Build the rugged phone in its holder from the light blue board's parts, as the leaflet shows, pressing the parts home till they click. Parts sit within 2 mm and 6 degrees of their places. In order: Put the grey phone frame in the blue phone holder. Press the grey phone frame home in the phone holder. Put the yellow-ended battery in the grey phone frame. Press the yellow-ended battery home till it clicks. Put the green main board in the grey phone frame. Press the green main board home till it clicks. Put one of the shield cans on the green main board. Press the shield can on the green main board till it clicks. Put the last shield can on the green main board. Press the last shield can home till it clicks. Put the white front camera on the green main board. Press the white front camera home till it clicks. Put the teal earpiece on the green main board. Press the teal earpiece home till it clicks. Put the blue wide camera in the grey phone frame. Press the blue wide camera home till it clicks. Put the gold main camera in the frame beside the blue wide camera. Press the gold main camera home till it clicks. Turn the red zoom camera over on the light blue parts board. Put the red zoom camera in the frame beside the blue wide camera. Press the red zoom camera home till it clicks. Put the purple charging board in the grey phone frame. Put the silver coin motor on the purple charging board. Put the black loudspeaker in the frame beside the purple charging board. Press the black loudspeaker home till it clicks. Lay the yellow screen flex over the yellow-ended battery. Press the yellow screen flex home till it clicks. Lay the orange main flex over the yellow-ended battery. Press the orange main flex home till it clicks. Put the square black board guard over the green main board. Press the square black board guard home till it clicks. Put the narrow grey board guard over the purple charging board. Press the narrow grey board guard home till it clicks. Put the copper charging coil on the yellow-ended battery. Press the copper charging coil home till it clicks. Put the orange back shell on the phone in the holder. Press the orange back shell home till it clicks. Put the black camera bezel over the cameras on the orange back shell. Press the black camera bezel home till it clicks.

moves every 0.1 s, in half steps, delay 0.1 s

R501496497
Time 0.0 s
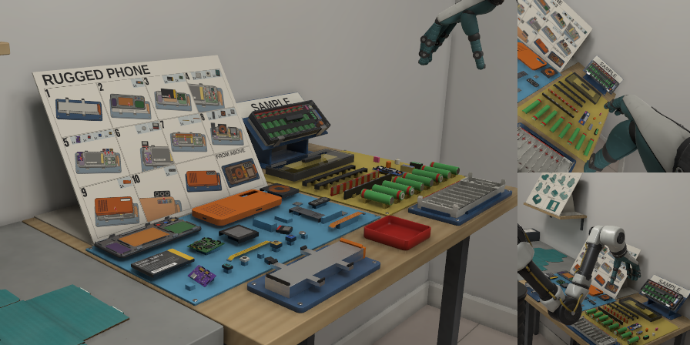C516 R598532562500600500421500562096t515488623i521606624m504606625r487607622l472604602e650547515

B501502501
B502509504
B504518509
B506528513
B508537517
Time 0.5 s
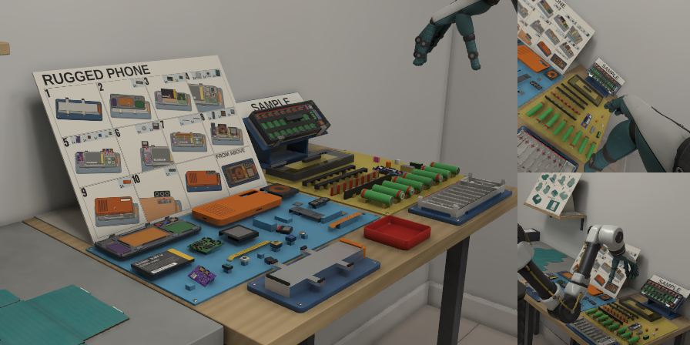C516 R593532559500600499420500561096t515488623i521606624m504606625r487607622l472604602e646547513

B509545521
B510552525
R502498499 B512559528
B513563530
B513567532
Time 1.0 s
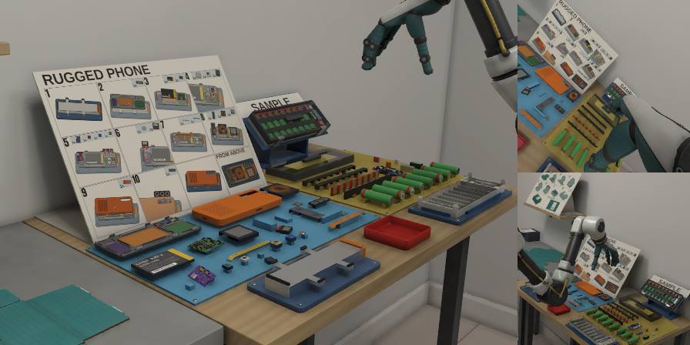C516 R562532535500600500416500554096t515488623i521606624m504606625r487607622l472604602e621547496

B514571534
B514571534
B514572534
B514572534
B513568532
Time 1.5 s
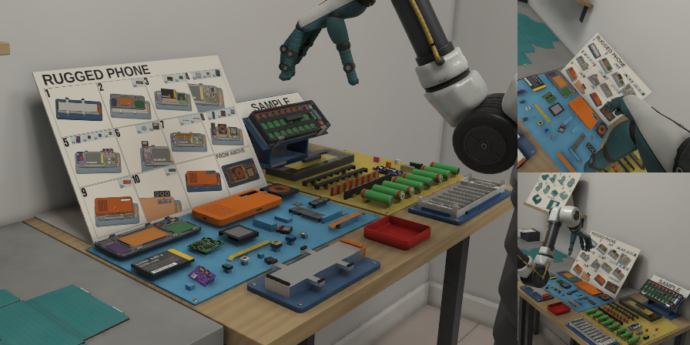C516 R526532503500600500410500544096t515488623i521606624m504606625r487607622l472604602e587547468

B513564531
B512560529
B511555526
B509547522
B508539518
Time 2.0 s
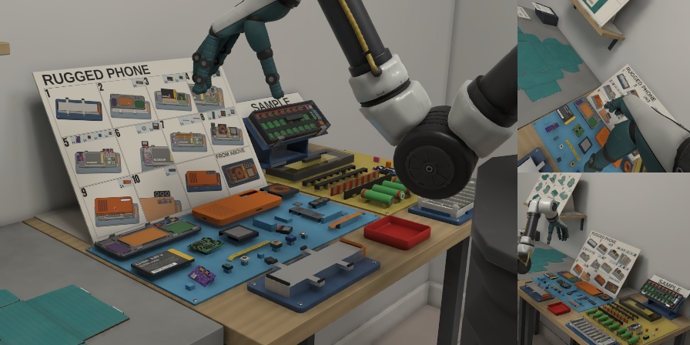C516 R494532467500600500406500534096t515488623i521606624m504606625r487607622l472604602e560547440

B507531515
B505522511
B503512506
hold
hold
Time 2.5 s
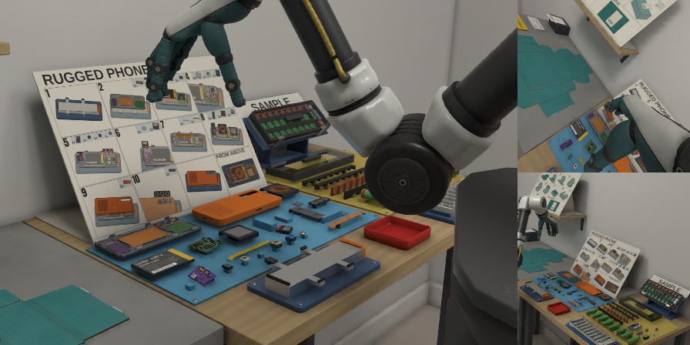C516 R481532449501600500405500530096t515488623i521606624m504606625r487607622l472604602e548547426

hold
hold
hold
hold
hold
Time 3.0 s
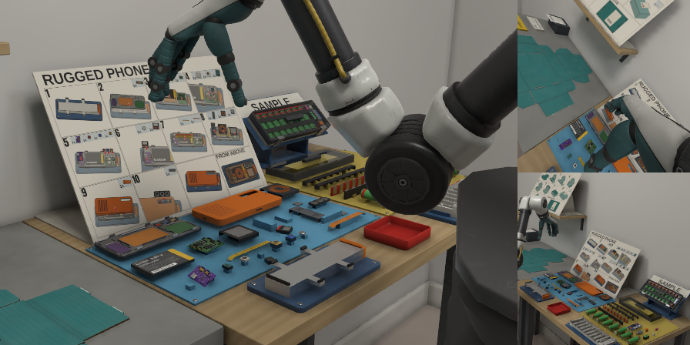C516 R482532450500600500405500530096t515488623i521606624m504606625r487607622l472604602e548547425

hold
hold
E494500
E474500
E442500
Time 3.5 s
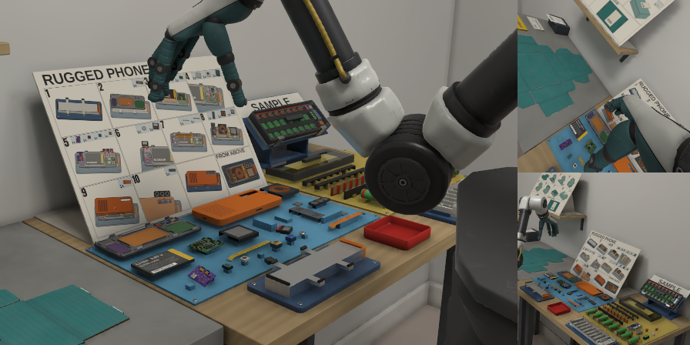C516 R482532450500600500405500530096t515488623i521606624m504606625r487607622l472604602e548547425

E407500
E377500
E358499
E353499
E363499
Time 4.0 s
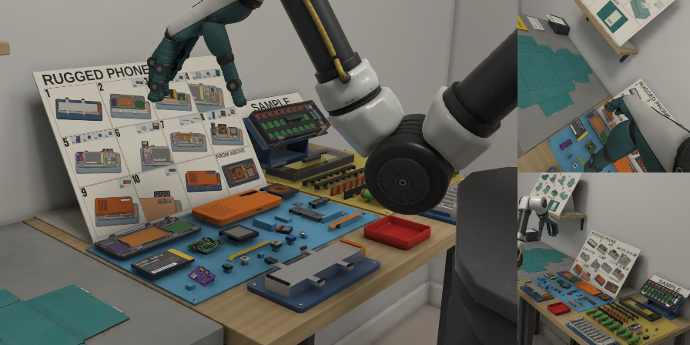C516 R482532450500600500405500530096t515488623i521606624m504606625r487607622l472604602e548547425

E386500
E418500
hold
hold
hold
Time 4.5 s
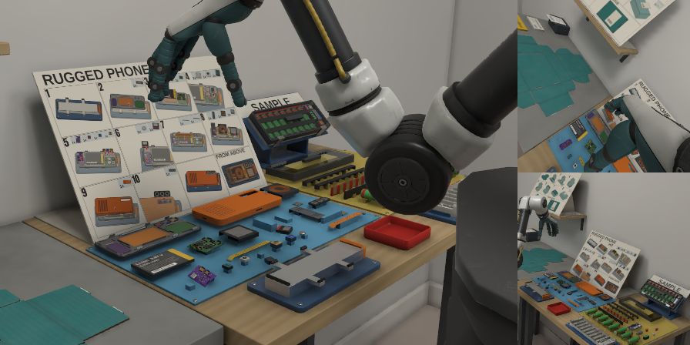C516 R482532450500600500405500530096t515488623i521606624m504606625r487607622l472604602e548547425

hold
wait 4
Ri501500500r500494501l500499500
Ri502500500m501500500r500467498l502482507
Rm502500500r502438474l505451500
Ri502500500m502500500r502445453l507438474
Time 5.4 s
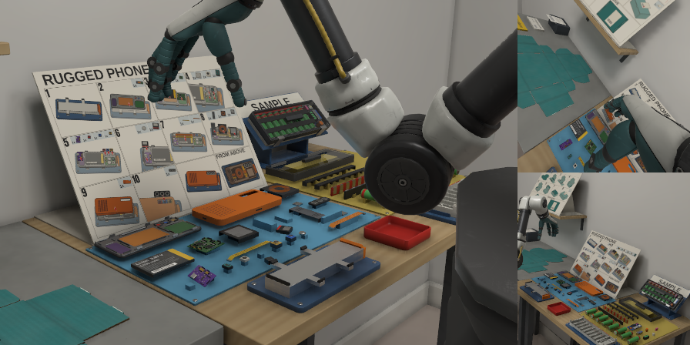C516 R482532450500600500405500530096t515488623i522605624m504606625r487595623l472600604e548547425

Rr503470452l505457455
Rl503485459
Rl500500480
hold
R498500499t500510501i500492501m500489500r500501496l500500498
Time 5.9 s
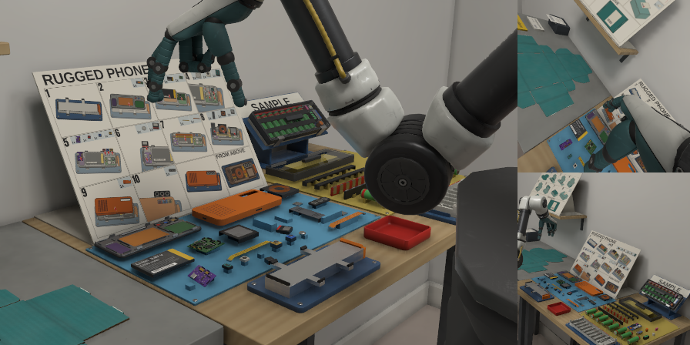C516 R482532450500600500405500530096t515488623i524605624m506606625r490539570l478539562e548547425

R493510506500504500500t500511501m500488500
R487528516500508500500t500507501i500493501m500495500
R478546530500512500500i500499500m501500500
R471564542502516501500t500508501i500495501m500496500r500500499l501500499
R465576551501520503500t500502500i500498500m500497500r501500500l501500500
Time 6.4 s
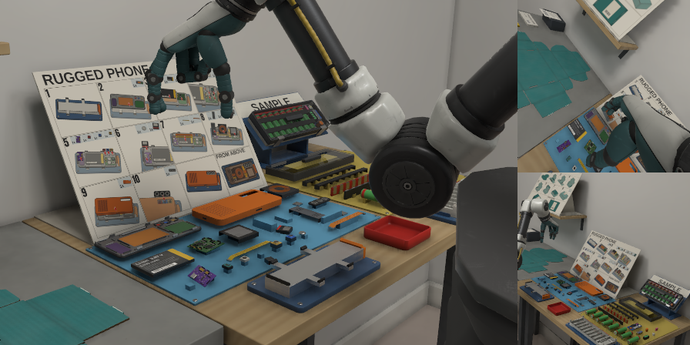C516 R479537454501600499406501534085t515497624i524597626m506597625r490540566l478539560e549548425

R462586554501522503500t500512501i499495501m500494500r500500499l501500499
R460586557501522503500t500497499i500500499m500501500r500500501l500500501
R458586557502522501500m500501500r499500500
R458588557502524501500t500494499
R458588557504524501500
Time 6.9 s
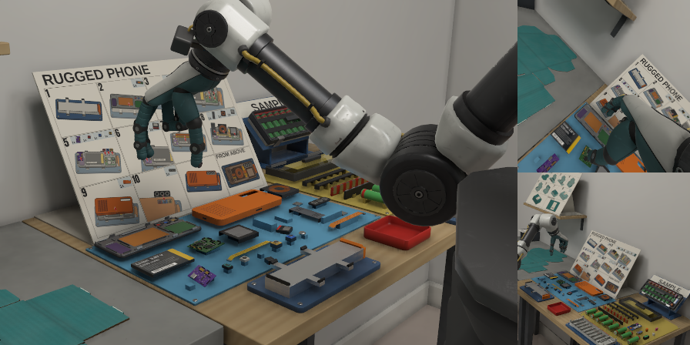C516 R470558467500600499413500550077t515502625i524593625m506594625r490540566l479539560e552550424

R461586556503522503500i500501500r501500500
R462582554503520503500
R466576547501518503500
R474562533502514501500l500500499
R486548518
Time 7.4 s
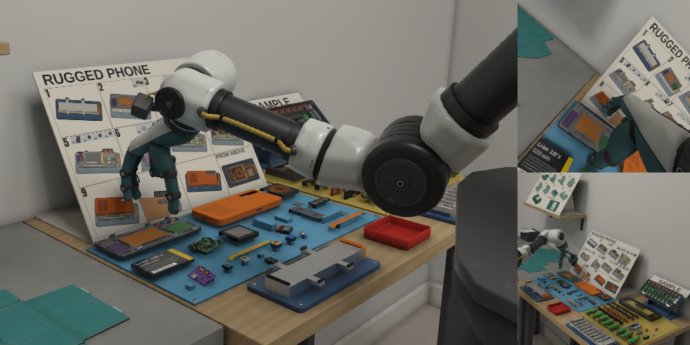C516 R460580481500600500423500564080t515499624i524595625m506594625r490540566l479539560e546546424

R496532505504504501500
R500516500
hold
R501498498
hold
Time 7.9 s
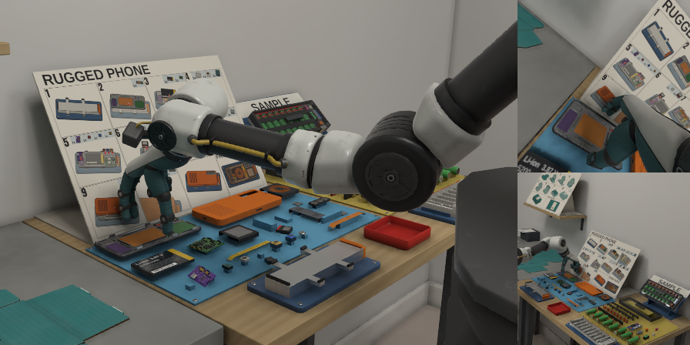C516 R458588484499600501426499567080t515499624i524595625m506594625r491540566l478539559e544545423

hold
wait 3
R501492496
R502492494
hold
R501496496
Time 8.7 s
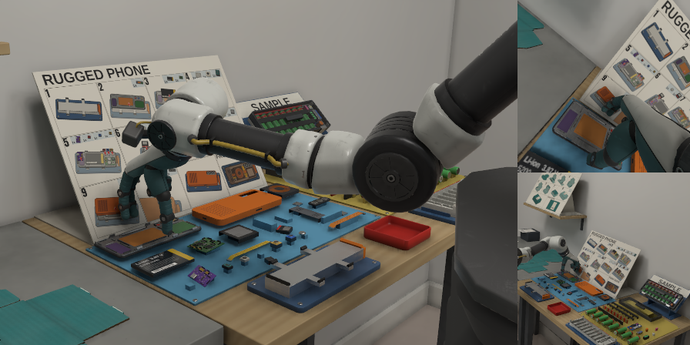C516 R458587484499600501426499567080t515499624i524595625m506594625r491540566l478539559e544545423

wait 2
R501508498
R500520500
R500526500
R500522500
R501514498
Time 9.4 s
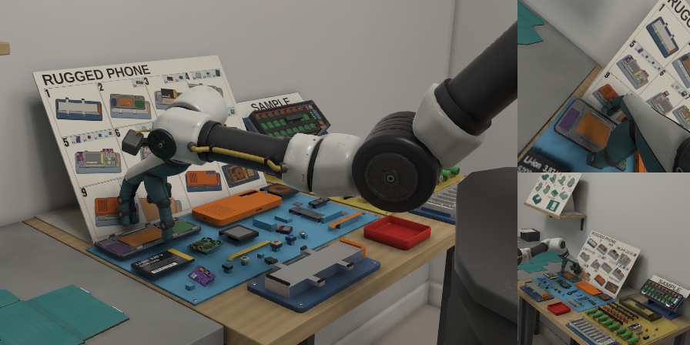C516 R458591484499600501426499567080t515499624i524595625m506594625r491540566l478539559e543545423

R501508498
hold
R501500498
Rm500502500
R501498498498500499500
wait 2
R501500498
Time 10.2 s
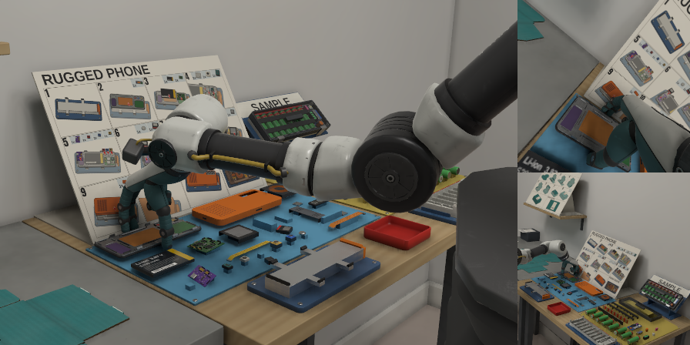C516 R458594484499600501426499567080t515499624i524595625m506594625r491540566l478539559e543545423

Rt500506500i500494500m500496500
R501500498m500495500
Rt500506500i500494500m500500499
Rt500507501i500498501m500498500r500500499
Rt500514501i499495501m500495500r500500497l501501498
Rt501520500i499491501m500491500
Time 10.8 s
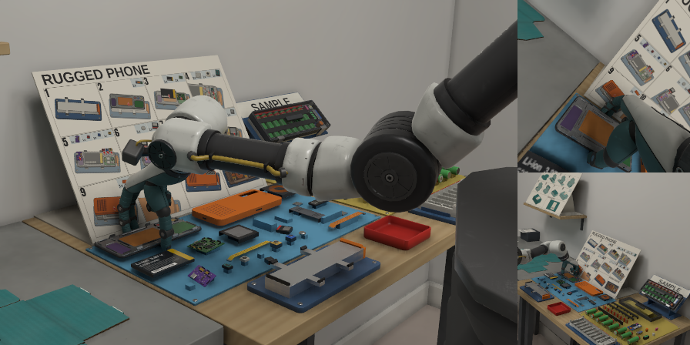C516 R458594484499600501426499567076t515501624i524592625m506592625r491540566l478539559e543545423

Rr500500497l501501497
Rr499500497
Rl500500498
Rr500500497l500500498
hold
Rr500501497l500501498
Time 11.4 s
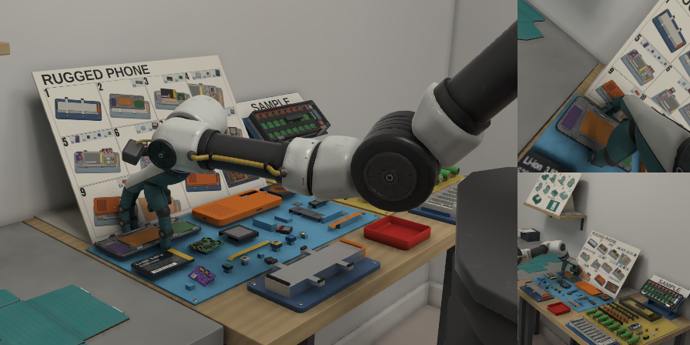C516 R458594484499600500426499567074t515503624i523592626m506592625r490540560l479540555e543545423

R501492498
R501480498r500501498l500501498
R506460496
R514438492i500490500r500501498l500501498
R537438482
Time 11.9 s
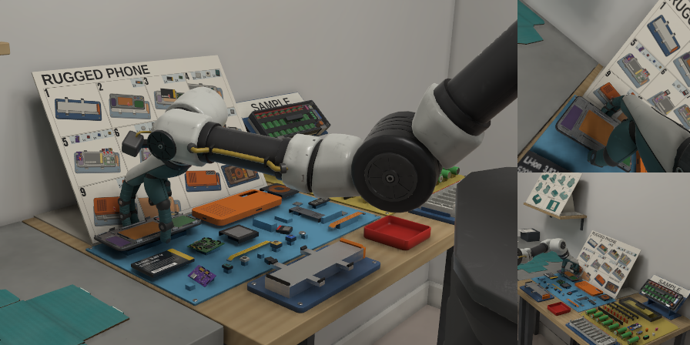C516 R458590484499600500426499567074t515503624i524592626m506592625r490541557l478541552e544545423

R569458467
R596482454r499501499
R609492448
R611496447
R609498448
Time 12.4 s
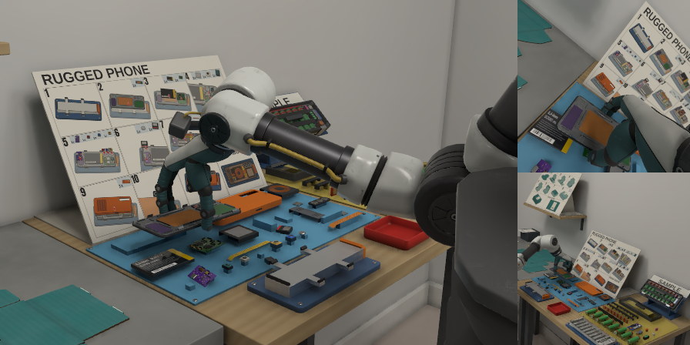C516 R477583475499600501426498567074t515503624i524591625m507592625r490542556l478542551e562555422

R609500448
R609498448
R611498447
R611498447
R605500451
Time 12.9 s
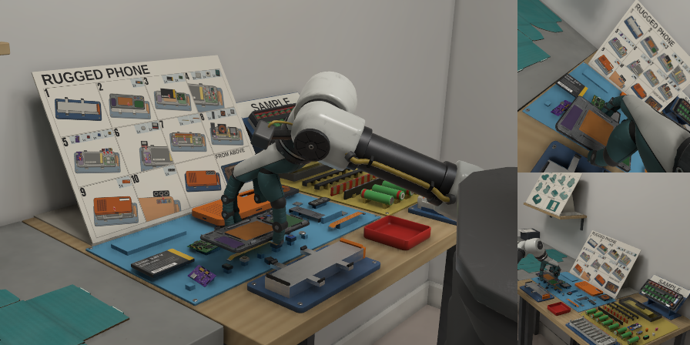C516 R504583462499600501426498567074t515503624i524591625m507592625r490542556l478542551e592560420

R596500454
R575506463
R548514476
R522518487
R507514494
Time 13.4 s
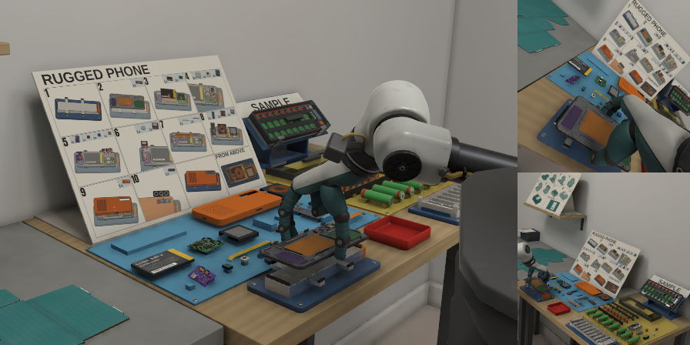C516 R523585454499600501426499567074t515503624i524591625m507592625r490542556l478542551e618553421

hold
hold
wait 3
R496500499
hold
R496500499
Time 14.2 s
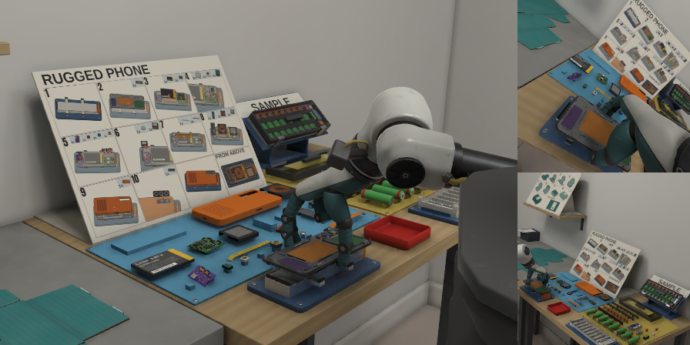C516 R524586454499600500426499567074t515503624i524591625m507592625r490542556l478542551e619553420

hold
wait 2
R496506499503502499500
R497514497505502498500
R497516497
R499510497t501514500i499493500m500493499
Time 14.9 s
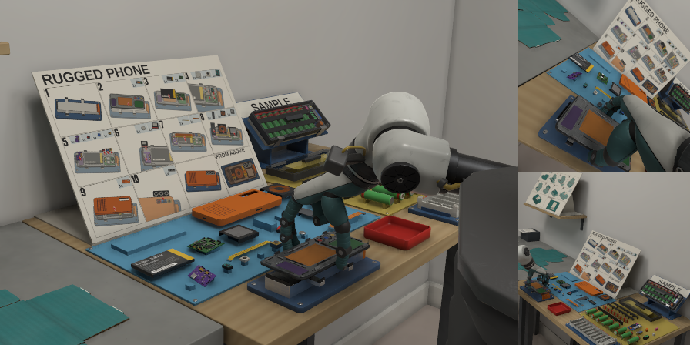C516 R523588454500600502427499568074t515503624i524591625m507592625r490542556l478542551e618555417

R498504499t500505500i500498500m500498500
Rt500499500i500501500m500501500
Rt500497500i500503500m500503500
Rt500497500i500504500m500504500
hold
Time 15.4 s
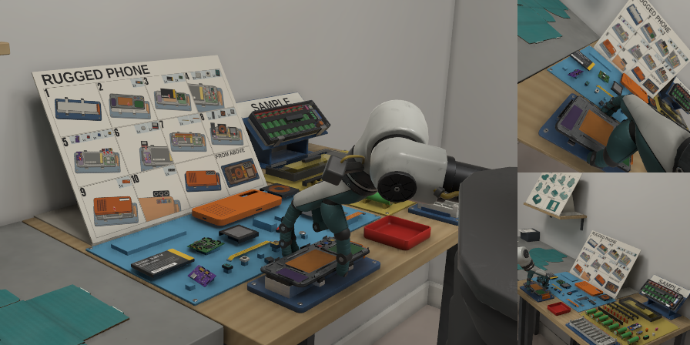C516 R523590454500600503427498568078t515500624i524593625m507593625r490542556l478542551e617556415

Rt500498500m500501500r500499502l500499501
Rt500499500r500498506l501498504
R499496497r500499505l500499503
R499488497498500499500l501498505
R499480497r500500502l500500503
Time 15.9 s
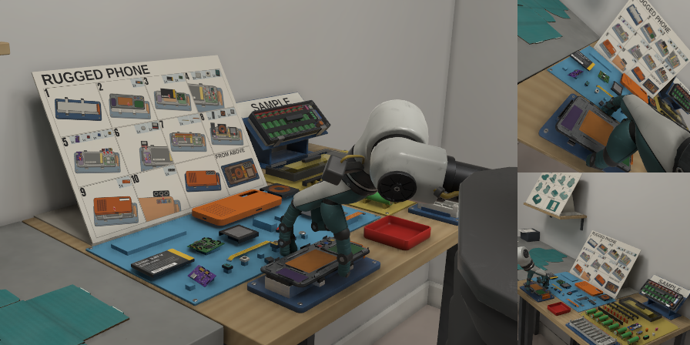C516 R523590454500600503427498568083t515498624i524596625m507596625r490541560l478541554e617556415

R498474499498500499500r500500502l500500503
R498476499497500501500t500507500i500493500m500494500r500499505l501499503
R498480499t500513500i500487500m500488500
R498488499498500499500t500513500i500487500m500488500
Rt500503500i500498500m500499500
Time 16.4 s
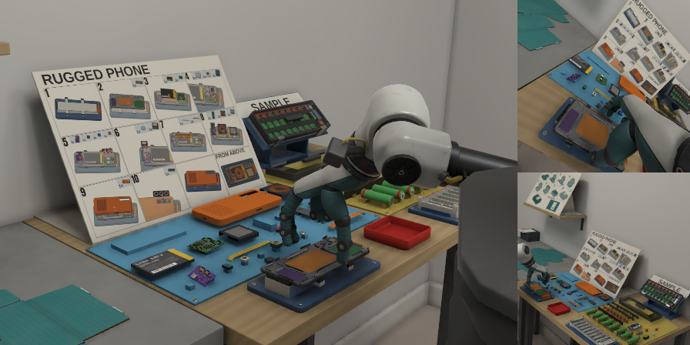C516 R523585454499600501427499568071t515504624i524589625m507590625r490540565l479539559e618554420

Rt500508500i499496500m500496500r500501498l500501499
R499498497t500502500i500498500m500498500r500501500l500501500
Rt500508500i500494500m500494499r500500499l500500499
Rt500499500i500499500m500499500r500500501l500500501
R500502500m500499500
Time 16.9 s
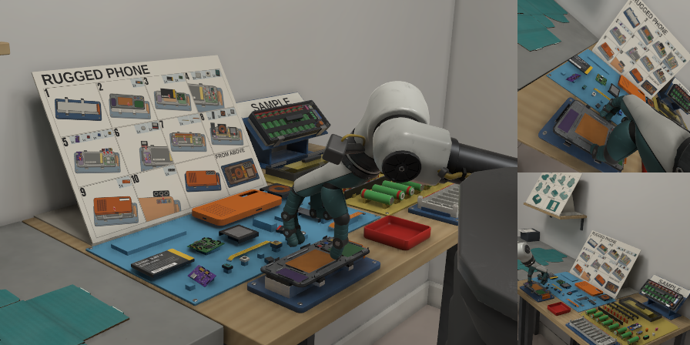C516 R523585454500600500427500568053t515514624i524581625m507582625r490541565l479539559e618553420

R501510503500498500500r500500501
R501514503
R502516501
R500514500
R499514497
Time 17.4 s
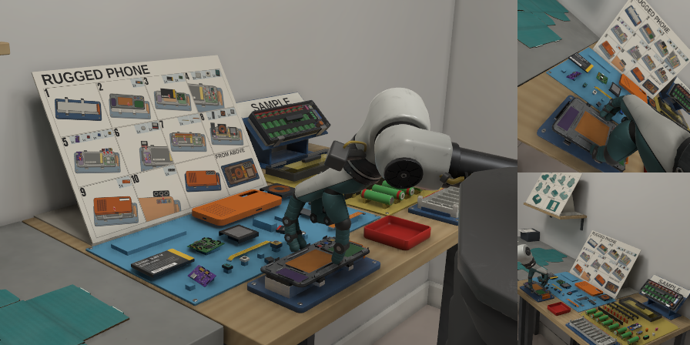C516 R524587455500600500426500567054t515512624i524581625m507581625r490540566l478539560e619553421

R499520497
R499524497t500501500
R501528498m500501501
R501530498
R501530498i501502501
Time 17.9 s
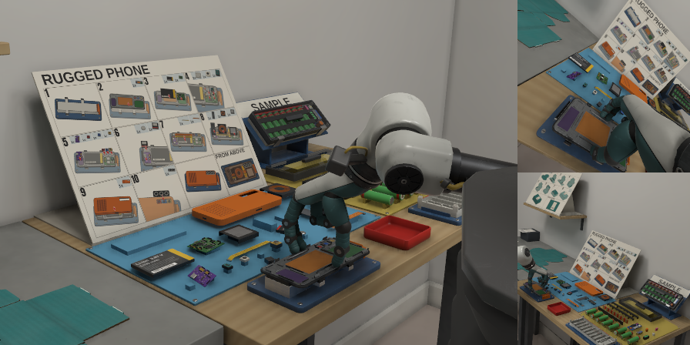C516 R523588455499600501426498567054t514511624i523580625m506580625r490540566l478539560e619553420

Rt501502501
Rt502503501i502503501m501503502
hold
Rt502504501i502504501
Rm501504502
Rt502505500i502505501
R501530498
R501520498i503506500m501505501
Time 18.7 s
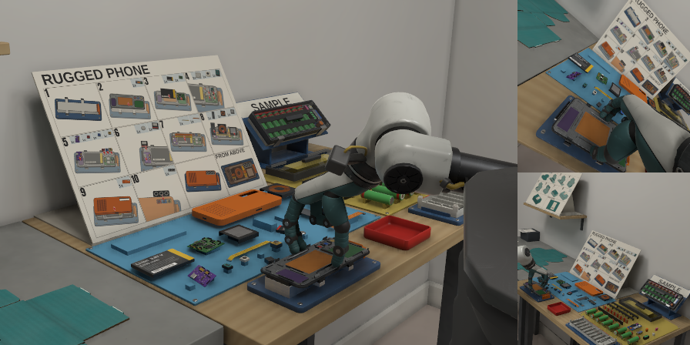C516 R523588455499600501426498567054t514511625i523579626m506580625r490540566l478539560e619553420

R499506497t502506500
R484486498
R461468500
R430466503i499499500
R406478504500500500500t500498500i498497500m499498500
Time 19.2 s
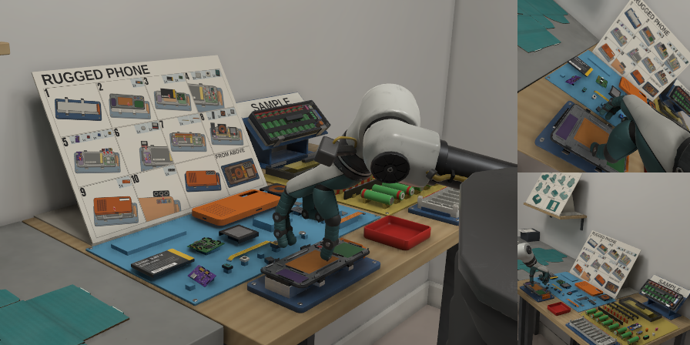C516 R519585455500600500426500567054t516516625i526585626m507584626r490540566l478539560e615555420

R391492504t499497500i498496500m499497499
R386494505t499497500
R388496505
R388496506502500501500
R390498506
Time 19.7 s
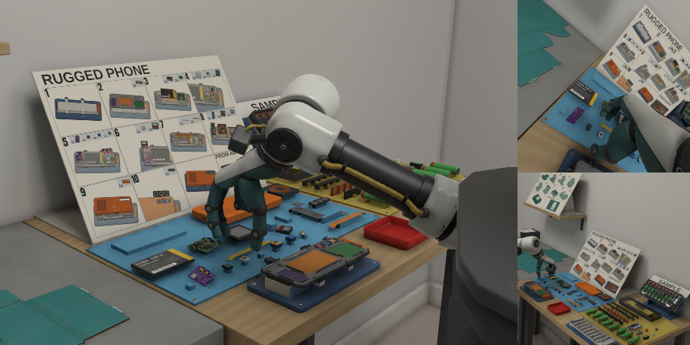C516 R493583457500600500426500567053t515513625i524581626m506582625r490540566l478539560e582563410

R393498505
R403502505
R419506503501500503500
R450516502
R478522500
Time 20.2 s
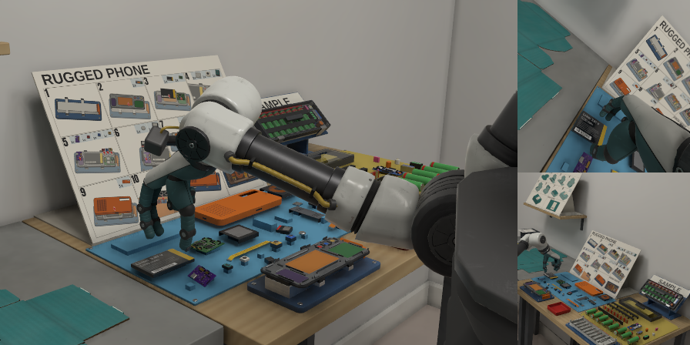C516 R469584458500600500426500567053t515513625i524581626m506581625r490540566l478539560e557558407

R498518499
R501508498
hold
R501498498
hold
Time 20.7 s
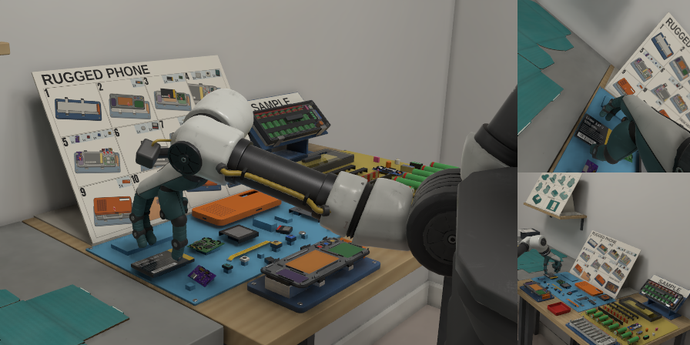C516 R467588459499600500426499567053t515513625i524581626m506581625r490540566l478539560e555557406

hold
hold
hold
R505496498
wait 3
R501508496
R500518496
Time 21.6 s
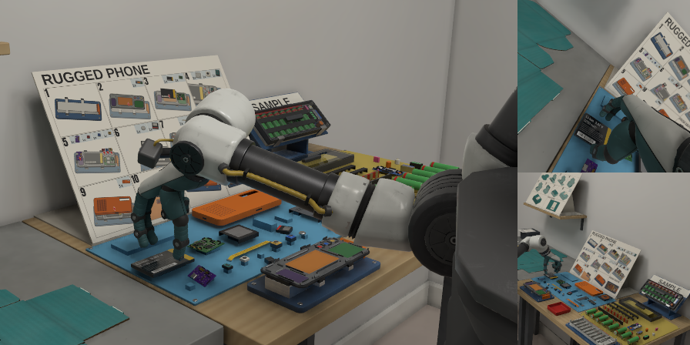C516 R468588459499600501426499567053t515513625i524581626m506581625r490540566l478539560e556558406

R500524496
R501520498
R503512499
R503506499
R501500498
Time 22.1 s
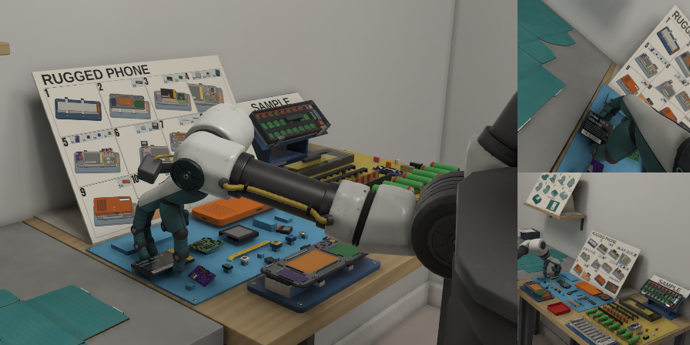C516 R468593458499600500426499567053t515513625i524581626m506581625r490540566l478539560e557558406

hold
hold
Rt500504500i500495500m500495500
hold
Rt500504500i500495500m500495500
Ri500499500m500499500
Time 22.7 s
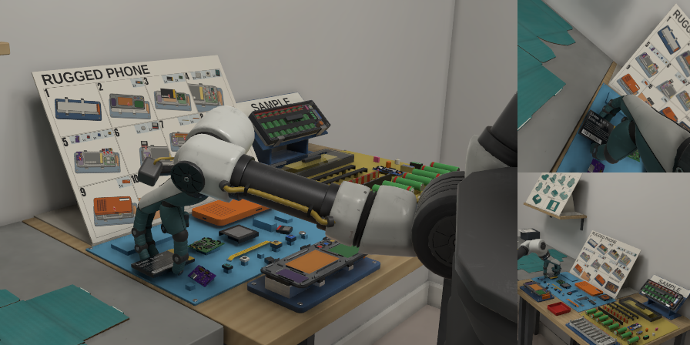C516 R468593458499600501426499567049t515514625i524579626m506579625r490540566l478539560e557558406

Rt500508499i500498499m500498499r500500498l501500498
Rt500513498i499495499m500496499r500500497
Rl501500497
Rt501512498i499493499m500494498r500500497
Rr500500497l501500498
Rm500493499r500500497l500500498
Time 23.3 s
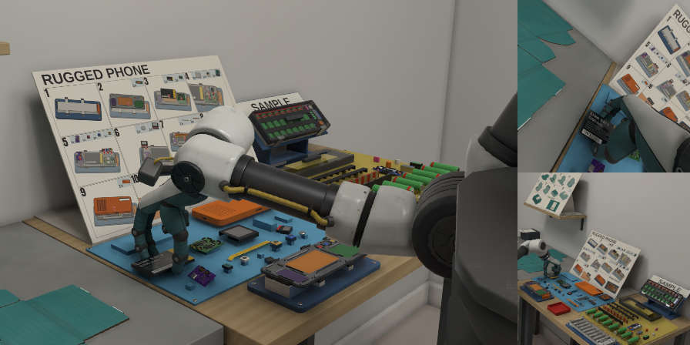C516 R468593458499600500426499567047t515516624i523578625m506578625r490540563l479539557e557558406

Rm500494499r500500497l500500498
hold
R501490498r500501497l500501498
R501480498
R503464497
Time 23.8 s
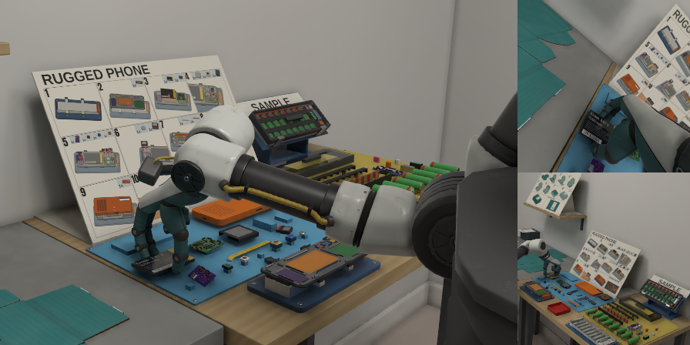C516 R468593458499600500426499567047t515515624i523578625m506578625r490541559l479540553e557558406

R510446495r500501498l500501498
R535446494
R568462490
R597482489r499501499
R610490487
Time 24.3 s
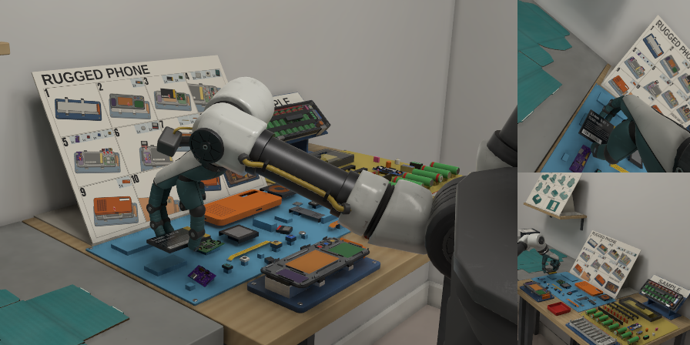C516 R476584457499600501426499567047t515515624i523578625m506578625r490542556l478541551e561559406

R613494486
R611498486
R609498485
R610498487498500499500
R604498487
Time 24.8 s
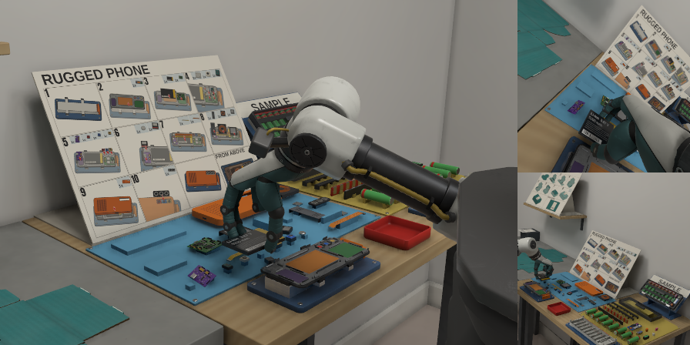C516 R501583455498600501426498567047t515515624i523578625m506578625r489542556l478541551e589563409

R592500489
R569504488
R544510492
R519510495
R505508498
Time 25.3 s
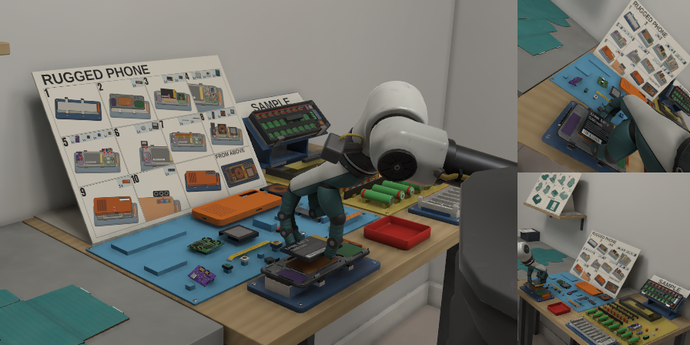C516 R522585452498600500426499567047t515515624i523578625m506578625r489542556l478541551e616555418

R498504499
hold
hold
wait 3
R496500499
R494500498
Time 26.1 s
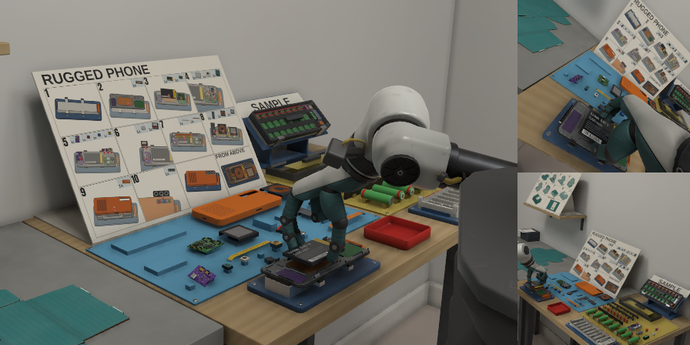C516 R522586452499600500426499567047t515515624i523578625m506578625r489542556l478541551e617555418

hold
hold
hold
R499502497
R499504497503500499500
R499506497
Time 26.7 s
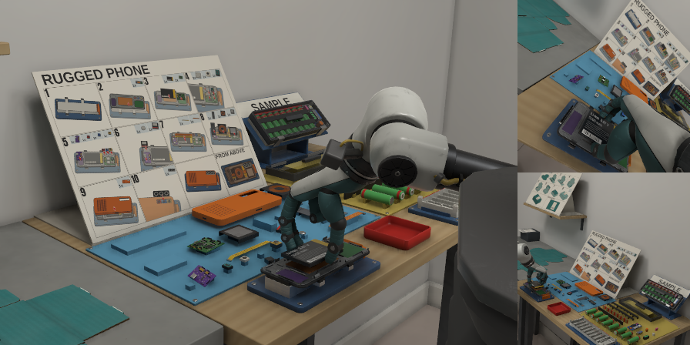C516 R522586452499600500426499567047t515515624i523578625m506578625r489542556l478541551e617555417

R499504497t500509499i500495500m500496499r500501500
R498502499t500503500i500498500m500498500r500501500
R498500499t500499500i500501500m500501500r500499500
Rt500497500i500503500m500503500r500499500
Rt500497500i500503500m500503500
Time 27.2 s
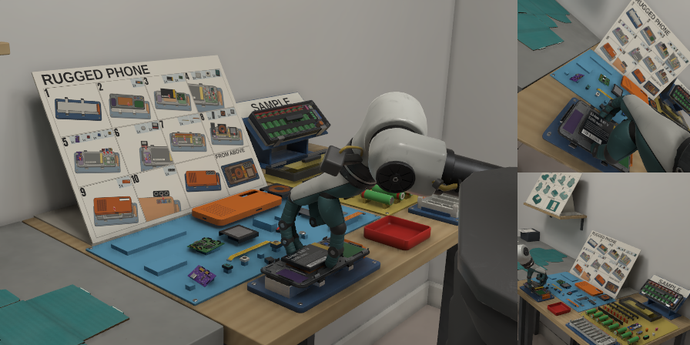C516 R522587453499600501426499567049t515515624i524579625m506579625r490543556l478541551e616556415

Rt500497500m500502500
Rt500497500
hold
R499496497r500499502l500499502
R499488497
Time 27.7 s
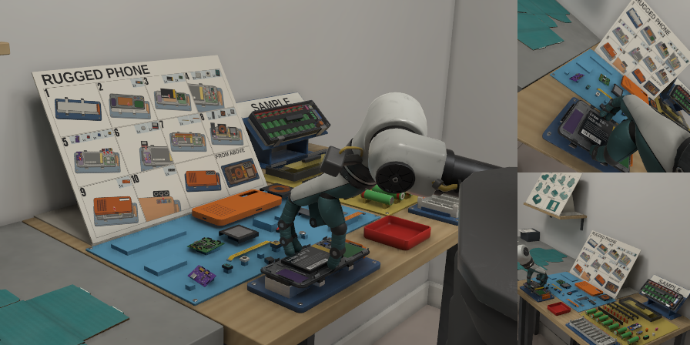C516 R522588452499600501426499567055t515511624i524582625m506582625r490542556l478541551e616556415

R499480497499500497500t500507500i500494500m500494500r500499510l501498508
R498478499t500513500i500488500m500488500
R496484499498500499500i500488500m500488500r500500506
Rt500501500i500499500m500499500
Rt500505499i500498499m500498499r500500499l500500499
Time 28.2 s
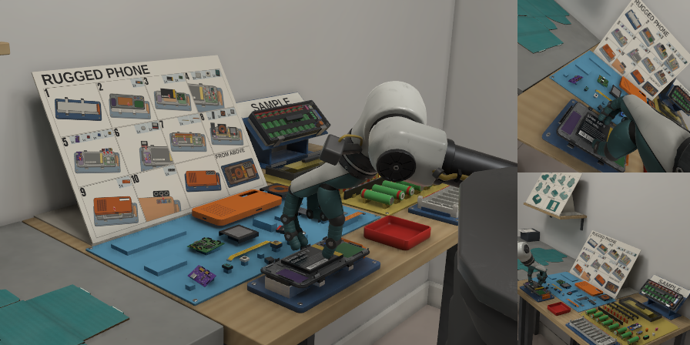C516 R522584452500600500426500567033t515522624i524570625m506570625r490540566l479539559e616555417

Rt500503500i500498500m500498500r500500501l500500501
Rm500496500r500500501
Rt500501500i500499500m500499500r500500501l501500500
Ri500499500m500499500
Rt500504499i500498499m500498499r500500499l500500499
Rt500511498i499494499m500495499r500500497l500500498
R498502499t501517495i499491498m500492497l500500497
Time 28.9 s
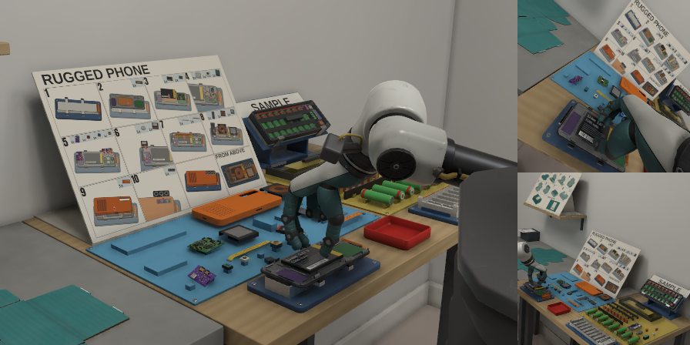C516 R522584452500600500426500567027t515526624i524568625m506568625r490540566l479539559e616555418

R498510499t500496501i500502501m500502501r500500499l501500500
R498516499501502498500r500500502l500500502
R499516497m500505502l500500502
R499516497
R501524498t500494502i501504501
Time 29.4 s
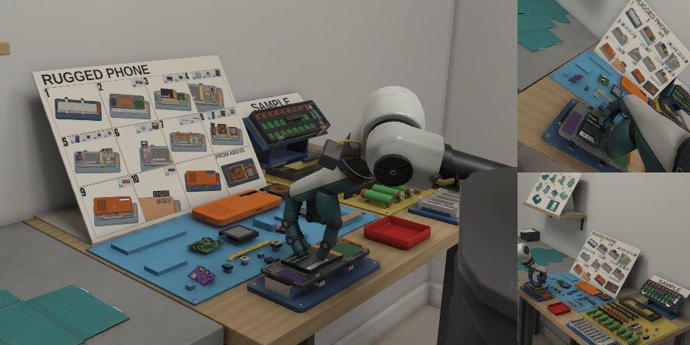C516 R522586453500600501427500568021t515530623i523565625m506567625r490540566l479539559e615556416

R501528498498500499500i501505501m500502501
R501528498t500493502i501505501
R500530500t500492502
Rt501491502i501504501
R503530499t501491502m500502501
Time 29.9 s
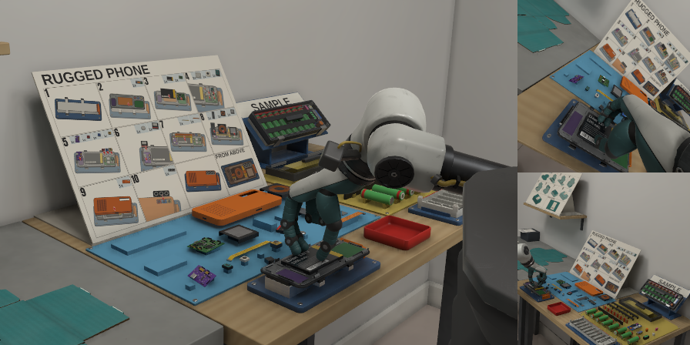C516 R521586452499600500426499568023t514529624i524567625m506568625r490540566l479539559e615556416

Rt501490502
Rt502490502i500505501m500503501
Rt502489502
hold
R504526500t502488502i501506501m501503501
R504512500t503488502
R503496497t503487502m501504501
R503482497t502487502
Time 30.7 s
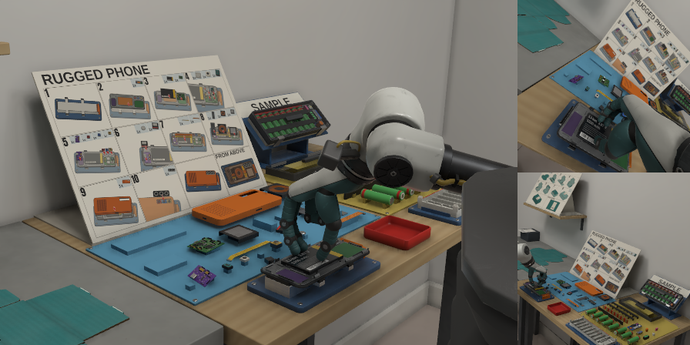C516 R521586453499600500426500568025t515528624i524568625m507568625r490540566l479539559e615556417

R501472496m500502501
R499476497t499505500i499498500m499499500
Rt498509499i499496499m499497499
hold
Rt499505499
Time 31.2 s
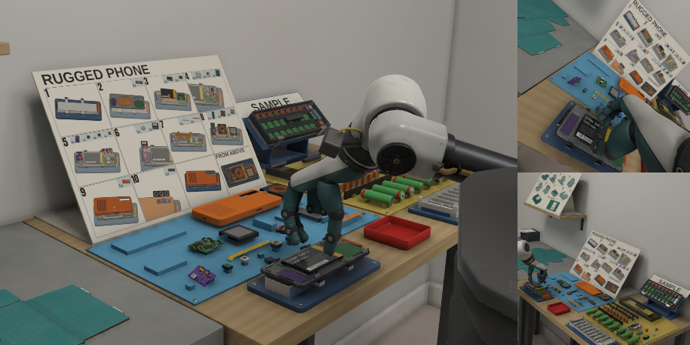C516 R522583453500600500427500568035t516520625i524571626m506570626r490540566l479539559e616555419

Ri500499500
R499498497t500499500i500503501m500498499
Rt500489502i499513503m499488492
Rt500476501i497526501m499479475
Rt500468499i494530498m500480461
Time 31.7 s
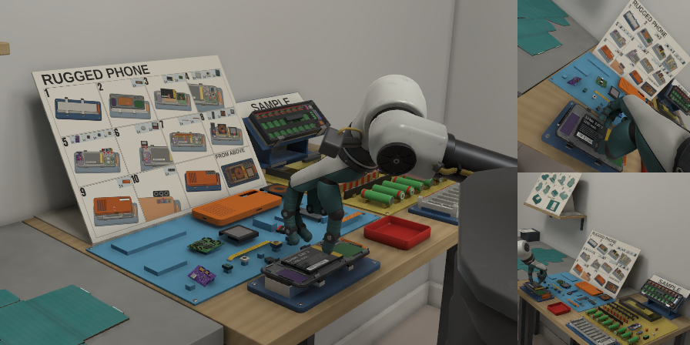C516 R522583453500600500427500568035t515519626i523578628m505560620r490540566l479539559e616555419

Rt500474497i494523496m501488462
Ri494512497m501498478
Rm501499490
Rm500500496
Rt500502501i500498501
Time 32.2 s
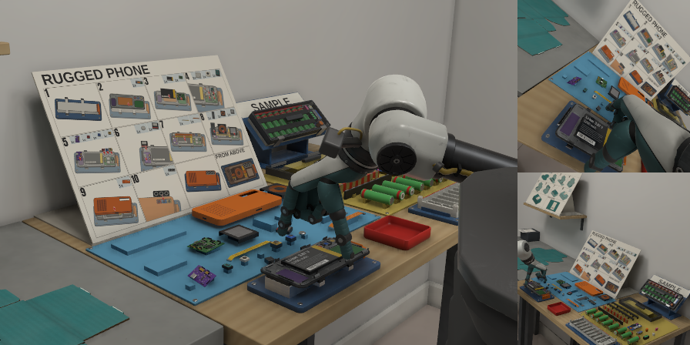C516 R522583453500600500427500568070t515488623i515604624m506544576r490540566l479539559e616555419

R490498503t500511501i500488501
R479498509501498498500t500512501
R460498519503496497500t500512501i500488496
R443498531506496496500i500489488
R424498541507494494500i501488483
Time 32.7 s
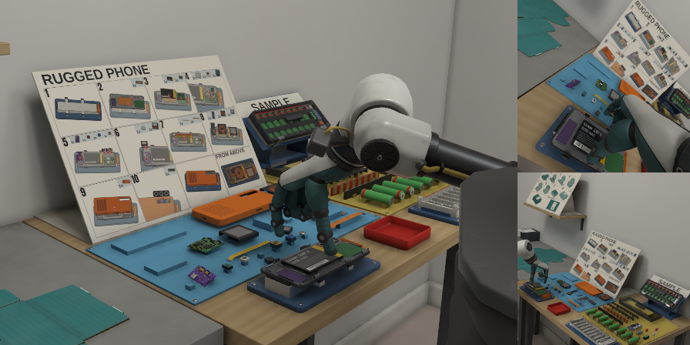C516 R517583455501600501425500567049t515502627i515588623m506544575r490540566l479539559e611557419

R412500549507494492500t500500497i501490487
R404500553507492492500t501504493i501497493
R404500553509492493500t500509486i500497498
R404498553509492493500t500511484
R406500553509494493500t500510490i500499500
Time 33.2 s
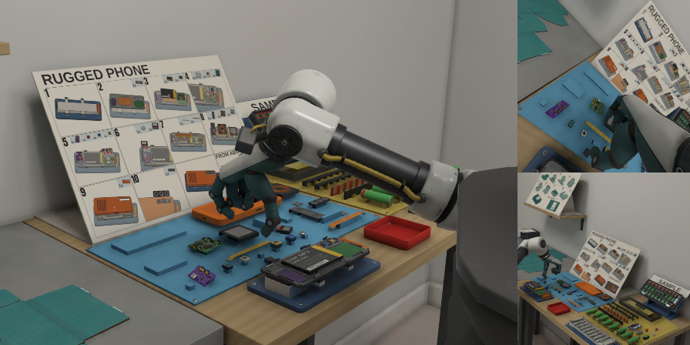C516 R498583467507600506422501563036t516509619i516577607m506544575r490540566l479539559e584560419

R425516544509494495500t500507502i501492498m500500498r500500499l500500499
R448536529t500501499i500499500m500500499r500500501l500500501
R476544512504498500500t500504497i500496499r500500499l501500500
R492536503t500496496i499504501r500500501
R501522498t501499498m500500501
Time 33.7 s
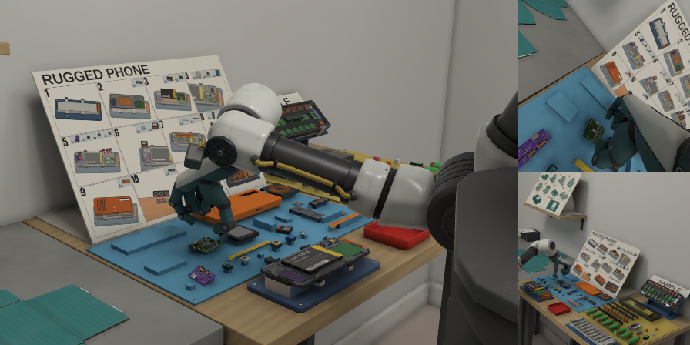C516 R481590477511599511420502559023t516520608i517572607m506544574r490540566l479539559e565557420

R503512497t501499499
hold
R501500498t500501499
hold
hold
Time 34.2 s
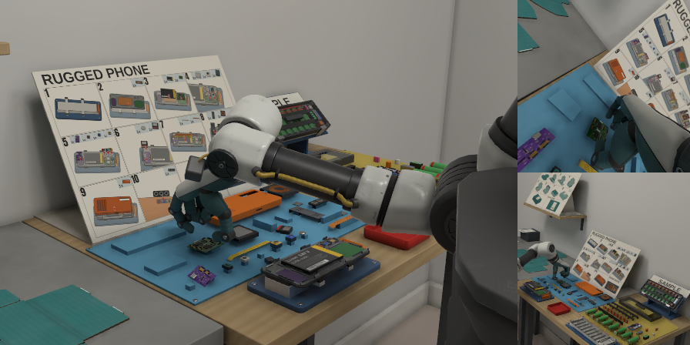C516 R481593477510599512420501559026t517518607i516575607m506544574r490540566l479539559e565557419

hold
hold
hold
R503494497
R505494498
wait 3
R501510498
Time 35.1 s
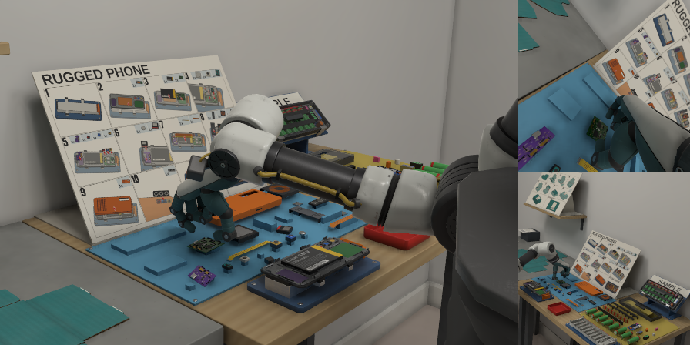C516 R482593477510599512420501559026t516519606i516575607m506544574r490540566l479539559e566557419

R502522501
R503524499
R503514499
R501504498
hold
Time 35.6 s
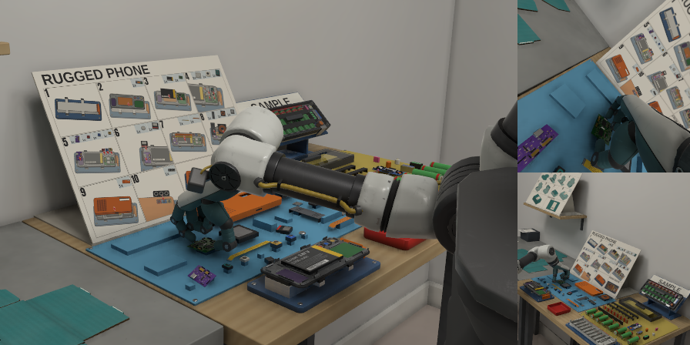C516 R482597477510599512420501559026t516519606i516575607m506544574r490540566l479539559e566558418

hold
hold
Rt501510500i501495500
hold
Rt501506500i501495500
Rt499497499i500499499r500500499
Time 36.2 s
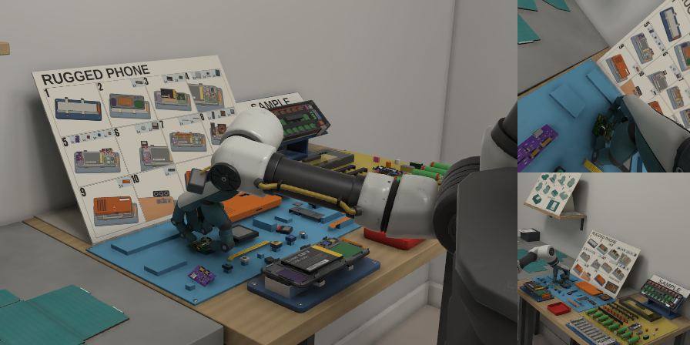C516 R482597477510599512420501559020t517523607i517573608m506544574r490540566l479539559e566558418

Ri500498499m500500497r500500497l500500499
Rt499498499i500498499l500500498
Rt500501500i500498500m500500497r500500497l500500498
Ri500498500m500500497l500501498
Rr500501498l500501498
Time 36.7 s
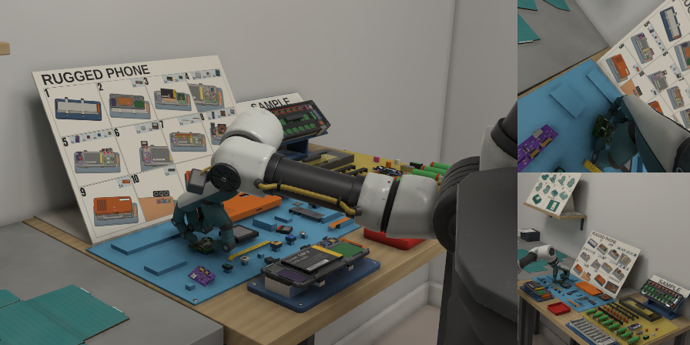C516 R482597477510599512420501559022t516521606i517571607m506544571r490540563l479539557e566558418

Ri500497500
hold
R501496498
R501486498r500500499
R503474497
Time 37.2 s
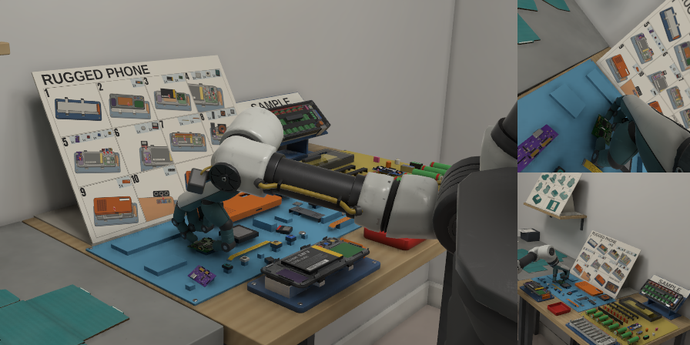C516 R482597477510599512420501559021t516521607i517571608m506544569r490541562l479540556e566558418

R513456494
R527446491499502502500
R556456483497504501500
R582476478497506501500
R598492474496506500500
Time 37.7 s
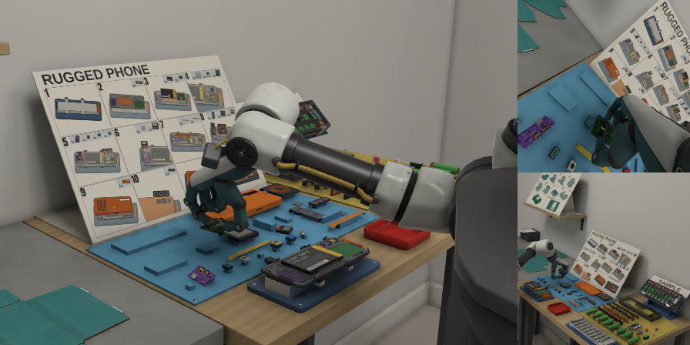C516 R489588475510599511421501561021t517521607i517571608m506544569r490541561l479540555e571558420

R601496473497506503500
R599496472497506503500
R599498472495506502500
R598496474495506502500
R598498474495506502500
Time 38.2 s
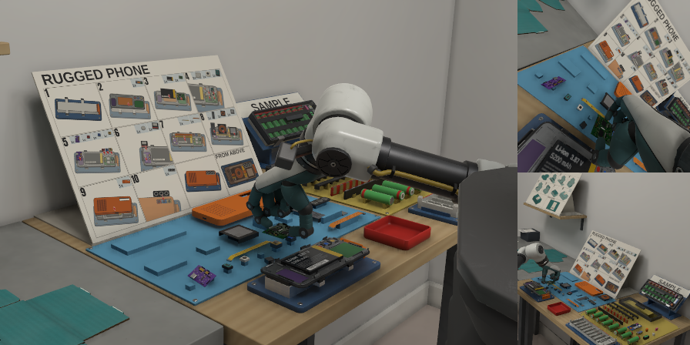C516 R514588469508599508424501565021t517521607i517571608m506544569r490541561l479540555e601557425

R594498475497506501500
R585500475497506501500
R562504479497504501500
R540508486
R518508492
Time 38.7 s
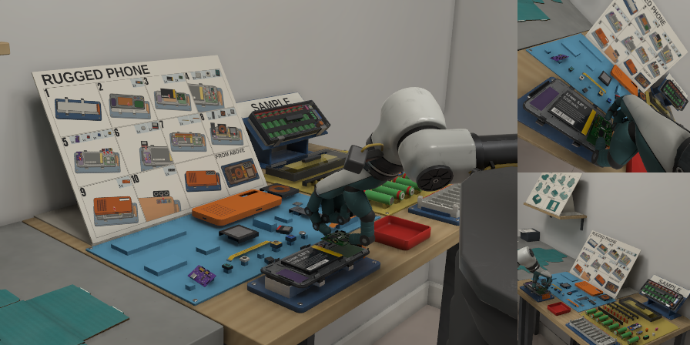C516 R534588463506600505427501568021t517521607i517571608m506544569r490541561l479540555e628538437

R505504498
R498502499
hold
hold
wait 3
R494500498
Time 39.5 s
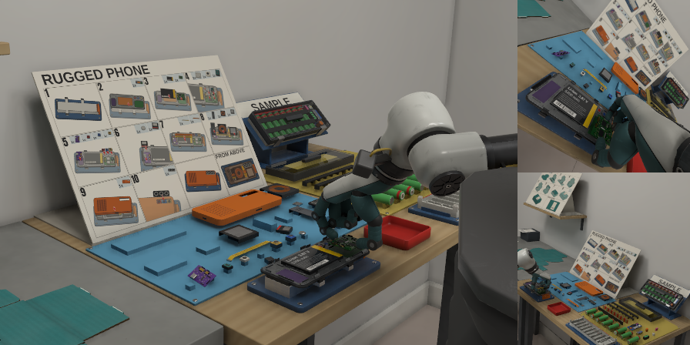C516 R536589463506600505427501568021t517521607i517571608m506544569r490541561l479540555e631534439

hold
hold
hold
R496502499
R496508499499502502500
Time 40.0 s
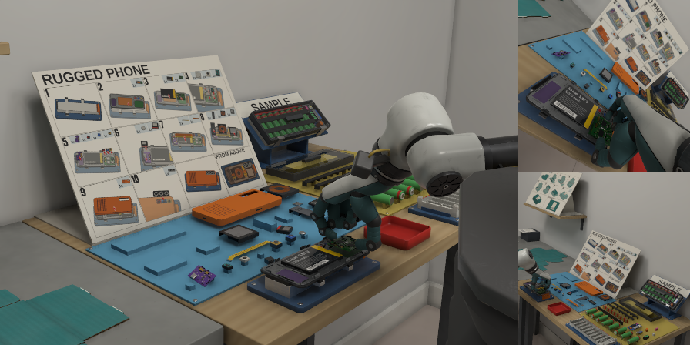C516 R535590463506600505427501568021t517521607i517571608m506544569r490541561l479540555e631535438

R496510499
R498506499t499501499i500498499
Rt500501500i500499500
Rt500499500i500501500
Rt499496500i499504500
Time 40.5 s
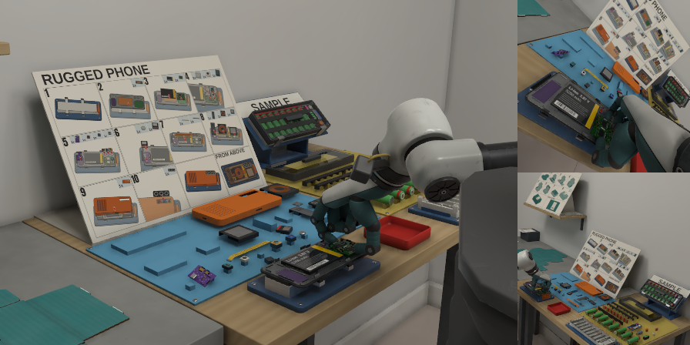C516 R535591463505600505427501569021t516521607i517571608m506544569r490541561l479540555e631537436

hold
Rt500498500
hold
R498496499499500502500
R498492499496500505500i500502501
R497490501493500506500
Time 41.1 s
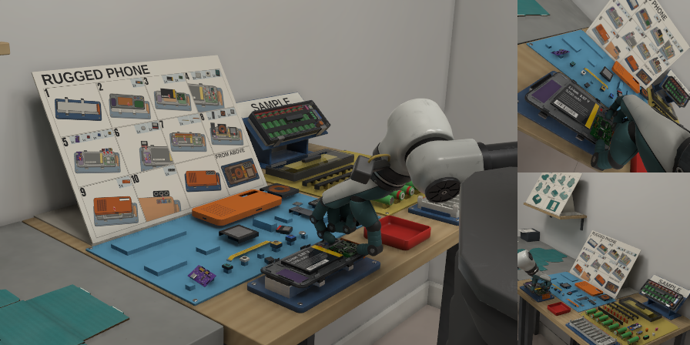C516 R535591463505600505427501569026t516518607i516574607m506544569r490541561l479540555e631537436

R498490499493500508500t500501500m500500502r500500502l500500502
R497492497m500500504
R497494497497498503500r500500502
R497496497m500500503r500500502l500500502
Rr500500502
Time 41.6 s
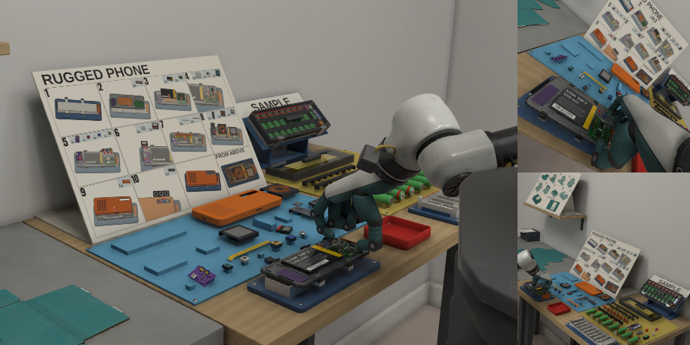C516 R535590463500600500427500569026t516519607i516575608m506544573r490541563l478540557e633526445

Ri500500499r500500502
Rl500499501
hold
R492498503502500501500l501499501
R482498512503500503500
R474500518505500504500
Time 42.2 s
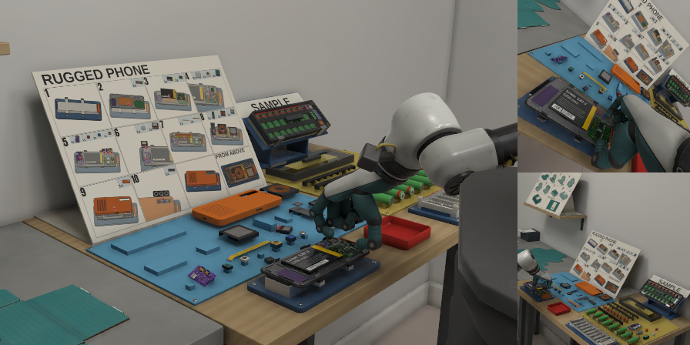C516 R535590464500600500427500568026t516519607i517575607m506544574r490541565l479539560e632525446

R470504521505500504500
R477510515503500503500
R489512506
R496514499
R501520498
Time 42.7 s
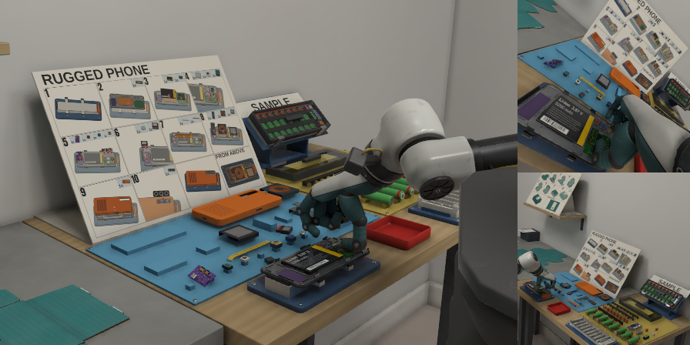C516 R530591467497600503427496568025t516519606i516575607m506544574r490541566l479539560e629533441

R500524500
R501524503t502499501
R501524503t503498501
Rt504497502
R500524504502502501500
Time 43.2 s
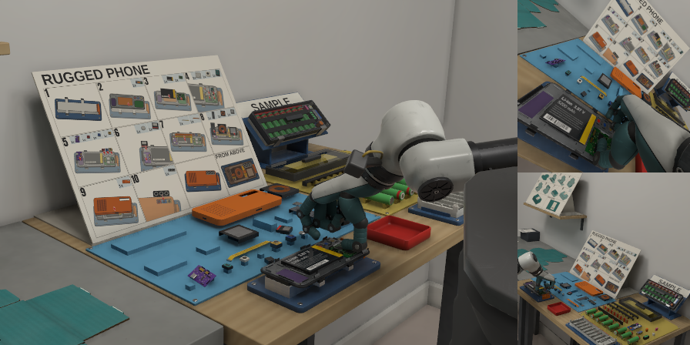C516 R530592467497600502426496567024t514521605i516575607m506544574r490541566l479539560e629535440

Rt505497502
R501524503t505496502
hold
hold
R501504503t506496502
R503484503
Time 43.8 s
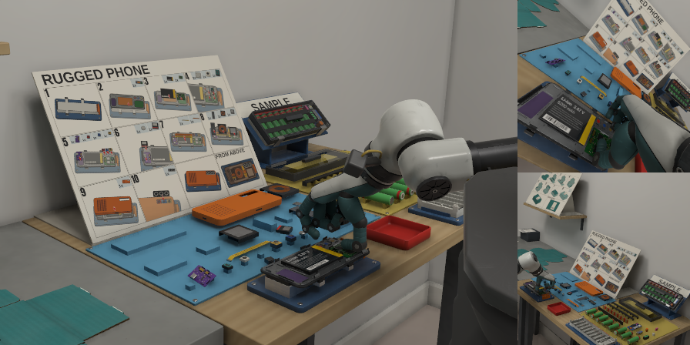C516 R530592467498600502426497567025t514520606i516575607m506544574r490541566l479539560e628536440

R502466501t506496502
R500454496t501499501
R498464493t497502499
Rt496502499
Rt497502499
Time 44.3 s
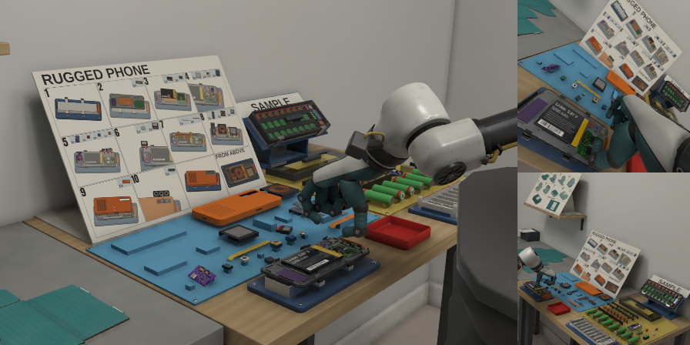C516 R530585468497600503427496568028t519517608i516575607m506544574r490541566l479539560e629520452

hold
hold
B503497500
B510487500
B519474499
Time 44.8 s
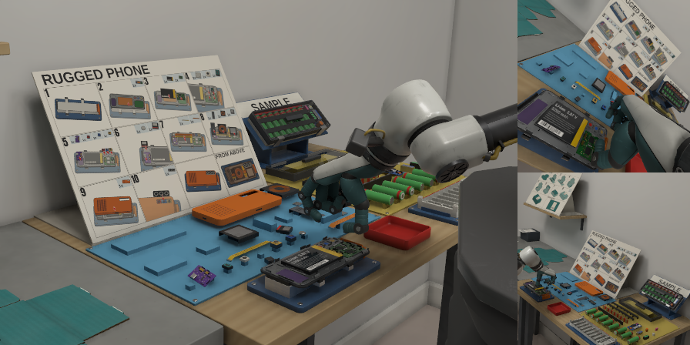C516 R530584468497600503427495568026t517519607i516575607m506544574r490541566l479539560e629520453

B527464498
B532458498
R495502502 B532459499
B527466499
B517478499
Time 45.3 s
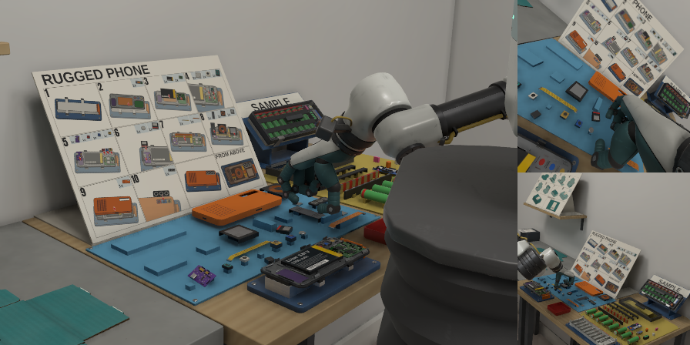C516 R523585490497600503427496568026t517519607i516575607m506544574r490541566l479539560e622520473

hold
hold
hold
hold
hold
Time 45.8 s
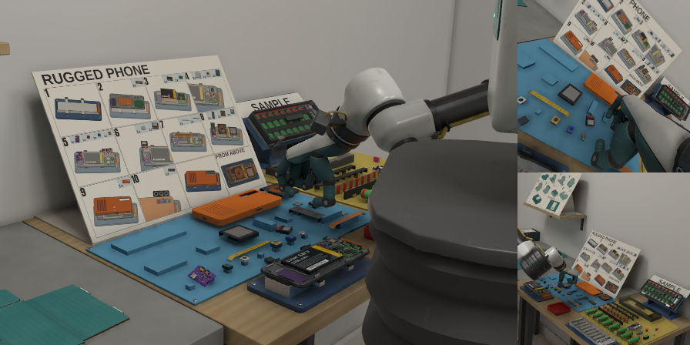C516 R522584494497600503427495568026t517519607i516575607m506544574r490541566l479539560e620520479

hold
hold
hold
hold
hold
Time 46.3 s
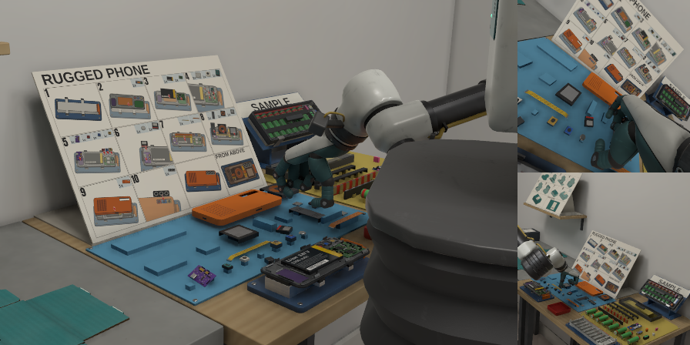C516 R521585495497600503427496568026t517519607i516575607m506544574r490541566l479539560e620520479

hold
R493500497500496500500t501508500i501492501
R488500498500490500500t501512500i501488501
R481500495500480500500
R474500494500472500500
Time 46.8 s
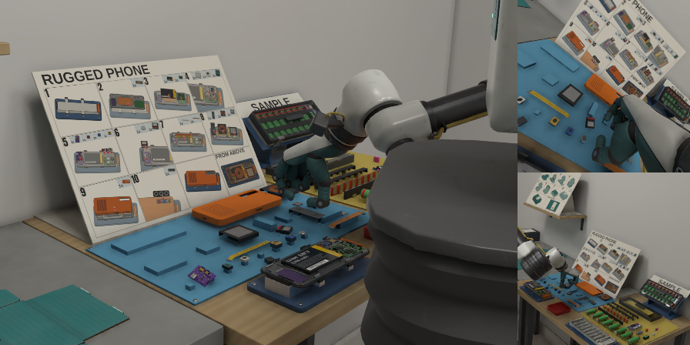C516 R520585495496600503425495566016t517525607i517569608m506544574r490541566l479539560e620521479

R467500491500466500500t500499500i500499499
R465500491500462500500t499499498i501493497m500500499r500500499l500500499
R463500490500460500500t500499500i500499500m500500501r500500501l500500499
R464500493500460500500t500504498i501495498m500500499r500499500
R464502493500460500500t501502501i500503501m500500501r500500501l500500501
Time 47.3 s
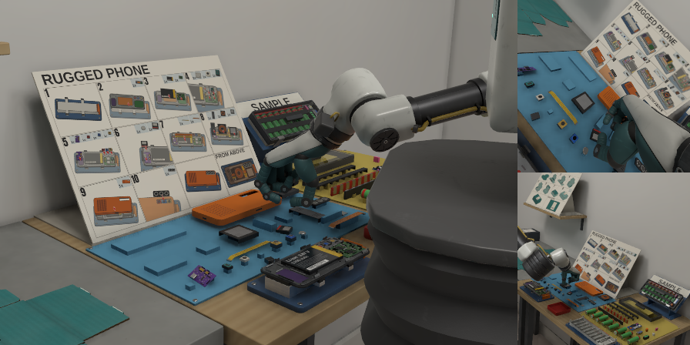C516 R513585494496600502410496542008t517529606i518561607m506544574r490541565l479539559e616522480

R462502492500460500500t500501500
R462502492500458500500i499503501
R464500493502458501500
R469500497502460501500
R477500504500460500500
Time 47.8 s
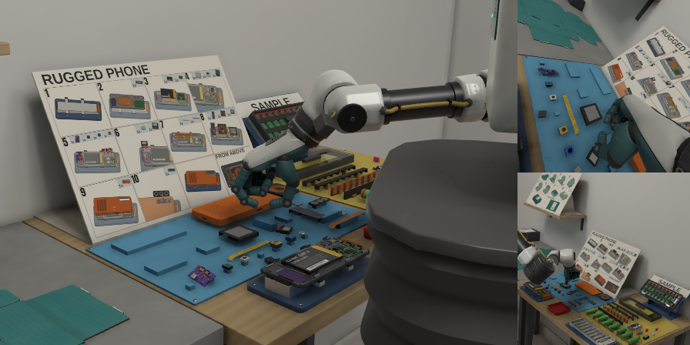C516 R504586492496600501400496506007t517531606i518563608m506544574r490541566l479539560e610529479

R495500524500460500500
R513500544500458500500
R528500562500458500500
R532500568499460502500
R532498566499460502500
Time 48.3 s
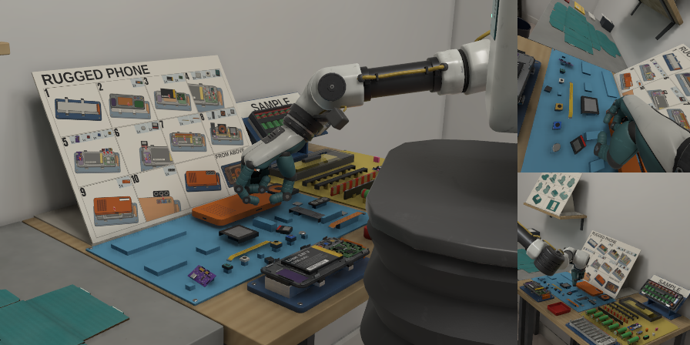C516 R506587501496600499404496471007t517531606i518563608m506544574r490541566l479539560e604520487

R533498564500460500500
R533498564500458500500
R532498562498460499500
R533500564498458499500
R533500564500460500500
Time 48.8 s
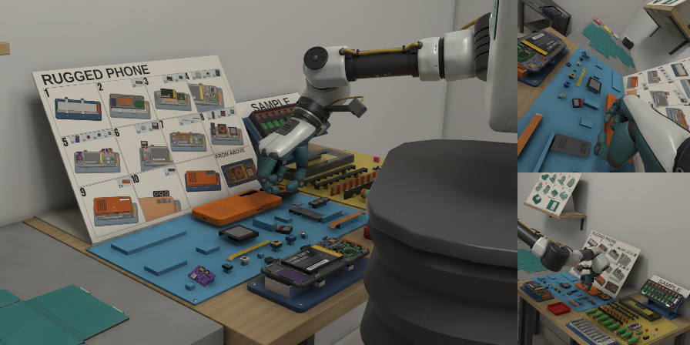C516 R514587518496600497419495441007t517531606i518563608m506544574r490541566l479539560e597518491

R531502559500462500500
R527504551501466498500
R519514533501476498500
R511522517501486498500
R507520505
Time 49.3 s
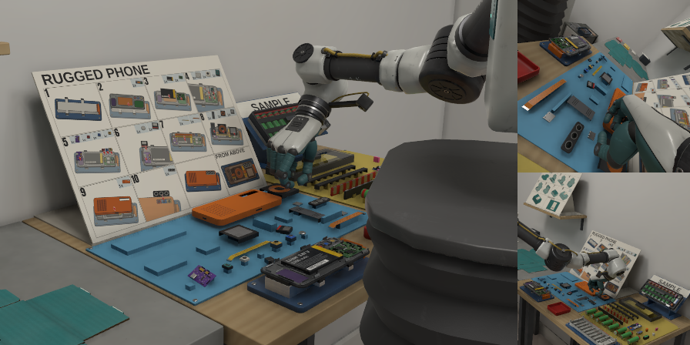C516 R520590531496600495438494422007t517531606i518563608m506544574r490541566l479539560e578525490

R503508499
R503500497503500499500
hold
hold
hold
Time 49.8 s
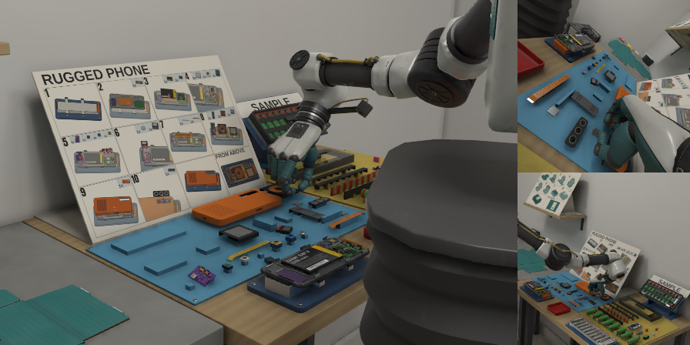C516 R520592531497600495439494421007t517531606i518563608m506544574r490541566l479539560e574526489

hold
hold
R504494495
R506494496
hold
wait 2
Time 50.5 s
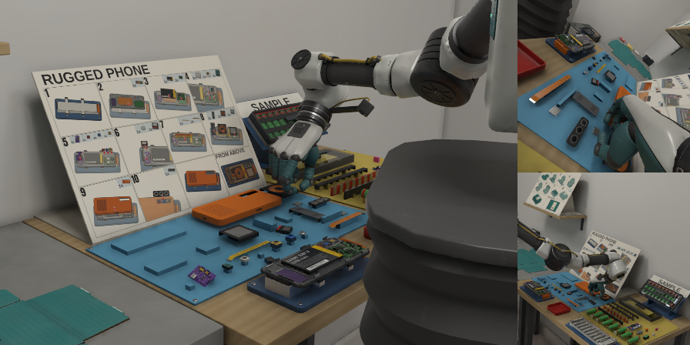C516 R521592531497600496439494421007t517531606i518563608m506544574r490541566l479539560e575526489

R500506496
R500518496
R500526496500498500500
R500524496
R500516496
R501508496
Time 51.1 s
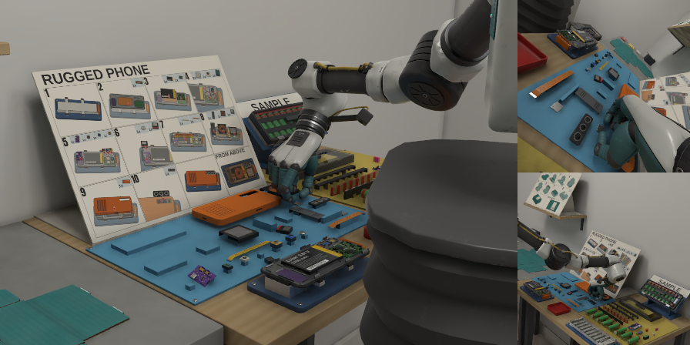C516 R521597531497600495440494420007t517531606i518563608m506544574r490541566l479539560e570527488

hold
hold
hold
Rt500504500i500495500
hold
hold
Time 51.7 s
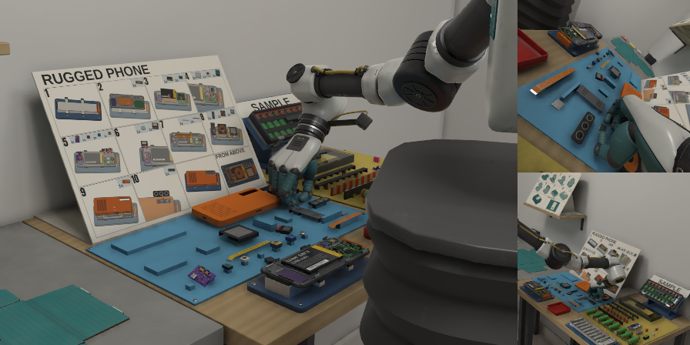C516 R521599531497600495440494420006t517532606i518563608m506544574r490541566l479539560e568527488

Ri500497500
Rt500499500i500498499m500500499r500500499l500500499
Rm500500498r500500498l500500498
Rm500500497r500500497
Rt500501499i500498499l500501498
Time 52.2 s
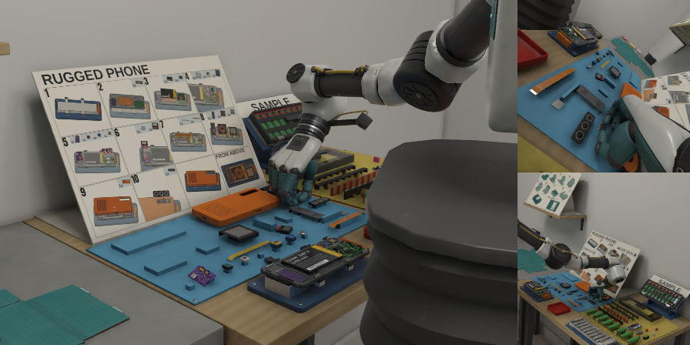C516 R521599531497600495440494420003t517533606i518559608m506544573r490541565l479539559e568527488

hold
hold
R501484496
R500470494
R500448489502504501500
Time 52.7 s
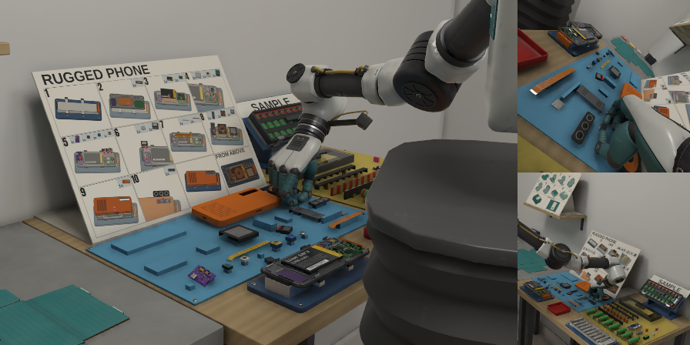C516 R521599531497600495440494420003t517533606i518559608m506544571r490541563l478540557e569527488

R498436478502510501500
R494448455500518500500
R486472430500528500500
R480490413500536500500
R478494408499538502500
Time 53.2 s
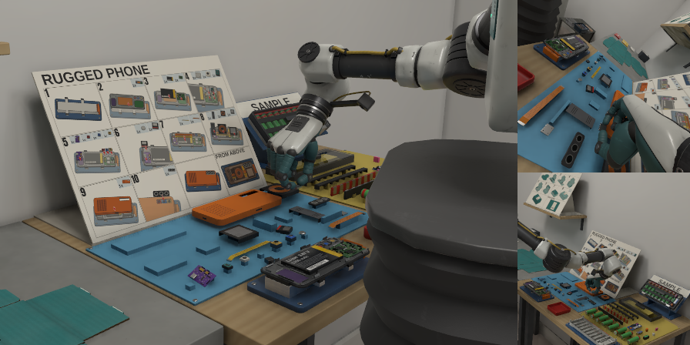C516 R519588524497600497431496428003t517533606i518559608m506543571r490541563l478540557e589522491

R476496407499540502500
R477498405499542502500
R479498410499540502500
R480498419499534502500
R481498426499530502500
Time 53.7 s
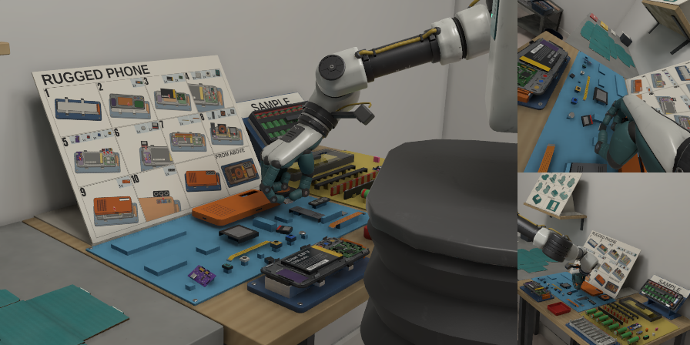C516 R514588504496600499413496451003t517533606i518559608m506543571r490541563l478540557e604504494

R481498428497530501500
R481496428499530502500
R481496428499532502500
R484496425502536501500
R493498429502540501500
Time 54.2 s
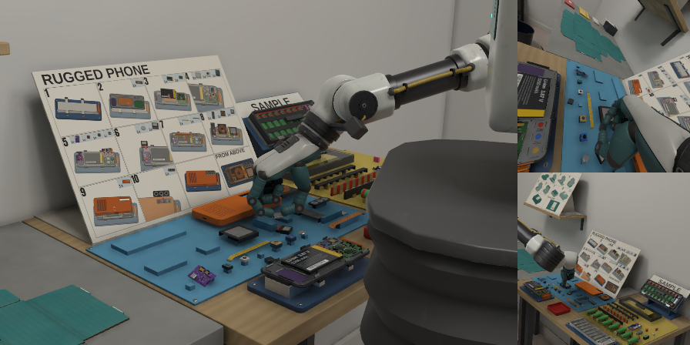C516 R509588485495600499403495478003t517533606i518559608m506543571r490541563l478540557e611517486

R508496445502540501500
R526498465500540500500
R537500476501540498500
R542500480501540498500
R542498480502540501500
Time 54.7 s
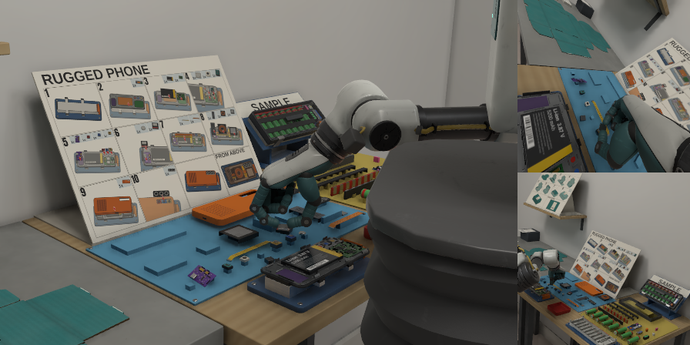C516 R513588473495600501401495512003t517533606i518559608m506543571r490541563l478540557e619537465

R540498479502540501500
R540500479500540500500
R540498479501540498500
R542498480501540498500
R540498481501540498500
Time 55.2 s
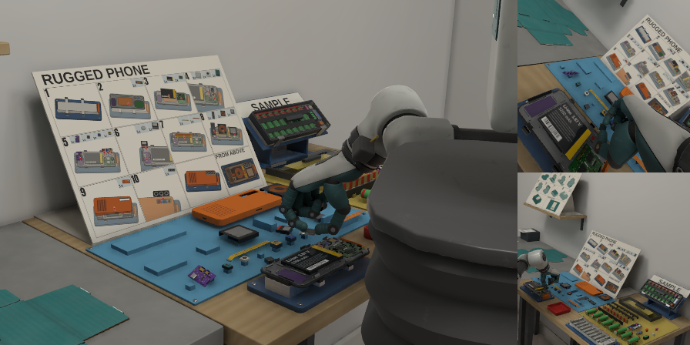C516 R523588469495600502409494541003t517533606i518559608m506543571r490541563l478540557e627544445

R537500482501536498500
R529500486501530498500
R522504487500522500500
R514506492500514500500
R506508496
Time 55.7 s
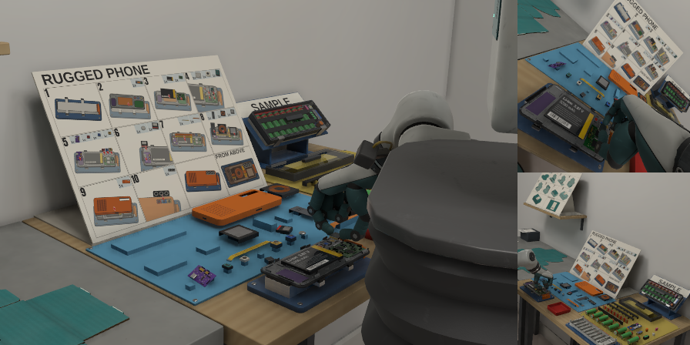C516 R532588465496600504427495568003t517533606i518559608m506543571r490541563l478540557e628548421

hold
R496502499
hold
hold
hold
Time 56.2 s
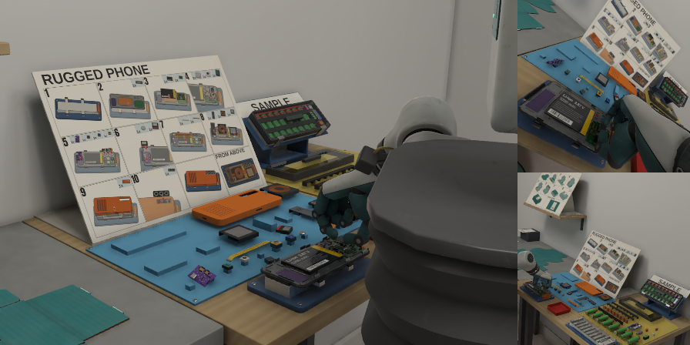C516 R533589464497600504428495570003t517533606i518559608m506543571r490541563l478540557e628548419

hold
hold
R496500499
R494500500
hold
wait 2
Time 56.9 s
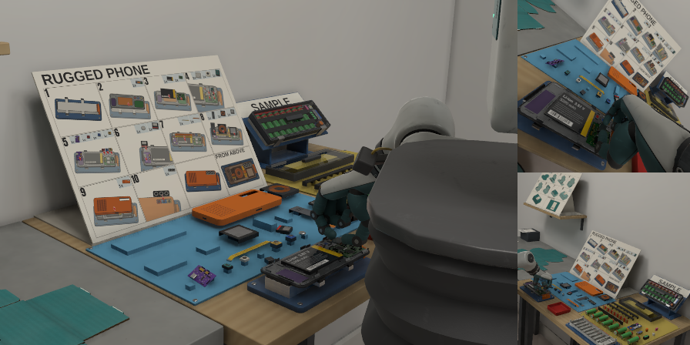C516 R533589465496600504428495570003t517533606i518559608m506543571r490541563l478540557e627549419

R499502497498502499500
R501506498497502501500
R500508500
R498506499t500501500m500500499r500500499
R496504499t500501500i500499500
Rt500499500i500501500m500500501r500500501
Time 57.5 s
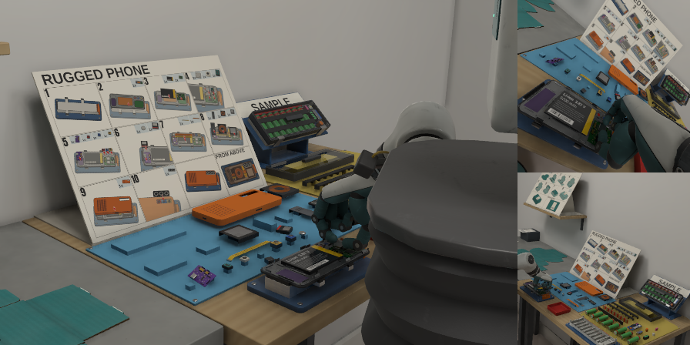C516 R533591465496600503429495570003t517533606i518559608m506544571r490541563l478540557e628548420

Rt500498500i500503500m500500501r500500501
hold
Rm500500501r500500501l500500501
R498496499498500499500m500500502r500500502
R498492499497500497500l500500501
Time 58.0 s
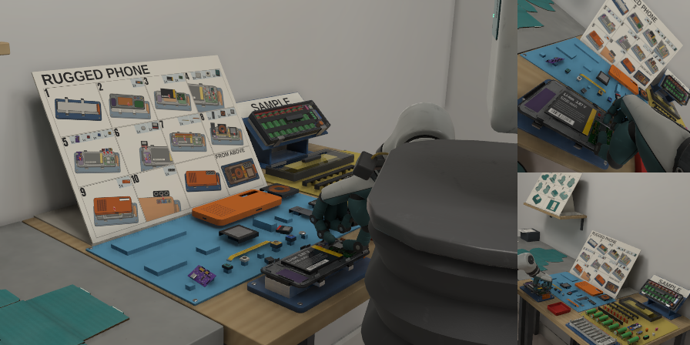C516 R533591465496600503429495570006t517531606i518562608m506543572r490540564l478540558e628548419

R498488499496500494500l500500501
R496488499497500492500m500500501
R496490499
Rl501499501
Rr500500501
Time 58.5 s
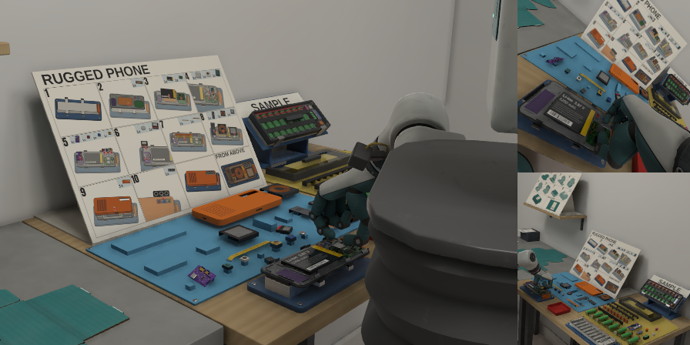C516 R533589465500600500429500570006t517531606i518562608m506543574r490541565l478540559e626549422

hold
hold
R490498503504498501500
R485500505505496504500
R484502509506496507500
R486504508506496507500
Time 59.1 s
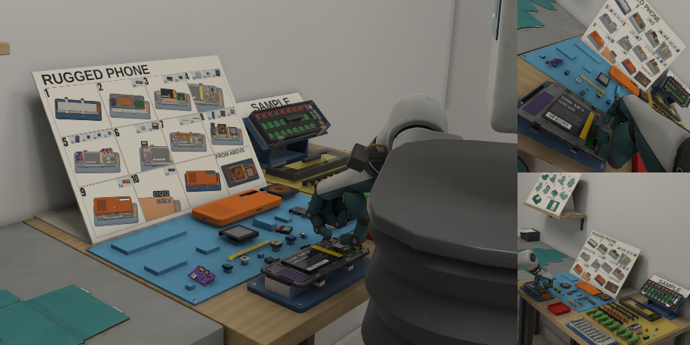C516 R532590466498600502428497569006t517531606i518562608m506543574r490540566l479539560e626550422

R490510505505496504500
R494514500
R497514497
R499518497
R498520499t501499502
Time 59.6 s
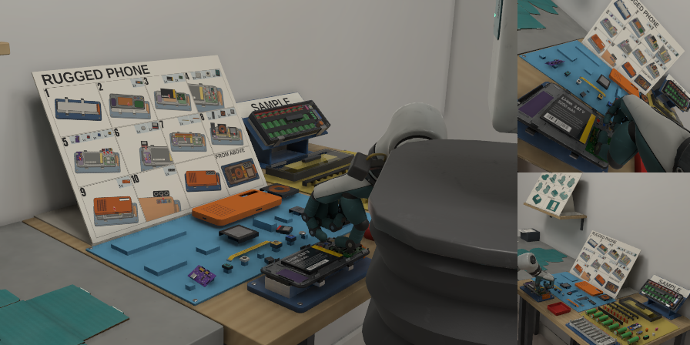C516 R530591466495600505426493567005t517533604i518562608m506543574r490540566l479539560e626549422

R498518499
Rt502498504
R497518501t502497504
Rt502497505i499500500
Rt502496505
Rt503496505
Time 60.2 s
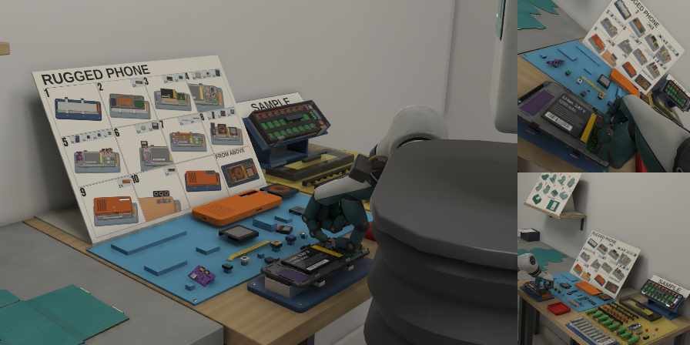C516 R530592466495600505426493567005t516533604i518563608m506543574r490540566l479539560e626549423

Rt503496506
Rt504495506
R498508499t504495507
R498490499
R496472499t503494507
R497460497
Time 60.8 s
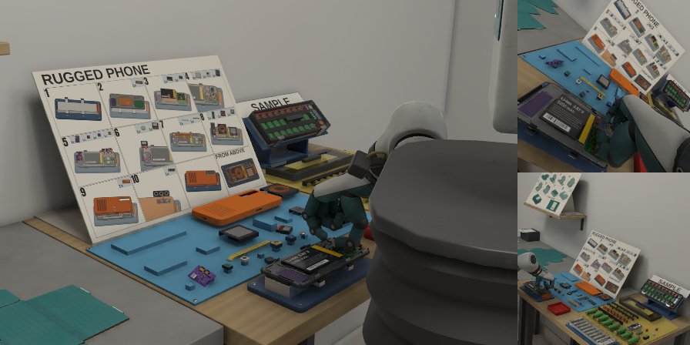C516 R530590467496600504426494567007t519531609i518563608m506543574r490540566l479539560e626549424

R500460496t499500499
R500476496t498503496
Rt498504496
hold
hold
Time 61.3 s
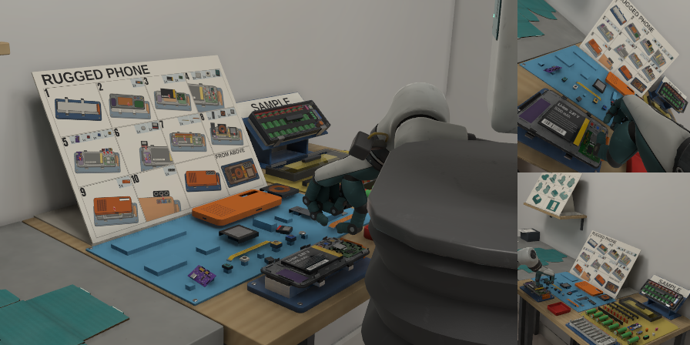C516 R530585466495600505427493568007t518530607i518563608m506543574r490540566l479539560e627549425

R498486499
R498472499t500500499
R498458499
R496466499
R497480497
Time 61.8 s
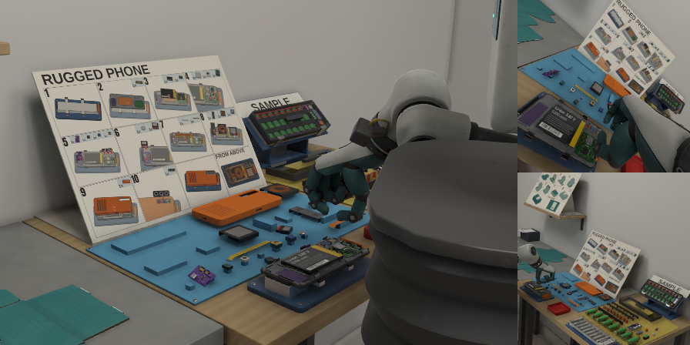C516 R531579467495600505427493568007t518531606i518563608m506543574r490540566l479539560e627548428

R497494497
hold
hold
R496498499
R493498502 B499501500
R490498503 B497502500
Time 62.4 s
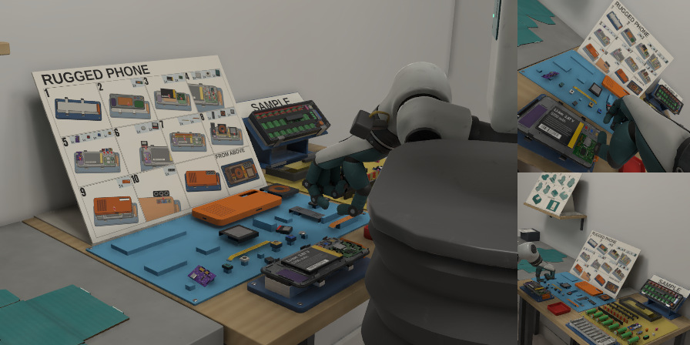C516 R530578467495600505427493568007t518531606i518563608m506543574r490540566l479539560e627548430

R489498506 B495503500
R488498508 B493503500
R485498511 B491504500
R482498514 B490505501
R479498515 B489506501
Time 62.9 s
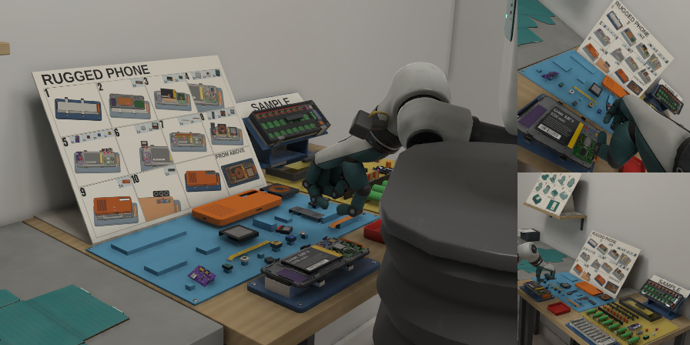C516 R530578467495600505427494568007t518531606i518563608m506543574r490540566l479539560e628548432

R476498517 B488506500
R475498520 B487507500
R474498522 B486507501
R472498521 B485508501
R472498521 B485508500
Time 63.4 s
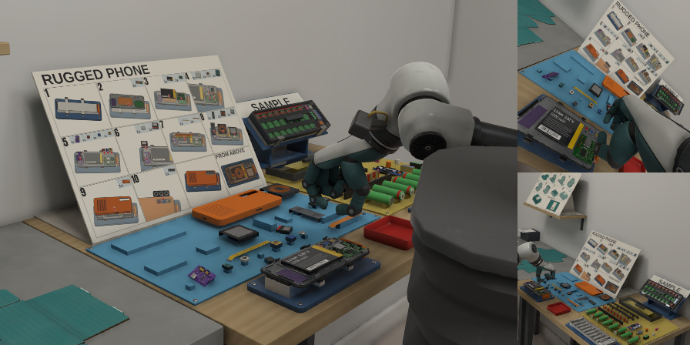C516 R530578467496600505426494567007t518531606i518563608m506543574r490540566l479539560e628548437

R474496522 B485508500
R471498525 B485508501
R473498524 B485508501
R472498523 B485507500
R475498520 B486507500
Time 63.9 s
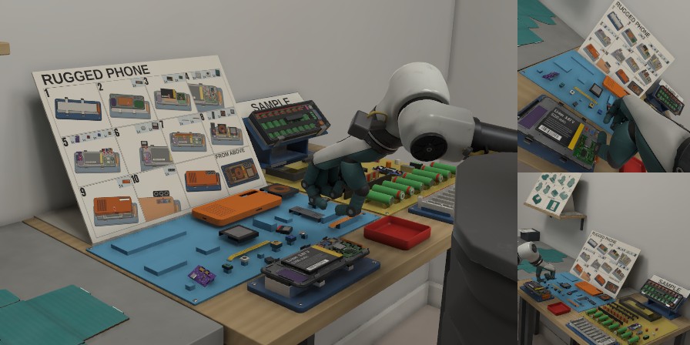C516 R530578467496600505426494567007t518531606i518563608m506543574r490540566l479539560e628549438

R478498519 B487507500
R478498517 B489506501
R479498515 B490505501
R481498516 B491505500
R484498513 B492505500
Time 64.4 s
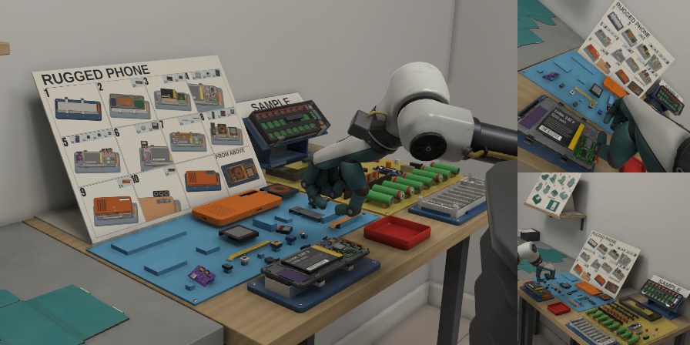C516 R529578467495600505426494567007t518531606i518563608m506543574r490540566l479539560e628549437

R489498506 B494503500
R490498505 B495502500
B497501500
R495498502
hold
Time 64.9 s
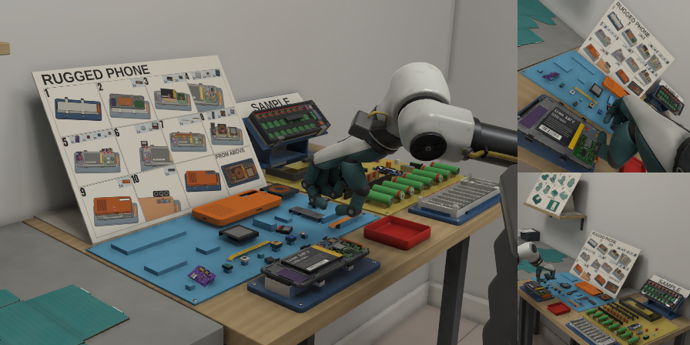C516 R530578467495600505426493567007t518531606i518563608m506543574r490540566l479539560e628550436

hold
hold
hold
R493500506500496500500t500498500i500502500
R486502518500490500500
R475504535500480500500
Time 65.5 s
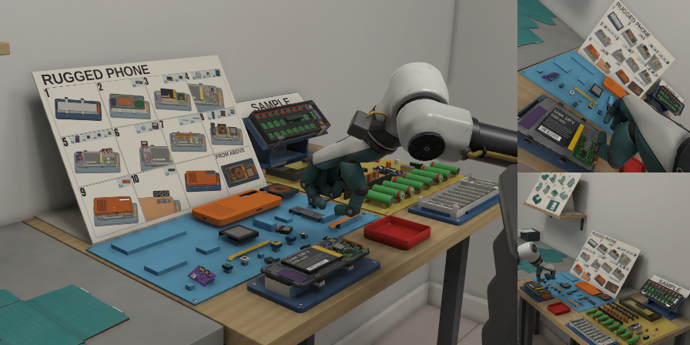C516 R529578467495600505426493567007t518531606i518563608m506543574r490540566l479539560e628549437

R468506548500472500500
R461510560500464500500
R457512567500462500500
R455510570500460500500
R460510570500460500500
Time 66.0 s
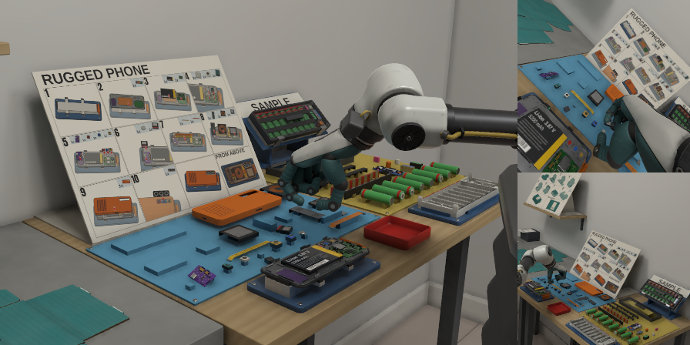C516 R522581480495600503412494547010t518529606i518565608m506543574r490540566l479539560e625538453

R482510573500458500500
R510510573500460500500
R540510574500460500500
R560510571500462500500
R571508571500462500500
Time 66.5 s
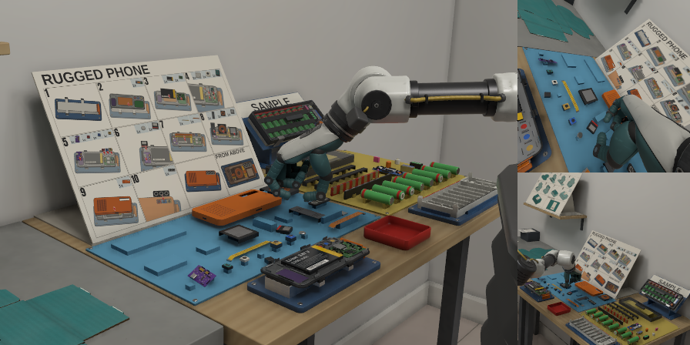C516 R520585498495600501401495514010t518529606i518565608m506543574r490540566l479539560e620526465

R572508569500464500500
R567508565500466500500
R564510562500466500500
R550514548499472502500
R531522525497482501500
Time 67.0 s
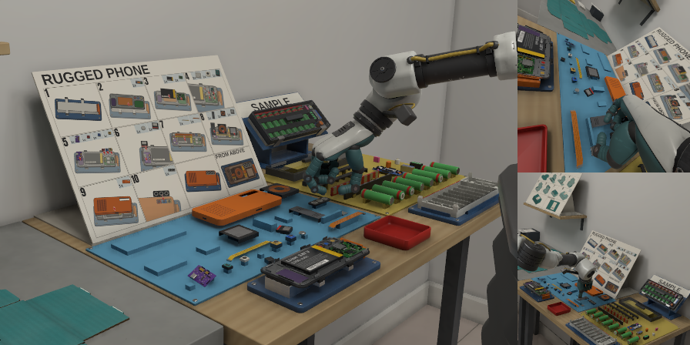C516 R537588516495600500401495484010t518529606i518565608m506543574r490540566l479539560e619512472

R514522508498490499500
R504514500
hold
hold
hold
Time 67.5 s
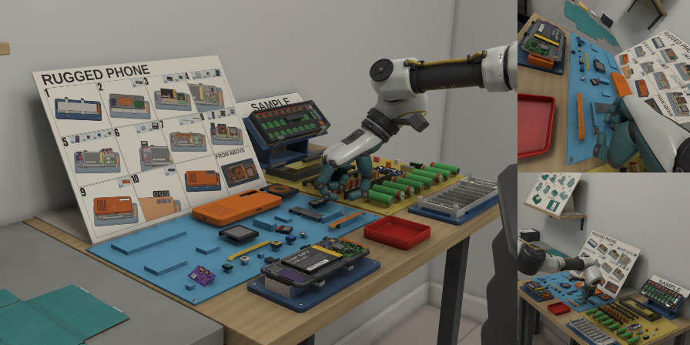C516 R541592520495600498403494476010t518529606i518565608m506543574r490540566l479539560e614518471

hold
hold
R501496496
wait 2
R501496496
R501506496
R499518497502502501500
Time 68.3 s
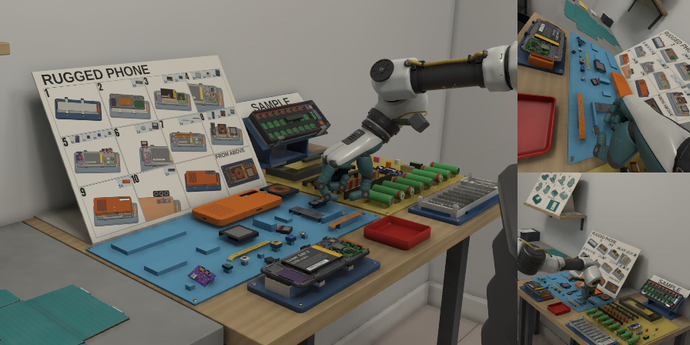C516 R541592519495600498403495476010t518529606i518565608m506543574r490540566l479539560e615518471

R497528497
R499526497
R500518496
hold
R501500496
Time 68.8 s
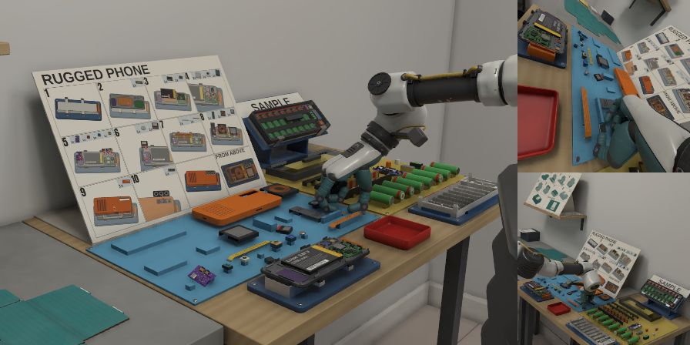C516 R541598519495600499403494476010t518529606i518565608m506543574r490540566l479539560e612523469

hold
hold
R499496497
Rt500499501
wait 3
Rt500505500i501495500
Ri500495500
Ri500495500
Rt500499500i500499500
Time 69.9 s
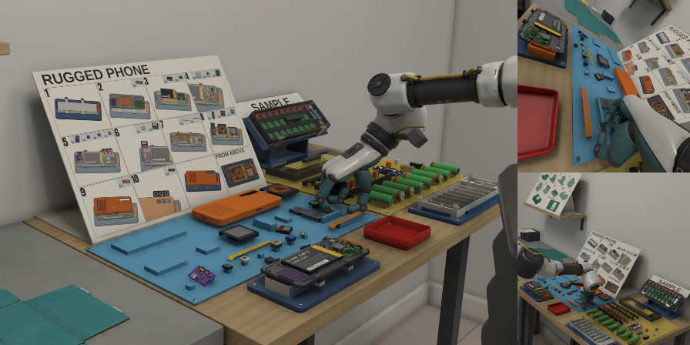C516 R541598519495600499403495476006t518532607i518562608m506543574r490540566l479539560e612523468

Rt500499499i500499499m500500499r500500498l500500499
Rm500500498l500500498
Ri500498499m500500497r500500497
Rt500501500l500501498
hold
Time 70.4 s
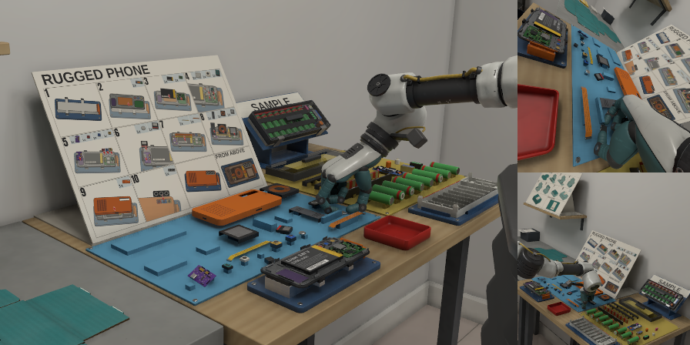C516 R541599519495600499403495476005t518532606i518560607m506543572r491540564l479539558e612523468

Rm500500499
hold
Ri500498500
R501494496r499500499
Rt500501500
hold
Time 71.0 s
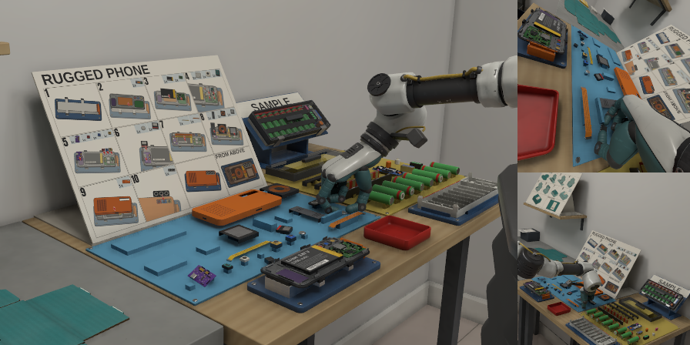C516 R541598519495600499403495476003t518533606i518559608m506543570r490540563l479540557e612523469

R501492498
R501480496501500498500
R501464496501500496500
R501450496502500494500
R499444497501500492500i500497499
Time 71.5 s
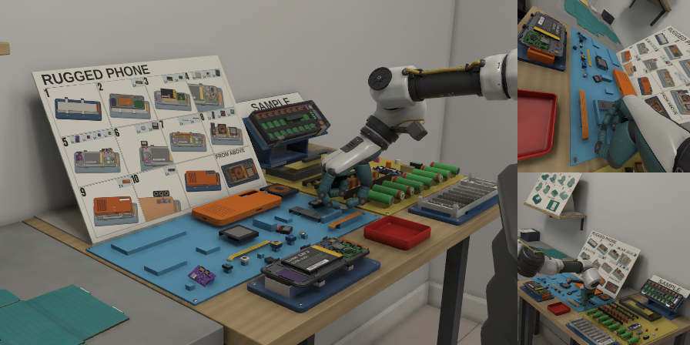C516 R541596519496600499403496477003t518533606i518559608m506543570r490540562l478540557e614521470

R499456497
R499474497501500496500
Rt500502499
hold
hold
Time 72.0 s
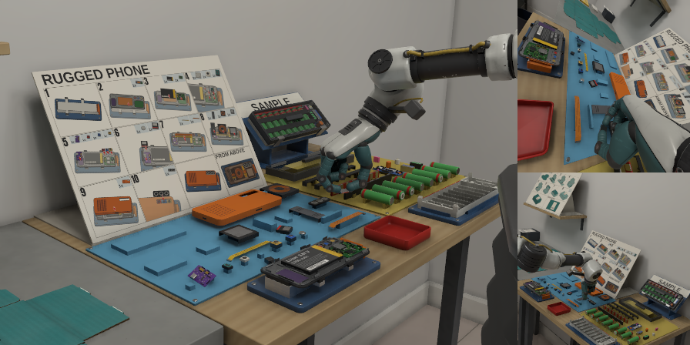C516 R541588519500600501403500476003t518533607i518559608m506543570r490540562l478540557e616514472

R496496488500504500500
R491496475500510500500
R483496457500518500500
R478496442500526500500
R471496431500530500500
R469498426499530502500
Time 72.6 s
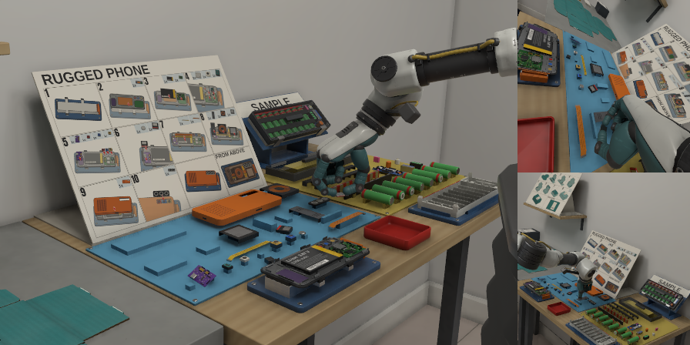C516 R539588514500600500401500485003t518533607i518559608m506543570r490540562l478540557e621509473

R468498423499532502500
R468498423499532502500
R466496422499534502500
R464496421501536503500
R462496416501538503500
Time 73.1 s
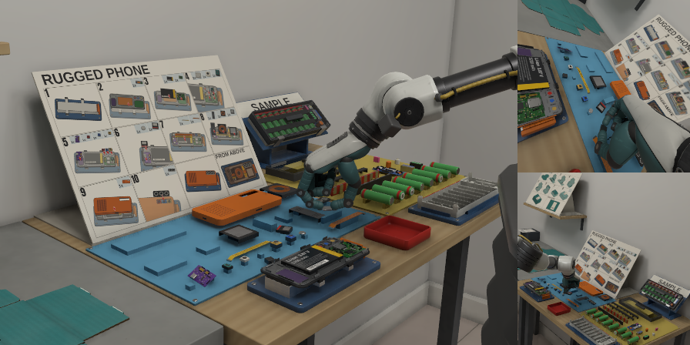C516 R530588494500600500401500514003t518533606i518559608m506543570r490540562l478540557e627513469

R461498414501540503500
R463496414501538503500
R470498417502538501500
R487498424502538501500
R520498437502540501500
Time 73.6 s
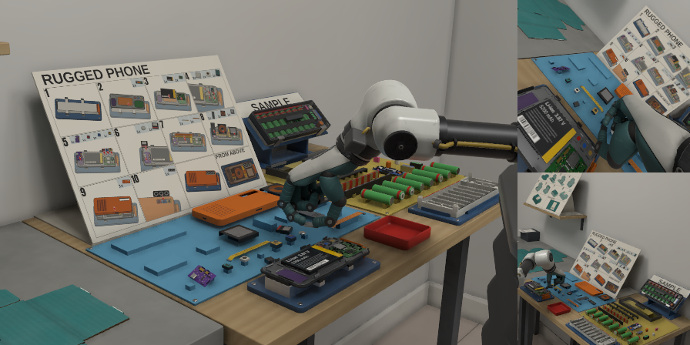C516 R522588474497600501411497545003t518533606i518559608m506543570r490540562l478540557e623546444

R549498451501538503500
R566500464501534503500
R565500472502528501500
R549502479502520501500
R530506484502512501500
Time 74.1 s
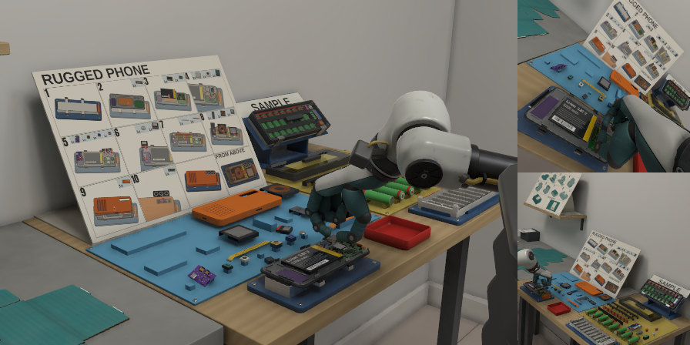C516 R531588463496600503427495568003t518533606i518559608m506543570r490540562l478540557e628555425

R512506492500506500500
R503506497
R498502499
hold
hold
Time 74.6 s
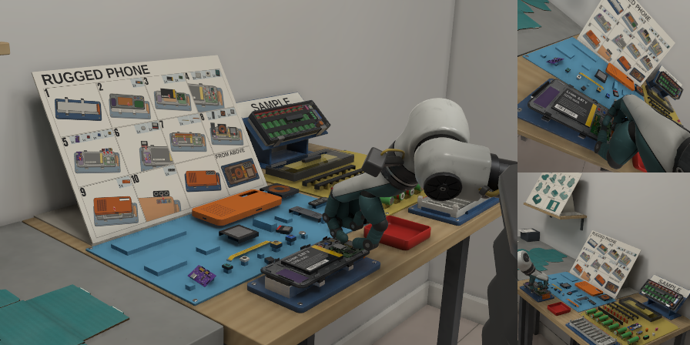C516 R537589461496600503433495574003t518533606i518559608m506543570r490540562l478540557e632554421

hold
hold
hold
R496500499
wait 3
R498500499500496500500
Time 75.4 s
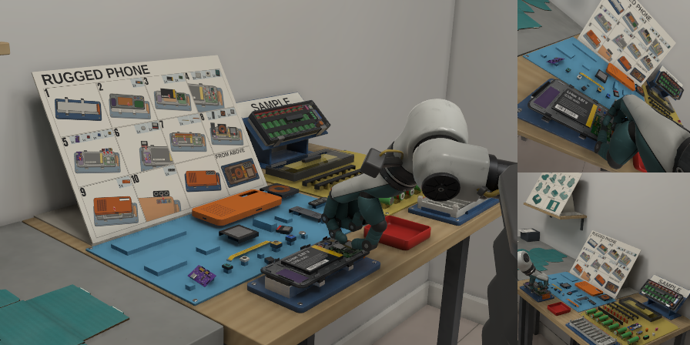C516 R536589461496600503433495574003t518533606i518559608m506543570r490540562l478540557e632555421

R498504499499494502500
R498508499497494501500
R498508499t500501500i501498499
Ri500499500
Rt500499500i500501500
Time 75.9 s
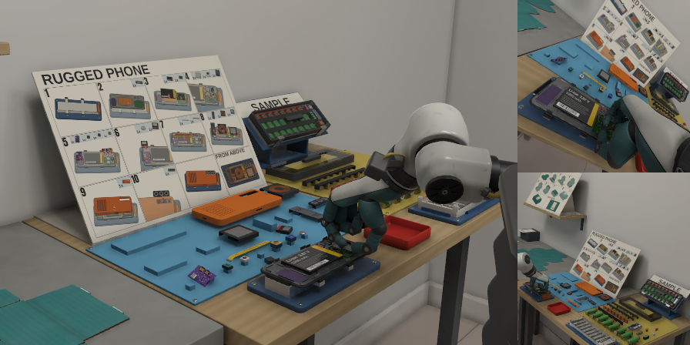C516 R536591461495600502430495571003t518533607i518559608m506543570r490540562l478540557e633553423

Rt500497501i499503500
Rt500497500
Rt500499500i500503500m500500502r500500502l500500501
hold
R496494499501500498500m500500502l500500502
R496492499500500496500m500500502r500500502
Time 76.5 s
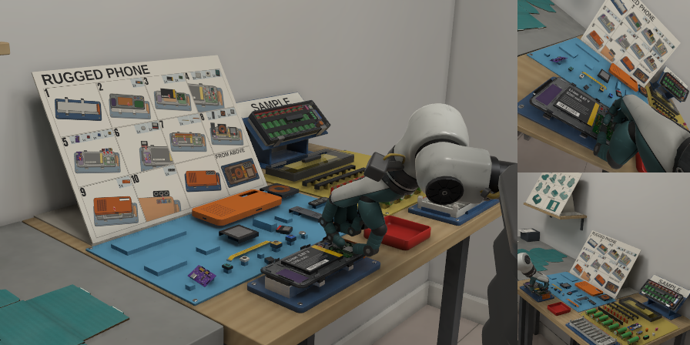C516 R536591461495600502430495571007t518531607i518562608m506543572r490540564l478540557e633553423

R496490499498500493500
R496490499497500492500l501499501
Ri500500499
Rm500500501
R499496497
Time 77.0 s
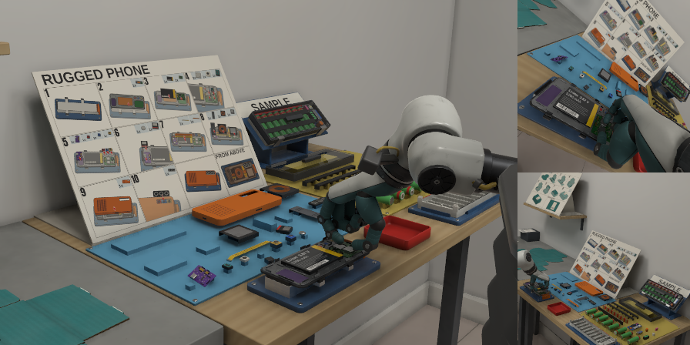C516 R536590461499600500430499571007t518531607i518563608m506543573r490540566l478539559e631554424

hold
hold
R498498499
hold
R495498502502498501500
R491498505503496503500
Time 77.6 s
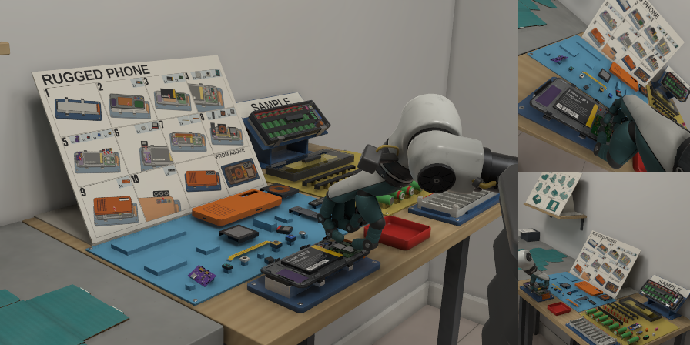C516 R536589461499600500430499571007t518531607i518563607m506543574r490540566l479539560e631554424

R490500509507494505500
R489504511506492507500
R490508509507494505500
R494512504503496503500
R496514499
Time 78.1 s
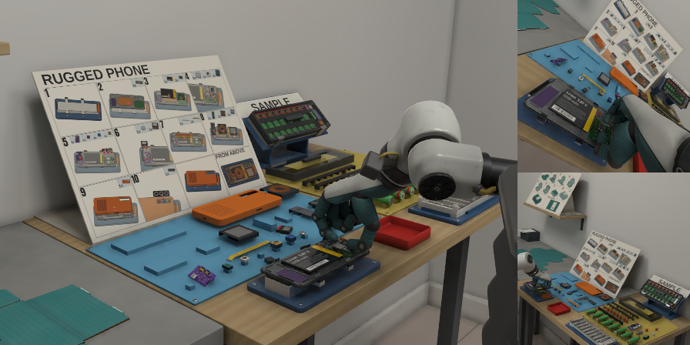C516 R534591464496600505427493568007t518531607i518563607m506543574r490540566l479539560e632553426

R499518497
R499520497
R500520500
R499520502
R499520502
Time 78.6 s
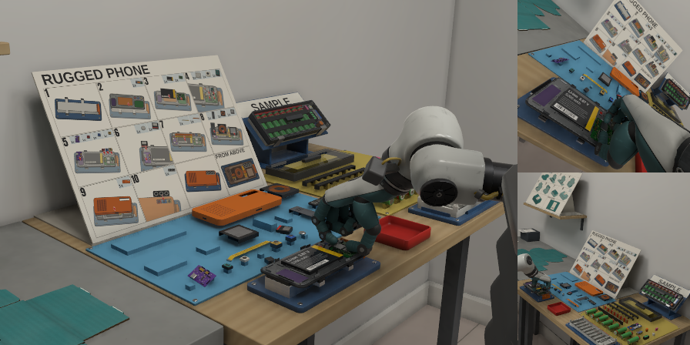C516 R534592463494600505426492567006t517532604i518563607m506543574r490540566l479539560e632553425

Ri499500501
Rt502499503
Rt502499504
Rt502498504
Rt502498505i499499502
R499518502t503498505
R499508502t503498505
R496498500t502500503i500500501
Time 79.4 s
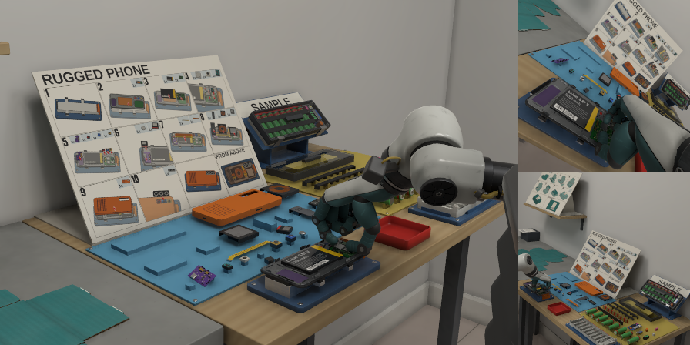C516 R534591463494600505426492567006t517531605i518562608m506543574r490540566l479539560e632553425

R475486499499502497500t501503500i501496499m500500499l500500499
R447476498499502497500t500502500i500499499m500501500l501500500
R417478498499502497500l500500501
R400486497497500497500m500500501l500500501
R389494497496500494500
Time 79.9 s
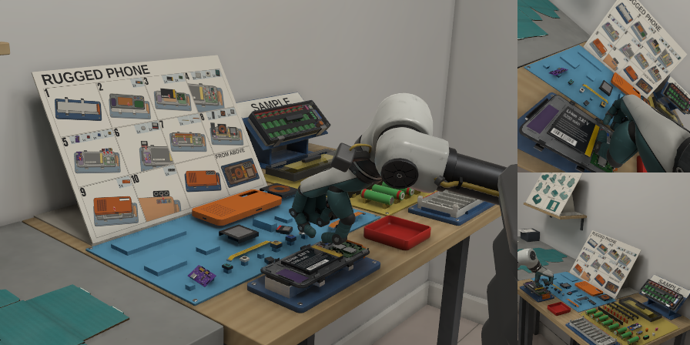C516 R523588464497600503427495568004t518533607i518561608m507544574r490540566l479539560e620559422

R390498500496500494500
R401502500
R421510499499500497500
R451516498
R479522498
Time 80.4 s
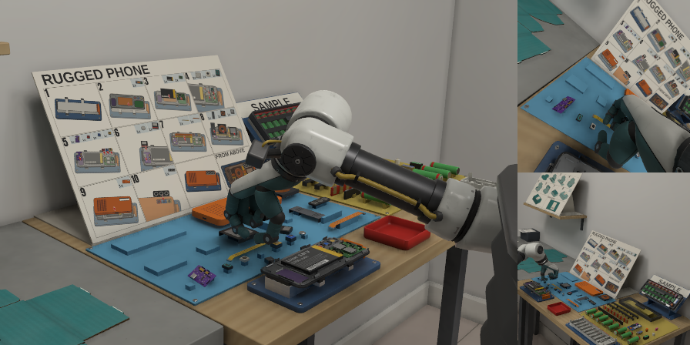C516 R501589464500600500427500568004t517533607i518561608m507543575r490540566l478539560e588563414

R496518499
R501510498499502502500
hold
R501498498500500500500
hold
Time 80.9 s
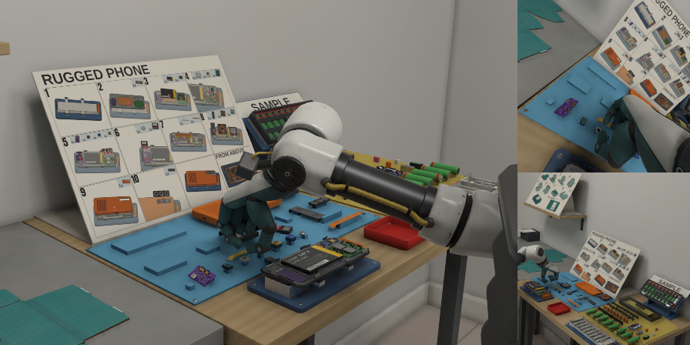C516 R498593464500600500427500569004t517533607i518561608m507543575r490540566l478539560e586563413

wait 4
R503498497
hold
hold
hold
R499508497500502500500
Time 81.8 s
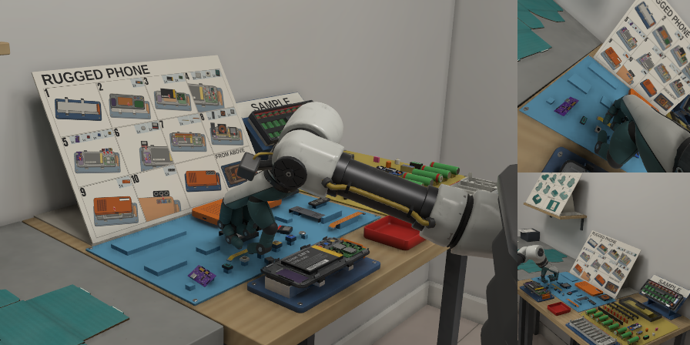C516 R498593464500600500427500568004t517533607i518561608m507543575r490540566l478539560e586563413

R498518495
R498518495
R499510497
hold
R501500498
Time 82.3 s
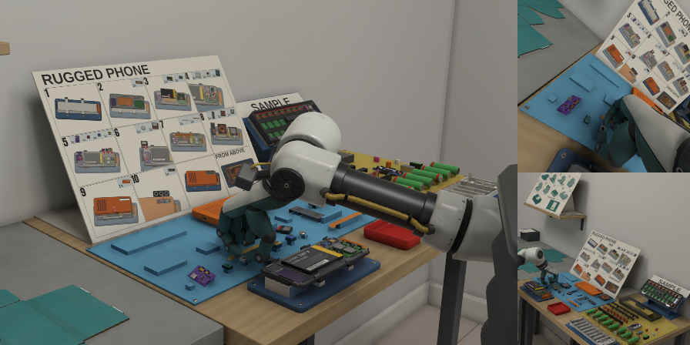C516 R498597463500600500427500569004t517533607i518561608m507543575r490540566l478539560e586563412

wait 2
Rt500505500i501495500
hold
Ri501495500
Rt500498499i500499499
Rt500499498m500500498r500500499l501500498
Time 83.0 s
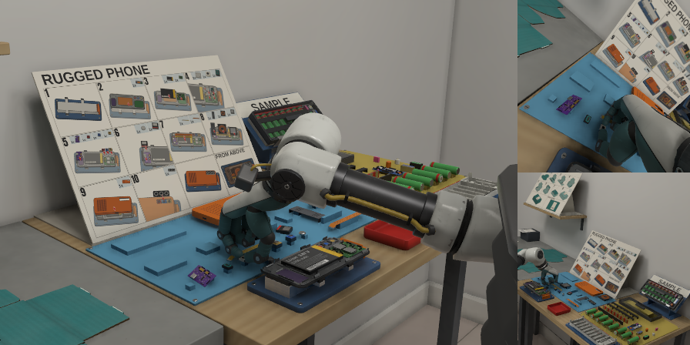C516 R498597463500600500428500569000t517536607i519558609m507543575r490540566l478539560e586563412

Rt500500498i500498498m500500497r500500498
Rr500500497l500500498
Rm500500498l500501498
Ri500499500m500500498
Rr500501499
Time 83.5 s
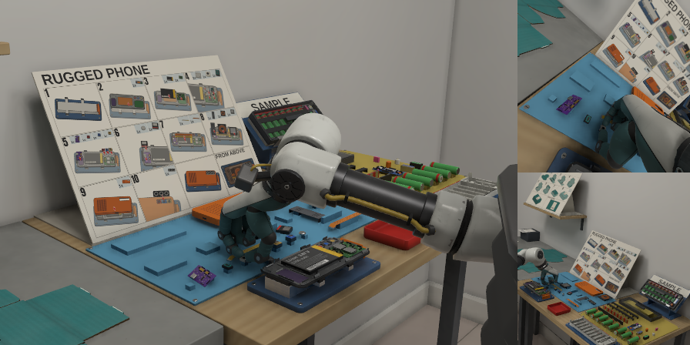C516 R498597463500600500428500569000t517535606i519557607m507543572r490540564l479539558e586563412

hold
R501496498
R501486498
R503472499
R518454498
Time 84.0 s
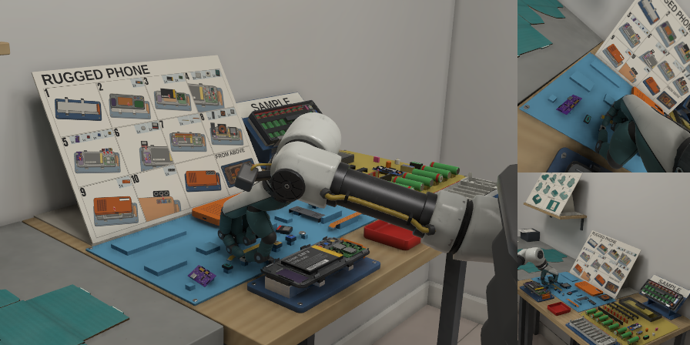C516 R498596463500600500428500569000t517535606i518557608m507543570r490541562l479540557e586563412

R539448500
R573462501500502500500
R600482503
R620494502500502500500
R621496503
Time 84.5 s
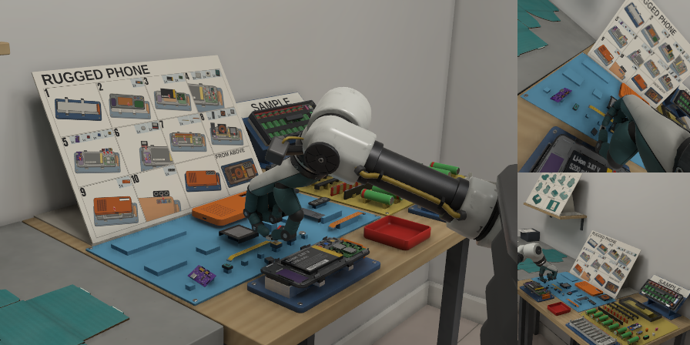C516 R510588464500600500428500570000t517535606i518557608m507543570r490541562l479540557e598563417

R611496501500502500500
R599498500
R574500499
R548504497
R522506498
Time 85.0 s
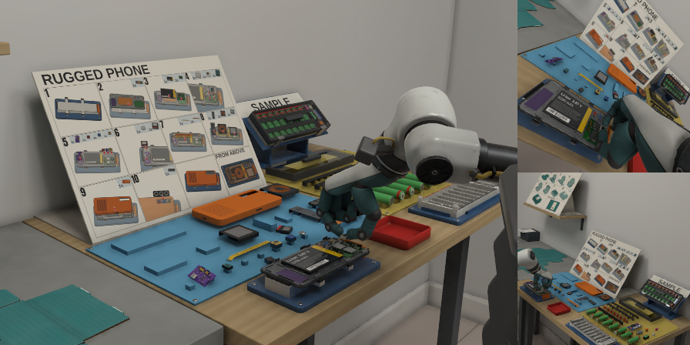C516 R535588465500600501429499570000t517535606i518557608m507543570r490541562l479540557e633549432

R507506498498500499500
hold
R498500499
hold
hold
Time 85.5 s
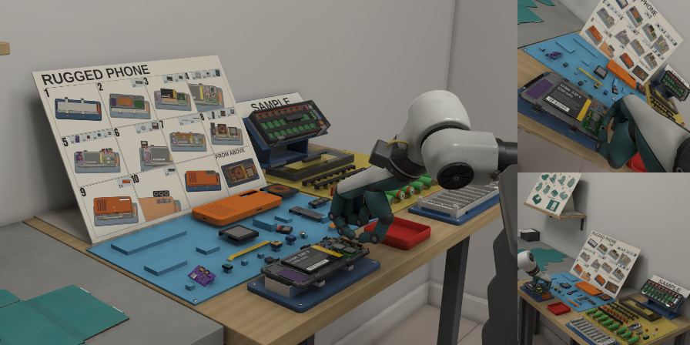C516 R540589465500600500429500571000t517535606i518557608m507543570r490541562l479540557e637545435

hold
hold
hold
R494498498
hold
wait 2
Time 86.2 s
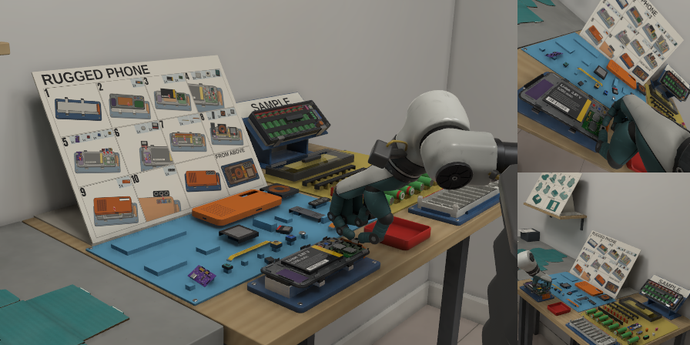C516 R539589465500600500429500570000t517535606i518557608m507543570r490541562l479540557e636546435

R499504497499504502500
R501508498499506504500
R501510498
R498506499t500501500
hold
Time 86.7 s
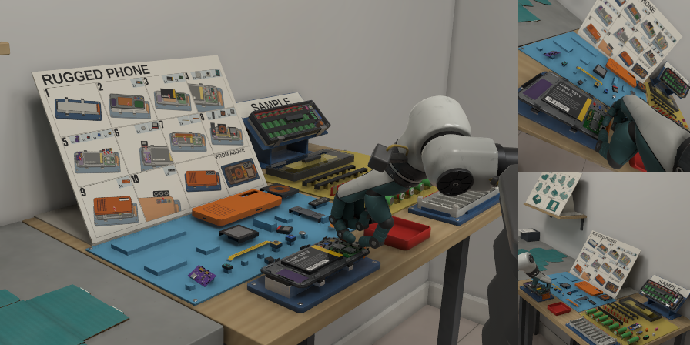C516 R540591465498600499431500572000t517535606i518557608m507543570r490541562l479540557e637546433

Rt500499500i500501500
Rt500497500i500503500
hold
Rt500499500i499504500m500500502r500500502l500500501
Rm500500503
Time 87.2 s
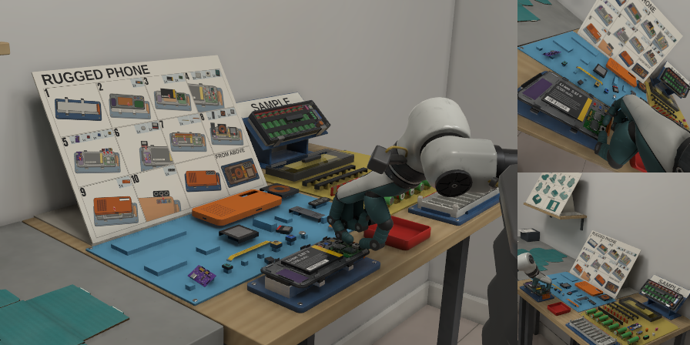C516 R539591465498600499431499572004t517532606i519559608m507543570r490541562l479540557e637547433

R499492497501500498500r500500502l500499502
R499488497501500496500m500500502r500500502
R496486499
R496490499l501500501
R498494499503500499500
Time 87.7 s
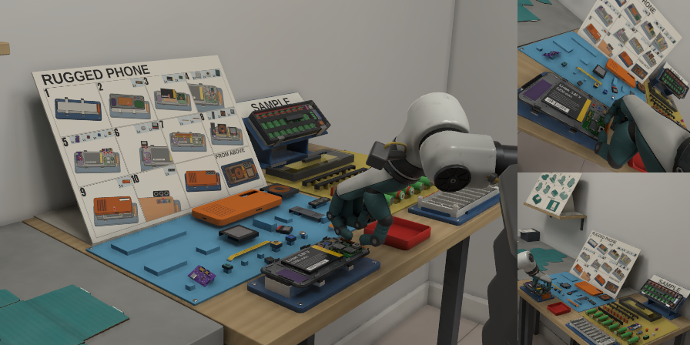C516 R539589465499600499431500572005t517533606i518562608m507543574r490541566l478539559e636547433

R499498497
hold
hold
hold
R492498503501496503500
R487500506504492506500
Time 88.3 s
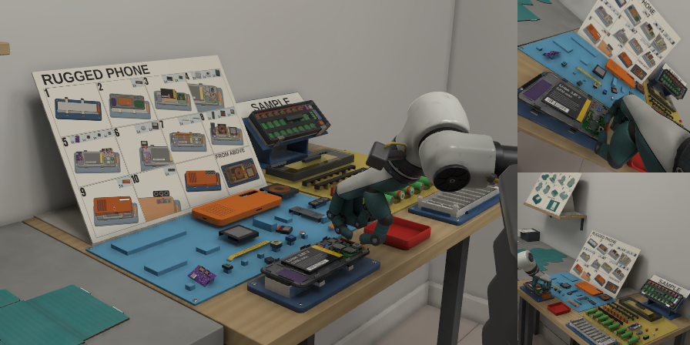C516 R540589465500600501431499572005t517533606i518562608m507543574r490541566l479539559e636547432

R486504509506490507500
R486508508506492507500
R491510505505496504500
R496514500
R499518497t500499501
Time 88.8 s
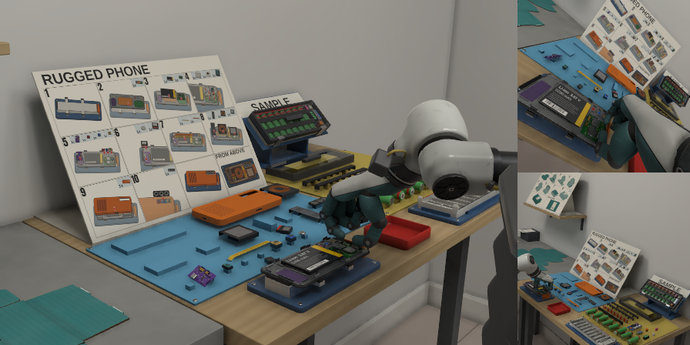C516 R537591467495600504427494568005t517533605i518562608m507543574r490541566l479539559e636547433

R499522497t501499502
R500524500
R500524500t502497504
Rt502496505
Rt503496506
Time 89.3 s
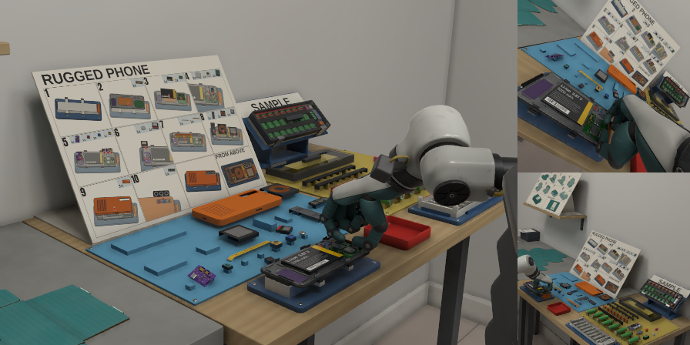C516 R537592466494600505427492567003t516535602i518562607m507543574r490541566l479539559e636548431

Rt503495507i500499501
hold
Rt504494508
Rt504493508
Rt505493509
R500518500t505492509
R500506500t505492509
R488494497t505490509
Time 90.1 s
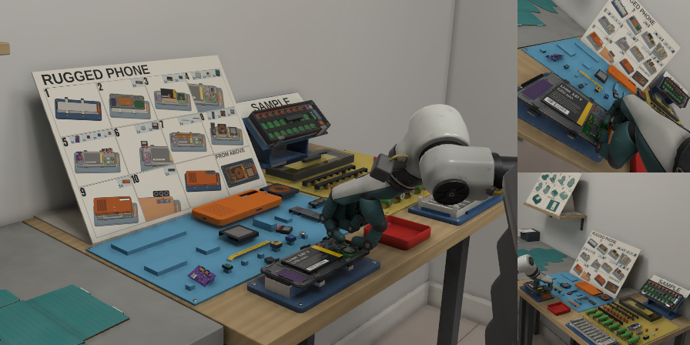C516 R537591466494600505426493567003t516534604i518561608m507543574r490541566l479539559e636548432

R467482491t505490508i500501500
R438478484498502499500
R412484478499502497500
R394490474497502497500t497505496
R390496474497502497500t496507494
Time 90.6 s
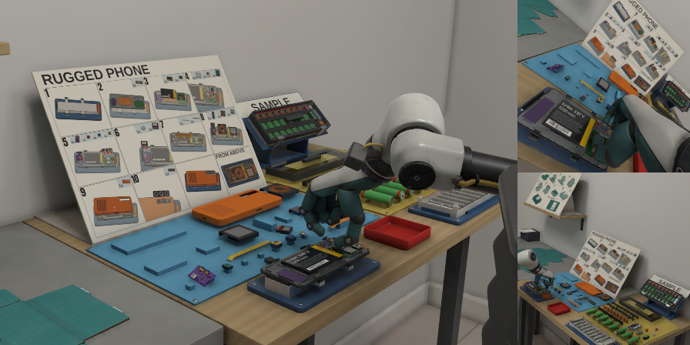C516 R527588465496600503427495568013t522524613i518562608m507543574r490541566l479539559e622557424

R389498476497502497500t497506494
R389498476497500497500
R397500477497500497500
R414504479499502497500
R438512484499502497500
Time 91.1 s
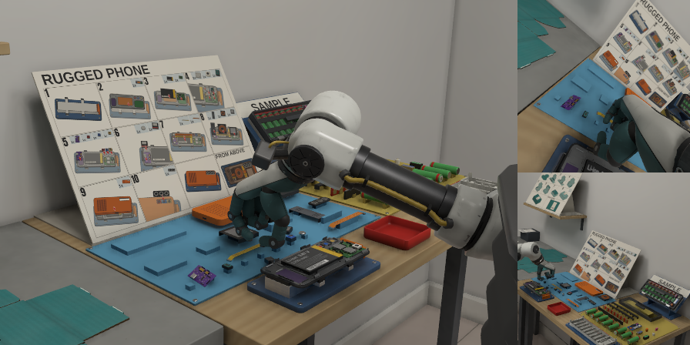C516 R500588459499600500427499569006t518531607i518562608m507543574r490541566l479539559e587564408

R467520491t499500500
R489520496
R501514498
hold
hold
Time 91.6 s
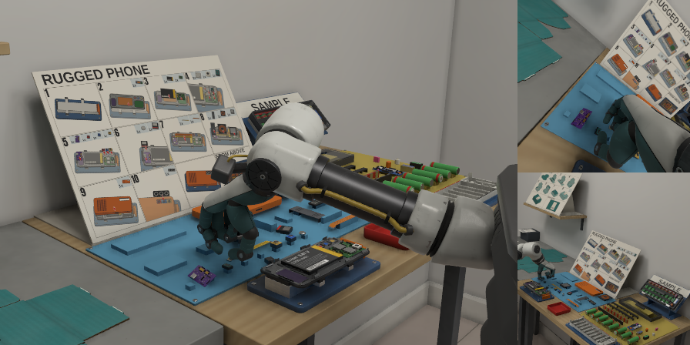C516 R491593457501600500428501569006t517531607i518562608m507543574r490541566l479539559e578562405

R501498498
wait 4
R503496499
hold
R503496499
hold
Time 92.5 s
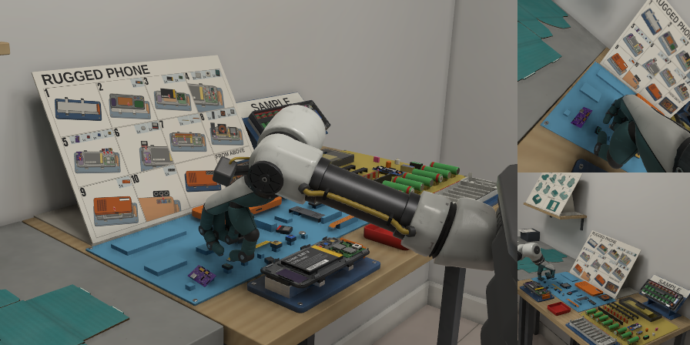C516 R492593457500600500428500569006t517531607i518562608m507543574r490541566l479539559e579563405

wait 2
R500508496500498500500
R500518496
R500520496500498500500
R499510497
R501504498
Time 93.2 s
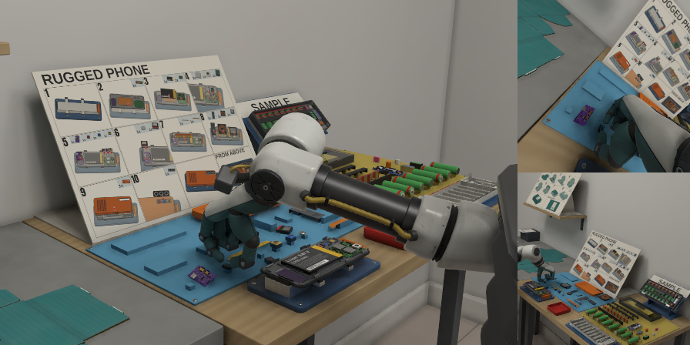C516 R492596457500600500427501569006t517531607i518562608m507543574r490541566l479539559e579563405

hold
hold
hold
Rt500505500i500495500
hold
Ri500494500
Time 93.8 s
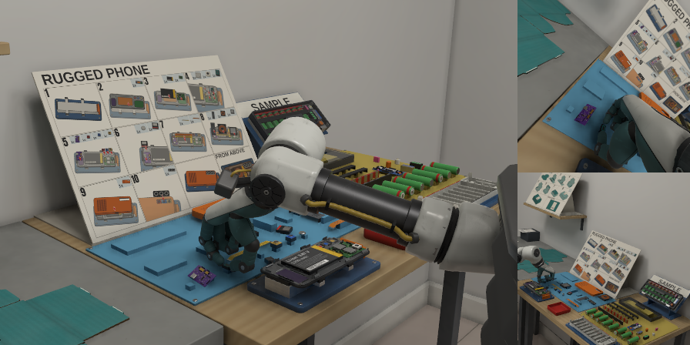C516 R492597457500600500427500569005t517532607i518562608m507543574r490541566l479539559e580563405

Rt500498499i500499499
Rt501499499i501498498m500500499r500500499l500500499
Rt501501498i501498498m500500498r500500498l500500498
Rm500500497r500500497
Rl500500498
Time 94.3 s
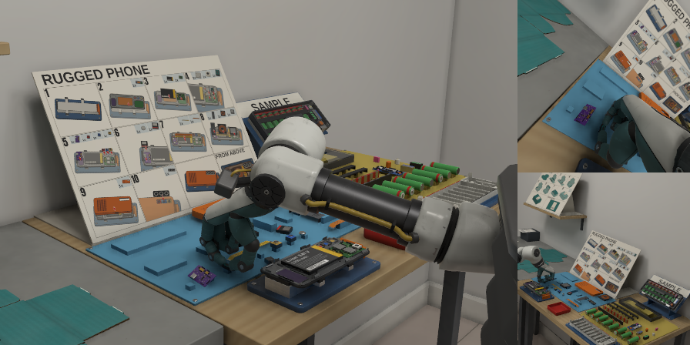C516 R492597457500600500427500569003t518533606i519558608m507543573r490541565l479539558e580563405

Rt500501500
hold
hold
R499486497
R501474498
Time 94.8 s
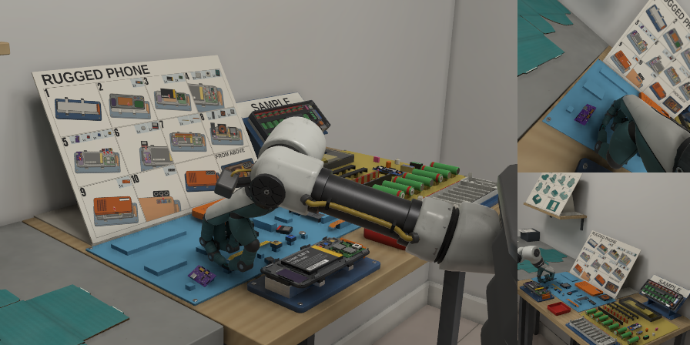C516 R492597457500600500427500569002t518533606i519559608m507543571r490541563l479539557e580563405

R511456500
R526450504
R558460512
R587480519500498500500
R606494525
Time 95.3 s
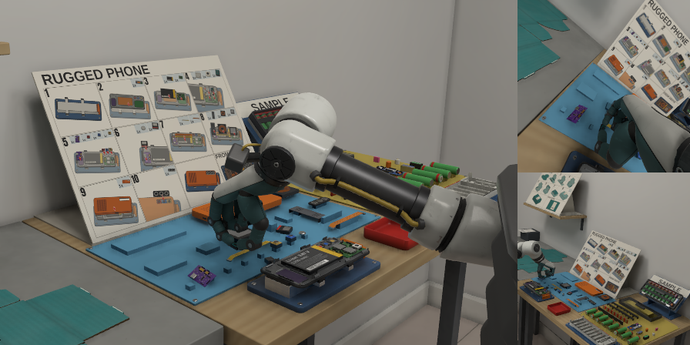C516 R497588458500600500427500569002t518533606i519558608m507543571r490541563l479539557e583563407

R608496525
R608496525
R604496526
R594498522
R581500519
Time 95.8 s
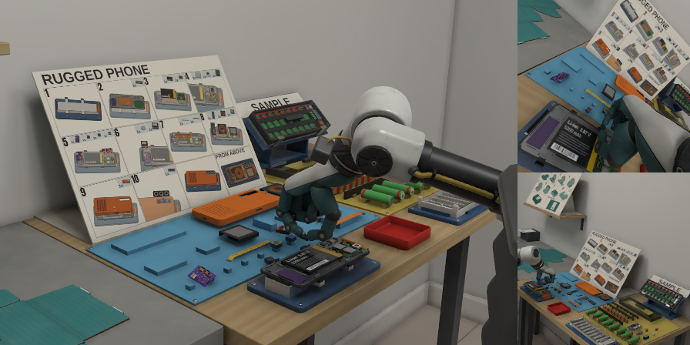C516 R523588465500600500427500568002t518533606i519558608m507543571r490541563l479539557e615559424

R558502512
R536504508
R516504502500498500500
R504504500
hold
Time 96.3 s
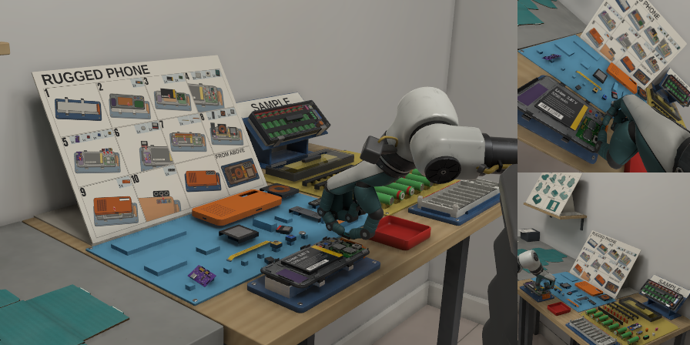C516 R536589468500600500426500568002t518533606i519558608m507543571r490541563l479539557e634544439

hold
hold
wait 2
R496500499
R494500498
hold
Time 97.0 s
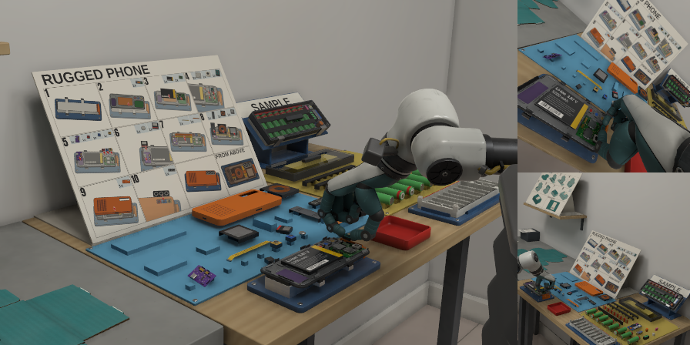C516 R536589468500600500426500567002t518533606i519558608m507543571r490541563l479539557e635544439

hold
hold
R498502499497500501500
R498506499497498501500
R498506499
R499504497i500499500
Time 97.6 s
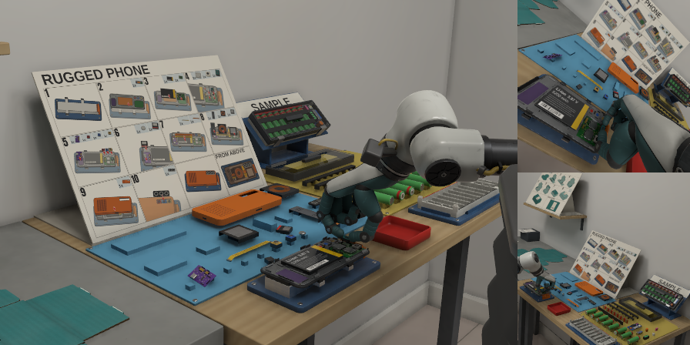C516 R536590468499600499426500567002t518533606i519558608m507543571r490541563l479539557e635544439

R499502497
Rt500499500i500501500
Rt500497501i500503500
hold
Rt500498500
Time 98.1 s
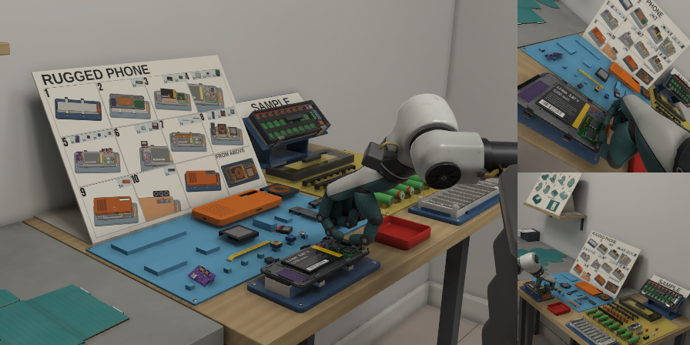C516 R536591468499600499425500567004t518533606i519559608m507543571r490541563l479539557e635545438

hold
R498494499
R496488499503500499500
R496486499t500501500i500501500m500500501r500500501l500500501
R497490497m500500502r500500502l500500502
Ri499501500m500500503
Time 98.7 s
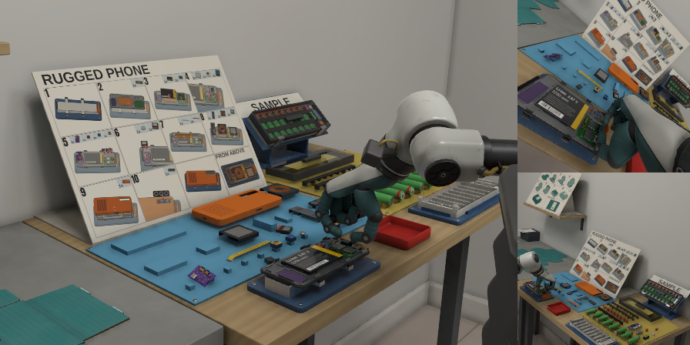C516 R536590468500600500426500567006t518531606i519561608m507543571r490541563l478539557e634545439

Rr500500502
Rl501500501
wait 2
R492498503504500501500
R486498509507502505500
R483502511508502507500
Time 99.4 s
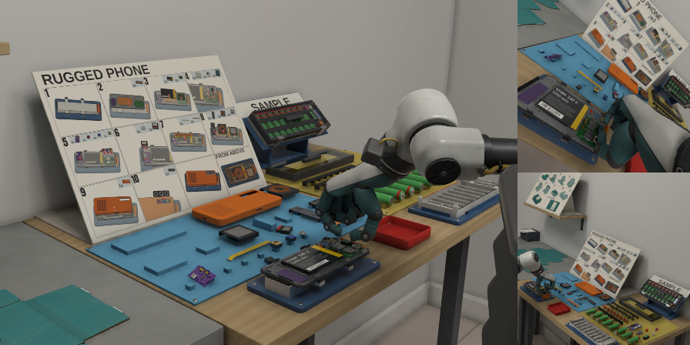C516 R536589468499600500425499567006t518532606i518562608m507543574r490541566l479539559e634545439

R486508509508502507500
R492512503
R498514499
R501516498
R501522498
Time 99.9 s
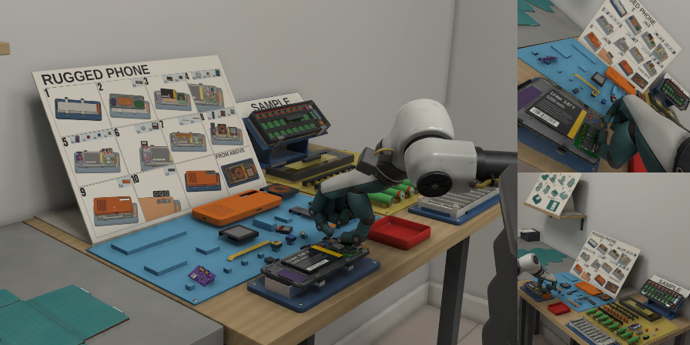C516 R533591470495600505426493567005t517532605i518562608m507543574r490541566l479539559e632548434

R500522500
R499522502t500498504
R499522502
Rt501497505
Rt501496506
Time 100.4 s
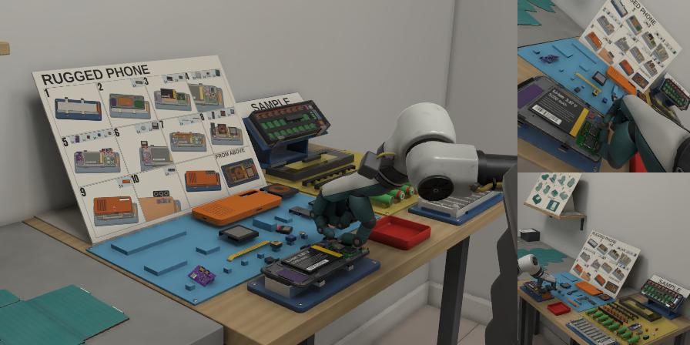C516 R533592470494600505426492567004t517534603i518562608m507543574r490541566l479539559e632549433

hold
Rt502495507
hold
Rt502494508
R499516502t502494508
R499506502t503493508
R493494508t502497505i500499500
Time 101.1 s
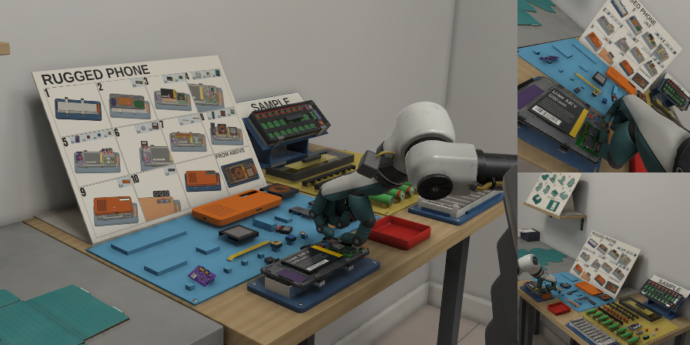C516 R533591470495600505426493567004t517533605i518562608m507543574r490541566l479539559e632549434

R476482516499504497500
R453478531497506497500
R431482544495506496500t500501499
R426492551496506494500t499502498
R433504545496506494500t499502497
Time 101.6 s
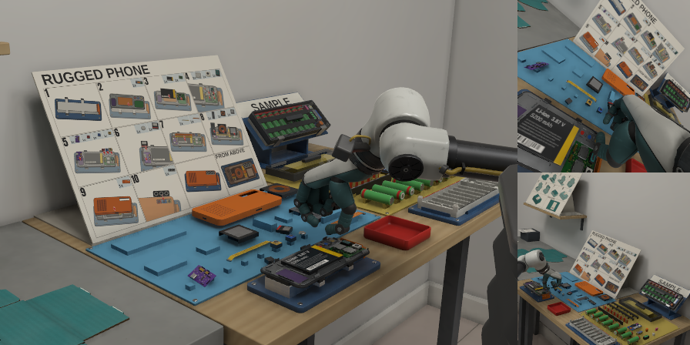C516 R526588476497600502428496569007t519530609i518562608m507543574r490541566l479539559e622551437

R451512532
R474518516499502497500
R494516504
R501510498
hold
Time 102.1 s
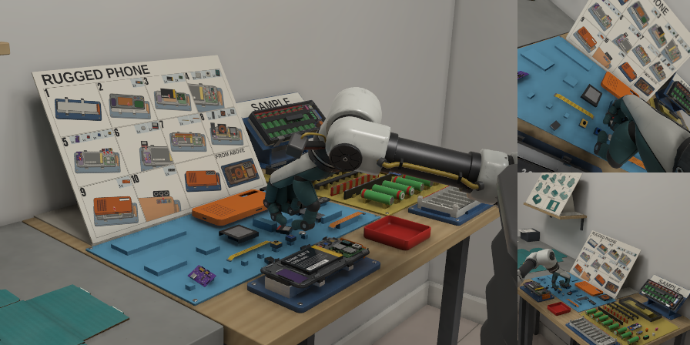C516 R515592483501600500430501571005t518532606i518562608m507543574r490541566l479539559e606555436

hold
hold
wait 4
R503508499
R503518499
R503520499
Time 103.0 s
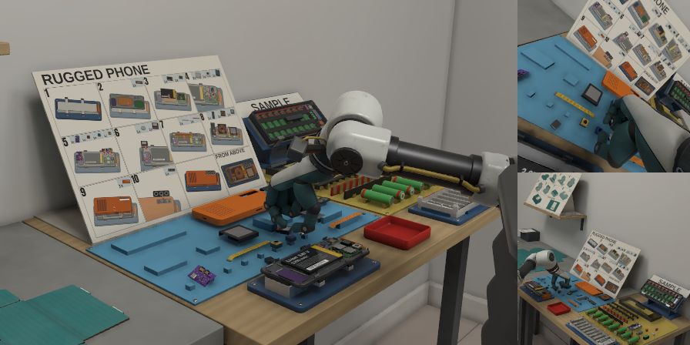C516 R516593483500600500430500572005t518532606i518562608m507543574r490541566l479539559e607556435

R498510499499500502500
R499504497
hold
hold
hold
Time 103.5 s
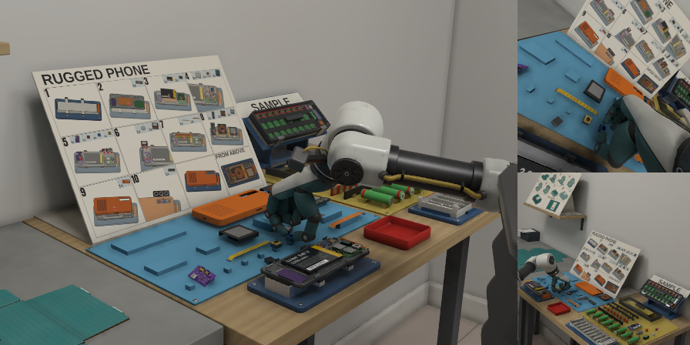C516 R516596483500600500430500572005t518532606i518562608m507543574r490541566l479539559e607556434

Rt500504500i501495500
hold
Ri501495500
Rt500498499i500499499
Rt500500499i500498498m499500499r500500499l500500499
Rm500500498r500500498l500500498
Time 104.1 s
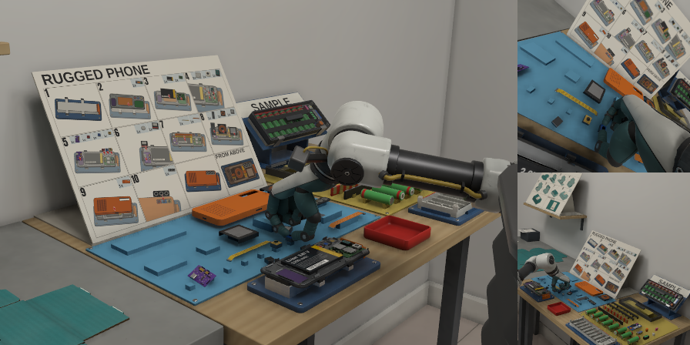C516 R516596483500600500430500572001t518534607i519558609m507543574r490541566l479539559e607556434

Ri500498499m500500497r500500497
Rr500500497l500500498
Rm500500498
hold
hold
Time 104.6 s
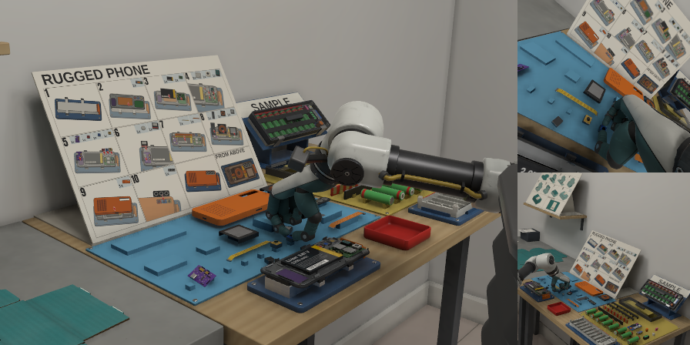C516 R516596483500600500430500572002t518533606i518557608m507543570r490540562l479539556e607556434

R500486500
R501472496
R512454485
R525448469
R544462448
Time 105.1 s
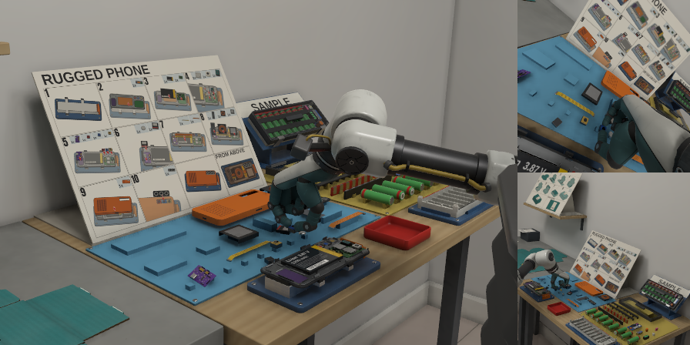C516 R517590482500600500430500572002t518533607i518557608m507543570r490540562l479539556e609555436

R555482436
R551498441
R534502457
R516504476499498497500
R504506491
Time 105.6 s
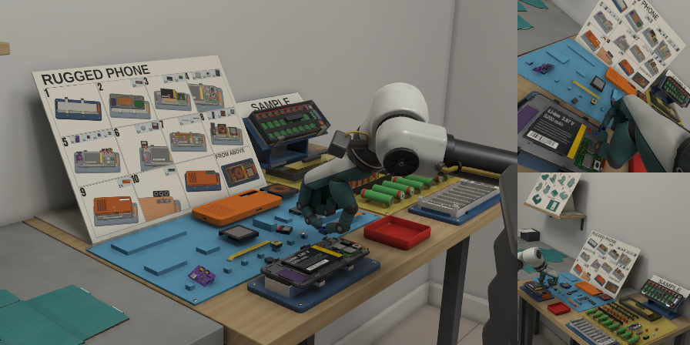C516 R528587470500600500430500572002t518533607i518557608m507543570r490540562l479539556e622554433

hold
R498500499
hold
hold
R499504497499500502500
R499510497
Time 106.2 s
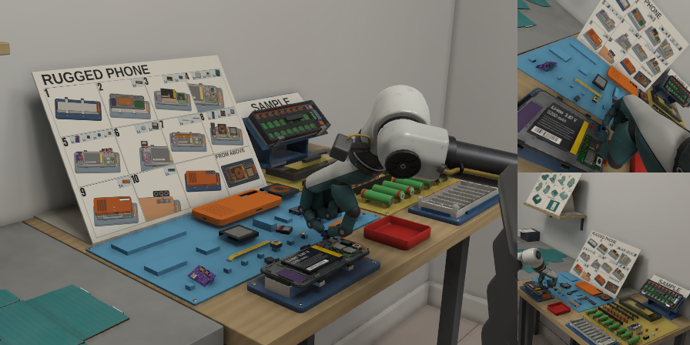C516 R529588469501600500430501571002t518533607i518557608m507543570r490540562l479539556e622554432

R499512497499498502500
R499508497i500499500
hold
Rt500499500i500501500
Rt500497501i500503500
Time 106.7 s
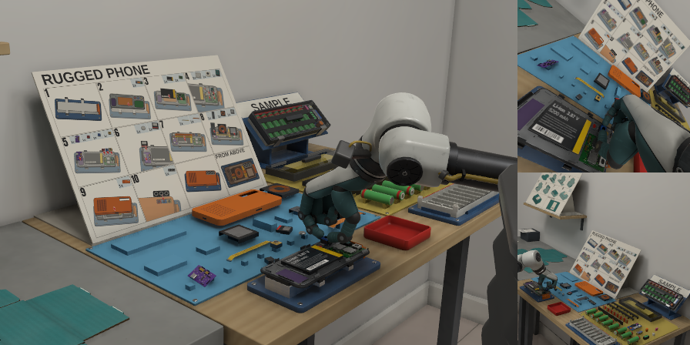C516 R528591469499600499429500570002t518534606i518558608m507543570r490540562l479539556e623554431

Rt500497500
Rt500499500i499503500m500500502r500500502l500500501
Rt500501500m500500503l500500502
R498490499t500501500i500501500r500500502
R498484499503500499500m500500502r500500502l500500502
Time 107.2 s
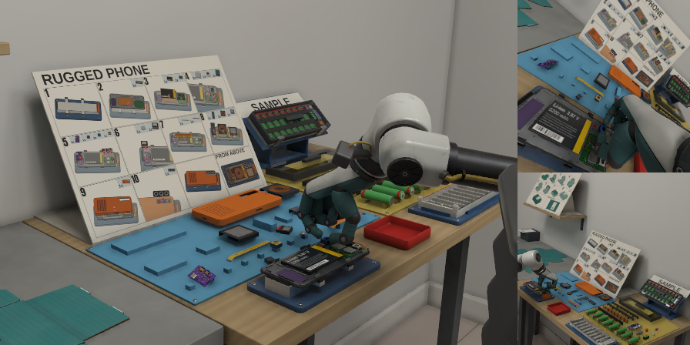C516 R528591469499600499429500570006t518531607i518561608m507543571r490540563l478539557e623554431

R499484497
R499488497m500500501
Rr500500501l501500501
hold
hold
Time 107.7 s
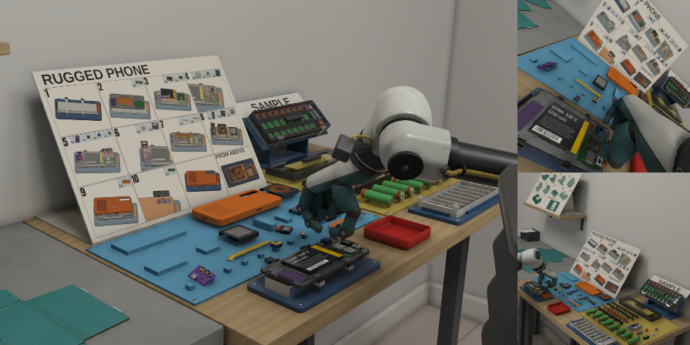C516 R529588469500600500429500570005t518532607i518562608m507543574r490540566l478539559e623553432

R493498502503498503500
R490500505505496504500
R488502508506496507500
R488504508506496507500
R492510503505496504500
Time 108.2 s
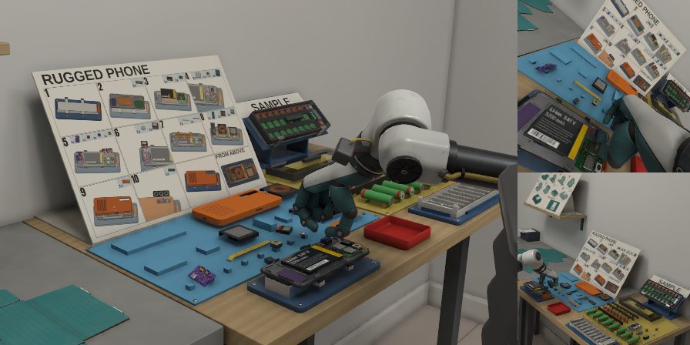C516 R527589471496600503428495569005t518532607i518562608m507543574r490540566l479539560e623554432

R496514499
R499514497502500501500
R501518498
R501522498
R500526500
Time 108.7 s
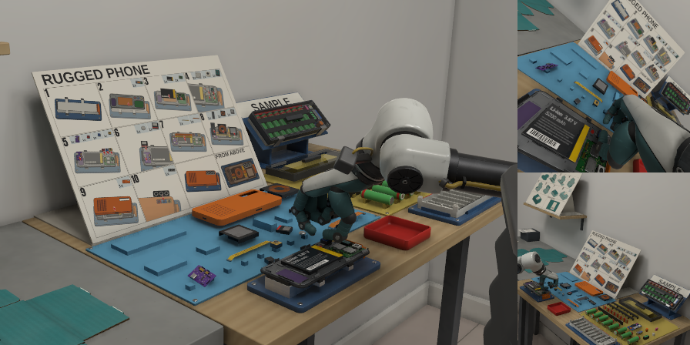C516 R526591471494600505427492568004t517533604i518562608m507543574r490540566l479539560e623554430

R499526502
R499526502t502497505
Rt502497507
Rt502496508
Rt502495508
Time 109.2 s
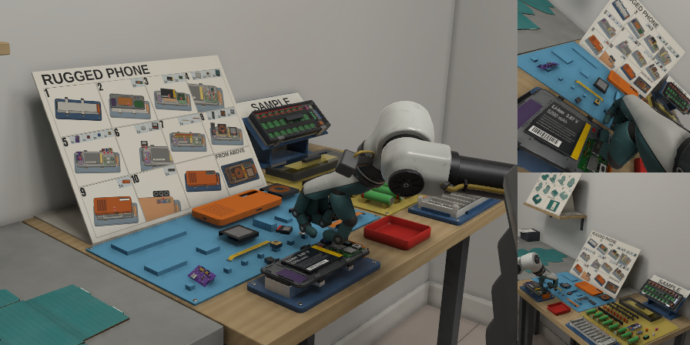C516 R527591471494600505427492567003t517535602i518562608m507543574r490540566l479539560e623555429

Rt502495508
hold
R499528502t503494508
Rt503494509
R499522502t503493509
R499508502
R485496505497502497500t504492509
R458486514495504496500
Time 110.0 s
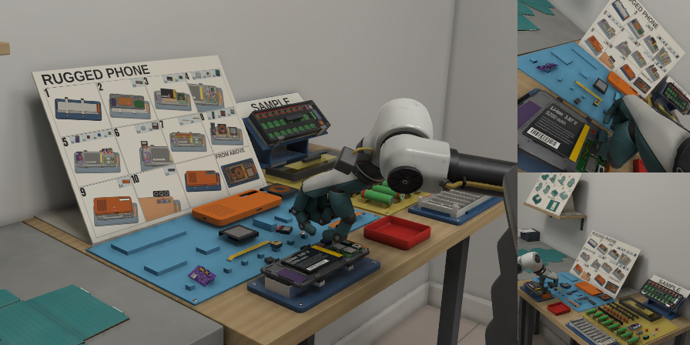C516 R526590471495600505426493567004t517533606i518562608m507543574r490540566l479539560e623554430

R434486521495506496500t503494505
R417494525496508494500t503498501
R430502520496506494500t499504496
R454514512497504497500t498506494
R483520504t497505495
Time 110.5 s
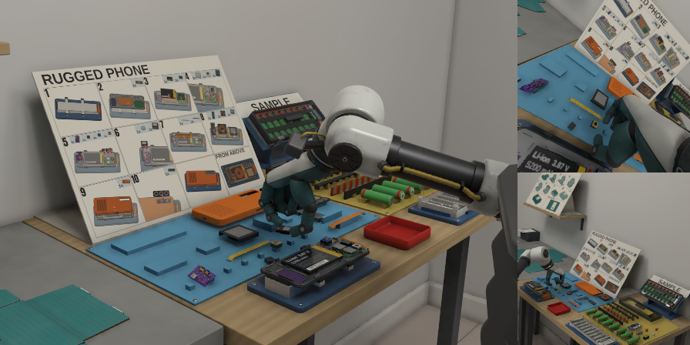C516 R512589476499600501429499571011t520527612i518562608m507543574r490540566l479539560e603559429

R496514500
R500504500
hold
R499498497
hold
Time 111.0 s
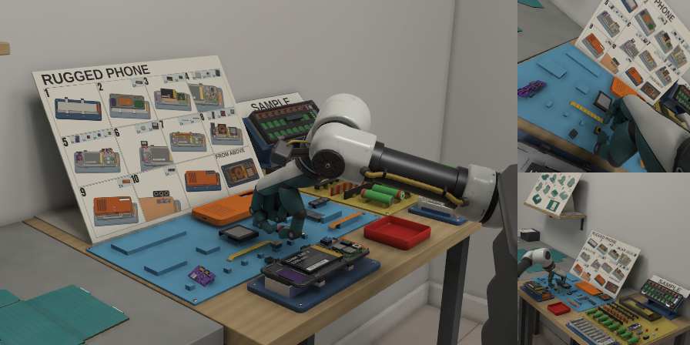C516 R510592477500600500430500571006t518532607i518562608m507543574r490540566l479539560e599560428

hold
R501508498
R501518498500498500500
R501520496
R501512498
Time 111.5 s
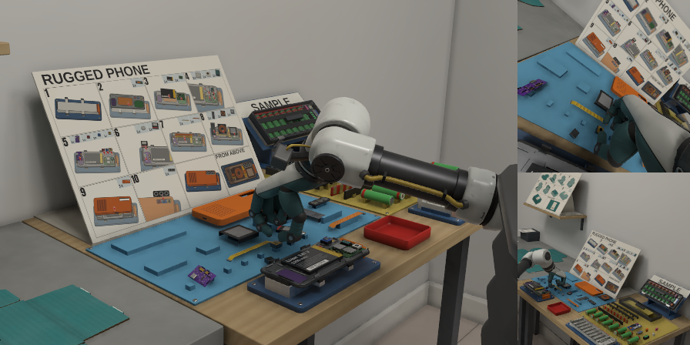C516 R510594477500600500430500571006t518532607i518562608m507543574r490540566l479539560e600560427

hold
hold
hold
Rt500503500i500495500
hold
Rt500503500i500495500
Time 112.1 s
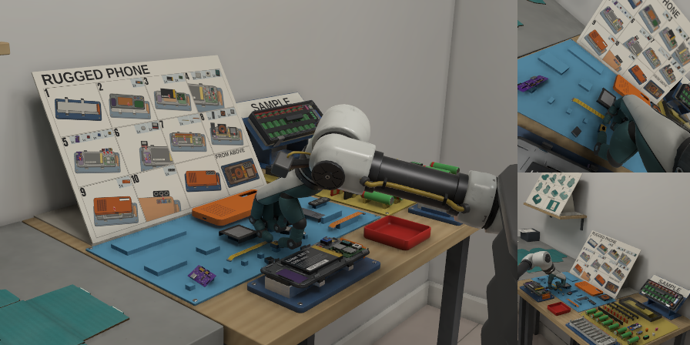C516 R510596477500600500429500571006t518532607i518561608m507543574r490540566l479539560e600560427

Rt500499499i500499499
Rt500500498i500498498m500500499r500500498l500500499
Rm500500498r500500497l500500498
Rt500502499i500498499m500500497l500500497
Rr500500498
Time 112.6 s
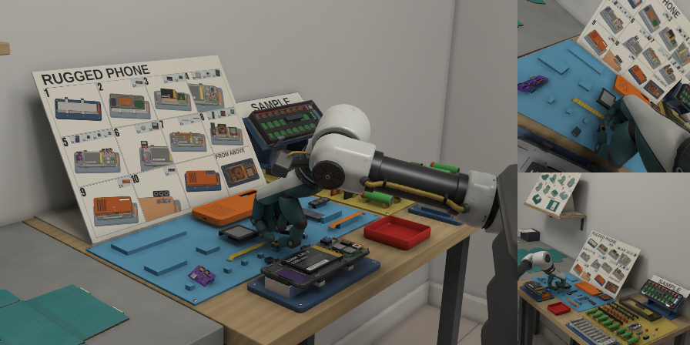C516 R510596477500600500429500571003t517533606i518558608m507543573r490540565l479539559e600560427

Rm500500498r500501498l500501498
hold
R499498497
R499496497
R499488497
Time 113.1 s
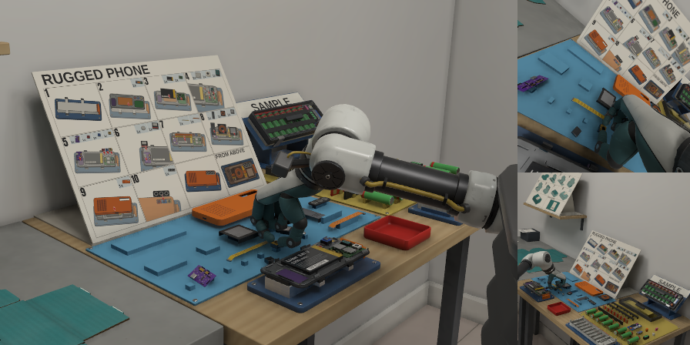C516 R510596477500600500429500571002t517533606i518558608m507543570r490541562l479540556e600560427

R501476498
R508460497
R519450495
R550458487
R578476483
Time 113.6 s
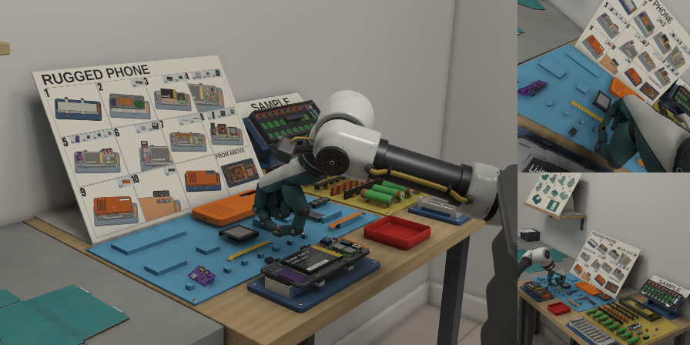C516 R511590476499600500429499571002t517533606i518558608m507543570r490541562l479540556e602559429

R587492481
R576496482498500499500
R555502485
R534504490
R516506493
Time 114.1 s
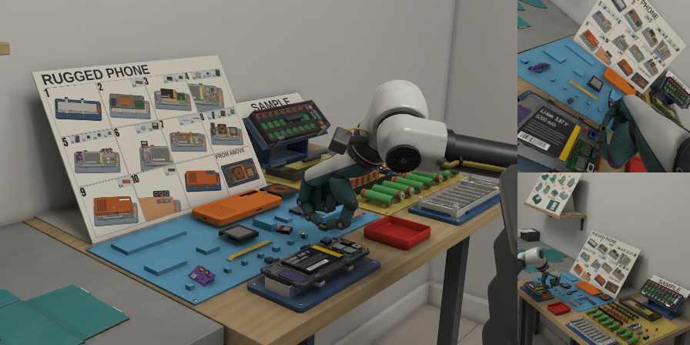C516 R529587473500600500429500571002t517533606i518558608m507543570r490541562l479540556e625550437

R503504497
hold
hold
hold
R498504499499500502500
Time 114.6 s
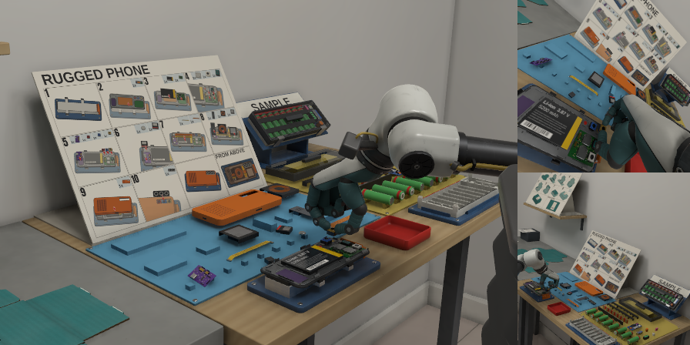C516 R531588472500600500429500571002t517533606i518558608m507543570r490541562l479540556e627549438

R498510499
R499512497497498501500
R499506497
R499502497500500500500t500501500i500499500
Rt500499500i500501500
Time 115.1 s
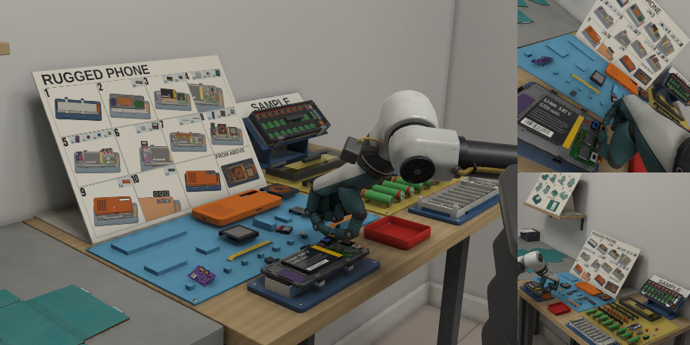C516 R531591472499600498429500570002t517533606i518558608m507543570r490541562l479540556e628548438

Rt500497500i500503500
hold
Rt500499500i499503500m500500502r500500502l500500501
R498496499t500501500m500500503l500500502
R498490499i500501500m500500503r500499503
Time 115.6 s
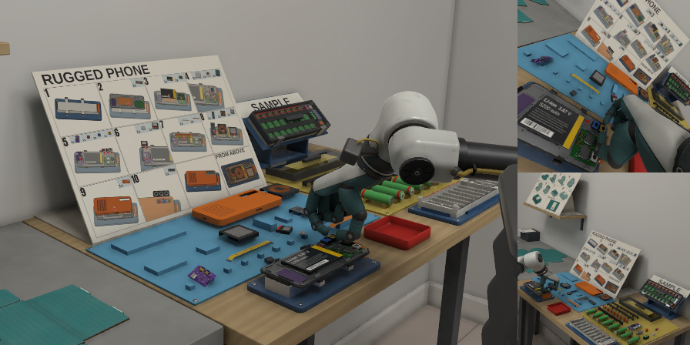C516 R531591472499600499429500571006t517531606i518562608m507543571r490541563l478540556e628549437

R499484497503500499500r500500502
R499486497m499500502r500500502l500499501
R499490497r500500501
R498494499501500498500
Rl501500501
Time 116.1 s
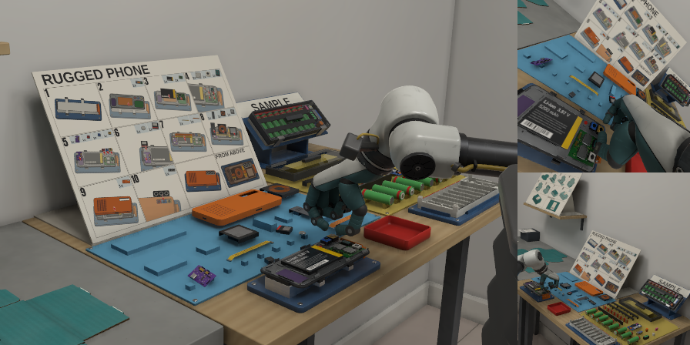C516 R531588472499600500429500571006t517532606i518562608m506543574r490541566l478539559e628548438

Rm500501500
hold
hold
R493498502503498503500
R488498504507496505500
R486500508508494507500
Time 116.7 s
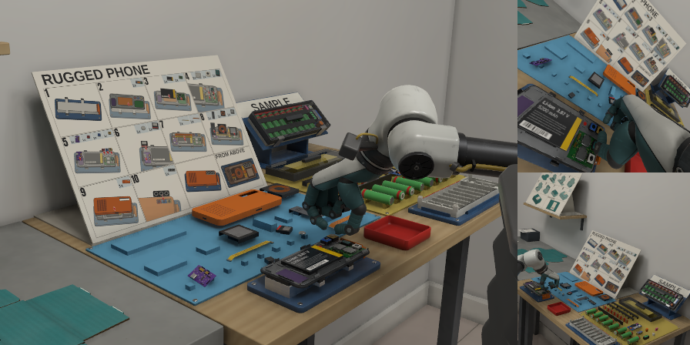C516 R531588473499600501429498570006t517532606i518562608m506544574r491541566l479539559e627549438

R486504508508494507500
R491510505
R496514500
R499512497
R501518496
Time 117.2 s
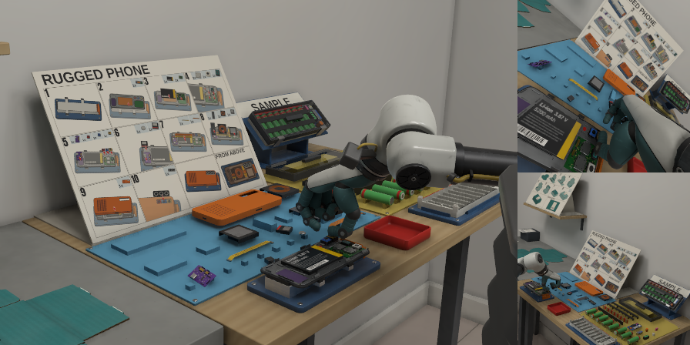C516 R528590474495600505427493568006t517532605i518562608m506544574r491541566l479539559e627550436

R501522498
R501526498t501498503
R500526500
R500526500t502497505
Rt503495506
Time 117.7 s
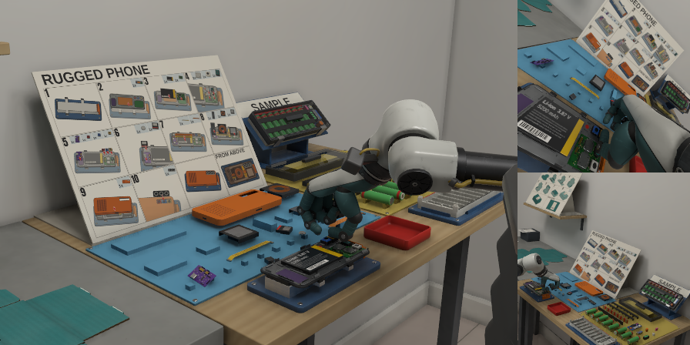C516 R529591473494600505426492567003t516535602i518562608m506544574r491541566l479539559e627551434

Rt503495507
Rt503494508
R499524502t504493509
Rt504492509
Rt504492509
Rt504491510
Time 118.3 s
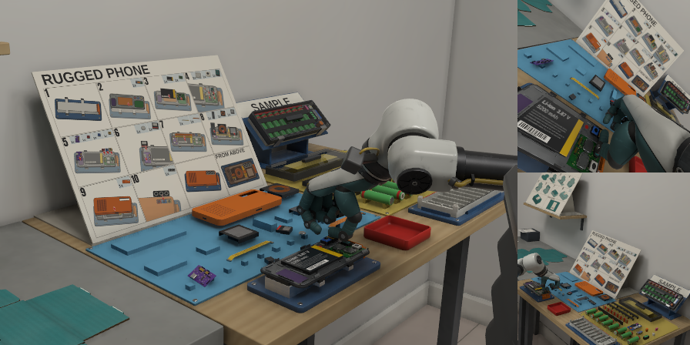C516 R529591474494600505426492567004t516534603i518562608m506544574r491541566l479539559e627551435

R500520500
R500508500t505491510
R497496497498496499500t502498504i500498499
R492486493498486499500t501499502i500499500
R485482488500474500500t501500500i500499500
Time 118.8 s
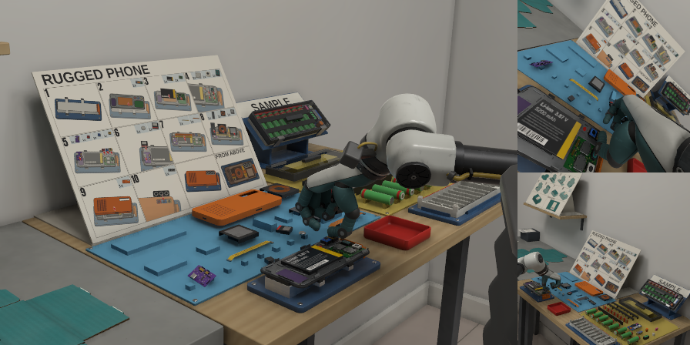C516 R528590474495600504425494566005t517532608i518562608m506544574r491541566l479539559e627550437

R479484487500466500500t500500499
R477492487501462498500t500501499
R474496490499460497500
R474498490499460497500t500501499
R474496490498460499500
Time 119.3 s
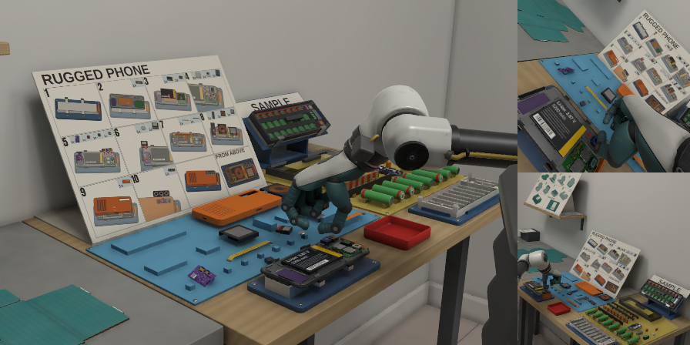C516 R524588472496600503410495544005t518532607i518562608m506544574r491541566l479539559e626546443

R475498488498462499500
R475498488501460498500
R475498488501460498500
R475496488499460497500
R476498490499460497500
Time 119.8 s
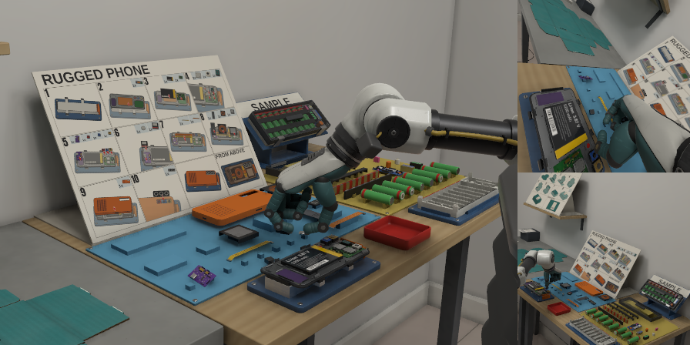C516 R517588469497600501400497508004t518533606i518562608m506544574r491541566l479539559e621544448

R476498490499462497500
R477498489501462498500
R475496488501462498500
R475496488501460498500
R475498488501460498500
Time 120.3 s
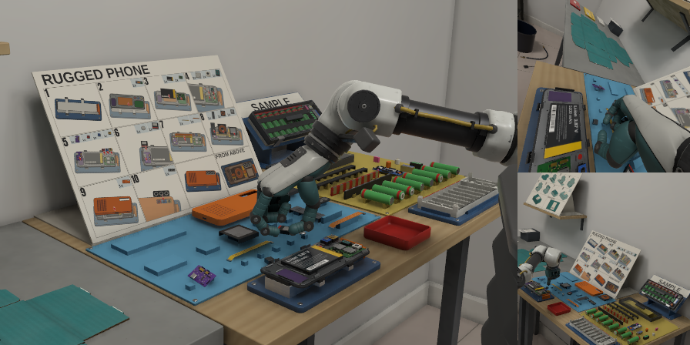C516 R512588467498600500402498479004t518533606i518561608m506544574r491541566l479539559e612545450

R477498489501462498500
R479502488501466498500
R484508492501474498500
R490522494500484500500
R497524497500492500500
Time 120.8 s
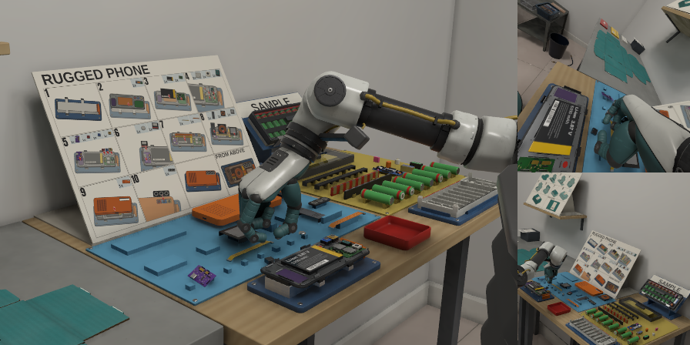C516 R507589465500600500413500450004t518533606i518561608m506544574r491541566l479539559e599548448

R501516498
R501504498
hold
hold
R501512498500502500500
R503524499
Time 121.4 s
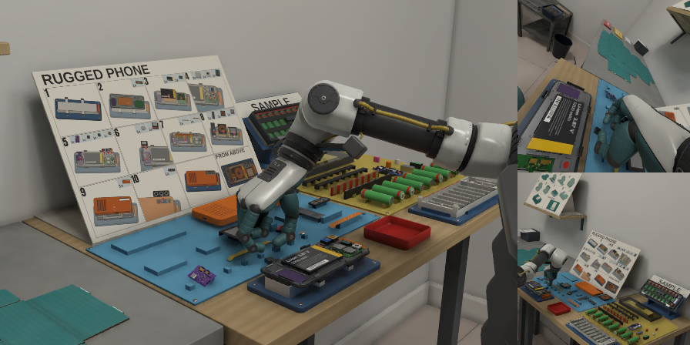C516 R506593465500600500415500447004t518533606i518561608m506544574r491541566l479539559e597549446

R503524499
R501512498
R499504497
hold
hold
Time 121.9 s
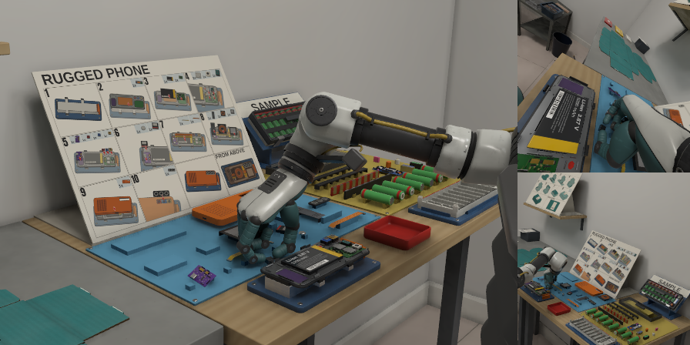C516 R506597465500600500415500448004t518533606i518561608m506544574r491541566l479539559e597551445

hold
R501496498
Rt499504500i500495500
hold
Ri501495500
Rt500498500i500499499
Rt501499499i501498498m500500498r500500499l500500499
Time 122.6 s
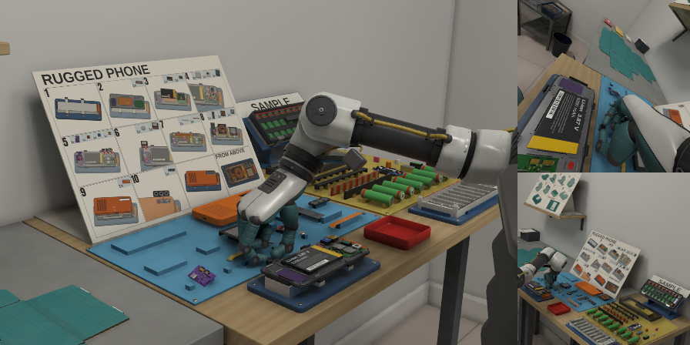C516 R506597465500600500415500448001t517535607i518558609m506544574r491541566l479539559e597551445

Ri500498498m500500497r500500497l500500498
Rt500501499i500497499m500500497l500500497
Ri500498500m500500498r499500497
Rm500500498
hold
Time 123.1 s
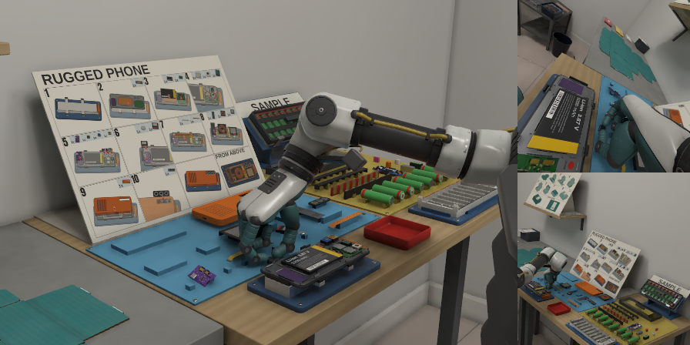C516 R506597465500600500415500448001t518534606i518557608m506544571r490540562l479540556e597551445

R501490498
R501478498i500498499
R501464498
R501452498
R501454498
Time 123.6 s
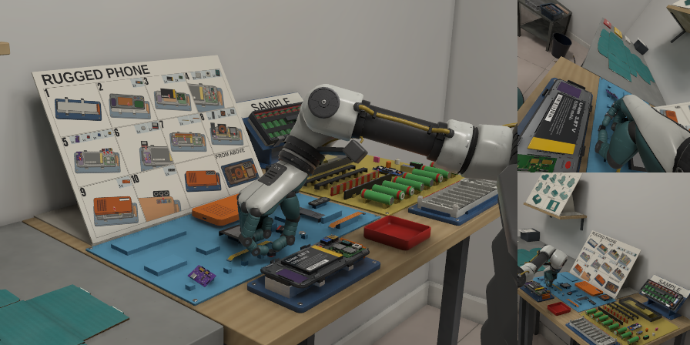C516 R506593465500600500415500448001t517534606i518557608m506544569r490540562l479540556e597550446

R501468498
R499486497
R499494497
R499496497
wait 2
R502496501500506500500
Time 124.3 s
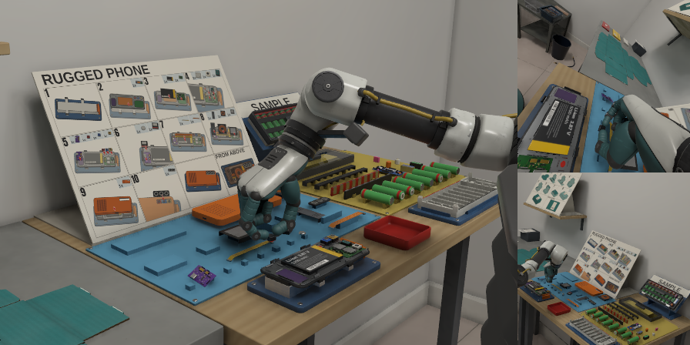C516 R506588465500600500415500448001t517534606i518557608m506544569r490540562l479540556e598548449

R503496503500512500500
R506498507500520500500
R507498509500528500500
R508496514500536500500
R509496514502538501500
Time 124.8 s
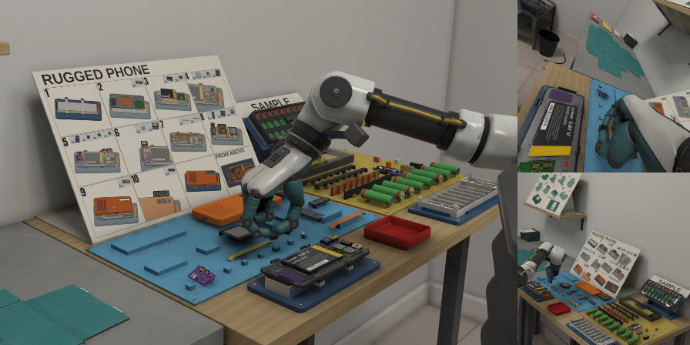C516 R507588466500600500408500462001t517534606i518557608m506544569r490540562l479540556e602547449

R509496514502540501500
R509498514500542500500
R507498516500542500500
R509498516500542500500
R508498514500540500500
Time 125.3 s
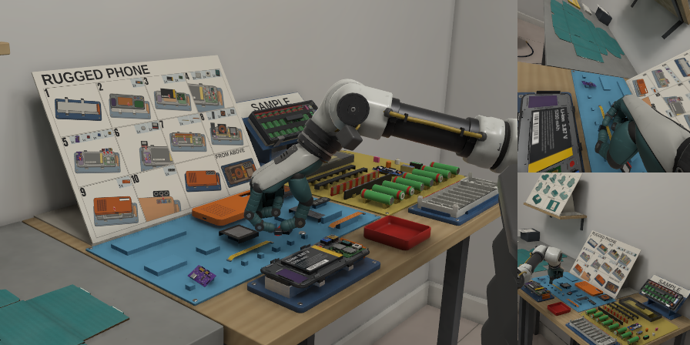C516 R510588471500600500400500496001t517534606i518557608m506544569r490540562l479540556e608548448

R509498514500540500500
R509498516503540499500
R509496516503542499500
R508496514500540500500
R509498514500540500500
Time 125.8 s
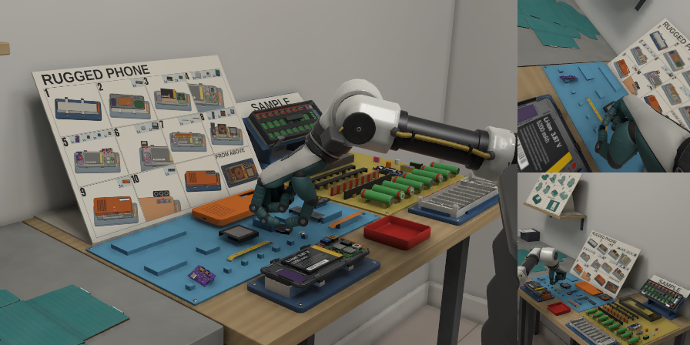C516 R512588475500600500405500530001t517534606i518557608m506544569r490540562l479540556e610550444

R509498516500540500500
R509498516501542498500
R509498516501542498500i501497498
R508498514501540498500
R507496516502540501500
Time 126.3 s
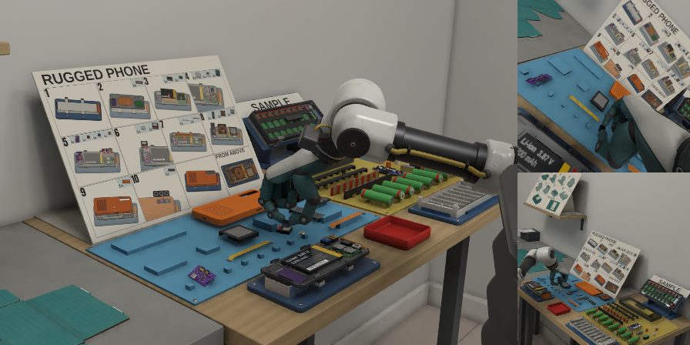C516 R514588479500600499421501561001t517534606i519557608m506544569r490540562l479540556e608554438

R509498516502540501500
R508510514500536500500
R506520511501530498500
R504530506501520498500
R502532501
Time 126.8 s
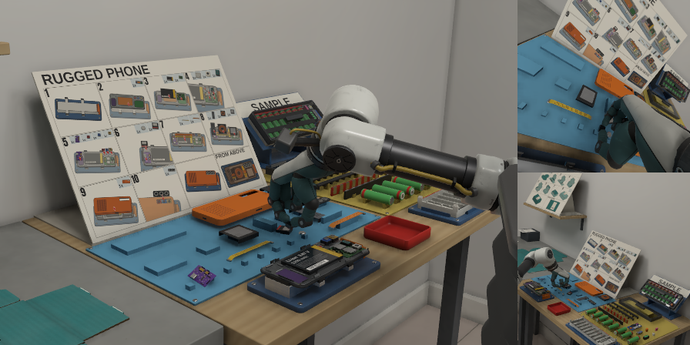C516 R516591483500600499442500582001t517534606i519557608m506544569r490540562l479540556e604557433

R501524498
R501512498
R499502497
R499500497
hold
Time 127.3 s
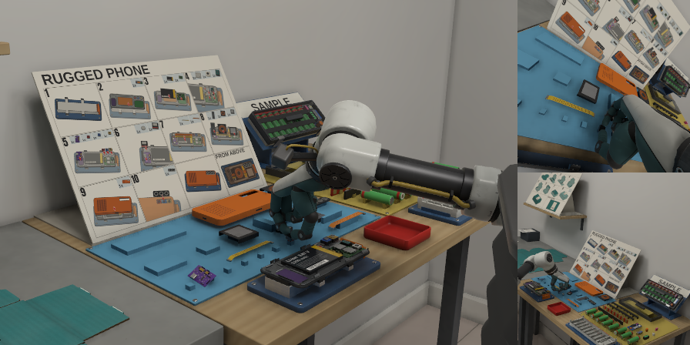C516 R516595483500600500444500583001t517534606i519557608m506544569r490540562l479540556e603558430

hold
Rt500501500i500499500
Rt501500500i500499500
Rt500498500i500502500
Rt500496501i500503500
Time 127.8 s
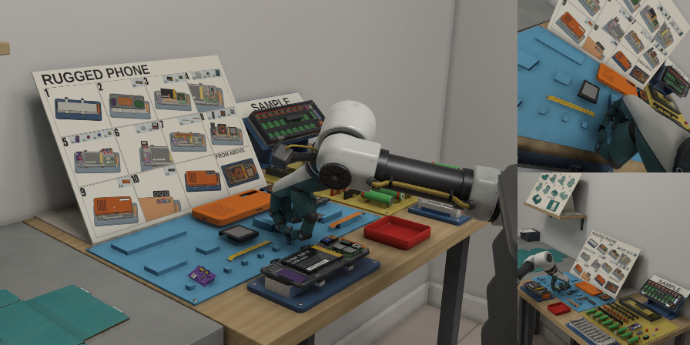C516 R516595483500600500444500583001t518534606i519557608m506544569r490540562l479540556e603558430

Rt500498500i500505500m500500501
Ri499503500m500500503r500500502l500500502
R501488498t500501499i499502500
R501474498t500501500m500500503r500500502
R501468498r500500502l500500501
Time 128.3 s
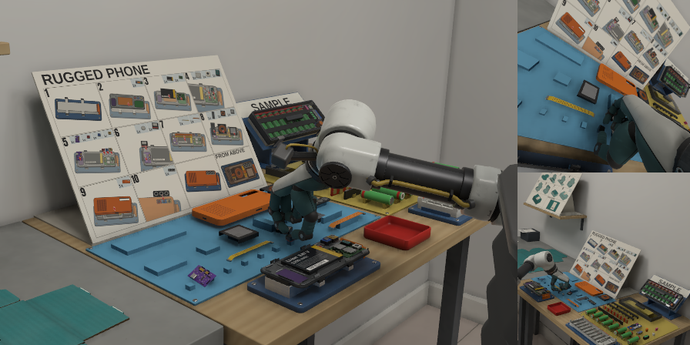C516 R516594483500600500444500583006t518532606i518562608m506544572r490540564l478539558e603558430

R499474497m500500502l501500501
R498484499
Rr500500501l501500501
hold
hold
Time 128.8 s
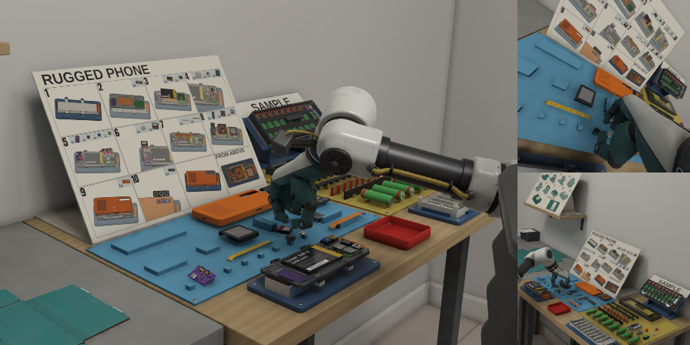C516 R516590483500600500444500583006t518532607i518562608m506543574r490540566l479539559e603557432

R501482498
R501466498
R501456498
R499460497
R501474498
R499486497
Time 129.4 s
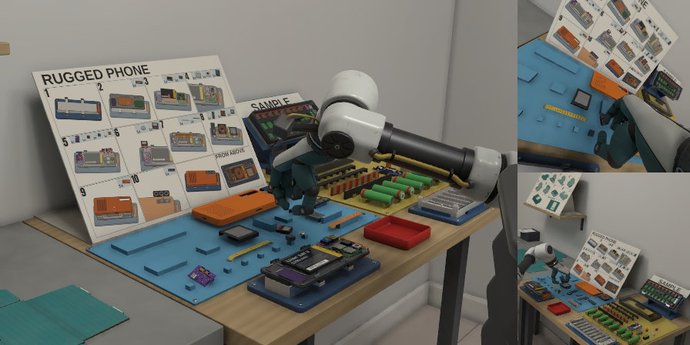C516 R516584483500600500444500583006t518532607i518562608m506543574r490540566l479539560e603556435

hold
hold
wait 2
Rt500497504i499504506
Rt500485514i497517515
Rt501469517i497533516
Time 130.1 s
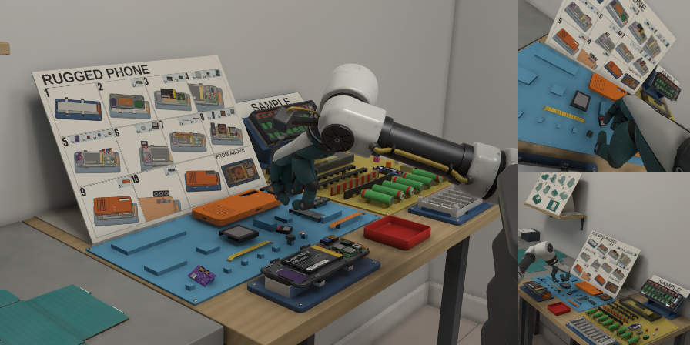C516 R516583483500600500444500583007t518531608i518563610m506543574r490540566l479539560e602556436

Rt498464512i498534509
Rt499473503i500525500
Rt498486499
Rt499493498
hold
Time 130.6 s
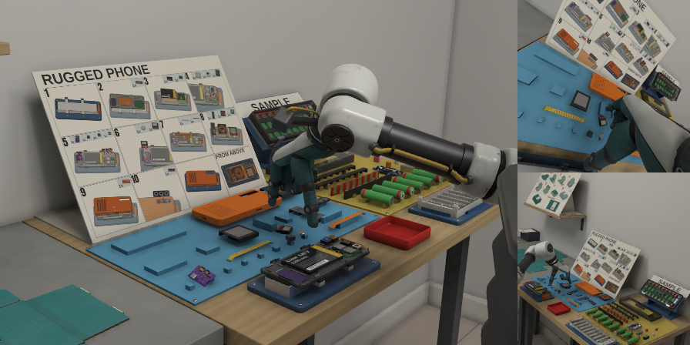C516 R516583483500600500444500583067t517491624i515602625m506544574r490540566l479539560e602556436

hold
R499498497503500497500t499504501i500498500
R497500497506498491500t499517501i500489500
R494502493510498485500i500490500
R492502493514498480500t500513500i500493499
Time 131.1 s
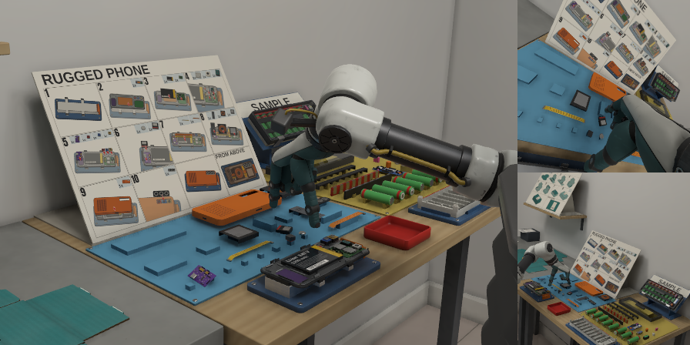C516 R516583483502600501444500583062t515494624i515597626m506544574r490540566l479539560e601557434

R491504490518498477500t500512500i500491499
R491506490518498475500t500514500i500489500
R491506490518498475500t500513500i500488500
R490504492518498475500t500511500i500488500
R493504491518498475500t500509500i500488500
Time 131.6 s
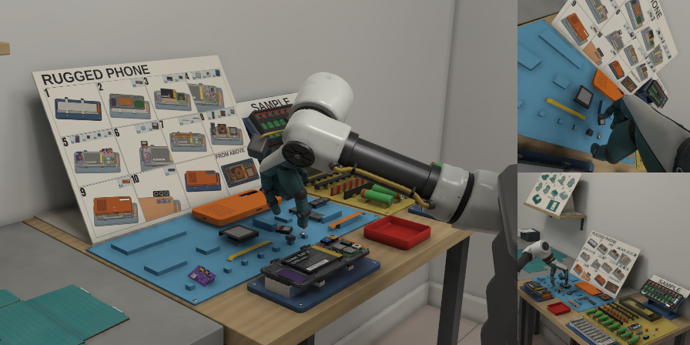C516 R514584482521597515442500582030t515516624i515580625m506544574r490540566l479539560e588561423

R493506491518498475500t500508500i500488500
R493506491518498475500t500508500i500495500
R491506490518498475500t500503500i500495500
R491506490518498477500t500503500i500497500
R493506491518498477500t501504499i501493499
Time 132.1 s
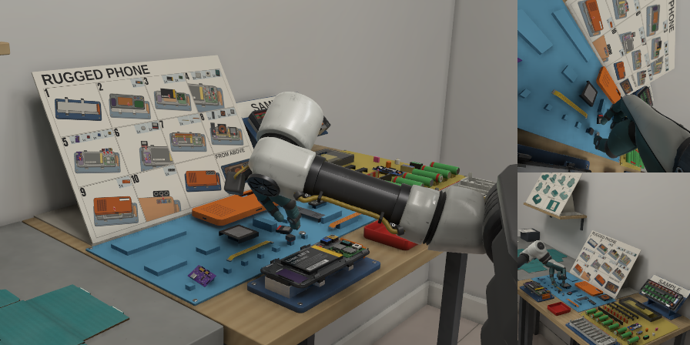C516 R513586481540587529441500581012t515528624i515566626m506544574r490540566l479539560e578561414

R493506491518498475500t502516495i503483494m500500497r500500498l500500498
R492506493518498477500t500504499i500495499m500500499r500500499l500499500
R493506491517498479500t500497501i499505501m500500501r500500501
R494504493515498482500t499492503i498510503m500500502r500500501l500500501
R497504492511498487500
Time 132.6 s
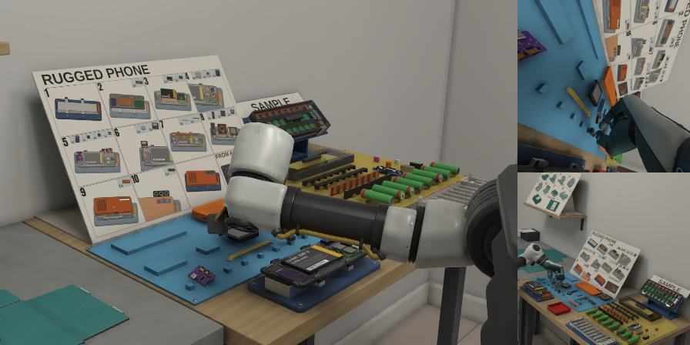C516 R512588480556572542440500580000t516535623i516557624m506544573r490540565l479539559e571560408

R500502496507498492500
R501498496504500495500
R501498498501500496500
hold
hold
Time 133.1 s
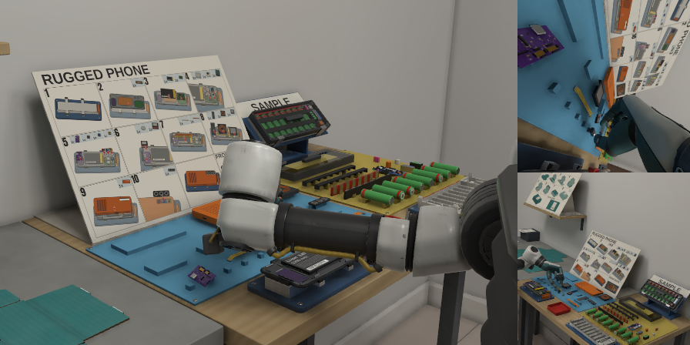C516 R511588479560565547439500579008t515530625i515562625m506544574r490540566l478539560e570560407

hold
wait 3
R503496497
hold
hold
R501496498
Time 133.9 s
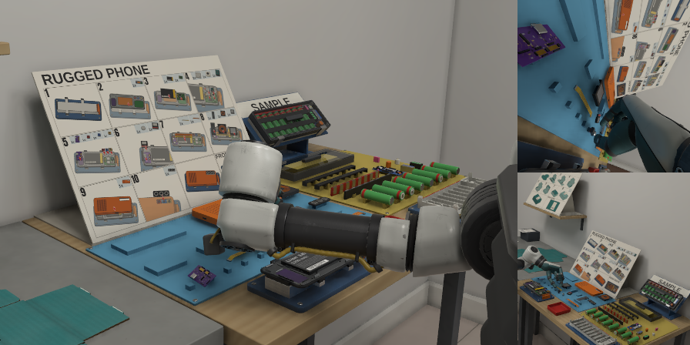C516 R512588479561565547439500579008t515530625i515562625m506544574r490540566l478539560e570560407

hold
R502502501
R507514505
R514522508
R517520511
R516514508
R510508506
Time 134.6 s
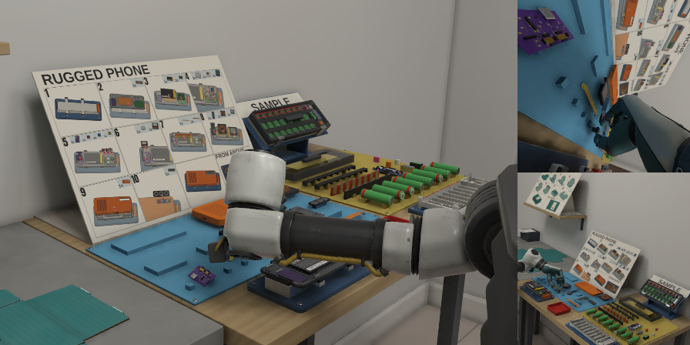C516 R513592481561565547439500579008t515530625i515562625m506544574r490540566l478539560e572560408

hold
hold
hold
Rt500506500i500496501
hold
Rt500506500i501494500
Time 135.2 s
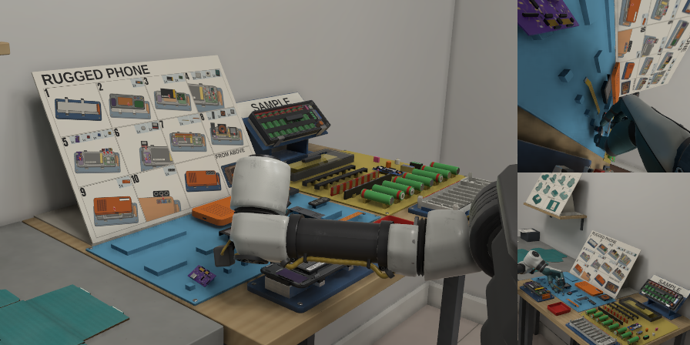C516 R515594482561565547439500579006t515531625i515562626m506544574r490540566l478539560e573561408

Rt500506499i501492499
Rt500504498i501494498m500500499
Rm500500497r500500498l501500498
Rr500500497
Rm500500497l501500497
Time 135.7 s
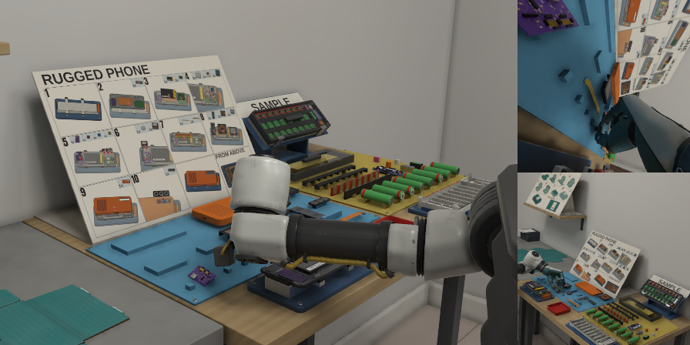C516 R515594482561565547439500579001t515535624i516558626m506544573r490540566l479539559e573561408

Rt501505499m500500498r500501498
hold
hold
R501490498499500502500
R501484498499500504500
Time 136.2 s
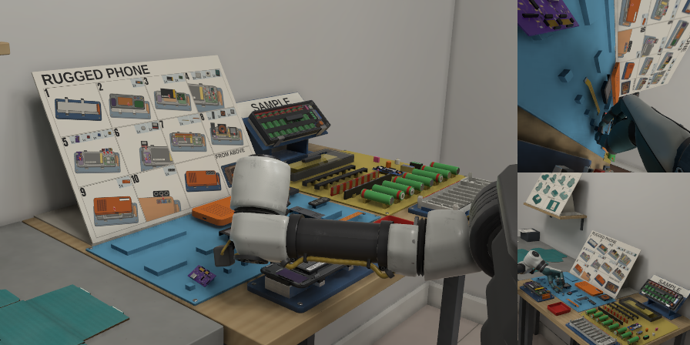C516 R515594482561565547439500579001t515535624i516558626m506544570r490541562l479539556e573561408

R503484499494500510500
R504488500487500516500
R506492502482500525500
R507492503478500528500
R506492502477500532500
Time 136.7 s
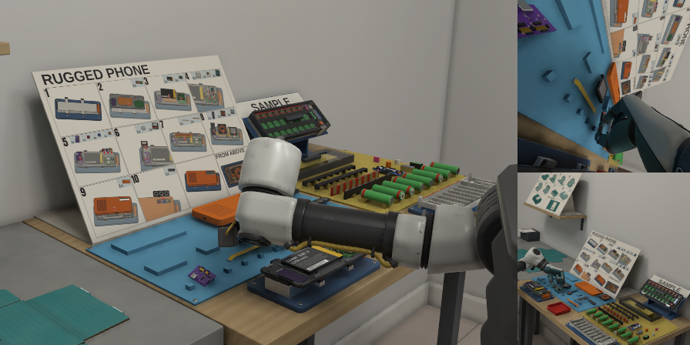C516 R515592482555572542439500579001t515535624i516558626m506544570r490541562l479539556e576561410

R506492502475500531500
R506492502475500531500
R506494502477500532500
R506494502477500532500
R506494502478500530500
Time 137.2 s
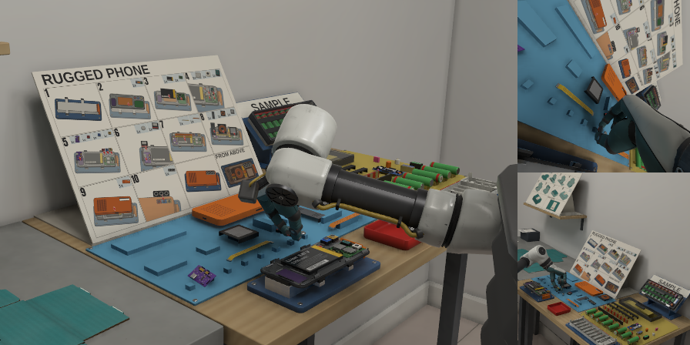C516 R515592482531592524439500579001t515535624i516558626m506544570r490541562l479539556e586562418

R507494503476500529500
R506496502475500531500
R506496502475500531500
R506496502477500532500
R506496502477500532500
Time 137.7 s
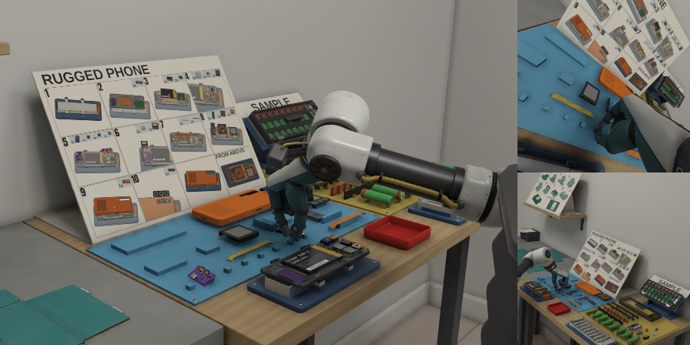C516 R516592483506600504439500579001t515535624i516558626m506544570r490541562l479539556e600559430

R506496502477500532500
R506496502475500531500
R506498502475500531500
R506498502475500531500
R506500502477500532500
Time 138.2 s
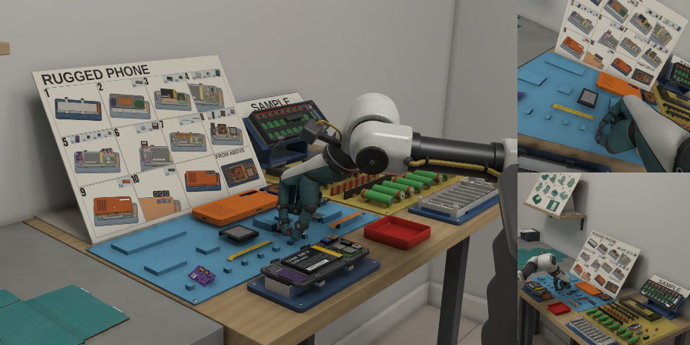C516 R516591483479597484439500579001t515535624i516558626m506544570r490541562l479539556e617549443

R505500504477500532500
R505500504478500530500
R506498502478500528500
R504500501482500523500
R502504501487500516500
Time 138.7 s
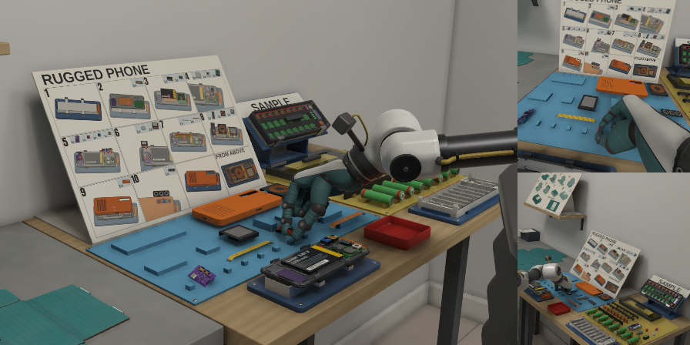C516 R516591483456583466439500579001t515535624i516558626m506544570r490541562l479539556e628538451

R500506500492500510500
R501508498496500505500
R499506497
hold
hold
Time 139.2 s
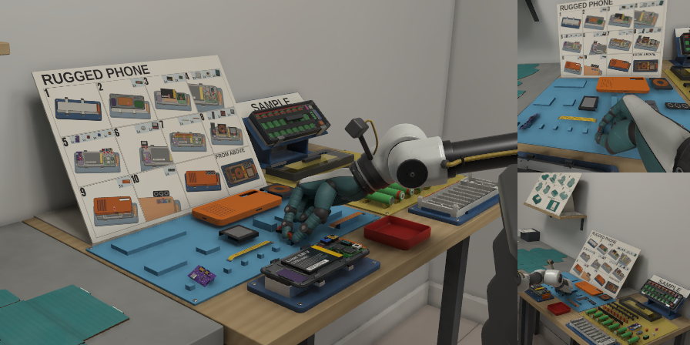C516 R517593483449576460439500579001t515535624i516558626m506544570r490541562l479539556e629538451

hold
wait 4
Rt501503500i500498500
R498498499t500501500i500499500
Rt500498500i500502500
Rt500495499i500504499
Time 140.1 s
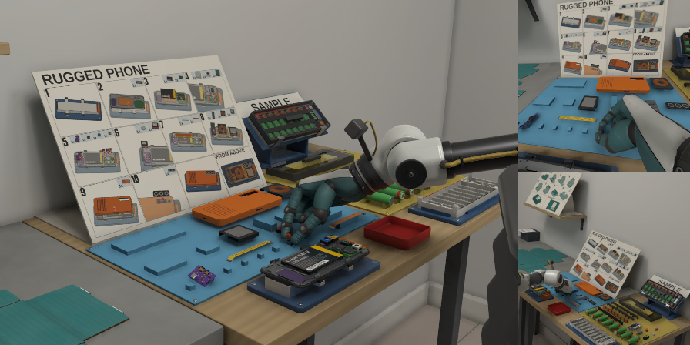C516 R516593483449577461439500579002t515534625i516559626m506544570r490541562l479539556e628538451

Rt500494499i499507499m500500501r500500501l500500501
Rt500496500m500500502r500500502l500500502
Ri500503500m500500502
Rm500500502r500500502l500500502
R499496497503500499500m500500502
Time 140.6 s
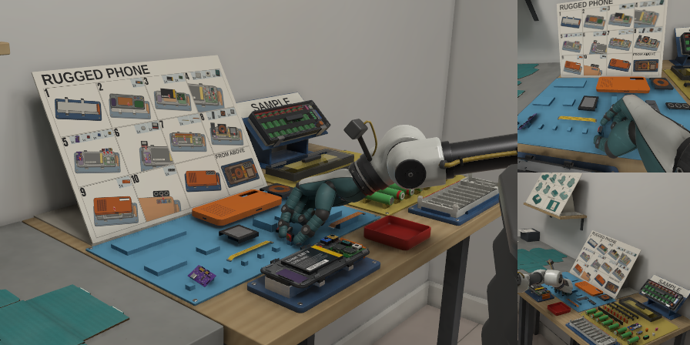C516 R516593483449577461439500579011t515528624i515565625m506544572r490541564l479539558e628538451

R499496497504500495500
R498496495509500488500i499500500r500500501
R496496494514500480500
R494494493520500476500
R493494495522500470500
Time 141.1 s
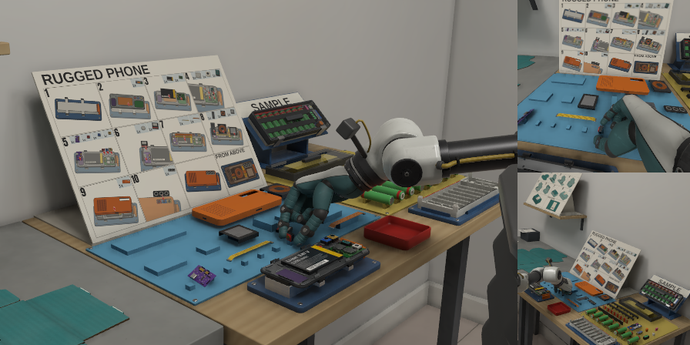C516 R516593483457584466439500579011t515528624i515565625m506544574r490541566l479539559e627540450

R493494495525500469500
R493494495525500469500
R494496493525500469500
R494496493526500467500
R494496493526500467500
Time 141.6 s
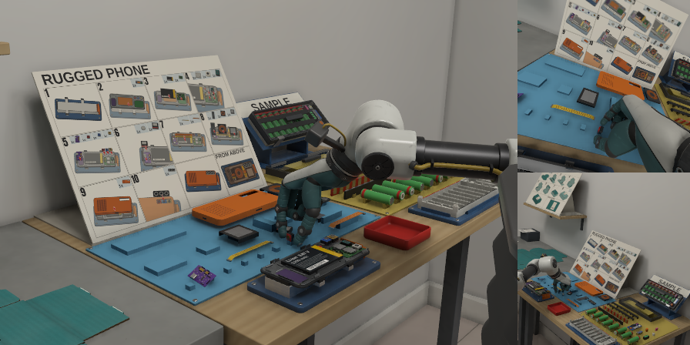C516 R516593483480597485439500579011t515528624i515565625m507544574r490541566l479539559e618549443

R493496495524500466500
R491498494524500466500
R492498493526500467500
R494498493526500467500
R494498493525500469500
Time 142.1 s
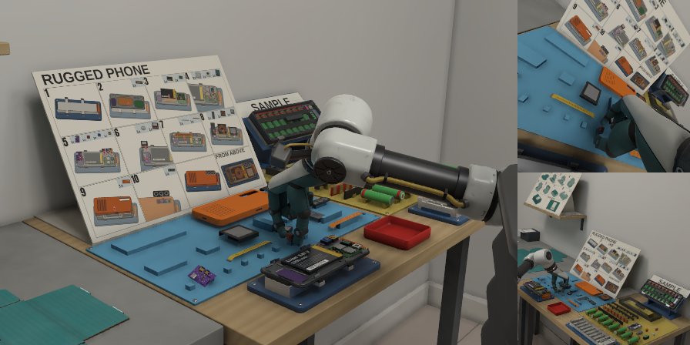C516 R515593483508600506439500579011t515528624i515565625m507544574r490541566l479539559e601559429

R494500493525500469500
R494500493525500469500
R496500494526502467500
R494500493526500467500
R494500493525500469500
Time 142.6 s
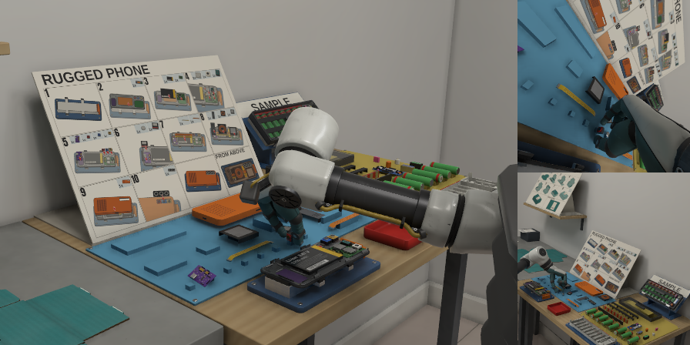C516 R515593483534590526439500579011t515528624i515565625m507544574r490541566l479539559e586562417

R496500494525500469500
R496500494524500471500
R496502494522500472500
R495500496518500477500
R499500497513500484500
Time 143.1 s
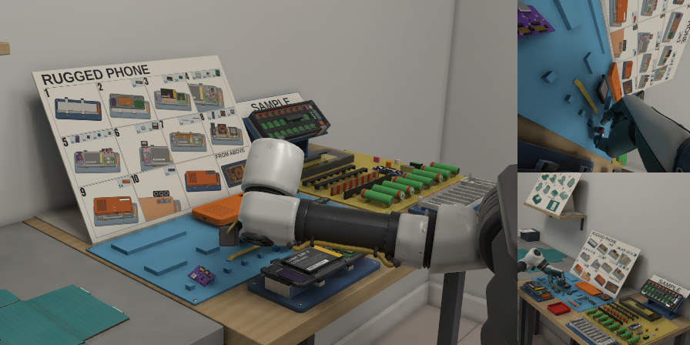C516 R515593482555572542439500579011t515528624i515565625m507544574r490541566l479539559e576561410

R501498498508500490500
R501498498505500493500
R501496498504500495500
R501498498503500497500
R501498496503500497500
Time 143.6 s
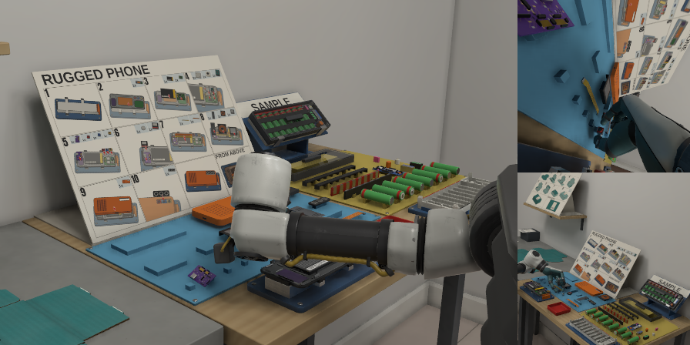C516 R515593482560565546439500579011t515528624i515565625m506544574r490541566l479539559e573560409

hold
hold
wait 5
Rt500505500i501496500
hold
Rt500505500i501495500
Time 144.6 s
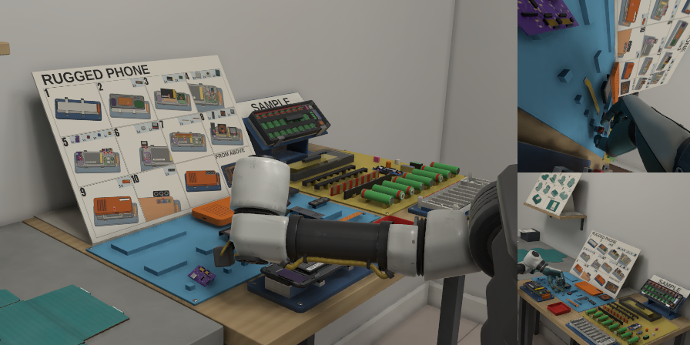C516 R515593482561564547439500579008t515531625i515563625m506544574r490541566l479539559e573560408

Rt500505500i500496500
Rt500505500i500496500
Rt500505500i500495500
Rt500503499i500497499
Ri500496498m500500498r500500498l500500498
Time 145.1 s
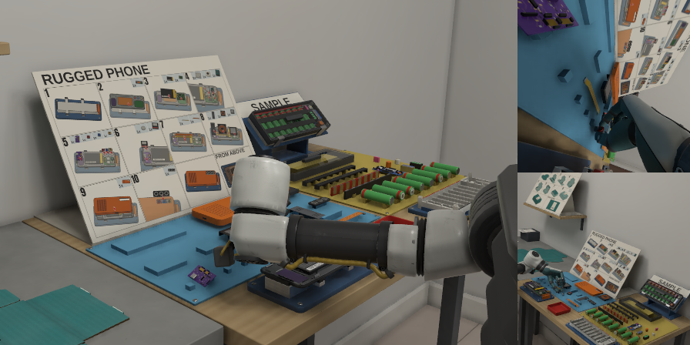C516 R515593482561564547439500579001t515536625i516559626m506544574r490541566l479539559e573560408

Rm500500497r500500497
Ri500497499m500500497l500500498
Rt500504499m500500497r500500498l501501498
hold
hold
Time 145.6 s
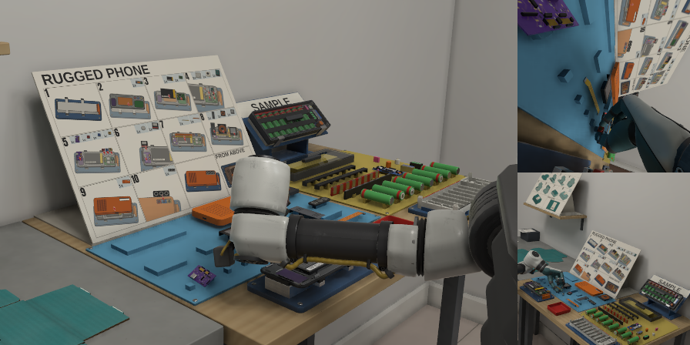C516 R515593482561564547439500579001t515535625i516559625m507544570r490541563l479540556e573560408

R503488499499500502500
R503482499496500505500
R503484499491500512500
R503490499486500518500
R506494502482500523500
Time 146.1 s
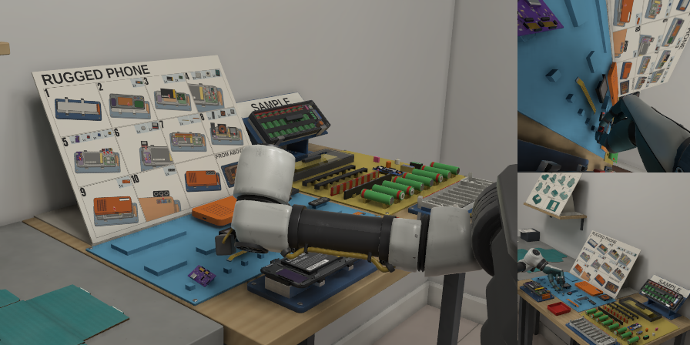C516 R515592482557569544439500579001t515535625i516559625m507544570r490541562l479540556e574561409

R506492502478500528500
R506492502478500530500
R506494502477500532500
R506494502477500532500
R506494502475500531500
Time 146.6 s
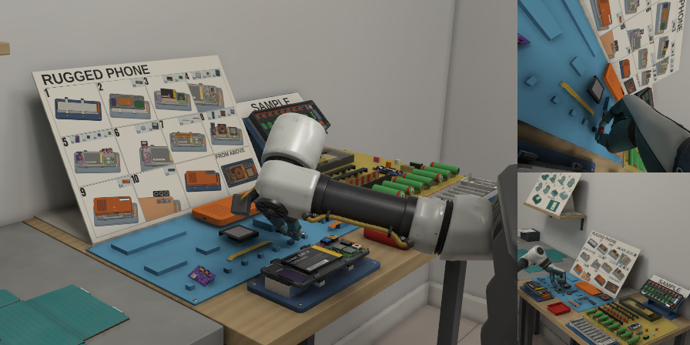C516 R515592483540586531439500579001t515535625i516559625m507544570r490541562l479540556e581562414

R506494502476500529500
R506494502476500529500
R506494502477500532500
R506496502477500532500
R507498503477500532500
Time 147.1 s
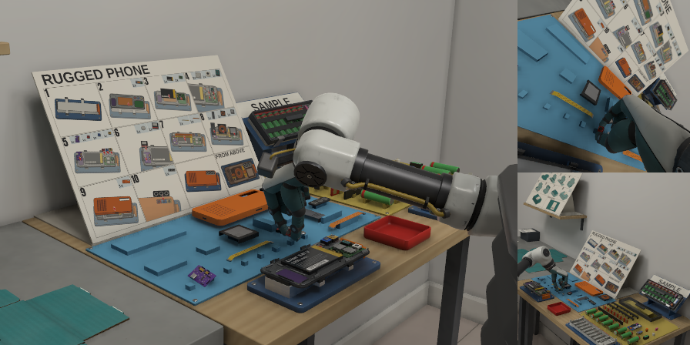C516 R515592483513599510439500579001t515535625i516559625m507544570r490541562l479540556e594561424

R507496503477500532500
R506496502475500531500
R506498502475500531500
R506498502475500531500
R506498502477500532500
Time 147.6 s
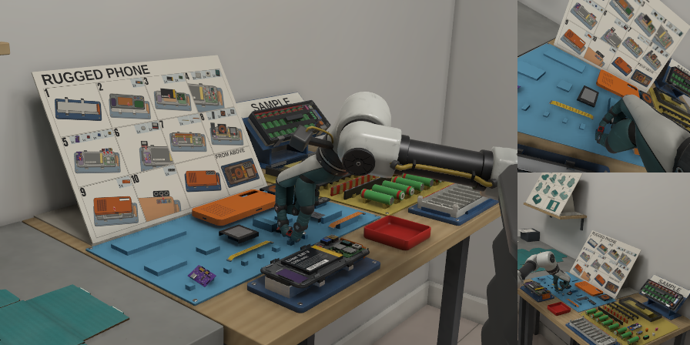C516 R516592483487599490439500579001t515535625i516559625m507544570r490541562l479540556e611553438

R506498502477500532500
R506500502477500532500
R506502502475500531500
R506502502475500531500
R503500503479500526500
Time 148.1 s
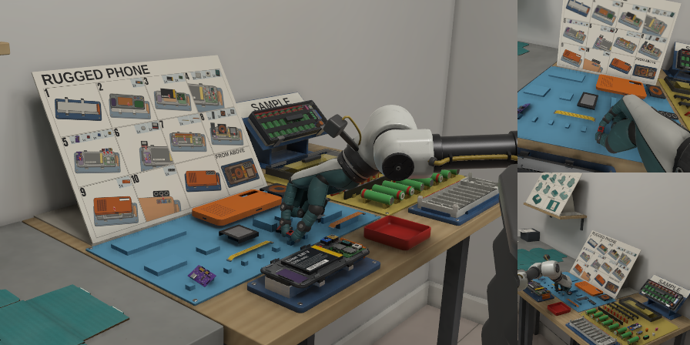C516 R516592483462588470439500579001t515535625i516559625m507544570r490541562l479540556e625542449

R503500503482500523500
R502502501489500517500
R503508499493500512500
R499508497
R499506497
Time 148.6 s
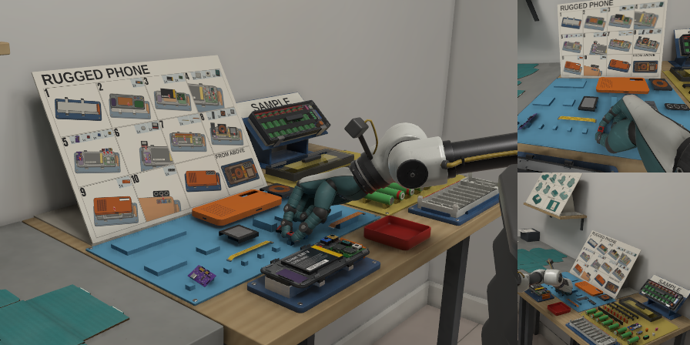C516 R517593483449577461439499579001t515535625i516559625m507544570r490541562l479540556e629538452

hold
Rt501503499r500500499
hold
hold
hold
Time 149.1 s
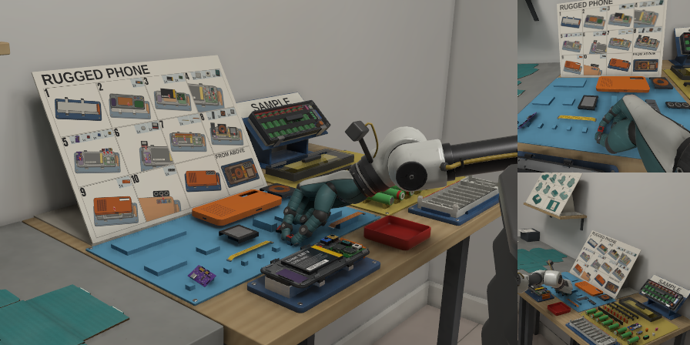C516 R517594483449577461439499579001t515535624i516559625m507544570r490541562l479540556e628538451

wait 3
Rt500502500i500499500
Rt500500501i500499500
R498498499t500498500i500502500
Rt500496500i499504500
Rt500496499i499505500
R499496497t500496500i499503500m500500501r500500501l500500501
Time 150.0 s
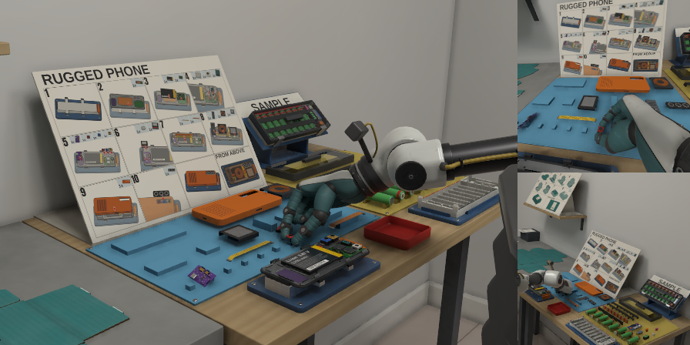C516 R516594484449577461439499579004t515533625i516561625m507544570r490541562l479540556e628539451

Ri500501500
Rm500500502r500500502l500500502
R499492497m500500502r500500502
R499480497501500498500r500500502l500499502
R499474497503500493500m500500502r500500502
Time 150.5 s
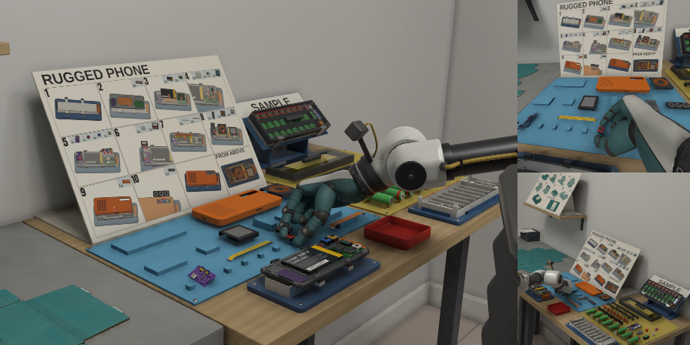C516 R516594483449577461439499579009t515529625i515564626m507544571r490541564l479540557e628538451

R497476497510500487500
R496480494516500481500l500500501
R496482494520500476500m499500501
R495480496522500472500
R493480495522500470500
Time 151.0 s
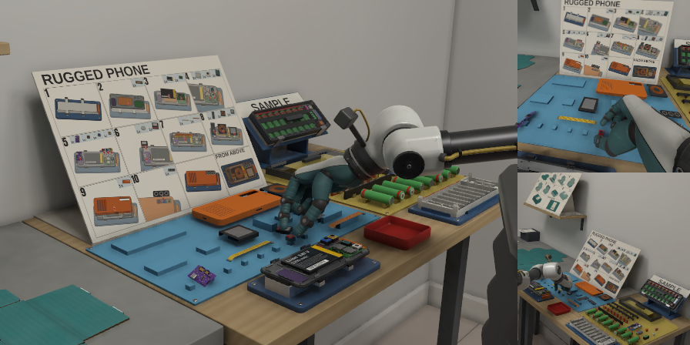C516 R516589483459585468439500579009t515529625i515564626m507544573r490541566l478539559e627538452

R493482495522500470500
R493482495523500468500
R495482496522500470500
R496482494522500470500
R496484494521500474500
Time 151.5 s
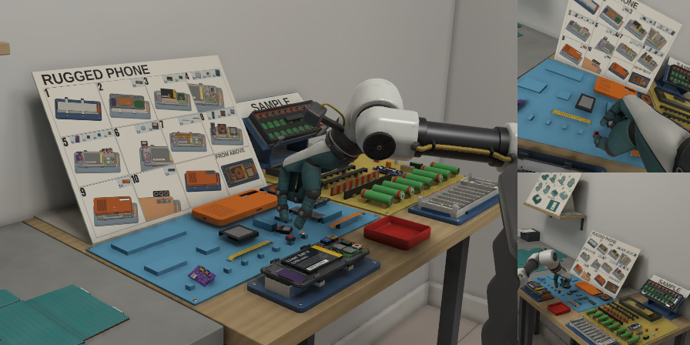C516 R516585483482597486439500579009t515529625i515564626m506544574r490541566l478539559e617547446

R495486496517500479500
R497490497512500485500
R499494497508500490500
R499496497505500493500
R499496497
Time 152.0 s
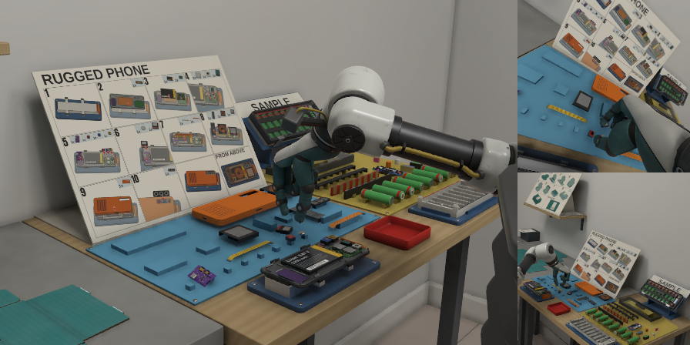C516 R516583483498600499439500579009t515529625i515564626m506544574r490541566l478539559e606554438

R499496497501500498500
hold
R499496497
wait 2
Rt500499500i499503500
Rt500490501i499513502
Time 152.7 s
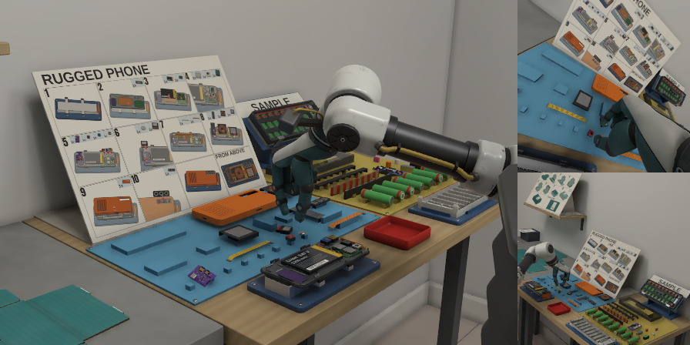C516 R516583483500600500439500579009t515529625i515564626m506544574r490541566l478539559e605555437

Rt500476502i499527502
Rt500465499i500533499
Rt500469497i501528496
hold
hold
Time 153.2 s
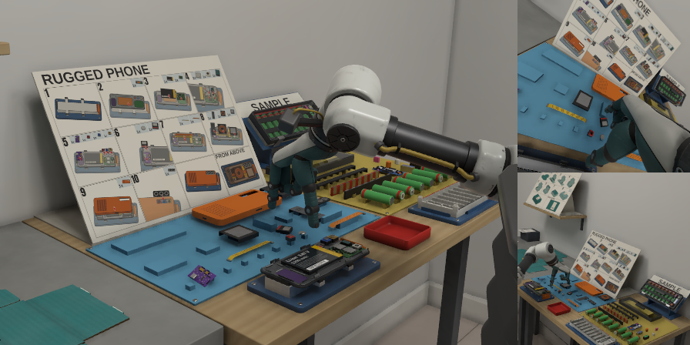C516 R516583483500600500439500579060t515496625i515598626m506544574r490541566l478539559e605555437

Rt500497499
hold
hold
R501512498500502500500t500513501i499491501
R501528498500506500500t501516500i500488501
R499542497500508500500t500515498i500489500
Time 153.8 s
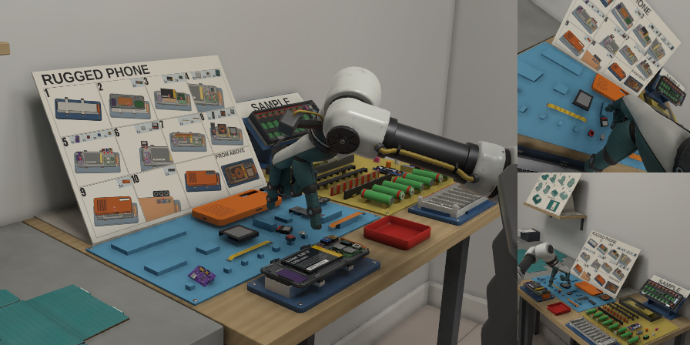C516 R516585483500600500439500580061t515495624i515598626m506544574r490541566l478539559e605555437

R499540497502508501500t500510492i500494498
R499528497t501512485i500492489
R501514498t501510486i501488482
Rt501511490i501490484
R500498500t501516496i501491492
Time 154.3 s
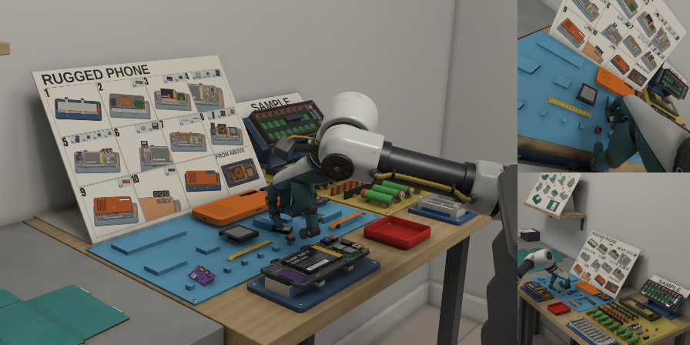C516 R516592483500600500443500582031t516516609i516579612m506544574r490541566l478539559e603558432

Rt501514498i501490498
Ri502488500
Rt500503500i501489500
Ri500495500
Rt500501500
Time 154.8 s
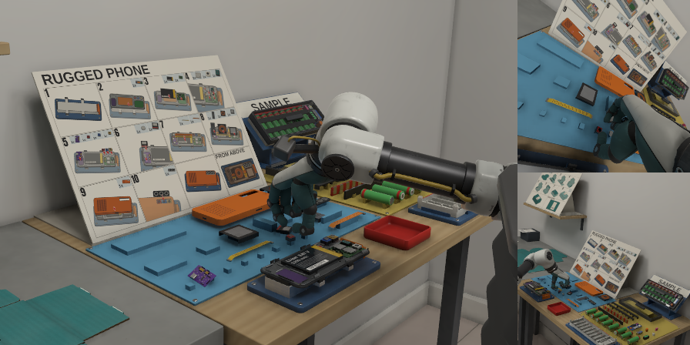C516 R516592483500600500443500582008t517531606i518564608m506544574r490541566l478539559e603558432

Rt500501498i501492497m500500499r500500499l501500499
Rt500501500i500497500m500500501r500500501l501500500
Rt501505498i501494498m501500500r500500499l500500499
Rt500500501i499502501m500500501r500500501l500500501
Rt500500501
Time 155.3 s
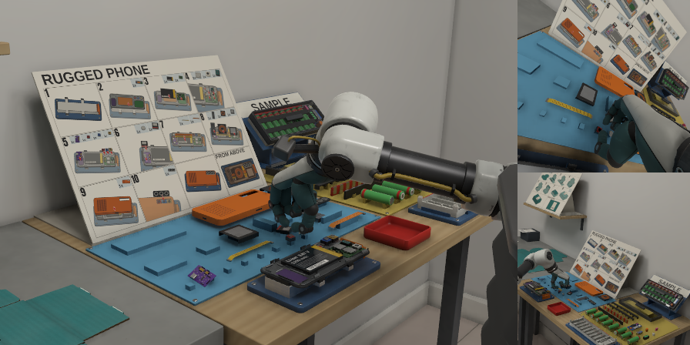C516 R516592483499600500443500582002t518534605i518559607m506544574r490541565l479539559e603558432

hold
R499502497
R499512497
R500520500501500498500
R500516500
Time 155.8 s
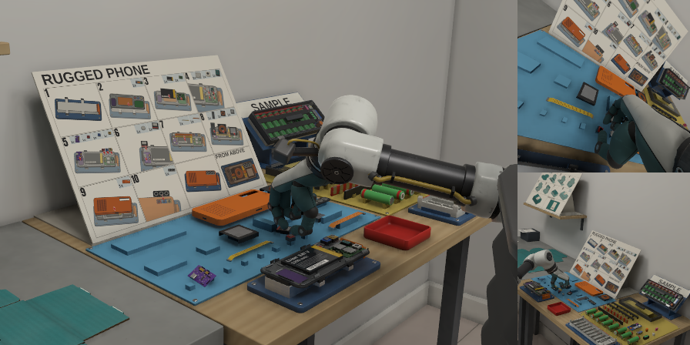C516 R516594483500600500443500582004t517533607i518561608m506544574r490541566l479539560e603558431

R499508497
hold
hold
hold
Rt500505499i500495500
hold
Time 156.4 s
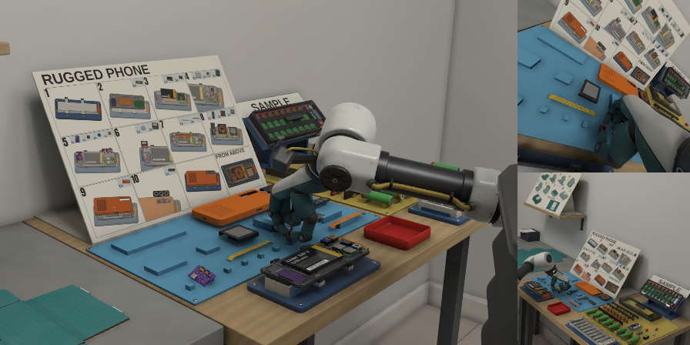C516 R516596483500600500443500582004t517533607i518561608m506544574r490541566l479539560e603558430

Rt500504500
Rt500498500i500499500
Rt501500499i501498499m500500499r500500498l500500498
Rm500500497r500500497
Ri500498499l500500497
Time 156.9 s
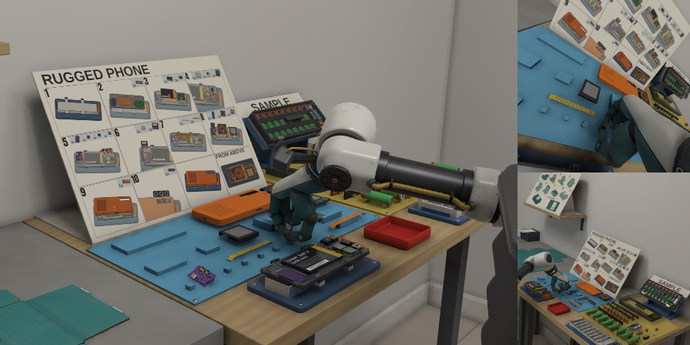C516 R516596483500600500443500582001t518535606i519558608m506543573r490541565l479539559e603558430

Rt500501499i500498499m500500497r500500497
Rl500501498
Rt500502499
Rm500500499
hold
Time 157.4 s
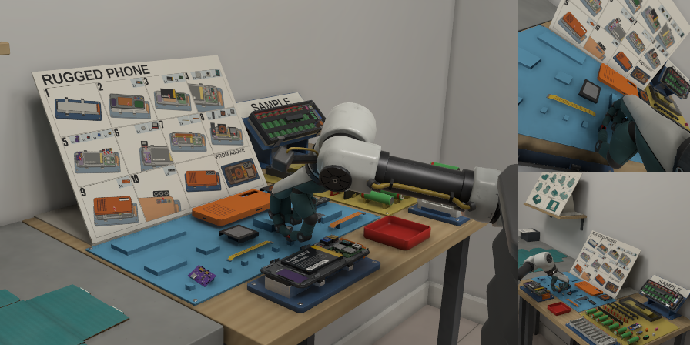C516 R516596483500600500443500582001t518534606i519557608m506544570r491541562l478540556e603558430

R500490500
R501480498
R502462494
R505450487500496500500
R518456464500490500500
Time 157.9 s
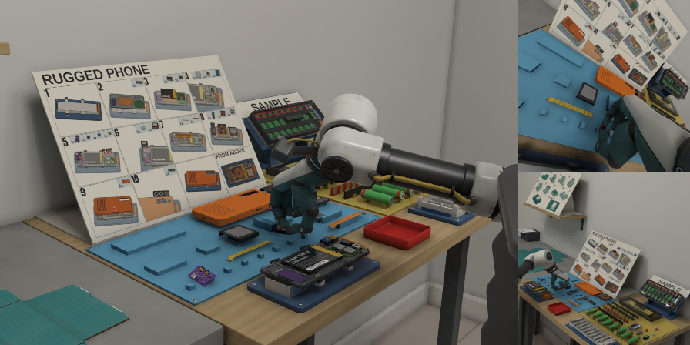C516 R516592483500600500443500582001t518534606i519557608m506544569r491541562l478540556e603558431

R535472438500482500500
R542490426501480498500
R538494431501482498500
R527500448500486500500
R515504467500490500500
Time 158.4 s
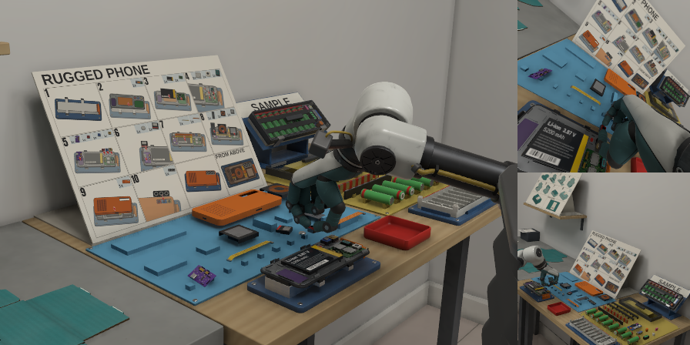C516 R524587469501600501432499574001t518534606i519557608m506544569r491541562l478540556e614558428

R507506483
R500504494
R499502497498500499500
hold
hold
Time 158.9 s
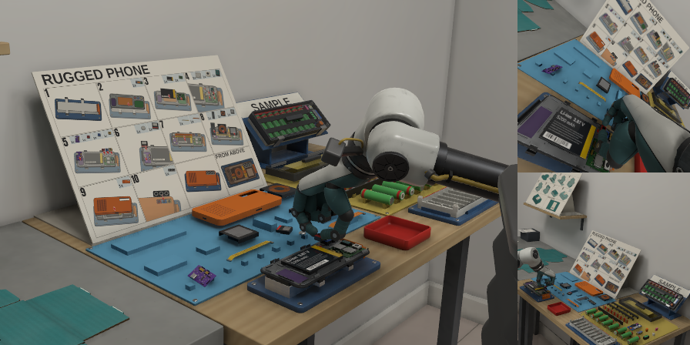C516 R526588466501600501430500571001t518534606i519557608m506544569r491541562l478540556e617558425

R501504498
R501510498503502499500
R499512497
R499508497
Rt500501500i500499500
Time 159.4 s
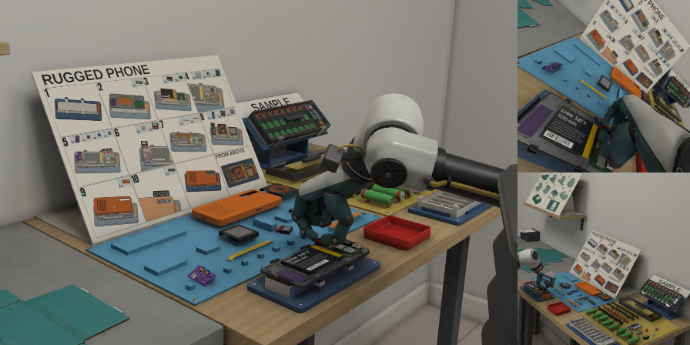C516 R526590466501600501430500572001t518534606i519557608m506544569r491541562l478540556e617559423

Rt500499500i500501500
Rt500497500i500503500
hold
Rt500499500i499503500m500500502r500500502l500500501
R499496497m500500503l500500502
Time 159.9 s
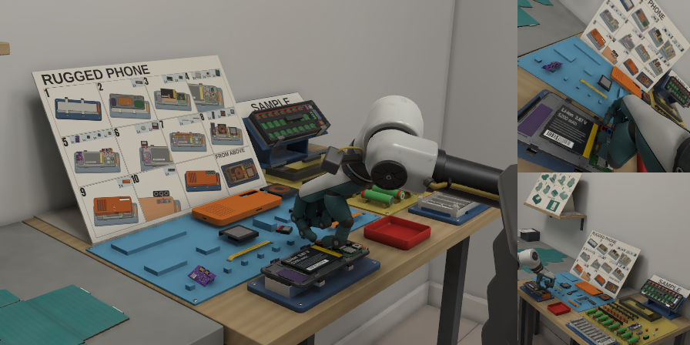C516 R526591466501600502430500572005t518532606i518560608m506544570r491541562l478540556e617559423

R498490499499500502500m500500502
R498484499497500501500m500500502r500500502l500500502
R498484499m500500502
R499488497m500500502r500500502
Rm500500502l501499501
hold
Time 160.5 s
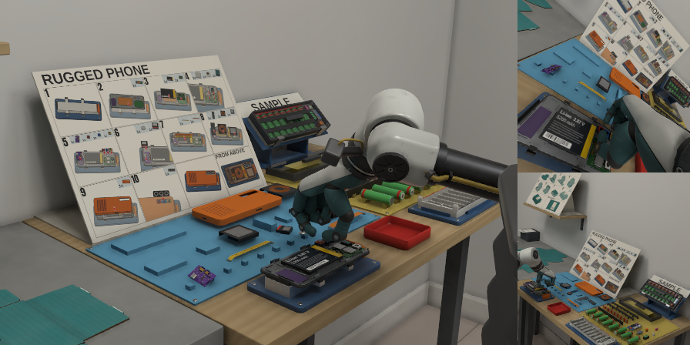C516 R526589466500600500431500572005t518533606i518562608m506543573r491540565l478540559e617558425

hold
R495498502503498503500
R491498507504494506500
R487500510506492507500
R487502510508492507500
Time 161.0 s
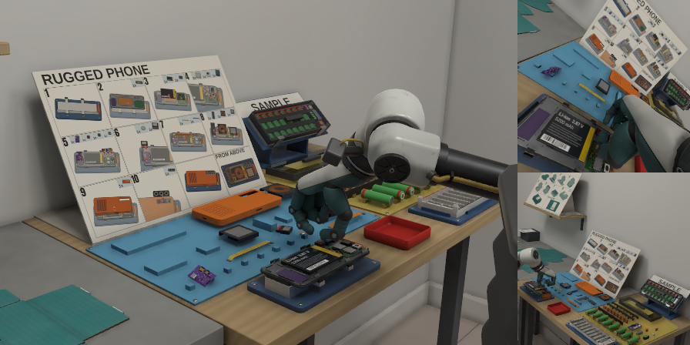C516 R525588467498600502429497570005t518533606i518562608m506543574r491540566l479539559e618558425

R491508505
R496512500503498503500
R499514497
R499516497
R501520498t500499502
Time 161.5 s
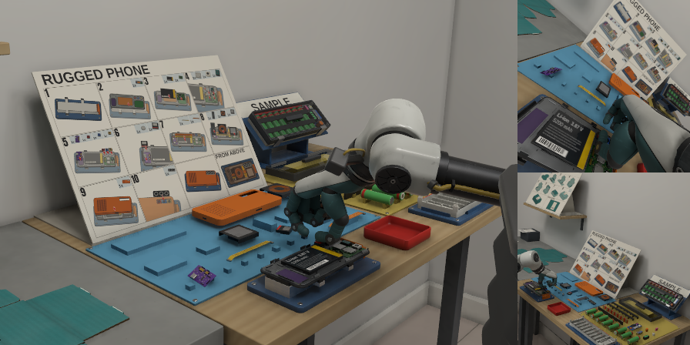C516 R523590469495600505427492568004t517533605i518562608m506543574r491540566l479539559e619558425

R501524498
R500526500t501497504
R500524500t501496505
R499524502t502495507
hold
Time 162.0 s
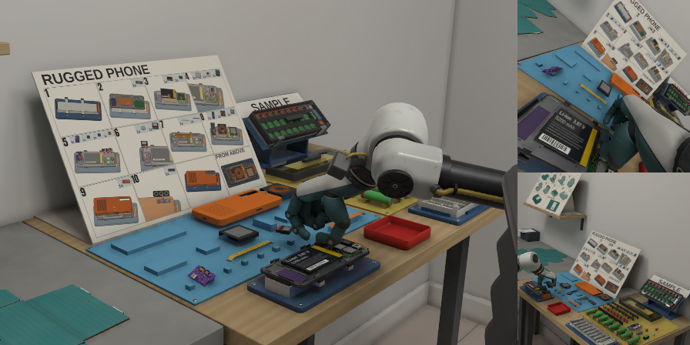C516 R524591468494600506427492568002t516535602i518562608m506543574r491540566l479539559e619558424

Rt502494508
Rt502493509
hold
Rt502492509
R500526500t503492509
R500516500t503491510
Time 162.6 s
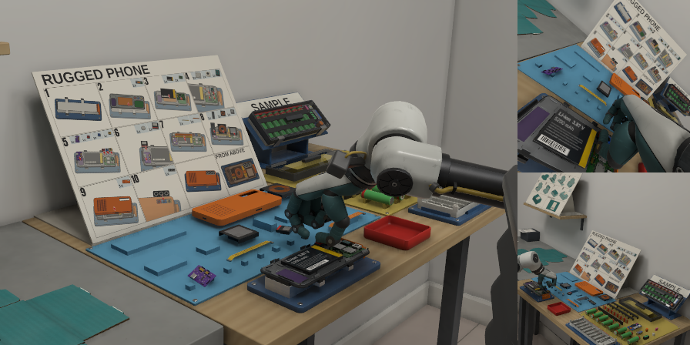C516 R523591468494600506427492568003t517534604i518562608m506543574r491540566l479539559e619558425

R501498498
R501482498t503490509
R501468496
R502464494500500500500
R500474496t499501498
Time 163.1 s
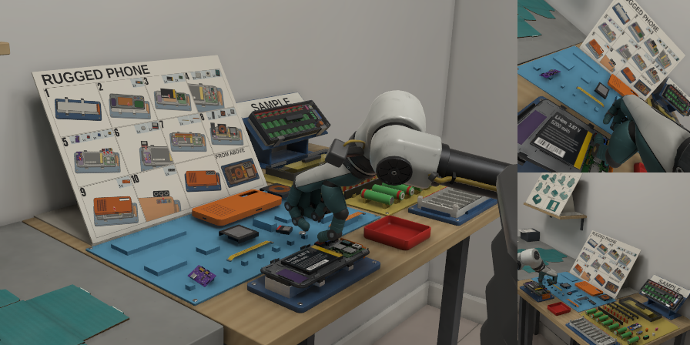C516 R524587469495600505427493568012t520526613i518562608m506543574r491540566l479539559e620557427

Rt498506494
Rt498507494
Rt499505496
hold
hold
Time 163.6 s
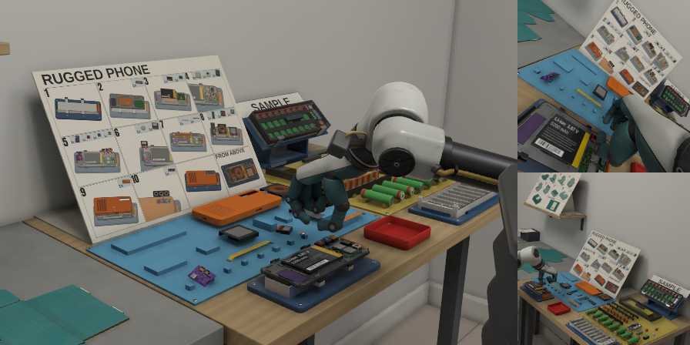C516 R524585468495600505427493568005t518532607i518562608m506543574r491540566l479539559e620556428

B501503499
B505512495
B511526490
B518539485
B522549481
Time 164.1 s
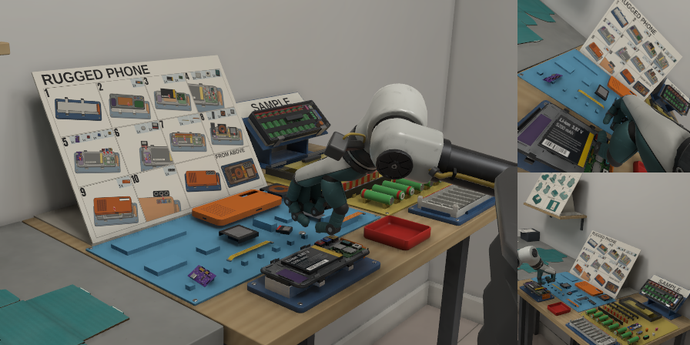C516 R522585465495600504428493569005t518533607i518562608m506543574r491540566l479539559e617557423

B525555478
B526558477
B526556478
B522550480
B519542483
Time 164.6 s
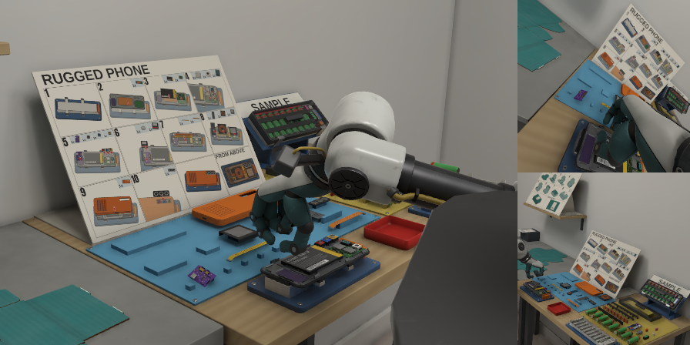C516 R508584446495600506434493574005t518533607i518562608m506543574r491540566l479539559e602556399

B513530488
B507515494
hold
hold
hold
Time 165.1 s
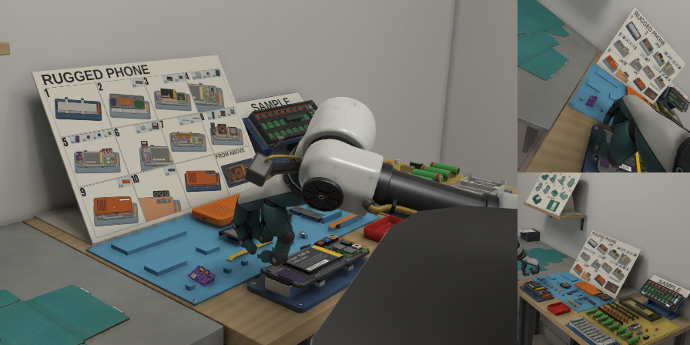C516 R504585440496600506436493576005t518533607i518562608m506543574r491540566l479539559e594556389

hold
hold
hold
hold
hold
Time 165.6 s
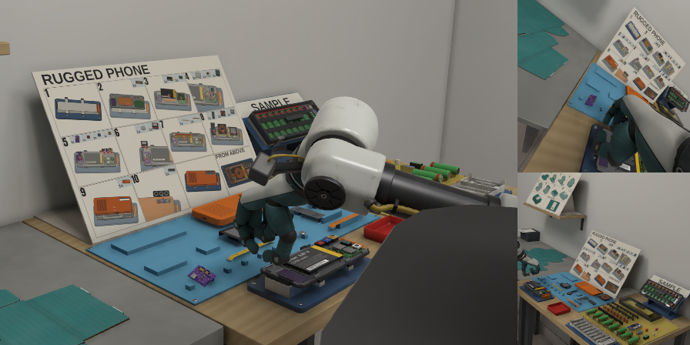C516 R504585440495600505436493576005t518533607i518562608m506543574r491540566l479539559e594556388

hold
hold
Rt500499500i500502500
R492498500503500497500t498487500i498514499
R485498502506500491500t497485500i498515499
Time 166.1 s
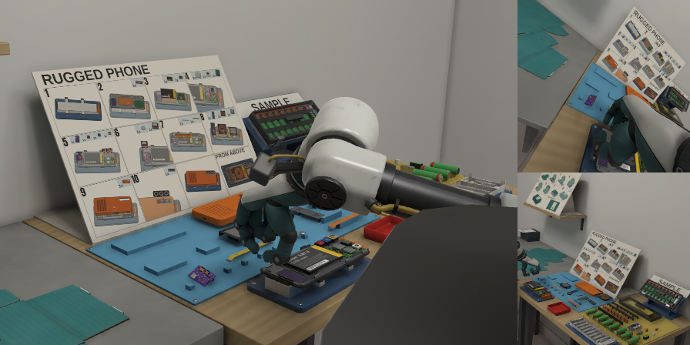C516 R504585440496600505436493576006t518532607i518563608m506543574r491540566l479539559e594556388

R473500508512502485500t498489500
R465502510516504477500t499494500
R456506511520504470500t501498499i500501500
R451506512521502466500
R449506514523502467500t500499500
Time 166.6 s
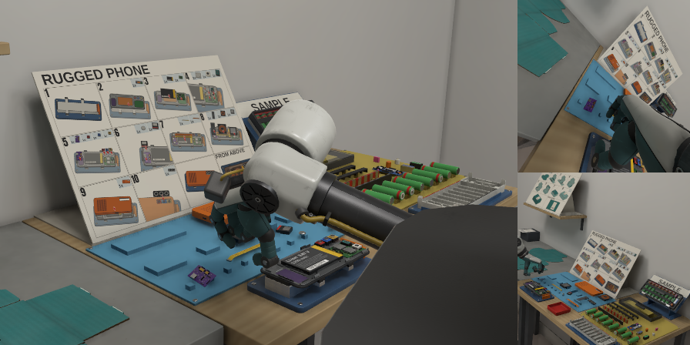C516 R497586443513598517436495577028t516517607i516577607m506543574r491540566l479539559e575563379

R449506514523502467500
R451506514523504467500
R451506512523504467500
R454508511522502469500
R460512510519500474500
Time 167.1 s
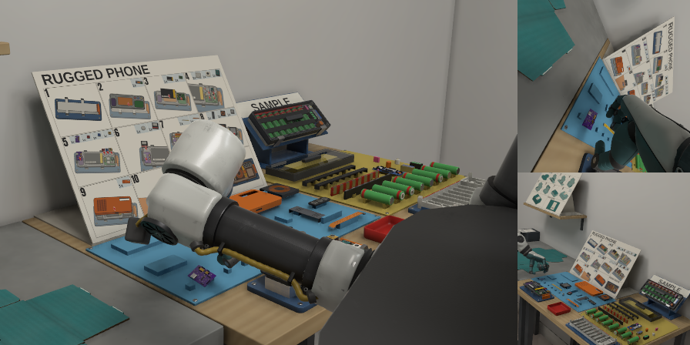C516 R486588447540585533437499578029t516516607i516577607m506543574r491540566l479539559e549562372

R473520508513500483500
R489526503508500492500
R498522500503500497500
R500510498
hold
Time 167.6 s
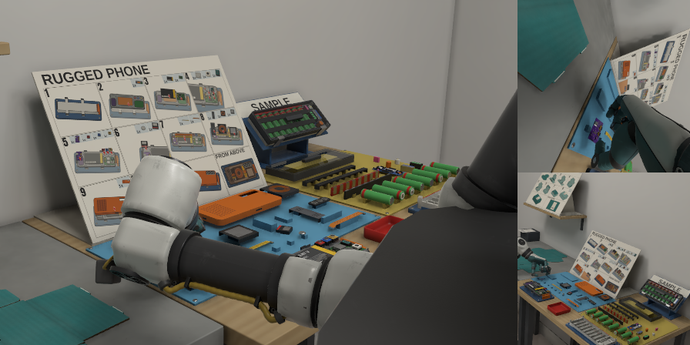C516 R482592449550577540437500578029t516516607i516577607m506543574r491540566l479539559e541560371

hold
hold
R502504499501502496500
R504510499501504494500
R508514502502506492500
R510514502503506495500
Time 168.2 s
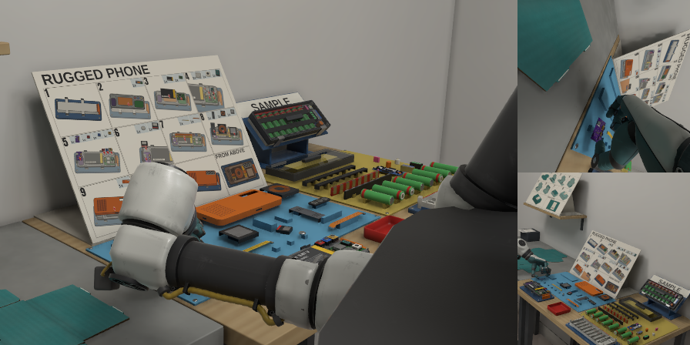C516 R482594450552576539439501579029t516516607i516577607m506543574r491540566l479539559e540559371

R508512502
R506506501
hold
hold
hold
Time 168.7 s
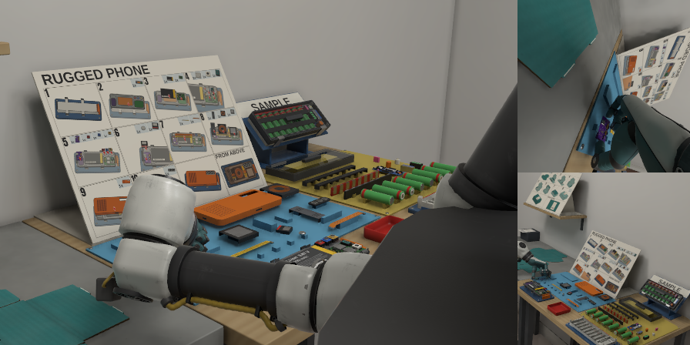C516 R483597450555574539440501580029t516516607i516577607m506543574r491540566l479539559e540559372

hold
hold
hold
R503496497
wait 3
R499496498
Rt501505499i501495500
R498496500
Rt501505500
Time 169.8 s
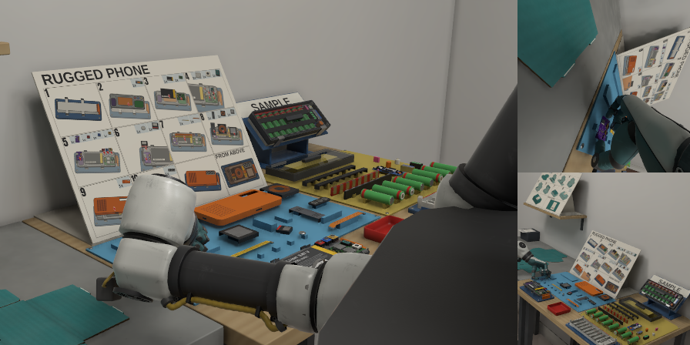C516 R484597450555574539440501580025t516519606i517574607m506543574r491540566l479539559e540559372

Rt500500501i499500500
Rt499500500i500498500m500500499r499500499l500500499
Rt500500499m500500497r499500498l500500498
Rt500501499r500500497
Ri500498499m500500497l500500498
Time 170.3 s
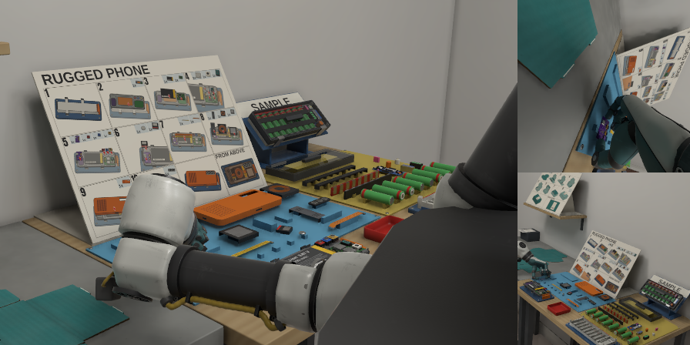C516 R483597451554574539440501580024t516519606i517573608m506543572r490540564l479539558e540559372

Rm500500498r500501498
Rl500501499
Rm500500499
hold
R500492498
R500484498498500501500
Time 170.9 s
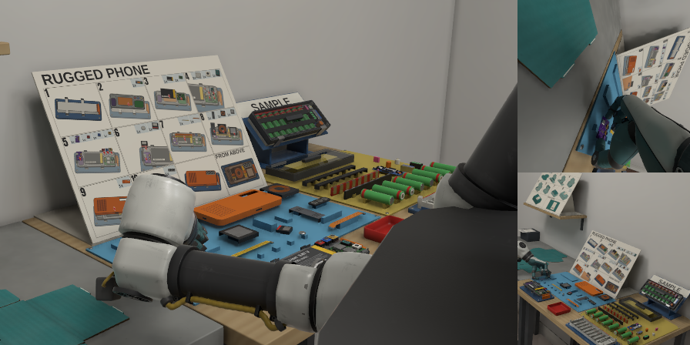C516 R483597451555574539440501580024t516520606i516573607m506543570r490541562l478540556e540559372

R500480498495500505500
R502478499491500512500t500502500i500498500r500500499l501500499
R504480499489498518500
R504480499486498521500t501505500i500497501m500500505r500499504l500499504
R504482499484500521500l500499504
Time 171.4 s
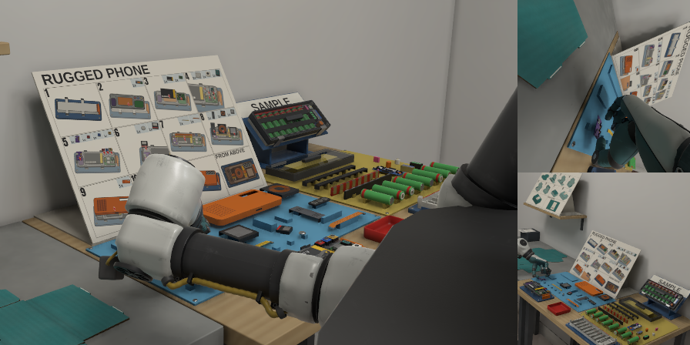C516 R483594450549580535440502580020t516522606i517570607m506543570r490541561l479540556e542560373

R504482499484500521500t500501500i500499500m500500502r500500503l500499502
Rt500499500m500500501r500500501l500500501
Rt500499500i500498499m500500499r500500499l500500499
Ri500499500m500500501r500500501l500500501
R500496498500498500500t500502500i500498500
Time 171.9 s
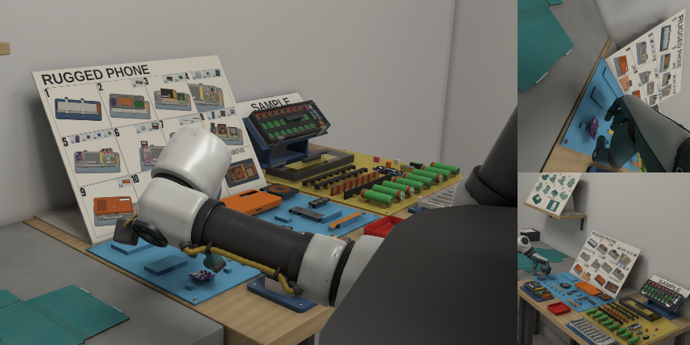C516 R484591450538588528439501580016t517524606i517568607m506543573r490540565l478539559e546561375

R500496498500494502500t501505499i501496499m500501500r499500500l501500500
R500496498497488503500t500502500i500499500m500501500r500499500l501500500
R502496499495482505500t501505499i501495499m500500499r500500499l500500499
R502496499494476507500t500500501i500502501m500500501r500500501l500500501
R503496497492474506500l500500501
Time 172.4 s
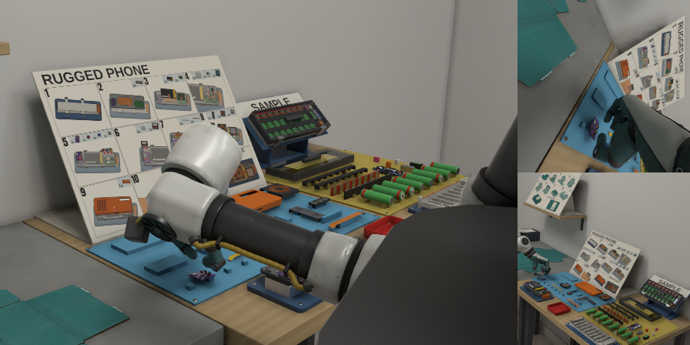C516 R484591451533590529432502574010t517529606i518564607m506544573r490540566l479539559e549561376

R501496496492474506500i499503501l501500500
R500496498492474506500
R500496498490474506500
R500496498490472506500
R500496498490472506500
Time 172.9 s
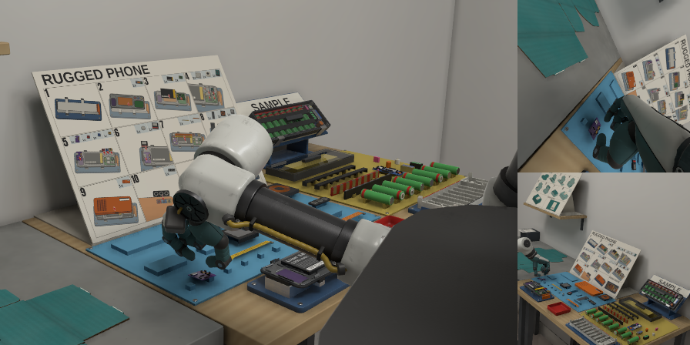C516 R483591450522593528417502556013t517528607i517567608m506544575r490540567l479539560e557562380

R502498499491474504500
R502496499491474504500
R500496500491474504500
R500496500489472503500
R500496500489472501500
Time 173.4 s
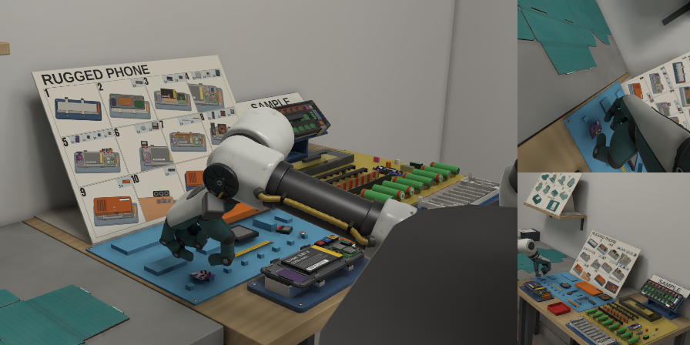C516 R483591450513596525407503536013t517528607i517567608m506544575r490540567l479539560e564560388

R500496500489472501500
R500498498489474501500
R500496498489474501500
R500496500489474501500
R500496500490474499500
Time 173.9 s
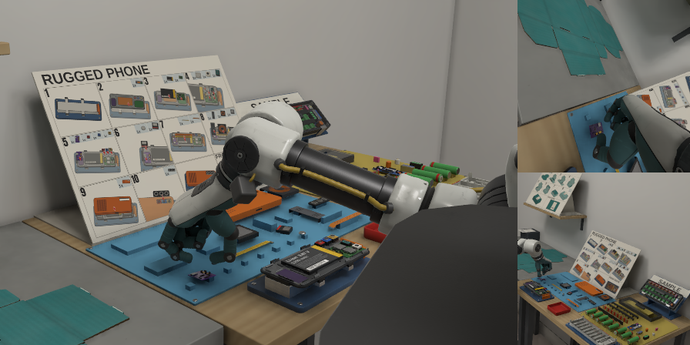C516 R483591450507598519401505513013t517527607i517567608m506544575r490540567l479539560e569557397

R500496500490472499500
R498496500490472499500
R498498500488474499500
R498498500488474497500
R500498500490474498500
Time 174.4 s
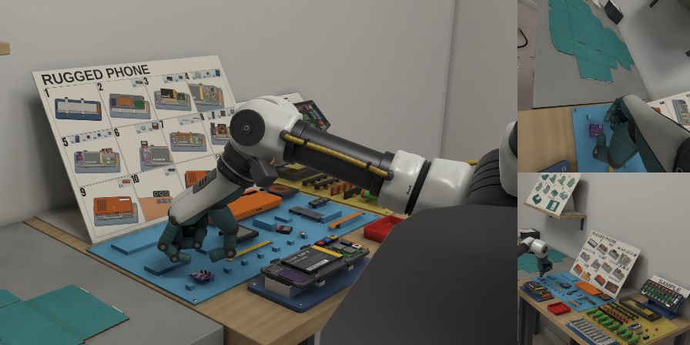C516 R483592450504599511401506490013t517527607i517567608m506544575r490540567l479539560e570552405

R498496500490472498500
R498496500490474498500
R498496500491474496500
R500496500491474496500
R499496498491472496500
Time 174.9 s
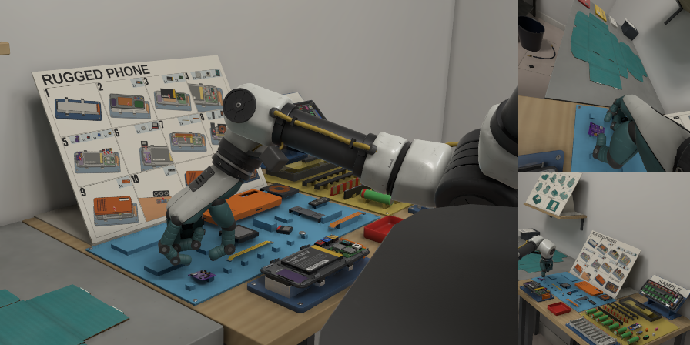C516 R482592451506600504406507467013t517527607i517567608m506544575r490540567l479539560e565548411

R498496500491474496500
R499498498493476494500
R500496498495482495500
R500496498497486497500
R500496498496492499500
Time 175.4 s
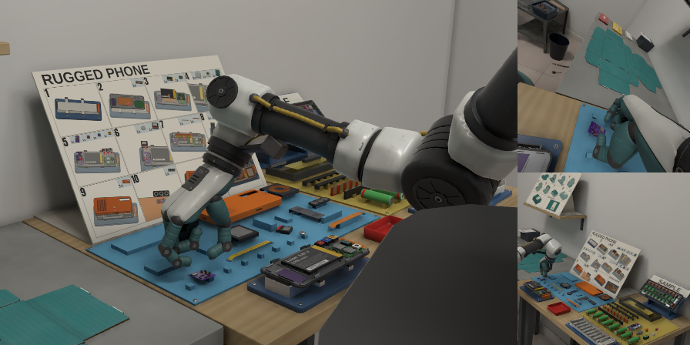C516 R482592451509600499415507449013t517527607i517567608m506544575r490540567l479539560e556545413

R500498498499494498500
R500496498499496498500
hold
hold
R503508497
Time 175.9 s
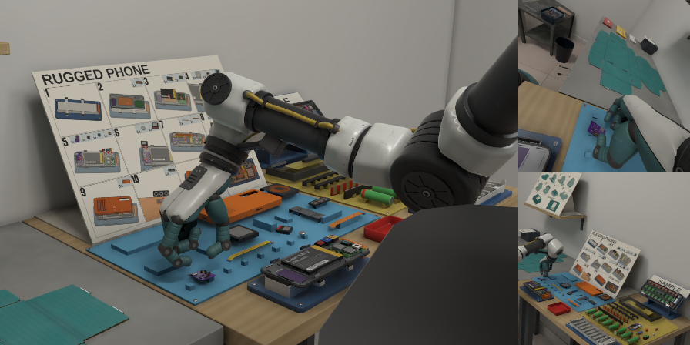C516 R482592451510599498417507445013t517527607i517567608m506544575r490540567l479539560e553544414

R503518497502500500500
R503526495
R503522497
R503514497
R502506499501500502500
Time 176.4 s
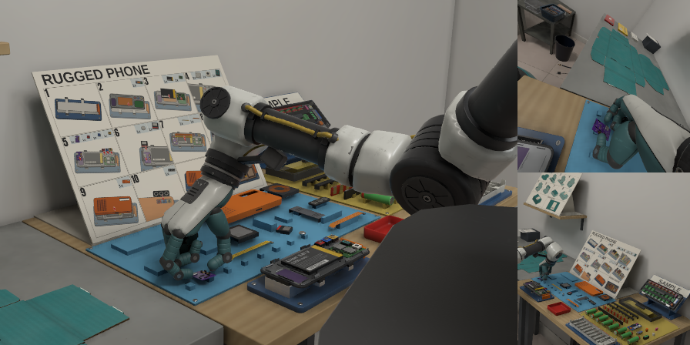C516 R482597450510599498417508445013t517527607i517567608m506544575r490540567l479539560e553545413

hold
hold
R500496498
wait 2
Rt500505500i500495500
hold
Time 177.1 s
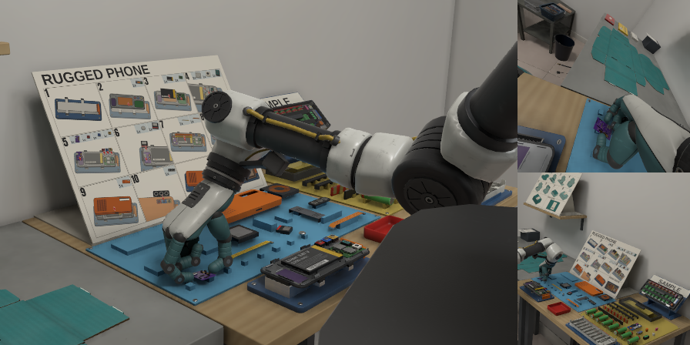C516 R482598451509600499417507445013t517527607i517567608m506544575r490540567l479539560e554545412

Ri500495500
Rt500500499i500499499m500500499r500500499
Rm500500498r500500497l500500498
Rm500500497
Rt500502499i500498499m500500497r500500497l500500498
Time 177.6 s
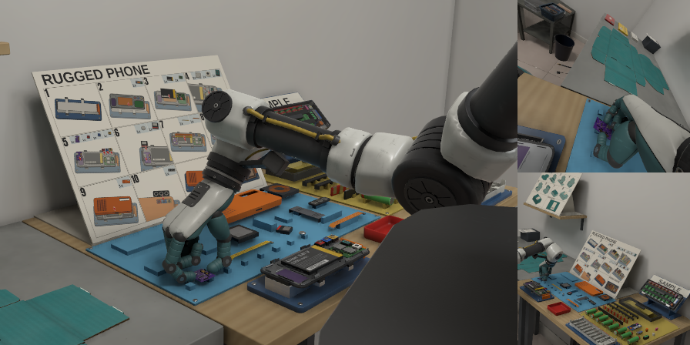C516 R482598451509600499417507445009t517529606i518564608m506544574r490540565l479539559e554545412

Rm500500497r500501498l500501498
Rr500501498
hold
hold
R501488496
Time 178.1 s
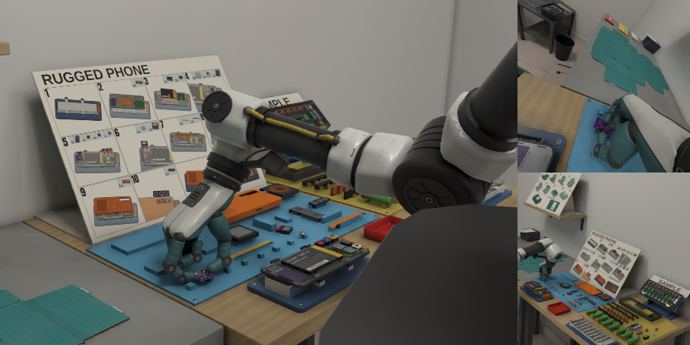C516 R482598451509600499417507445009t517530606i518563608m506544570r490541562l478540556e554545412

R501478496503500503500
R503470497508500508500i500498500
R505468497511500513500
R505468495514500518500
R503466495515500520500i500497499
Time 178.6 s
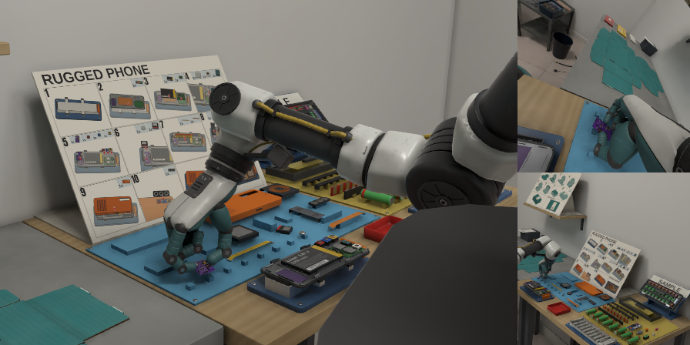C516 R483594451506600502417506445008t517530606i518563608m506544570r490541562l478540556e559546413

R503472495514498518500t500501500
R503480497509498513500
R501488496504500507500
hold
hold
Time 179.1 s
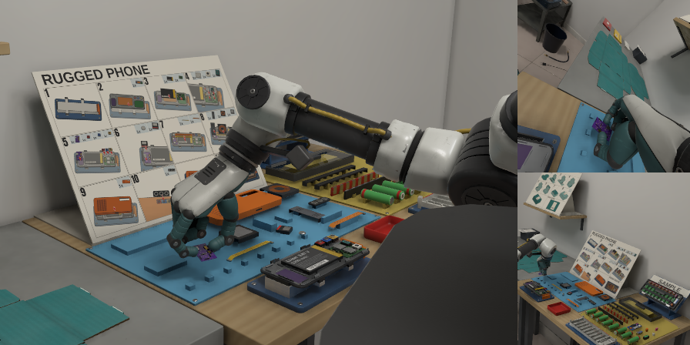C516 R483588450492599513417500445008t517530607i518563608m506544570r490541562l478540556e570546414

R500496498
hold
hold
R490496506500502500500
R477496519499504498500
R456496536495508497500
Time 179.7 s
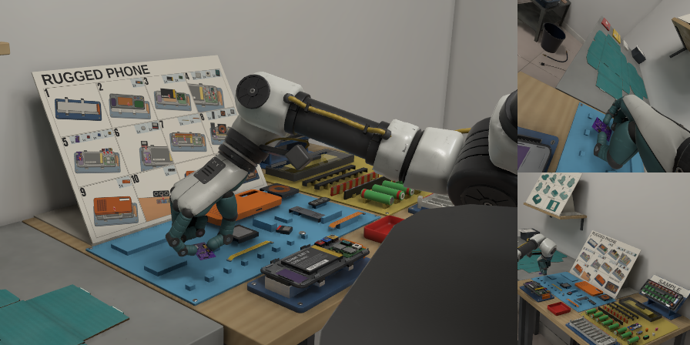C516 R482588451492599512416500446007t517530607i518562608m506544570r490541562l478540556e569546414

R443500547493510494500
R441516547493510494500
R454532536495508495500
R475538518
R492532506
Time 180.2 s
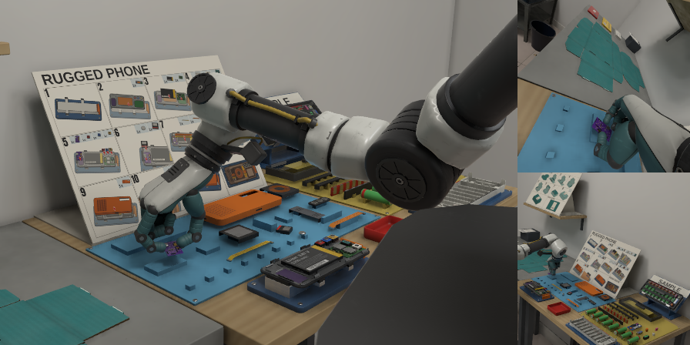C516 R470593461497600507412501452007t517530607i518562608m506544570r490541562l478540556e547541415

R502520499
R502508499
hold
hold
hold
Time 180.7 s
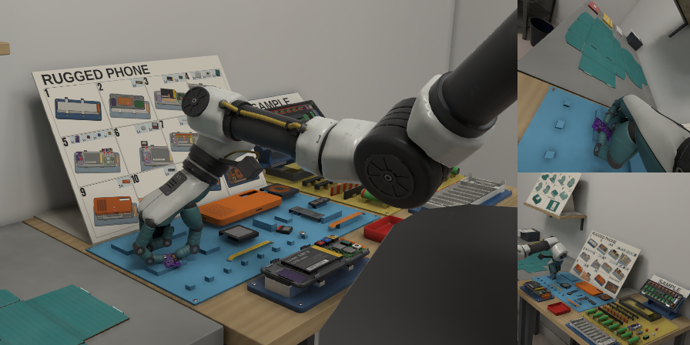C516 R469597462497600507412501452007t517530607i518562608m506544570r490541562l478540556e543540414

hold
Rt500499500i500501500
Rt500498500i500503500
Rt500496500i500504500
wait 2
R501488496
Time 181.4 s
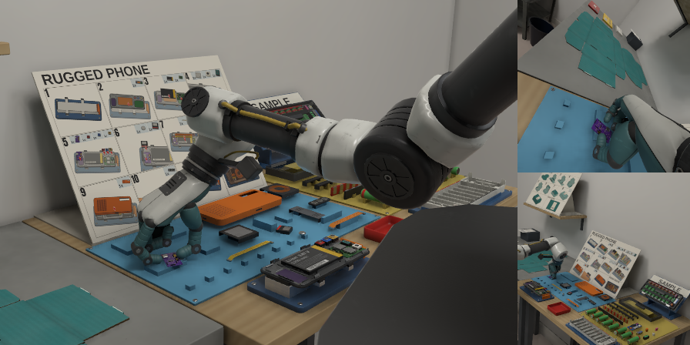C516 R469597462497600507412501452012t517527607i518565608m506544570r490541562l478540556e543540414

R501474496
R500468498
R502474499
R502484499t499500500
hold
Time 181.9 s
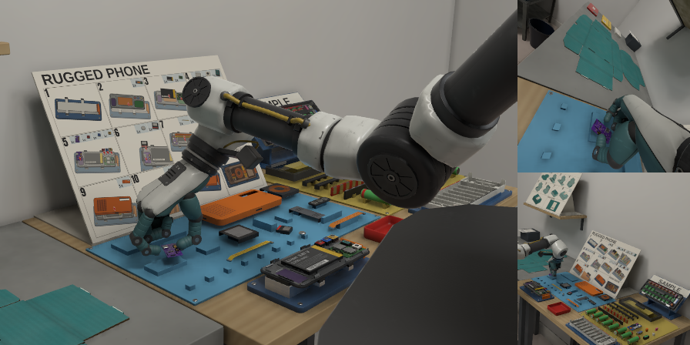C516 R469593462497600507412501452013t517526607i518566608m506544570r490541562l478540556e545540414

hold
hold
R501496496
R501496496500502500500t499488502i498511500m500500502r500500502l500500501
R501496496500508500500t498488500m500500503l500500502
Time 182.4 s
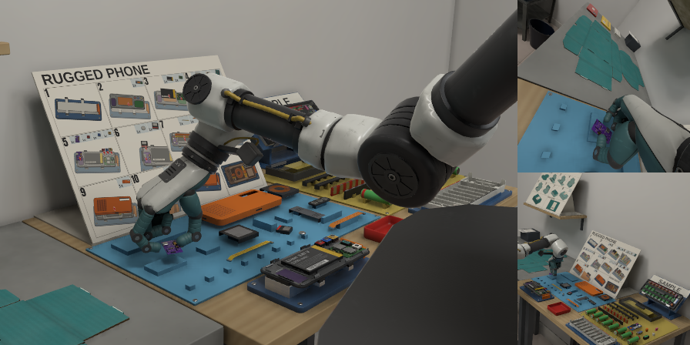C516 R469592462497600507412501452014t517526607i518566608m506544570r490541562l478540556e545540415

R501496496502514500500t498487499m500500504r500500502
R501496496502522500500t500498499r500500502
R501496496502526500500t501501500l500500501
R500498498502530500500t501503499r500500502
R500496498502530500500
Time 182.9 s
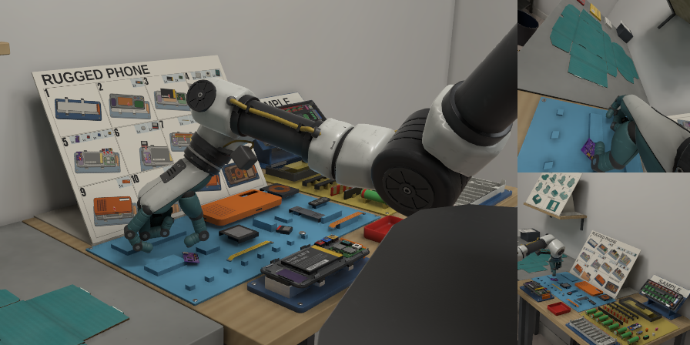C516 R469592462498600509406501467030t516515607i516577608m506544574r490541565l478540558e548543413

R501496496502530500500l501499501
R501496496502530500500
R501498496502530500500
R501498496502530500500
R500496498502530500500
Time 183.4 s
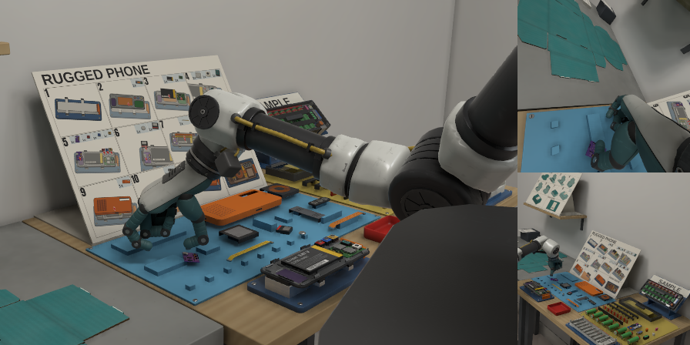C516 R469592462500599510400501492028t516517607i516577608m506544574r490541566l479539560e552548409

R500496498502530500500
R500496498502530500500
R501498496502530500500
R501498496502530499500
R499496496502530499500
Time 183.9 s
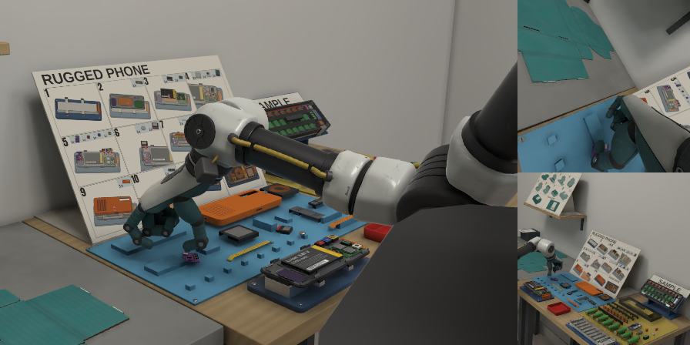C516 R469592462503599511402501518028t516517607i516577608m506544574r490541566l479539560e553551404

R499496496502530499500
R500498498502530500500
R500498498502530500500
R500498498502530499500
R501498496502530499500
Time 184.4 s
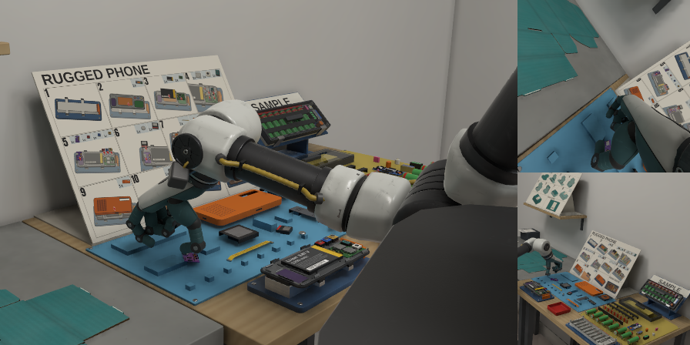C516 R469592462506599511410501543028t516517607i516577608m506544574r490541566l479539560e551554399

R500496498502530499500
R500496498502530499500
R500496498502530499500
R500498498502528499500
R500496498500530498500
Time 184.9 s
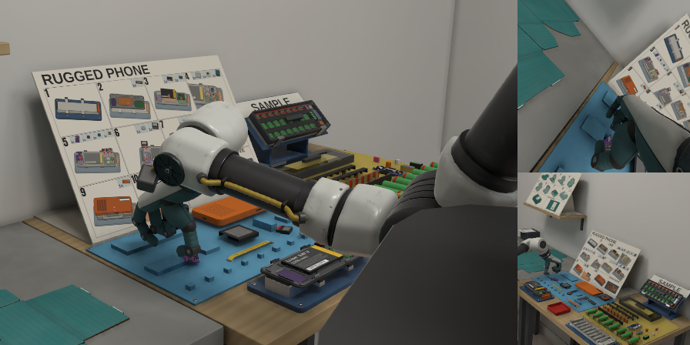C516 R470592462510599510423501564028t516517607i516577608m506544574r490541566l479539560e547555394

R500496498500530498500
R500496498502530500500
R501498496502528500500
R500496498502526499500
R500496498500520498500
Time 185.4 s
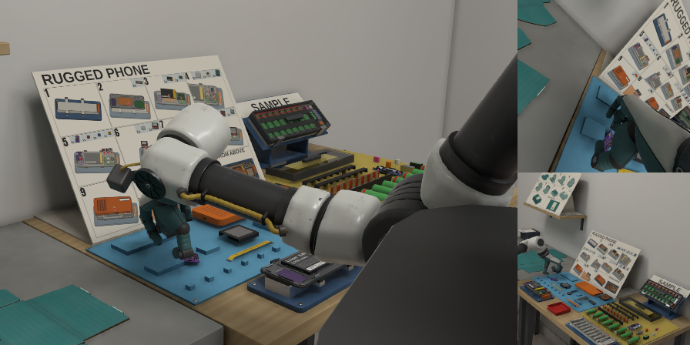C516 R470593461512599508442501581028t516517607i516577608m506544574r490541566l479539560e542555390

R500496498500514498500
R500498498500510498500
hold
R500496498500504500500
R503496497500504500500
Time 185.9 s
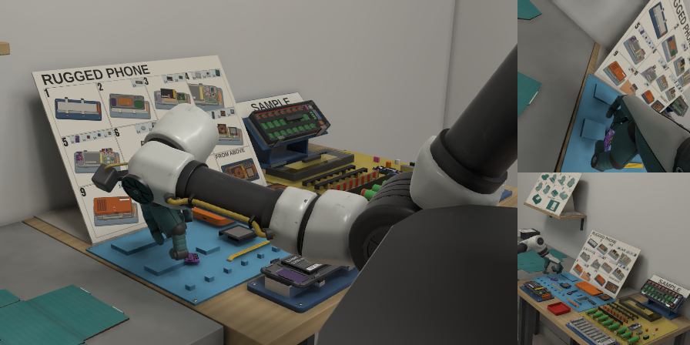C516 R469593462514599507450501587028t516517607i516577608m506544574r490541566l479539560e539554389

hold
R500496498
hold
hold
R504496499498504501500
R508496502495508503500
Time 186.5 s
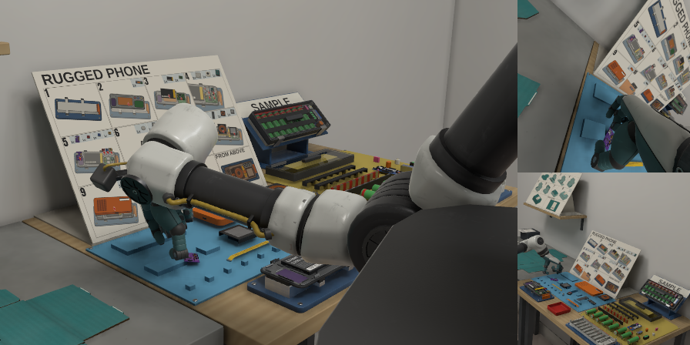C516 R470593462515599506452501588028t516517607i516577608m506544574r490541566l479539560e538554389

R515494508493514504500
R519492513490520506500
R521490514488524507500
R521492514487524509500
R521492514487524509500
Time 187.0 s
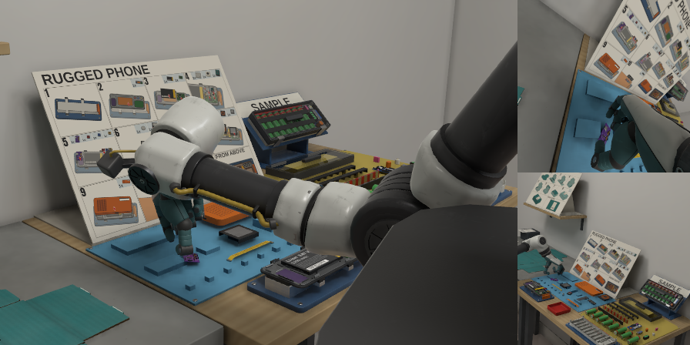C516 R472592463511599499461505592028t516517607i516577608m506544574r490541566l479539560e540553393

R522492512490522508500
R518492509492518506500
R511494505495512505500
R508494502495506503500
R504494499498504501500
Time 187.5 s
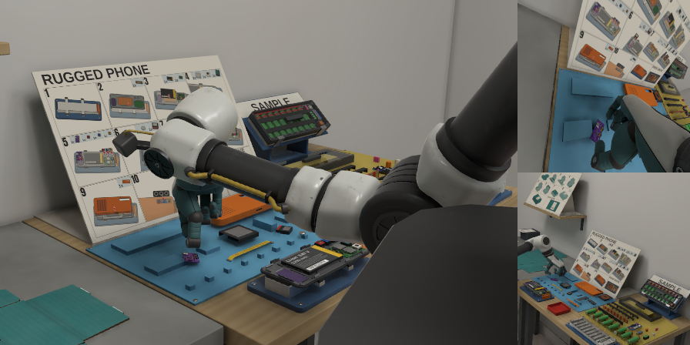C516 R477591466503599488479512597028t516517607i516577608m506544574r490541566l479539560e543552397

R502496499
hold
hold
hold
R500508498
R501520496
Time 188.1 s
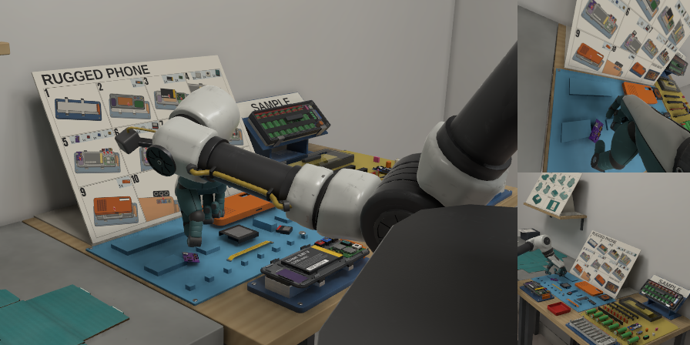C516 R477591467502599487480513597028t516517607i516577608m506544574r490541566l479539560e543552398

R501530496
R503528497498500501500
R503518497
R503508497500500500500
hold
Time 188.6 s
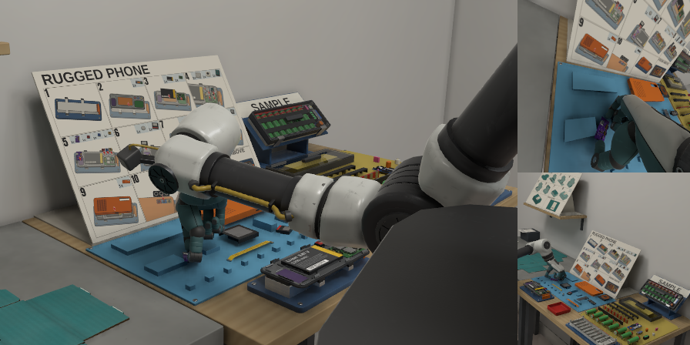C516 R477598466502599486480514597028t516517607i516577608m506544574r490541566l479539560e543552397

hold
hold
R500500498
Rt501505500i501495500
hold
R501500496
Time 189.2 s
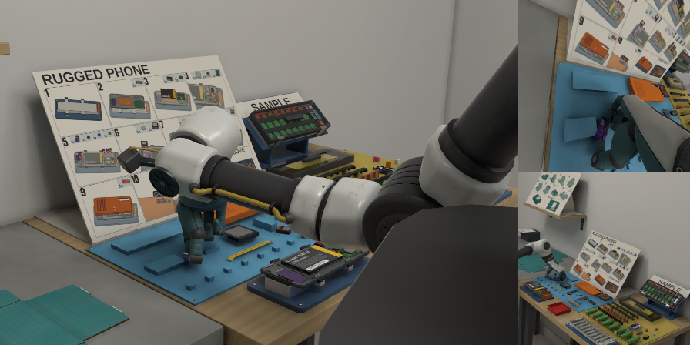C516 R477598466502599487480513597025t516519607i516575607m506544574r490541566l479539560e543552397

Rt500499499i500500501
Rt500500499i500499500m500500499r500500498l500500499
Rm500500497r500500497l500500498
Rt500501500l500500497
Ri500498500m500500497r500500497
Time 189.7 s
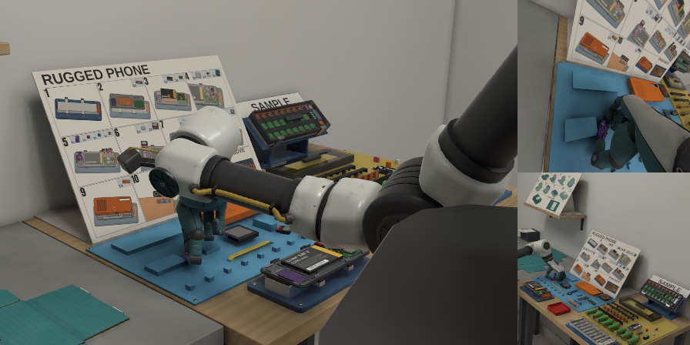C516 R477598466502599487480513597024t517519606i517574607m506544572r490541564l479539558e543552397

Rl500501498
Rt500501500
R501494496m500500499
R501484496500500498500
R499472496505500495500
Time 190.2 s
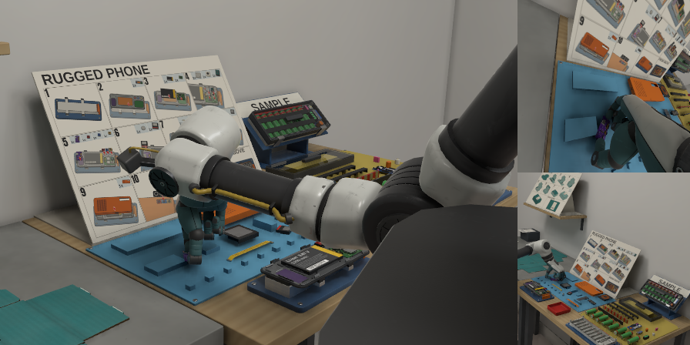C516 R477598466502599486480514597024t517519607i516573607m506544569r490541562l478540556e543552397

R499464498512500493500t500501500i500498500
R499464496516498487500t500502500i500498500
R497464495518498486500t500505500i500496501m500500505r500500504l501499504
R497466495518498486500
R499476496513500489500i500500501
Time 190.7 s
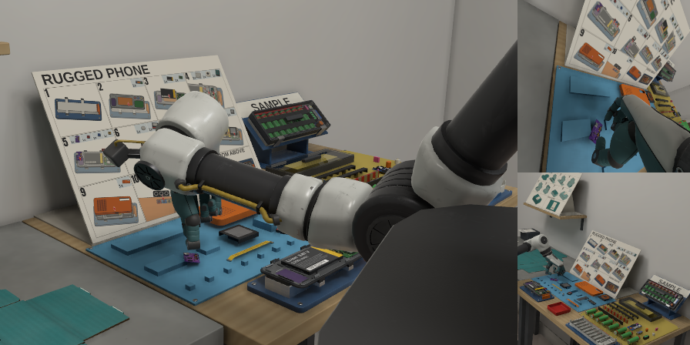C516 R477591466510599496480506598020t517522606i517570607m506544570r490540563l478540556e540552394

R501486496508500494500i500498499m499500500r499500500l500501500
Rt500502500i500499500m500500501r500500501l500500501
Rt500499500i500497499m500500499r500500499l500500499
Rt500493500i499507500m500500501r500500501l500500501
R500500498497500503500t499491501i499509500
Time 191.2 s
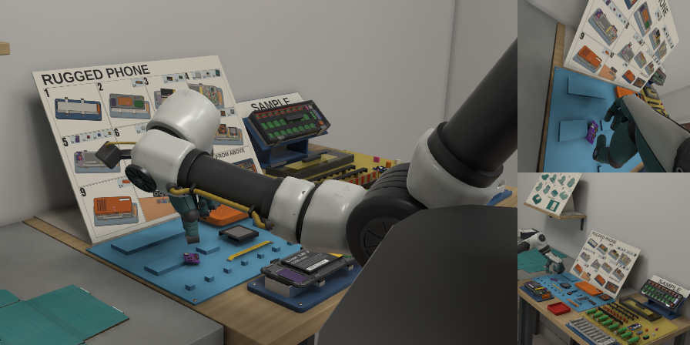C516 R477588466515599502480501598015t517525606i517567608m506544574r490541566l479539559e539553392

R500506498495502505500t499493500
R500512500490504508500
R500514500487504509500
R498514500487504511500
R498514500489502512500
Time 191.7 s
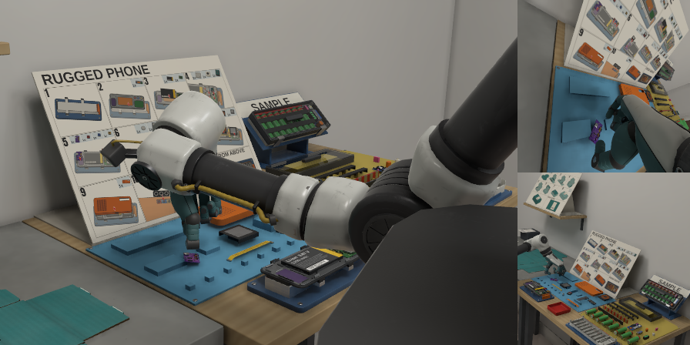C516 R477591466509599495482507598028t516517607i516576608m506544575r490541566l478539560e539552394

R500512498491502510500
R502510500492502506500
R500506498495502505500
hold
hold
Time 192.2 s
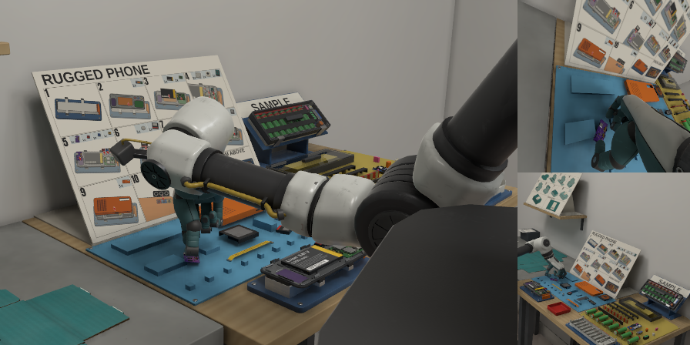C516 R476595466503599488483512598028t516517607i516576608m506544575r490541566l478539560e541552396

hold
hold
R501506496498500500500
R501514496
R499514496498500501500
R499506496
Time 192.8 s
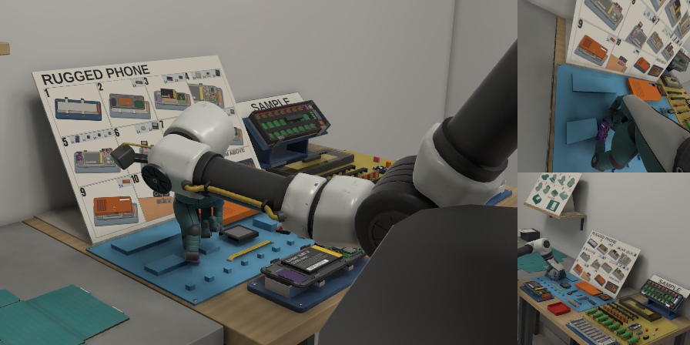C516 R476597466503599487483513598028t516517607i516576608m506544575r490541566l478539560e541552396

R501502496
hold
hold
Ri500501500
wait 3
R502498499t501505500i500495500
hold
hold
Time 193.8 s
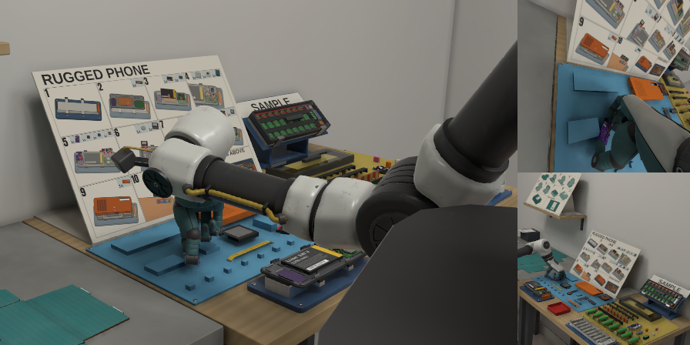C516 R476598466502599486483514598027t516518607i516576607m506544575r490541566l478539560e542552396

Rt500499500i500499500
Rt500500499m500500498r500500498l501500498
Rt500501499i500498499m500500497r500500497
Rm500500497l500500497
Rt500501500i500498500m500500497r500500497
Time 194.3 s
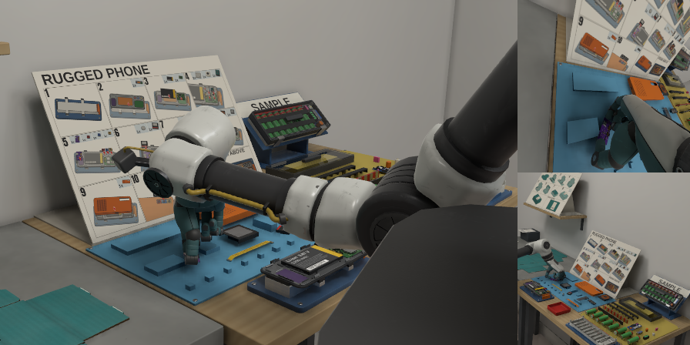C516 R476598466502599486483514598024t516519606i516573607m506544573r490541565l479540559e542552396

Rl500500498
hold
Rm500500499
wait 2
R501496496
R501494496
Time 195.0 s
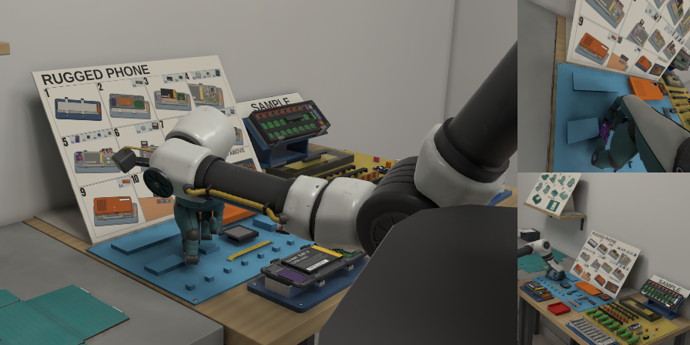C516 R476598466502599486483514598024t516520606i516573608m506544569r490540562l478540556e542552396

R500492498
R500488498
R500484498
R500482498
R500482498
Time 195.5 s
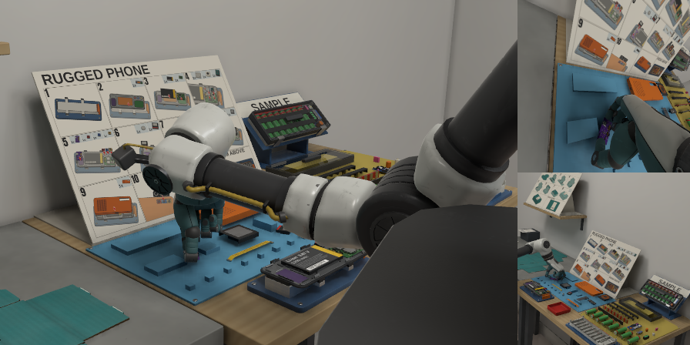C516 R476596466502599486483514598024t516520606i516573608m506544569r490540562l478540556e542552396

R500484498
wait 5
R500496498
hold
hold
R500484498
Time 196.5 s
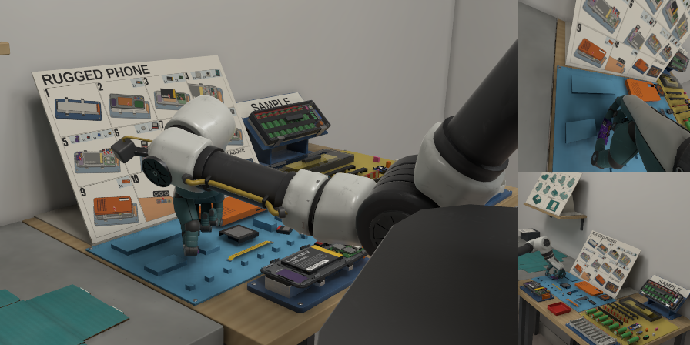C516 R476594466502599486483514598024t516520606i516573608m506544569r490540562l478540556e542552397

R503472497
R516462487502494499500
R531464475505484497500
R549476463507476498500
R558486457507470498500
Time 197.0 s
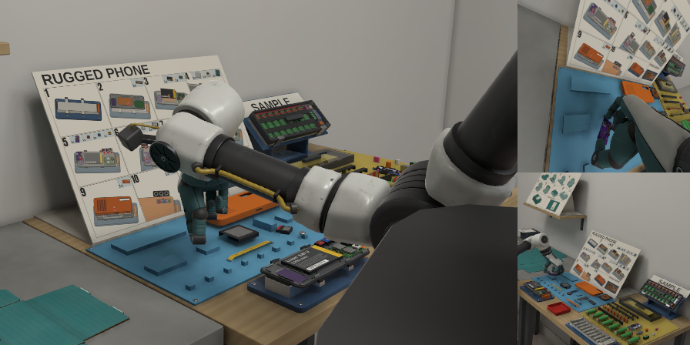C516 R480588463504599489477512597024t516520606i516573608m506544569r490540562l478540556e545553396

R564496452507466498500
R564496452509466498500
R564498450508466500500
R566498451508466500500
R566498451508466500500
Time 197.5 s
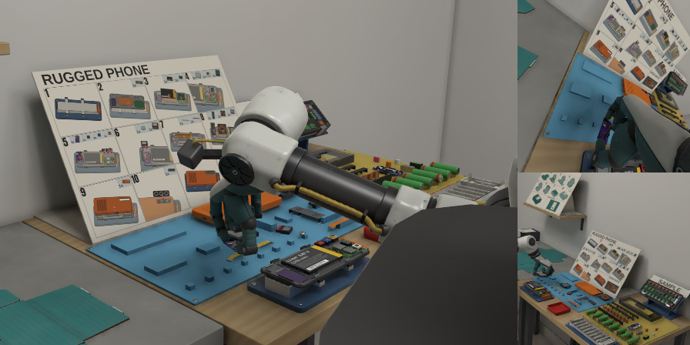C516 R496588452507600498451505587024t516520606i516573608m506544569r490540562l478540556e569559393

R566498453508468500500
R561498454508468500500
R556498459506472500500
R541502467504478501500
R527506476502484500500
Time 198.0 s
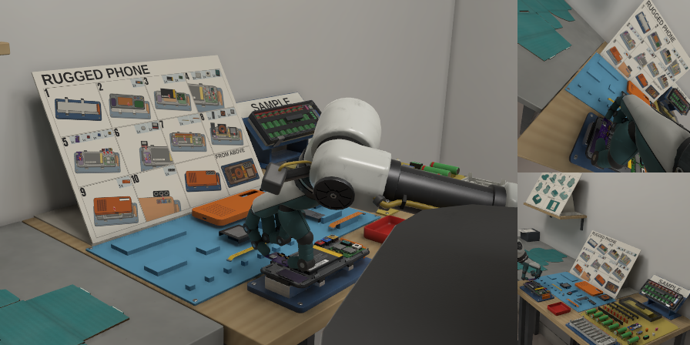C516 R511588442506600507430500572024t516520606i516573608m506544569r490540562l478540556e597553393

R512508486
R501504494
R498502500500500500500
hold
hold
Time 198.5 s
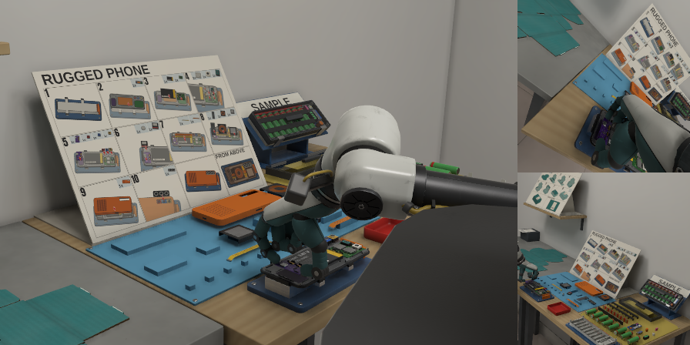C516 R514589440505600508426499568024t516520606i516573608m506544569r490540562l478540556e605550394

hold
hold
hold
R496498499
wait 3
R499504498499498504500
R499510498499496506500
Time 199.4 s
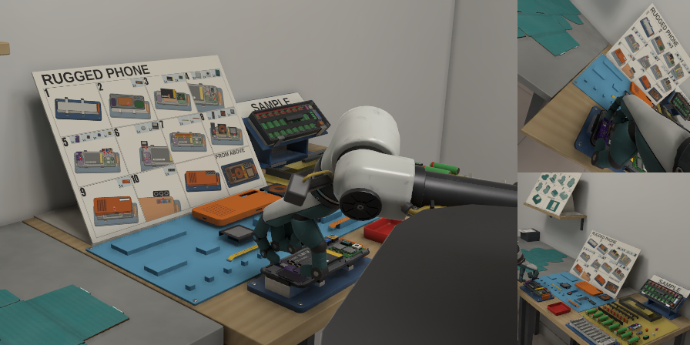C516 R513589440505600508426499568024t516520606i516573608m506544569r490540562l478540556e604550394

R499512498
R498508500
R498504500i500499500
Rt500499500i500501500
Rt499497501i500503500
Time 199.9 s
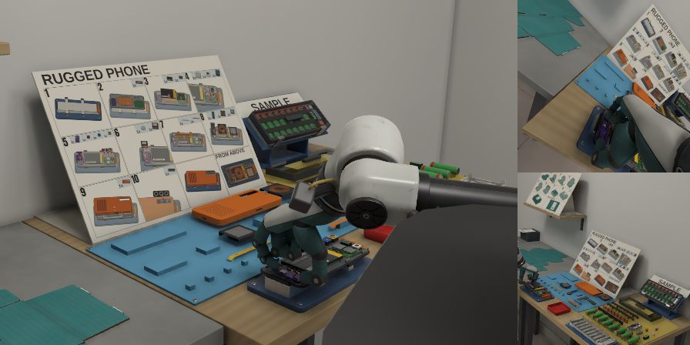C516 R513592440503600507425497566024t516520606i516573608m506544569r490540562l478540556e606549393

hold
hold
hold
R500496498496500501500
R500492498493500502500
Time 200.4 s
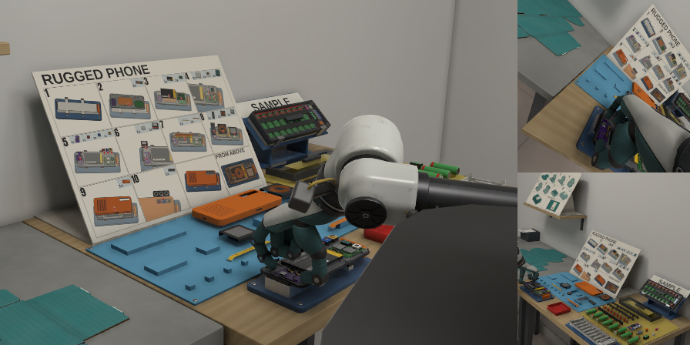C516 R513592440503600507425497566026t516519607i516576608m506544569r490540562l478540556e606549394

R500488500491500504500t500498500
R498486500493500504500t501500500i500501500m500500502r500500502l500500502
R498488500495500503500m500500503
R497492497496500501500m500500504r500500502
Rr500500502l500500502
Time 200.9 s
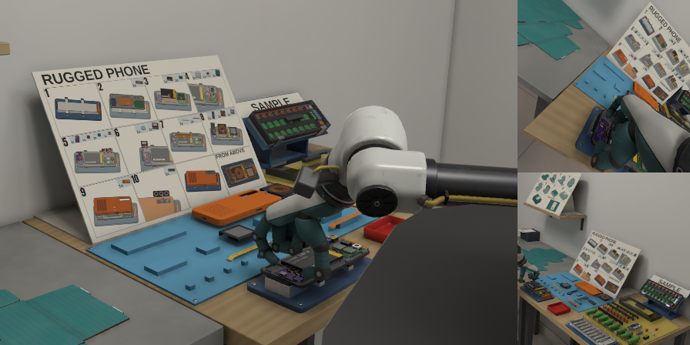C516 R514590440500600501425499567028t516517607i516577608m506544571r490540563l478540557e609543400

Rm500500502r500500502
Rl501500501
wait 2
R500492508t501512500i501488500
R501488519
R505488545t501510499i501488499
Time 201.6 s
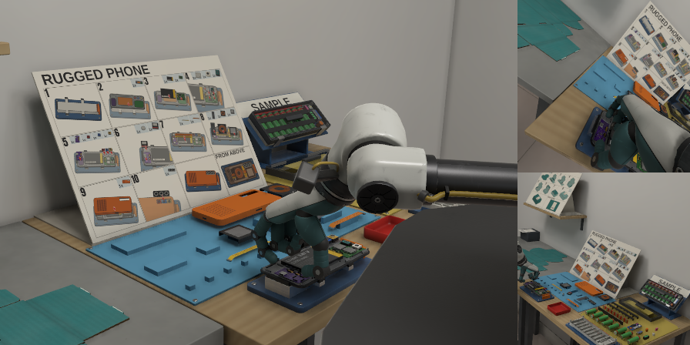C516 R513589440500600500425500567024t517520607i517575608m506544574r490540566l479540559e609542402

R508492566
R512496590t500502500i500495500
R514498599500502500500t499500500i500499500
R514498607t500500498i501493497m500500499r500500499l500500499
R514496607t500500499i500499500m500500501r500500501l500499500
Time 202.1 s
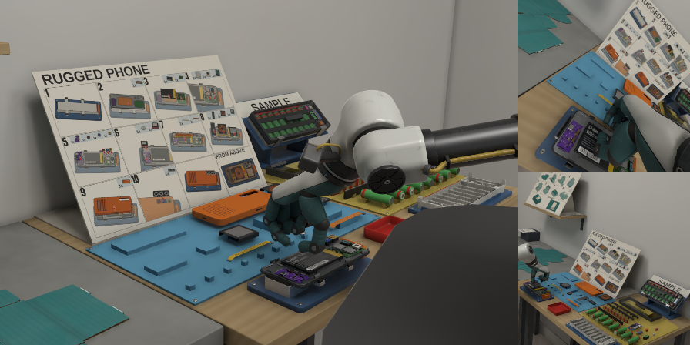C516 R516588458500600500426501567008t517530607i518562608m506543574r490540566l479540559e611524419

R514496607t501505498i501495498m500500499r500500499
R515496605502502500500t502513495i502490495m500500497r500500497l500500498
R513500594t500501500i500499500m500501500r501500500l501500500
R512508575t500498503i499505503m500500502r500500501l500500501
R507516547t499494504m500500502
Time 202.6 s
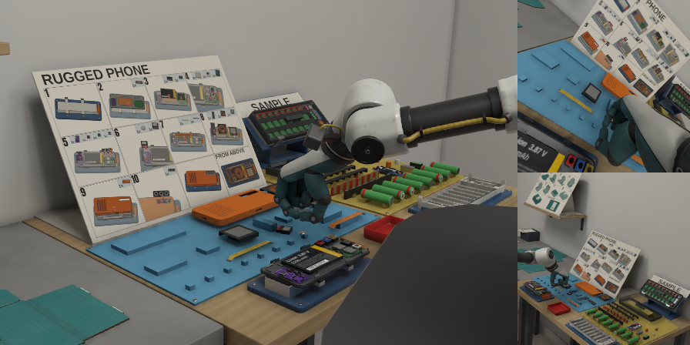C516 R520588484500600500426500568000t518538603i520553604m506543572r490540564l479539558e605520426

R501522519m500500501l500500501
R500518502
R500510498
hold
hold
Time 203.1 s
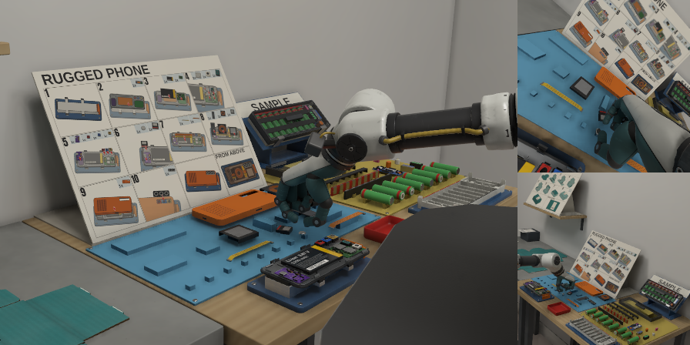C516 R521592490500600500426500568005t518533607i518561608m506544574r490540566l479539560e600527424

hold
R499498496
hold
R501502496500504500500
R500506498500508500500
R500512498500510500500
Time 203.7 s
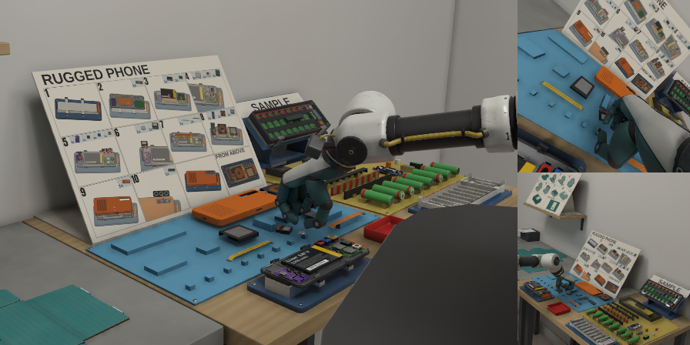C516 R521593490500600500428500569005t517533607i518561608m506544574r490540566l479539560e600528423

R500514498500508500500
R500512498
R500506498
R499500498
hold
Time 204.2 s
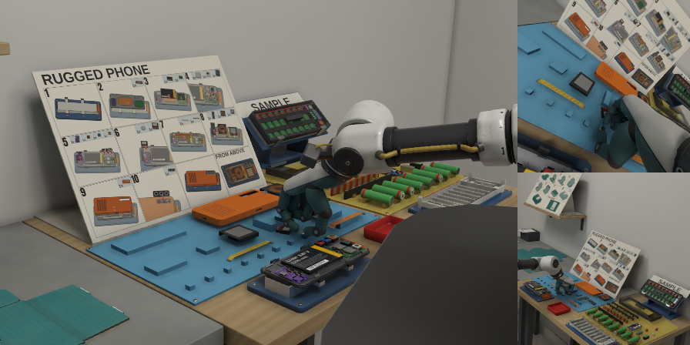C516 R521597490500600500431500572005t517533607i518561608m506544574r490540566l479539560e598531421

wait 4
R500496498
hold
hold
R501496496
hold
hold
Rt500505500i500495500
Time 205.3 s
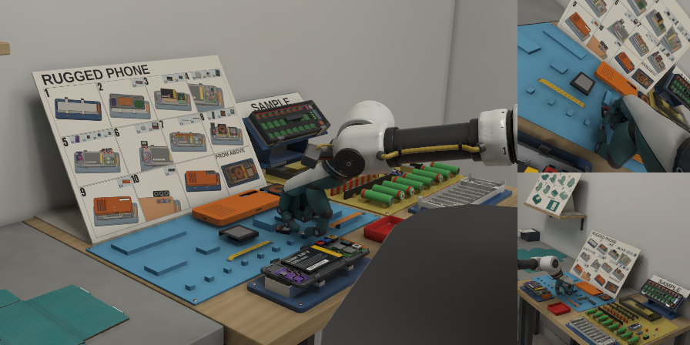C516 R521597490500600500431500572005t517533607i518561608m506544574r490540566l479539560e598531421

hold
Ri501495500
Rt500498499i500499499
Rt500499498i500498498m500500499r500500499l500500499
Rm500500498r500500498l500501498
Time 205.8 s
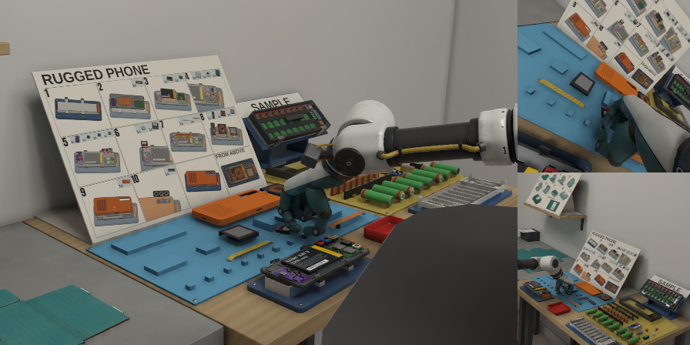C516 R521596490500600500431500572001t517535607i518557608m506544574r490540566l479539560e598531421

Rm500500497
Rt500501500i500499500r500500498l501501498
Rm500500498
hold
Ri500498500
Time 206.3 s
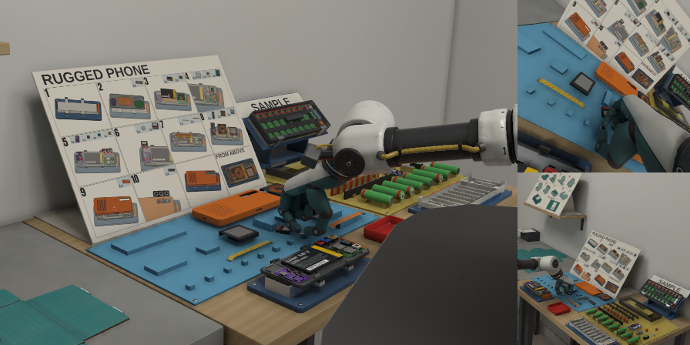C516 R521597490500600500431500572001t517534606i519557608m506544571r490540563l479540557e598531421

hold
R500486500t500502499
R499472496
R498454483
R497446462
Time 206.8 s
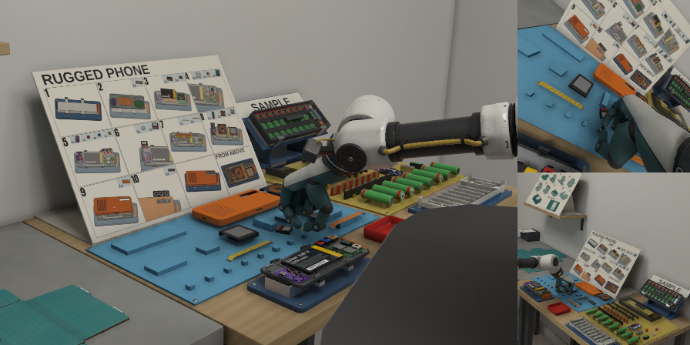C516 R521594490500600500431500572001t517534606i518556608m506544570r490540563l479540557e599529422

R493460430502496500500
R489480398
R489496382500494498500
R488496377
R487498379500494500500
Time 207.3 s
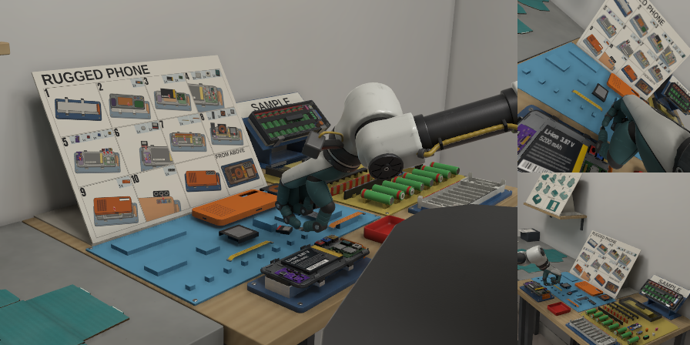C516 R519587469500600502429499570001t517534606i518556608m506544570r490540563l479540557e609517425

R487498381500494500500
R487498389
R488498402498496500500
R490502425498496500500
R492504449
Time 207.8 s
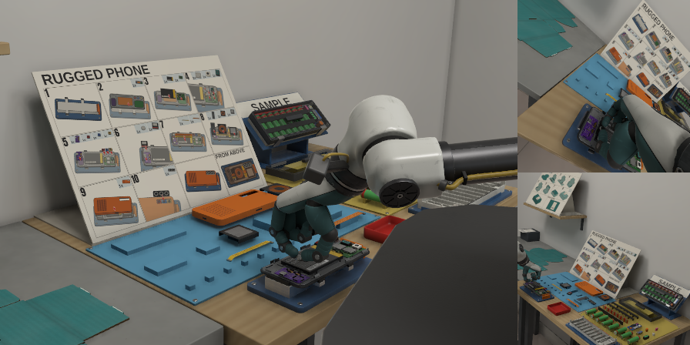C516 R517587443500600501426499567001t517534606i518556608m506544570r490540563l479540557e614531410

R494506474
R497506489
hold
hold
hold
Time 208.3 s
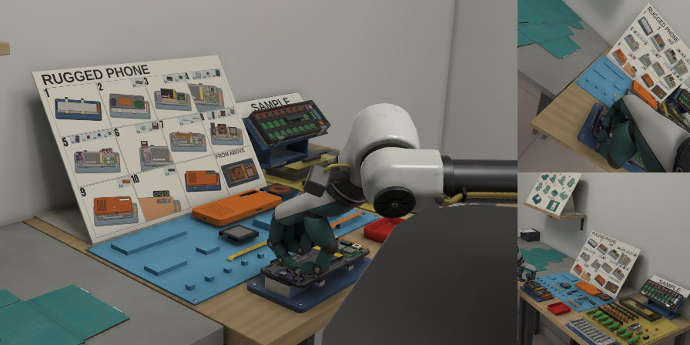C516 R516589438500600501425499567001t517534606i518556608m506544570r490540563l479540557e613540401

hold
hold
R496498499
R496500499
R496500499
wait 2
R498502500502498499500
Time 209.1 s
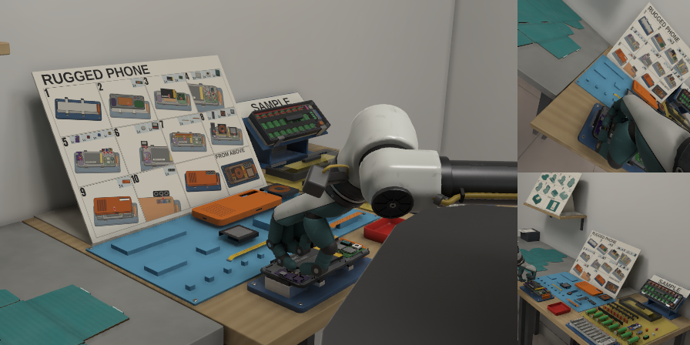C516 R516589438500600501425500567001t517534606i518556608m506544570r490540563l479540557e612541401

R498506500504496499500
R498508500
R498506500t500501500
Ri500499500
Rt500499500i500501500
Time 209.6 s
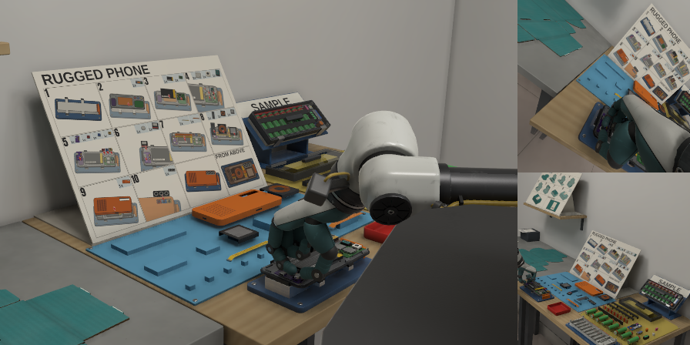C516 R516591438501600503424499565001t517534606i518556608m506544570r490540563l479540557e612542399

Rt500497500i500504500
R499498498t500496500
Rt500499500i499505500m500500502r500500501l500500501
Rr500500502l500500502
R498494500498500500500m500500502
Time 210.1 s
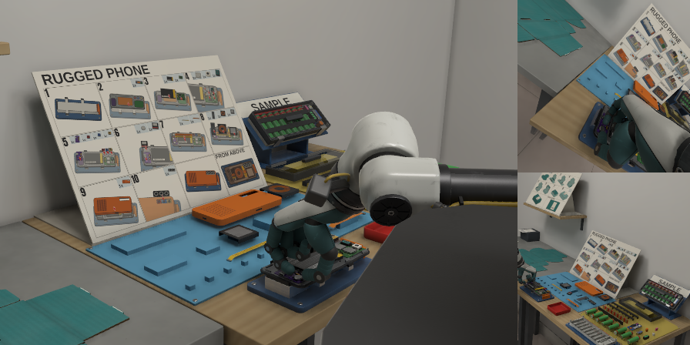C516 R516591438501600503424499565006t517532606i518561608m506544571r490540563l479540557e612542399

R496488499496500501500i500501500m500500502r500500502
R496488499r500500501l500499501
R498492500498500501500
hold
R499496498
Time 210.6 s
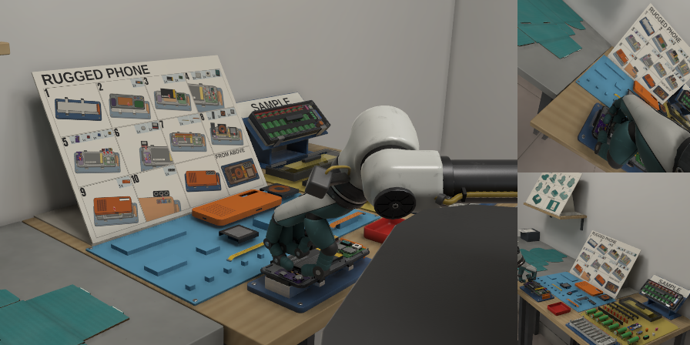C516 R516590439500600501424499565005t517532606i518562608m506543574r490540566l479539559e613539402

hold
Rm500500501
hold
R497494503500502500500t500495500i499504499
R498490508500504500500t500495501
R497488520500512500500t500496500
R497492534500522500500
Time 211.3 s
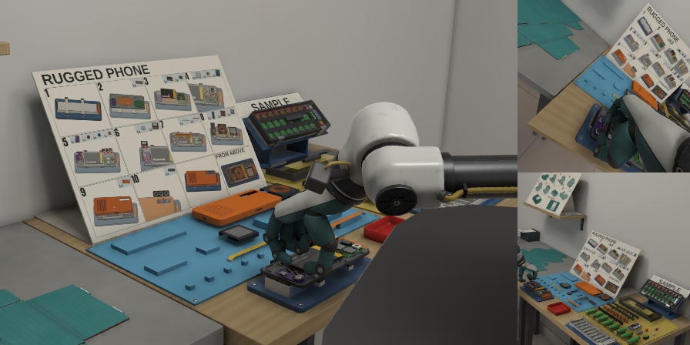C516 R516589439500600501425499566010t517529606i518565607m506543574r490540566l479539559e613538404

R496494548500530500500
R495496559500534498500
R494498563500538500500
R496498565500540500500
R496498565500540500500
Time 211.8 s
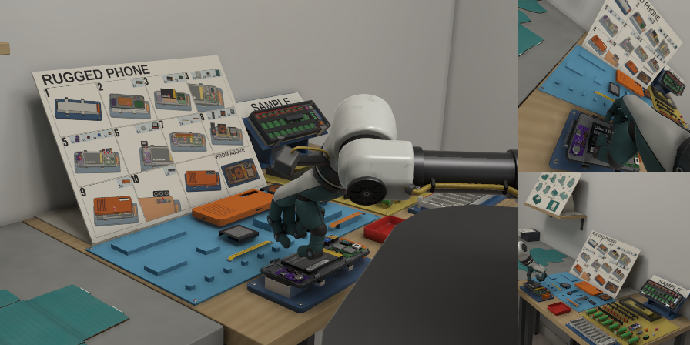C516 R516588453500600500446500584012t517527606i517566607m506543574r490540566l479539559e607540406

R496496563500538498500
R496498563500540498500
R496496565502540499500
R496498565502540500500
R496496565502538500500
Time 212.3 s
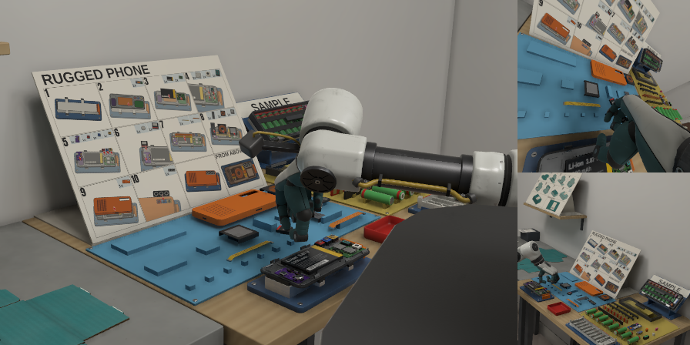C516 R515588469500600500477500597012t517527606i517566607m506543574r490540566l479539559e594546408

R496498563500538500500
R498496564500540498500
R498496565502540499500
R496496563502538500500
R497498559502536500500
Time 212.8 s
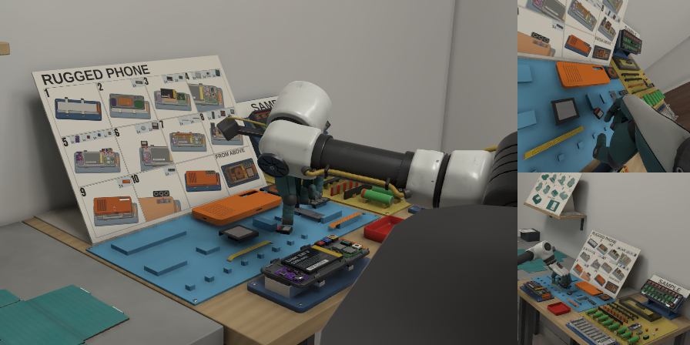C516 R514588486500600500511500599012t517527606i517566607m506543574r490540566l479539559e577548410

R498502555502534500500
R499510543502526499500
R498520522500516498500
R500522508
R502514500502502500500
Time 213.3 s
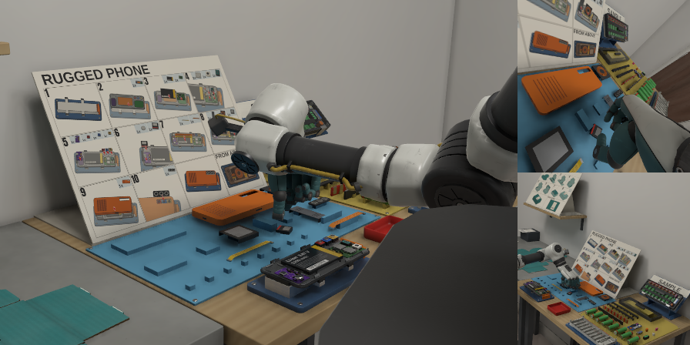C516 R514591496501600499532500595012t517527606i517566607m506543574r490540566l479539559e562546413

R500504498
hold
hold
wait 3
R503494497
hold
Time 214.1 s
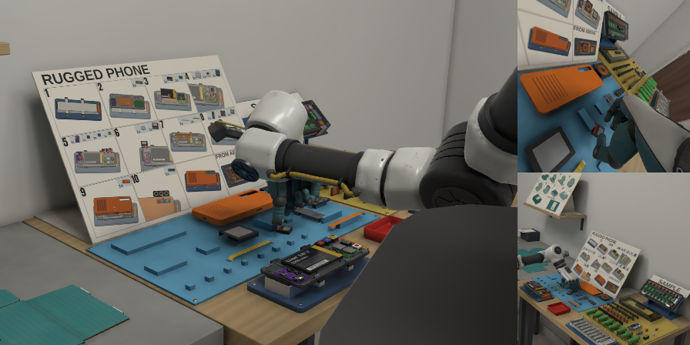C516 R514593496500600500532500595012t517527606i517566607m506543574r490540566l479539559e561547412

hold
hold
R500512498
R500524498500502500500
R501526496
R500512498
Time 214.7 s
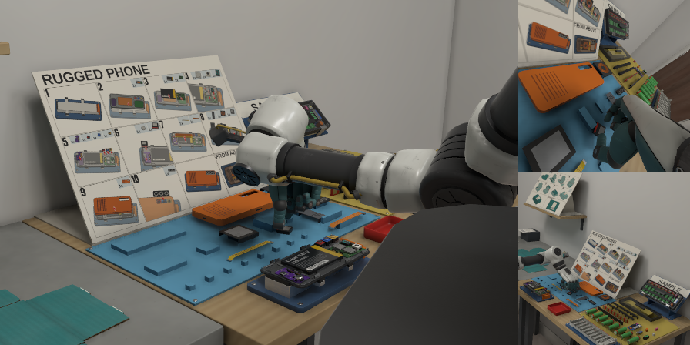C516 R514596496500600500533500594012t517527606i517566607m506543574r490540566l479539559e561547412

R500504498
R500500498
hold
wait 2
Rt500505500i500496500
hold
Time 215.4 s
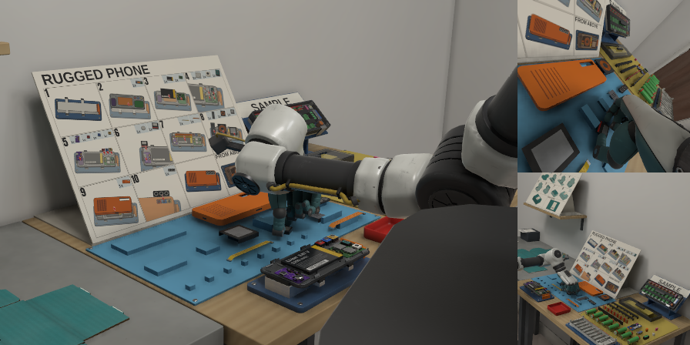C516 R514598496500600500533500594012t517527606i517566607m506543574r490540566l479539559e560547411

Ri500496500
Rt500499500i500499500
Rt500500499i500498499m500500498r500500499l500500499
Rm500500497r500500497l501500498
Rt500502499i500497499m500500497l501500497
Rm500500497r500500497
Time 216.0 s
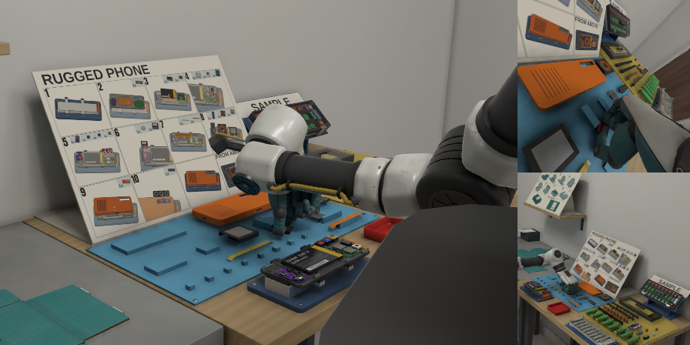C516 R514598496500600500533500594009t517529606i518564608m506543572r490540564l479539558e560547411

Rm500500497r500501498l500501498
hold
Rr500501499l500501499
R501494496
R501484496
R500470498500498500500
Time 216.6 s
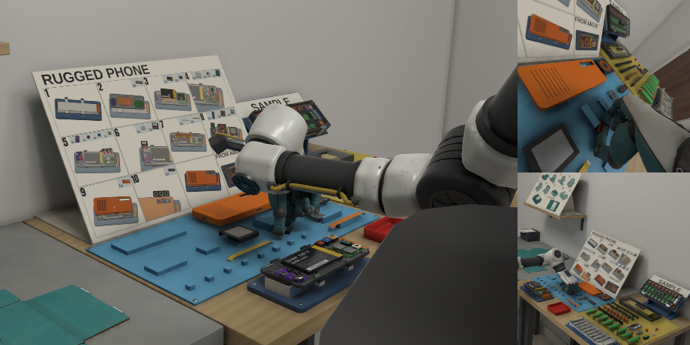C516 R514598496500600500533500594009t517530606i518564608m506543569r490541561l479540555e560547411

R499448496500494500500
R500436492500490500500
R500448484500478500500
R500474477500468500500
R499492473500462500500
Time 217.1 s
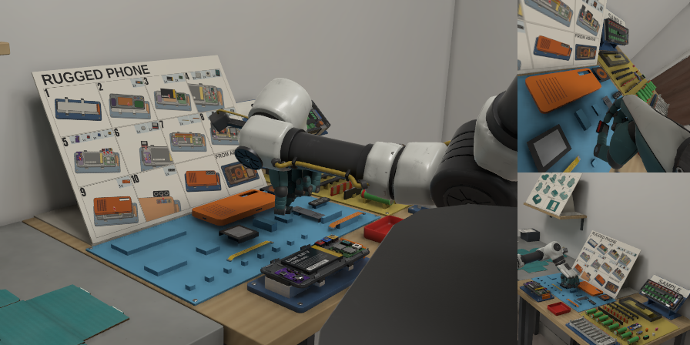C516 R514588495500600500526500597009t517530606i518564608m506543569r490541561l479540555e566546414

R497496470500460500500
R497496470500458500500
R497496470500458500500
R497496472498458501500
R497496472498460501500
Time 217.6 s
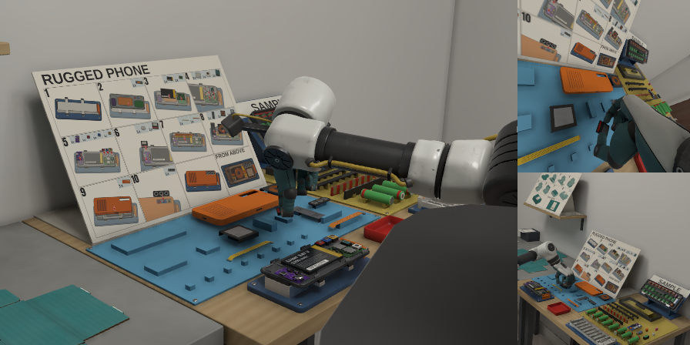C516 R514587489501600501492499600009t517530606i518564608m506543569r490541561l479540555e580545414

R497496472500460500500
R495498470500460500500
R495496470500460502500
R497496472500460502500
R497496472500460500500
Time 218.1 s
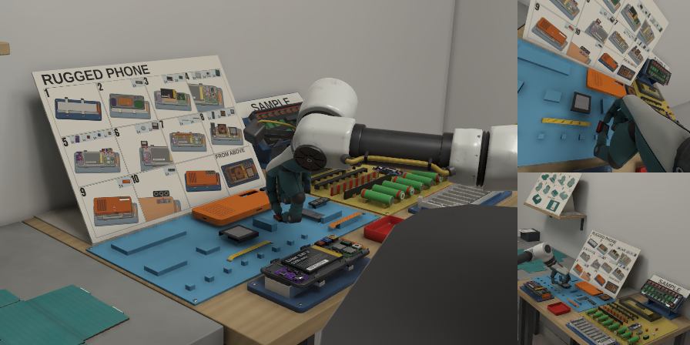C516 R513587482500600500459500591009t517530606i518564608m506543569r490541561l479540555e592540416

R497498472500460500500
R497496472500460500500
R497498470500458502500
R497496472500460502500
R497496472500460500500
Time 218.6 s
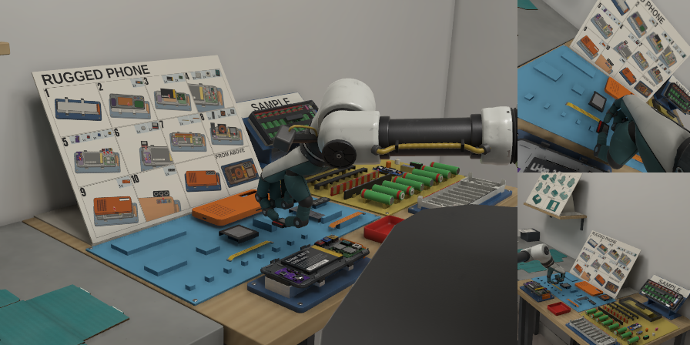C516 R512587476500600501433500574009t517530606i518564608m506543569r490541561l479540555e601531420

R495496472500460500500
R495498472498458500500
R497498472498458500500
R497496472500460500500
R497496470500460502500
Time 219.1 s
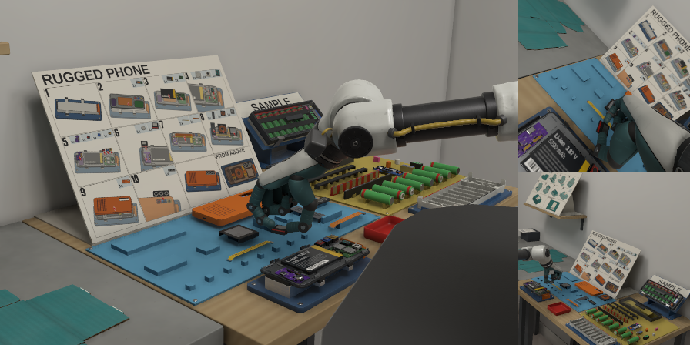C516 R511587469500600500410500543009t517530606i518564608m506543569r490541561l479540555e604522424

R497496470500460502500
R497496472500460500500
R495496472500460500500
R497498472498460500500
R497496472498458500500
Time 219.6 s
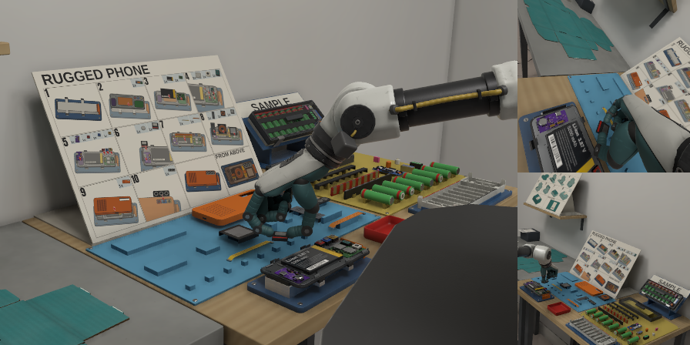C516 R511587462499600500401499511009t517530606i518564608m506543569r490541561l479540555e604516428

R497498472500458498500
R495496472500460500500
R497498470500460500500
R497496470500458500500
R495496472500458500500
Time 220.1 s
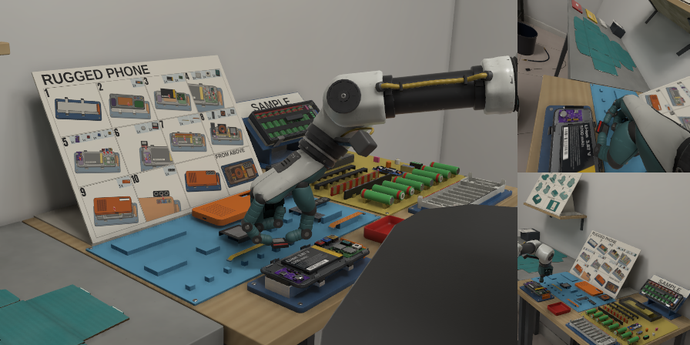C516 R510587456500600500403500476009t517530606i518564608m506543569r490541561l479540555e601518428

R495496472498460500500
R497498472498460500500
R497498472500460500500
R496496474500462500500
R498498477500466500500
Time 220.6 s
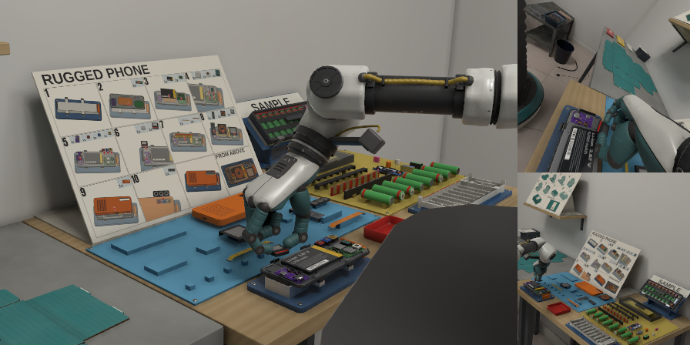C516 R509587450500600499415499447009t517530606i518564608m506543569r490541561l479540555e596525426

R499500481500474498500
R499504487500484498500
R498504491500492500500
R499504496
hold
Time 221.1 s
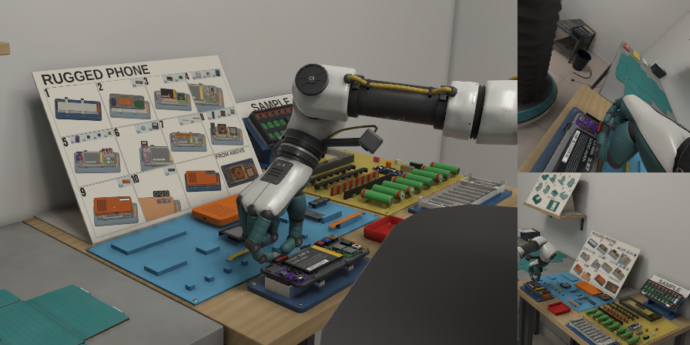C516 R508588446500600499430500429009t517530606i518564608m506543569r490541561l479540555e591531424

hold
hold
R500500500497500497500
R500502500493498494500
R500506500493498494500
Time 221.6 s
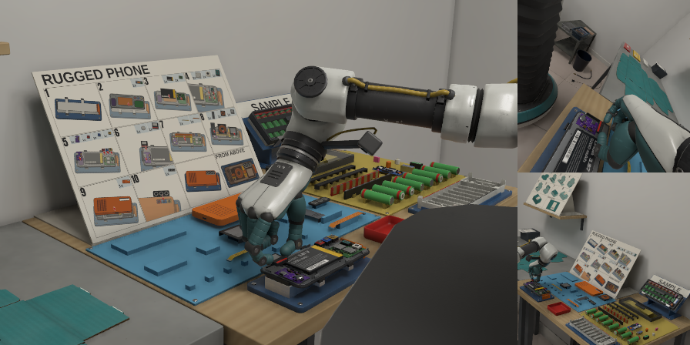C516 R509589446501600498430499429009t517530606i518564608m506543569r490541561l479540555e590532424

R500508498495498495500
R500506498497500497500
R500504498i500498499
Rt500501500i500499500
Rt500499500i500501500
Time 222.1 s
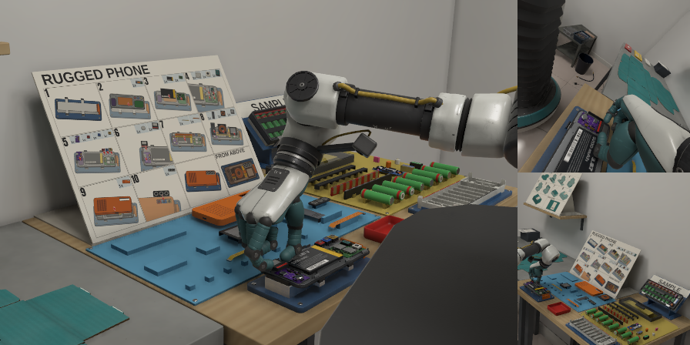C516 R509591446503600494430498428009t517530606i518564608m506543569r490541561l479540555e586535423

Rt500497501i500503500
hold
Rt500498500
hold
R500494498504500501500t500499500
R500490498505500503500
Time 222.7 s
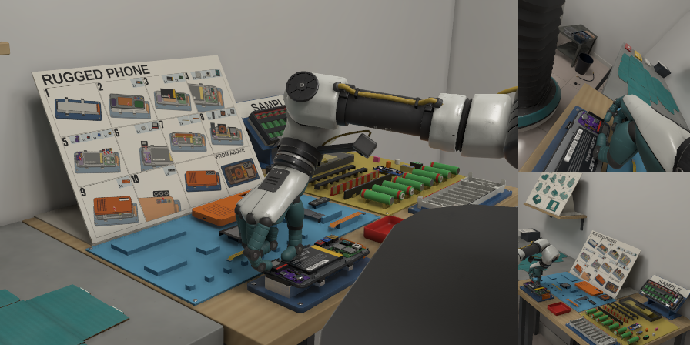C516 R509591446504600494430498428012t517528606i518567608m506543569r490541561l479540555e586535423

R501488496507500504500m500500501r500500501l500500501
R501488496507500504500m500500503r500500502l500500502
R499490496505500503500m500500504r500499503
Rm500500504r500499503l500500502
R499496498
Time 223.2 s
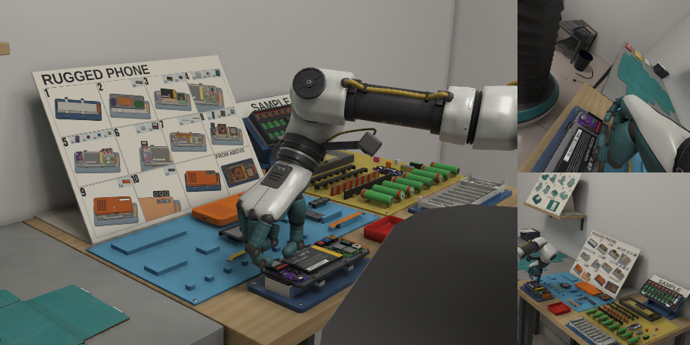C516 R509589446501600499430500428013t517527607i518567608m506543572r490541563l478540557e590532424

Rr500500502
Rl500499501
hold
R500496498502500500500
Rl501500501
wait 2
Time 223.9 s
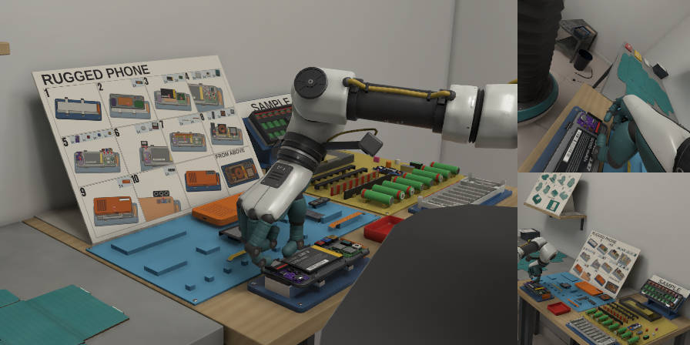C516 R509589446500600500430500428013t517527607i518567608m506543574r490540566l478539559e590532424

hold
hold
R499498498
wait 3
R490498491495498503500
R481498485492496506500
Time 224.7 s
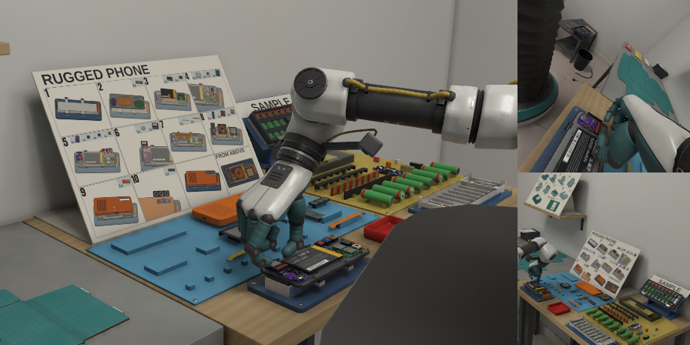C516 R509589445500600500431500428013t517527607i518567608m506543574r491540566l479539560e590532424

R478502482492496508500
R483508485494498507500
R490512491
R497514495
R500520498
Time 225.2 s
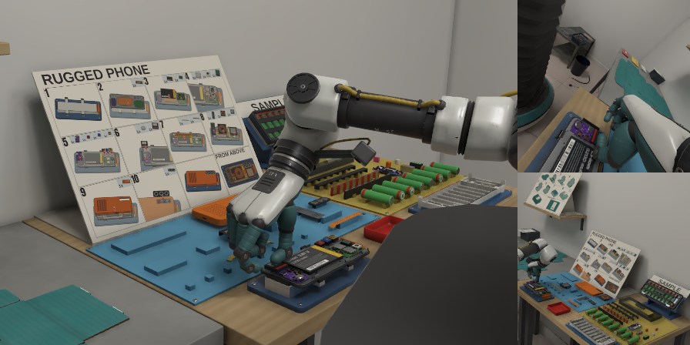C516 R505590443495600495432493427013t517527606i518567608m506543574r491540566l479539560e587535422

R502524499t500500501
R500524498
R499526496
Rt501497504
Rt501496505
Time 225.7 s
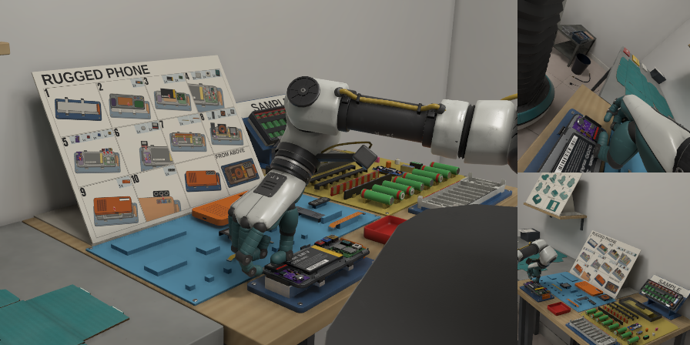C516 R505592443496600496432494427010t517530602i518567608m506543574r491540566l479539560e586536421

Rt501496506
Rt500495507
hold
Rt500495508
Rt500494508
R499514496
R499496496t500493509
R501478496
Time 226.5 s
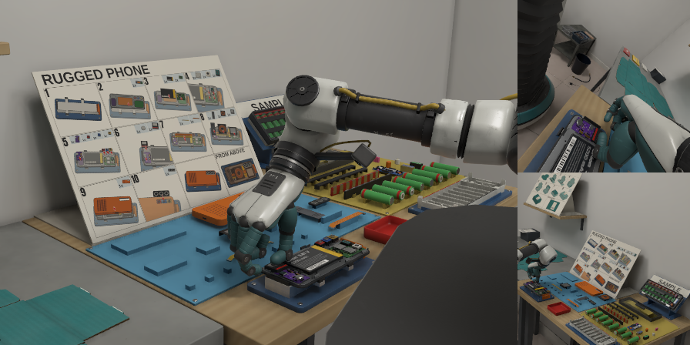C516 R505591443496600496432494427011t518529605i518567608m506543574r491540566l479539560e586536421

R501462496t500493507
R502462499t500495503
R501474496t500503497
Rt500505494
R499496498
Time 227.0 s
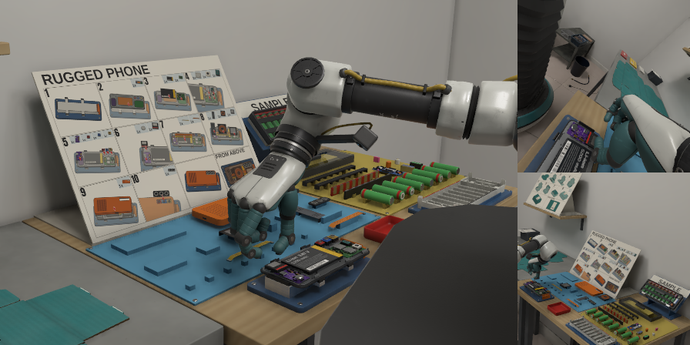C516 R505585443495600495432493427018t518522612i518567608m506543574r491540566l479539560e589532425

hold
Rt500501499
hold
hold
B500497498
B499490494
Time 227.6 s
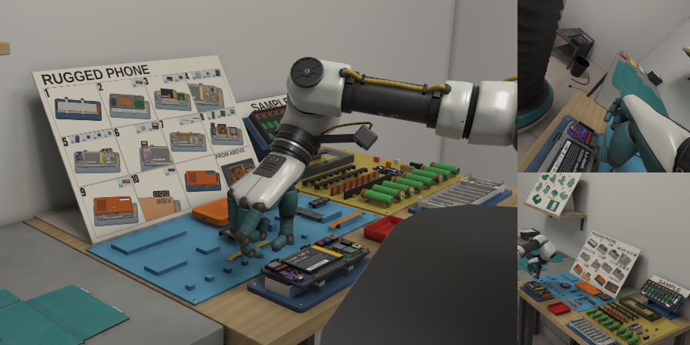C516 R505585443495600495432493427013t518527606i518567608m506543574r491540566l479539560e589532424

B498480487
B497470481
B496463477
B495461476
B496463477
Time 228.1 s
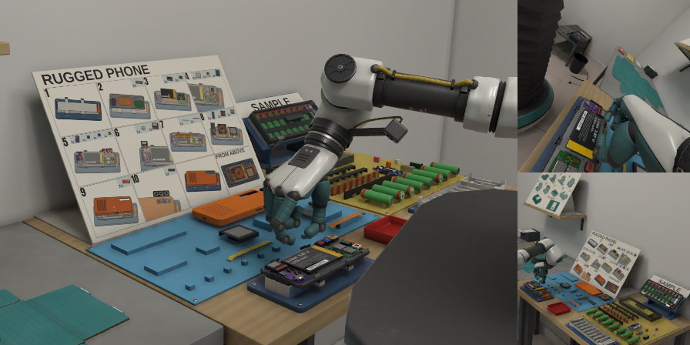C516 R519585457495600495428493431013t518527606i518567608m506543574r491540566l479539560e600532432

B497468480
B498477486
B498488492
hold
hold
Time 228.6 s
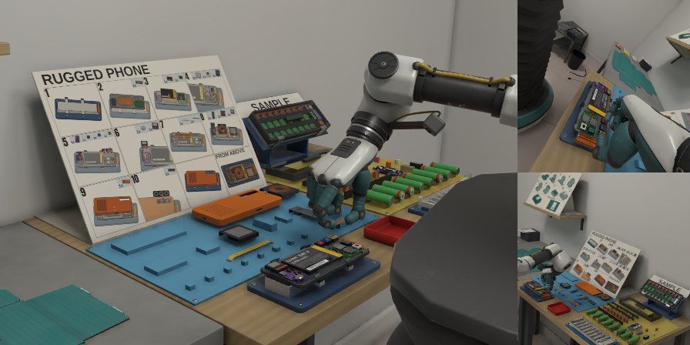C516 R533585469495600495425493435013t518527606i518567608m506543574r491540566l479539560e614532441

hold
hold
hold
hold
hold
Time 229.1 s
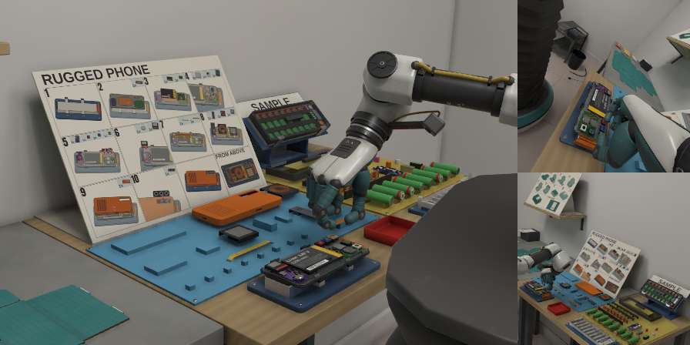C516 R533585469495600495425493435013t518527606i518567608m506543574r491540566l479539560e614532441

hold
hold
hold
R498498500500504500500t500502500i500497500
R494498501500510500500t500505500i500495500
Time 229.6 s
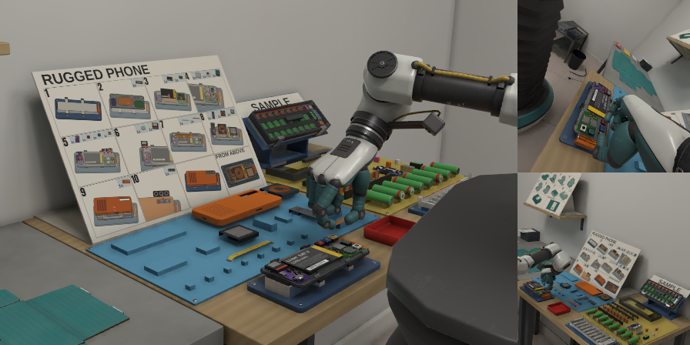C516 R533585469495600495424493435013t518527606i518567608m506543574r491540566l479539560e614532441

R489498505500518500500i500495500
R485498506502526498500
R483498508502534498500t500502500
R481500509502538498500t500498499i500498499
R478500511500538500500t501505497i502492496m500500498r500500498l500500498
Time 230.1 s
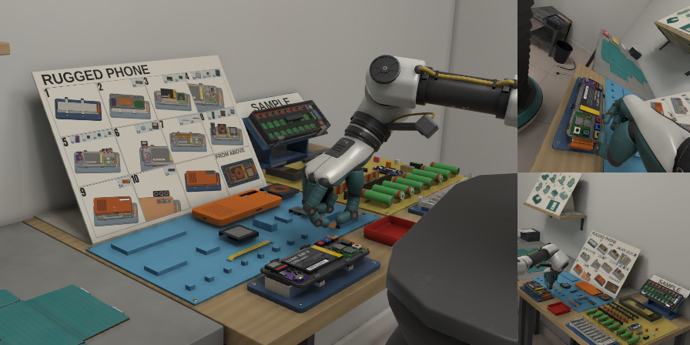C516 R530585471495600497413494451005t518533606i518562608m507543574r491540566l479539560e616532441

R476500511500538500500t500501499i500498499m499500500r499500500l500499500
R476498511500538498500t501507498i501494498m500500498r500500498l500500498
R478500511502540498500t500498502i499504502m500500502r500500501l500500501
R478500511502540498500
R478500511502540498500
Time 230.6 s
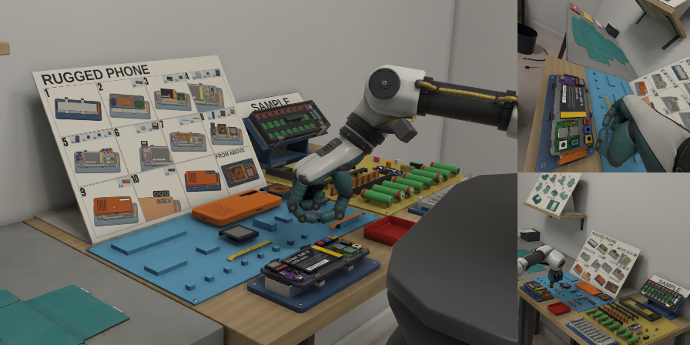C516 R524586474495600499402495483000t518535605i519558607m506543573r490540565l479539559e616535437

R478500511500538498500
R476500511500538498500
R476500511500538498500
R476498511502540498500
R478500511502540498500
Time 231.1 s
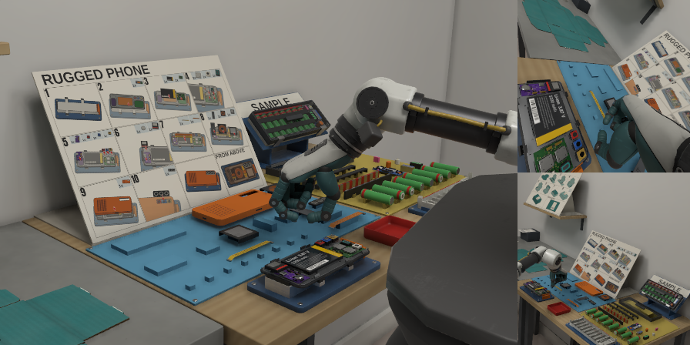C516 R519586478497600500401497516004t518533607i518560608m506543575r490540566l479539559e611543431

R478500511500538498500
R478500511500538498500
R478500511500538498500
R478500511500540498500
R478500511500538498500
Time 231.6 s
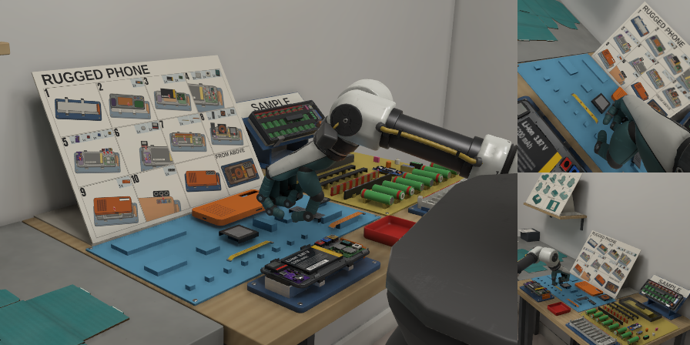C516 R514587480498600500410498544004t518533607i518560608m506543575r490540566l479539559e601552424

R478498511500538498500
R478500511500538498500
R481502509500536498500
R483508508500530498500
R489516505500520498500
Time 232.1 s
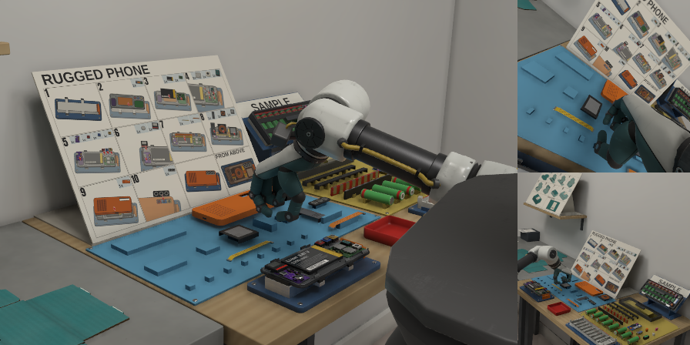C516 R509588484500600500431500572004t518533607i518560608m506543575r490540566l479539559e588557417

R494524501500512500500
R498520500
R500512498
hold
R500498498
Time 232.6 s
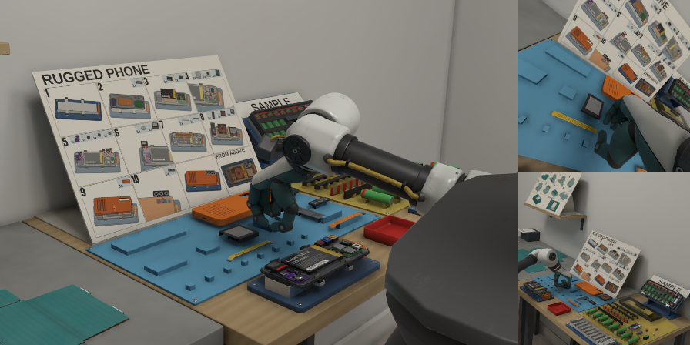C516 R508593485500600499437500577004t518533607i518560608m506543575r490540566l479539559e583558414

hold
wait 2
R500508498
R501518496
R501526496502500498500
R501524496
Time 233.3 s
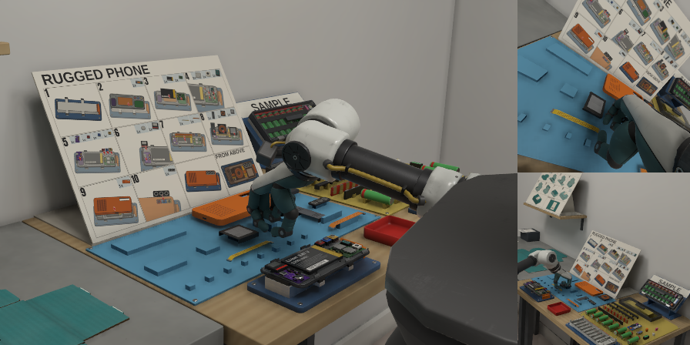C516 R508595485500600500437500577004t518533607i518560608m506543575r490540566l479539559e583558414

R500516498
R500508498
hold
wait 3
Rt499505500i500495501
hold
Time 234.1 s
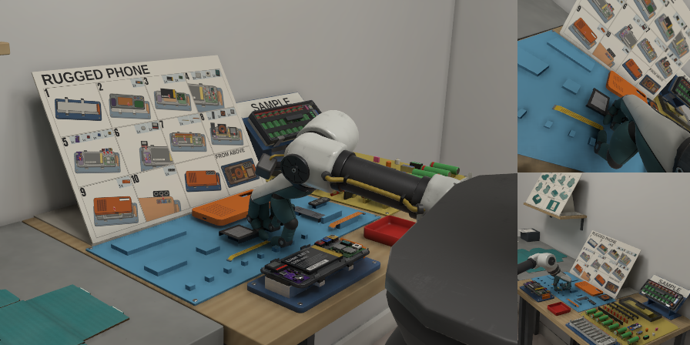C516 R508599485500600501437500577004t518533607i518560607m506543575r490540566l479539559e583559412

hold
Rt500502500i501494500
Ri501494499
Rt500497499i500499499
R503500496t500499498i500499498m500500498r500500499l500500499
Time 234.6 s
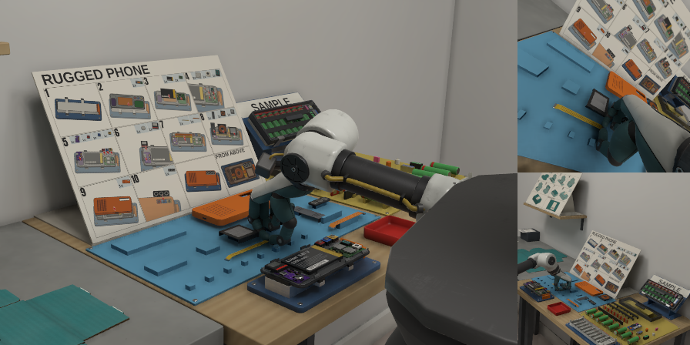C516 R508598485500600501437499577000t517537607i519556609m506543575r490540566l479539559e582559412

Rt500502498i500497498m500500497r500500498l500500498
Rt501502500m500500497r500500497
Rm500500498l500500498
Rm500500498r500501498
Rt500502499
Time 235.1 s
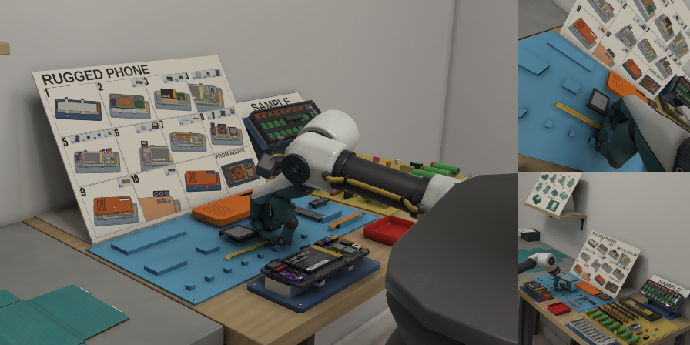C516 R508599485500600501437500577000t517536606i519554608m506543571r490540563l479539557e583559412

R500492498
R500482498
R500464498
R501444496
R512440484
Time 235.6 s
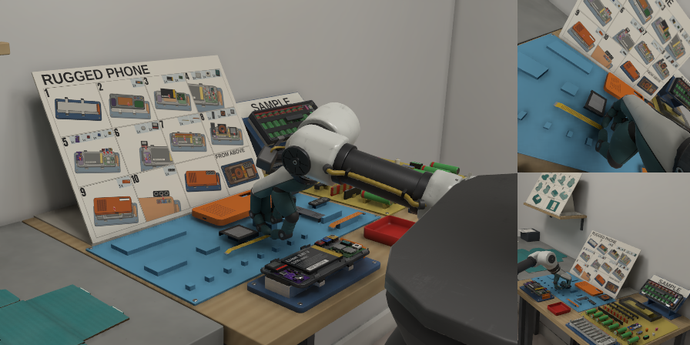C516 R508595484500600501437500577000t517535606i519554608m507543570r490541562l478539557e583558413

R533450466
R551470451498502500500
R559484442
R561494440500502500500
R561498438500502500500
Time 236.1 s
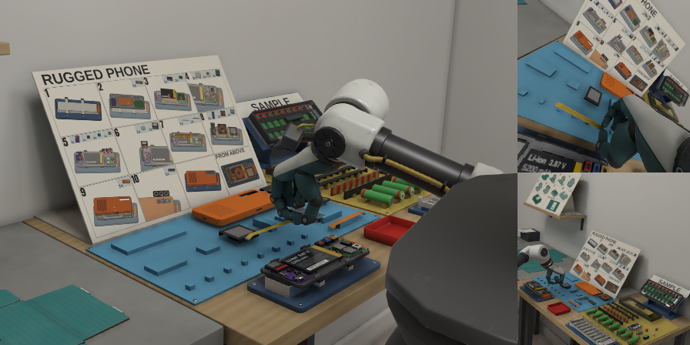C516 R518586475500600500437500578000t517535606i519554608m507543570r490541562l478539557e594559411

R557498441
R554498443498502500500
R547502452
R533508466500502498500
R517510480
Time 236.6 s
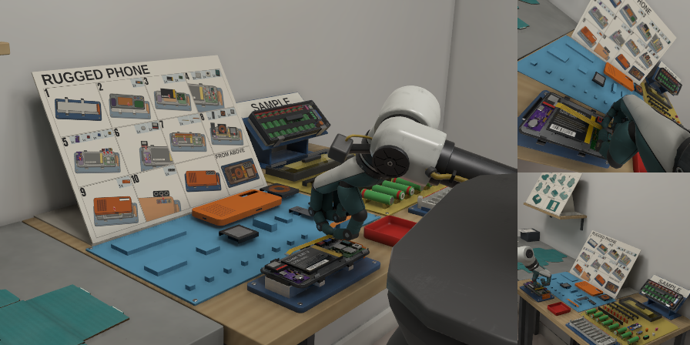C516 R532587462500600500439500579000t517535606i519554608m507543570r490541562l478539557e613557404

R505508491
hold
R498502500
hold
hold
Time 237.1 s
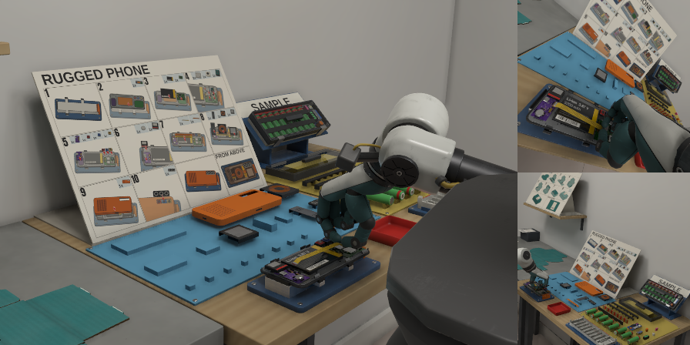C516 R533589460501600501439500579000t517535606i519554608m507543570r490541562l478539557e616557402

hold
R496498497498494500500
R496500497498490500500
R496504497498486500500
R498506498498486500500
R498506498
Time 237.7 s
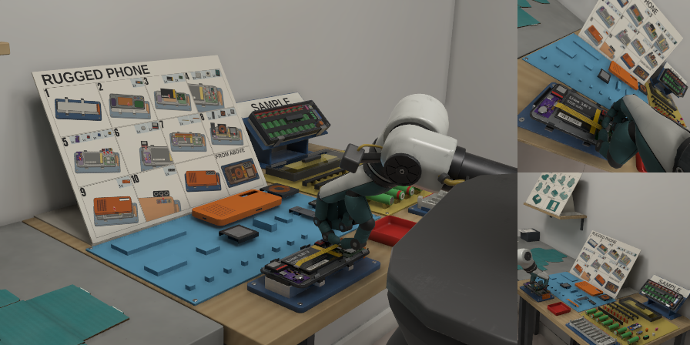C516 R533590460501600499434501575000t517535606i519554608m507543570r490541562l478539557e617556403

R498506498i500499499
Rt500501500i500499500
Rt500499500i500501500
Rt500496501i500503500
R498498500t500494501i499505500
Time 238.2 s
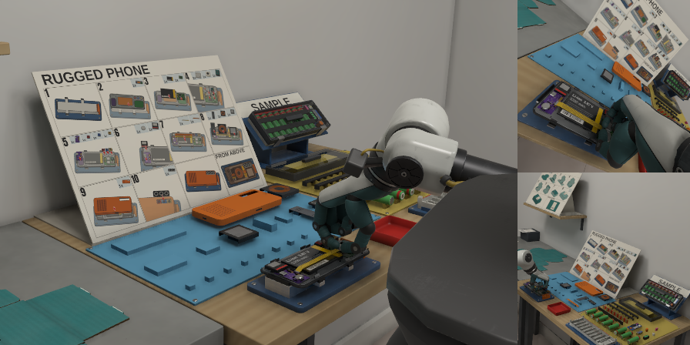C516 R533591460501600499432501573000t517535607i519554608m507543570r490541562l478539557e618556404

Rt500498500i499507500m500500502r500500501l500500501
Rr500500502l500500502
Rm500500502
Rm500500502r500500502
R498492500i499502501
R498486500502500500500
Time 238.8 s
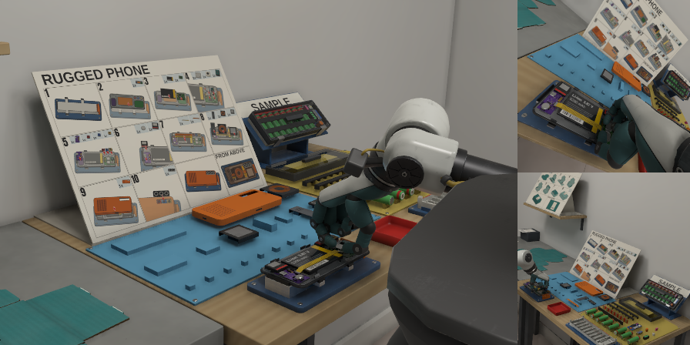C516 R533591460501600499432501573004t517532607i518561608m507543573r490541564l478539558e618556404

R498486498i500501500
R498490498r500499501l501500501
Ri500499500
Ri500499500m500500501
hold
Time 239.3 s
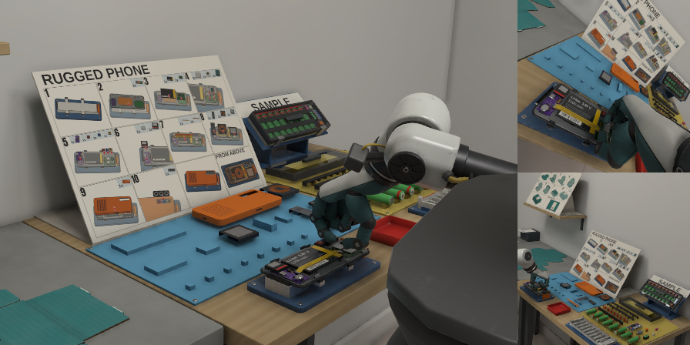C516 R533589460500600500432500573005t517532607i518562608m507543573r491540566l479539559e619555405

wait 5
R487498492502498502500
R474498482503494505500
R457498472505492505500
R450498467507490505500
R456502470507492505500
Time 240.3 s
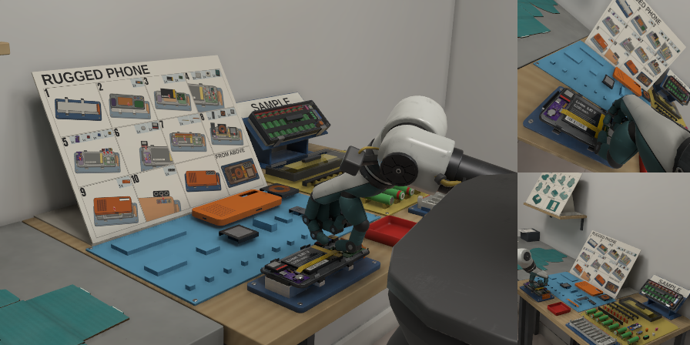C516 R529589457498600502430497571005t517532607i518562608m507543574r491540566l479539560e614559399

R469504477505494505500
R484510488
R495512495
R500514498
R502518498
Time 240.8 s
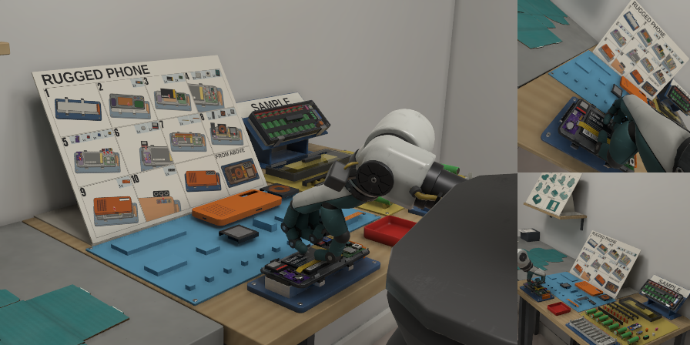C516 R522590453495600505427493568005t517533606i518562608m507543574r491540566l479539560e605563390

R500520498
R500520500t501498503
hold
hold
Rt501497504
hold
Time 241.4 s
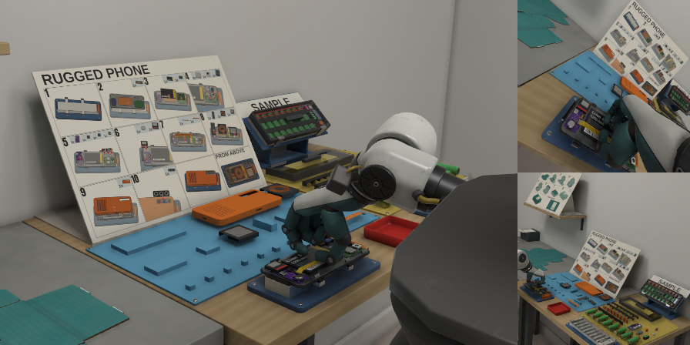C516 R522591453494600505427492568004t517533604i518562608m507543574r491540566l479539560e606563389

Rt501497505
Rt501496505
Rt502496506
R500512500t501499503i500499500
R500498500t501503500i501496498m500500498r500501498l500500499
R508486517t500499502i500499500m499500500r499500500l500499500
R520478547498500500500
R534478577m500500501r500500501l500500501
R543486597498502498500
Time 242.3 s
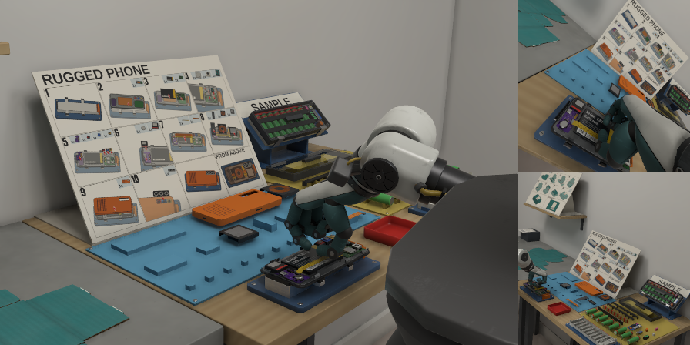C516 R524589457495600504427493568003t518533606i518560607m506543574r490540566l479539559e610561396

R548494606
R547496610498502498500
R547496612498502498500
R545496609498502498500
R547496610498502498500
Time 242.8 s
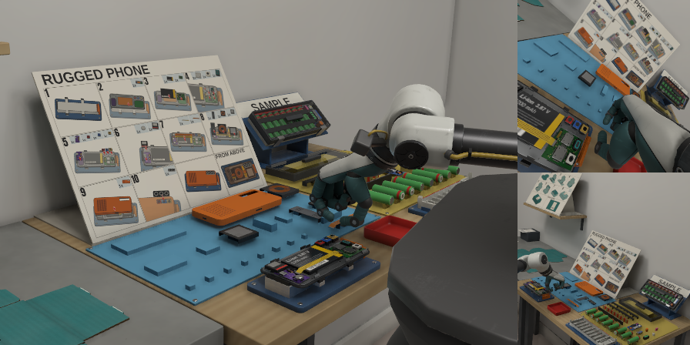C516 R535588483497600502427496569004t517533607i518560608m506543574r490540566l479539560e625540427

R547496610498502498500
R546498605498502498500
R541502597498502498500
R532510575500502498500
R518520543500502498500
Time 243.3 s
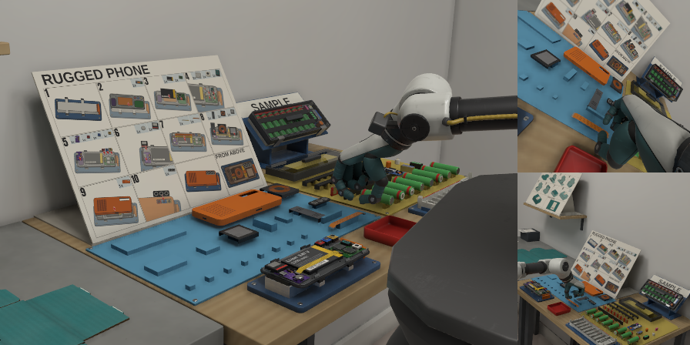C516 R547588509499600500428499570004t517533607i518560608m506543574r490540566l479539560e625527439

R508524515
R502516502
hold
hold
hold
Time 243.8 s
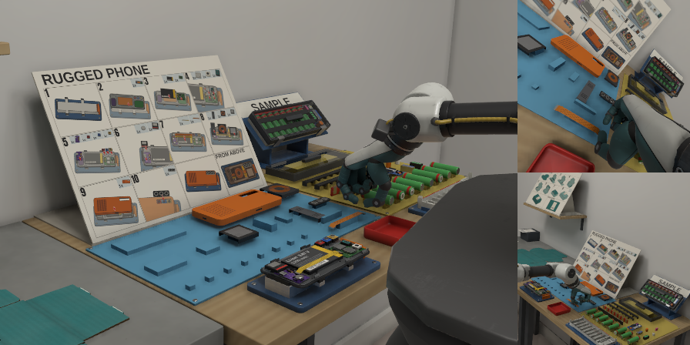C516 R549593515499600500429500570004t517533607i518560608m506543574r490540566l479539560e620531439

hold
hold
hold
R501496496
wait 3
R500510498
R502522500
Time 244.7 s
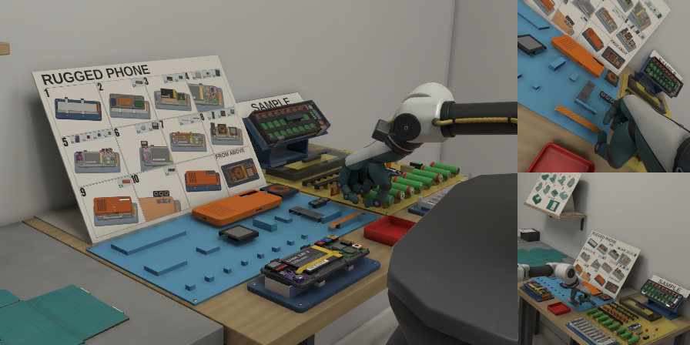C516 R549593515500600500429500570004t517533607i518560608m506543574r490540566l479539560e620531439

R502524498
R500512498
hold
hold
hold
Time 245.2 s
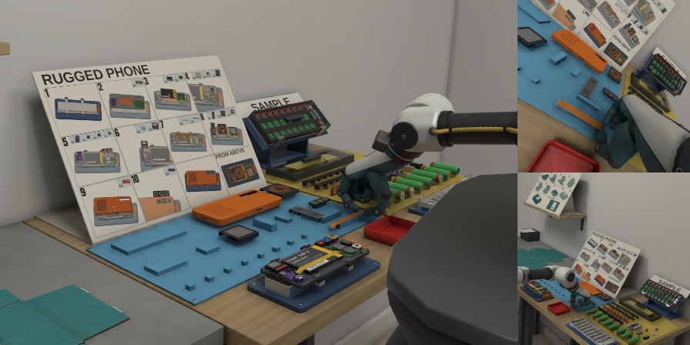C516 R550597515500600500429500570004t517533607i518560608m506543574r490540566l479539560e618534438

R500498498
Rt500505500i501495500
hold
R498498498i500495500
Rt500498500i500499500
Rt500500498i500498498m500500499r500500499l500500499
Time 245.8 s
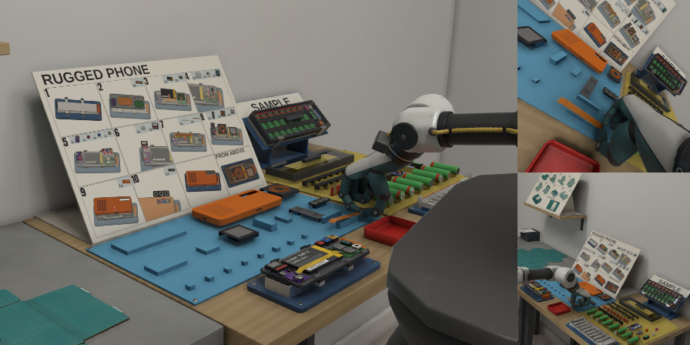C516 R550597515499600500429500570000t517536608i518557609m506543574r490540566l479539560e618534438

Rm500500498r500500497l500500498
Ri500498499m500500497l500500497
Rr500500497
Rm500500498r500501498l500501498
hold
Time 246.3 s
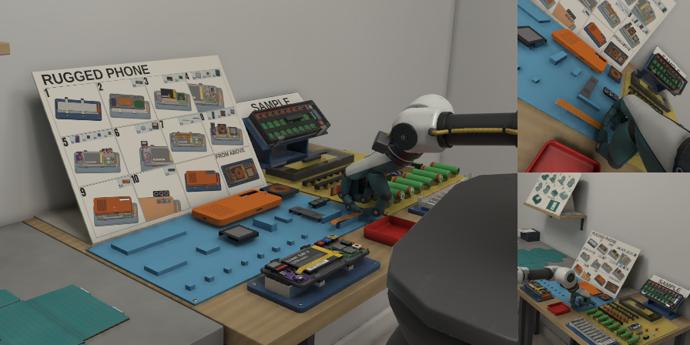C516 R550597515500600500429500570000t517535606i519556608m507543571r490540563l478539557e618534437

Rt501502499m500500499
hold
R500490498
R500478498
R499462494
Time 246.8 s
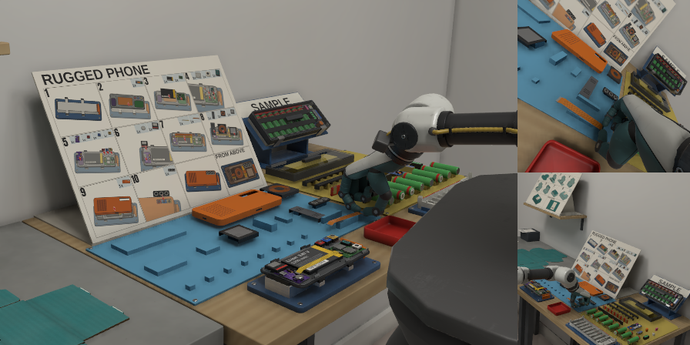C516 R550597515500600500429500570000t518535606i519556608m507543570r490541562l478540556e618534438

R496444487
R488444468500502500500
R478460442
R471482421500502500500
R469492415
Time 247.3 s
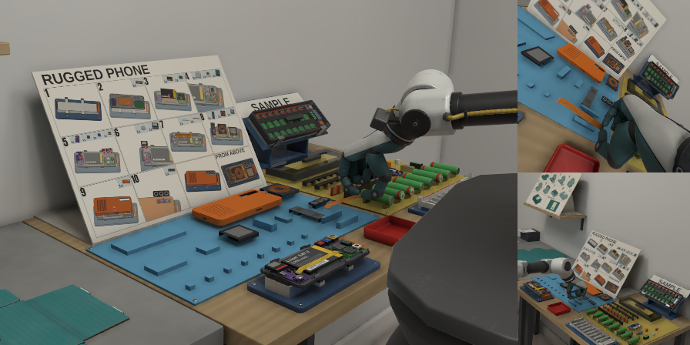C516 R547587508500600500430499571000t518535606i519556608m507543570r490541562l478540556e626525440

R470498413500502500500
R467498415
R467498415
R469498417
R469498415498502500500
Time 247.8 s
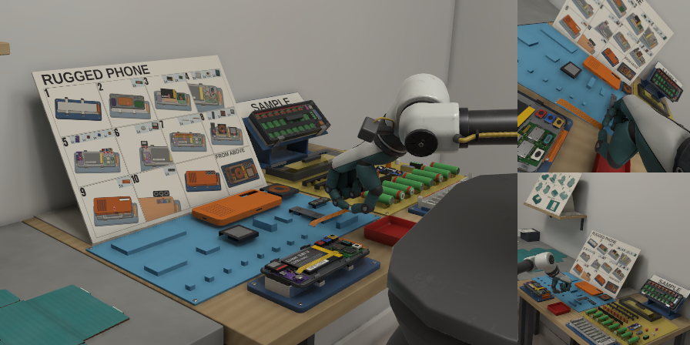C516 R540586487499600501431499572000t518535606i519556608m507543570r490541562l478540556e629531433

R467498415
R467498417500502500500
R467498419
R473502432
R479508447
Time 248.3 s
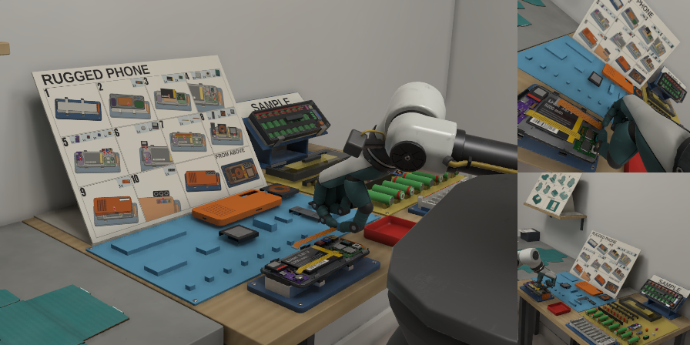C516 R533586469499600501432499573000t518535606i519556608m507543570r490541562l478540556e622549416

R488510470
R494508487
hold
hold
hold
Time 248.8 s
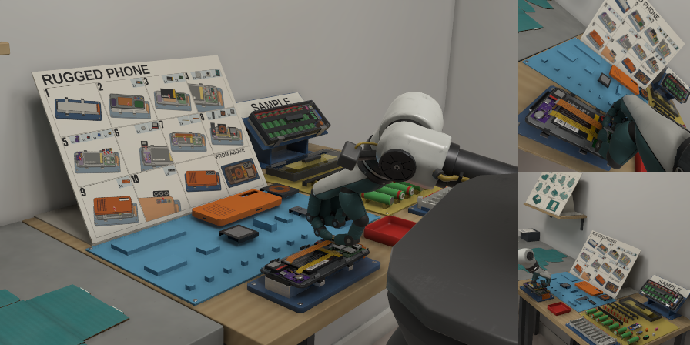C516 R530589462499600500432499573000t518535606i519556608m507543570r490541562l478540556e616556406

R498498498504498503500
R498500498507494505500
R500502498509492507500
R502504498507492505500
R500506500505494505500t499502500i500497499
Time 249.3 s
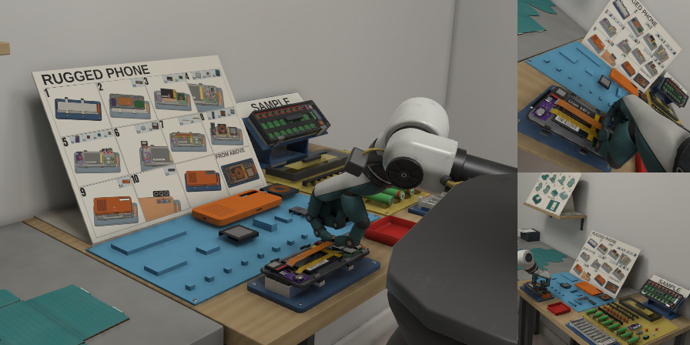C516 R530589462496600505429494570000t518535606i519556608m507543570r490541562l478540556e618555405

R498508500t499501500i500498499
Rt500501500i500499500
Rt501499499i500502500
Rt501497500i500504500
Rt500496500
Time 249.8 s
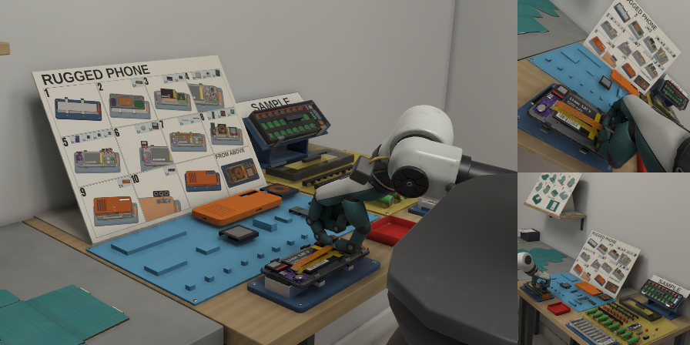C516 R530591462494600506428492569001t518534606i519556608m507543570r490541562l478540556e620555404

Rt500499500i499504500m500500502r500500502l500500501
Ri499503500m500500503l500500502
R498494498497500495500t500501500m500500503r500499503
R498492500495500493500r500500502
R496488499493500493500m500500502r500500502l501500501
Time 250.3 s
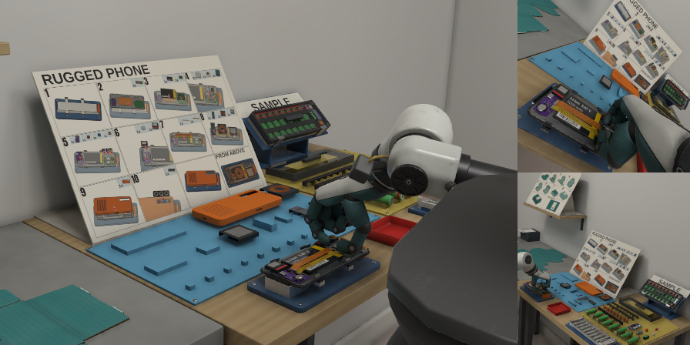C516 R531590462496600505428494569005t518532606i518562608m507543573r490540564l478540558e620555404

R496490499493500493500l501499502
R498490500495500495500l500499501
R498494500496500497500l500499501
hold
hold
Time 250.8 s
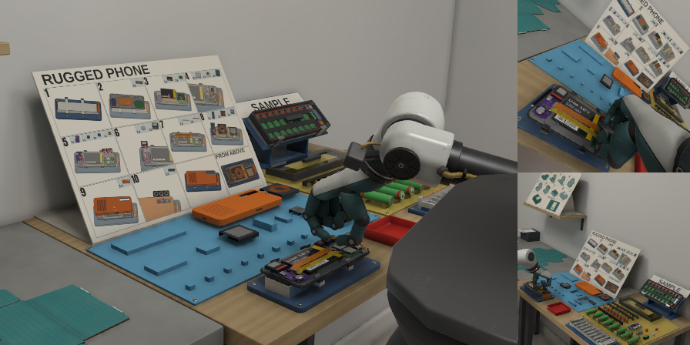C516 R530589462500600500428499569005t518532606i518562608m507543574r490541566l479539560e618554408

Rr500499500
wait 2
B503501500
B512504501
B523508502
B529510503
B527509503
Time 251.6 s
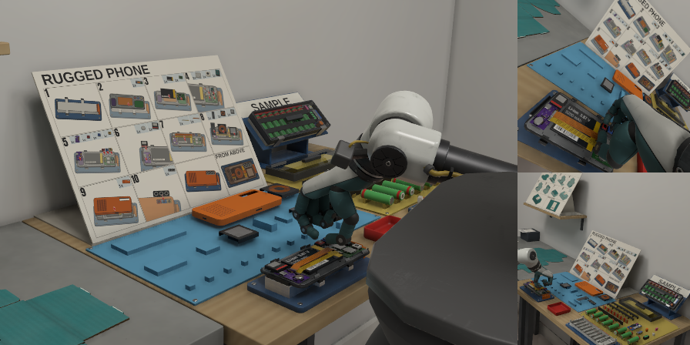C516 R525589463499600500427499569005t518532606i518562608m507543574r491540566l479539560e613555409

B517506502
R507496497500500500500
hold
hold
hold
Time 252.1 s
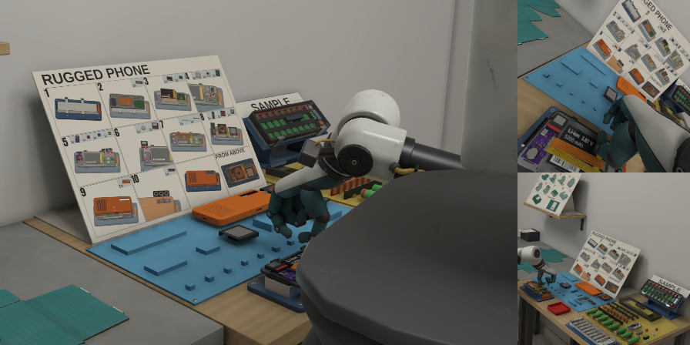C516 R518589464500600500427500568005t518532606i518562608m507543574r491540566l479539560e606554411

hold
hold
hold
hold
hold
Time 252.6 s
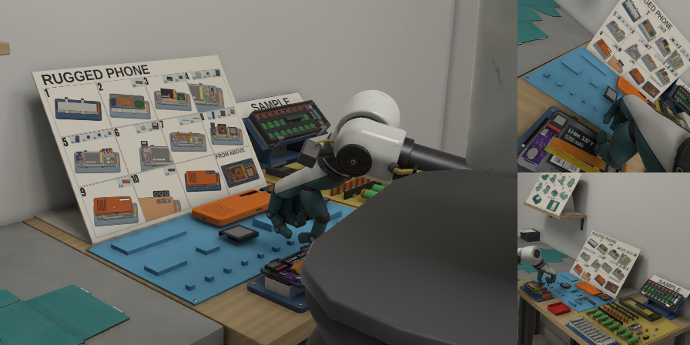C516 R517589465500600500427500568005t518532606i518562608m507543574r491540566l479539560e605555411

R500496486502500502500
R498496469504500503500
R499496449505500505500
R501496436507500507500
R502496432507498509500
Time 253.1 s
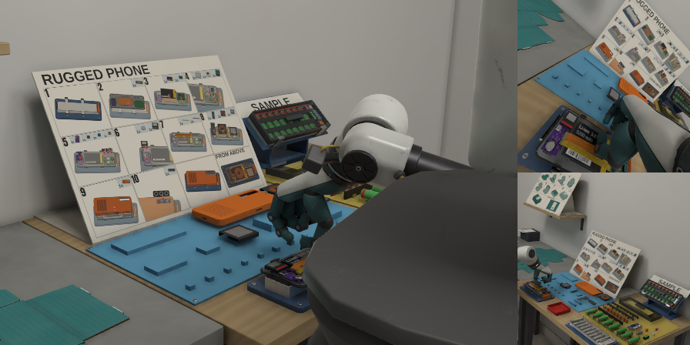C516 R517589458497600503427496568005t518532606i518562608m507543574r491540566l479539560e605557404

R501498436507498507500
R501502454505498505500
R498508471504500503500
R498508488
R497508495
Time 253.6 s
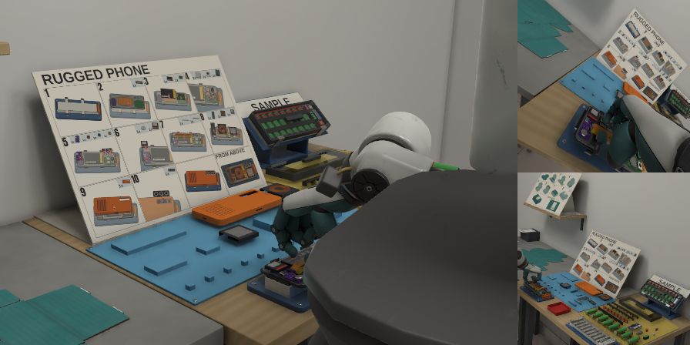C516 R517589447492599507427489567005t518532606i518562608m507543574r491540566l479539560e604560384

hold
R496500501
R493498503
R493498503
R493498503
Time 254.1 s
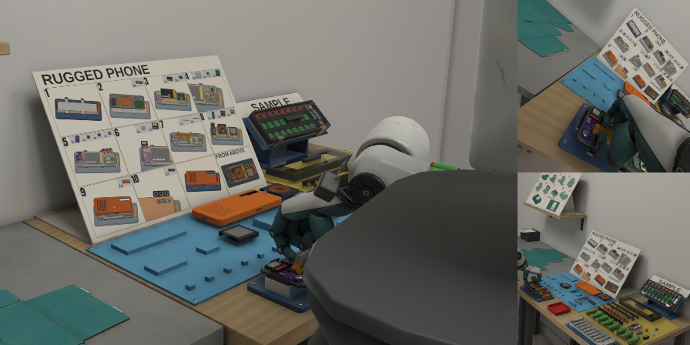C516 R517590447492599507427490567005t518532606i518562608m507543574r491540566l479539560e603560383

R493498503
hold
R498496500
R498492498
R498486498
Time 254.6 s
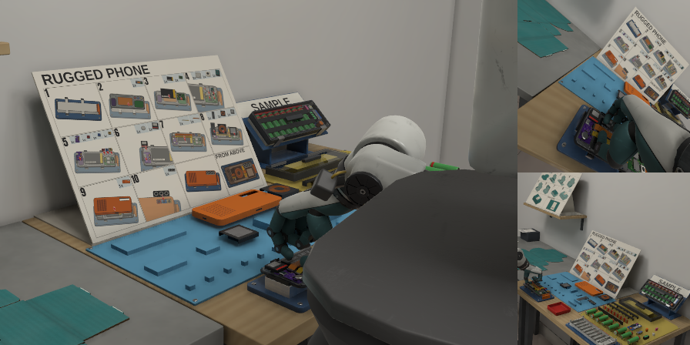C516 R516590448493599507427490567005t518532606i518562608m507543574r491540566l479539560e602561384

R498486498
R498490500
hold
hold
hold
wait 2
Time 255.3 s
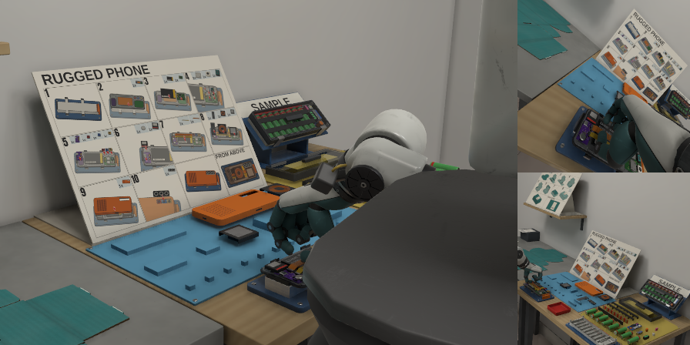C516 R516588448492599507427490567005t518532606i518562608m507543574r491540566l479539560e602561384

R496498499
hold
hold
R498498498
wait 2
R504500513498500500500
R510500526496500497500
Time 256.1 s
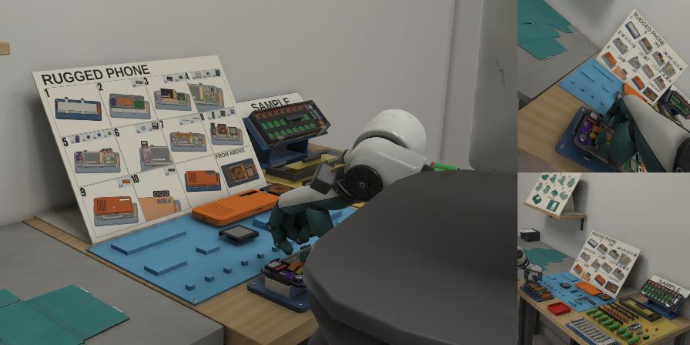C516 R516588448492599507427490567005t518532606i518562608m507543574r491540566l479539560e602561384

R515502539
R515506539496500497500
R511510524
R503512507
R499514496
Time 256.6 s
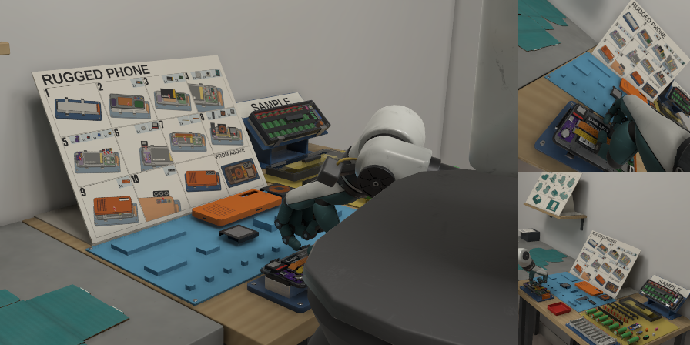C516 R519590455494600504427493568005t518532606i518562608m507543574r491540566l479539560e610556399

R499518496500500498500
R500520498
R500520500t501498503
Rt501498504
hold
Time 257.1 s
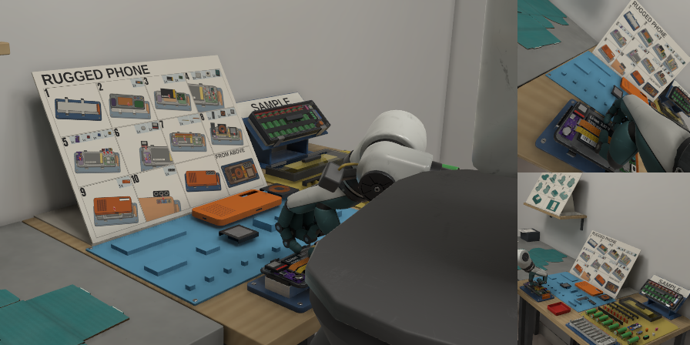C516 R520591455494600505426492567004t517534604i518562607m507543574r491540566l479539560e609556398

Rt502497505
Ri500499501
Rt502496506
hold
Rt502496506
R498512500
R498500500t503495506
R488490512t501482505i498513500
R471482534498502498500t500475505i498518500
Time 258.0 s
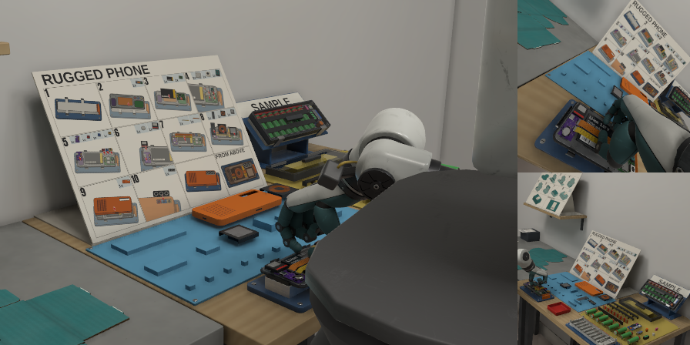C516 R520591455495600504426493567004t517533606i518561608m507543574r491540566l479539560e609556399

R451482557t498477502i498515500
R436486577499502496500t497486499
R429494587497502495500t499501497
R424496590497502495500t499506497
R429498585496502497500t500507498
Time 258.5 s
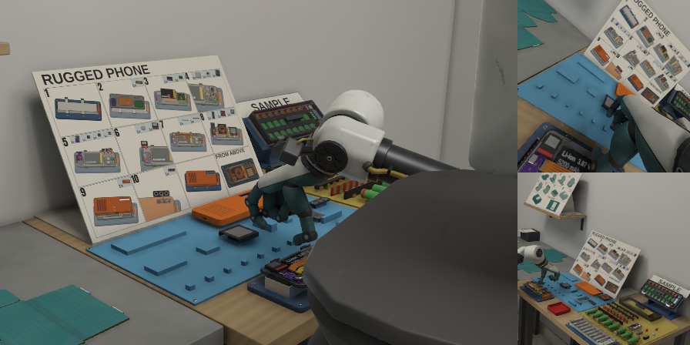C516 R508588470497600502427497569038t516508609i516579608m507543574r491540566l479539560e593558411

R436498576498502498500
R453506556500502498500
R471516532500502498500
R488520514
R497512504
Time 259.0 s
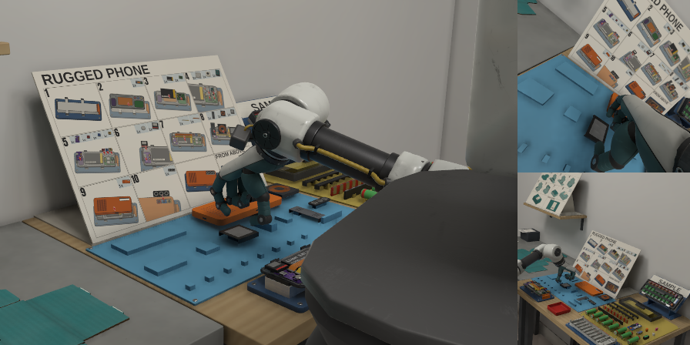C516 R495590486500600499428500570031t516515607i516579608m507543574r491540566l479539560e573557419

R500504498
hold
hold
hold
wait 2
R502496498
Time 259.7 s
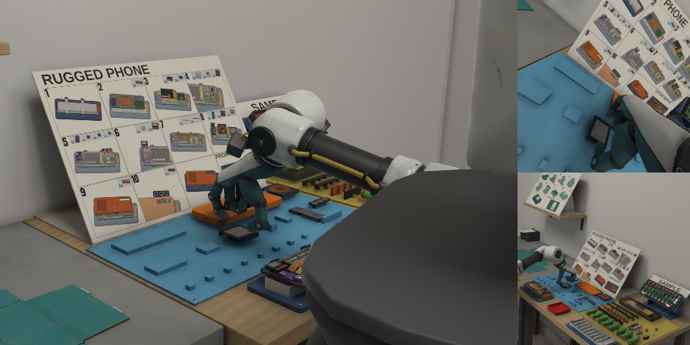C516 R494592487500600500428500570031t516515607i516579608m507543574r491540566l479539560e572557419

hold
R502496498
hold
hold
R501508496
R501518496
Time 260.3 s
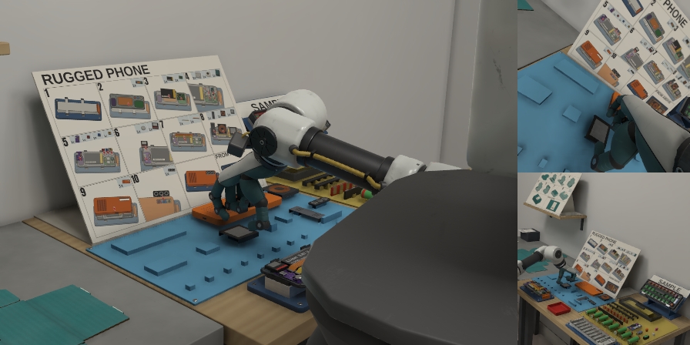C516 R495592487500600500428500570031t516515607i516579608m507543574r491540566l479539560e572557419

R501520496
R500510498
hold
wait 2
Rt501505499i501495499
hold
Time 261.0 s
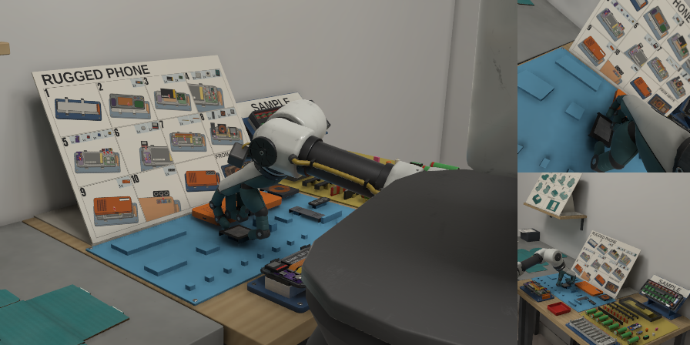C516 R495596487500600500428500570031t516515607i516579608m507543574r491540566l479539560e572557418

Rt500504499
Rt499500500i500499500
Rt499502499i500497499m500500498r500501499l500501498
Rt500503499m500500497r500500497l501500497
Rm500500497l501500497
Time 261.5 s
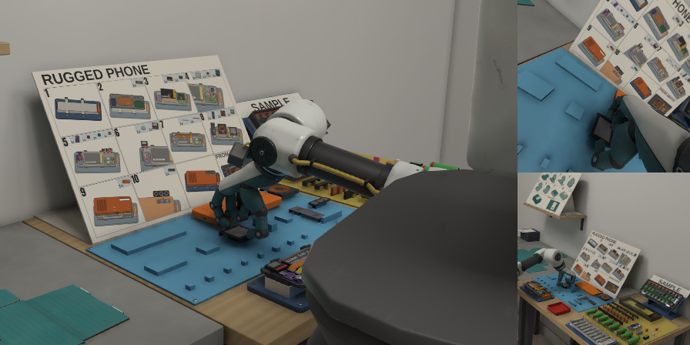C516 R495596487500600500428500570026t516518607i516575608m507543574r491540566l479539560e572557418

Rm500500497r500500497l500500497
Rm500500497r499500497
Rm500500497r499501498l500501498
hold
R498496498
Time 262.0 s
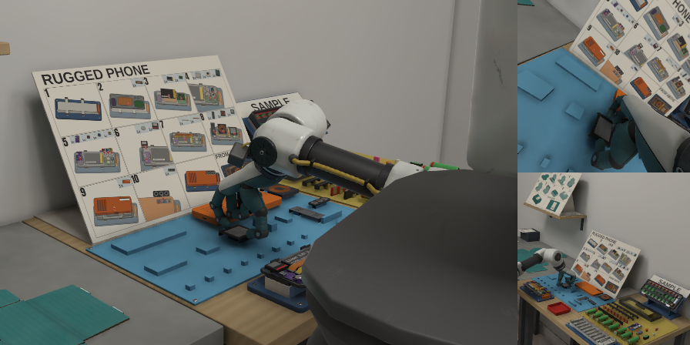C516 R495596487500600500428500570026t516519607i516576608m507543569r490540561l479540555e572557418

R498482498
R500466498m500501499r500501499
R500450498
R500446498
R500456498
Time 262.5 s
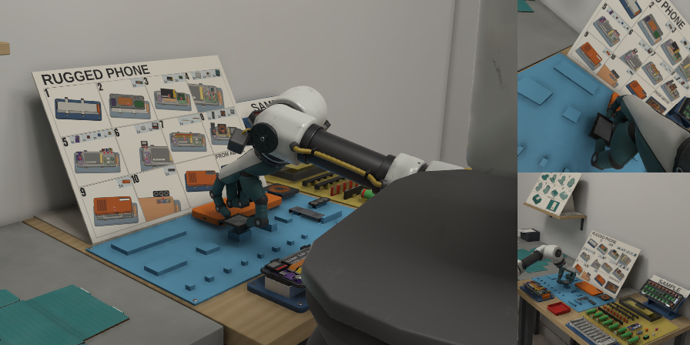C516 R495589487500600500429500570026t516519606i516576608m507544567r490541560l479540554e573557419

R500474498
hold
hold
hold
hold
B497496506
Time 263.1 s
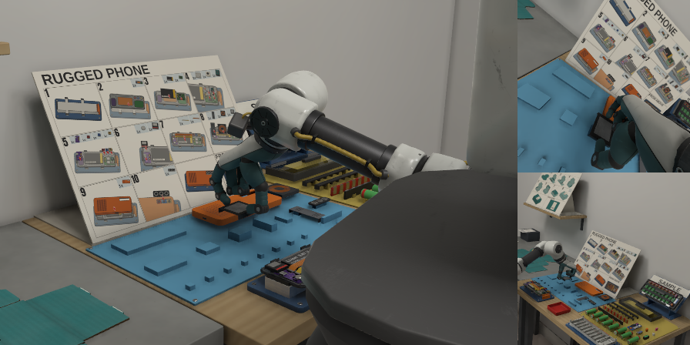C516 R495585487500600500428500570026t516519606i516576608m507544567r490541560l479540554e573556421

B492490516
R502496500 B486482527
B482475536
B478470543
B476467548
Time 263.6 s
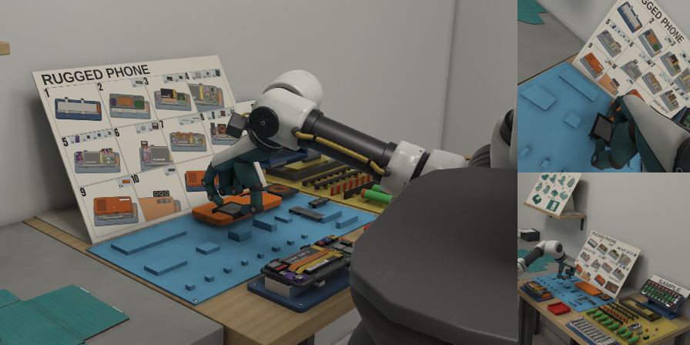C516 R492585485500600500423500564026t516519606i516576608m507544567r490541560l479540554e575556426

B476467548
B477468546
B479471542
B483477534
B488484524
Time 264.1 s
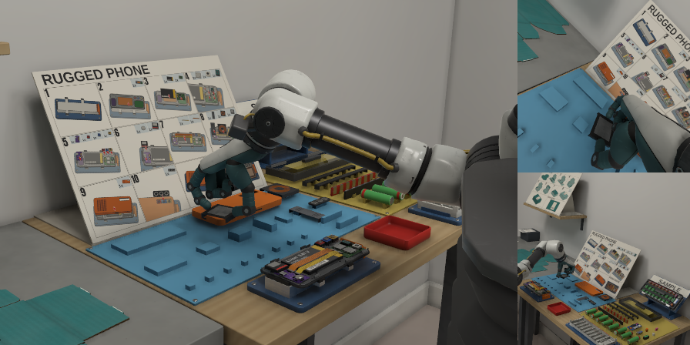C516 R488585482500600500414500550026t516519606i516576608m507544567r490541560l479540554e579556436

B494492512
hold
hold
hold
hold
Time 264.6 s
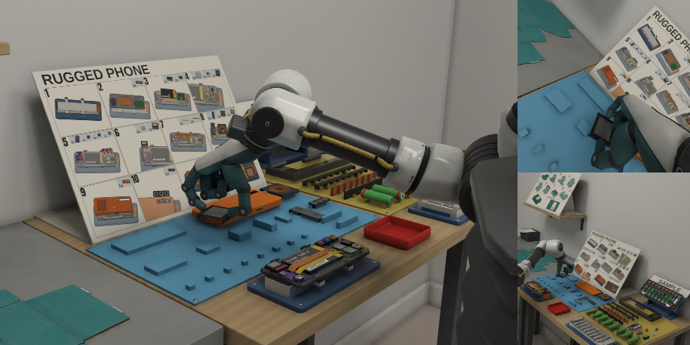C516 R486585480500600500412500548026t516519606i516576608m507544567r490541560l479540554e579556439

hold
hold
hold
hold
R515496491500502500500
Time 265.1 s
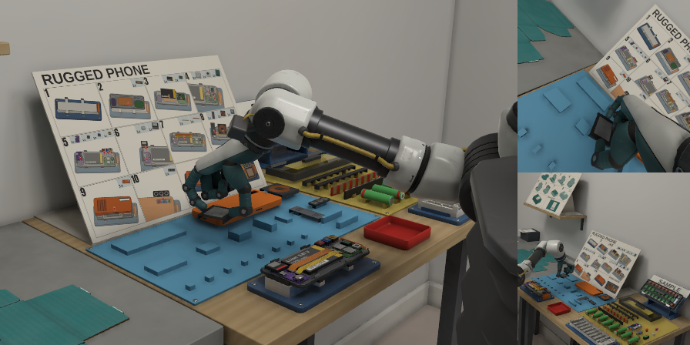C516 R487585481500600500412500548026t516519606i516576608m507544567r490541560l479540554e579556439

R533498486500504500500
R561500477500508500500
R582500469500512500500
R601500460500516500500
R610500455500516500500
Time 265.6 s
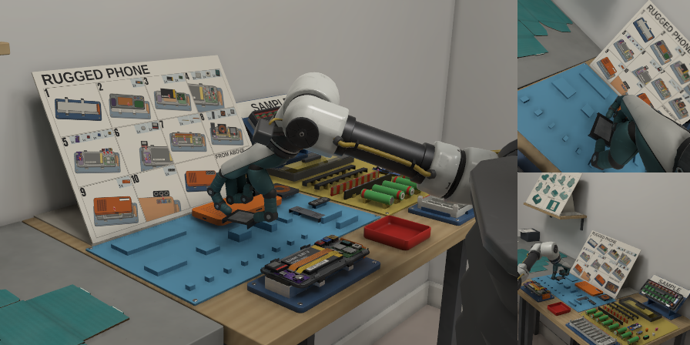C516 R497586477500600500415500552026t516519606i516576608m507544567r490541560l479540554e591557439

R615500455500516500500
R613500454500516500500
R607502458500516500500
R596502462500516500500
R572504471500512500500
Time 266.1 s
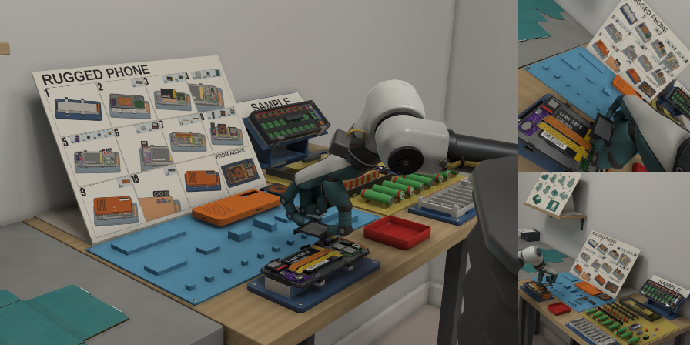C516 R527586466499600500424499565026t516519606i516576608m507544567r490541560l479540554e623550440

R549506478498508499500
R523508488
R507506494
R499504497
hold
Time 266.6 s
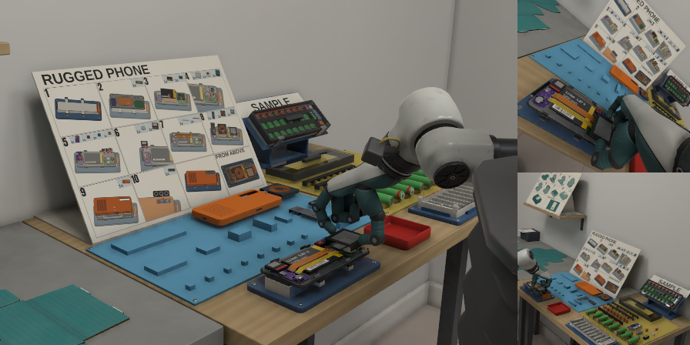C516 R536588463499600500427499568026t516519606i516576608m507544567r490541560l479540554e635543440

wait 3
R496498498
R495500498
R495500498
hold
hold
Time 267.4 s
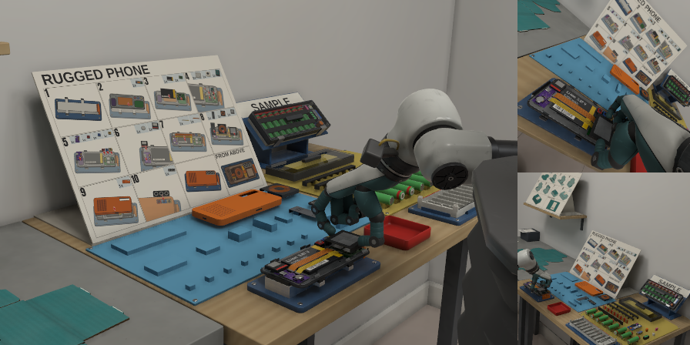C516 R535588463499600500427500568026t516519606i516576608m507544567r490541560l479540554e634544439

R497500501498500504500
R499502502495500506500
R500504500492500507500
R498506499492498507500
R499508497
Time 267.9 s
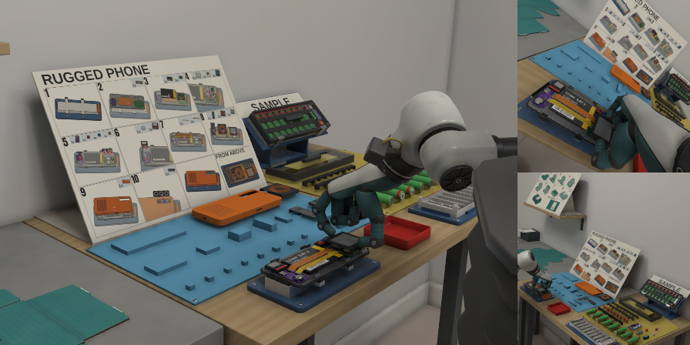C516 R535589463496600497427499568026t516519606i516576608m507544567r490541560l479540554e636540443

R497506497t500502500
R497502497t500501500i500499500
Rt499499500i500501500
Rt499498500i500503500
Rt500498500
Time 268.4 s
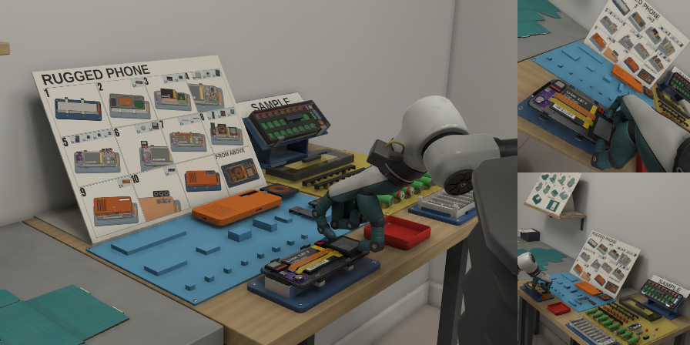C516 R535590463494600495426499568027t516518607i516576608m507544567r490541560l479540554e637538445

Ri500501500m500500502r500500502l500500502
hold
R496496498502500496500
R497492497505500494500
R495490496508500493500m500500501r500499501
R495490496508500493500t500499500m500499503r500500502l500500501
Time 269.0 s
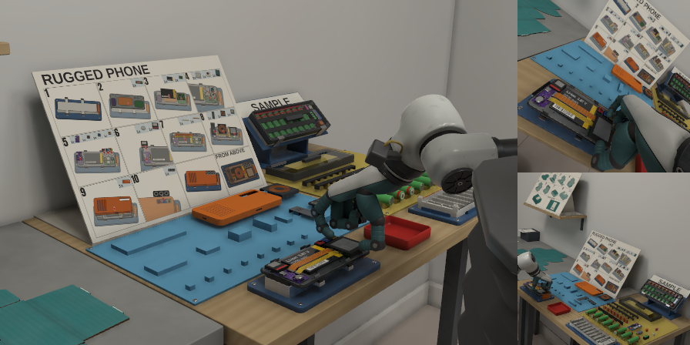C516 R535590463496600496426499568029t516517607i516578608m507544569r490541562l478540556e636540443

R496492498505500494500m500499504r500500502l500500502
R496494498504500495500r500500502
Rm500500502
Rr500499501
Rr500499501l501499501
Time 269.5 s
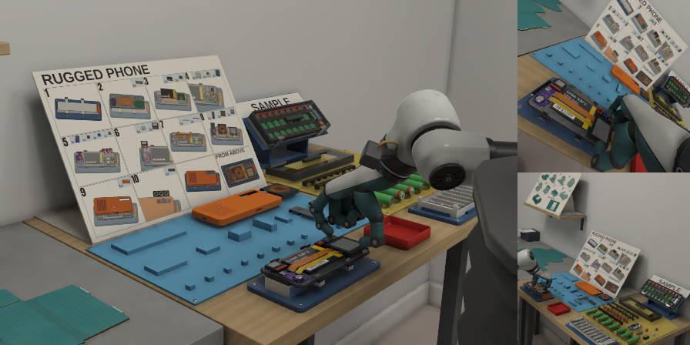C516 R535589463500600500426500568029t516516607i516578608m507543573r490541565l478540558e634545438

hold
Rr500500501
R492498503
R483496514502500501500
R472498523503500503500
R469500525505500504500
R474506519505500504500
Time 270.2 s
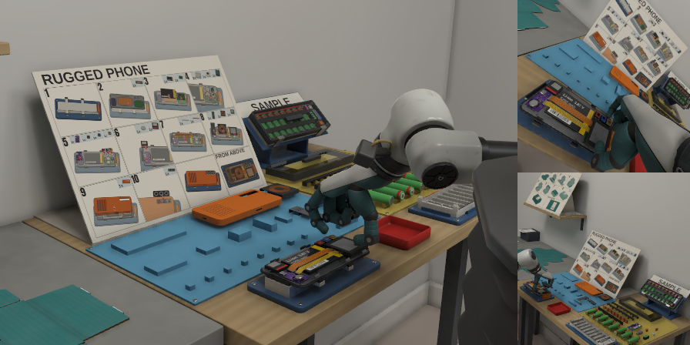C516 R533588466499600501426498568030t516516607i516578608m507543574r490540566l479539559e631545440

R485510509
R496516500
R500518496
R501522498
R500522500
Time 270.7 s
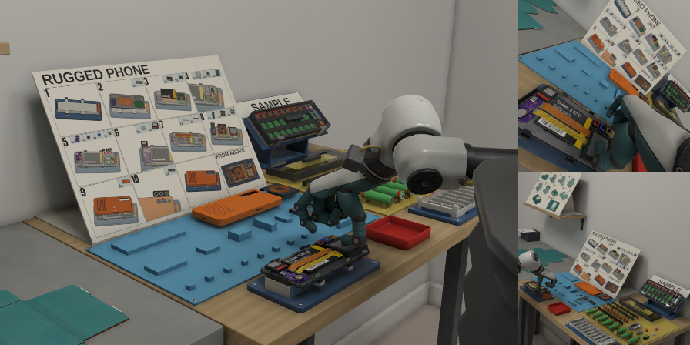C516 R529590468497600503426495567028t515517606i516578608m507543574r490540566l479539559e628548438

R501524503t502498501
hold
Rt503497501
hold
hold
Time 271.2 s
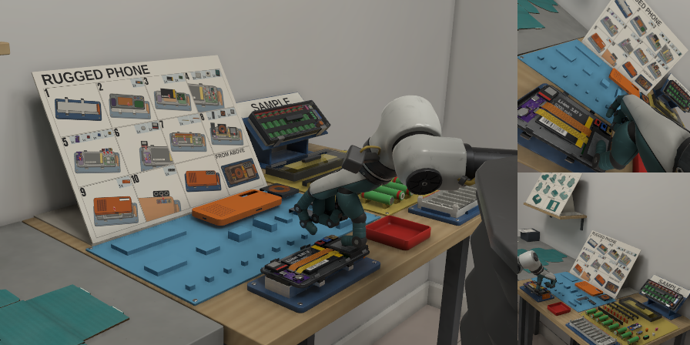C516 R529590468497600503426496567028t514517606i516578608m507543574r490540566l479539559e628548439

R500510500t504496502
R498498499499500502500t503503501i501494500
R494488495501490503500t502504500i501489500
R488482488502478501500t501507500i500498500
R483482484502468501500t500511497i501492497m500500498r500500498l500500499
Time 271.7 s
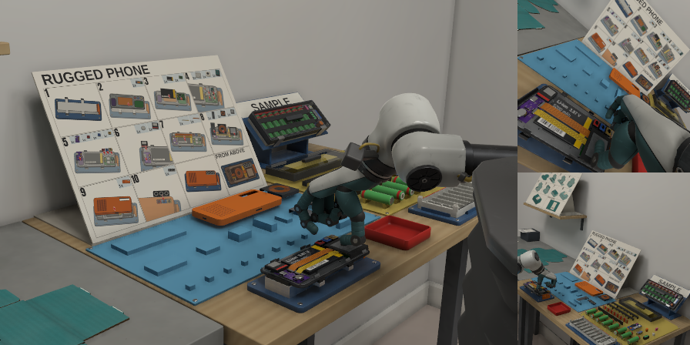C516 R529590468498600502425497566024t517518607i517572608m507543574r490540566l479539559e629547441

R480490482500464500500t501519494i503486493m500500497r500500497l500500497
R479496484500462500500t500499500i500496501m500500501r500500501l500500501
R477498483500460500500t500497502r500500502
R477498483500460500500t500495502i499502503m500500502r500500501l500500501
R477498483498460499500t500499501i500502501r500501500l500500501
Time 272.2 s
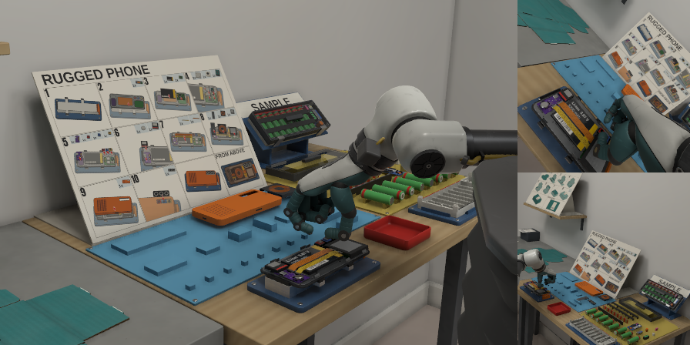C516 R525588465497600502409497540011t517528606i518565607m507543574r490540566l479539559e629541448

R477498483498462499500
R478498486501462498500
R478498490501462498500
R482498501501460498500r500499500
R490498526498460499500l500500499
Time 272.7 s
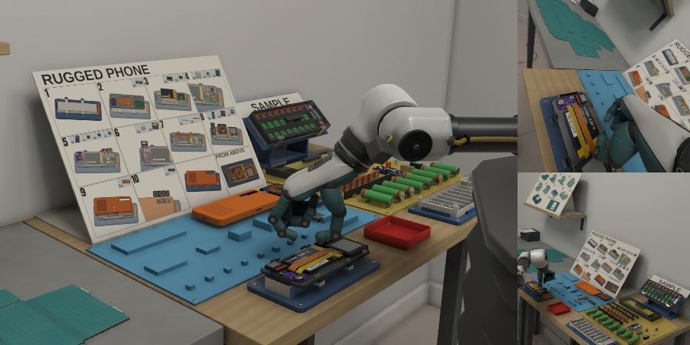C516 R520588461498600501400498508013t517527606i518566608m507543574r490541566l478539560e625539454

R500498555498462499500
R506498579499462497500
R507498591501462498500
R509498596500462500500
R509496596500462500500
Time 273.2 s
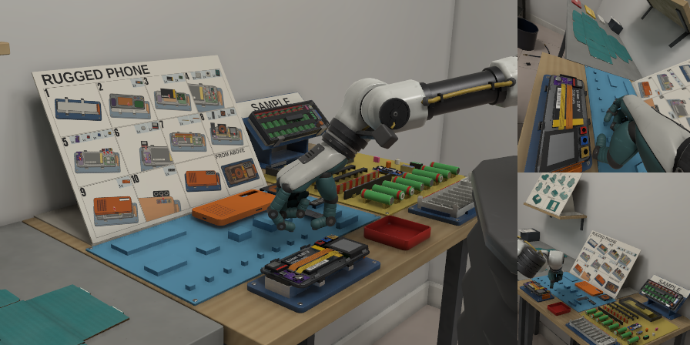C516 R520588475499600500403499475013t517527607i518567608m507543574r490540566l478539559e619517474

R510496594500462500500
R510494594501460498500
R513496593501460498500
R511496593501460498500
R511502584500464500500
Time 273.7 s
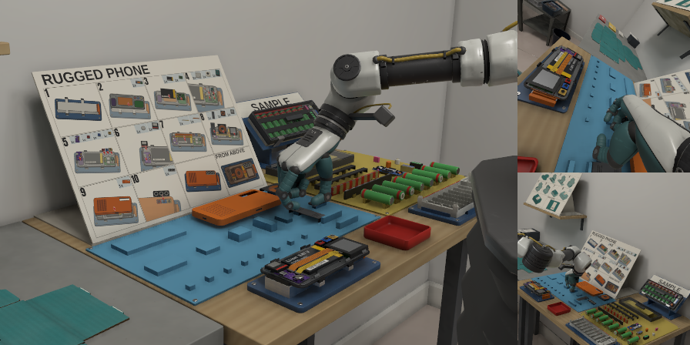C516 R522588500499600501416500446013t517527607i518567608m507543574r490540566l478539559e608518476

R508506574501468498500
R506516549501478498500
R504522521501486498500
R505522504
R503512499
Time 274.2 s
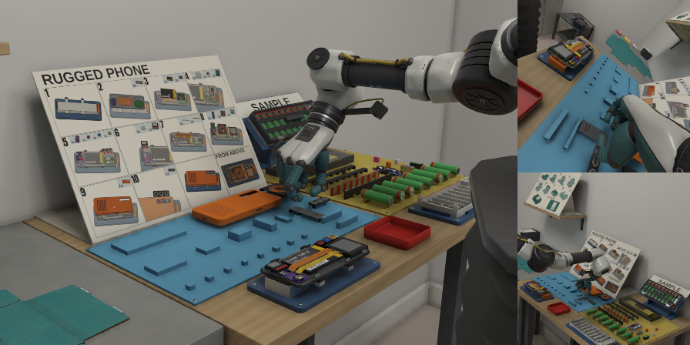C516 R524591515499600499431499428013t517527607i518567608m507543574r490540566l478539559e585526473

hold
hold
hold
hold
R503496497
R506496496
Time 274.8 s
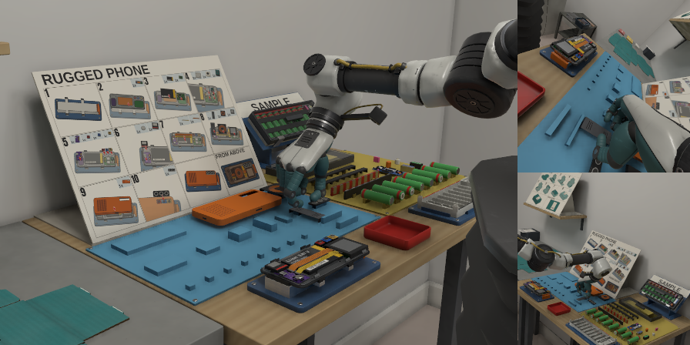C516 R524593516499600500431500427013t517527607i518567608m507543574r490540566l478539559e583527472

R506494496
hold
hold
hold
R502510496
R502522496
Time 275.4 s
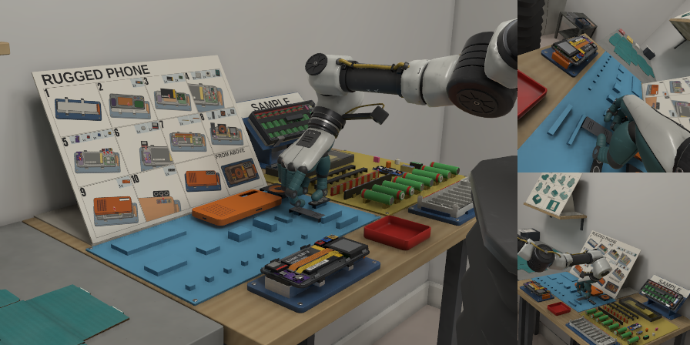C516 R525593516500600500431500428013t517527607i518567608m507543574r490540566l478539559e584526473

R502522496
R502512496
R502502496
hold
hold
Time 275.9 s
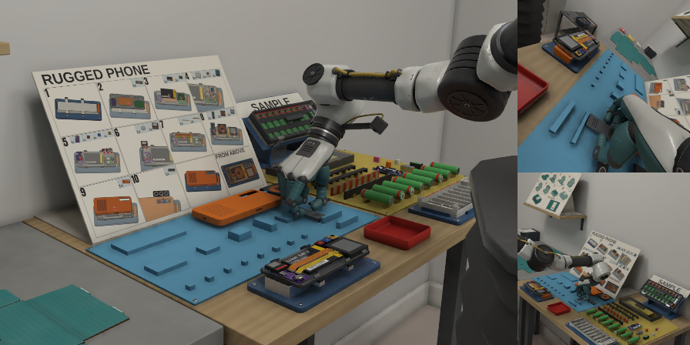C516 R525597516499600500431500427013t517527607i518567608m507543574r490540566l478539559e581528471

hold
Rt500505500i500495500
hold
Ri500495500
Rt500499499i500499499
Rt500501498i500497498m500500498r500501498l501500499
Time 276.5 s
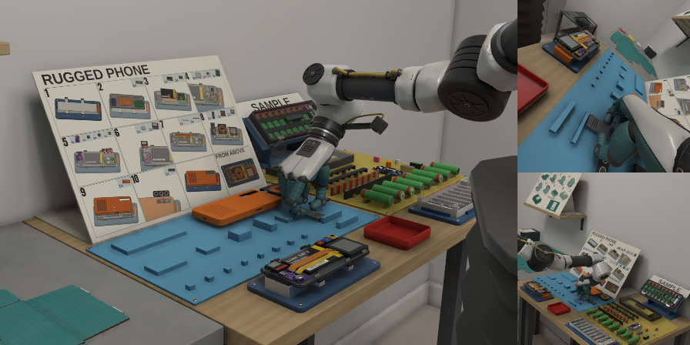C516 R525597516499600500431500428009t517529607i518563609m507543574r490540566l478539559e581528471

Rm500500497r500500497l501501498
Rm500500497r500500497l501500497
Rm500500497r500500497
Rl500500498
Rm500501498r500501498
hold
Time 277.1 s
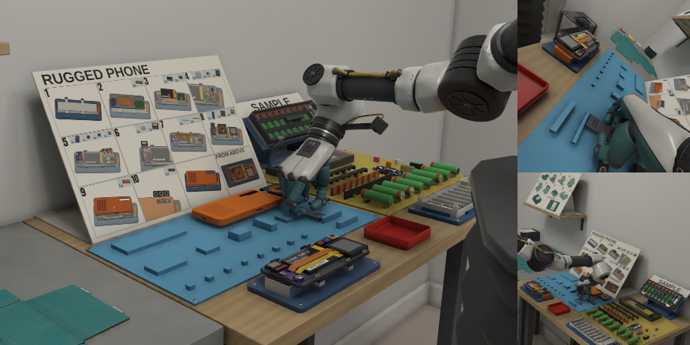C516 R525597516499600500431500428009t517529606i518563608m507543569r490540561l479540556e581528471

R502494496
R502484496
R502470495
R501450487
R497438472502502501500
R491448441
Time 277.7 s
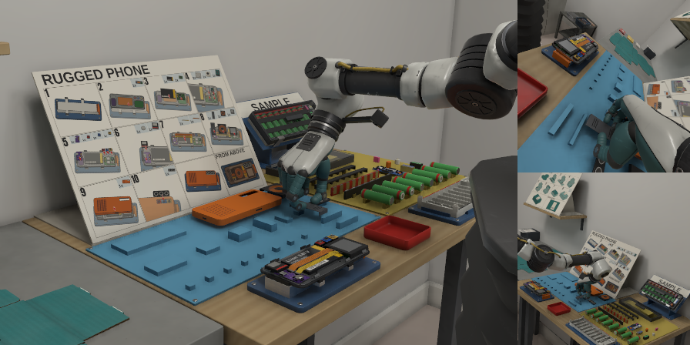C516 R525593515500600500431500428009t517529606i518563608m507544568r490541561l479540555e585527473

R487472407500500500500
R482490384497498501500
R480496379
R478496378
R480498379
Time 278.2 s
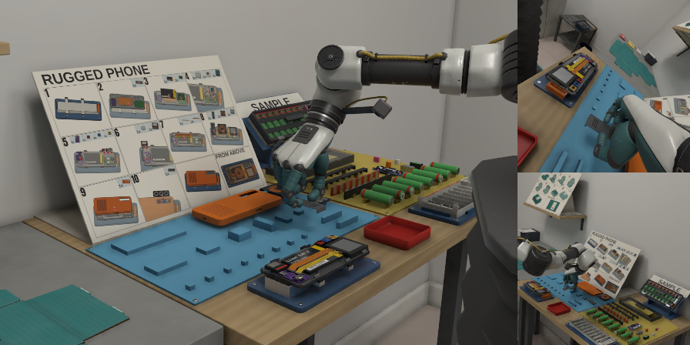C516 R522586497499600501431500427009t517529606i518563608m507544568r490541561l479540555e603523474

R479498381497500501500
R479498381
R478496378
R479496381499498502500
R480498388
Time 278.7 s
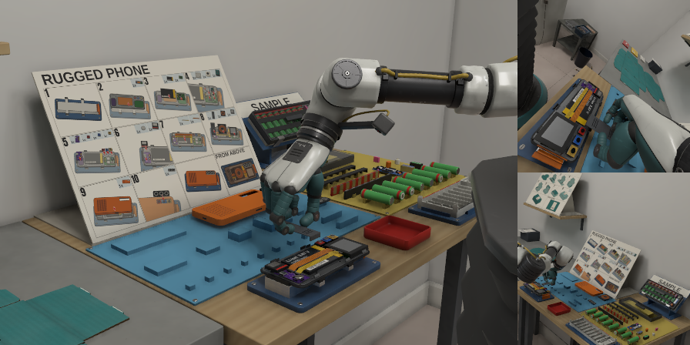C516 R516586465499600500431499427009t517529606i518563608m507544568r490541561l479540555e608531468

R482500400
R484500423
R490502445
R495504472
R499506488
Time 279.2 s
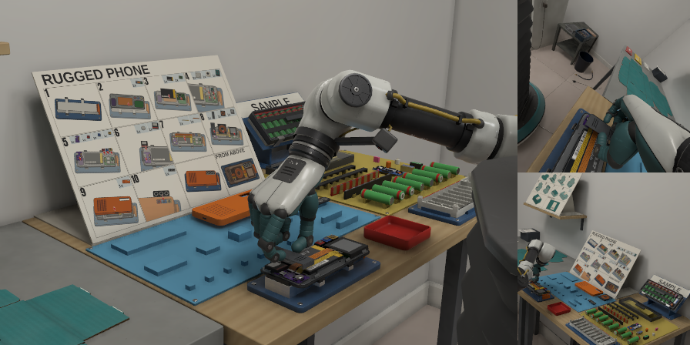C516 R512587443498600500432499427009t517529606i518563608m507544568r490541561l479540555e605549451

hold
hold
hold
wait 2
R498500499
hold
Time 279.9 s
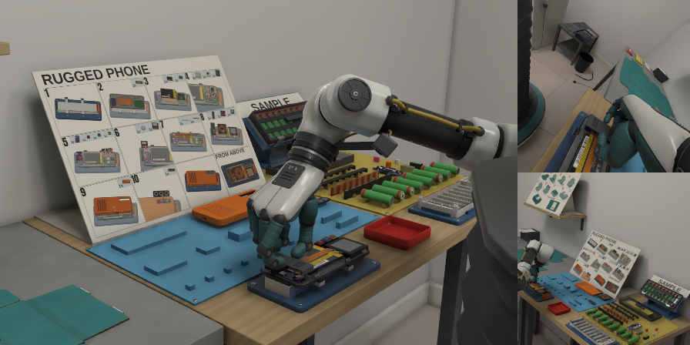C516 R512588442498600500432499427009t517529606i518563608m507544568r490541561l479540555e604551448

R496500498
hold
hold
hold
R501502498
R503508499502500501500
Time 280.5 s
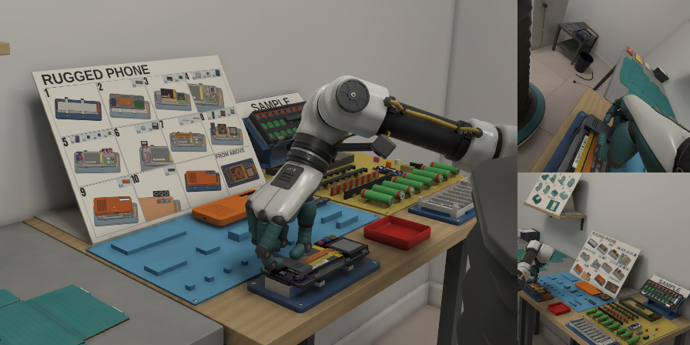C516 R512588442499600500432499427009t517529606i518563608m507544568r490541561l479540555e604551448

R503512499
R501508498t500501500i500498499
Ri500499500
Rt500499500i500501500
Rt500496501i500503500
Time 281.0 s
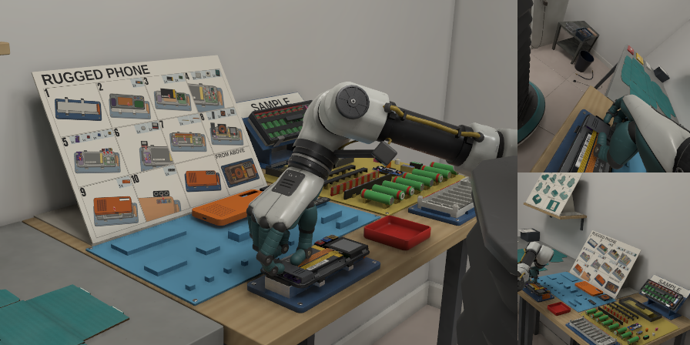C516 R512590442498600500432499427009t517530606i518563608m507544568r490541561l479540555e604552447

hold
Rt500499500i500503500m500500501r500500501l500500501
Rm500500503r500500502l500500502
R498492499
R498488499499502497500m500500503r500500502l500500502
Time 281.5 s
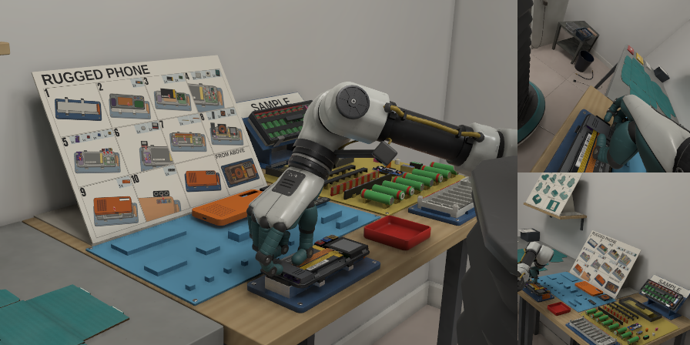C516 R512590442498600500432499427013t517527607i518567608m507544570r490541562l479540557e604552447

R498486499m500500503r500500502l500500502
R499490497499500497500
Rr500500502
hold
Rl501499501
hold
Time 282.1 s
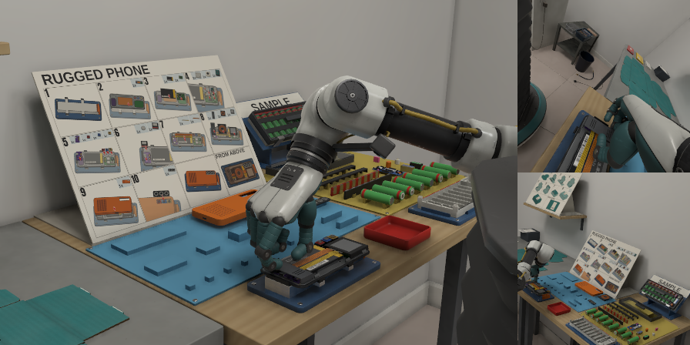C516 R512589443500600500432500427013t517527606i518567608m507544574r490541565l478540559e604551448

hold
R492498490497500503500
R484498482495500506500
R481502478492498507500
R484506482495498506500
R492512490
R498514495
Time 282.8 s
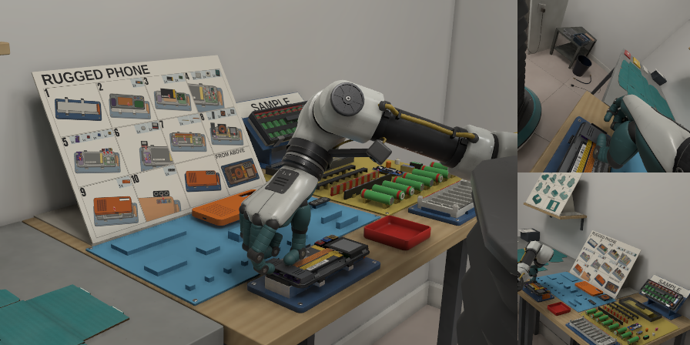C516 R509589439496600495432494427013t517527606i518567608m507544574r491541566l479539560e602553445

R501518498
R501522498t500499501
R501524498
R499522497t501498503
R499522497t501497504
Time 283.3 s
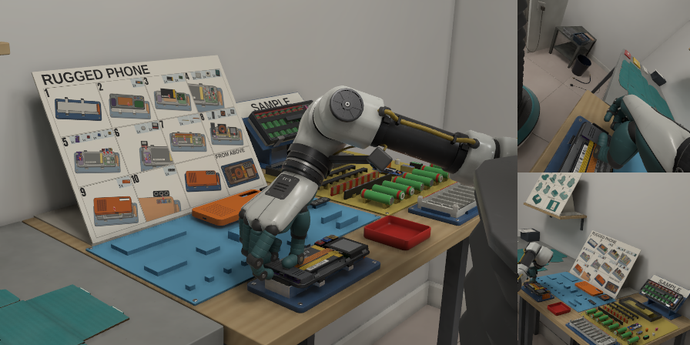C516 R509591439495600496432494427012t517529603i518567608m507544574r491541566l479539560e602554443

R499522497496500498500t501497505
Rt501496505
Rt501496506
Rt501495507
hold
Rt501495507
R499516497t501494508
R499506497
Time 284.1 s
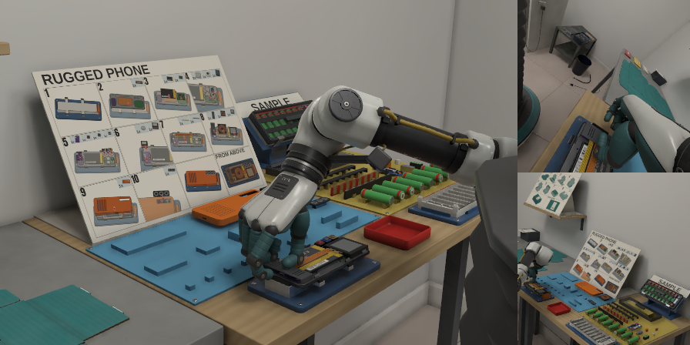C516 R509591439495600497433494426012t517528603i518567608m507544574r491541566l479539560e601554443

R501490498t501494508
R503470499t501494507
R503458499
R501456498t500500499
R500470496t499504495
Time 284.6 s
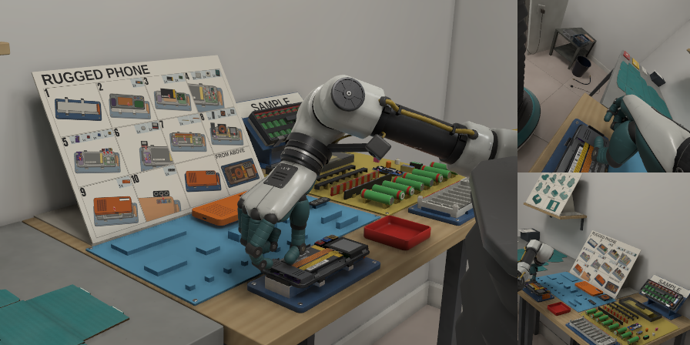C516 R508587439495600495432494427018t518523612i518567608m507544574r491541566l479539560e602552447

Rt499504495
Rt499503496
hold
hold
Rt500499501i499501502m499499501
R501498498t501494509i499509511m499500512
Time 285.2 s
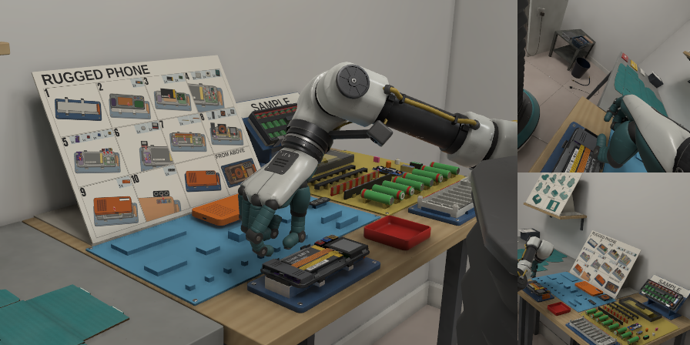C516 R509583439495600495432493427014t517527606i518567608m507544574r491541566l479539560e602550449

Rt501480517i501523517m498514535
Rt499469516i503532513m499537547
Rt500470507i505525505m501558536
Rt498481500i506511500m502542517
Rt498491498i504505499m501527502
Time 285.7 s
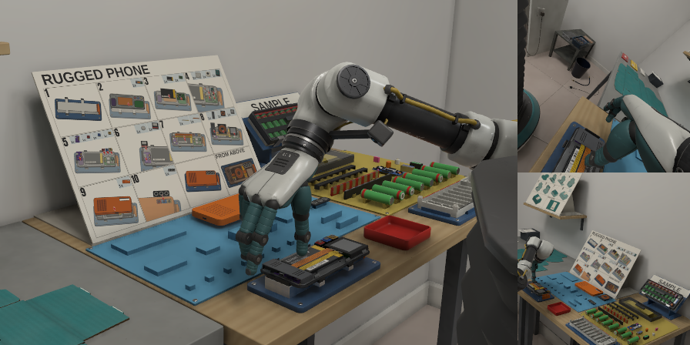C516 R509583439495600495432493427087t517494625i520602625m505589626r491541566l479539560e602550449

Rm500511499
Rm500507499
R500498504500504500500t500511501i500486501m500489500
R500498515500508500500i500488501m500488500
R500498535500516500500t500514501i500488500m500489500
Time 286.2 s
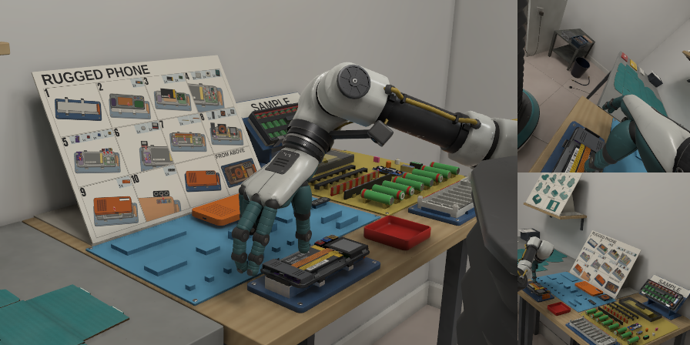C516 R509583440495600495431493428088t515494624i523597626m506599626r491541566l479539560e603550450

R501498555501524498500t500512500i500491500m500490500
R504498574503532499500t500510501i500495501m500494500l500501499
R505498586503538499500t500503500i500497500l500501500
R505498592500540500500t500510499i500496499m500495499l500500499
R502498593500542500500t501527496i499487499m500487498r499500497l500500498
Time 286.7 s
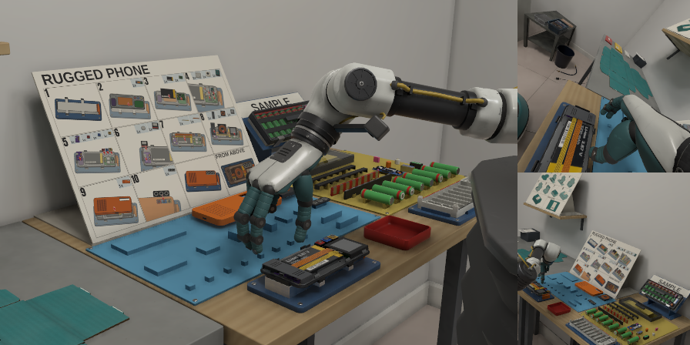C516 R510583456495600497416494446064t515508625i523587626m506587625r491541566l479539559e609539461

R503498596501542498500t500503500i500498500m500497500r500499500l500499500
R504498594503542499500t499490500i501503500m500503500l500500501
R502498593503540499500m500506501r500500502
R504498594501540498500
R504498594501542498500i500501500
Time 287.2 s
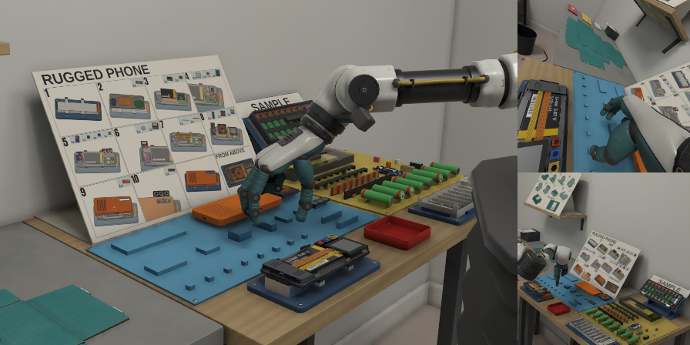C516 R510583480495600499403495478059t515510624i524584625m506584625r490540566l479539559e613524471

R504498594503542499500
R502498593503542499500
R502498593501540498500
R504498594501542498500
R505498592501540498500
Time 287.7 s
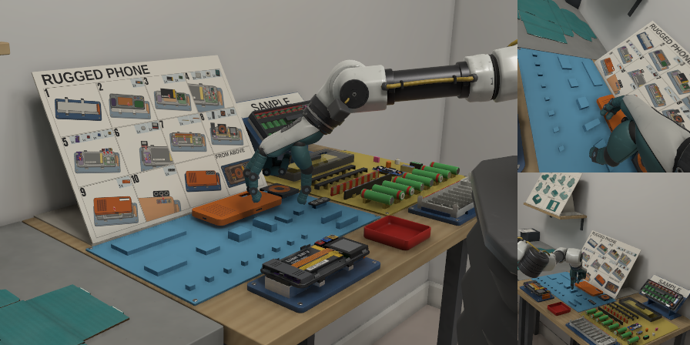C516 R511583504497600500401497513061t515508624i524585625m506585625r490540566l479539560e612522473

R505498592501542498500
R504498594501542498500
R502498593501542498500
R502496593501540498500
R503498587501538498500
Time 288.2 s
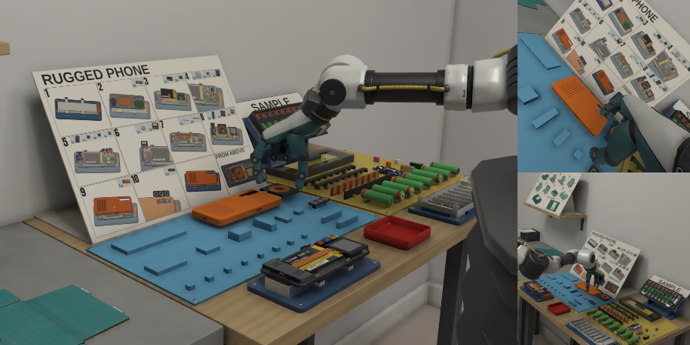C516 R513583527498600500412498547061t515508624i524585625m506585625r490540566l479539560e603527472

R504500583501536498500
R503508563501530498500
R501518538503518499500
R500522515503510499500
R501516503
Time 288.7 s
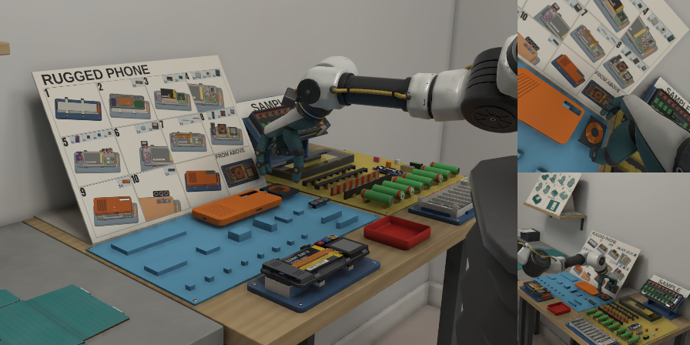C516 R513586544499600500426499567061t515508624i524585625m506585625r490540566l479539560e588531470

hold
hold
hold
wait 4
R502506496
R500516496
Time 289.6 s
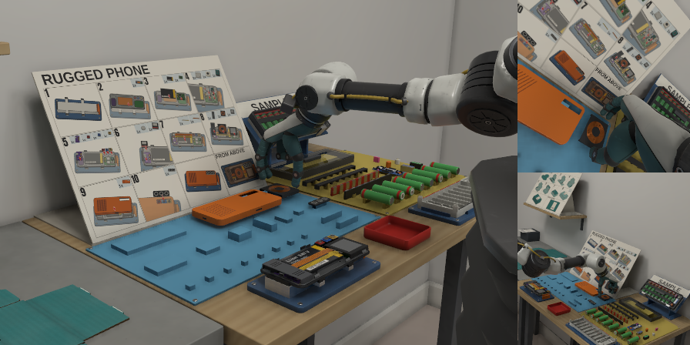C516 R513588544499600501426499568061t515508624i524585625m506585625r490540566l479539560e587533469

R500522496
R499516497
R501512498
hold
R502500496
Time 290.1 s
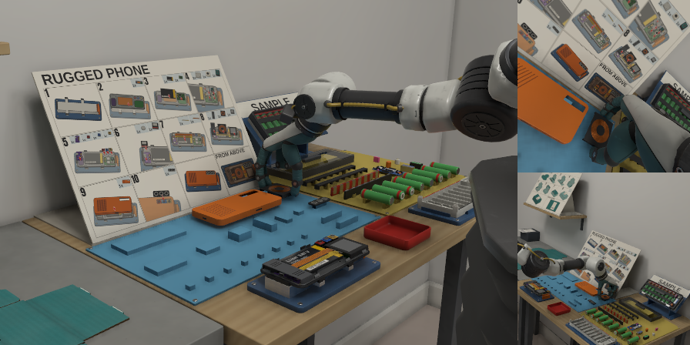C516 R513592544499600501426499568061t515508624i524585625m506585625r490540566l479539560e584534467

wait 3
R502498496t500506500i500495500m500495500
hold
Rt500506500i500495500m500495500
Rt501504500i500499500m500499500
Rt501508500i500497500m500497499r500500498l500500498
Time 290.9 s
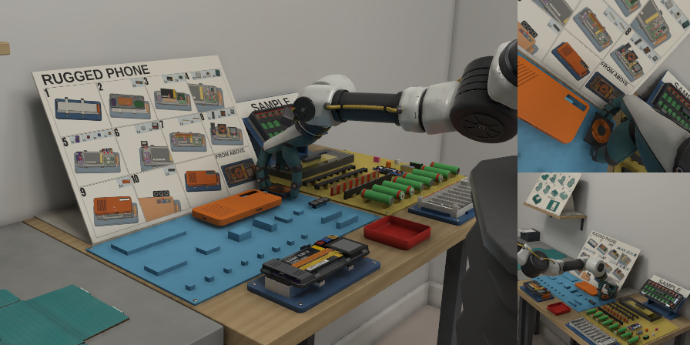C516 R513593544499600501426499568057t515511624i524582625m506582626r490540566l479539560e584534467

Rr500500497l501500497
Rt501509500r500500497
R501496498i499496500m500496500r500500497l501501497
hold
Rr500500497l500500498
Rt500508499r500500497l500500498
hold
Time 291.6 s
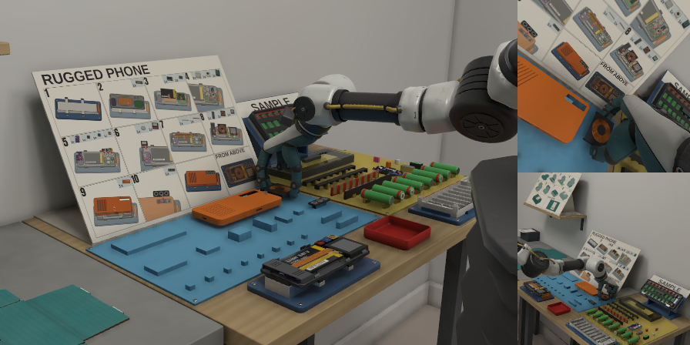C516 R513593544499600501426499568056t515511624i523582625m506582625r490540561l479540555e584534467

R502490496
R502480496r500501499l500501499
R501464492
R503446484
R505444460m500496499r499501499
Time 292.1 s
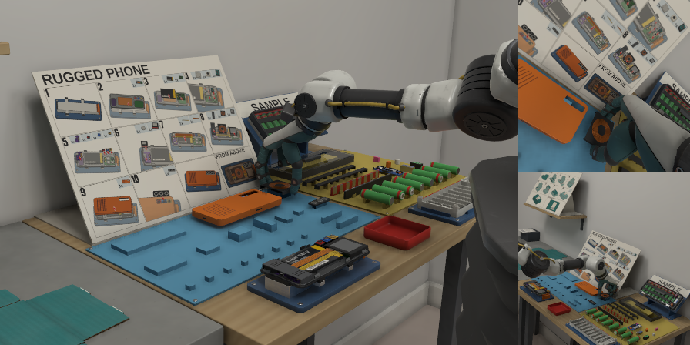C516 R513590544499600501426499568056t515512624i523582626m506582626r490541558l479541553e586534468

R509460425
R512484396
R513494383
R511496382497498501500
R510498384
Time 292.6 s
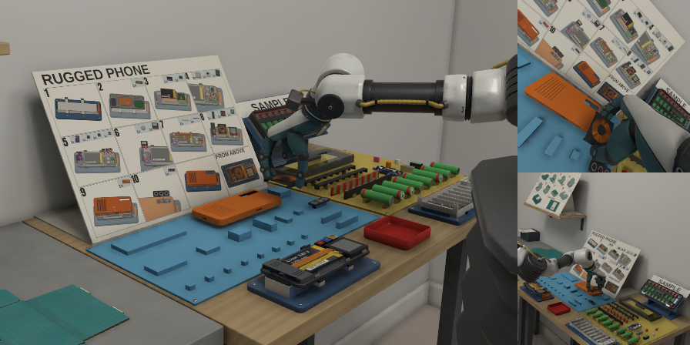C516 R515583529499600502426498568056t515512624i523582626m506582625r490542558l478541553e605530469

R511498384
R511498384
R511498384
R511498382
R511498382
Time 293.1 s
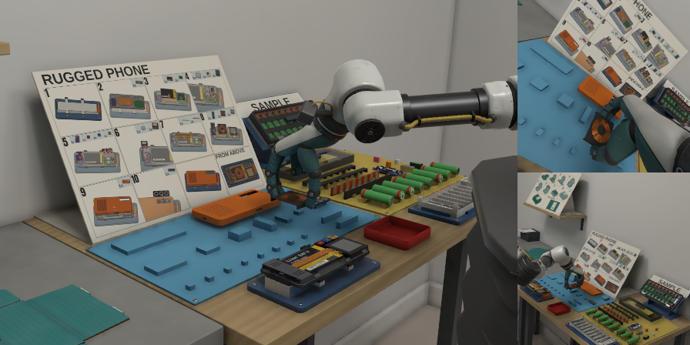C516 R518583498499600501426498567056t515512624i523582626m506582625r490542558l478541553e617531466

R510498386
R508498385500498500500
R509498383
R508498390t499508500i500496500r500501499l500500499
R508500400
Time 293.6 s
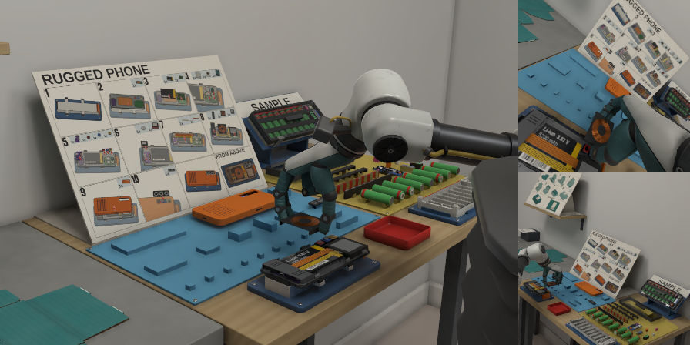C516 R521583470498600501425498567056t515512624i523582626m506582625r490542558l478541553e618551441

R505504421
R504510447
R502512472
R500510489
hold
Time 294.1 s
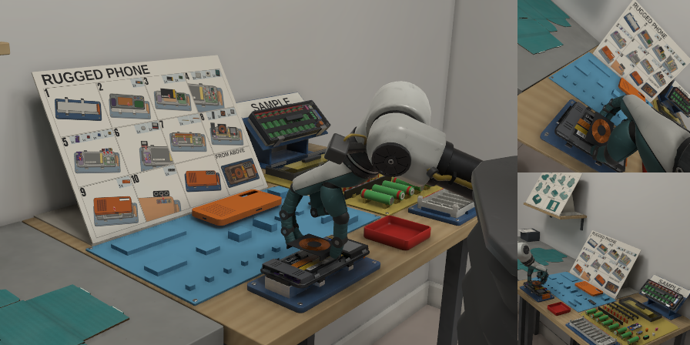C516 R522584453498600501425498566056t514511624i524582626m506582625r490542557l478541552e613562412

R499500497
R497500497
hold
hold
hold
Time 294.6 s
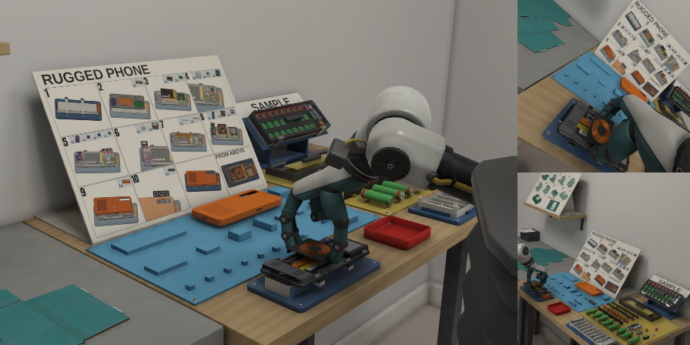C516 R522585452498600501425498566056t514511624i524582626m506582625r490542557l478541552e613562411

Rt502508500
R498498499
R497498501
hold
hold
hold
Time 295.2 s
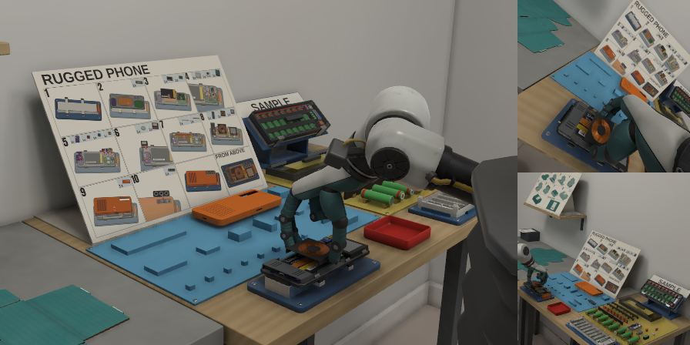C516 R522585453498600501425498566056t515511625i524582626m506582625r490542557l478541552e613562411

R497504497497500501500
R497510497
R499510497
R498506499t500506500i500497500m500497500
Rt500502500i500499500m500499500
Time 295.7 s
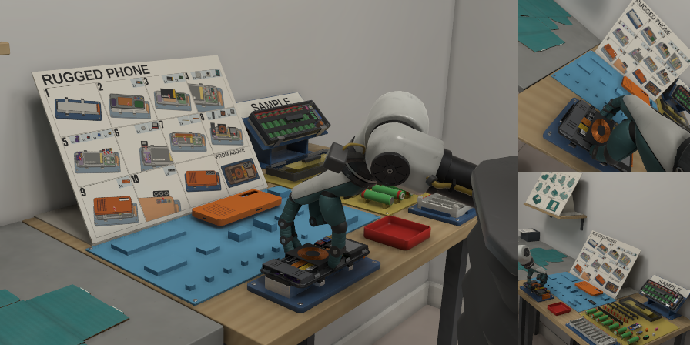C516 R522587452498600499425499566056t515511625i524582626m506582625r490542557l478541552e614562412

Rt500499500i500501500m500501500
R499498497t500497500i500503500m500504500
Ri500503500
hold
R498496499r500500501l500500501
R498486499501500498500i500501500r500500503
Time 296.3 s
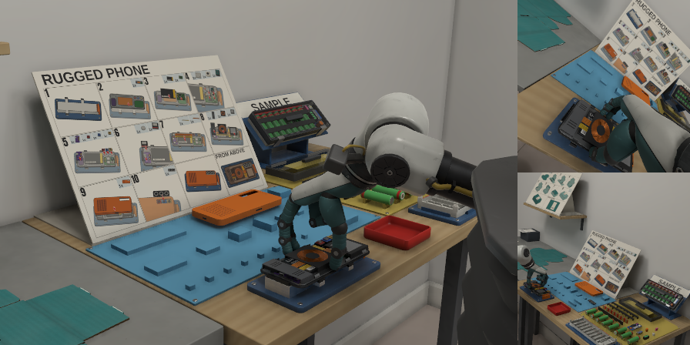C516 R522588452498600500425499566062t515508625i524585626m506586625r490542557l478541552e614562411

R499476497t500504500i500495500m500494500r500498509l501498508
R497476497502500496500t500510500i500489500m500488500
R499486497t500510500i500489500m500488500
R498492499t500510500i500495500m500495500
Rt500503500i500496500m500497500
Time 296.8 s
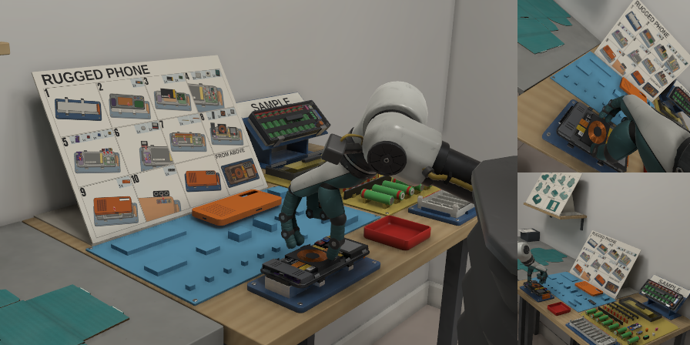C516 R522584452500600500425500566045t515516625i524576626m506575625r490540566l479539559e611563411

Rt500500499i500498500m500499500
Rt500503499i500495499m500496499r500500499l500500499
Rt500502500i500499500m500499500r501500500l501500500
R497500497r501500500
R497504497500502500500i500501500r500500501
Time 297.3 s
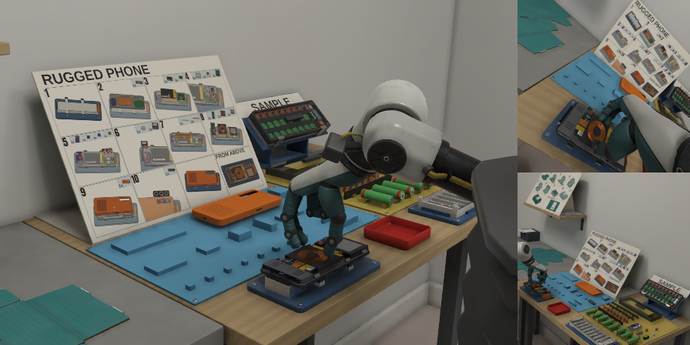C516 R522584453500600500425500566035t515521624i524571625m506571625r490540566l479539559e611562412

R497508497500504500500
R498512499
R498514499
R501518498
R501522498
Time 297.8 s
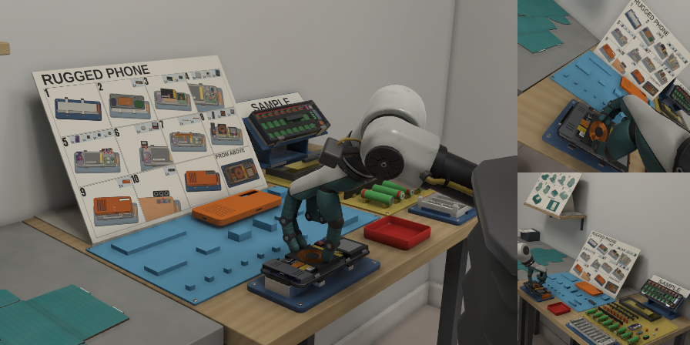C516 R521585452499600500426499568036t515520625i524572625m506571625r490540566l479539560e611563410

R501524498
R500524500t500501500m500501500
hold
hold
Rm501502501
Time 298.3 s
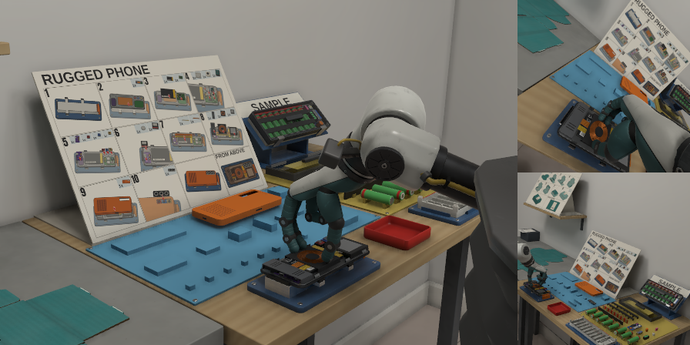C516 R521586452499600500426500568036t515520624i524572625m506572625r490540566l479539560e611563411

Ri500501501
Rt500502500
Rt500503500i500502501
R501522498
R501512498m500502501
R499500502t500497501i500510500m500509501
R489488526t500482500i499524499m500523500
R476480553t500474500i499531498m499531499
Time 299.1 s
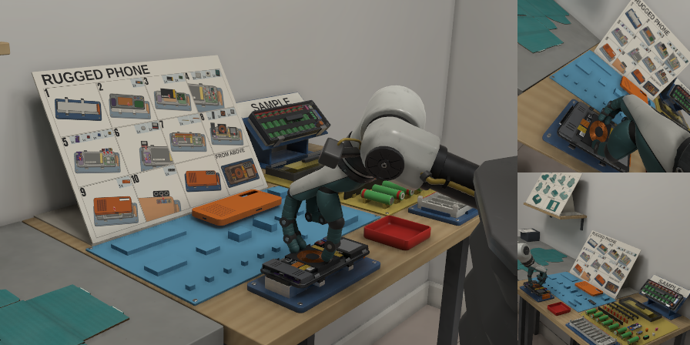C516 R521586452500600500426500568037t515520624i524573626m507573625r490540566l479539560e611563411

R467480579t500480499i500516499m499519498
R461488592t500493499i500502500m500503499
R455494600i501495501m500495501
R451496603t500502500m500495501
R454496602i500498500
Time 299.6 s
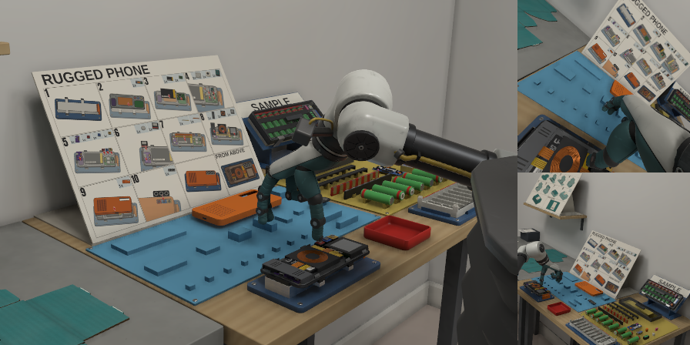C516 R514583471500600500426500568084t515498624i523596625m506597625r490540566l479539560e607556437

R455496600
R457496601
R454498602
R456498603503498503500
R456498598
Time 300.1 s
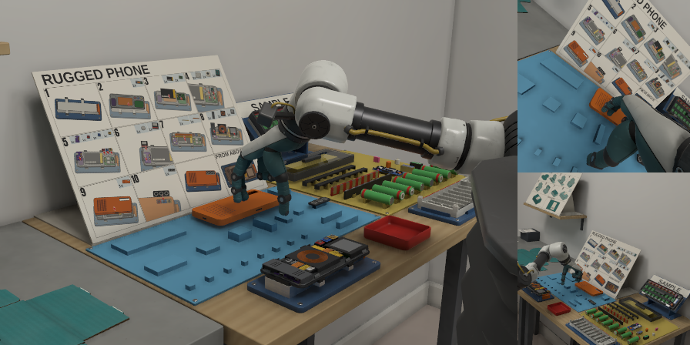C516 R503583497500600499426500568080t515499624i524594625m506595625r490540566l479539560e595548453

R462498590
R466502575
R479512547
R488520521
R496518505
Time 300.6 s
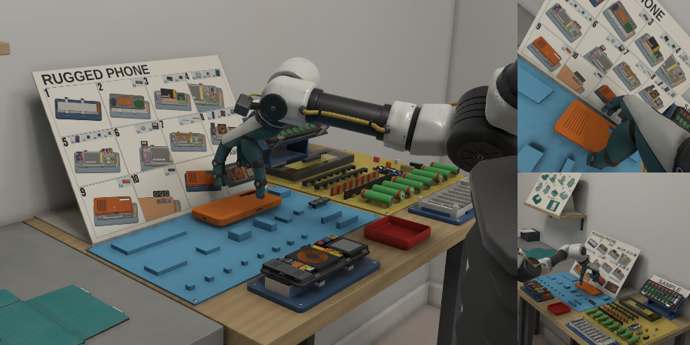C516 R494584518499600500426499567080t515499624i524594625m506595625r490540566l479539560e580543457

R501510498
hold
R502498496
hold
hold
hold
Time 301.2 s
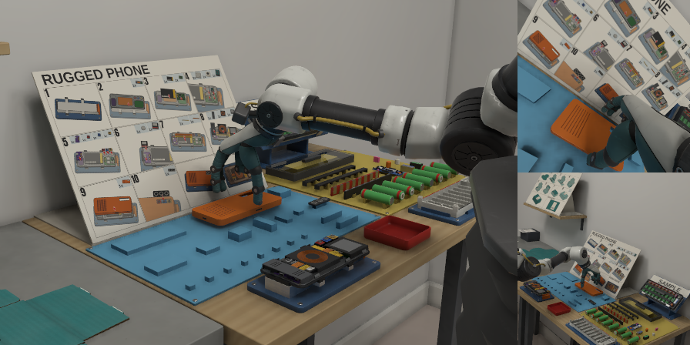C516 R493587519499600501426499567080t515499624i524594625m506595625r490540566l479539560e578544456

hold
R503496497
hold
R503494497
hold
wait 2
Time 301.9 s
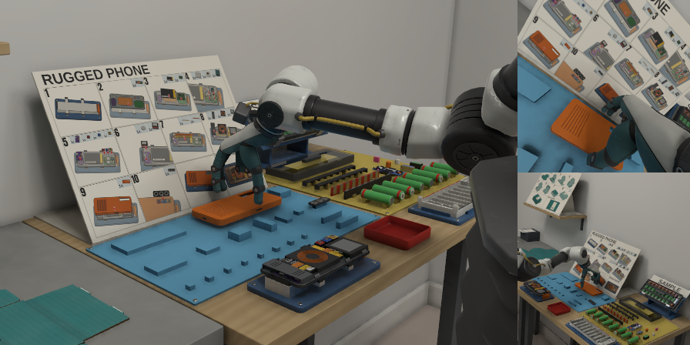C516 R493587519499600501426499567080t515499624i524594625m506595625r490540566l479539560e579544457

R499508497
R499518497
R499524497
R499518497
R501512498
R502506496
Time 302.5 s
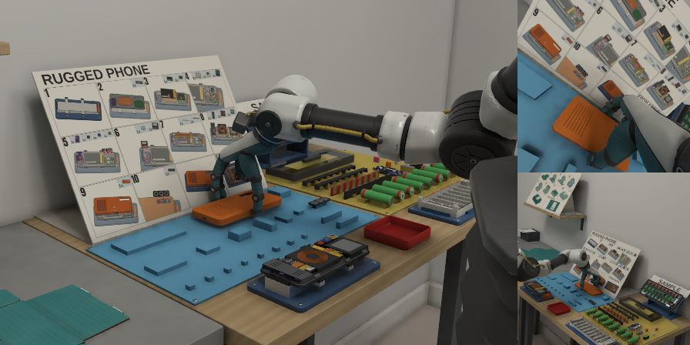C516 R493591519499600500426499567080t515499624i524594625m506595625r490540566l479539560e577545455

R501500498
hold
hold
hold
Rt500506500i500494500m500495500
hold
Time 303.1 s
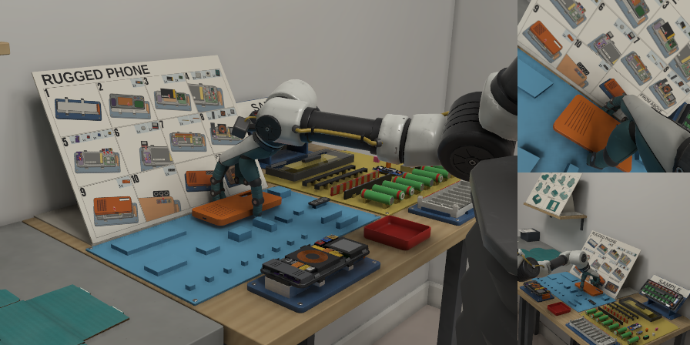C516 R493593519499600501426499567080t515499624i524594625m506595625r490540566l479539560e577545455

Rt500506500i500494500m500495500
Rt500504501i500498501m500499500r500500499
Rt501509501i500497501m500498500r500500498l500500498
Rt501514501i500494501m500496500r500500497l500500497
Rr500500497
Rm500495499r500500497l501500497
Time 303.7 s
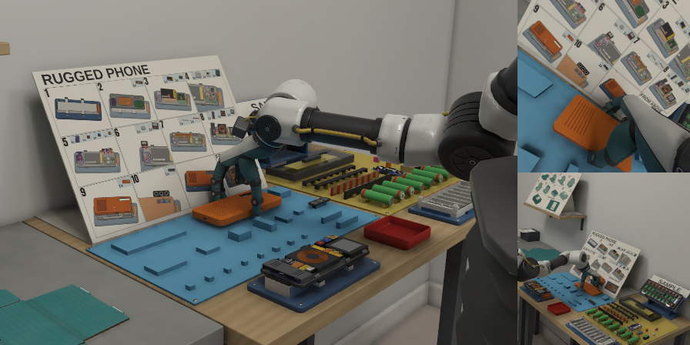C516 R493593519499600501426499567075t515502624i524592626m506592625r490540565l479539558e577545455

Ri499493500r500500497
Rr500500497l501500498
Rm500495500r500500497l500500498
R502494496
R502484496r500501497l500500498
R502472496
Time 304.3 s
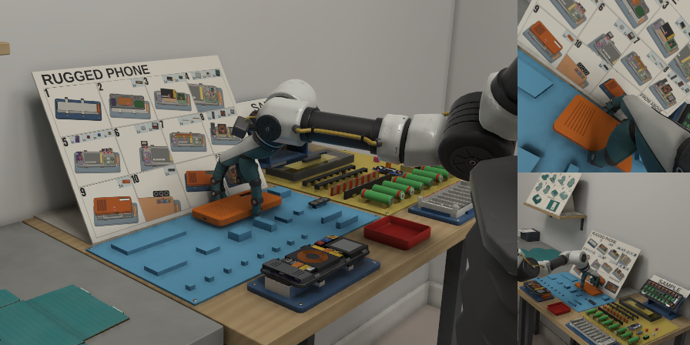C516 R493592519499600500426499567075t515502625i524591625m506592625r490540559l479539554e577545455

R506454487
R514446473r499501499l500501499
R528456442
R541476413
R549492395499502497500r500501499l500501499
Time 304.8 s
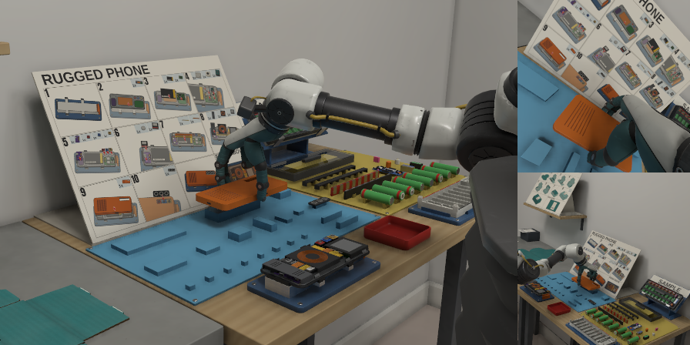C516 R496583512499600501426498567075t515502625i524591625m506592625r490541557l479540552e584545457

R550494393
R548496392498500499500
R549498391
R548500394
R548500392
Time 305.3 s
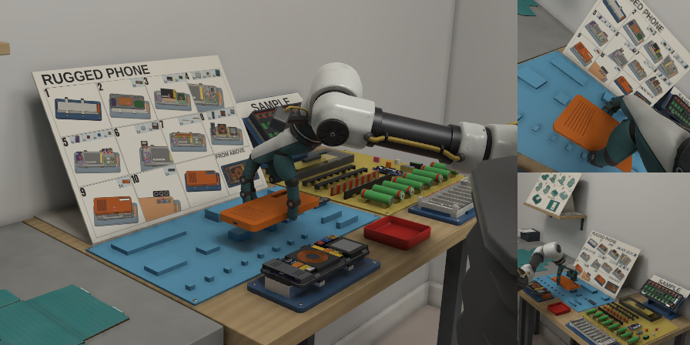C516 R509583486499600501426498568075t515502625i524591625m506592625r490542556l478541551e603549450

R548498392
R548498394
R544500402
R538500416
R528504438
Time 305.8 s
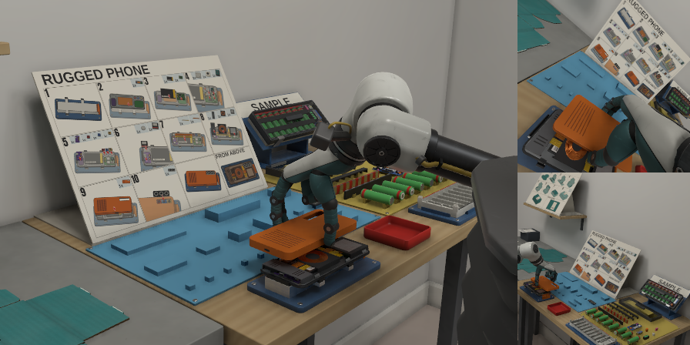C516 R520583461499600501426499568075t515502625i524591625m506592625r490542556l478541551e613558429

R516508459
R506510481
R501508494
hold
hold
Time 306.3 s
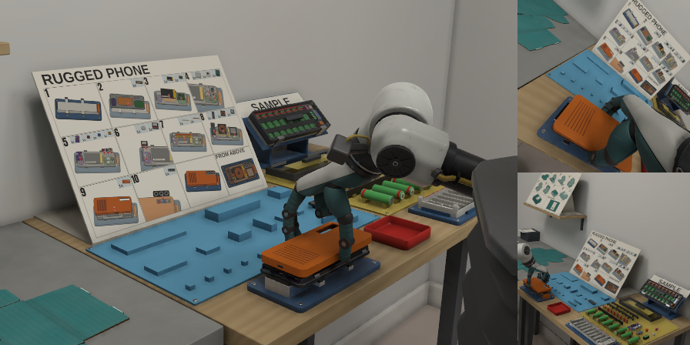C516 R524585454499600501426499567075t515502625i524591625m506592625r490542556l478541551e615561415

hold
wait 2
R496498498500502500500
R495498498
hold
hold
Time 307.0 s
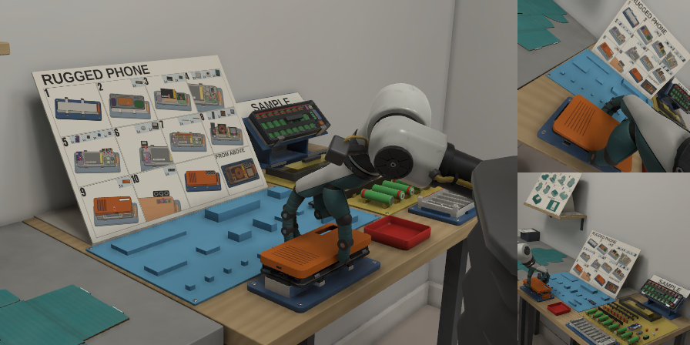C516 R523585454499600500427499568075t515502625i524591625m506592625r490542556l478541551e614561414

hold
R500506500
R500512500
R500514500500498500500
R499508497t500509500i500495500m500496500l500501500
Rt500503500i500498500m500499500l500501500
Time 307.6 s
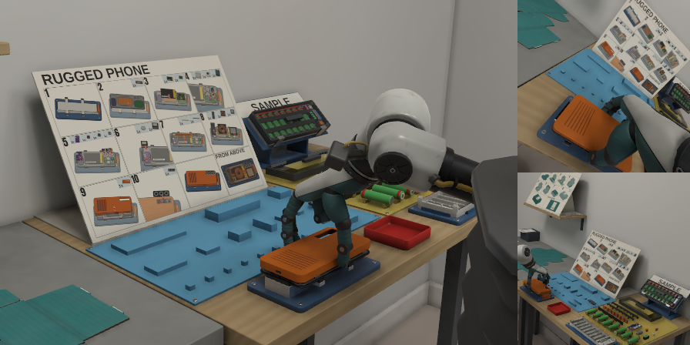C516 R523587454499600500426499568075t515502625i524591625m506592625r490542556l478541551e615561414

R499500497t500499500i500501500m500501500l500499500
Rt500497500i500503500m500503500l500499500
Rt500497500i500503500m500503500
hold
Ri500502500r500500503l500500502
Rm500501500r500499504l501499503
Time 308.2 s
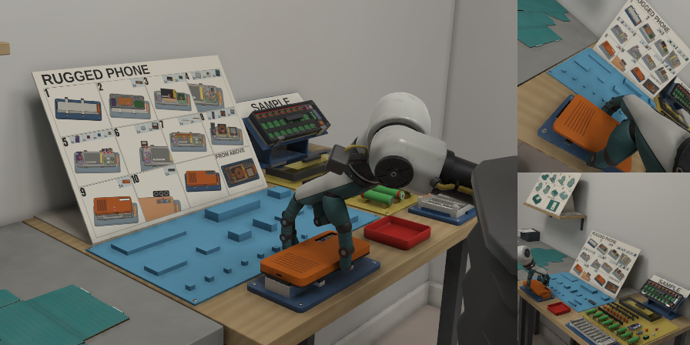C516 R524588454499600500426499567082t515498624i524595625m506595625r490542556l478541551e616561414

R498494499r500497504l501499507
R498484499r500499505l501499505
R496472498t500507500i500493500m500494500r500499506l501499505
R497474497499500497500t500513500i500487500m500488500
R499482497t500513500i500487500m500488500
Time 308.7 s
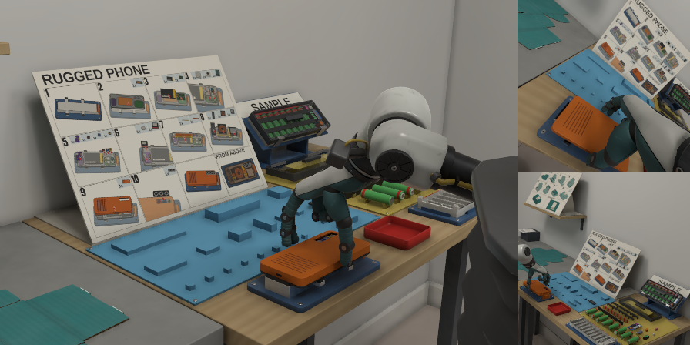C516 R523585454499600500426499567080t515499624i524595625m506595625r490540563l479539558e615561415

R499490497t500502500i500499500m500499500
R498494499t500506500i500497500m500497500r500501499l500501499
Rt500501500i500499500m500499500r500501500l500501500
Rt500506500i500495500m500495500l500500499
Rt500502500m500496500r500500501l500500501
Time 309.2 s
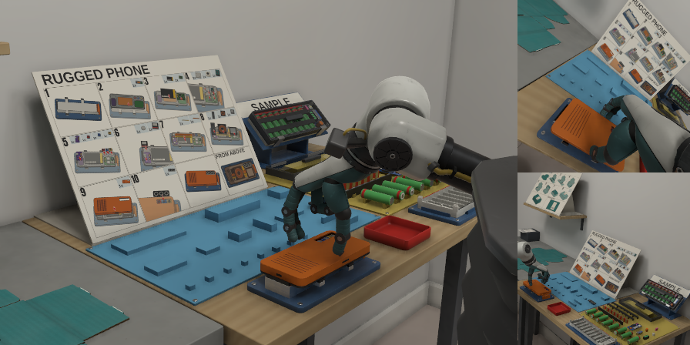C516 R523583454500600500426500567057t515512624i524583625m506584625r490541565l479539559e614561416

Rt500509499i500495500m500495499r500499500l500500499
Rt499500500i500499500m500499500l500500501
R499502497t500498500
R499508497
R501514498r500500501
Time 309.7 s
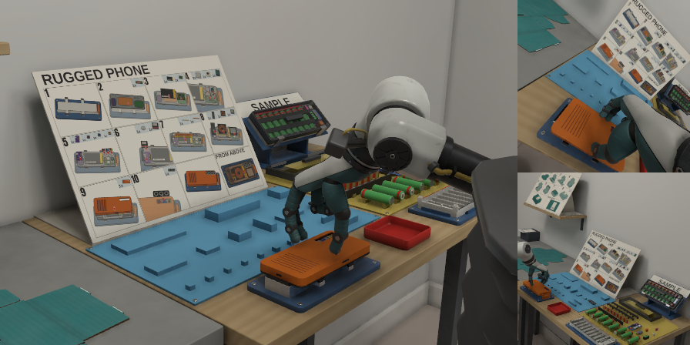C516 R523583454500600500426500567050t515515624i524579625m506580625r490540566l478539560e614561416

R498518499
R498518499
R499526497500502500500i500501500
R501530498
R501532498
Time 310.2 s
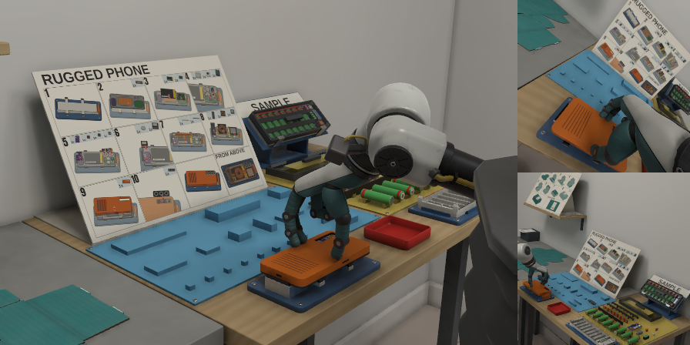C516 R523585454499600500426499568052t514512624i524579625m506579625r490540566l478539560e614561415

R501534498t502501501
hold
Rm501502501
Rt502502501i500502500
Rt503503502i500502501
Rm501503502
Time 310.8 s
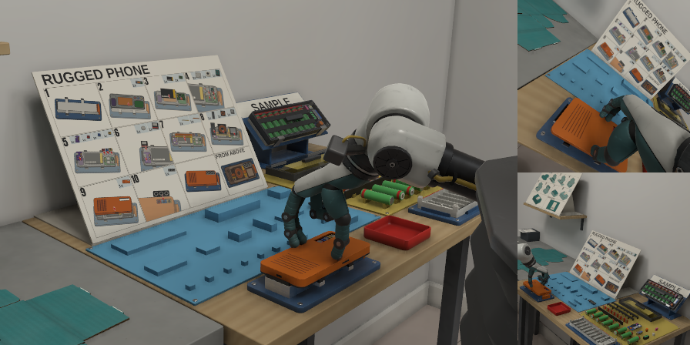C516 R523585455499600500427499568052t514512624i524579625m506579625r490540566l478539560e614561416

Ri500503501
R501532498
R503520497t504503500
R503504497
R501488498i500503500m500503501
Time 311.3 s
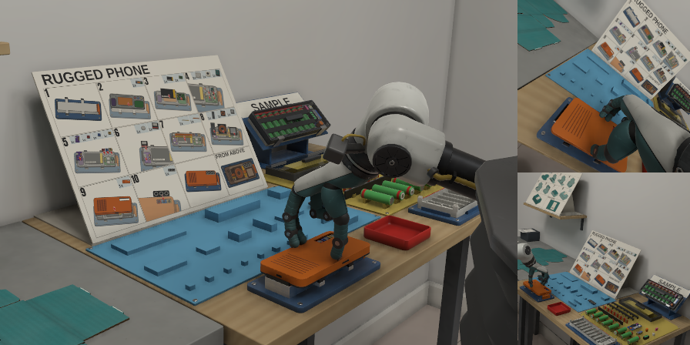C516 R523585454500600500426500568052t514513625i524580626m507580625r490540566l478539560e614561416

R499476497m500503501
R499474497t499499500i500500499m500501500
Rt498498499i500498499m500499499
Ri500498500m500498499
hold
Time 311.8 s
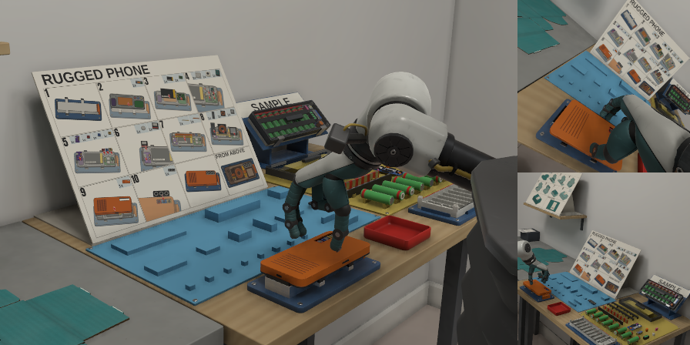C516 R524582454500600500427500568052t516514624i524581625m507582626r490540566l478539560e614561416

hold
Ri500501500m499499500
Rt499494501i498508501m499488495
R499498497t499485501i495517500m498471479
Rt499479499i494519499m500466460
Rt501481498i494517497m501477458
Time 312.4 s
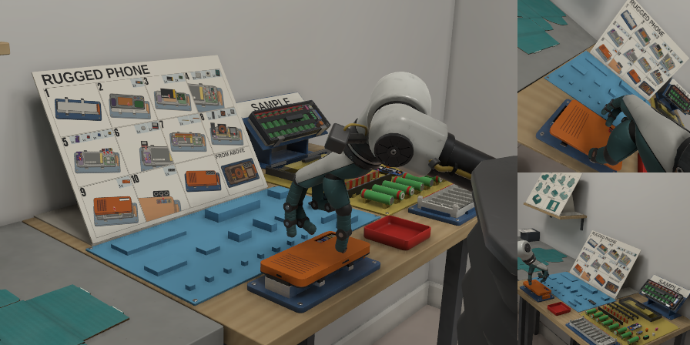C516 R524582454500600500427500568058t515503625i520593626m504558612r490540566l478539560e614561416

Rt500488498m501491475
Rt500495499m500498491
Rt500499500m500500495
hold
hold
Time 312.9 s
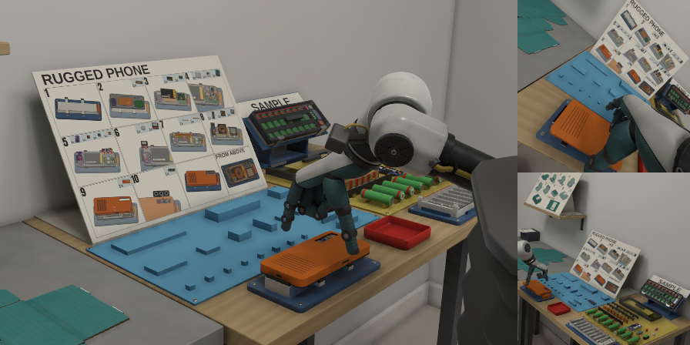C516 R524582454500600500427500568072t515488623i516606624m506543576r490540566l478539560e614561416

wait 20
B500500499
B501500490
B501500474
B502500459
B503500452
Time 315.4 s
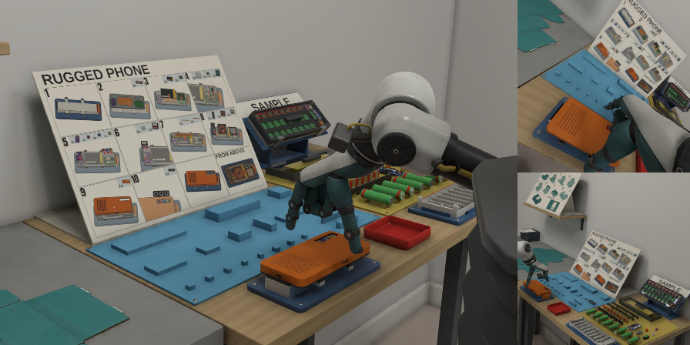C516 R526582456500600500429500570072t515488623i516606624m506543574r490540566l478539560e615561415

B503500458
B501500474
hold
hold
hold
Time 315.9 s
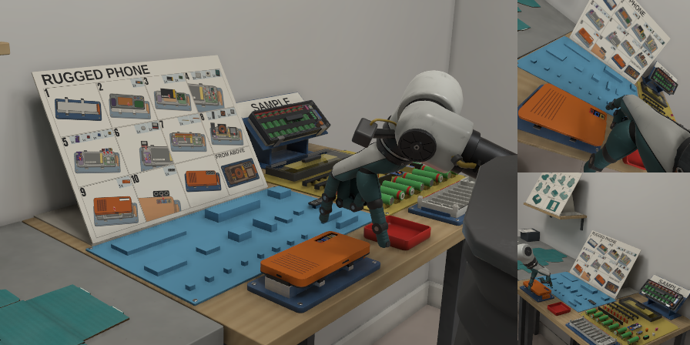C516 R537582463500600500437500578072t515488623i516606624m506543574r490540566l478539560e621561412

hold
hold
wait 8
R497498512t500506501i500488502
R496498530500498500500t500511501i499482498
R493498560500496500500t500512501i500484496
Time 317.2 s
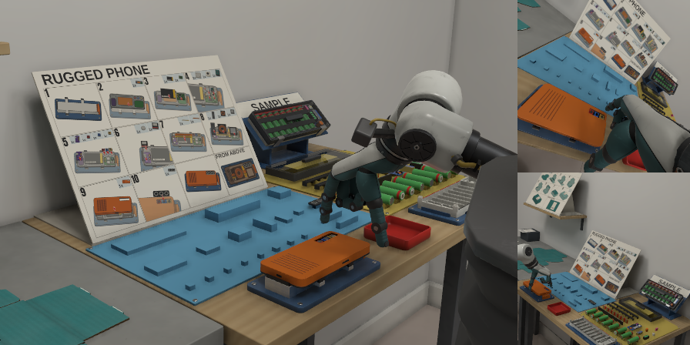C516 R537582463500600500437500578069t515489623i516603624m506543574r490540566l478539560e621561413

R493498583500494500500t500511498i500487486
R491498605500494500500t500511492i501488485
R490500614500494500500t500513484i501490489
R487498617500494500500t500510485i501490496
R487496619500492500500t501511490i501490499
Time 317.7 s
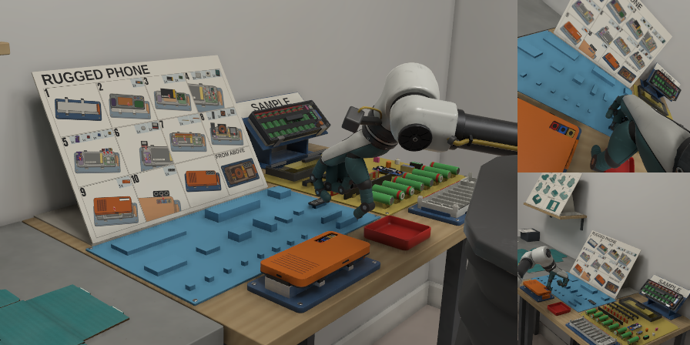C516 R535582487500600500433500575032t516512613i516575608m506543574r490540566l478539560e629546445

R487496617502492501500t502511496i501495500
R489496618502492501500t502510499i501495500
R489498620502494501500t500506500i500499500
R490502616502494501500t499501498i501493497m500500499r500501498l501500498
R491520597502494501500t499498500i500498500m500501500r500501500l501500500
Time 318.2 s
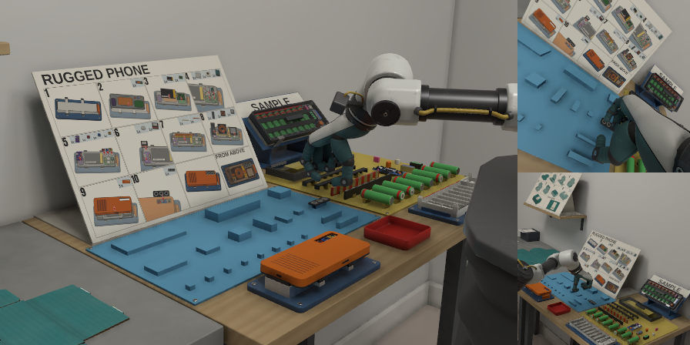C516 R533582517500600499429501570014t517526607i517567608m506543574r490540566l478539560e623533462

R494540571t500502500
R496550536502496501500m500500501r500500501
R497544510t501504500
R499530496t501507497i501492496m500500499r500500498l500500498
R499514496t501502500i500500499m501500500r500499500l500500499
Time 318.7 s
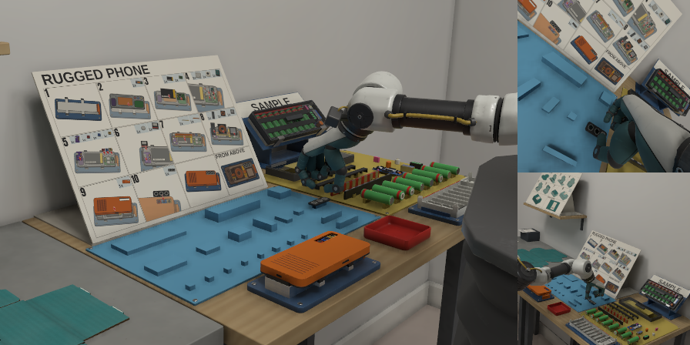C516 R532591530500600500427500568011t517528607i518565608m506543574r490541566l479539560e611538461

Ri500501500m500500501
Rt500498501m500500501r500500501l500500501
hold
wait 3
R501496496
R503496497
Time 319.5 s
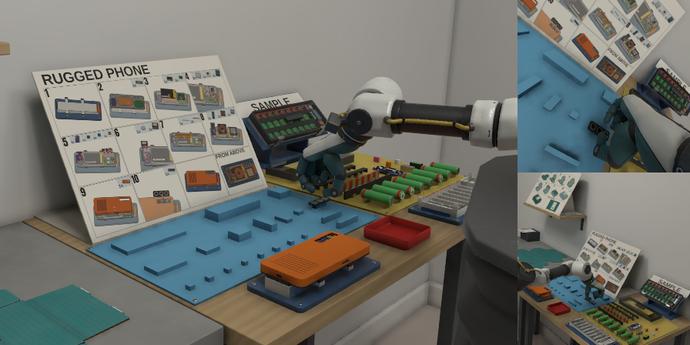C516 R532593530500600500427500568009t518529606i518564607m506543574r490540566l479539560e610540460

hold
hold
hold
R499508498500502500500
R498518499498504499500
R499520498
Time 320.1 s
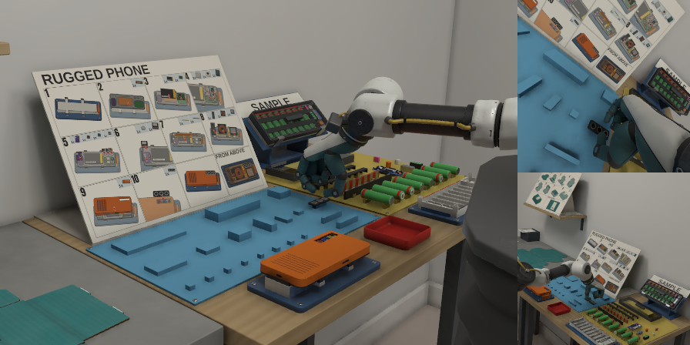C516 R532593530500600500427500568009t518529606i518564607m506543574r490540566l479539560e611540460

R501510498
R501502498
hold
hold
hold
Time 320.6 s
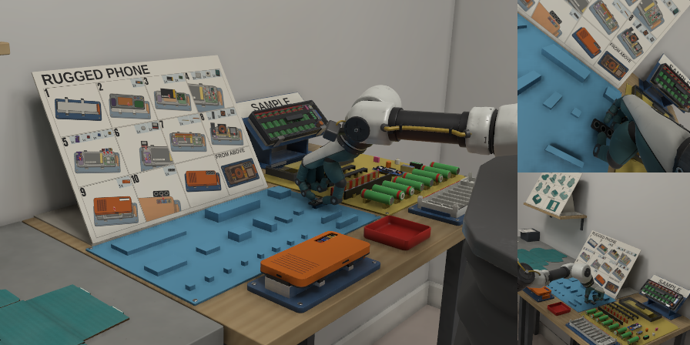C516 R532597530500600499428501569009t518529606i518564607m506543574r490540566l479539560e609541459

R501498498
R501500498t500505500i500496501
hold
Ri501495500
Rt500499500i500499499
Rt500500499i500498498m500500497r500500497l500500498
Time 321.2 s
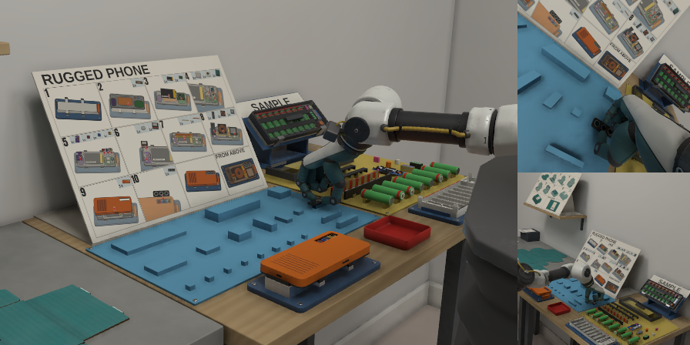C516 R532597530500600499428500569005t517532607i518562609m506543574r490540566l479539560e609541459

hold
Rt500503499i500497499m500500497r500500497l500500497
Rm500500497r500500497
Rm500500497l500501498
Rr500501498
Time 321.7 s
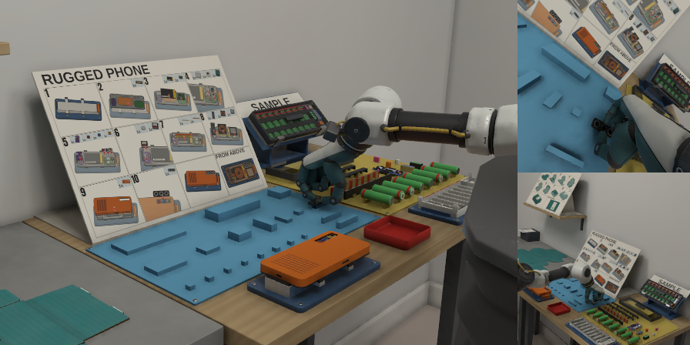C516 R532597530500600499428501569006t517532606i518561608m506544570r490540562l479539556e609541459

R501490498
R499480496
R498464491
R499446481
R498446456
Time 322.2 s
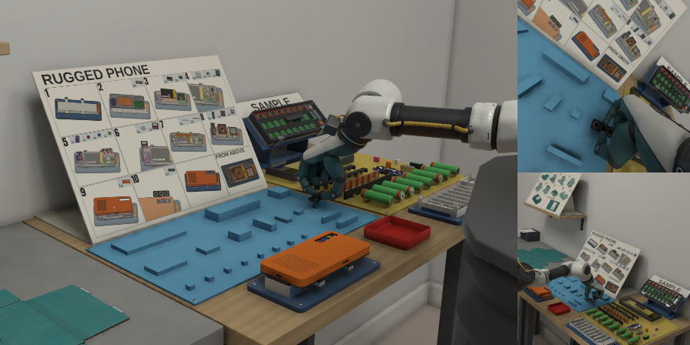C516 R532593529500600499428501569005t517532607i518561608m506543568r490541561l478540556e610540460

R495462422
R495484395
R494492384
R493496379
R493498379
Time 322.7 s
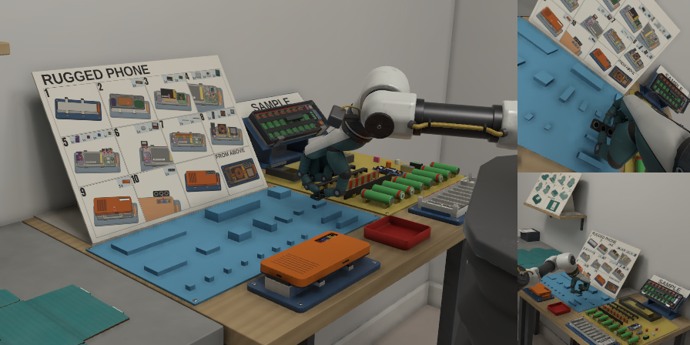C516 R531587508500600500428500569005t517532607i518561608m506543568r490541561l478540556e621540457

R492498383
R492498381
R492498390498502499500
R494500396
R495500417499500498500
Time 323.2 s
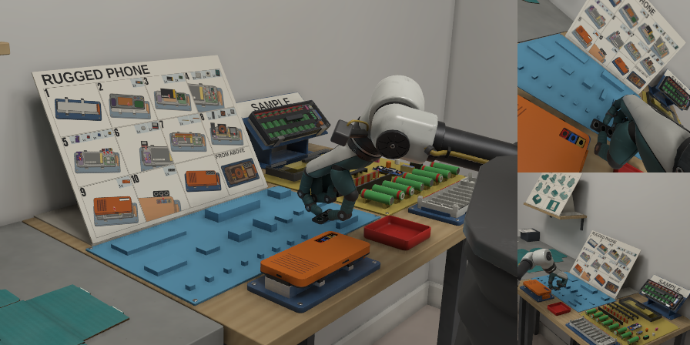C516 R529587480500600499429500570005t517532607i518561608m506543568r490541561l478540556e621553437

R495500438
R496502463
R497502482
R498504493
R498500499
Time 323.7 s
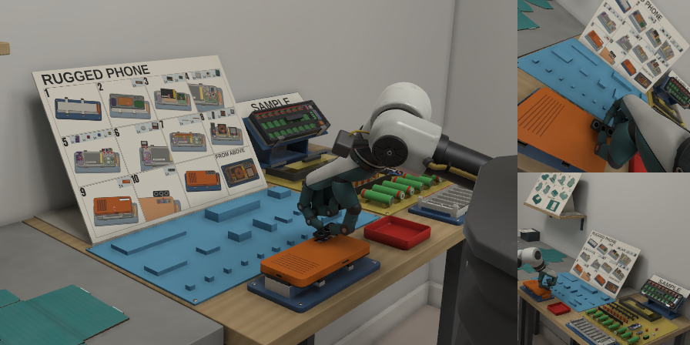C516 R529587469501600499428501570005t517532607i518561608m506543568r490541561l478540556e616561420

hold
Rt501503498i500499500
hold
hold
hold
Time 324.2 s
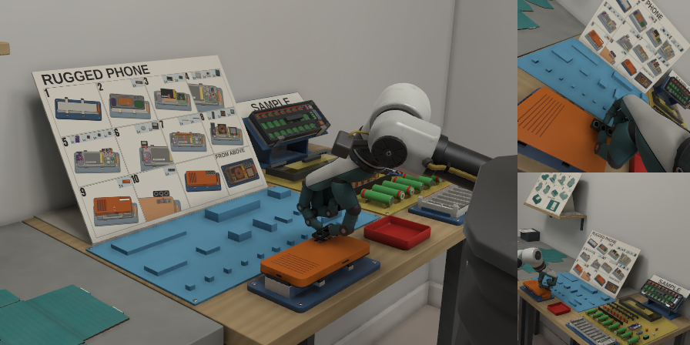C516 R529588469501600499428501570005t518532606i518561608m506543568r490541561l478540556e616561420

R498498499
hold
hold
R498498499
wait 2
R499500498497500503500
R501500498491500508500
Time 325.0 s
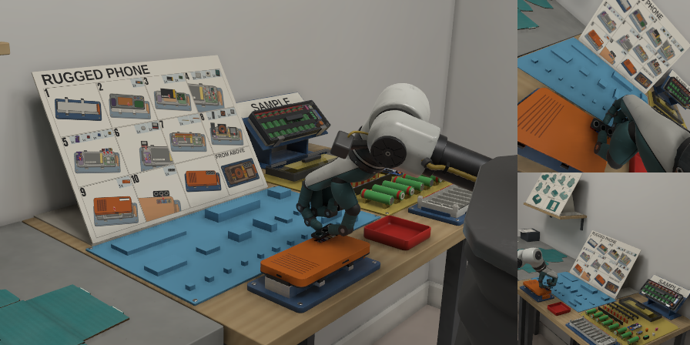C516 R528588469501600499428501570005t518532606i518562608m506543568r490541561l478540556e615561421

R502502499489502509500
R502504499491502508500
R501506498495500505500
R499506498t500501499
Rt500501500i500499500
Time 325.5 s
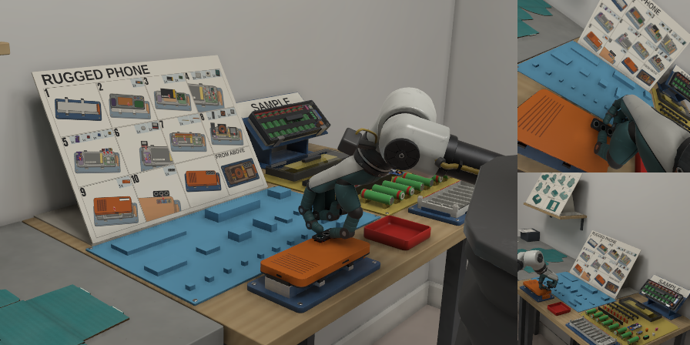C516 R529589469495600492429502570005t518532606i518562608m506543568r490541561l478540556e621558425

Rt500499500i500501500
Rt500497500i500503500
hold
Rm500500501r500500501l500500501
Rm500500503r500500502
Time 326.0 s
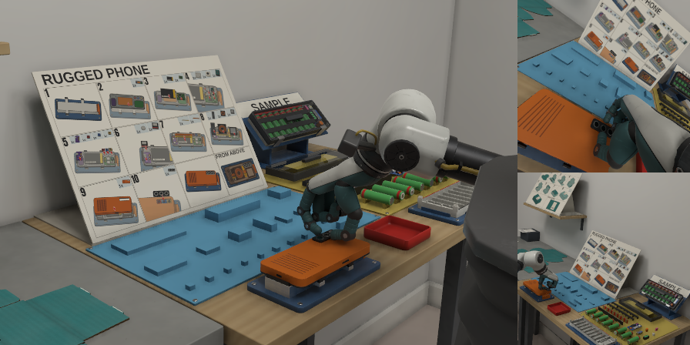C516 R529590469495600492429502570009t518529606i518564608m506543569r490541561l478540556e621558425

R499494498505500497500
R499490498507500496500r500500502l500500501
R497486495508500494500i500500499m500500502r500500502l501499502
R497486497510500493500m500500502l501499502
R497490497m500500502r500500502l500499502
R499494498505500497500l500500501
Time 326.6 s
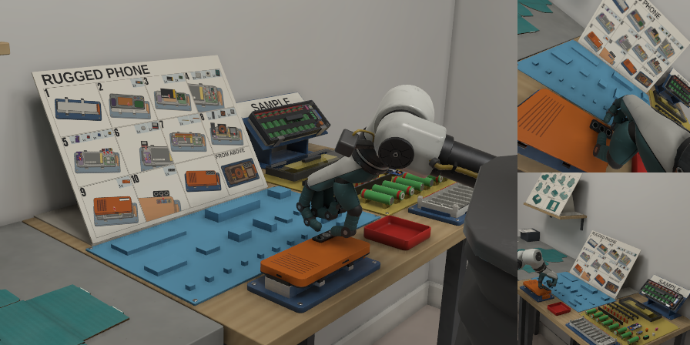C516 R529588469498600498429501570009t518529606i518565608m506543573r491541564l479539558e618560421

R498496499502500499500m500500501l500500501
hold
hold
hold
R493498502503498503500r500499501
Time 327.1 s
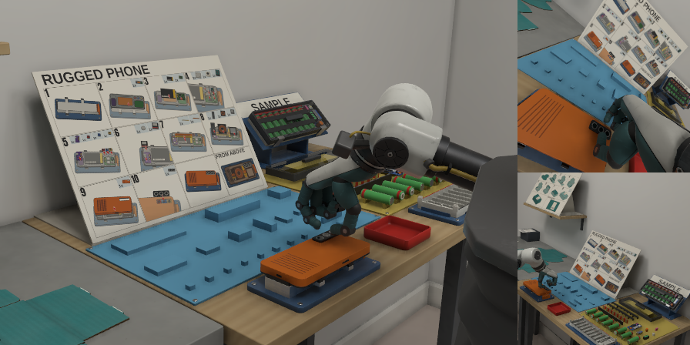C516 R528587469500600500429500570010t518529606i518565608m506543574r491541566l479539560e616561420

R487498509505496505500
R484502512507496506500
R484504512507496506500
R490508507
R496512501
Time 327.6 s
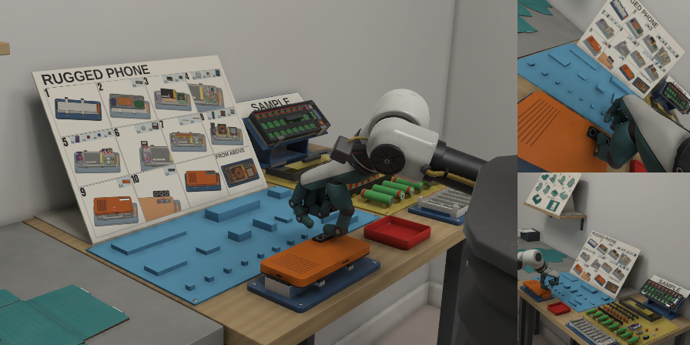C516 R526588471496600503427495568010t518529606i518565608m506543574r491540566l479539560e616561420

R499514498502500501500
R501518496t500500501
R501518498
R501520498t501498503
hold
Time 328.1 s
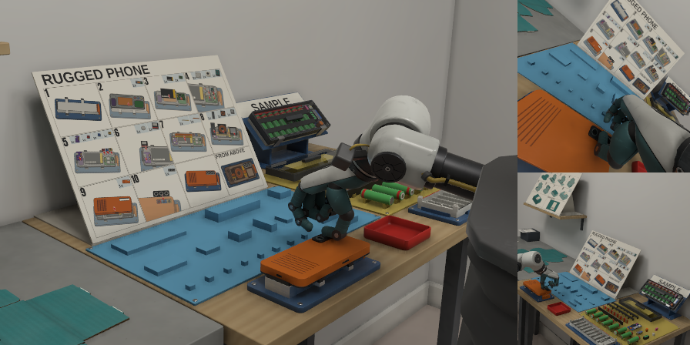C516 R526589471495600505427493568008t517531604i518565608m506543574r491540566l479539560e616561419

Rt501497504
hold
Rt502496505
Rt502496506
Rt502495506
Rt502495506
R498512499t502494507
R501502498
R502482501t501482506i498512500
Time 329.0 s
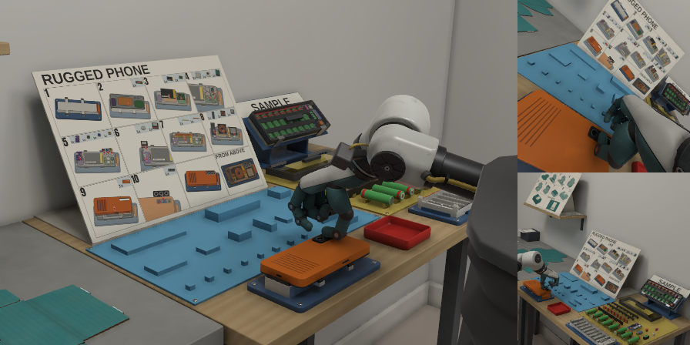C516 R525589472495600505427493568008t517530605i518565608m506543574r491540566l479539560e616561420

R506458502498500499500t500479504
R512432510499500498500t499481501
R521414521497500497500t499498497
R526414526495500495500t499505496
R526426526495500495500t499507497
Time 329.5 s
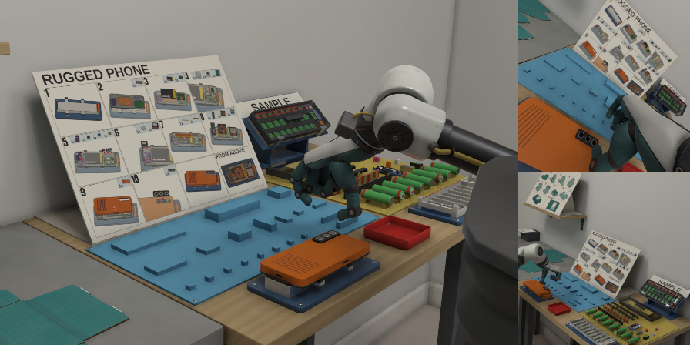C516 R528578474496600503427495568035t517510610i516577608m506543574r491540566l479539560e619557431

R521442523495500495500
R515458515
R507472506497500497500
R502484501
R498492499
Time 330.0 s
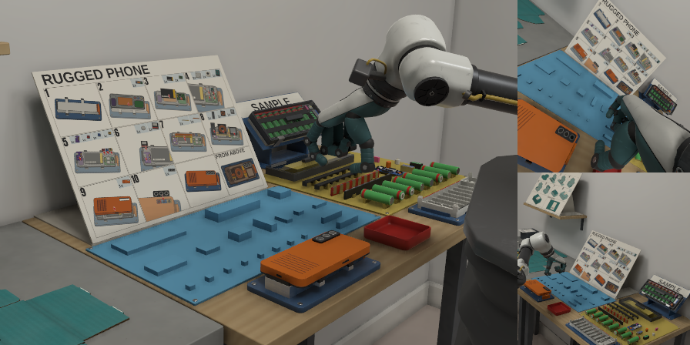C516 R533565479500600500427500568028t516517607i516577608m506543574r491540566l479539560e630534458

hold
R496498499
hold
hold
hold
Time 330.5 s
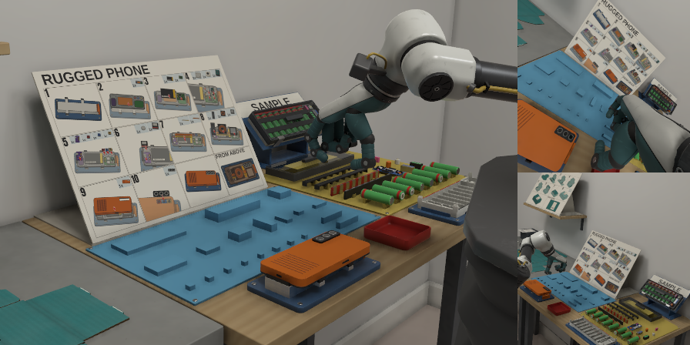C516 R533564480500600500427500568028t516517607i516577608m506543574r491540566l479539560e631530461

hold
hold
hold
hold
hold
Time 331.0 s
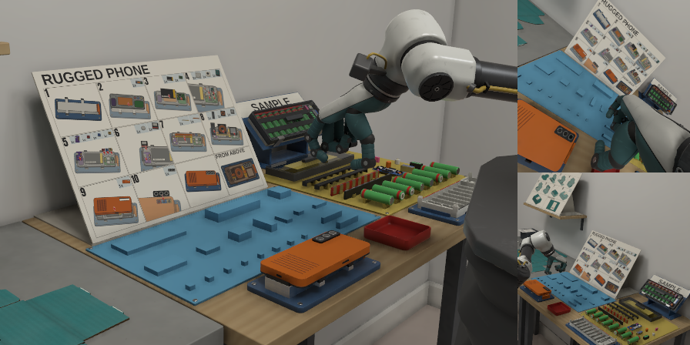C516 R533564480500600500427500568028t516517607i516577608m506543574r491540566l479539560e631530461

hold
hold
hold
hold
hold
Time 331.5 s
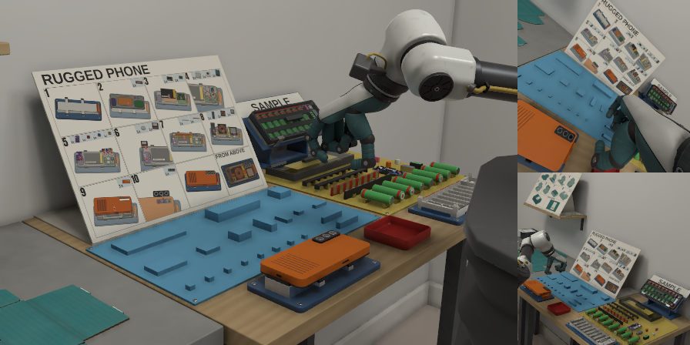C516 R533564480500600500427500568028t516517607i516577608m506543574r491540566l479539560e631530461

done
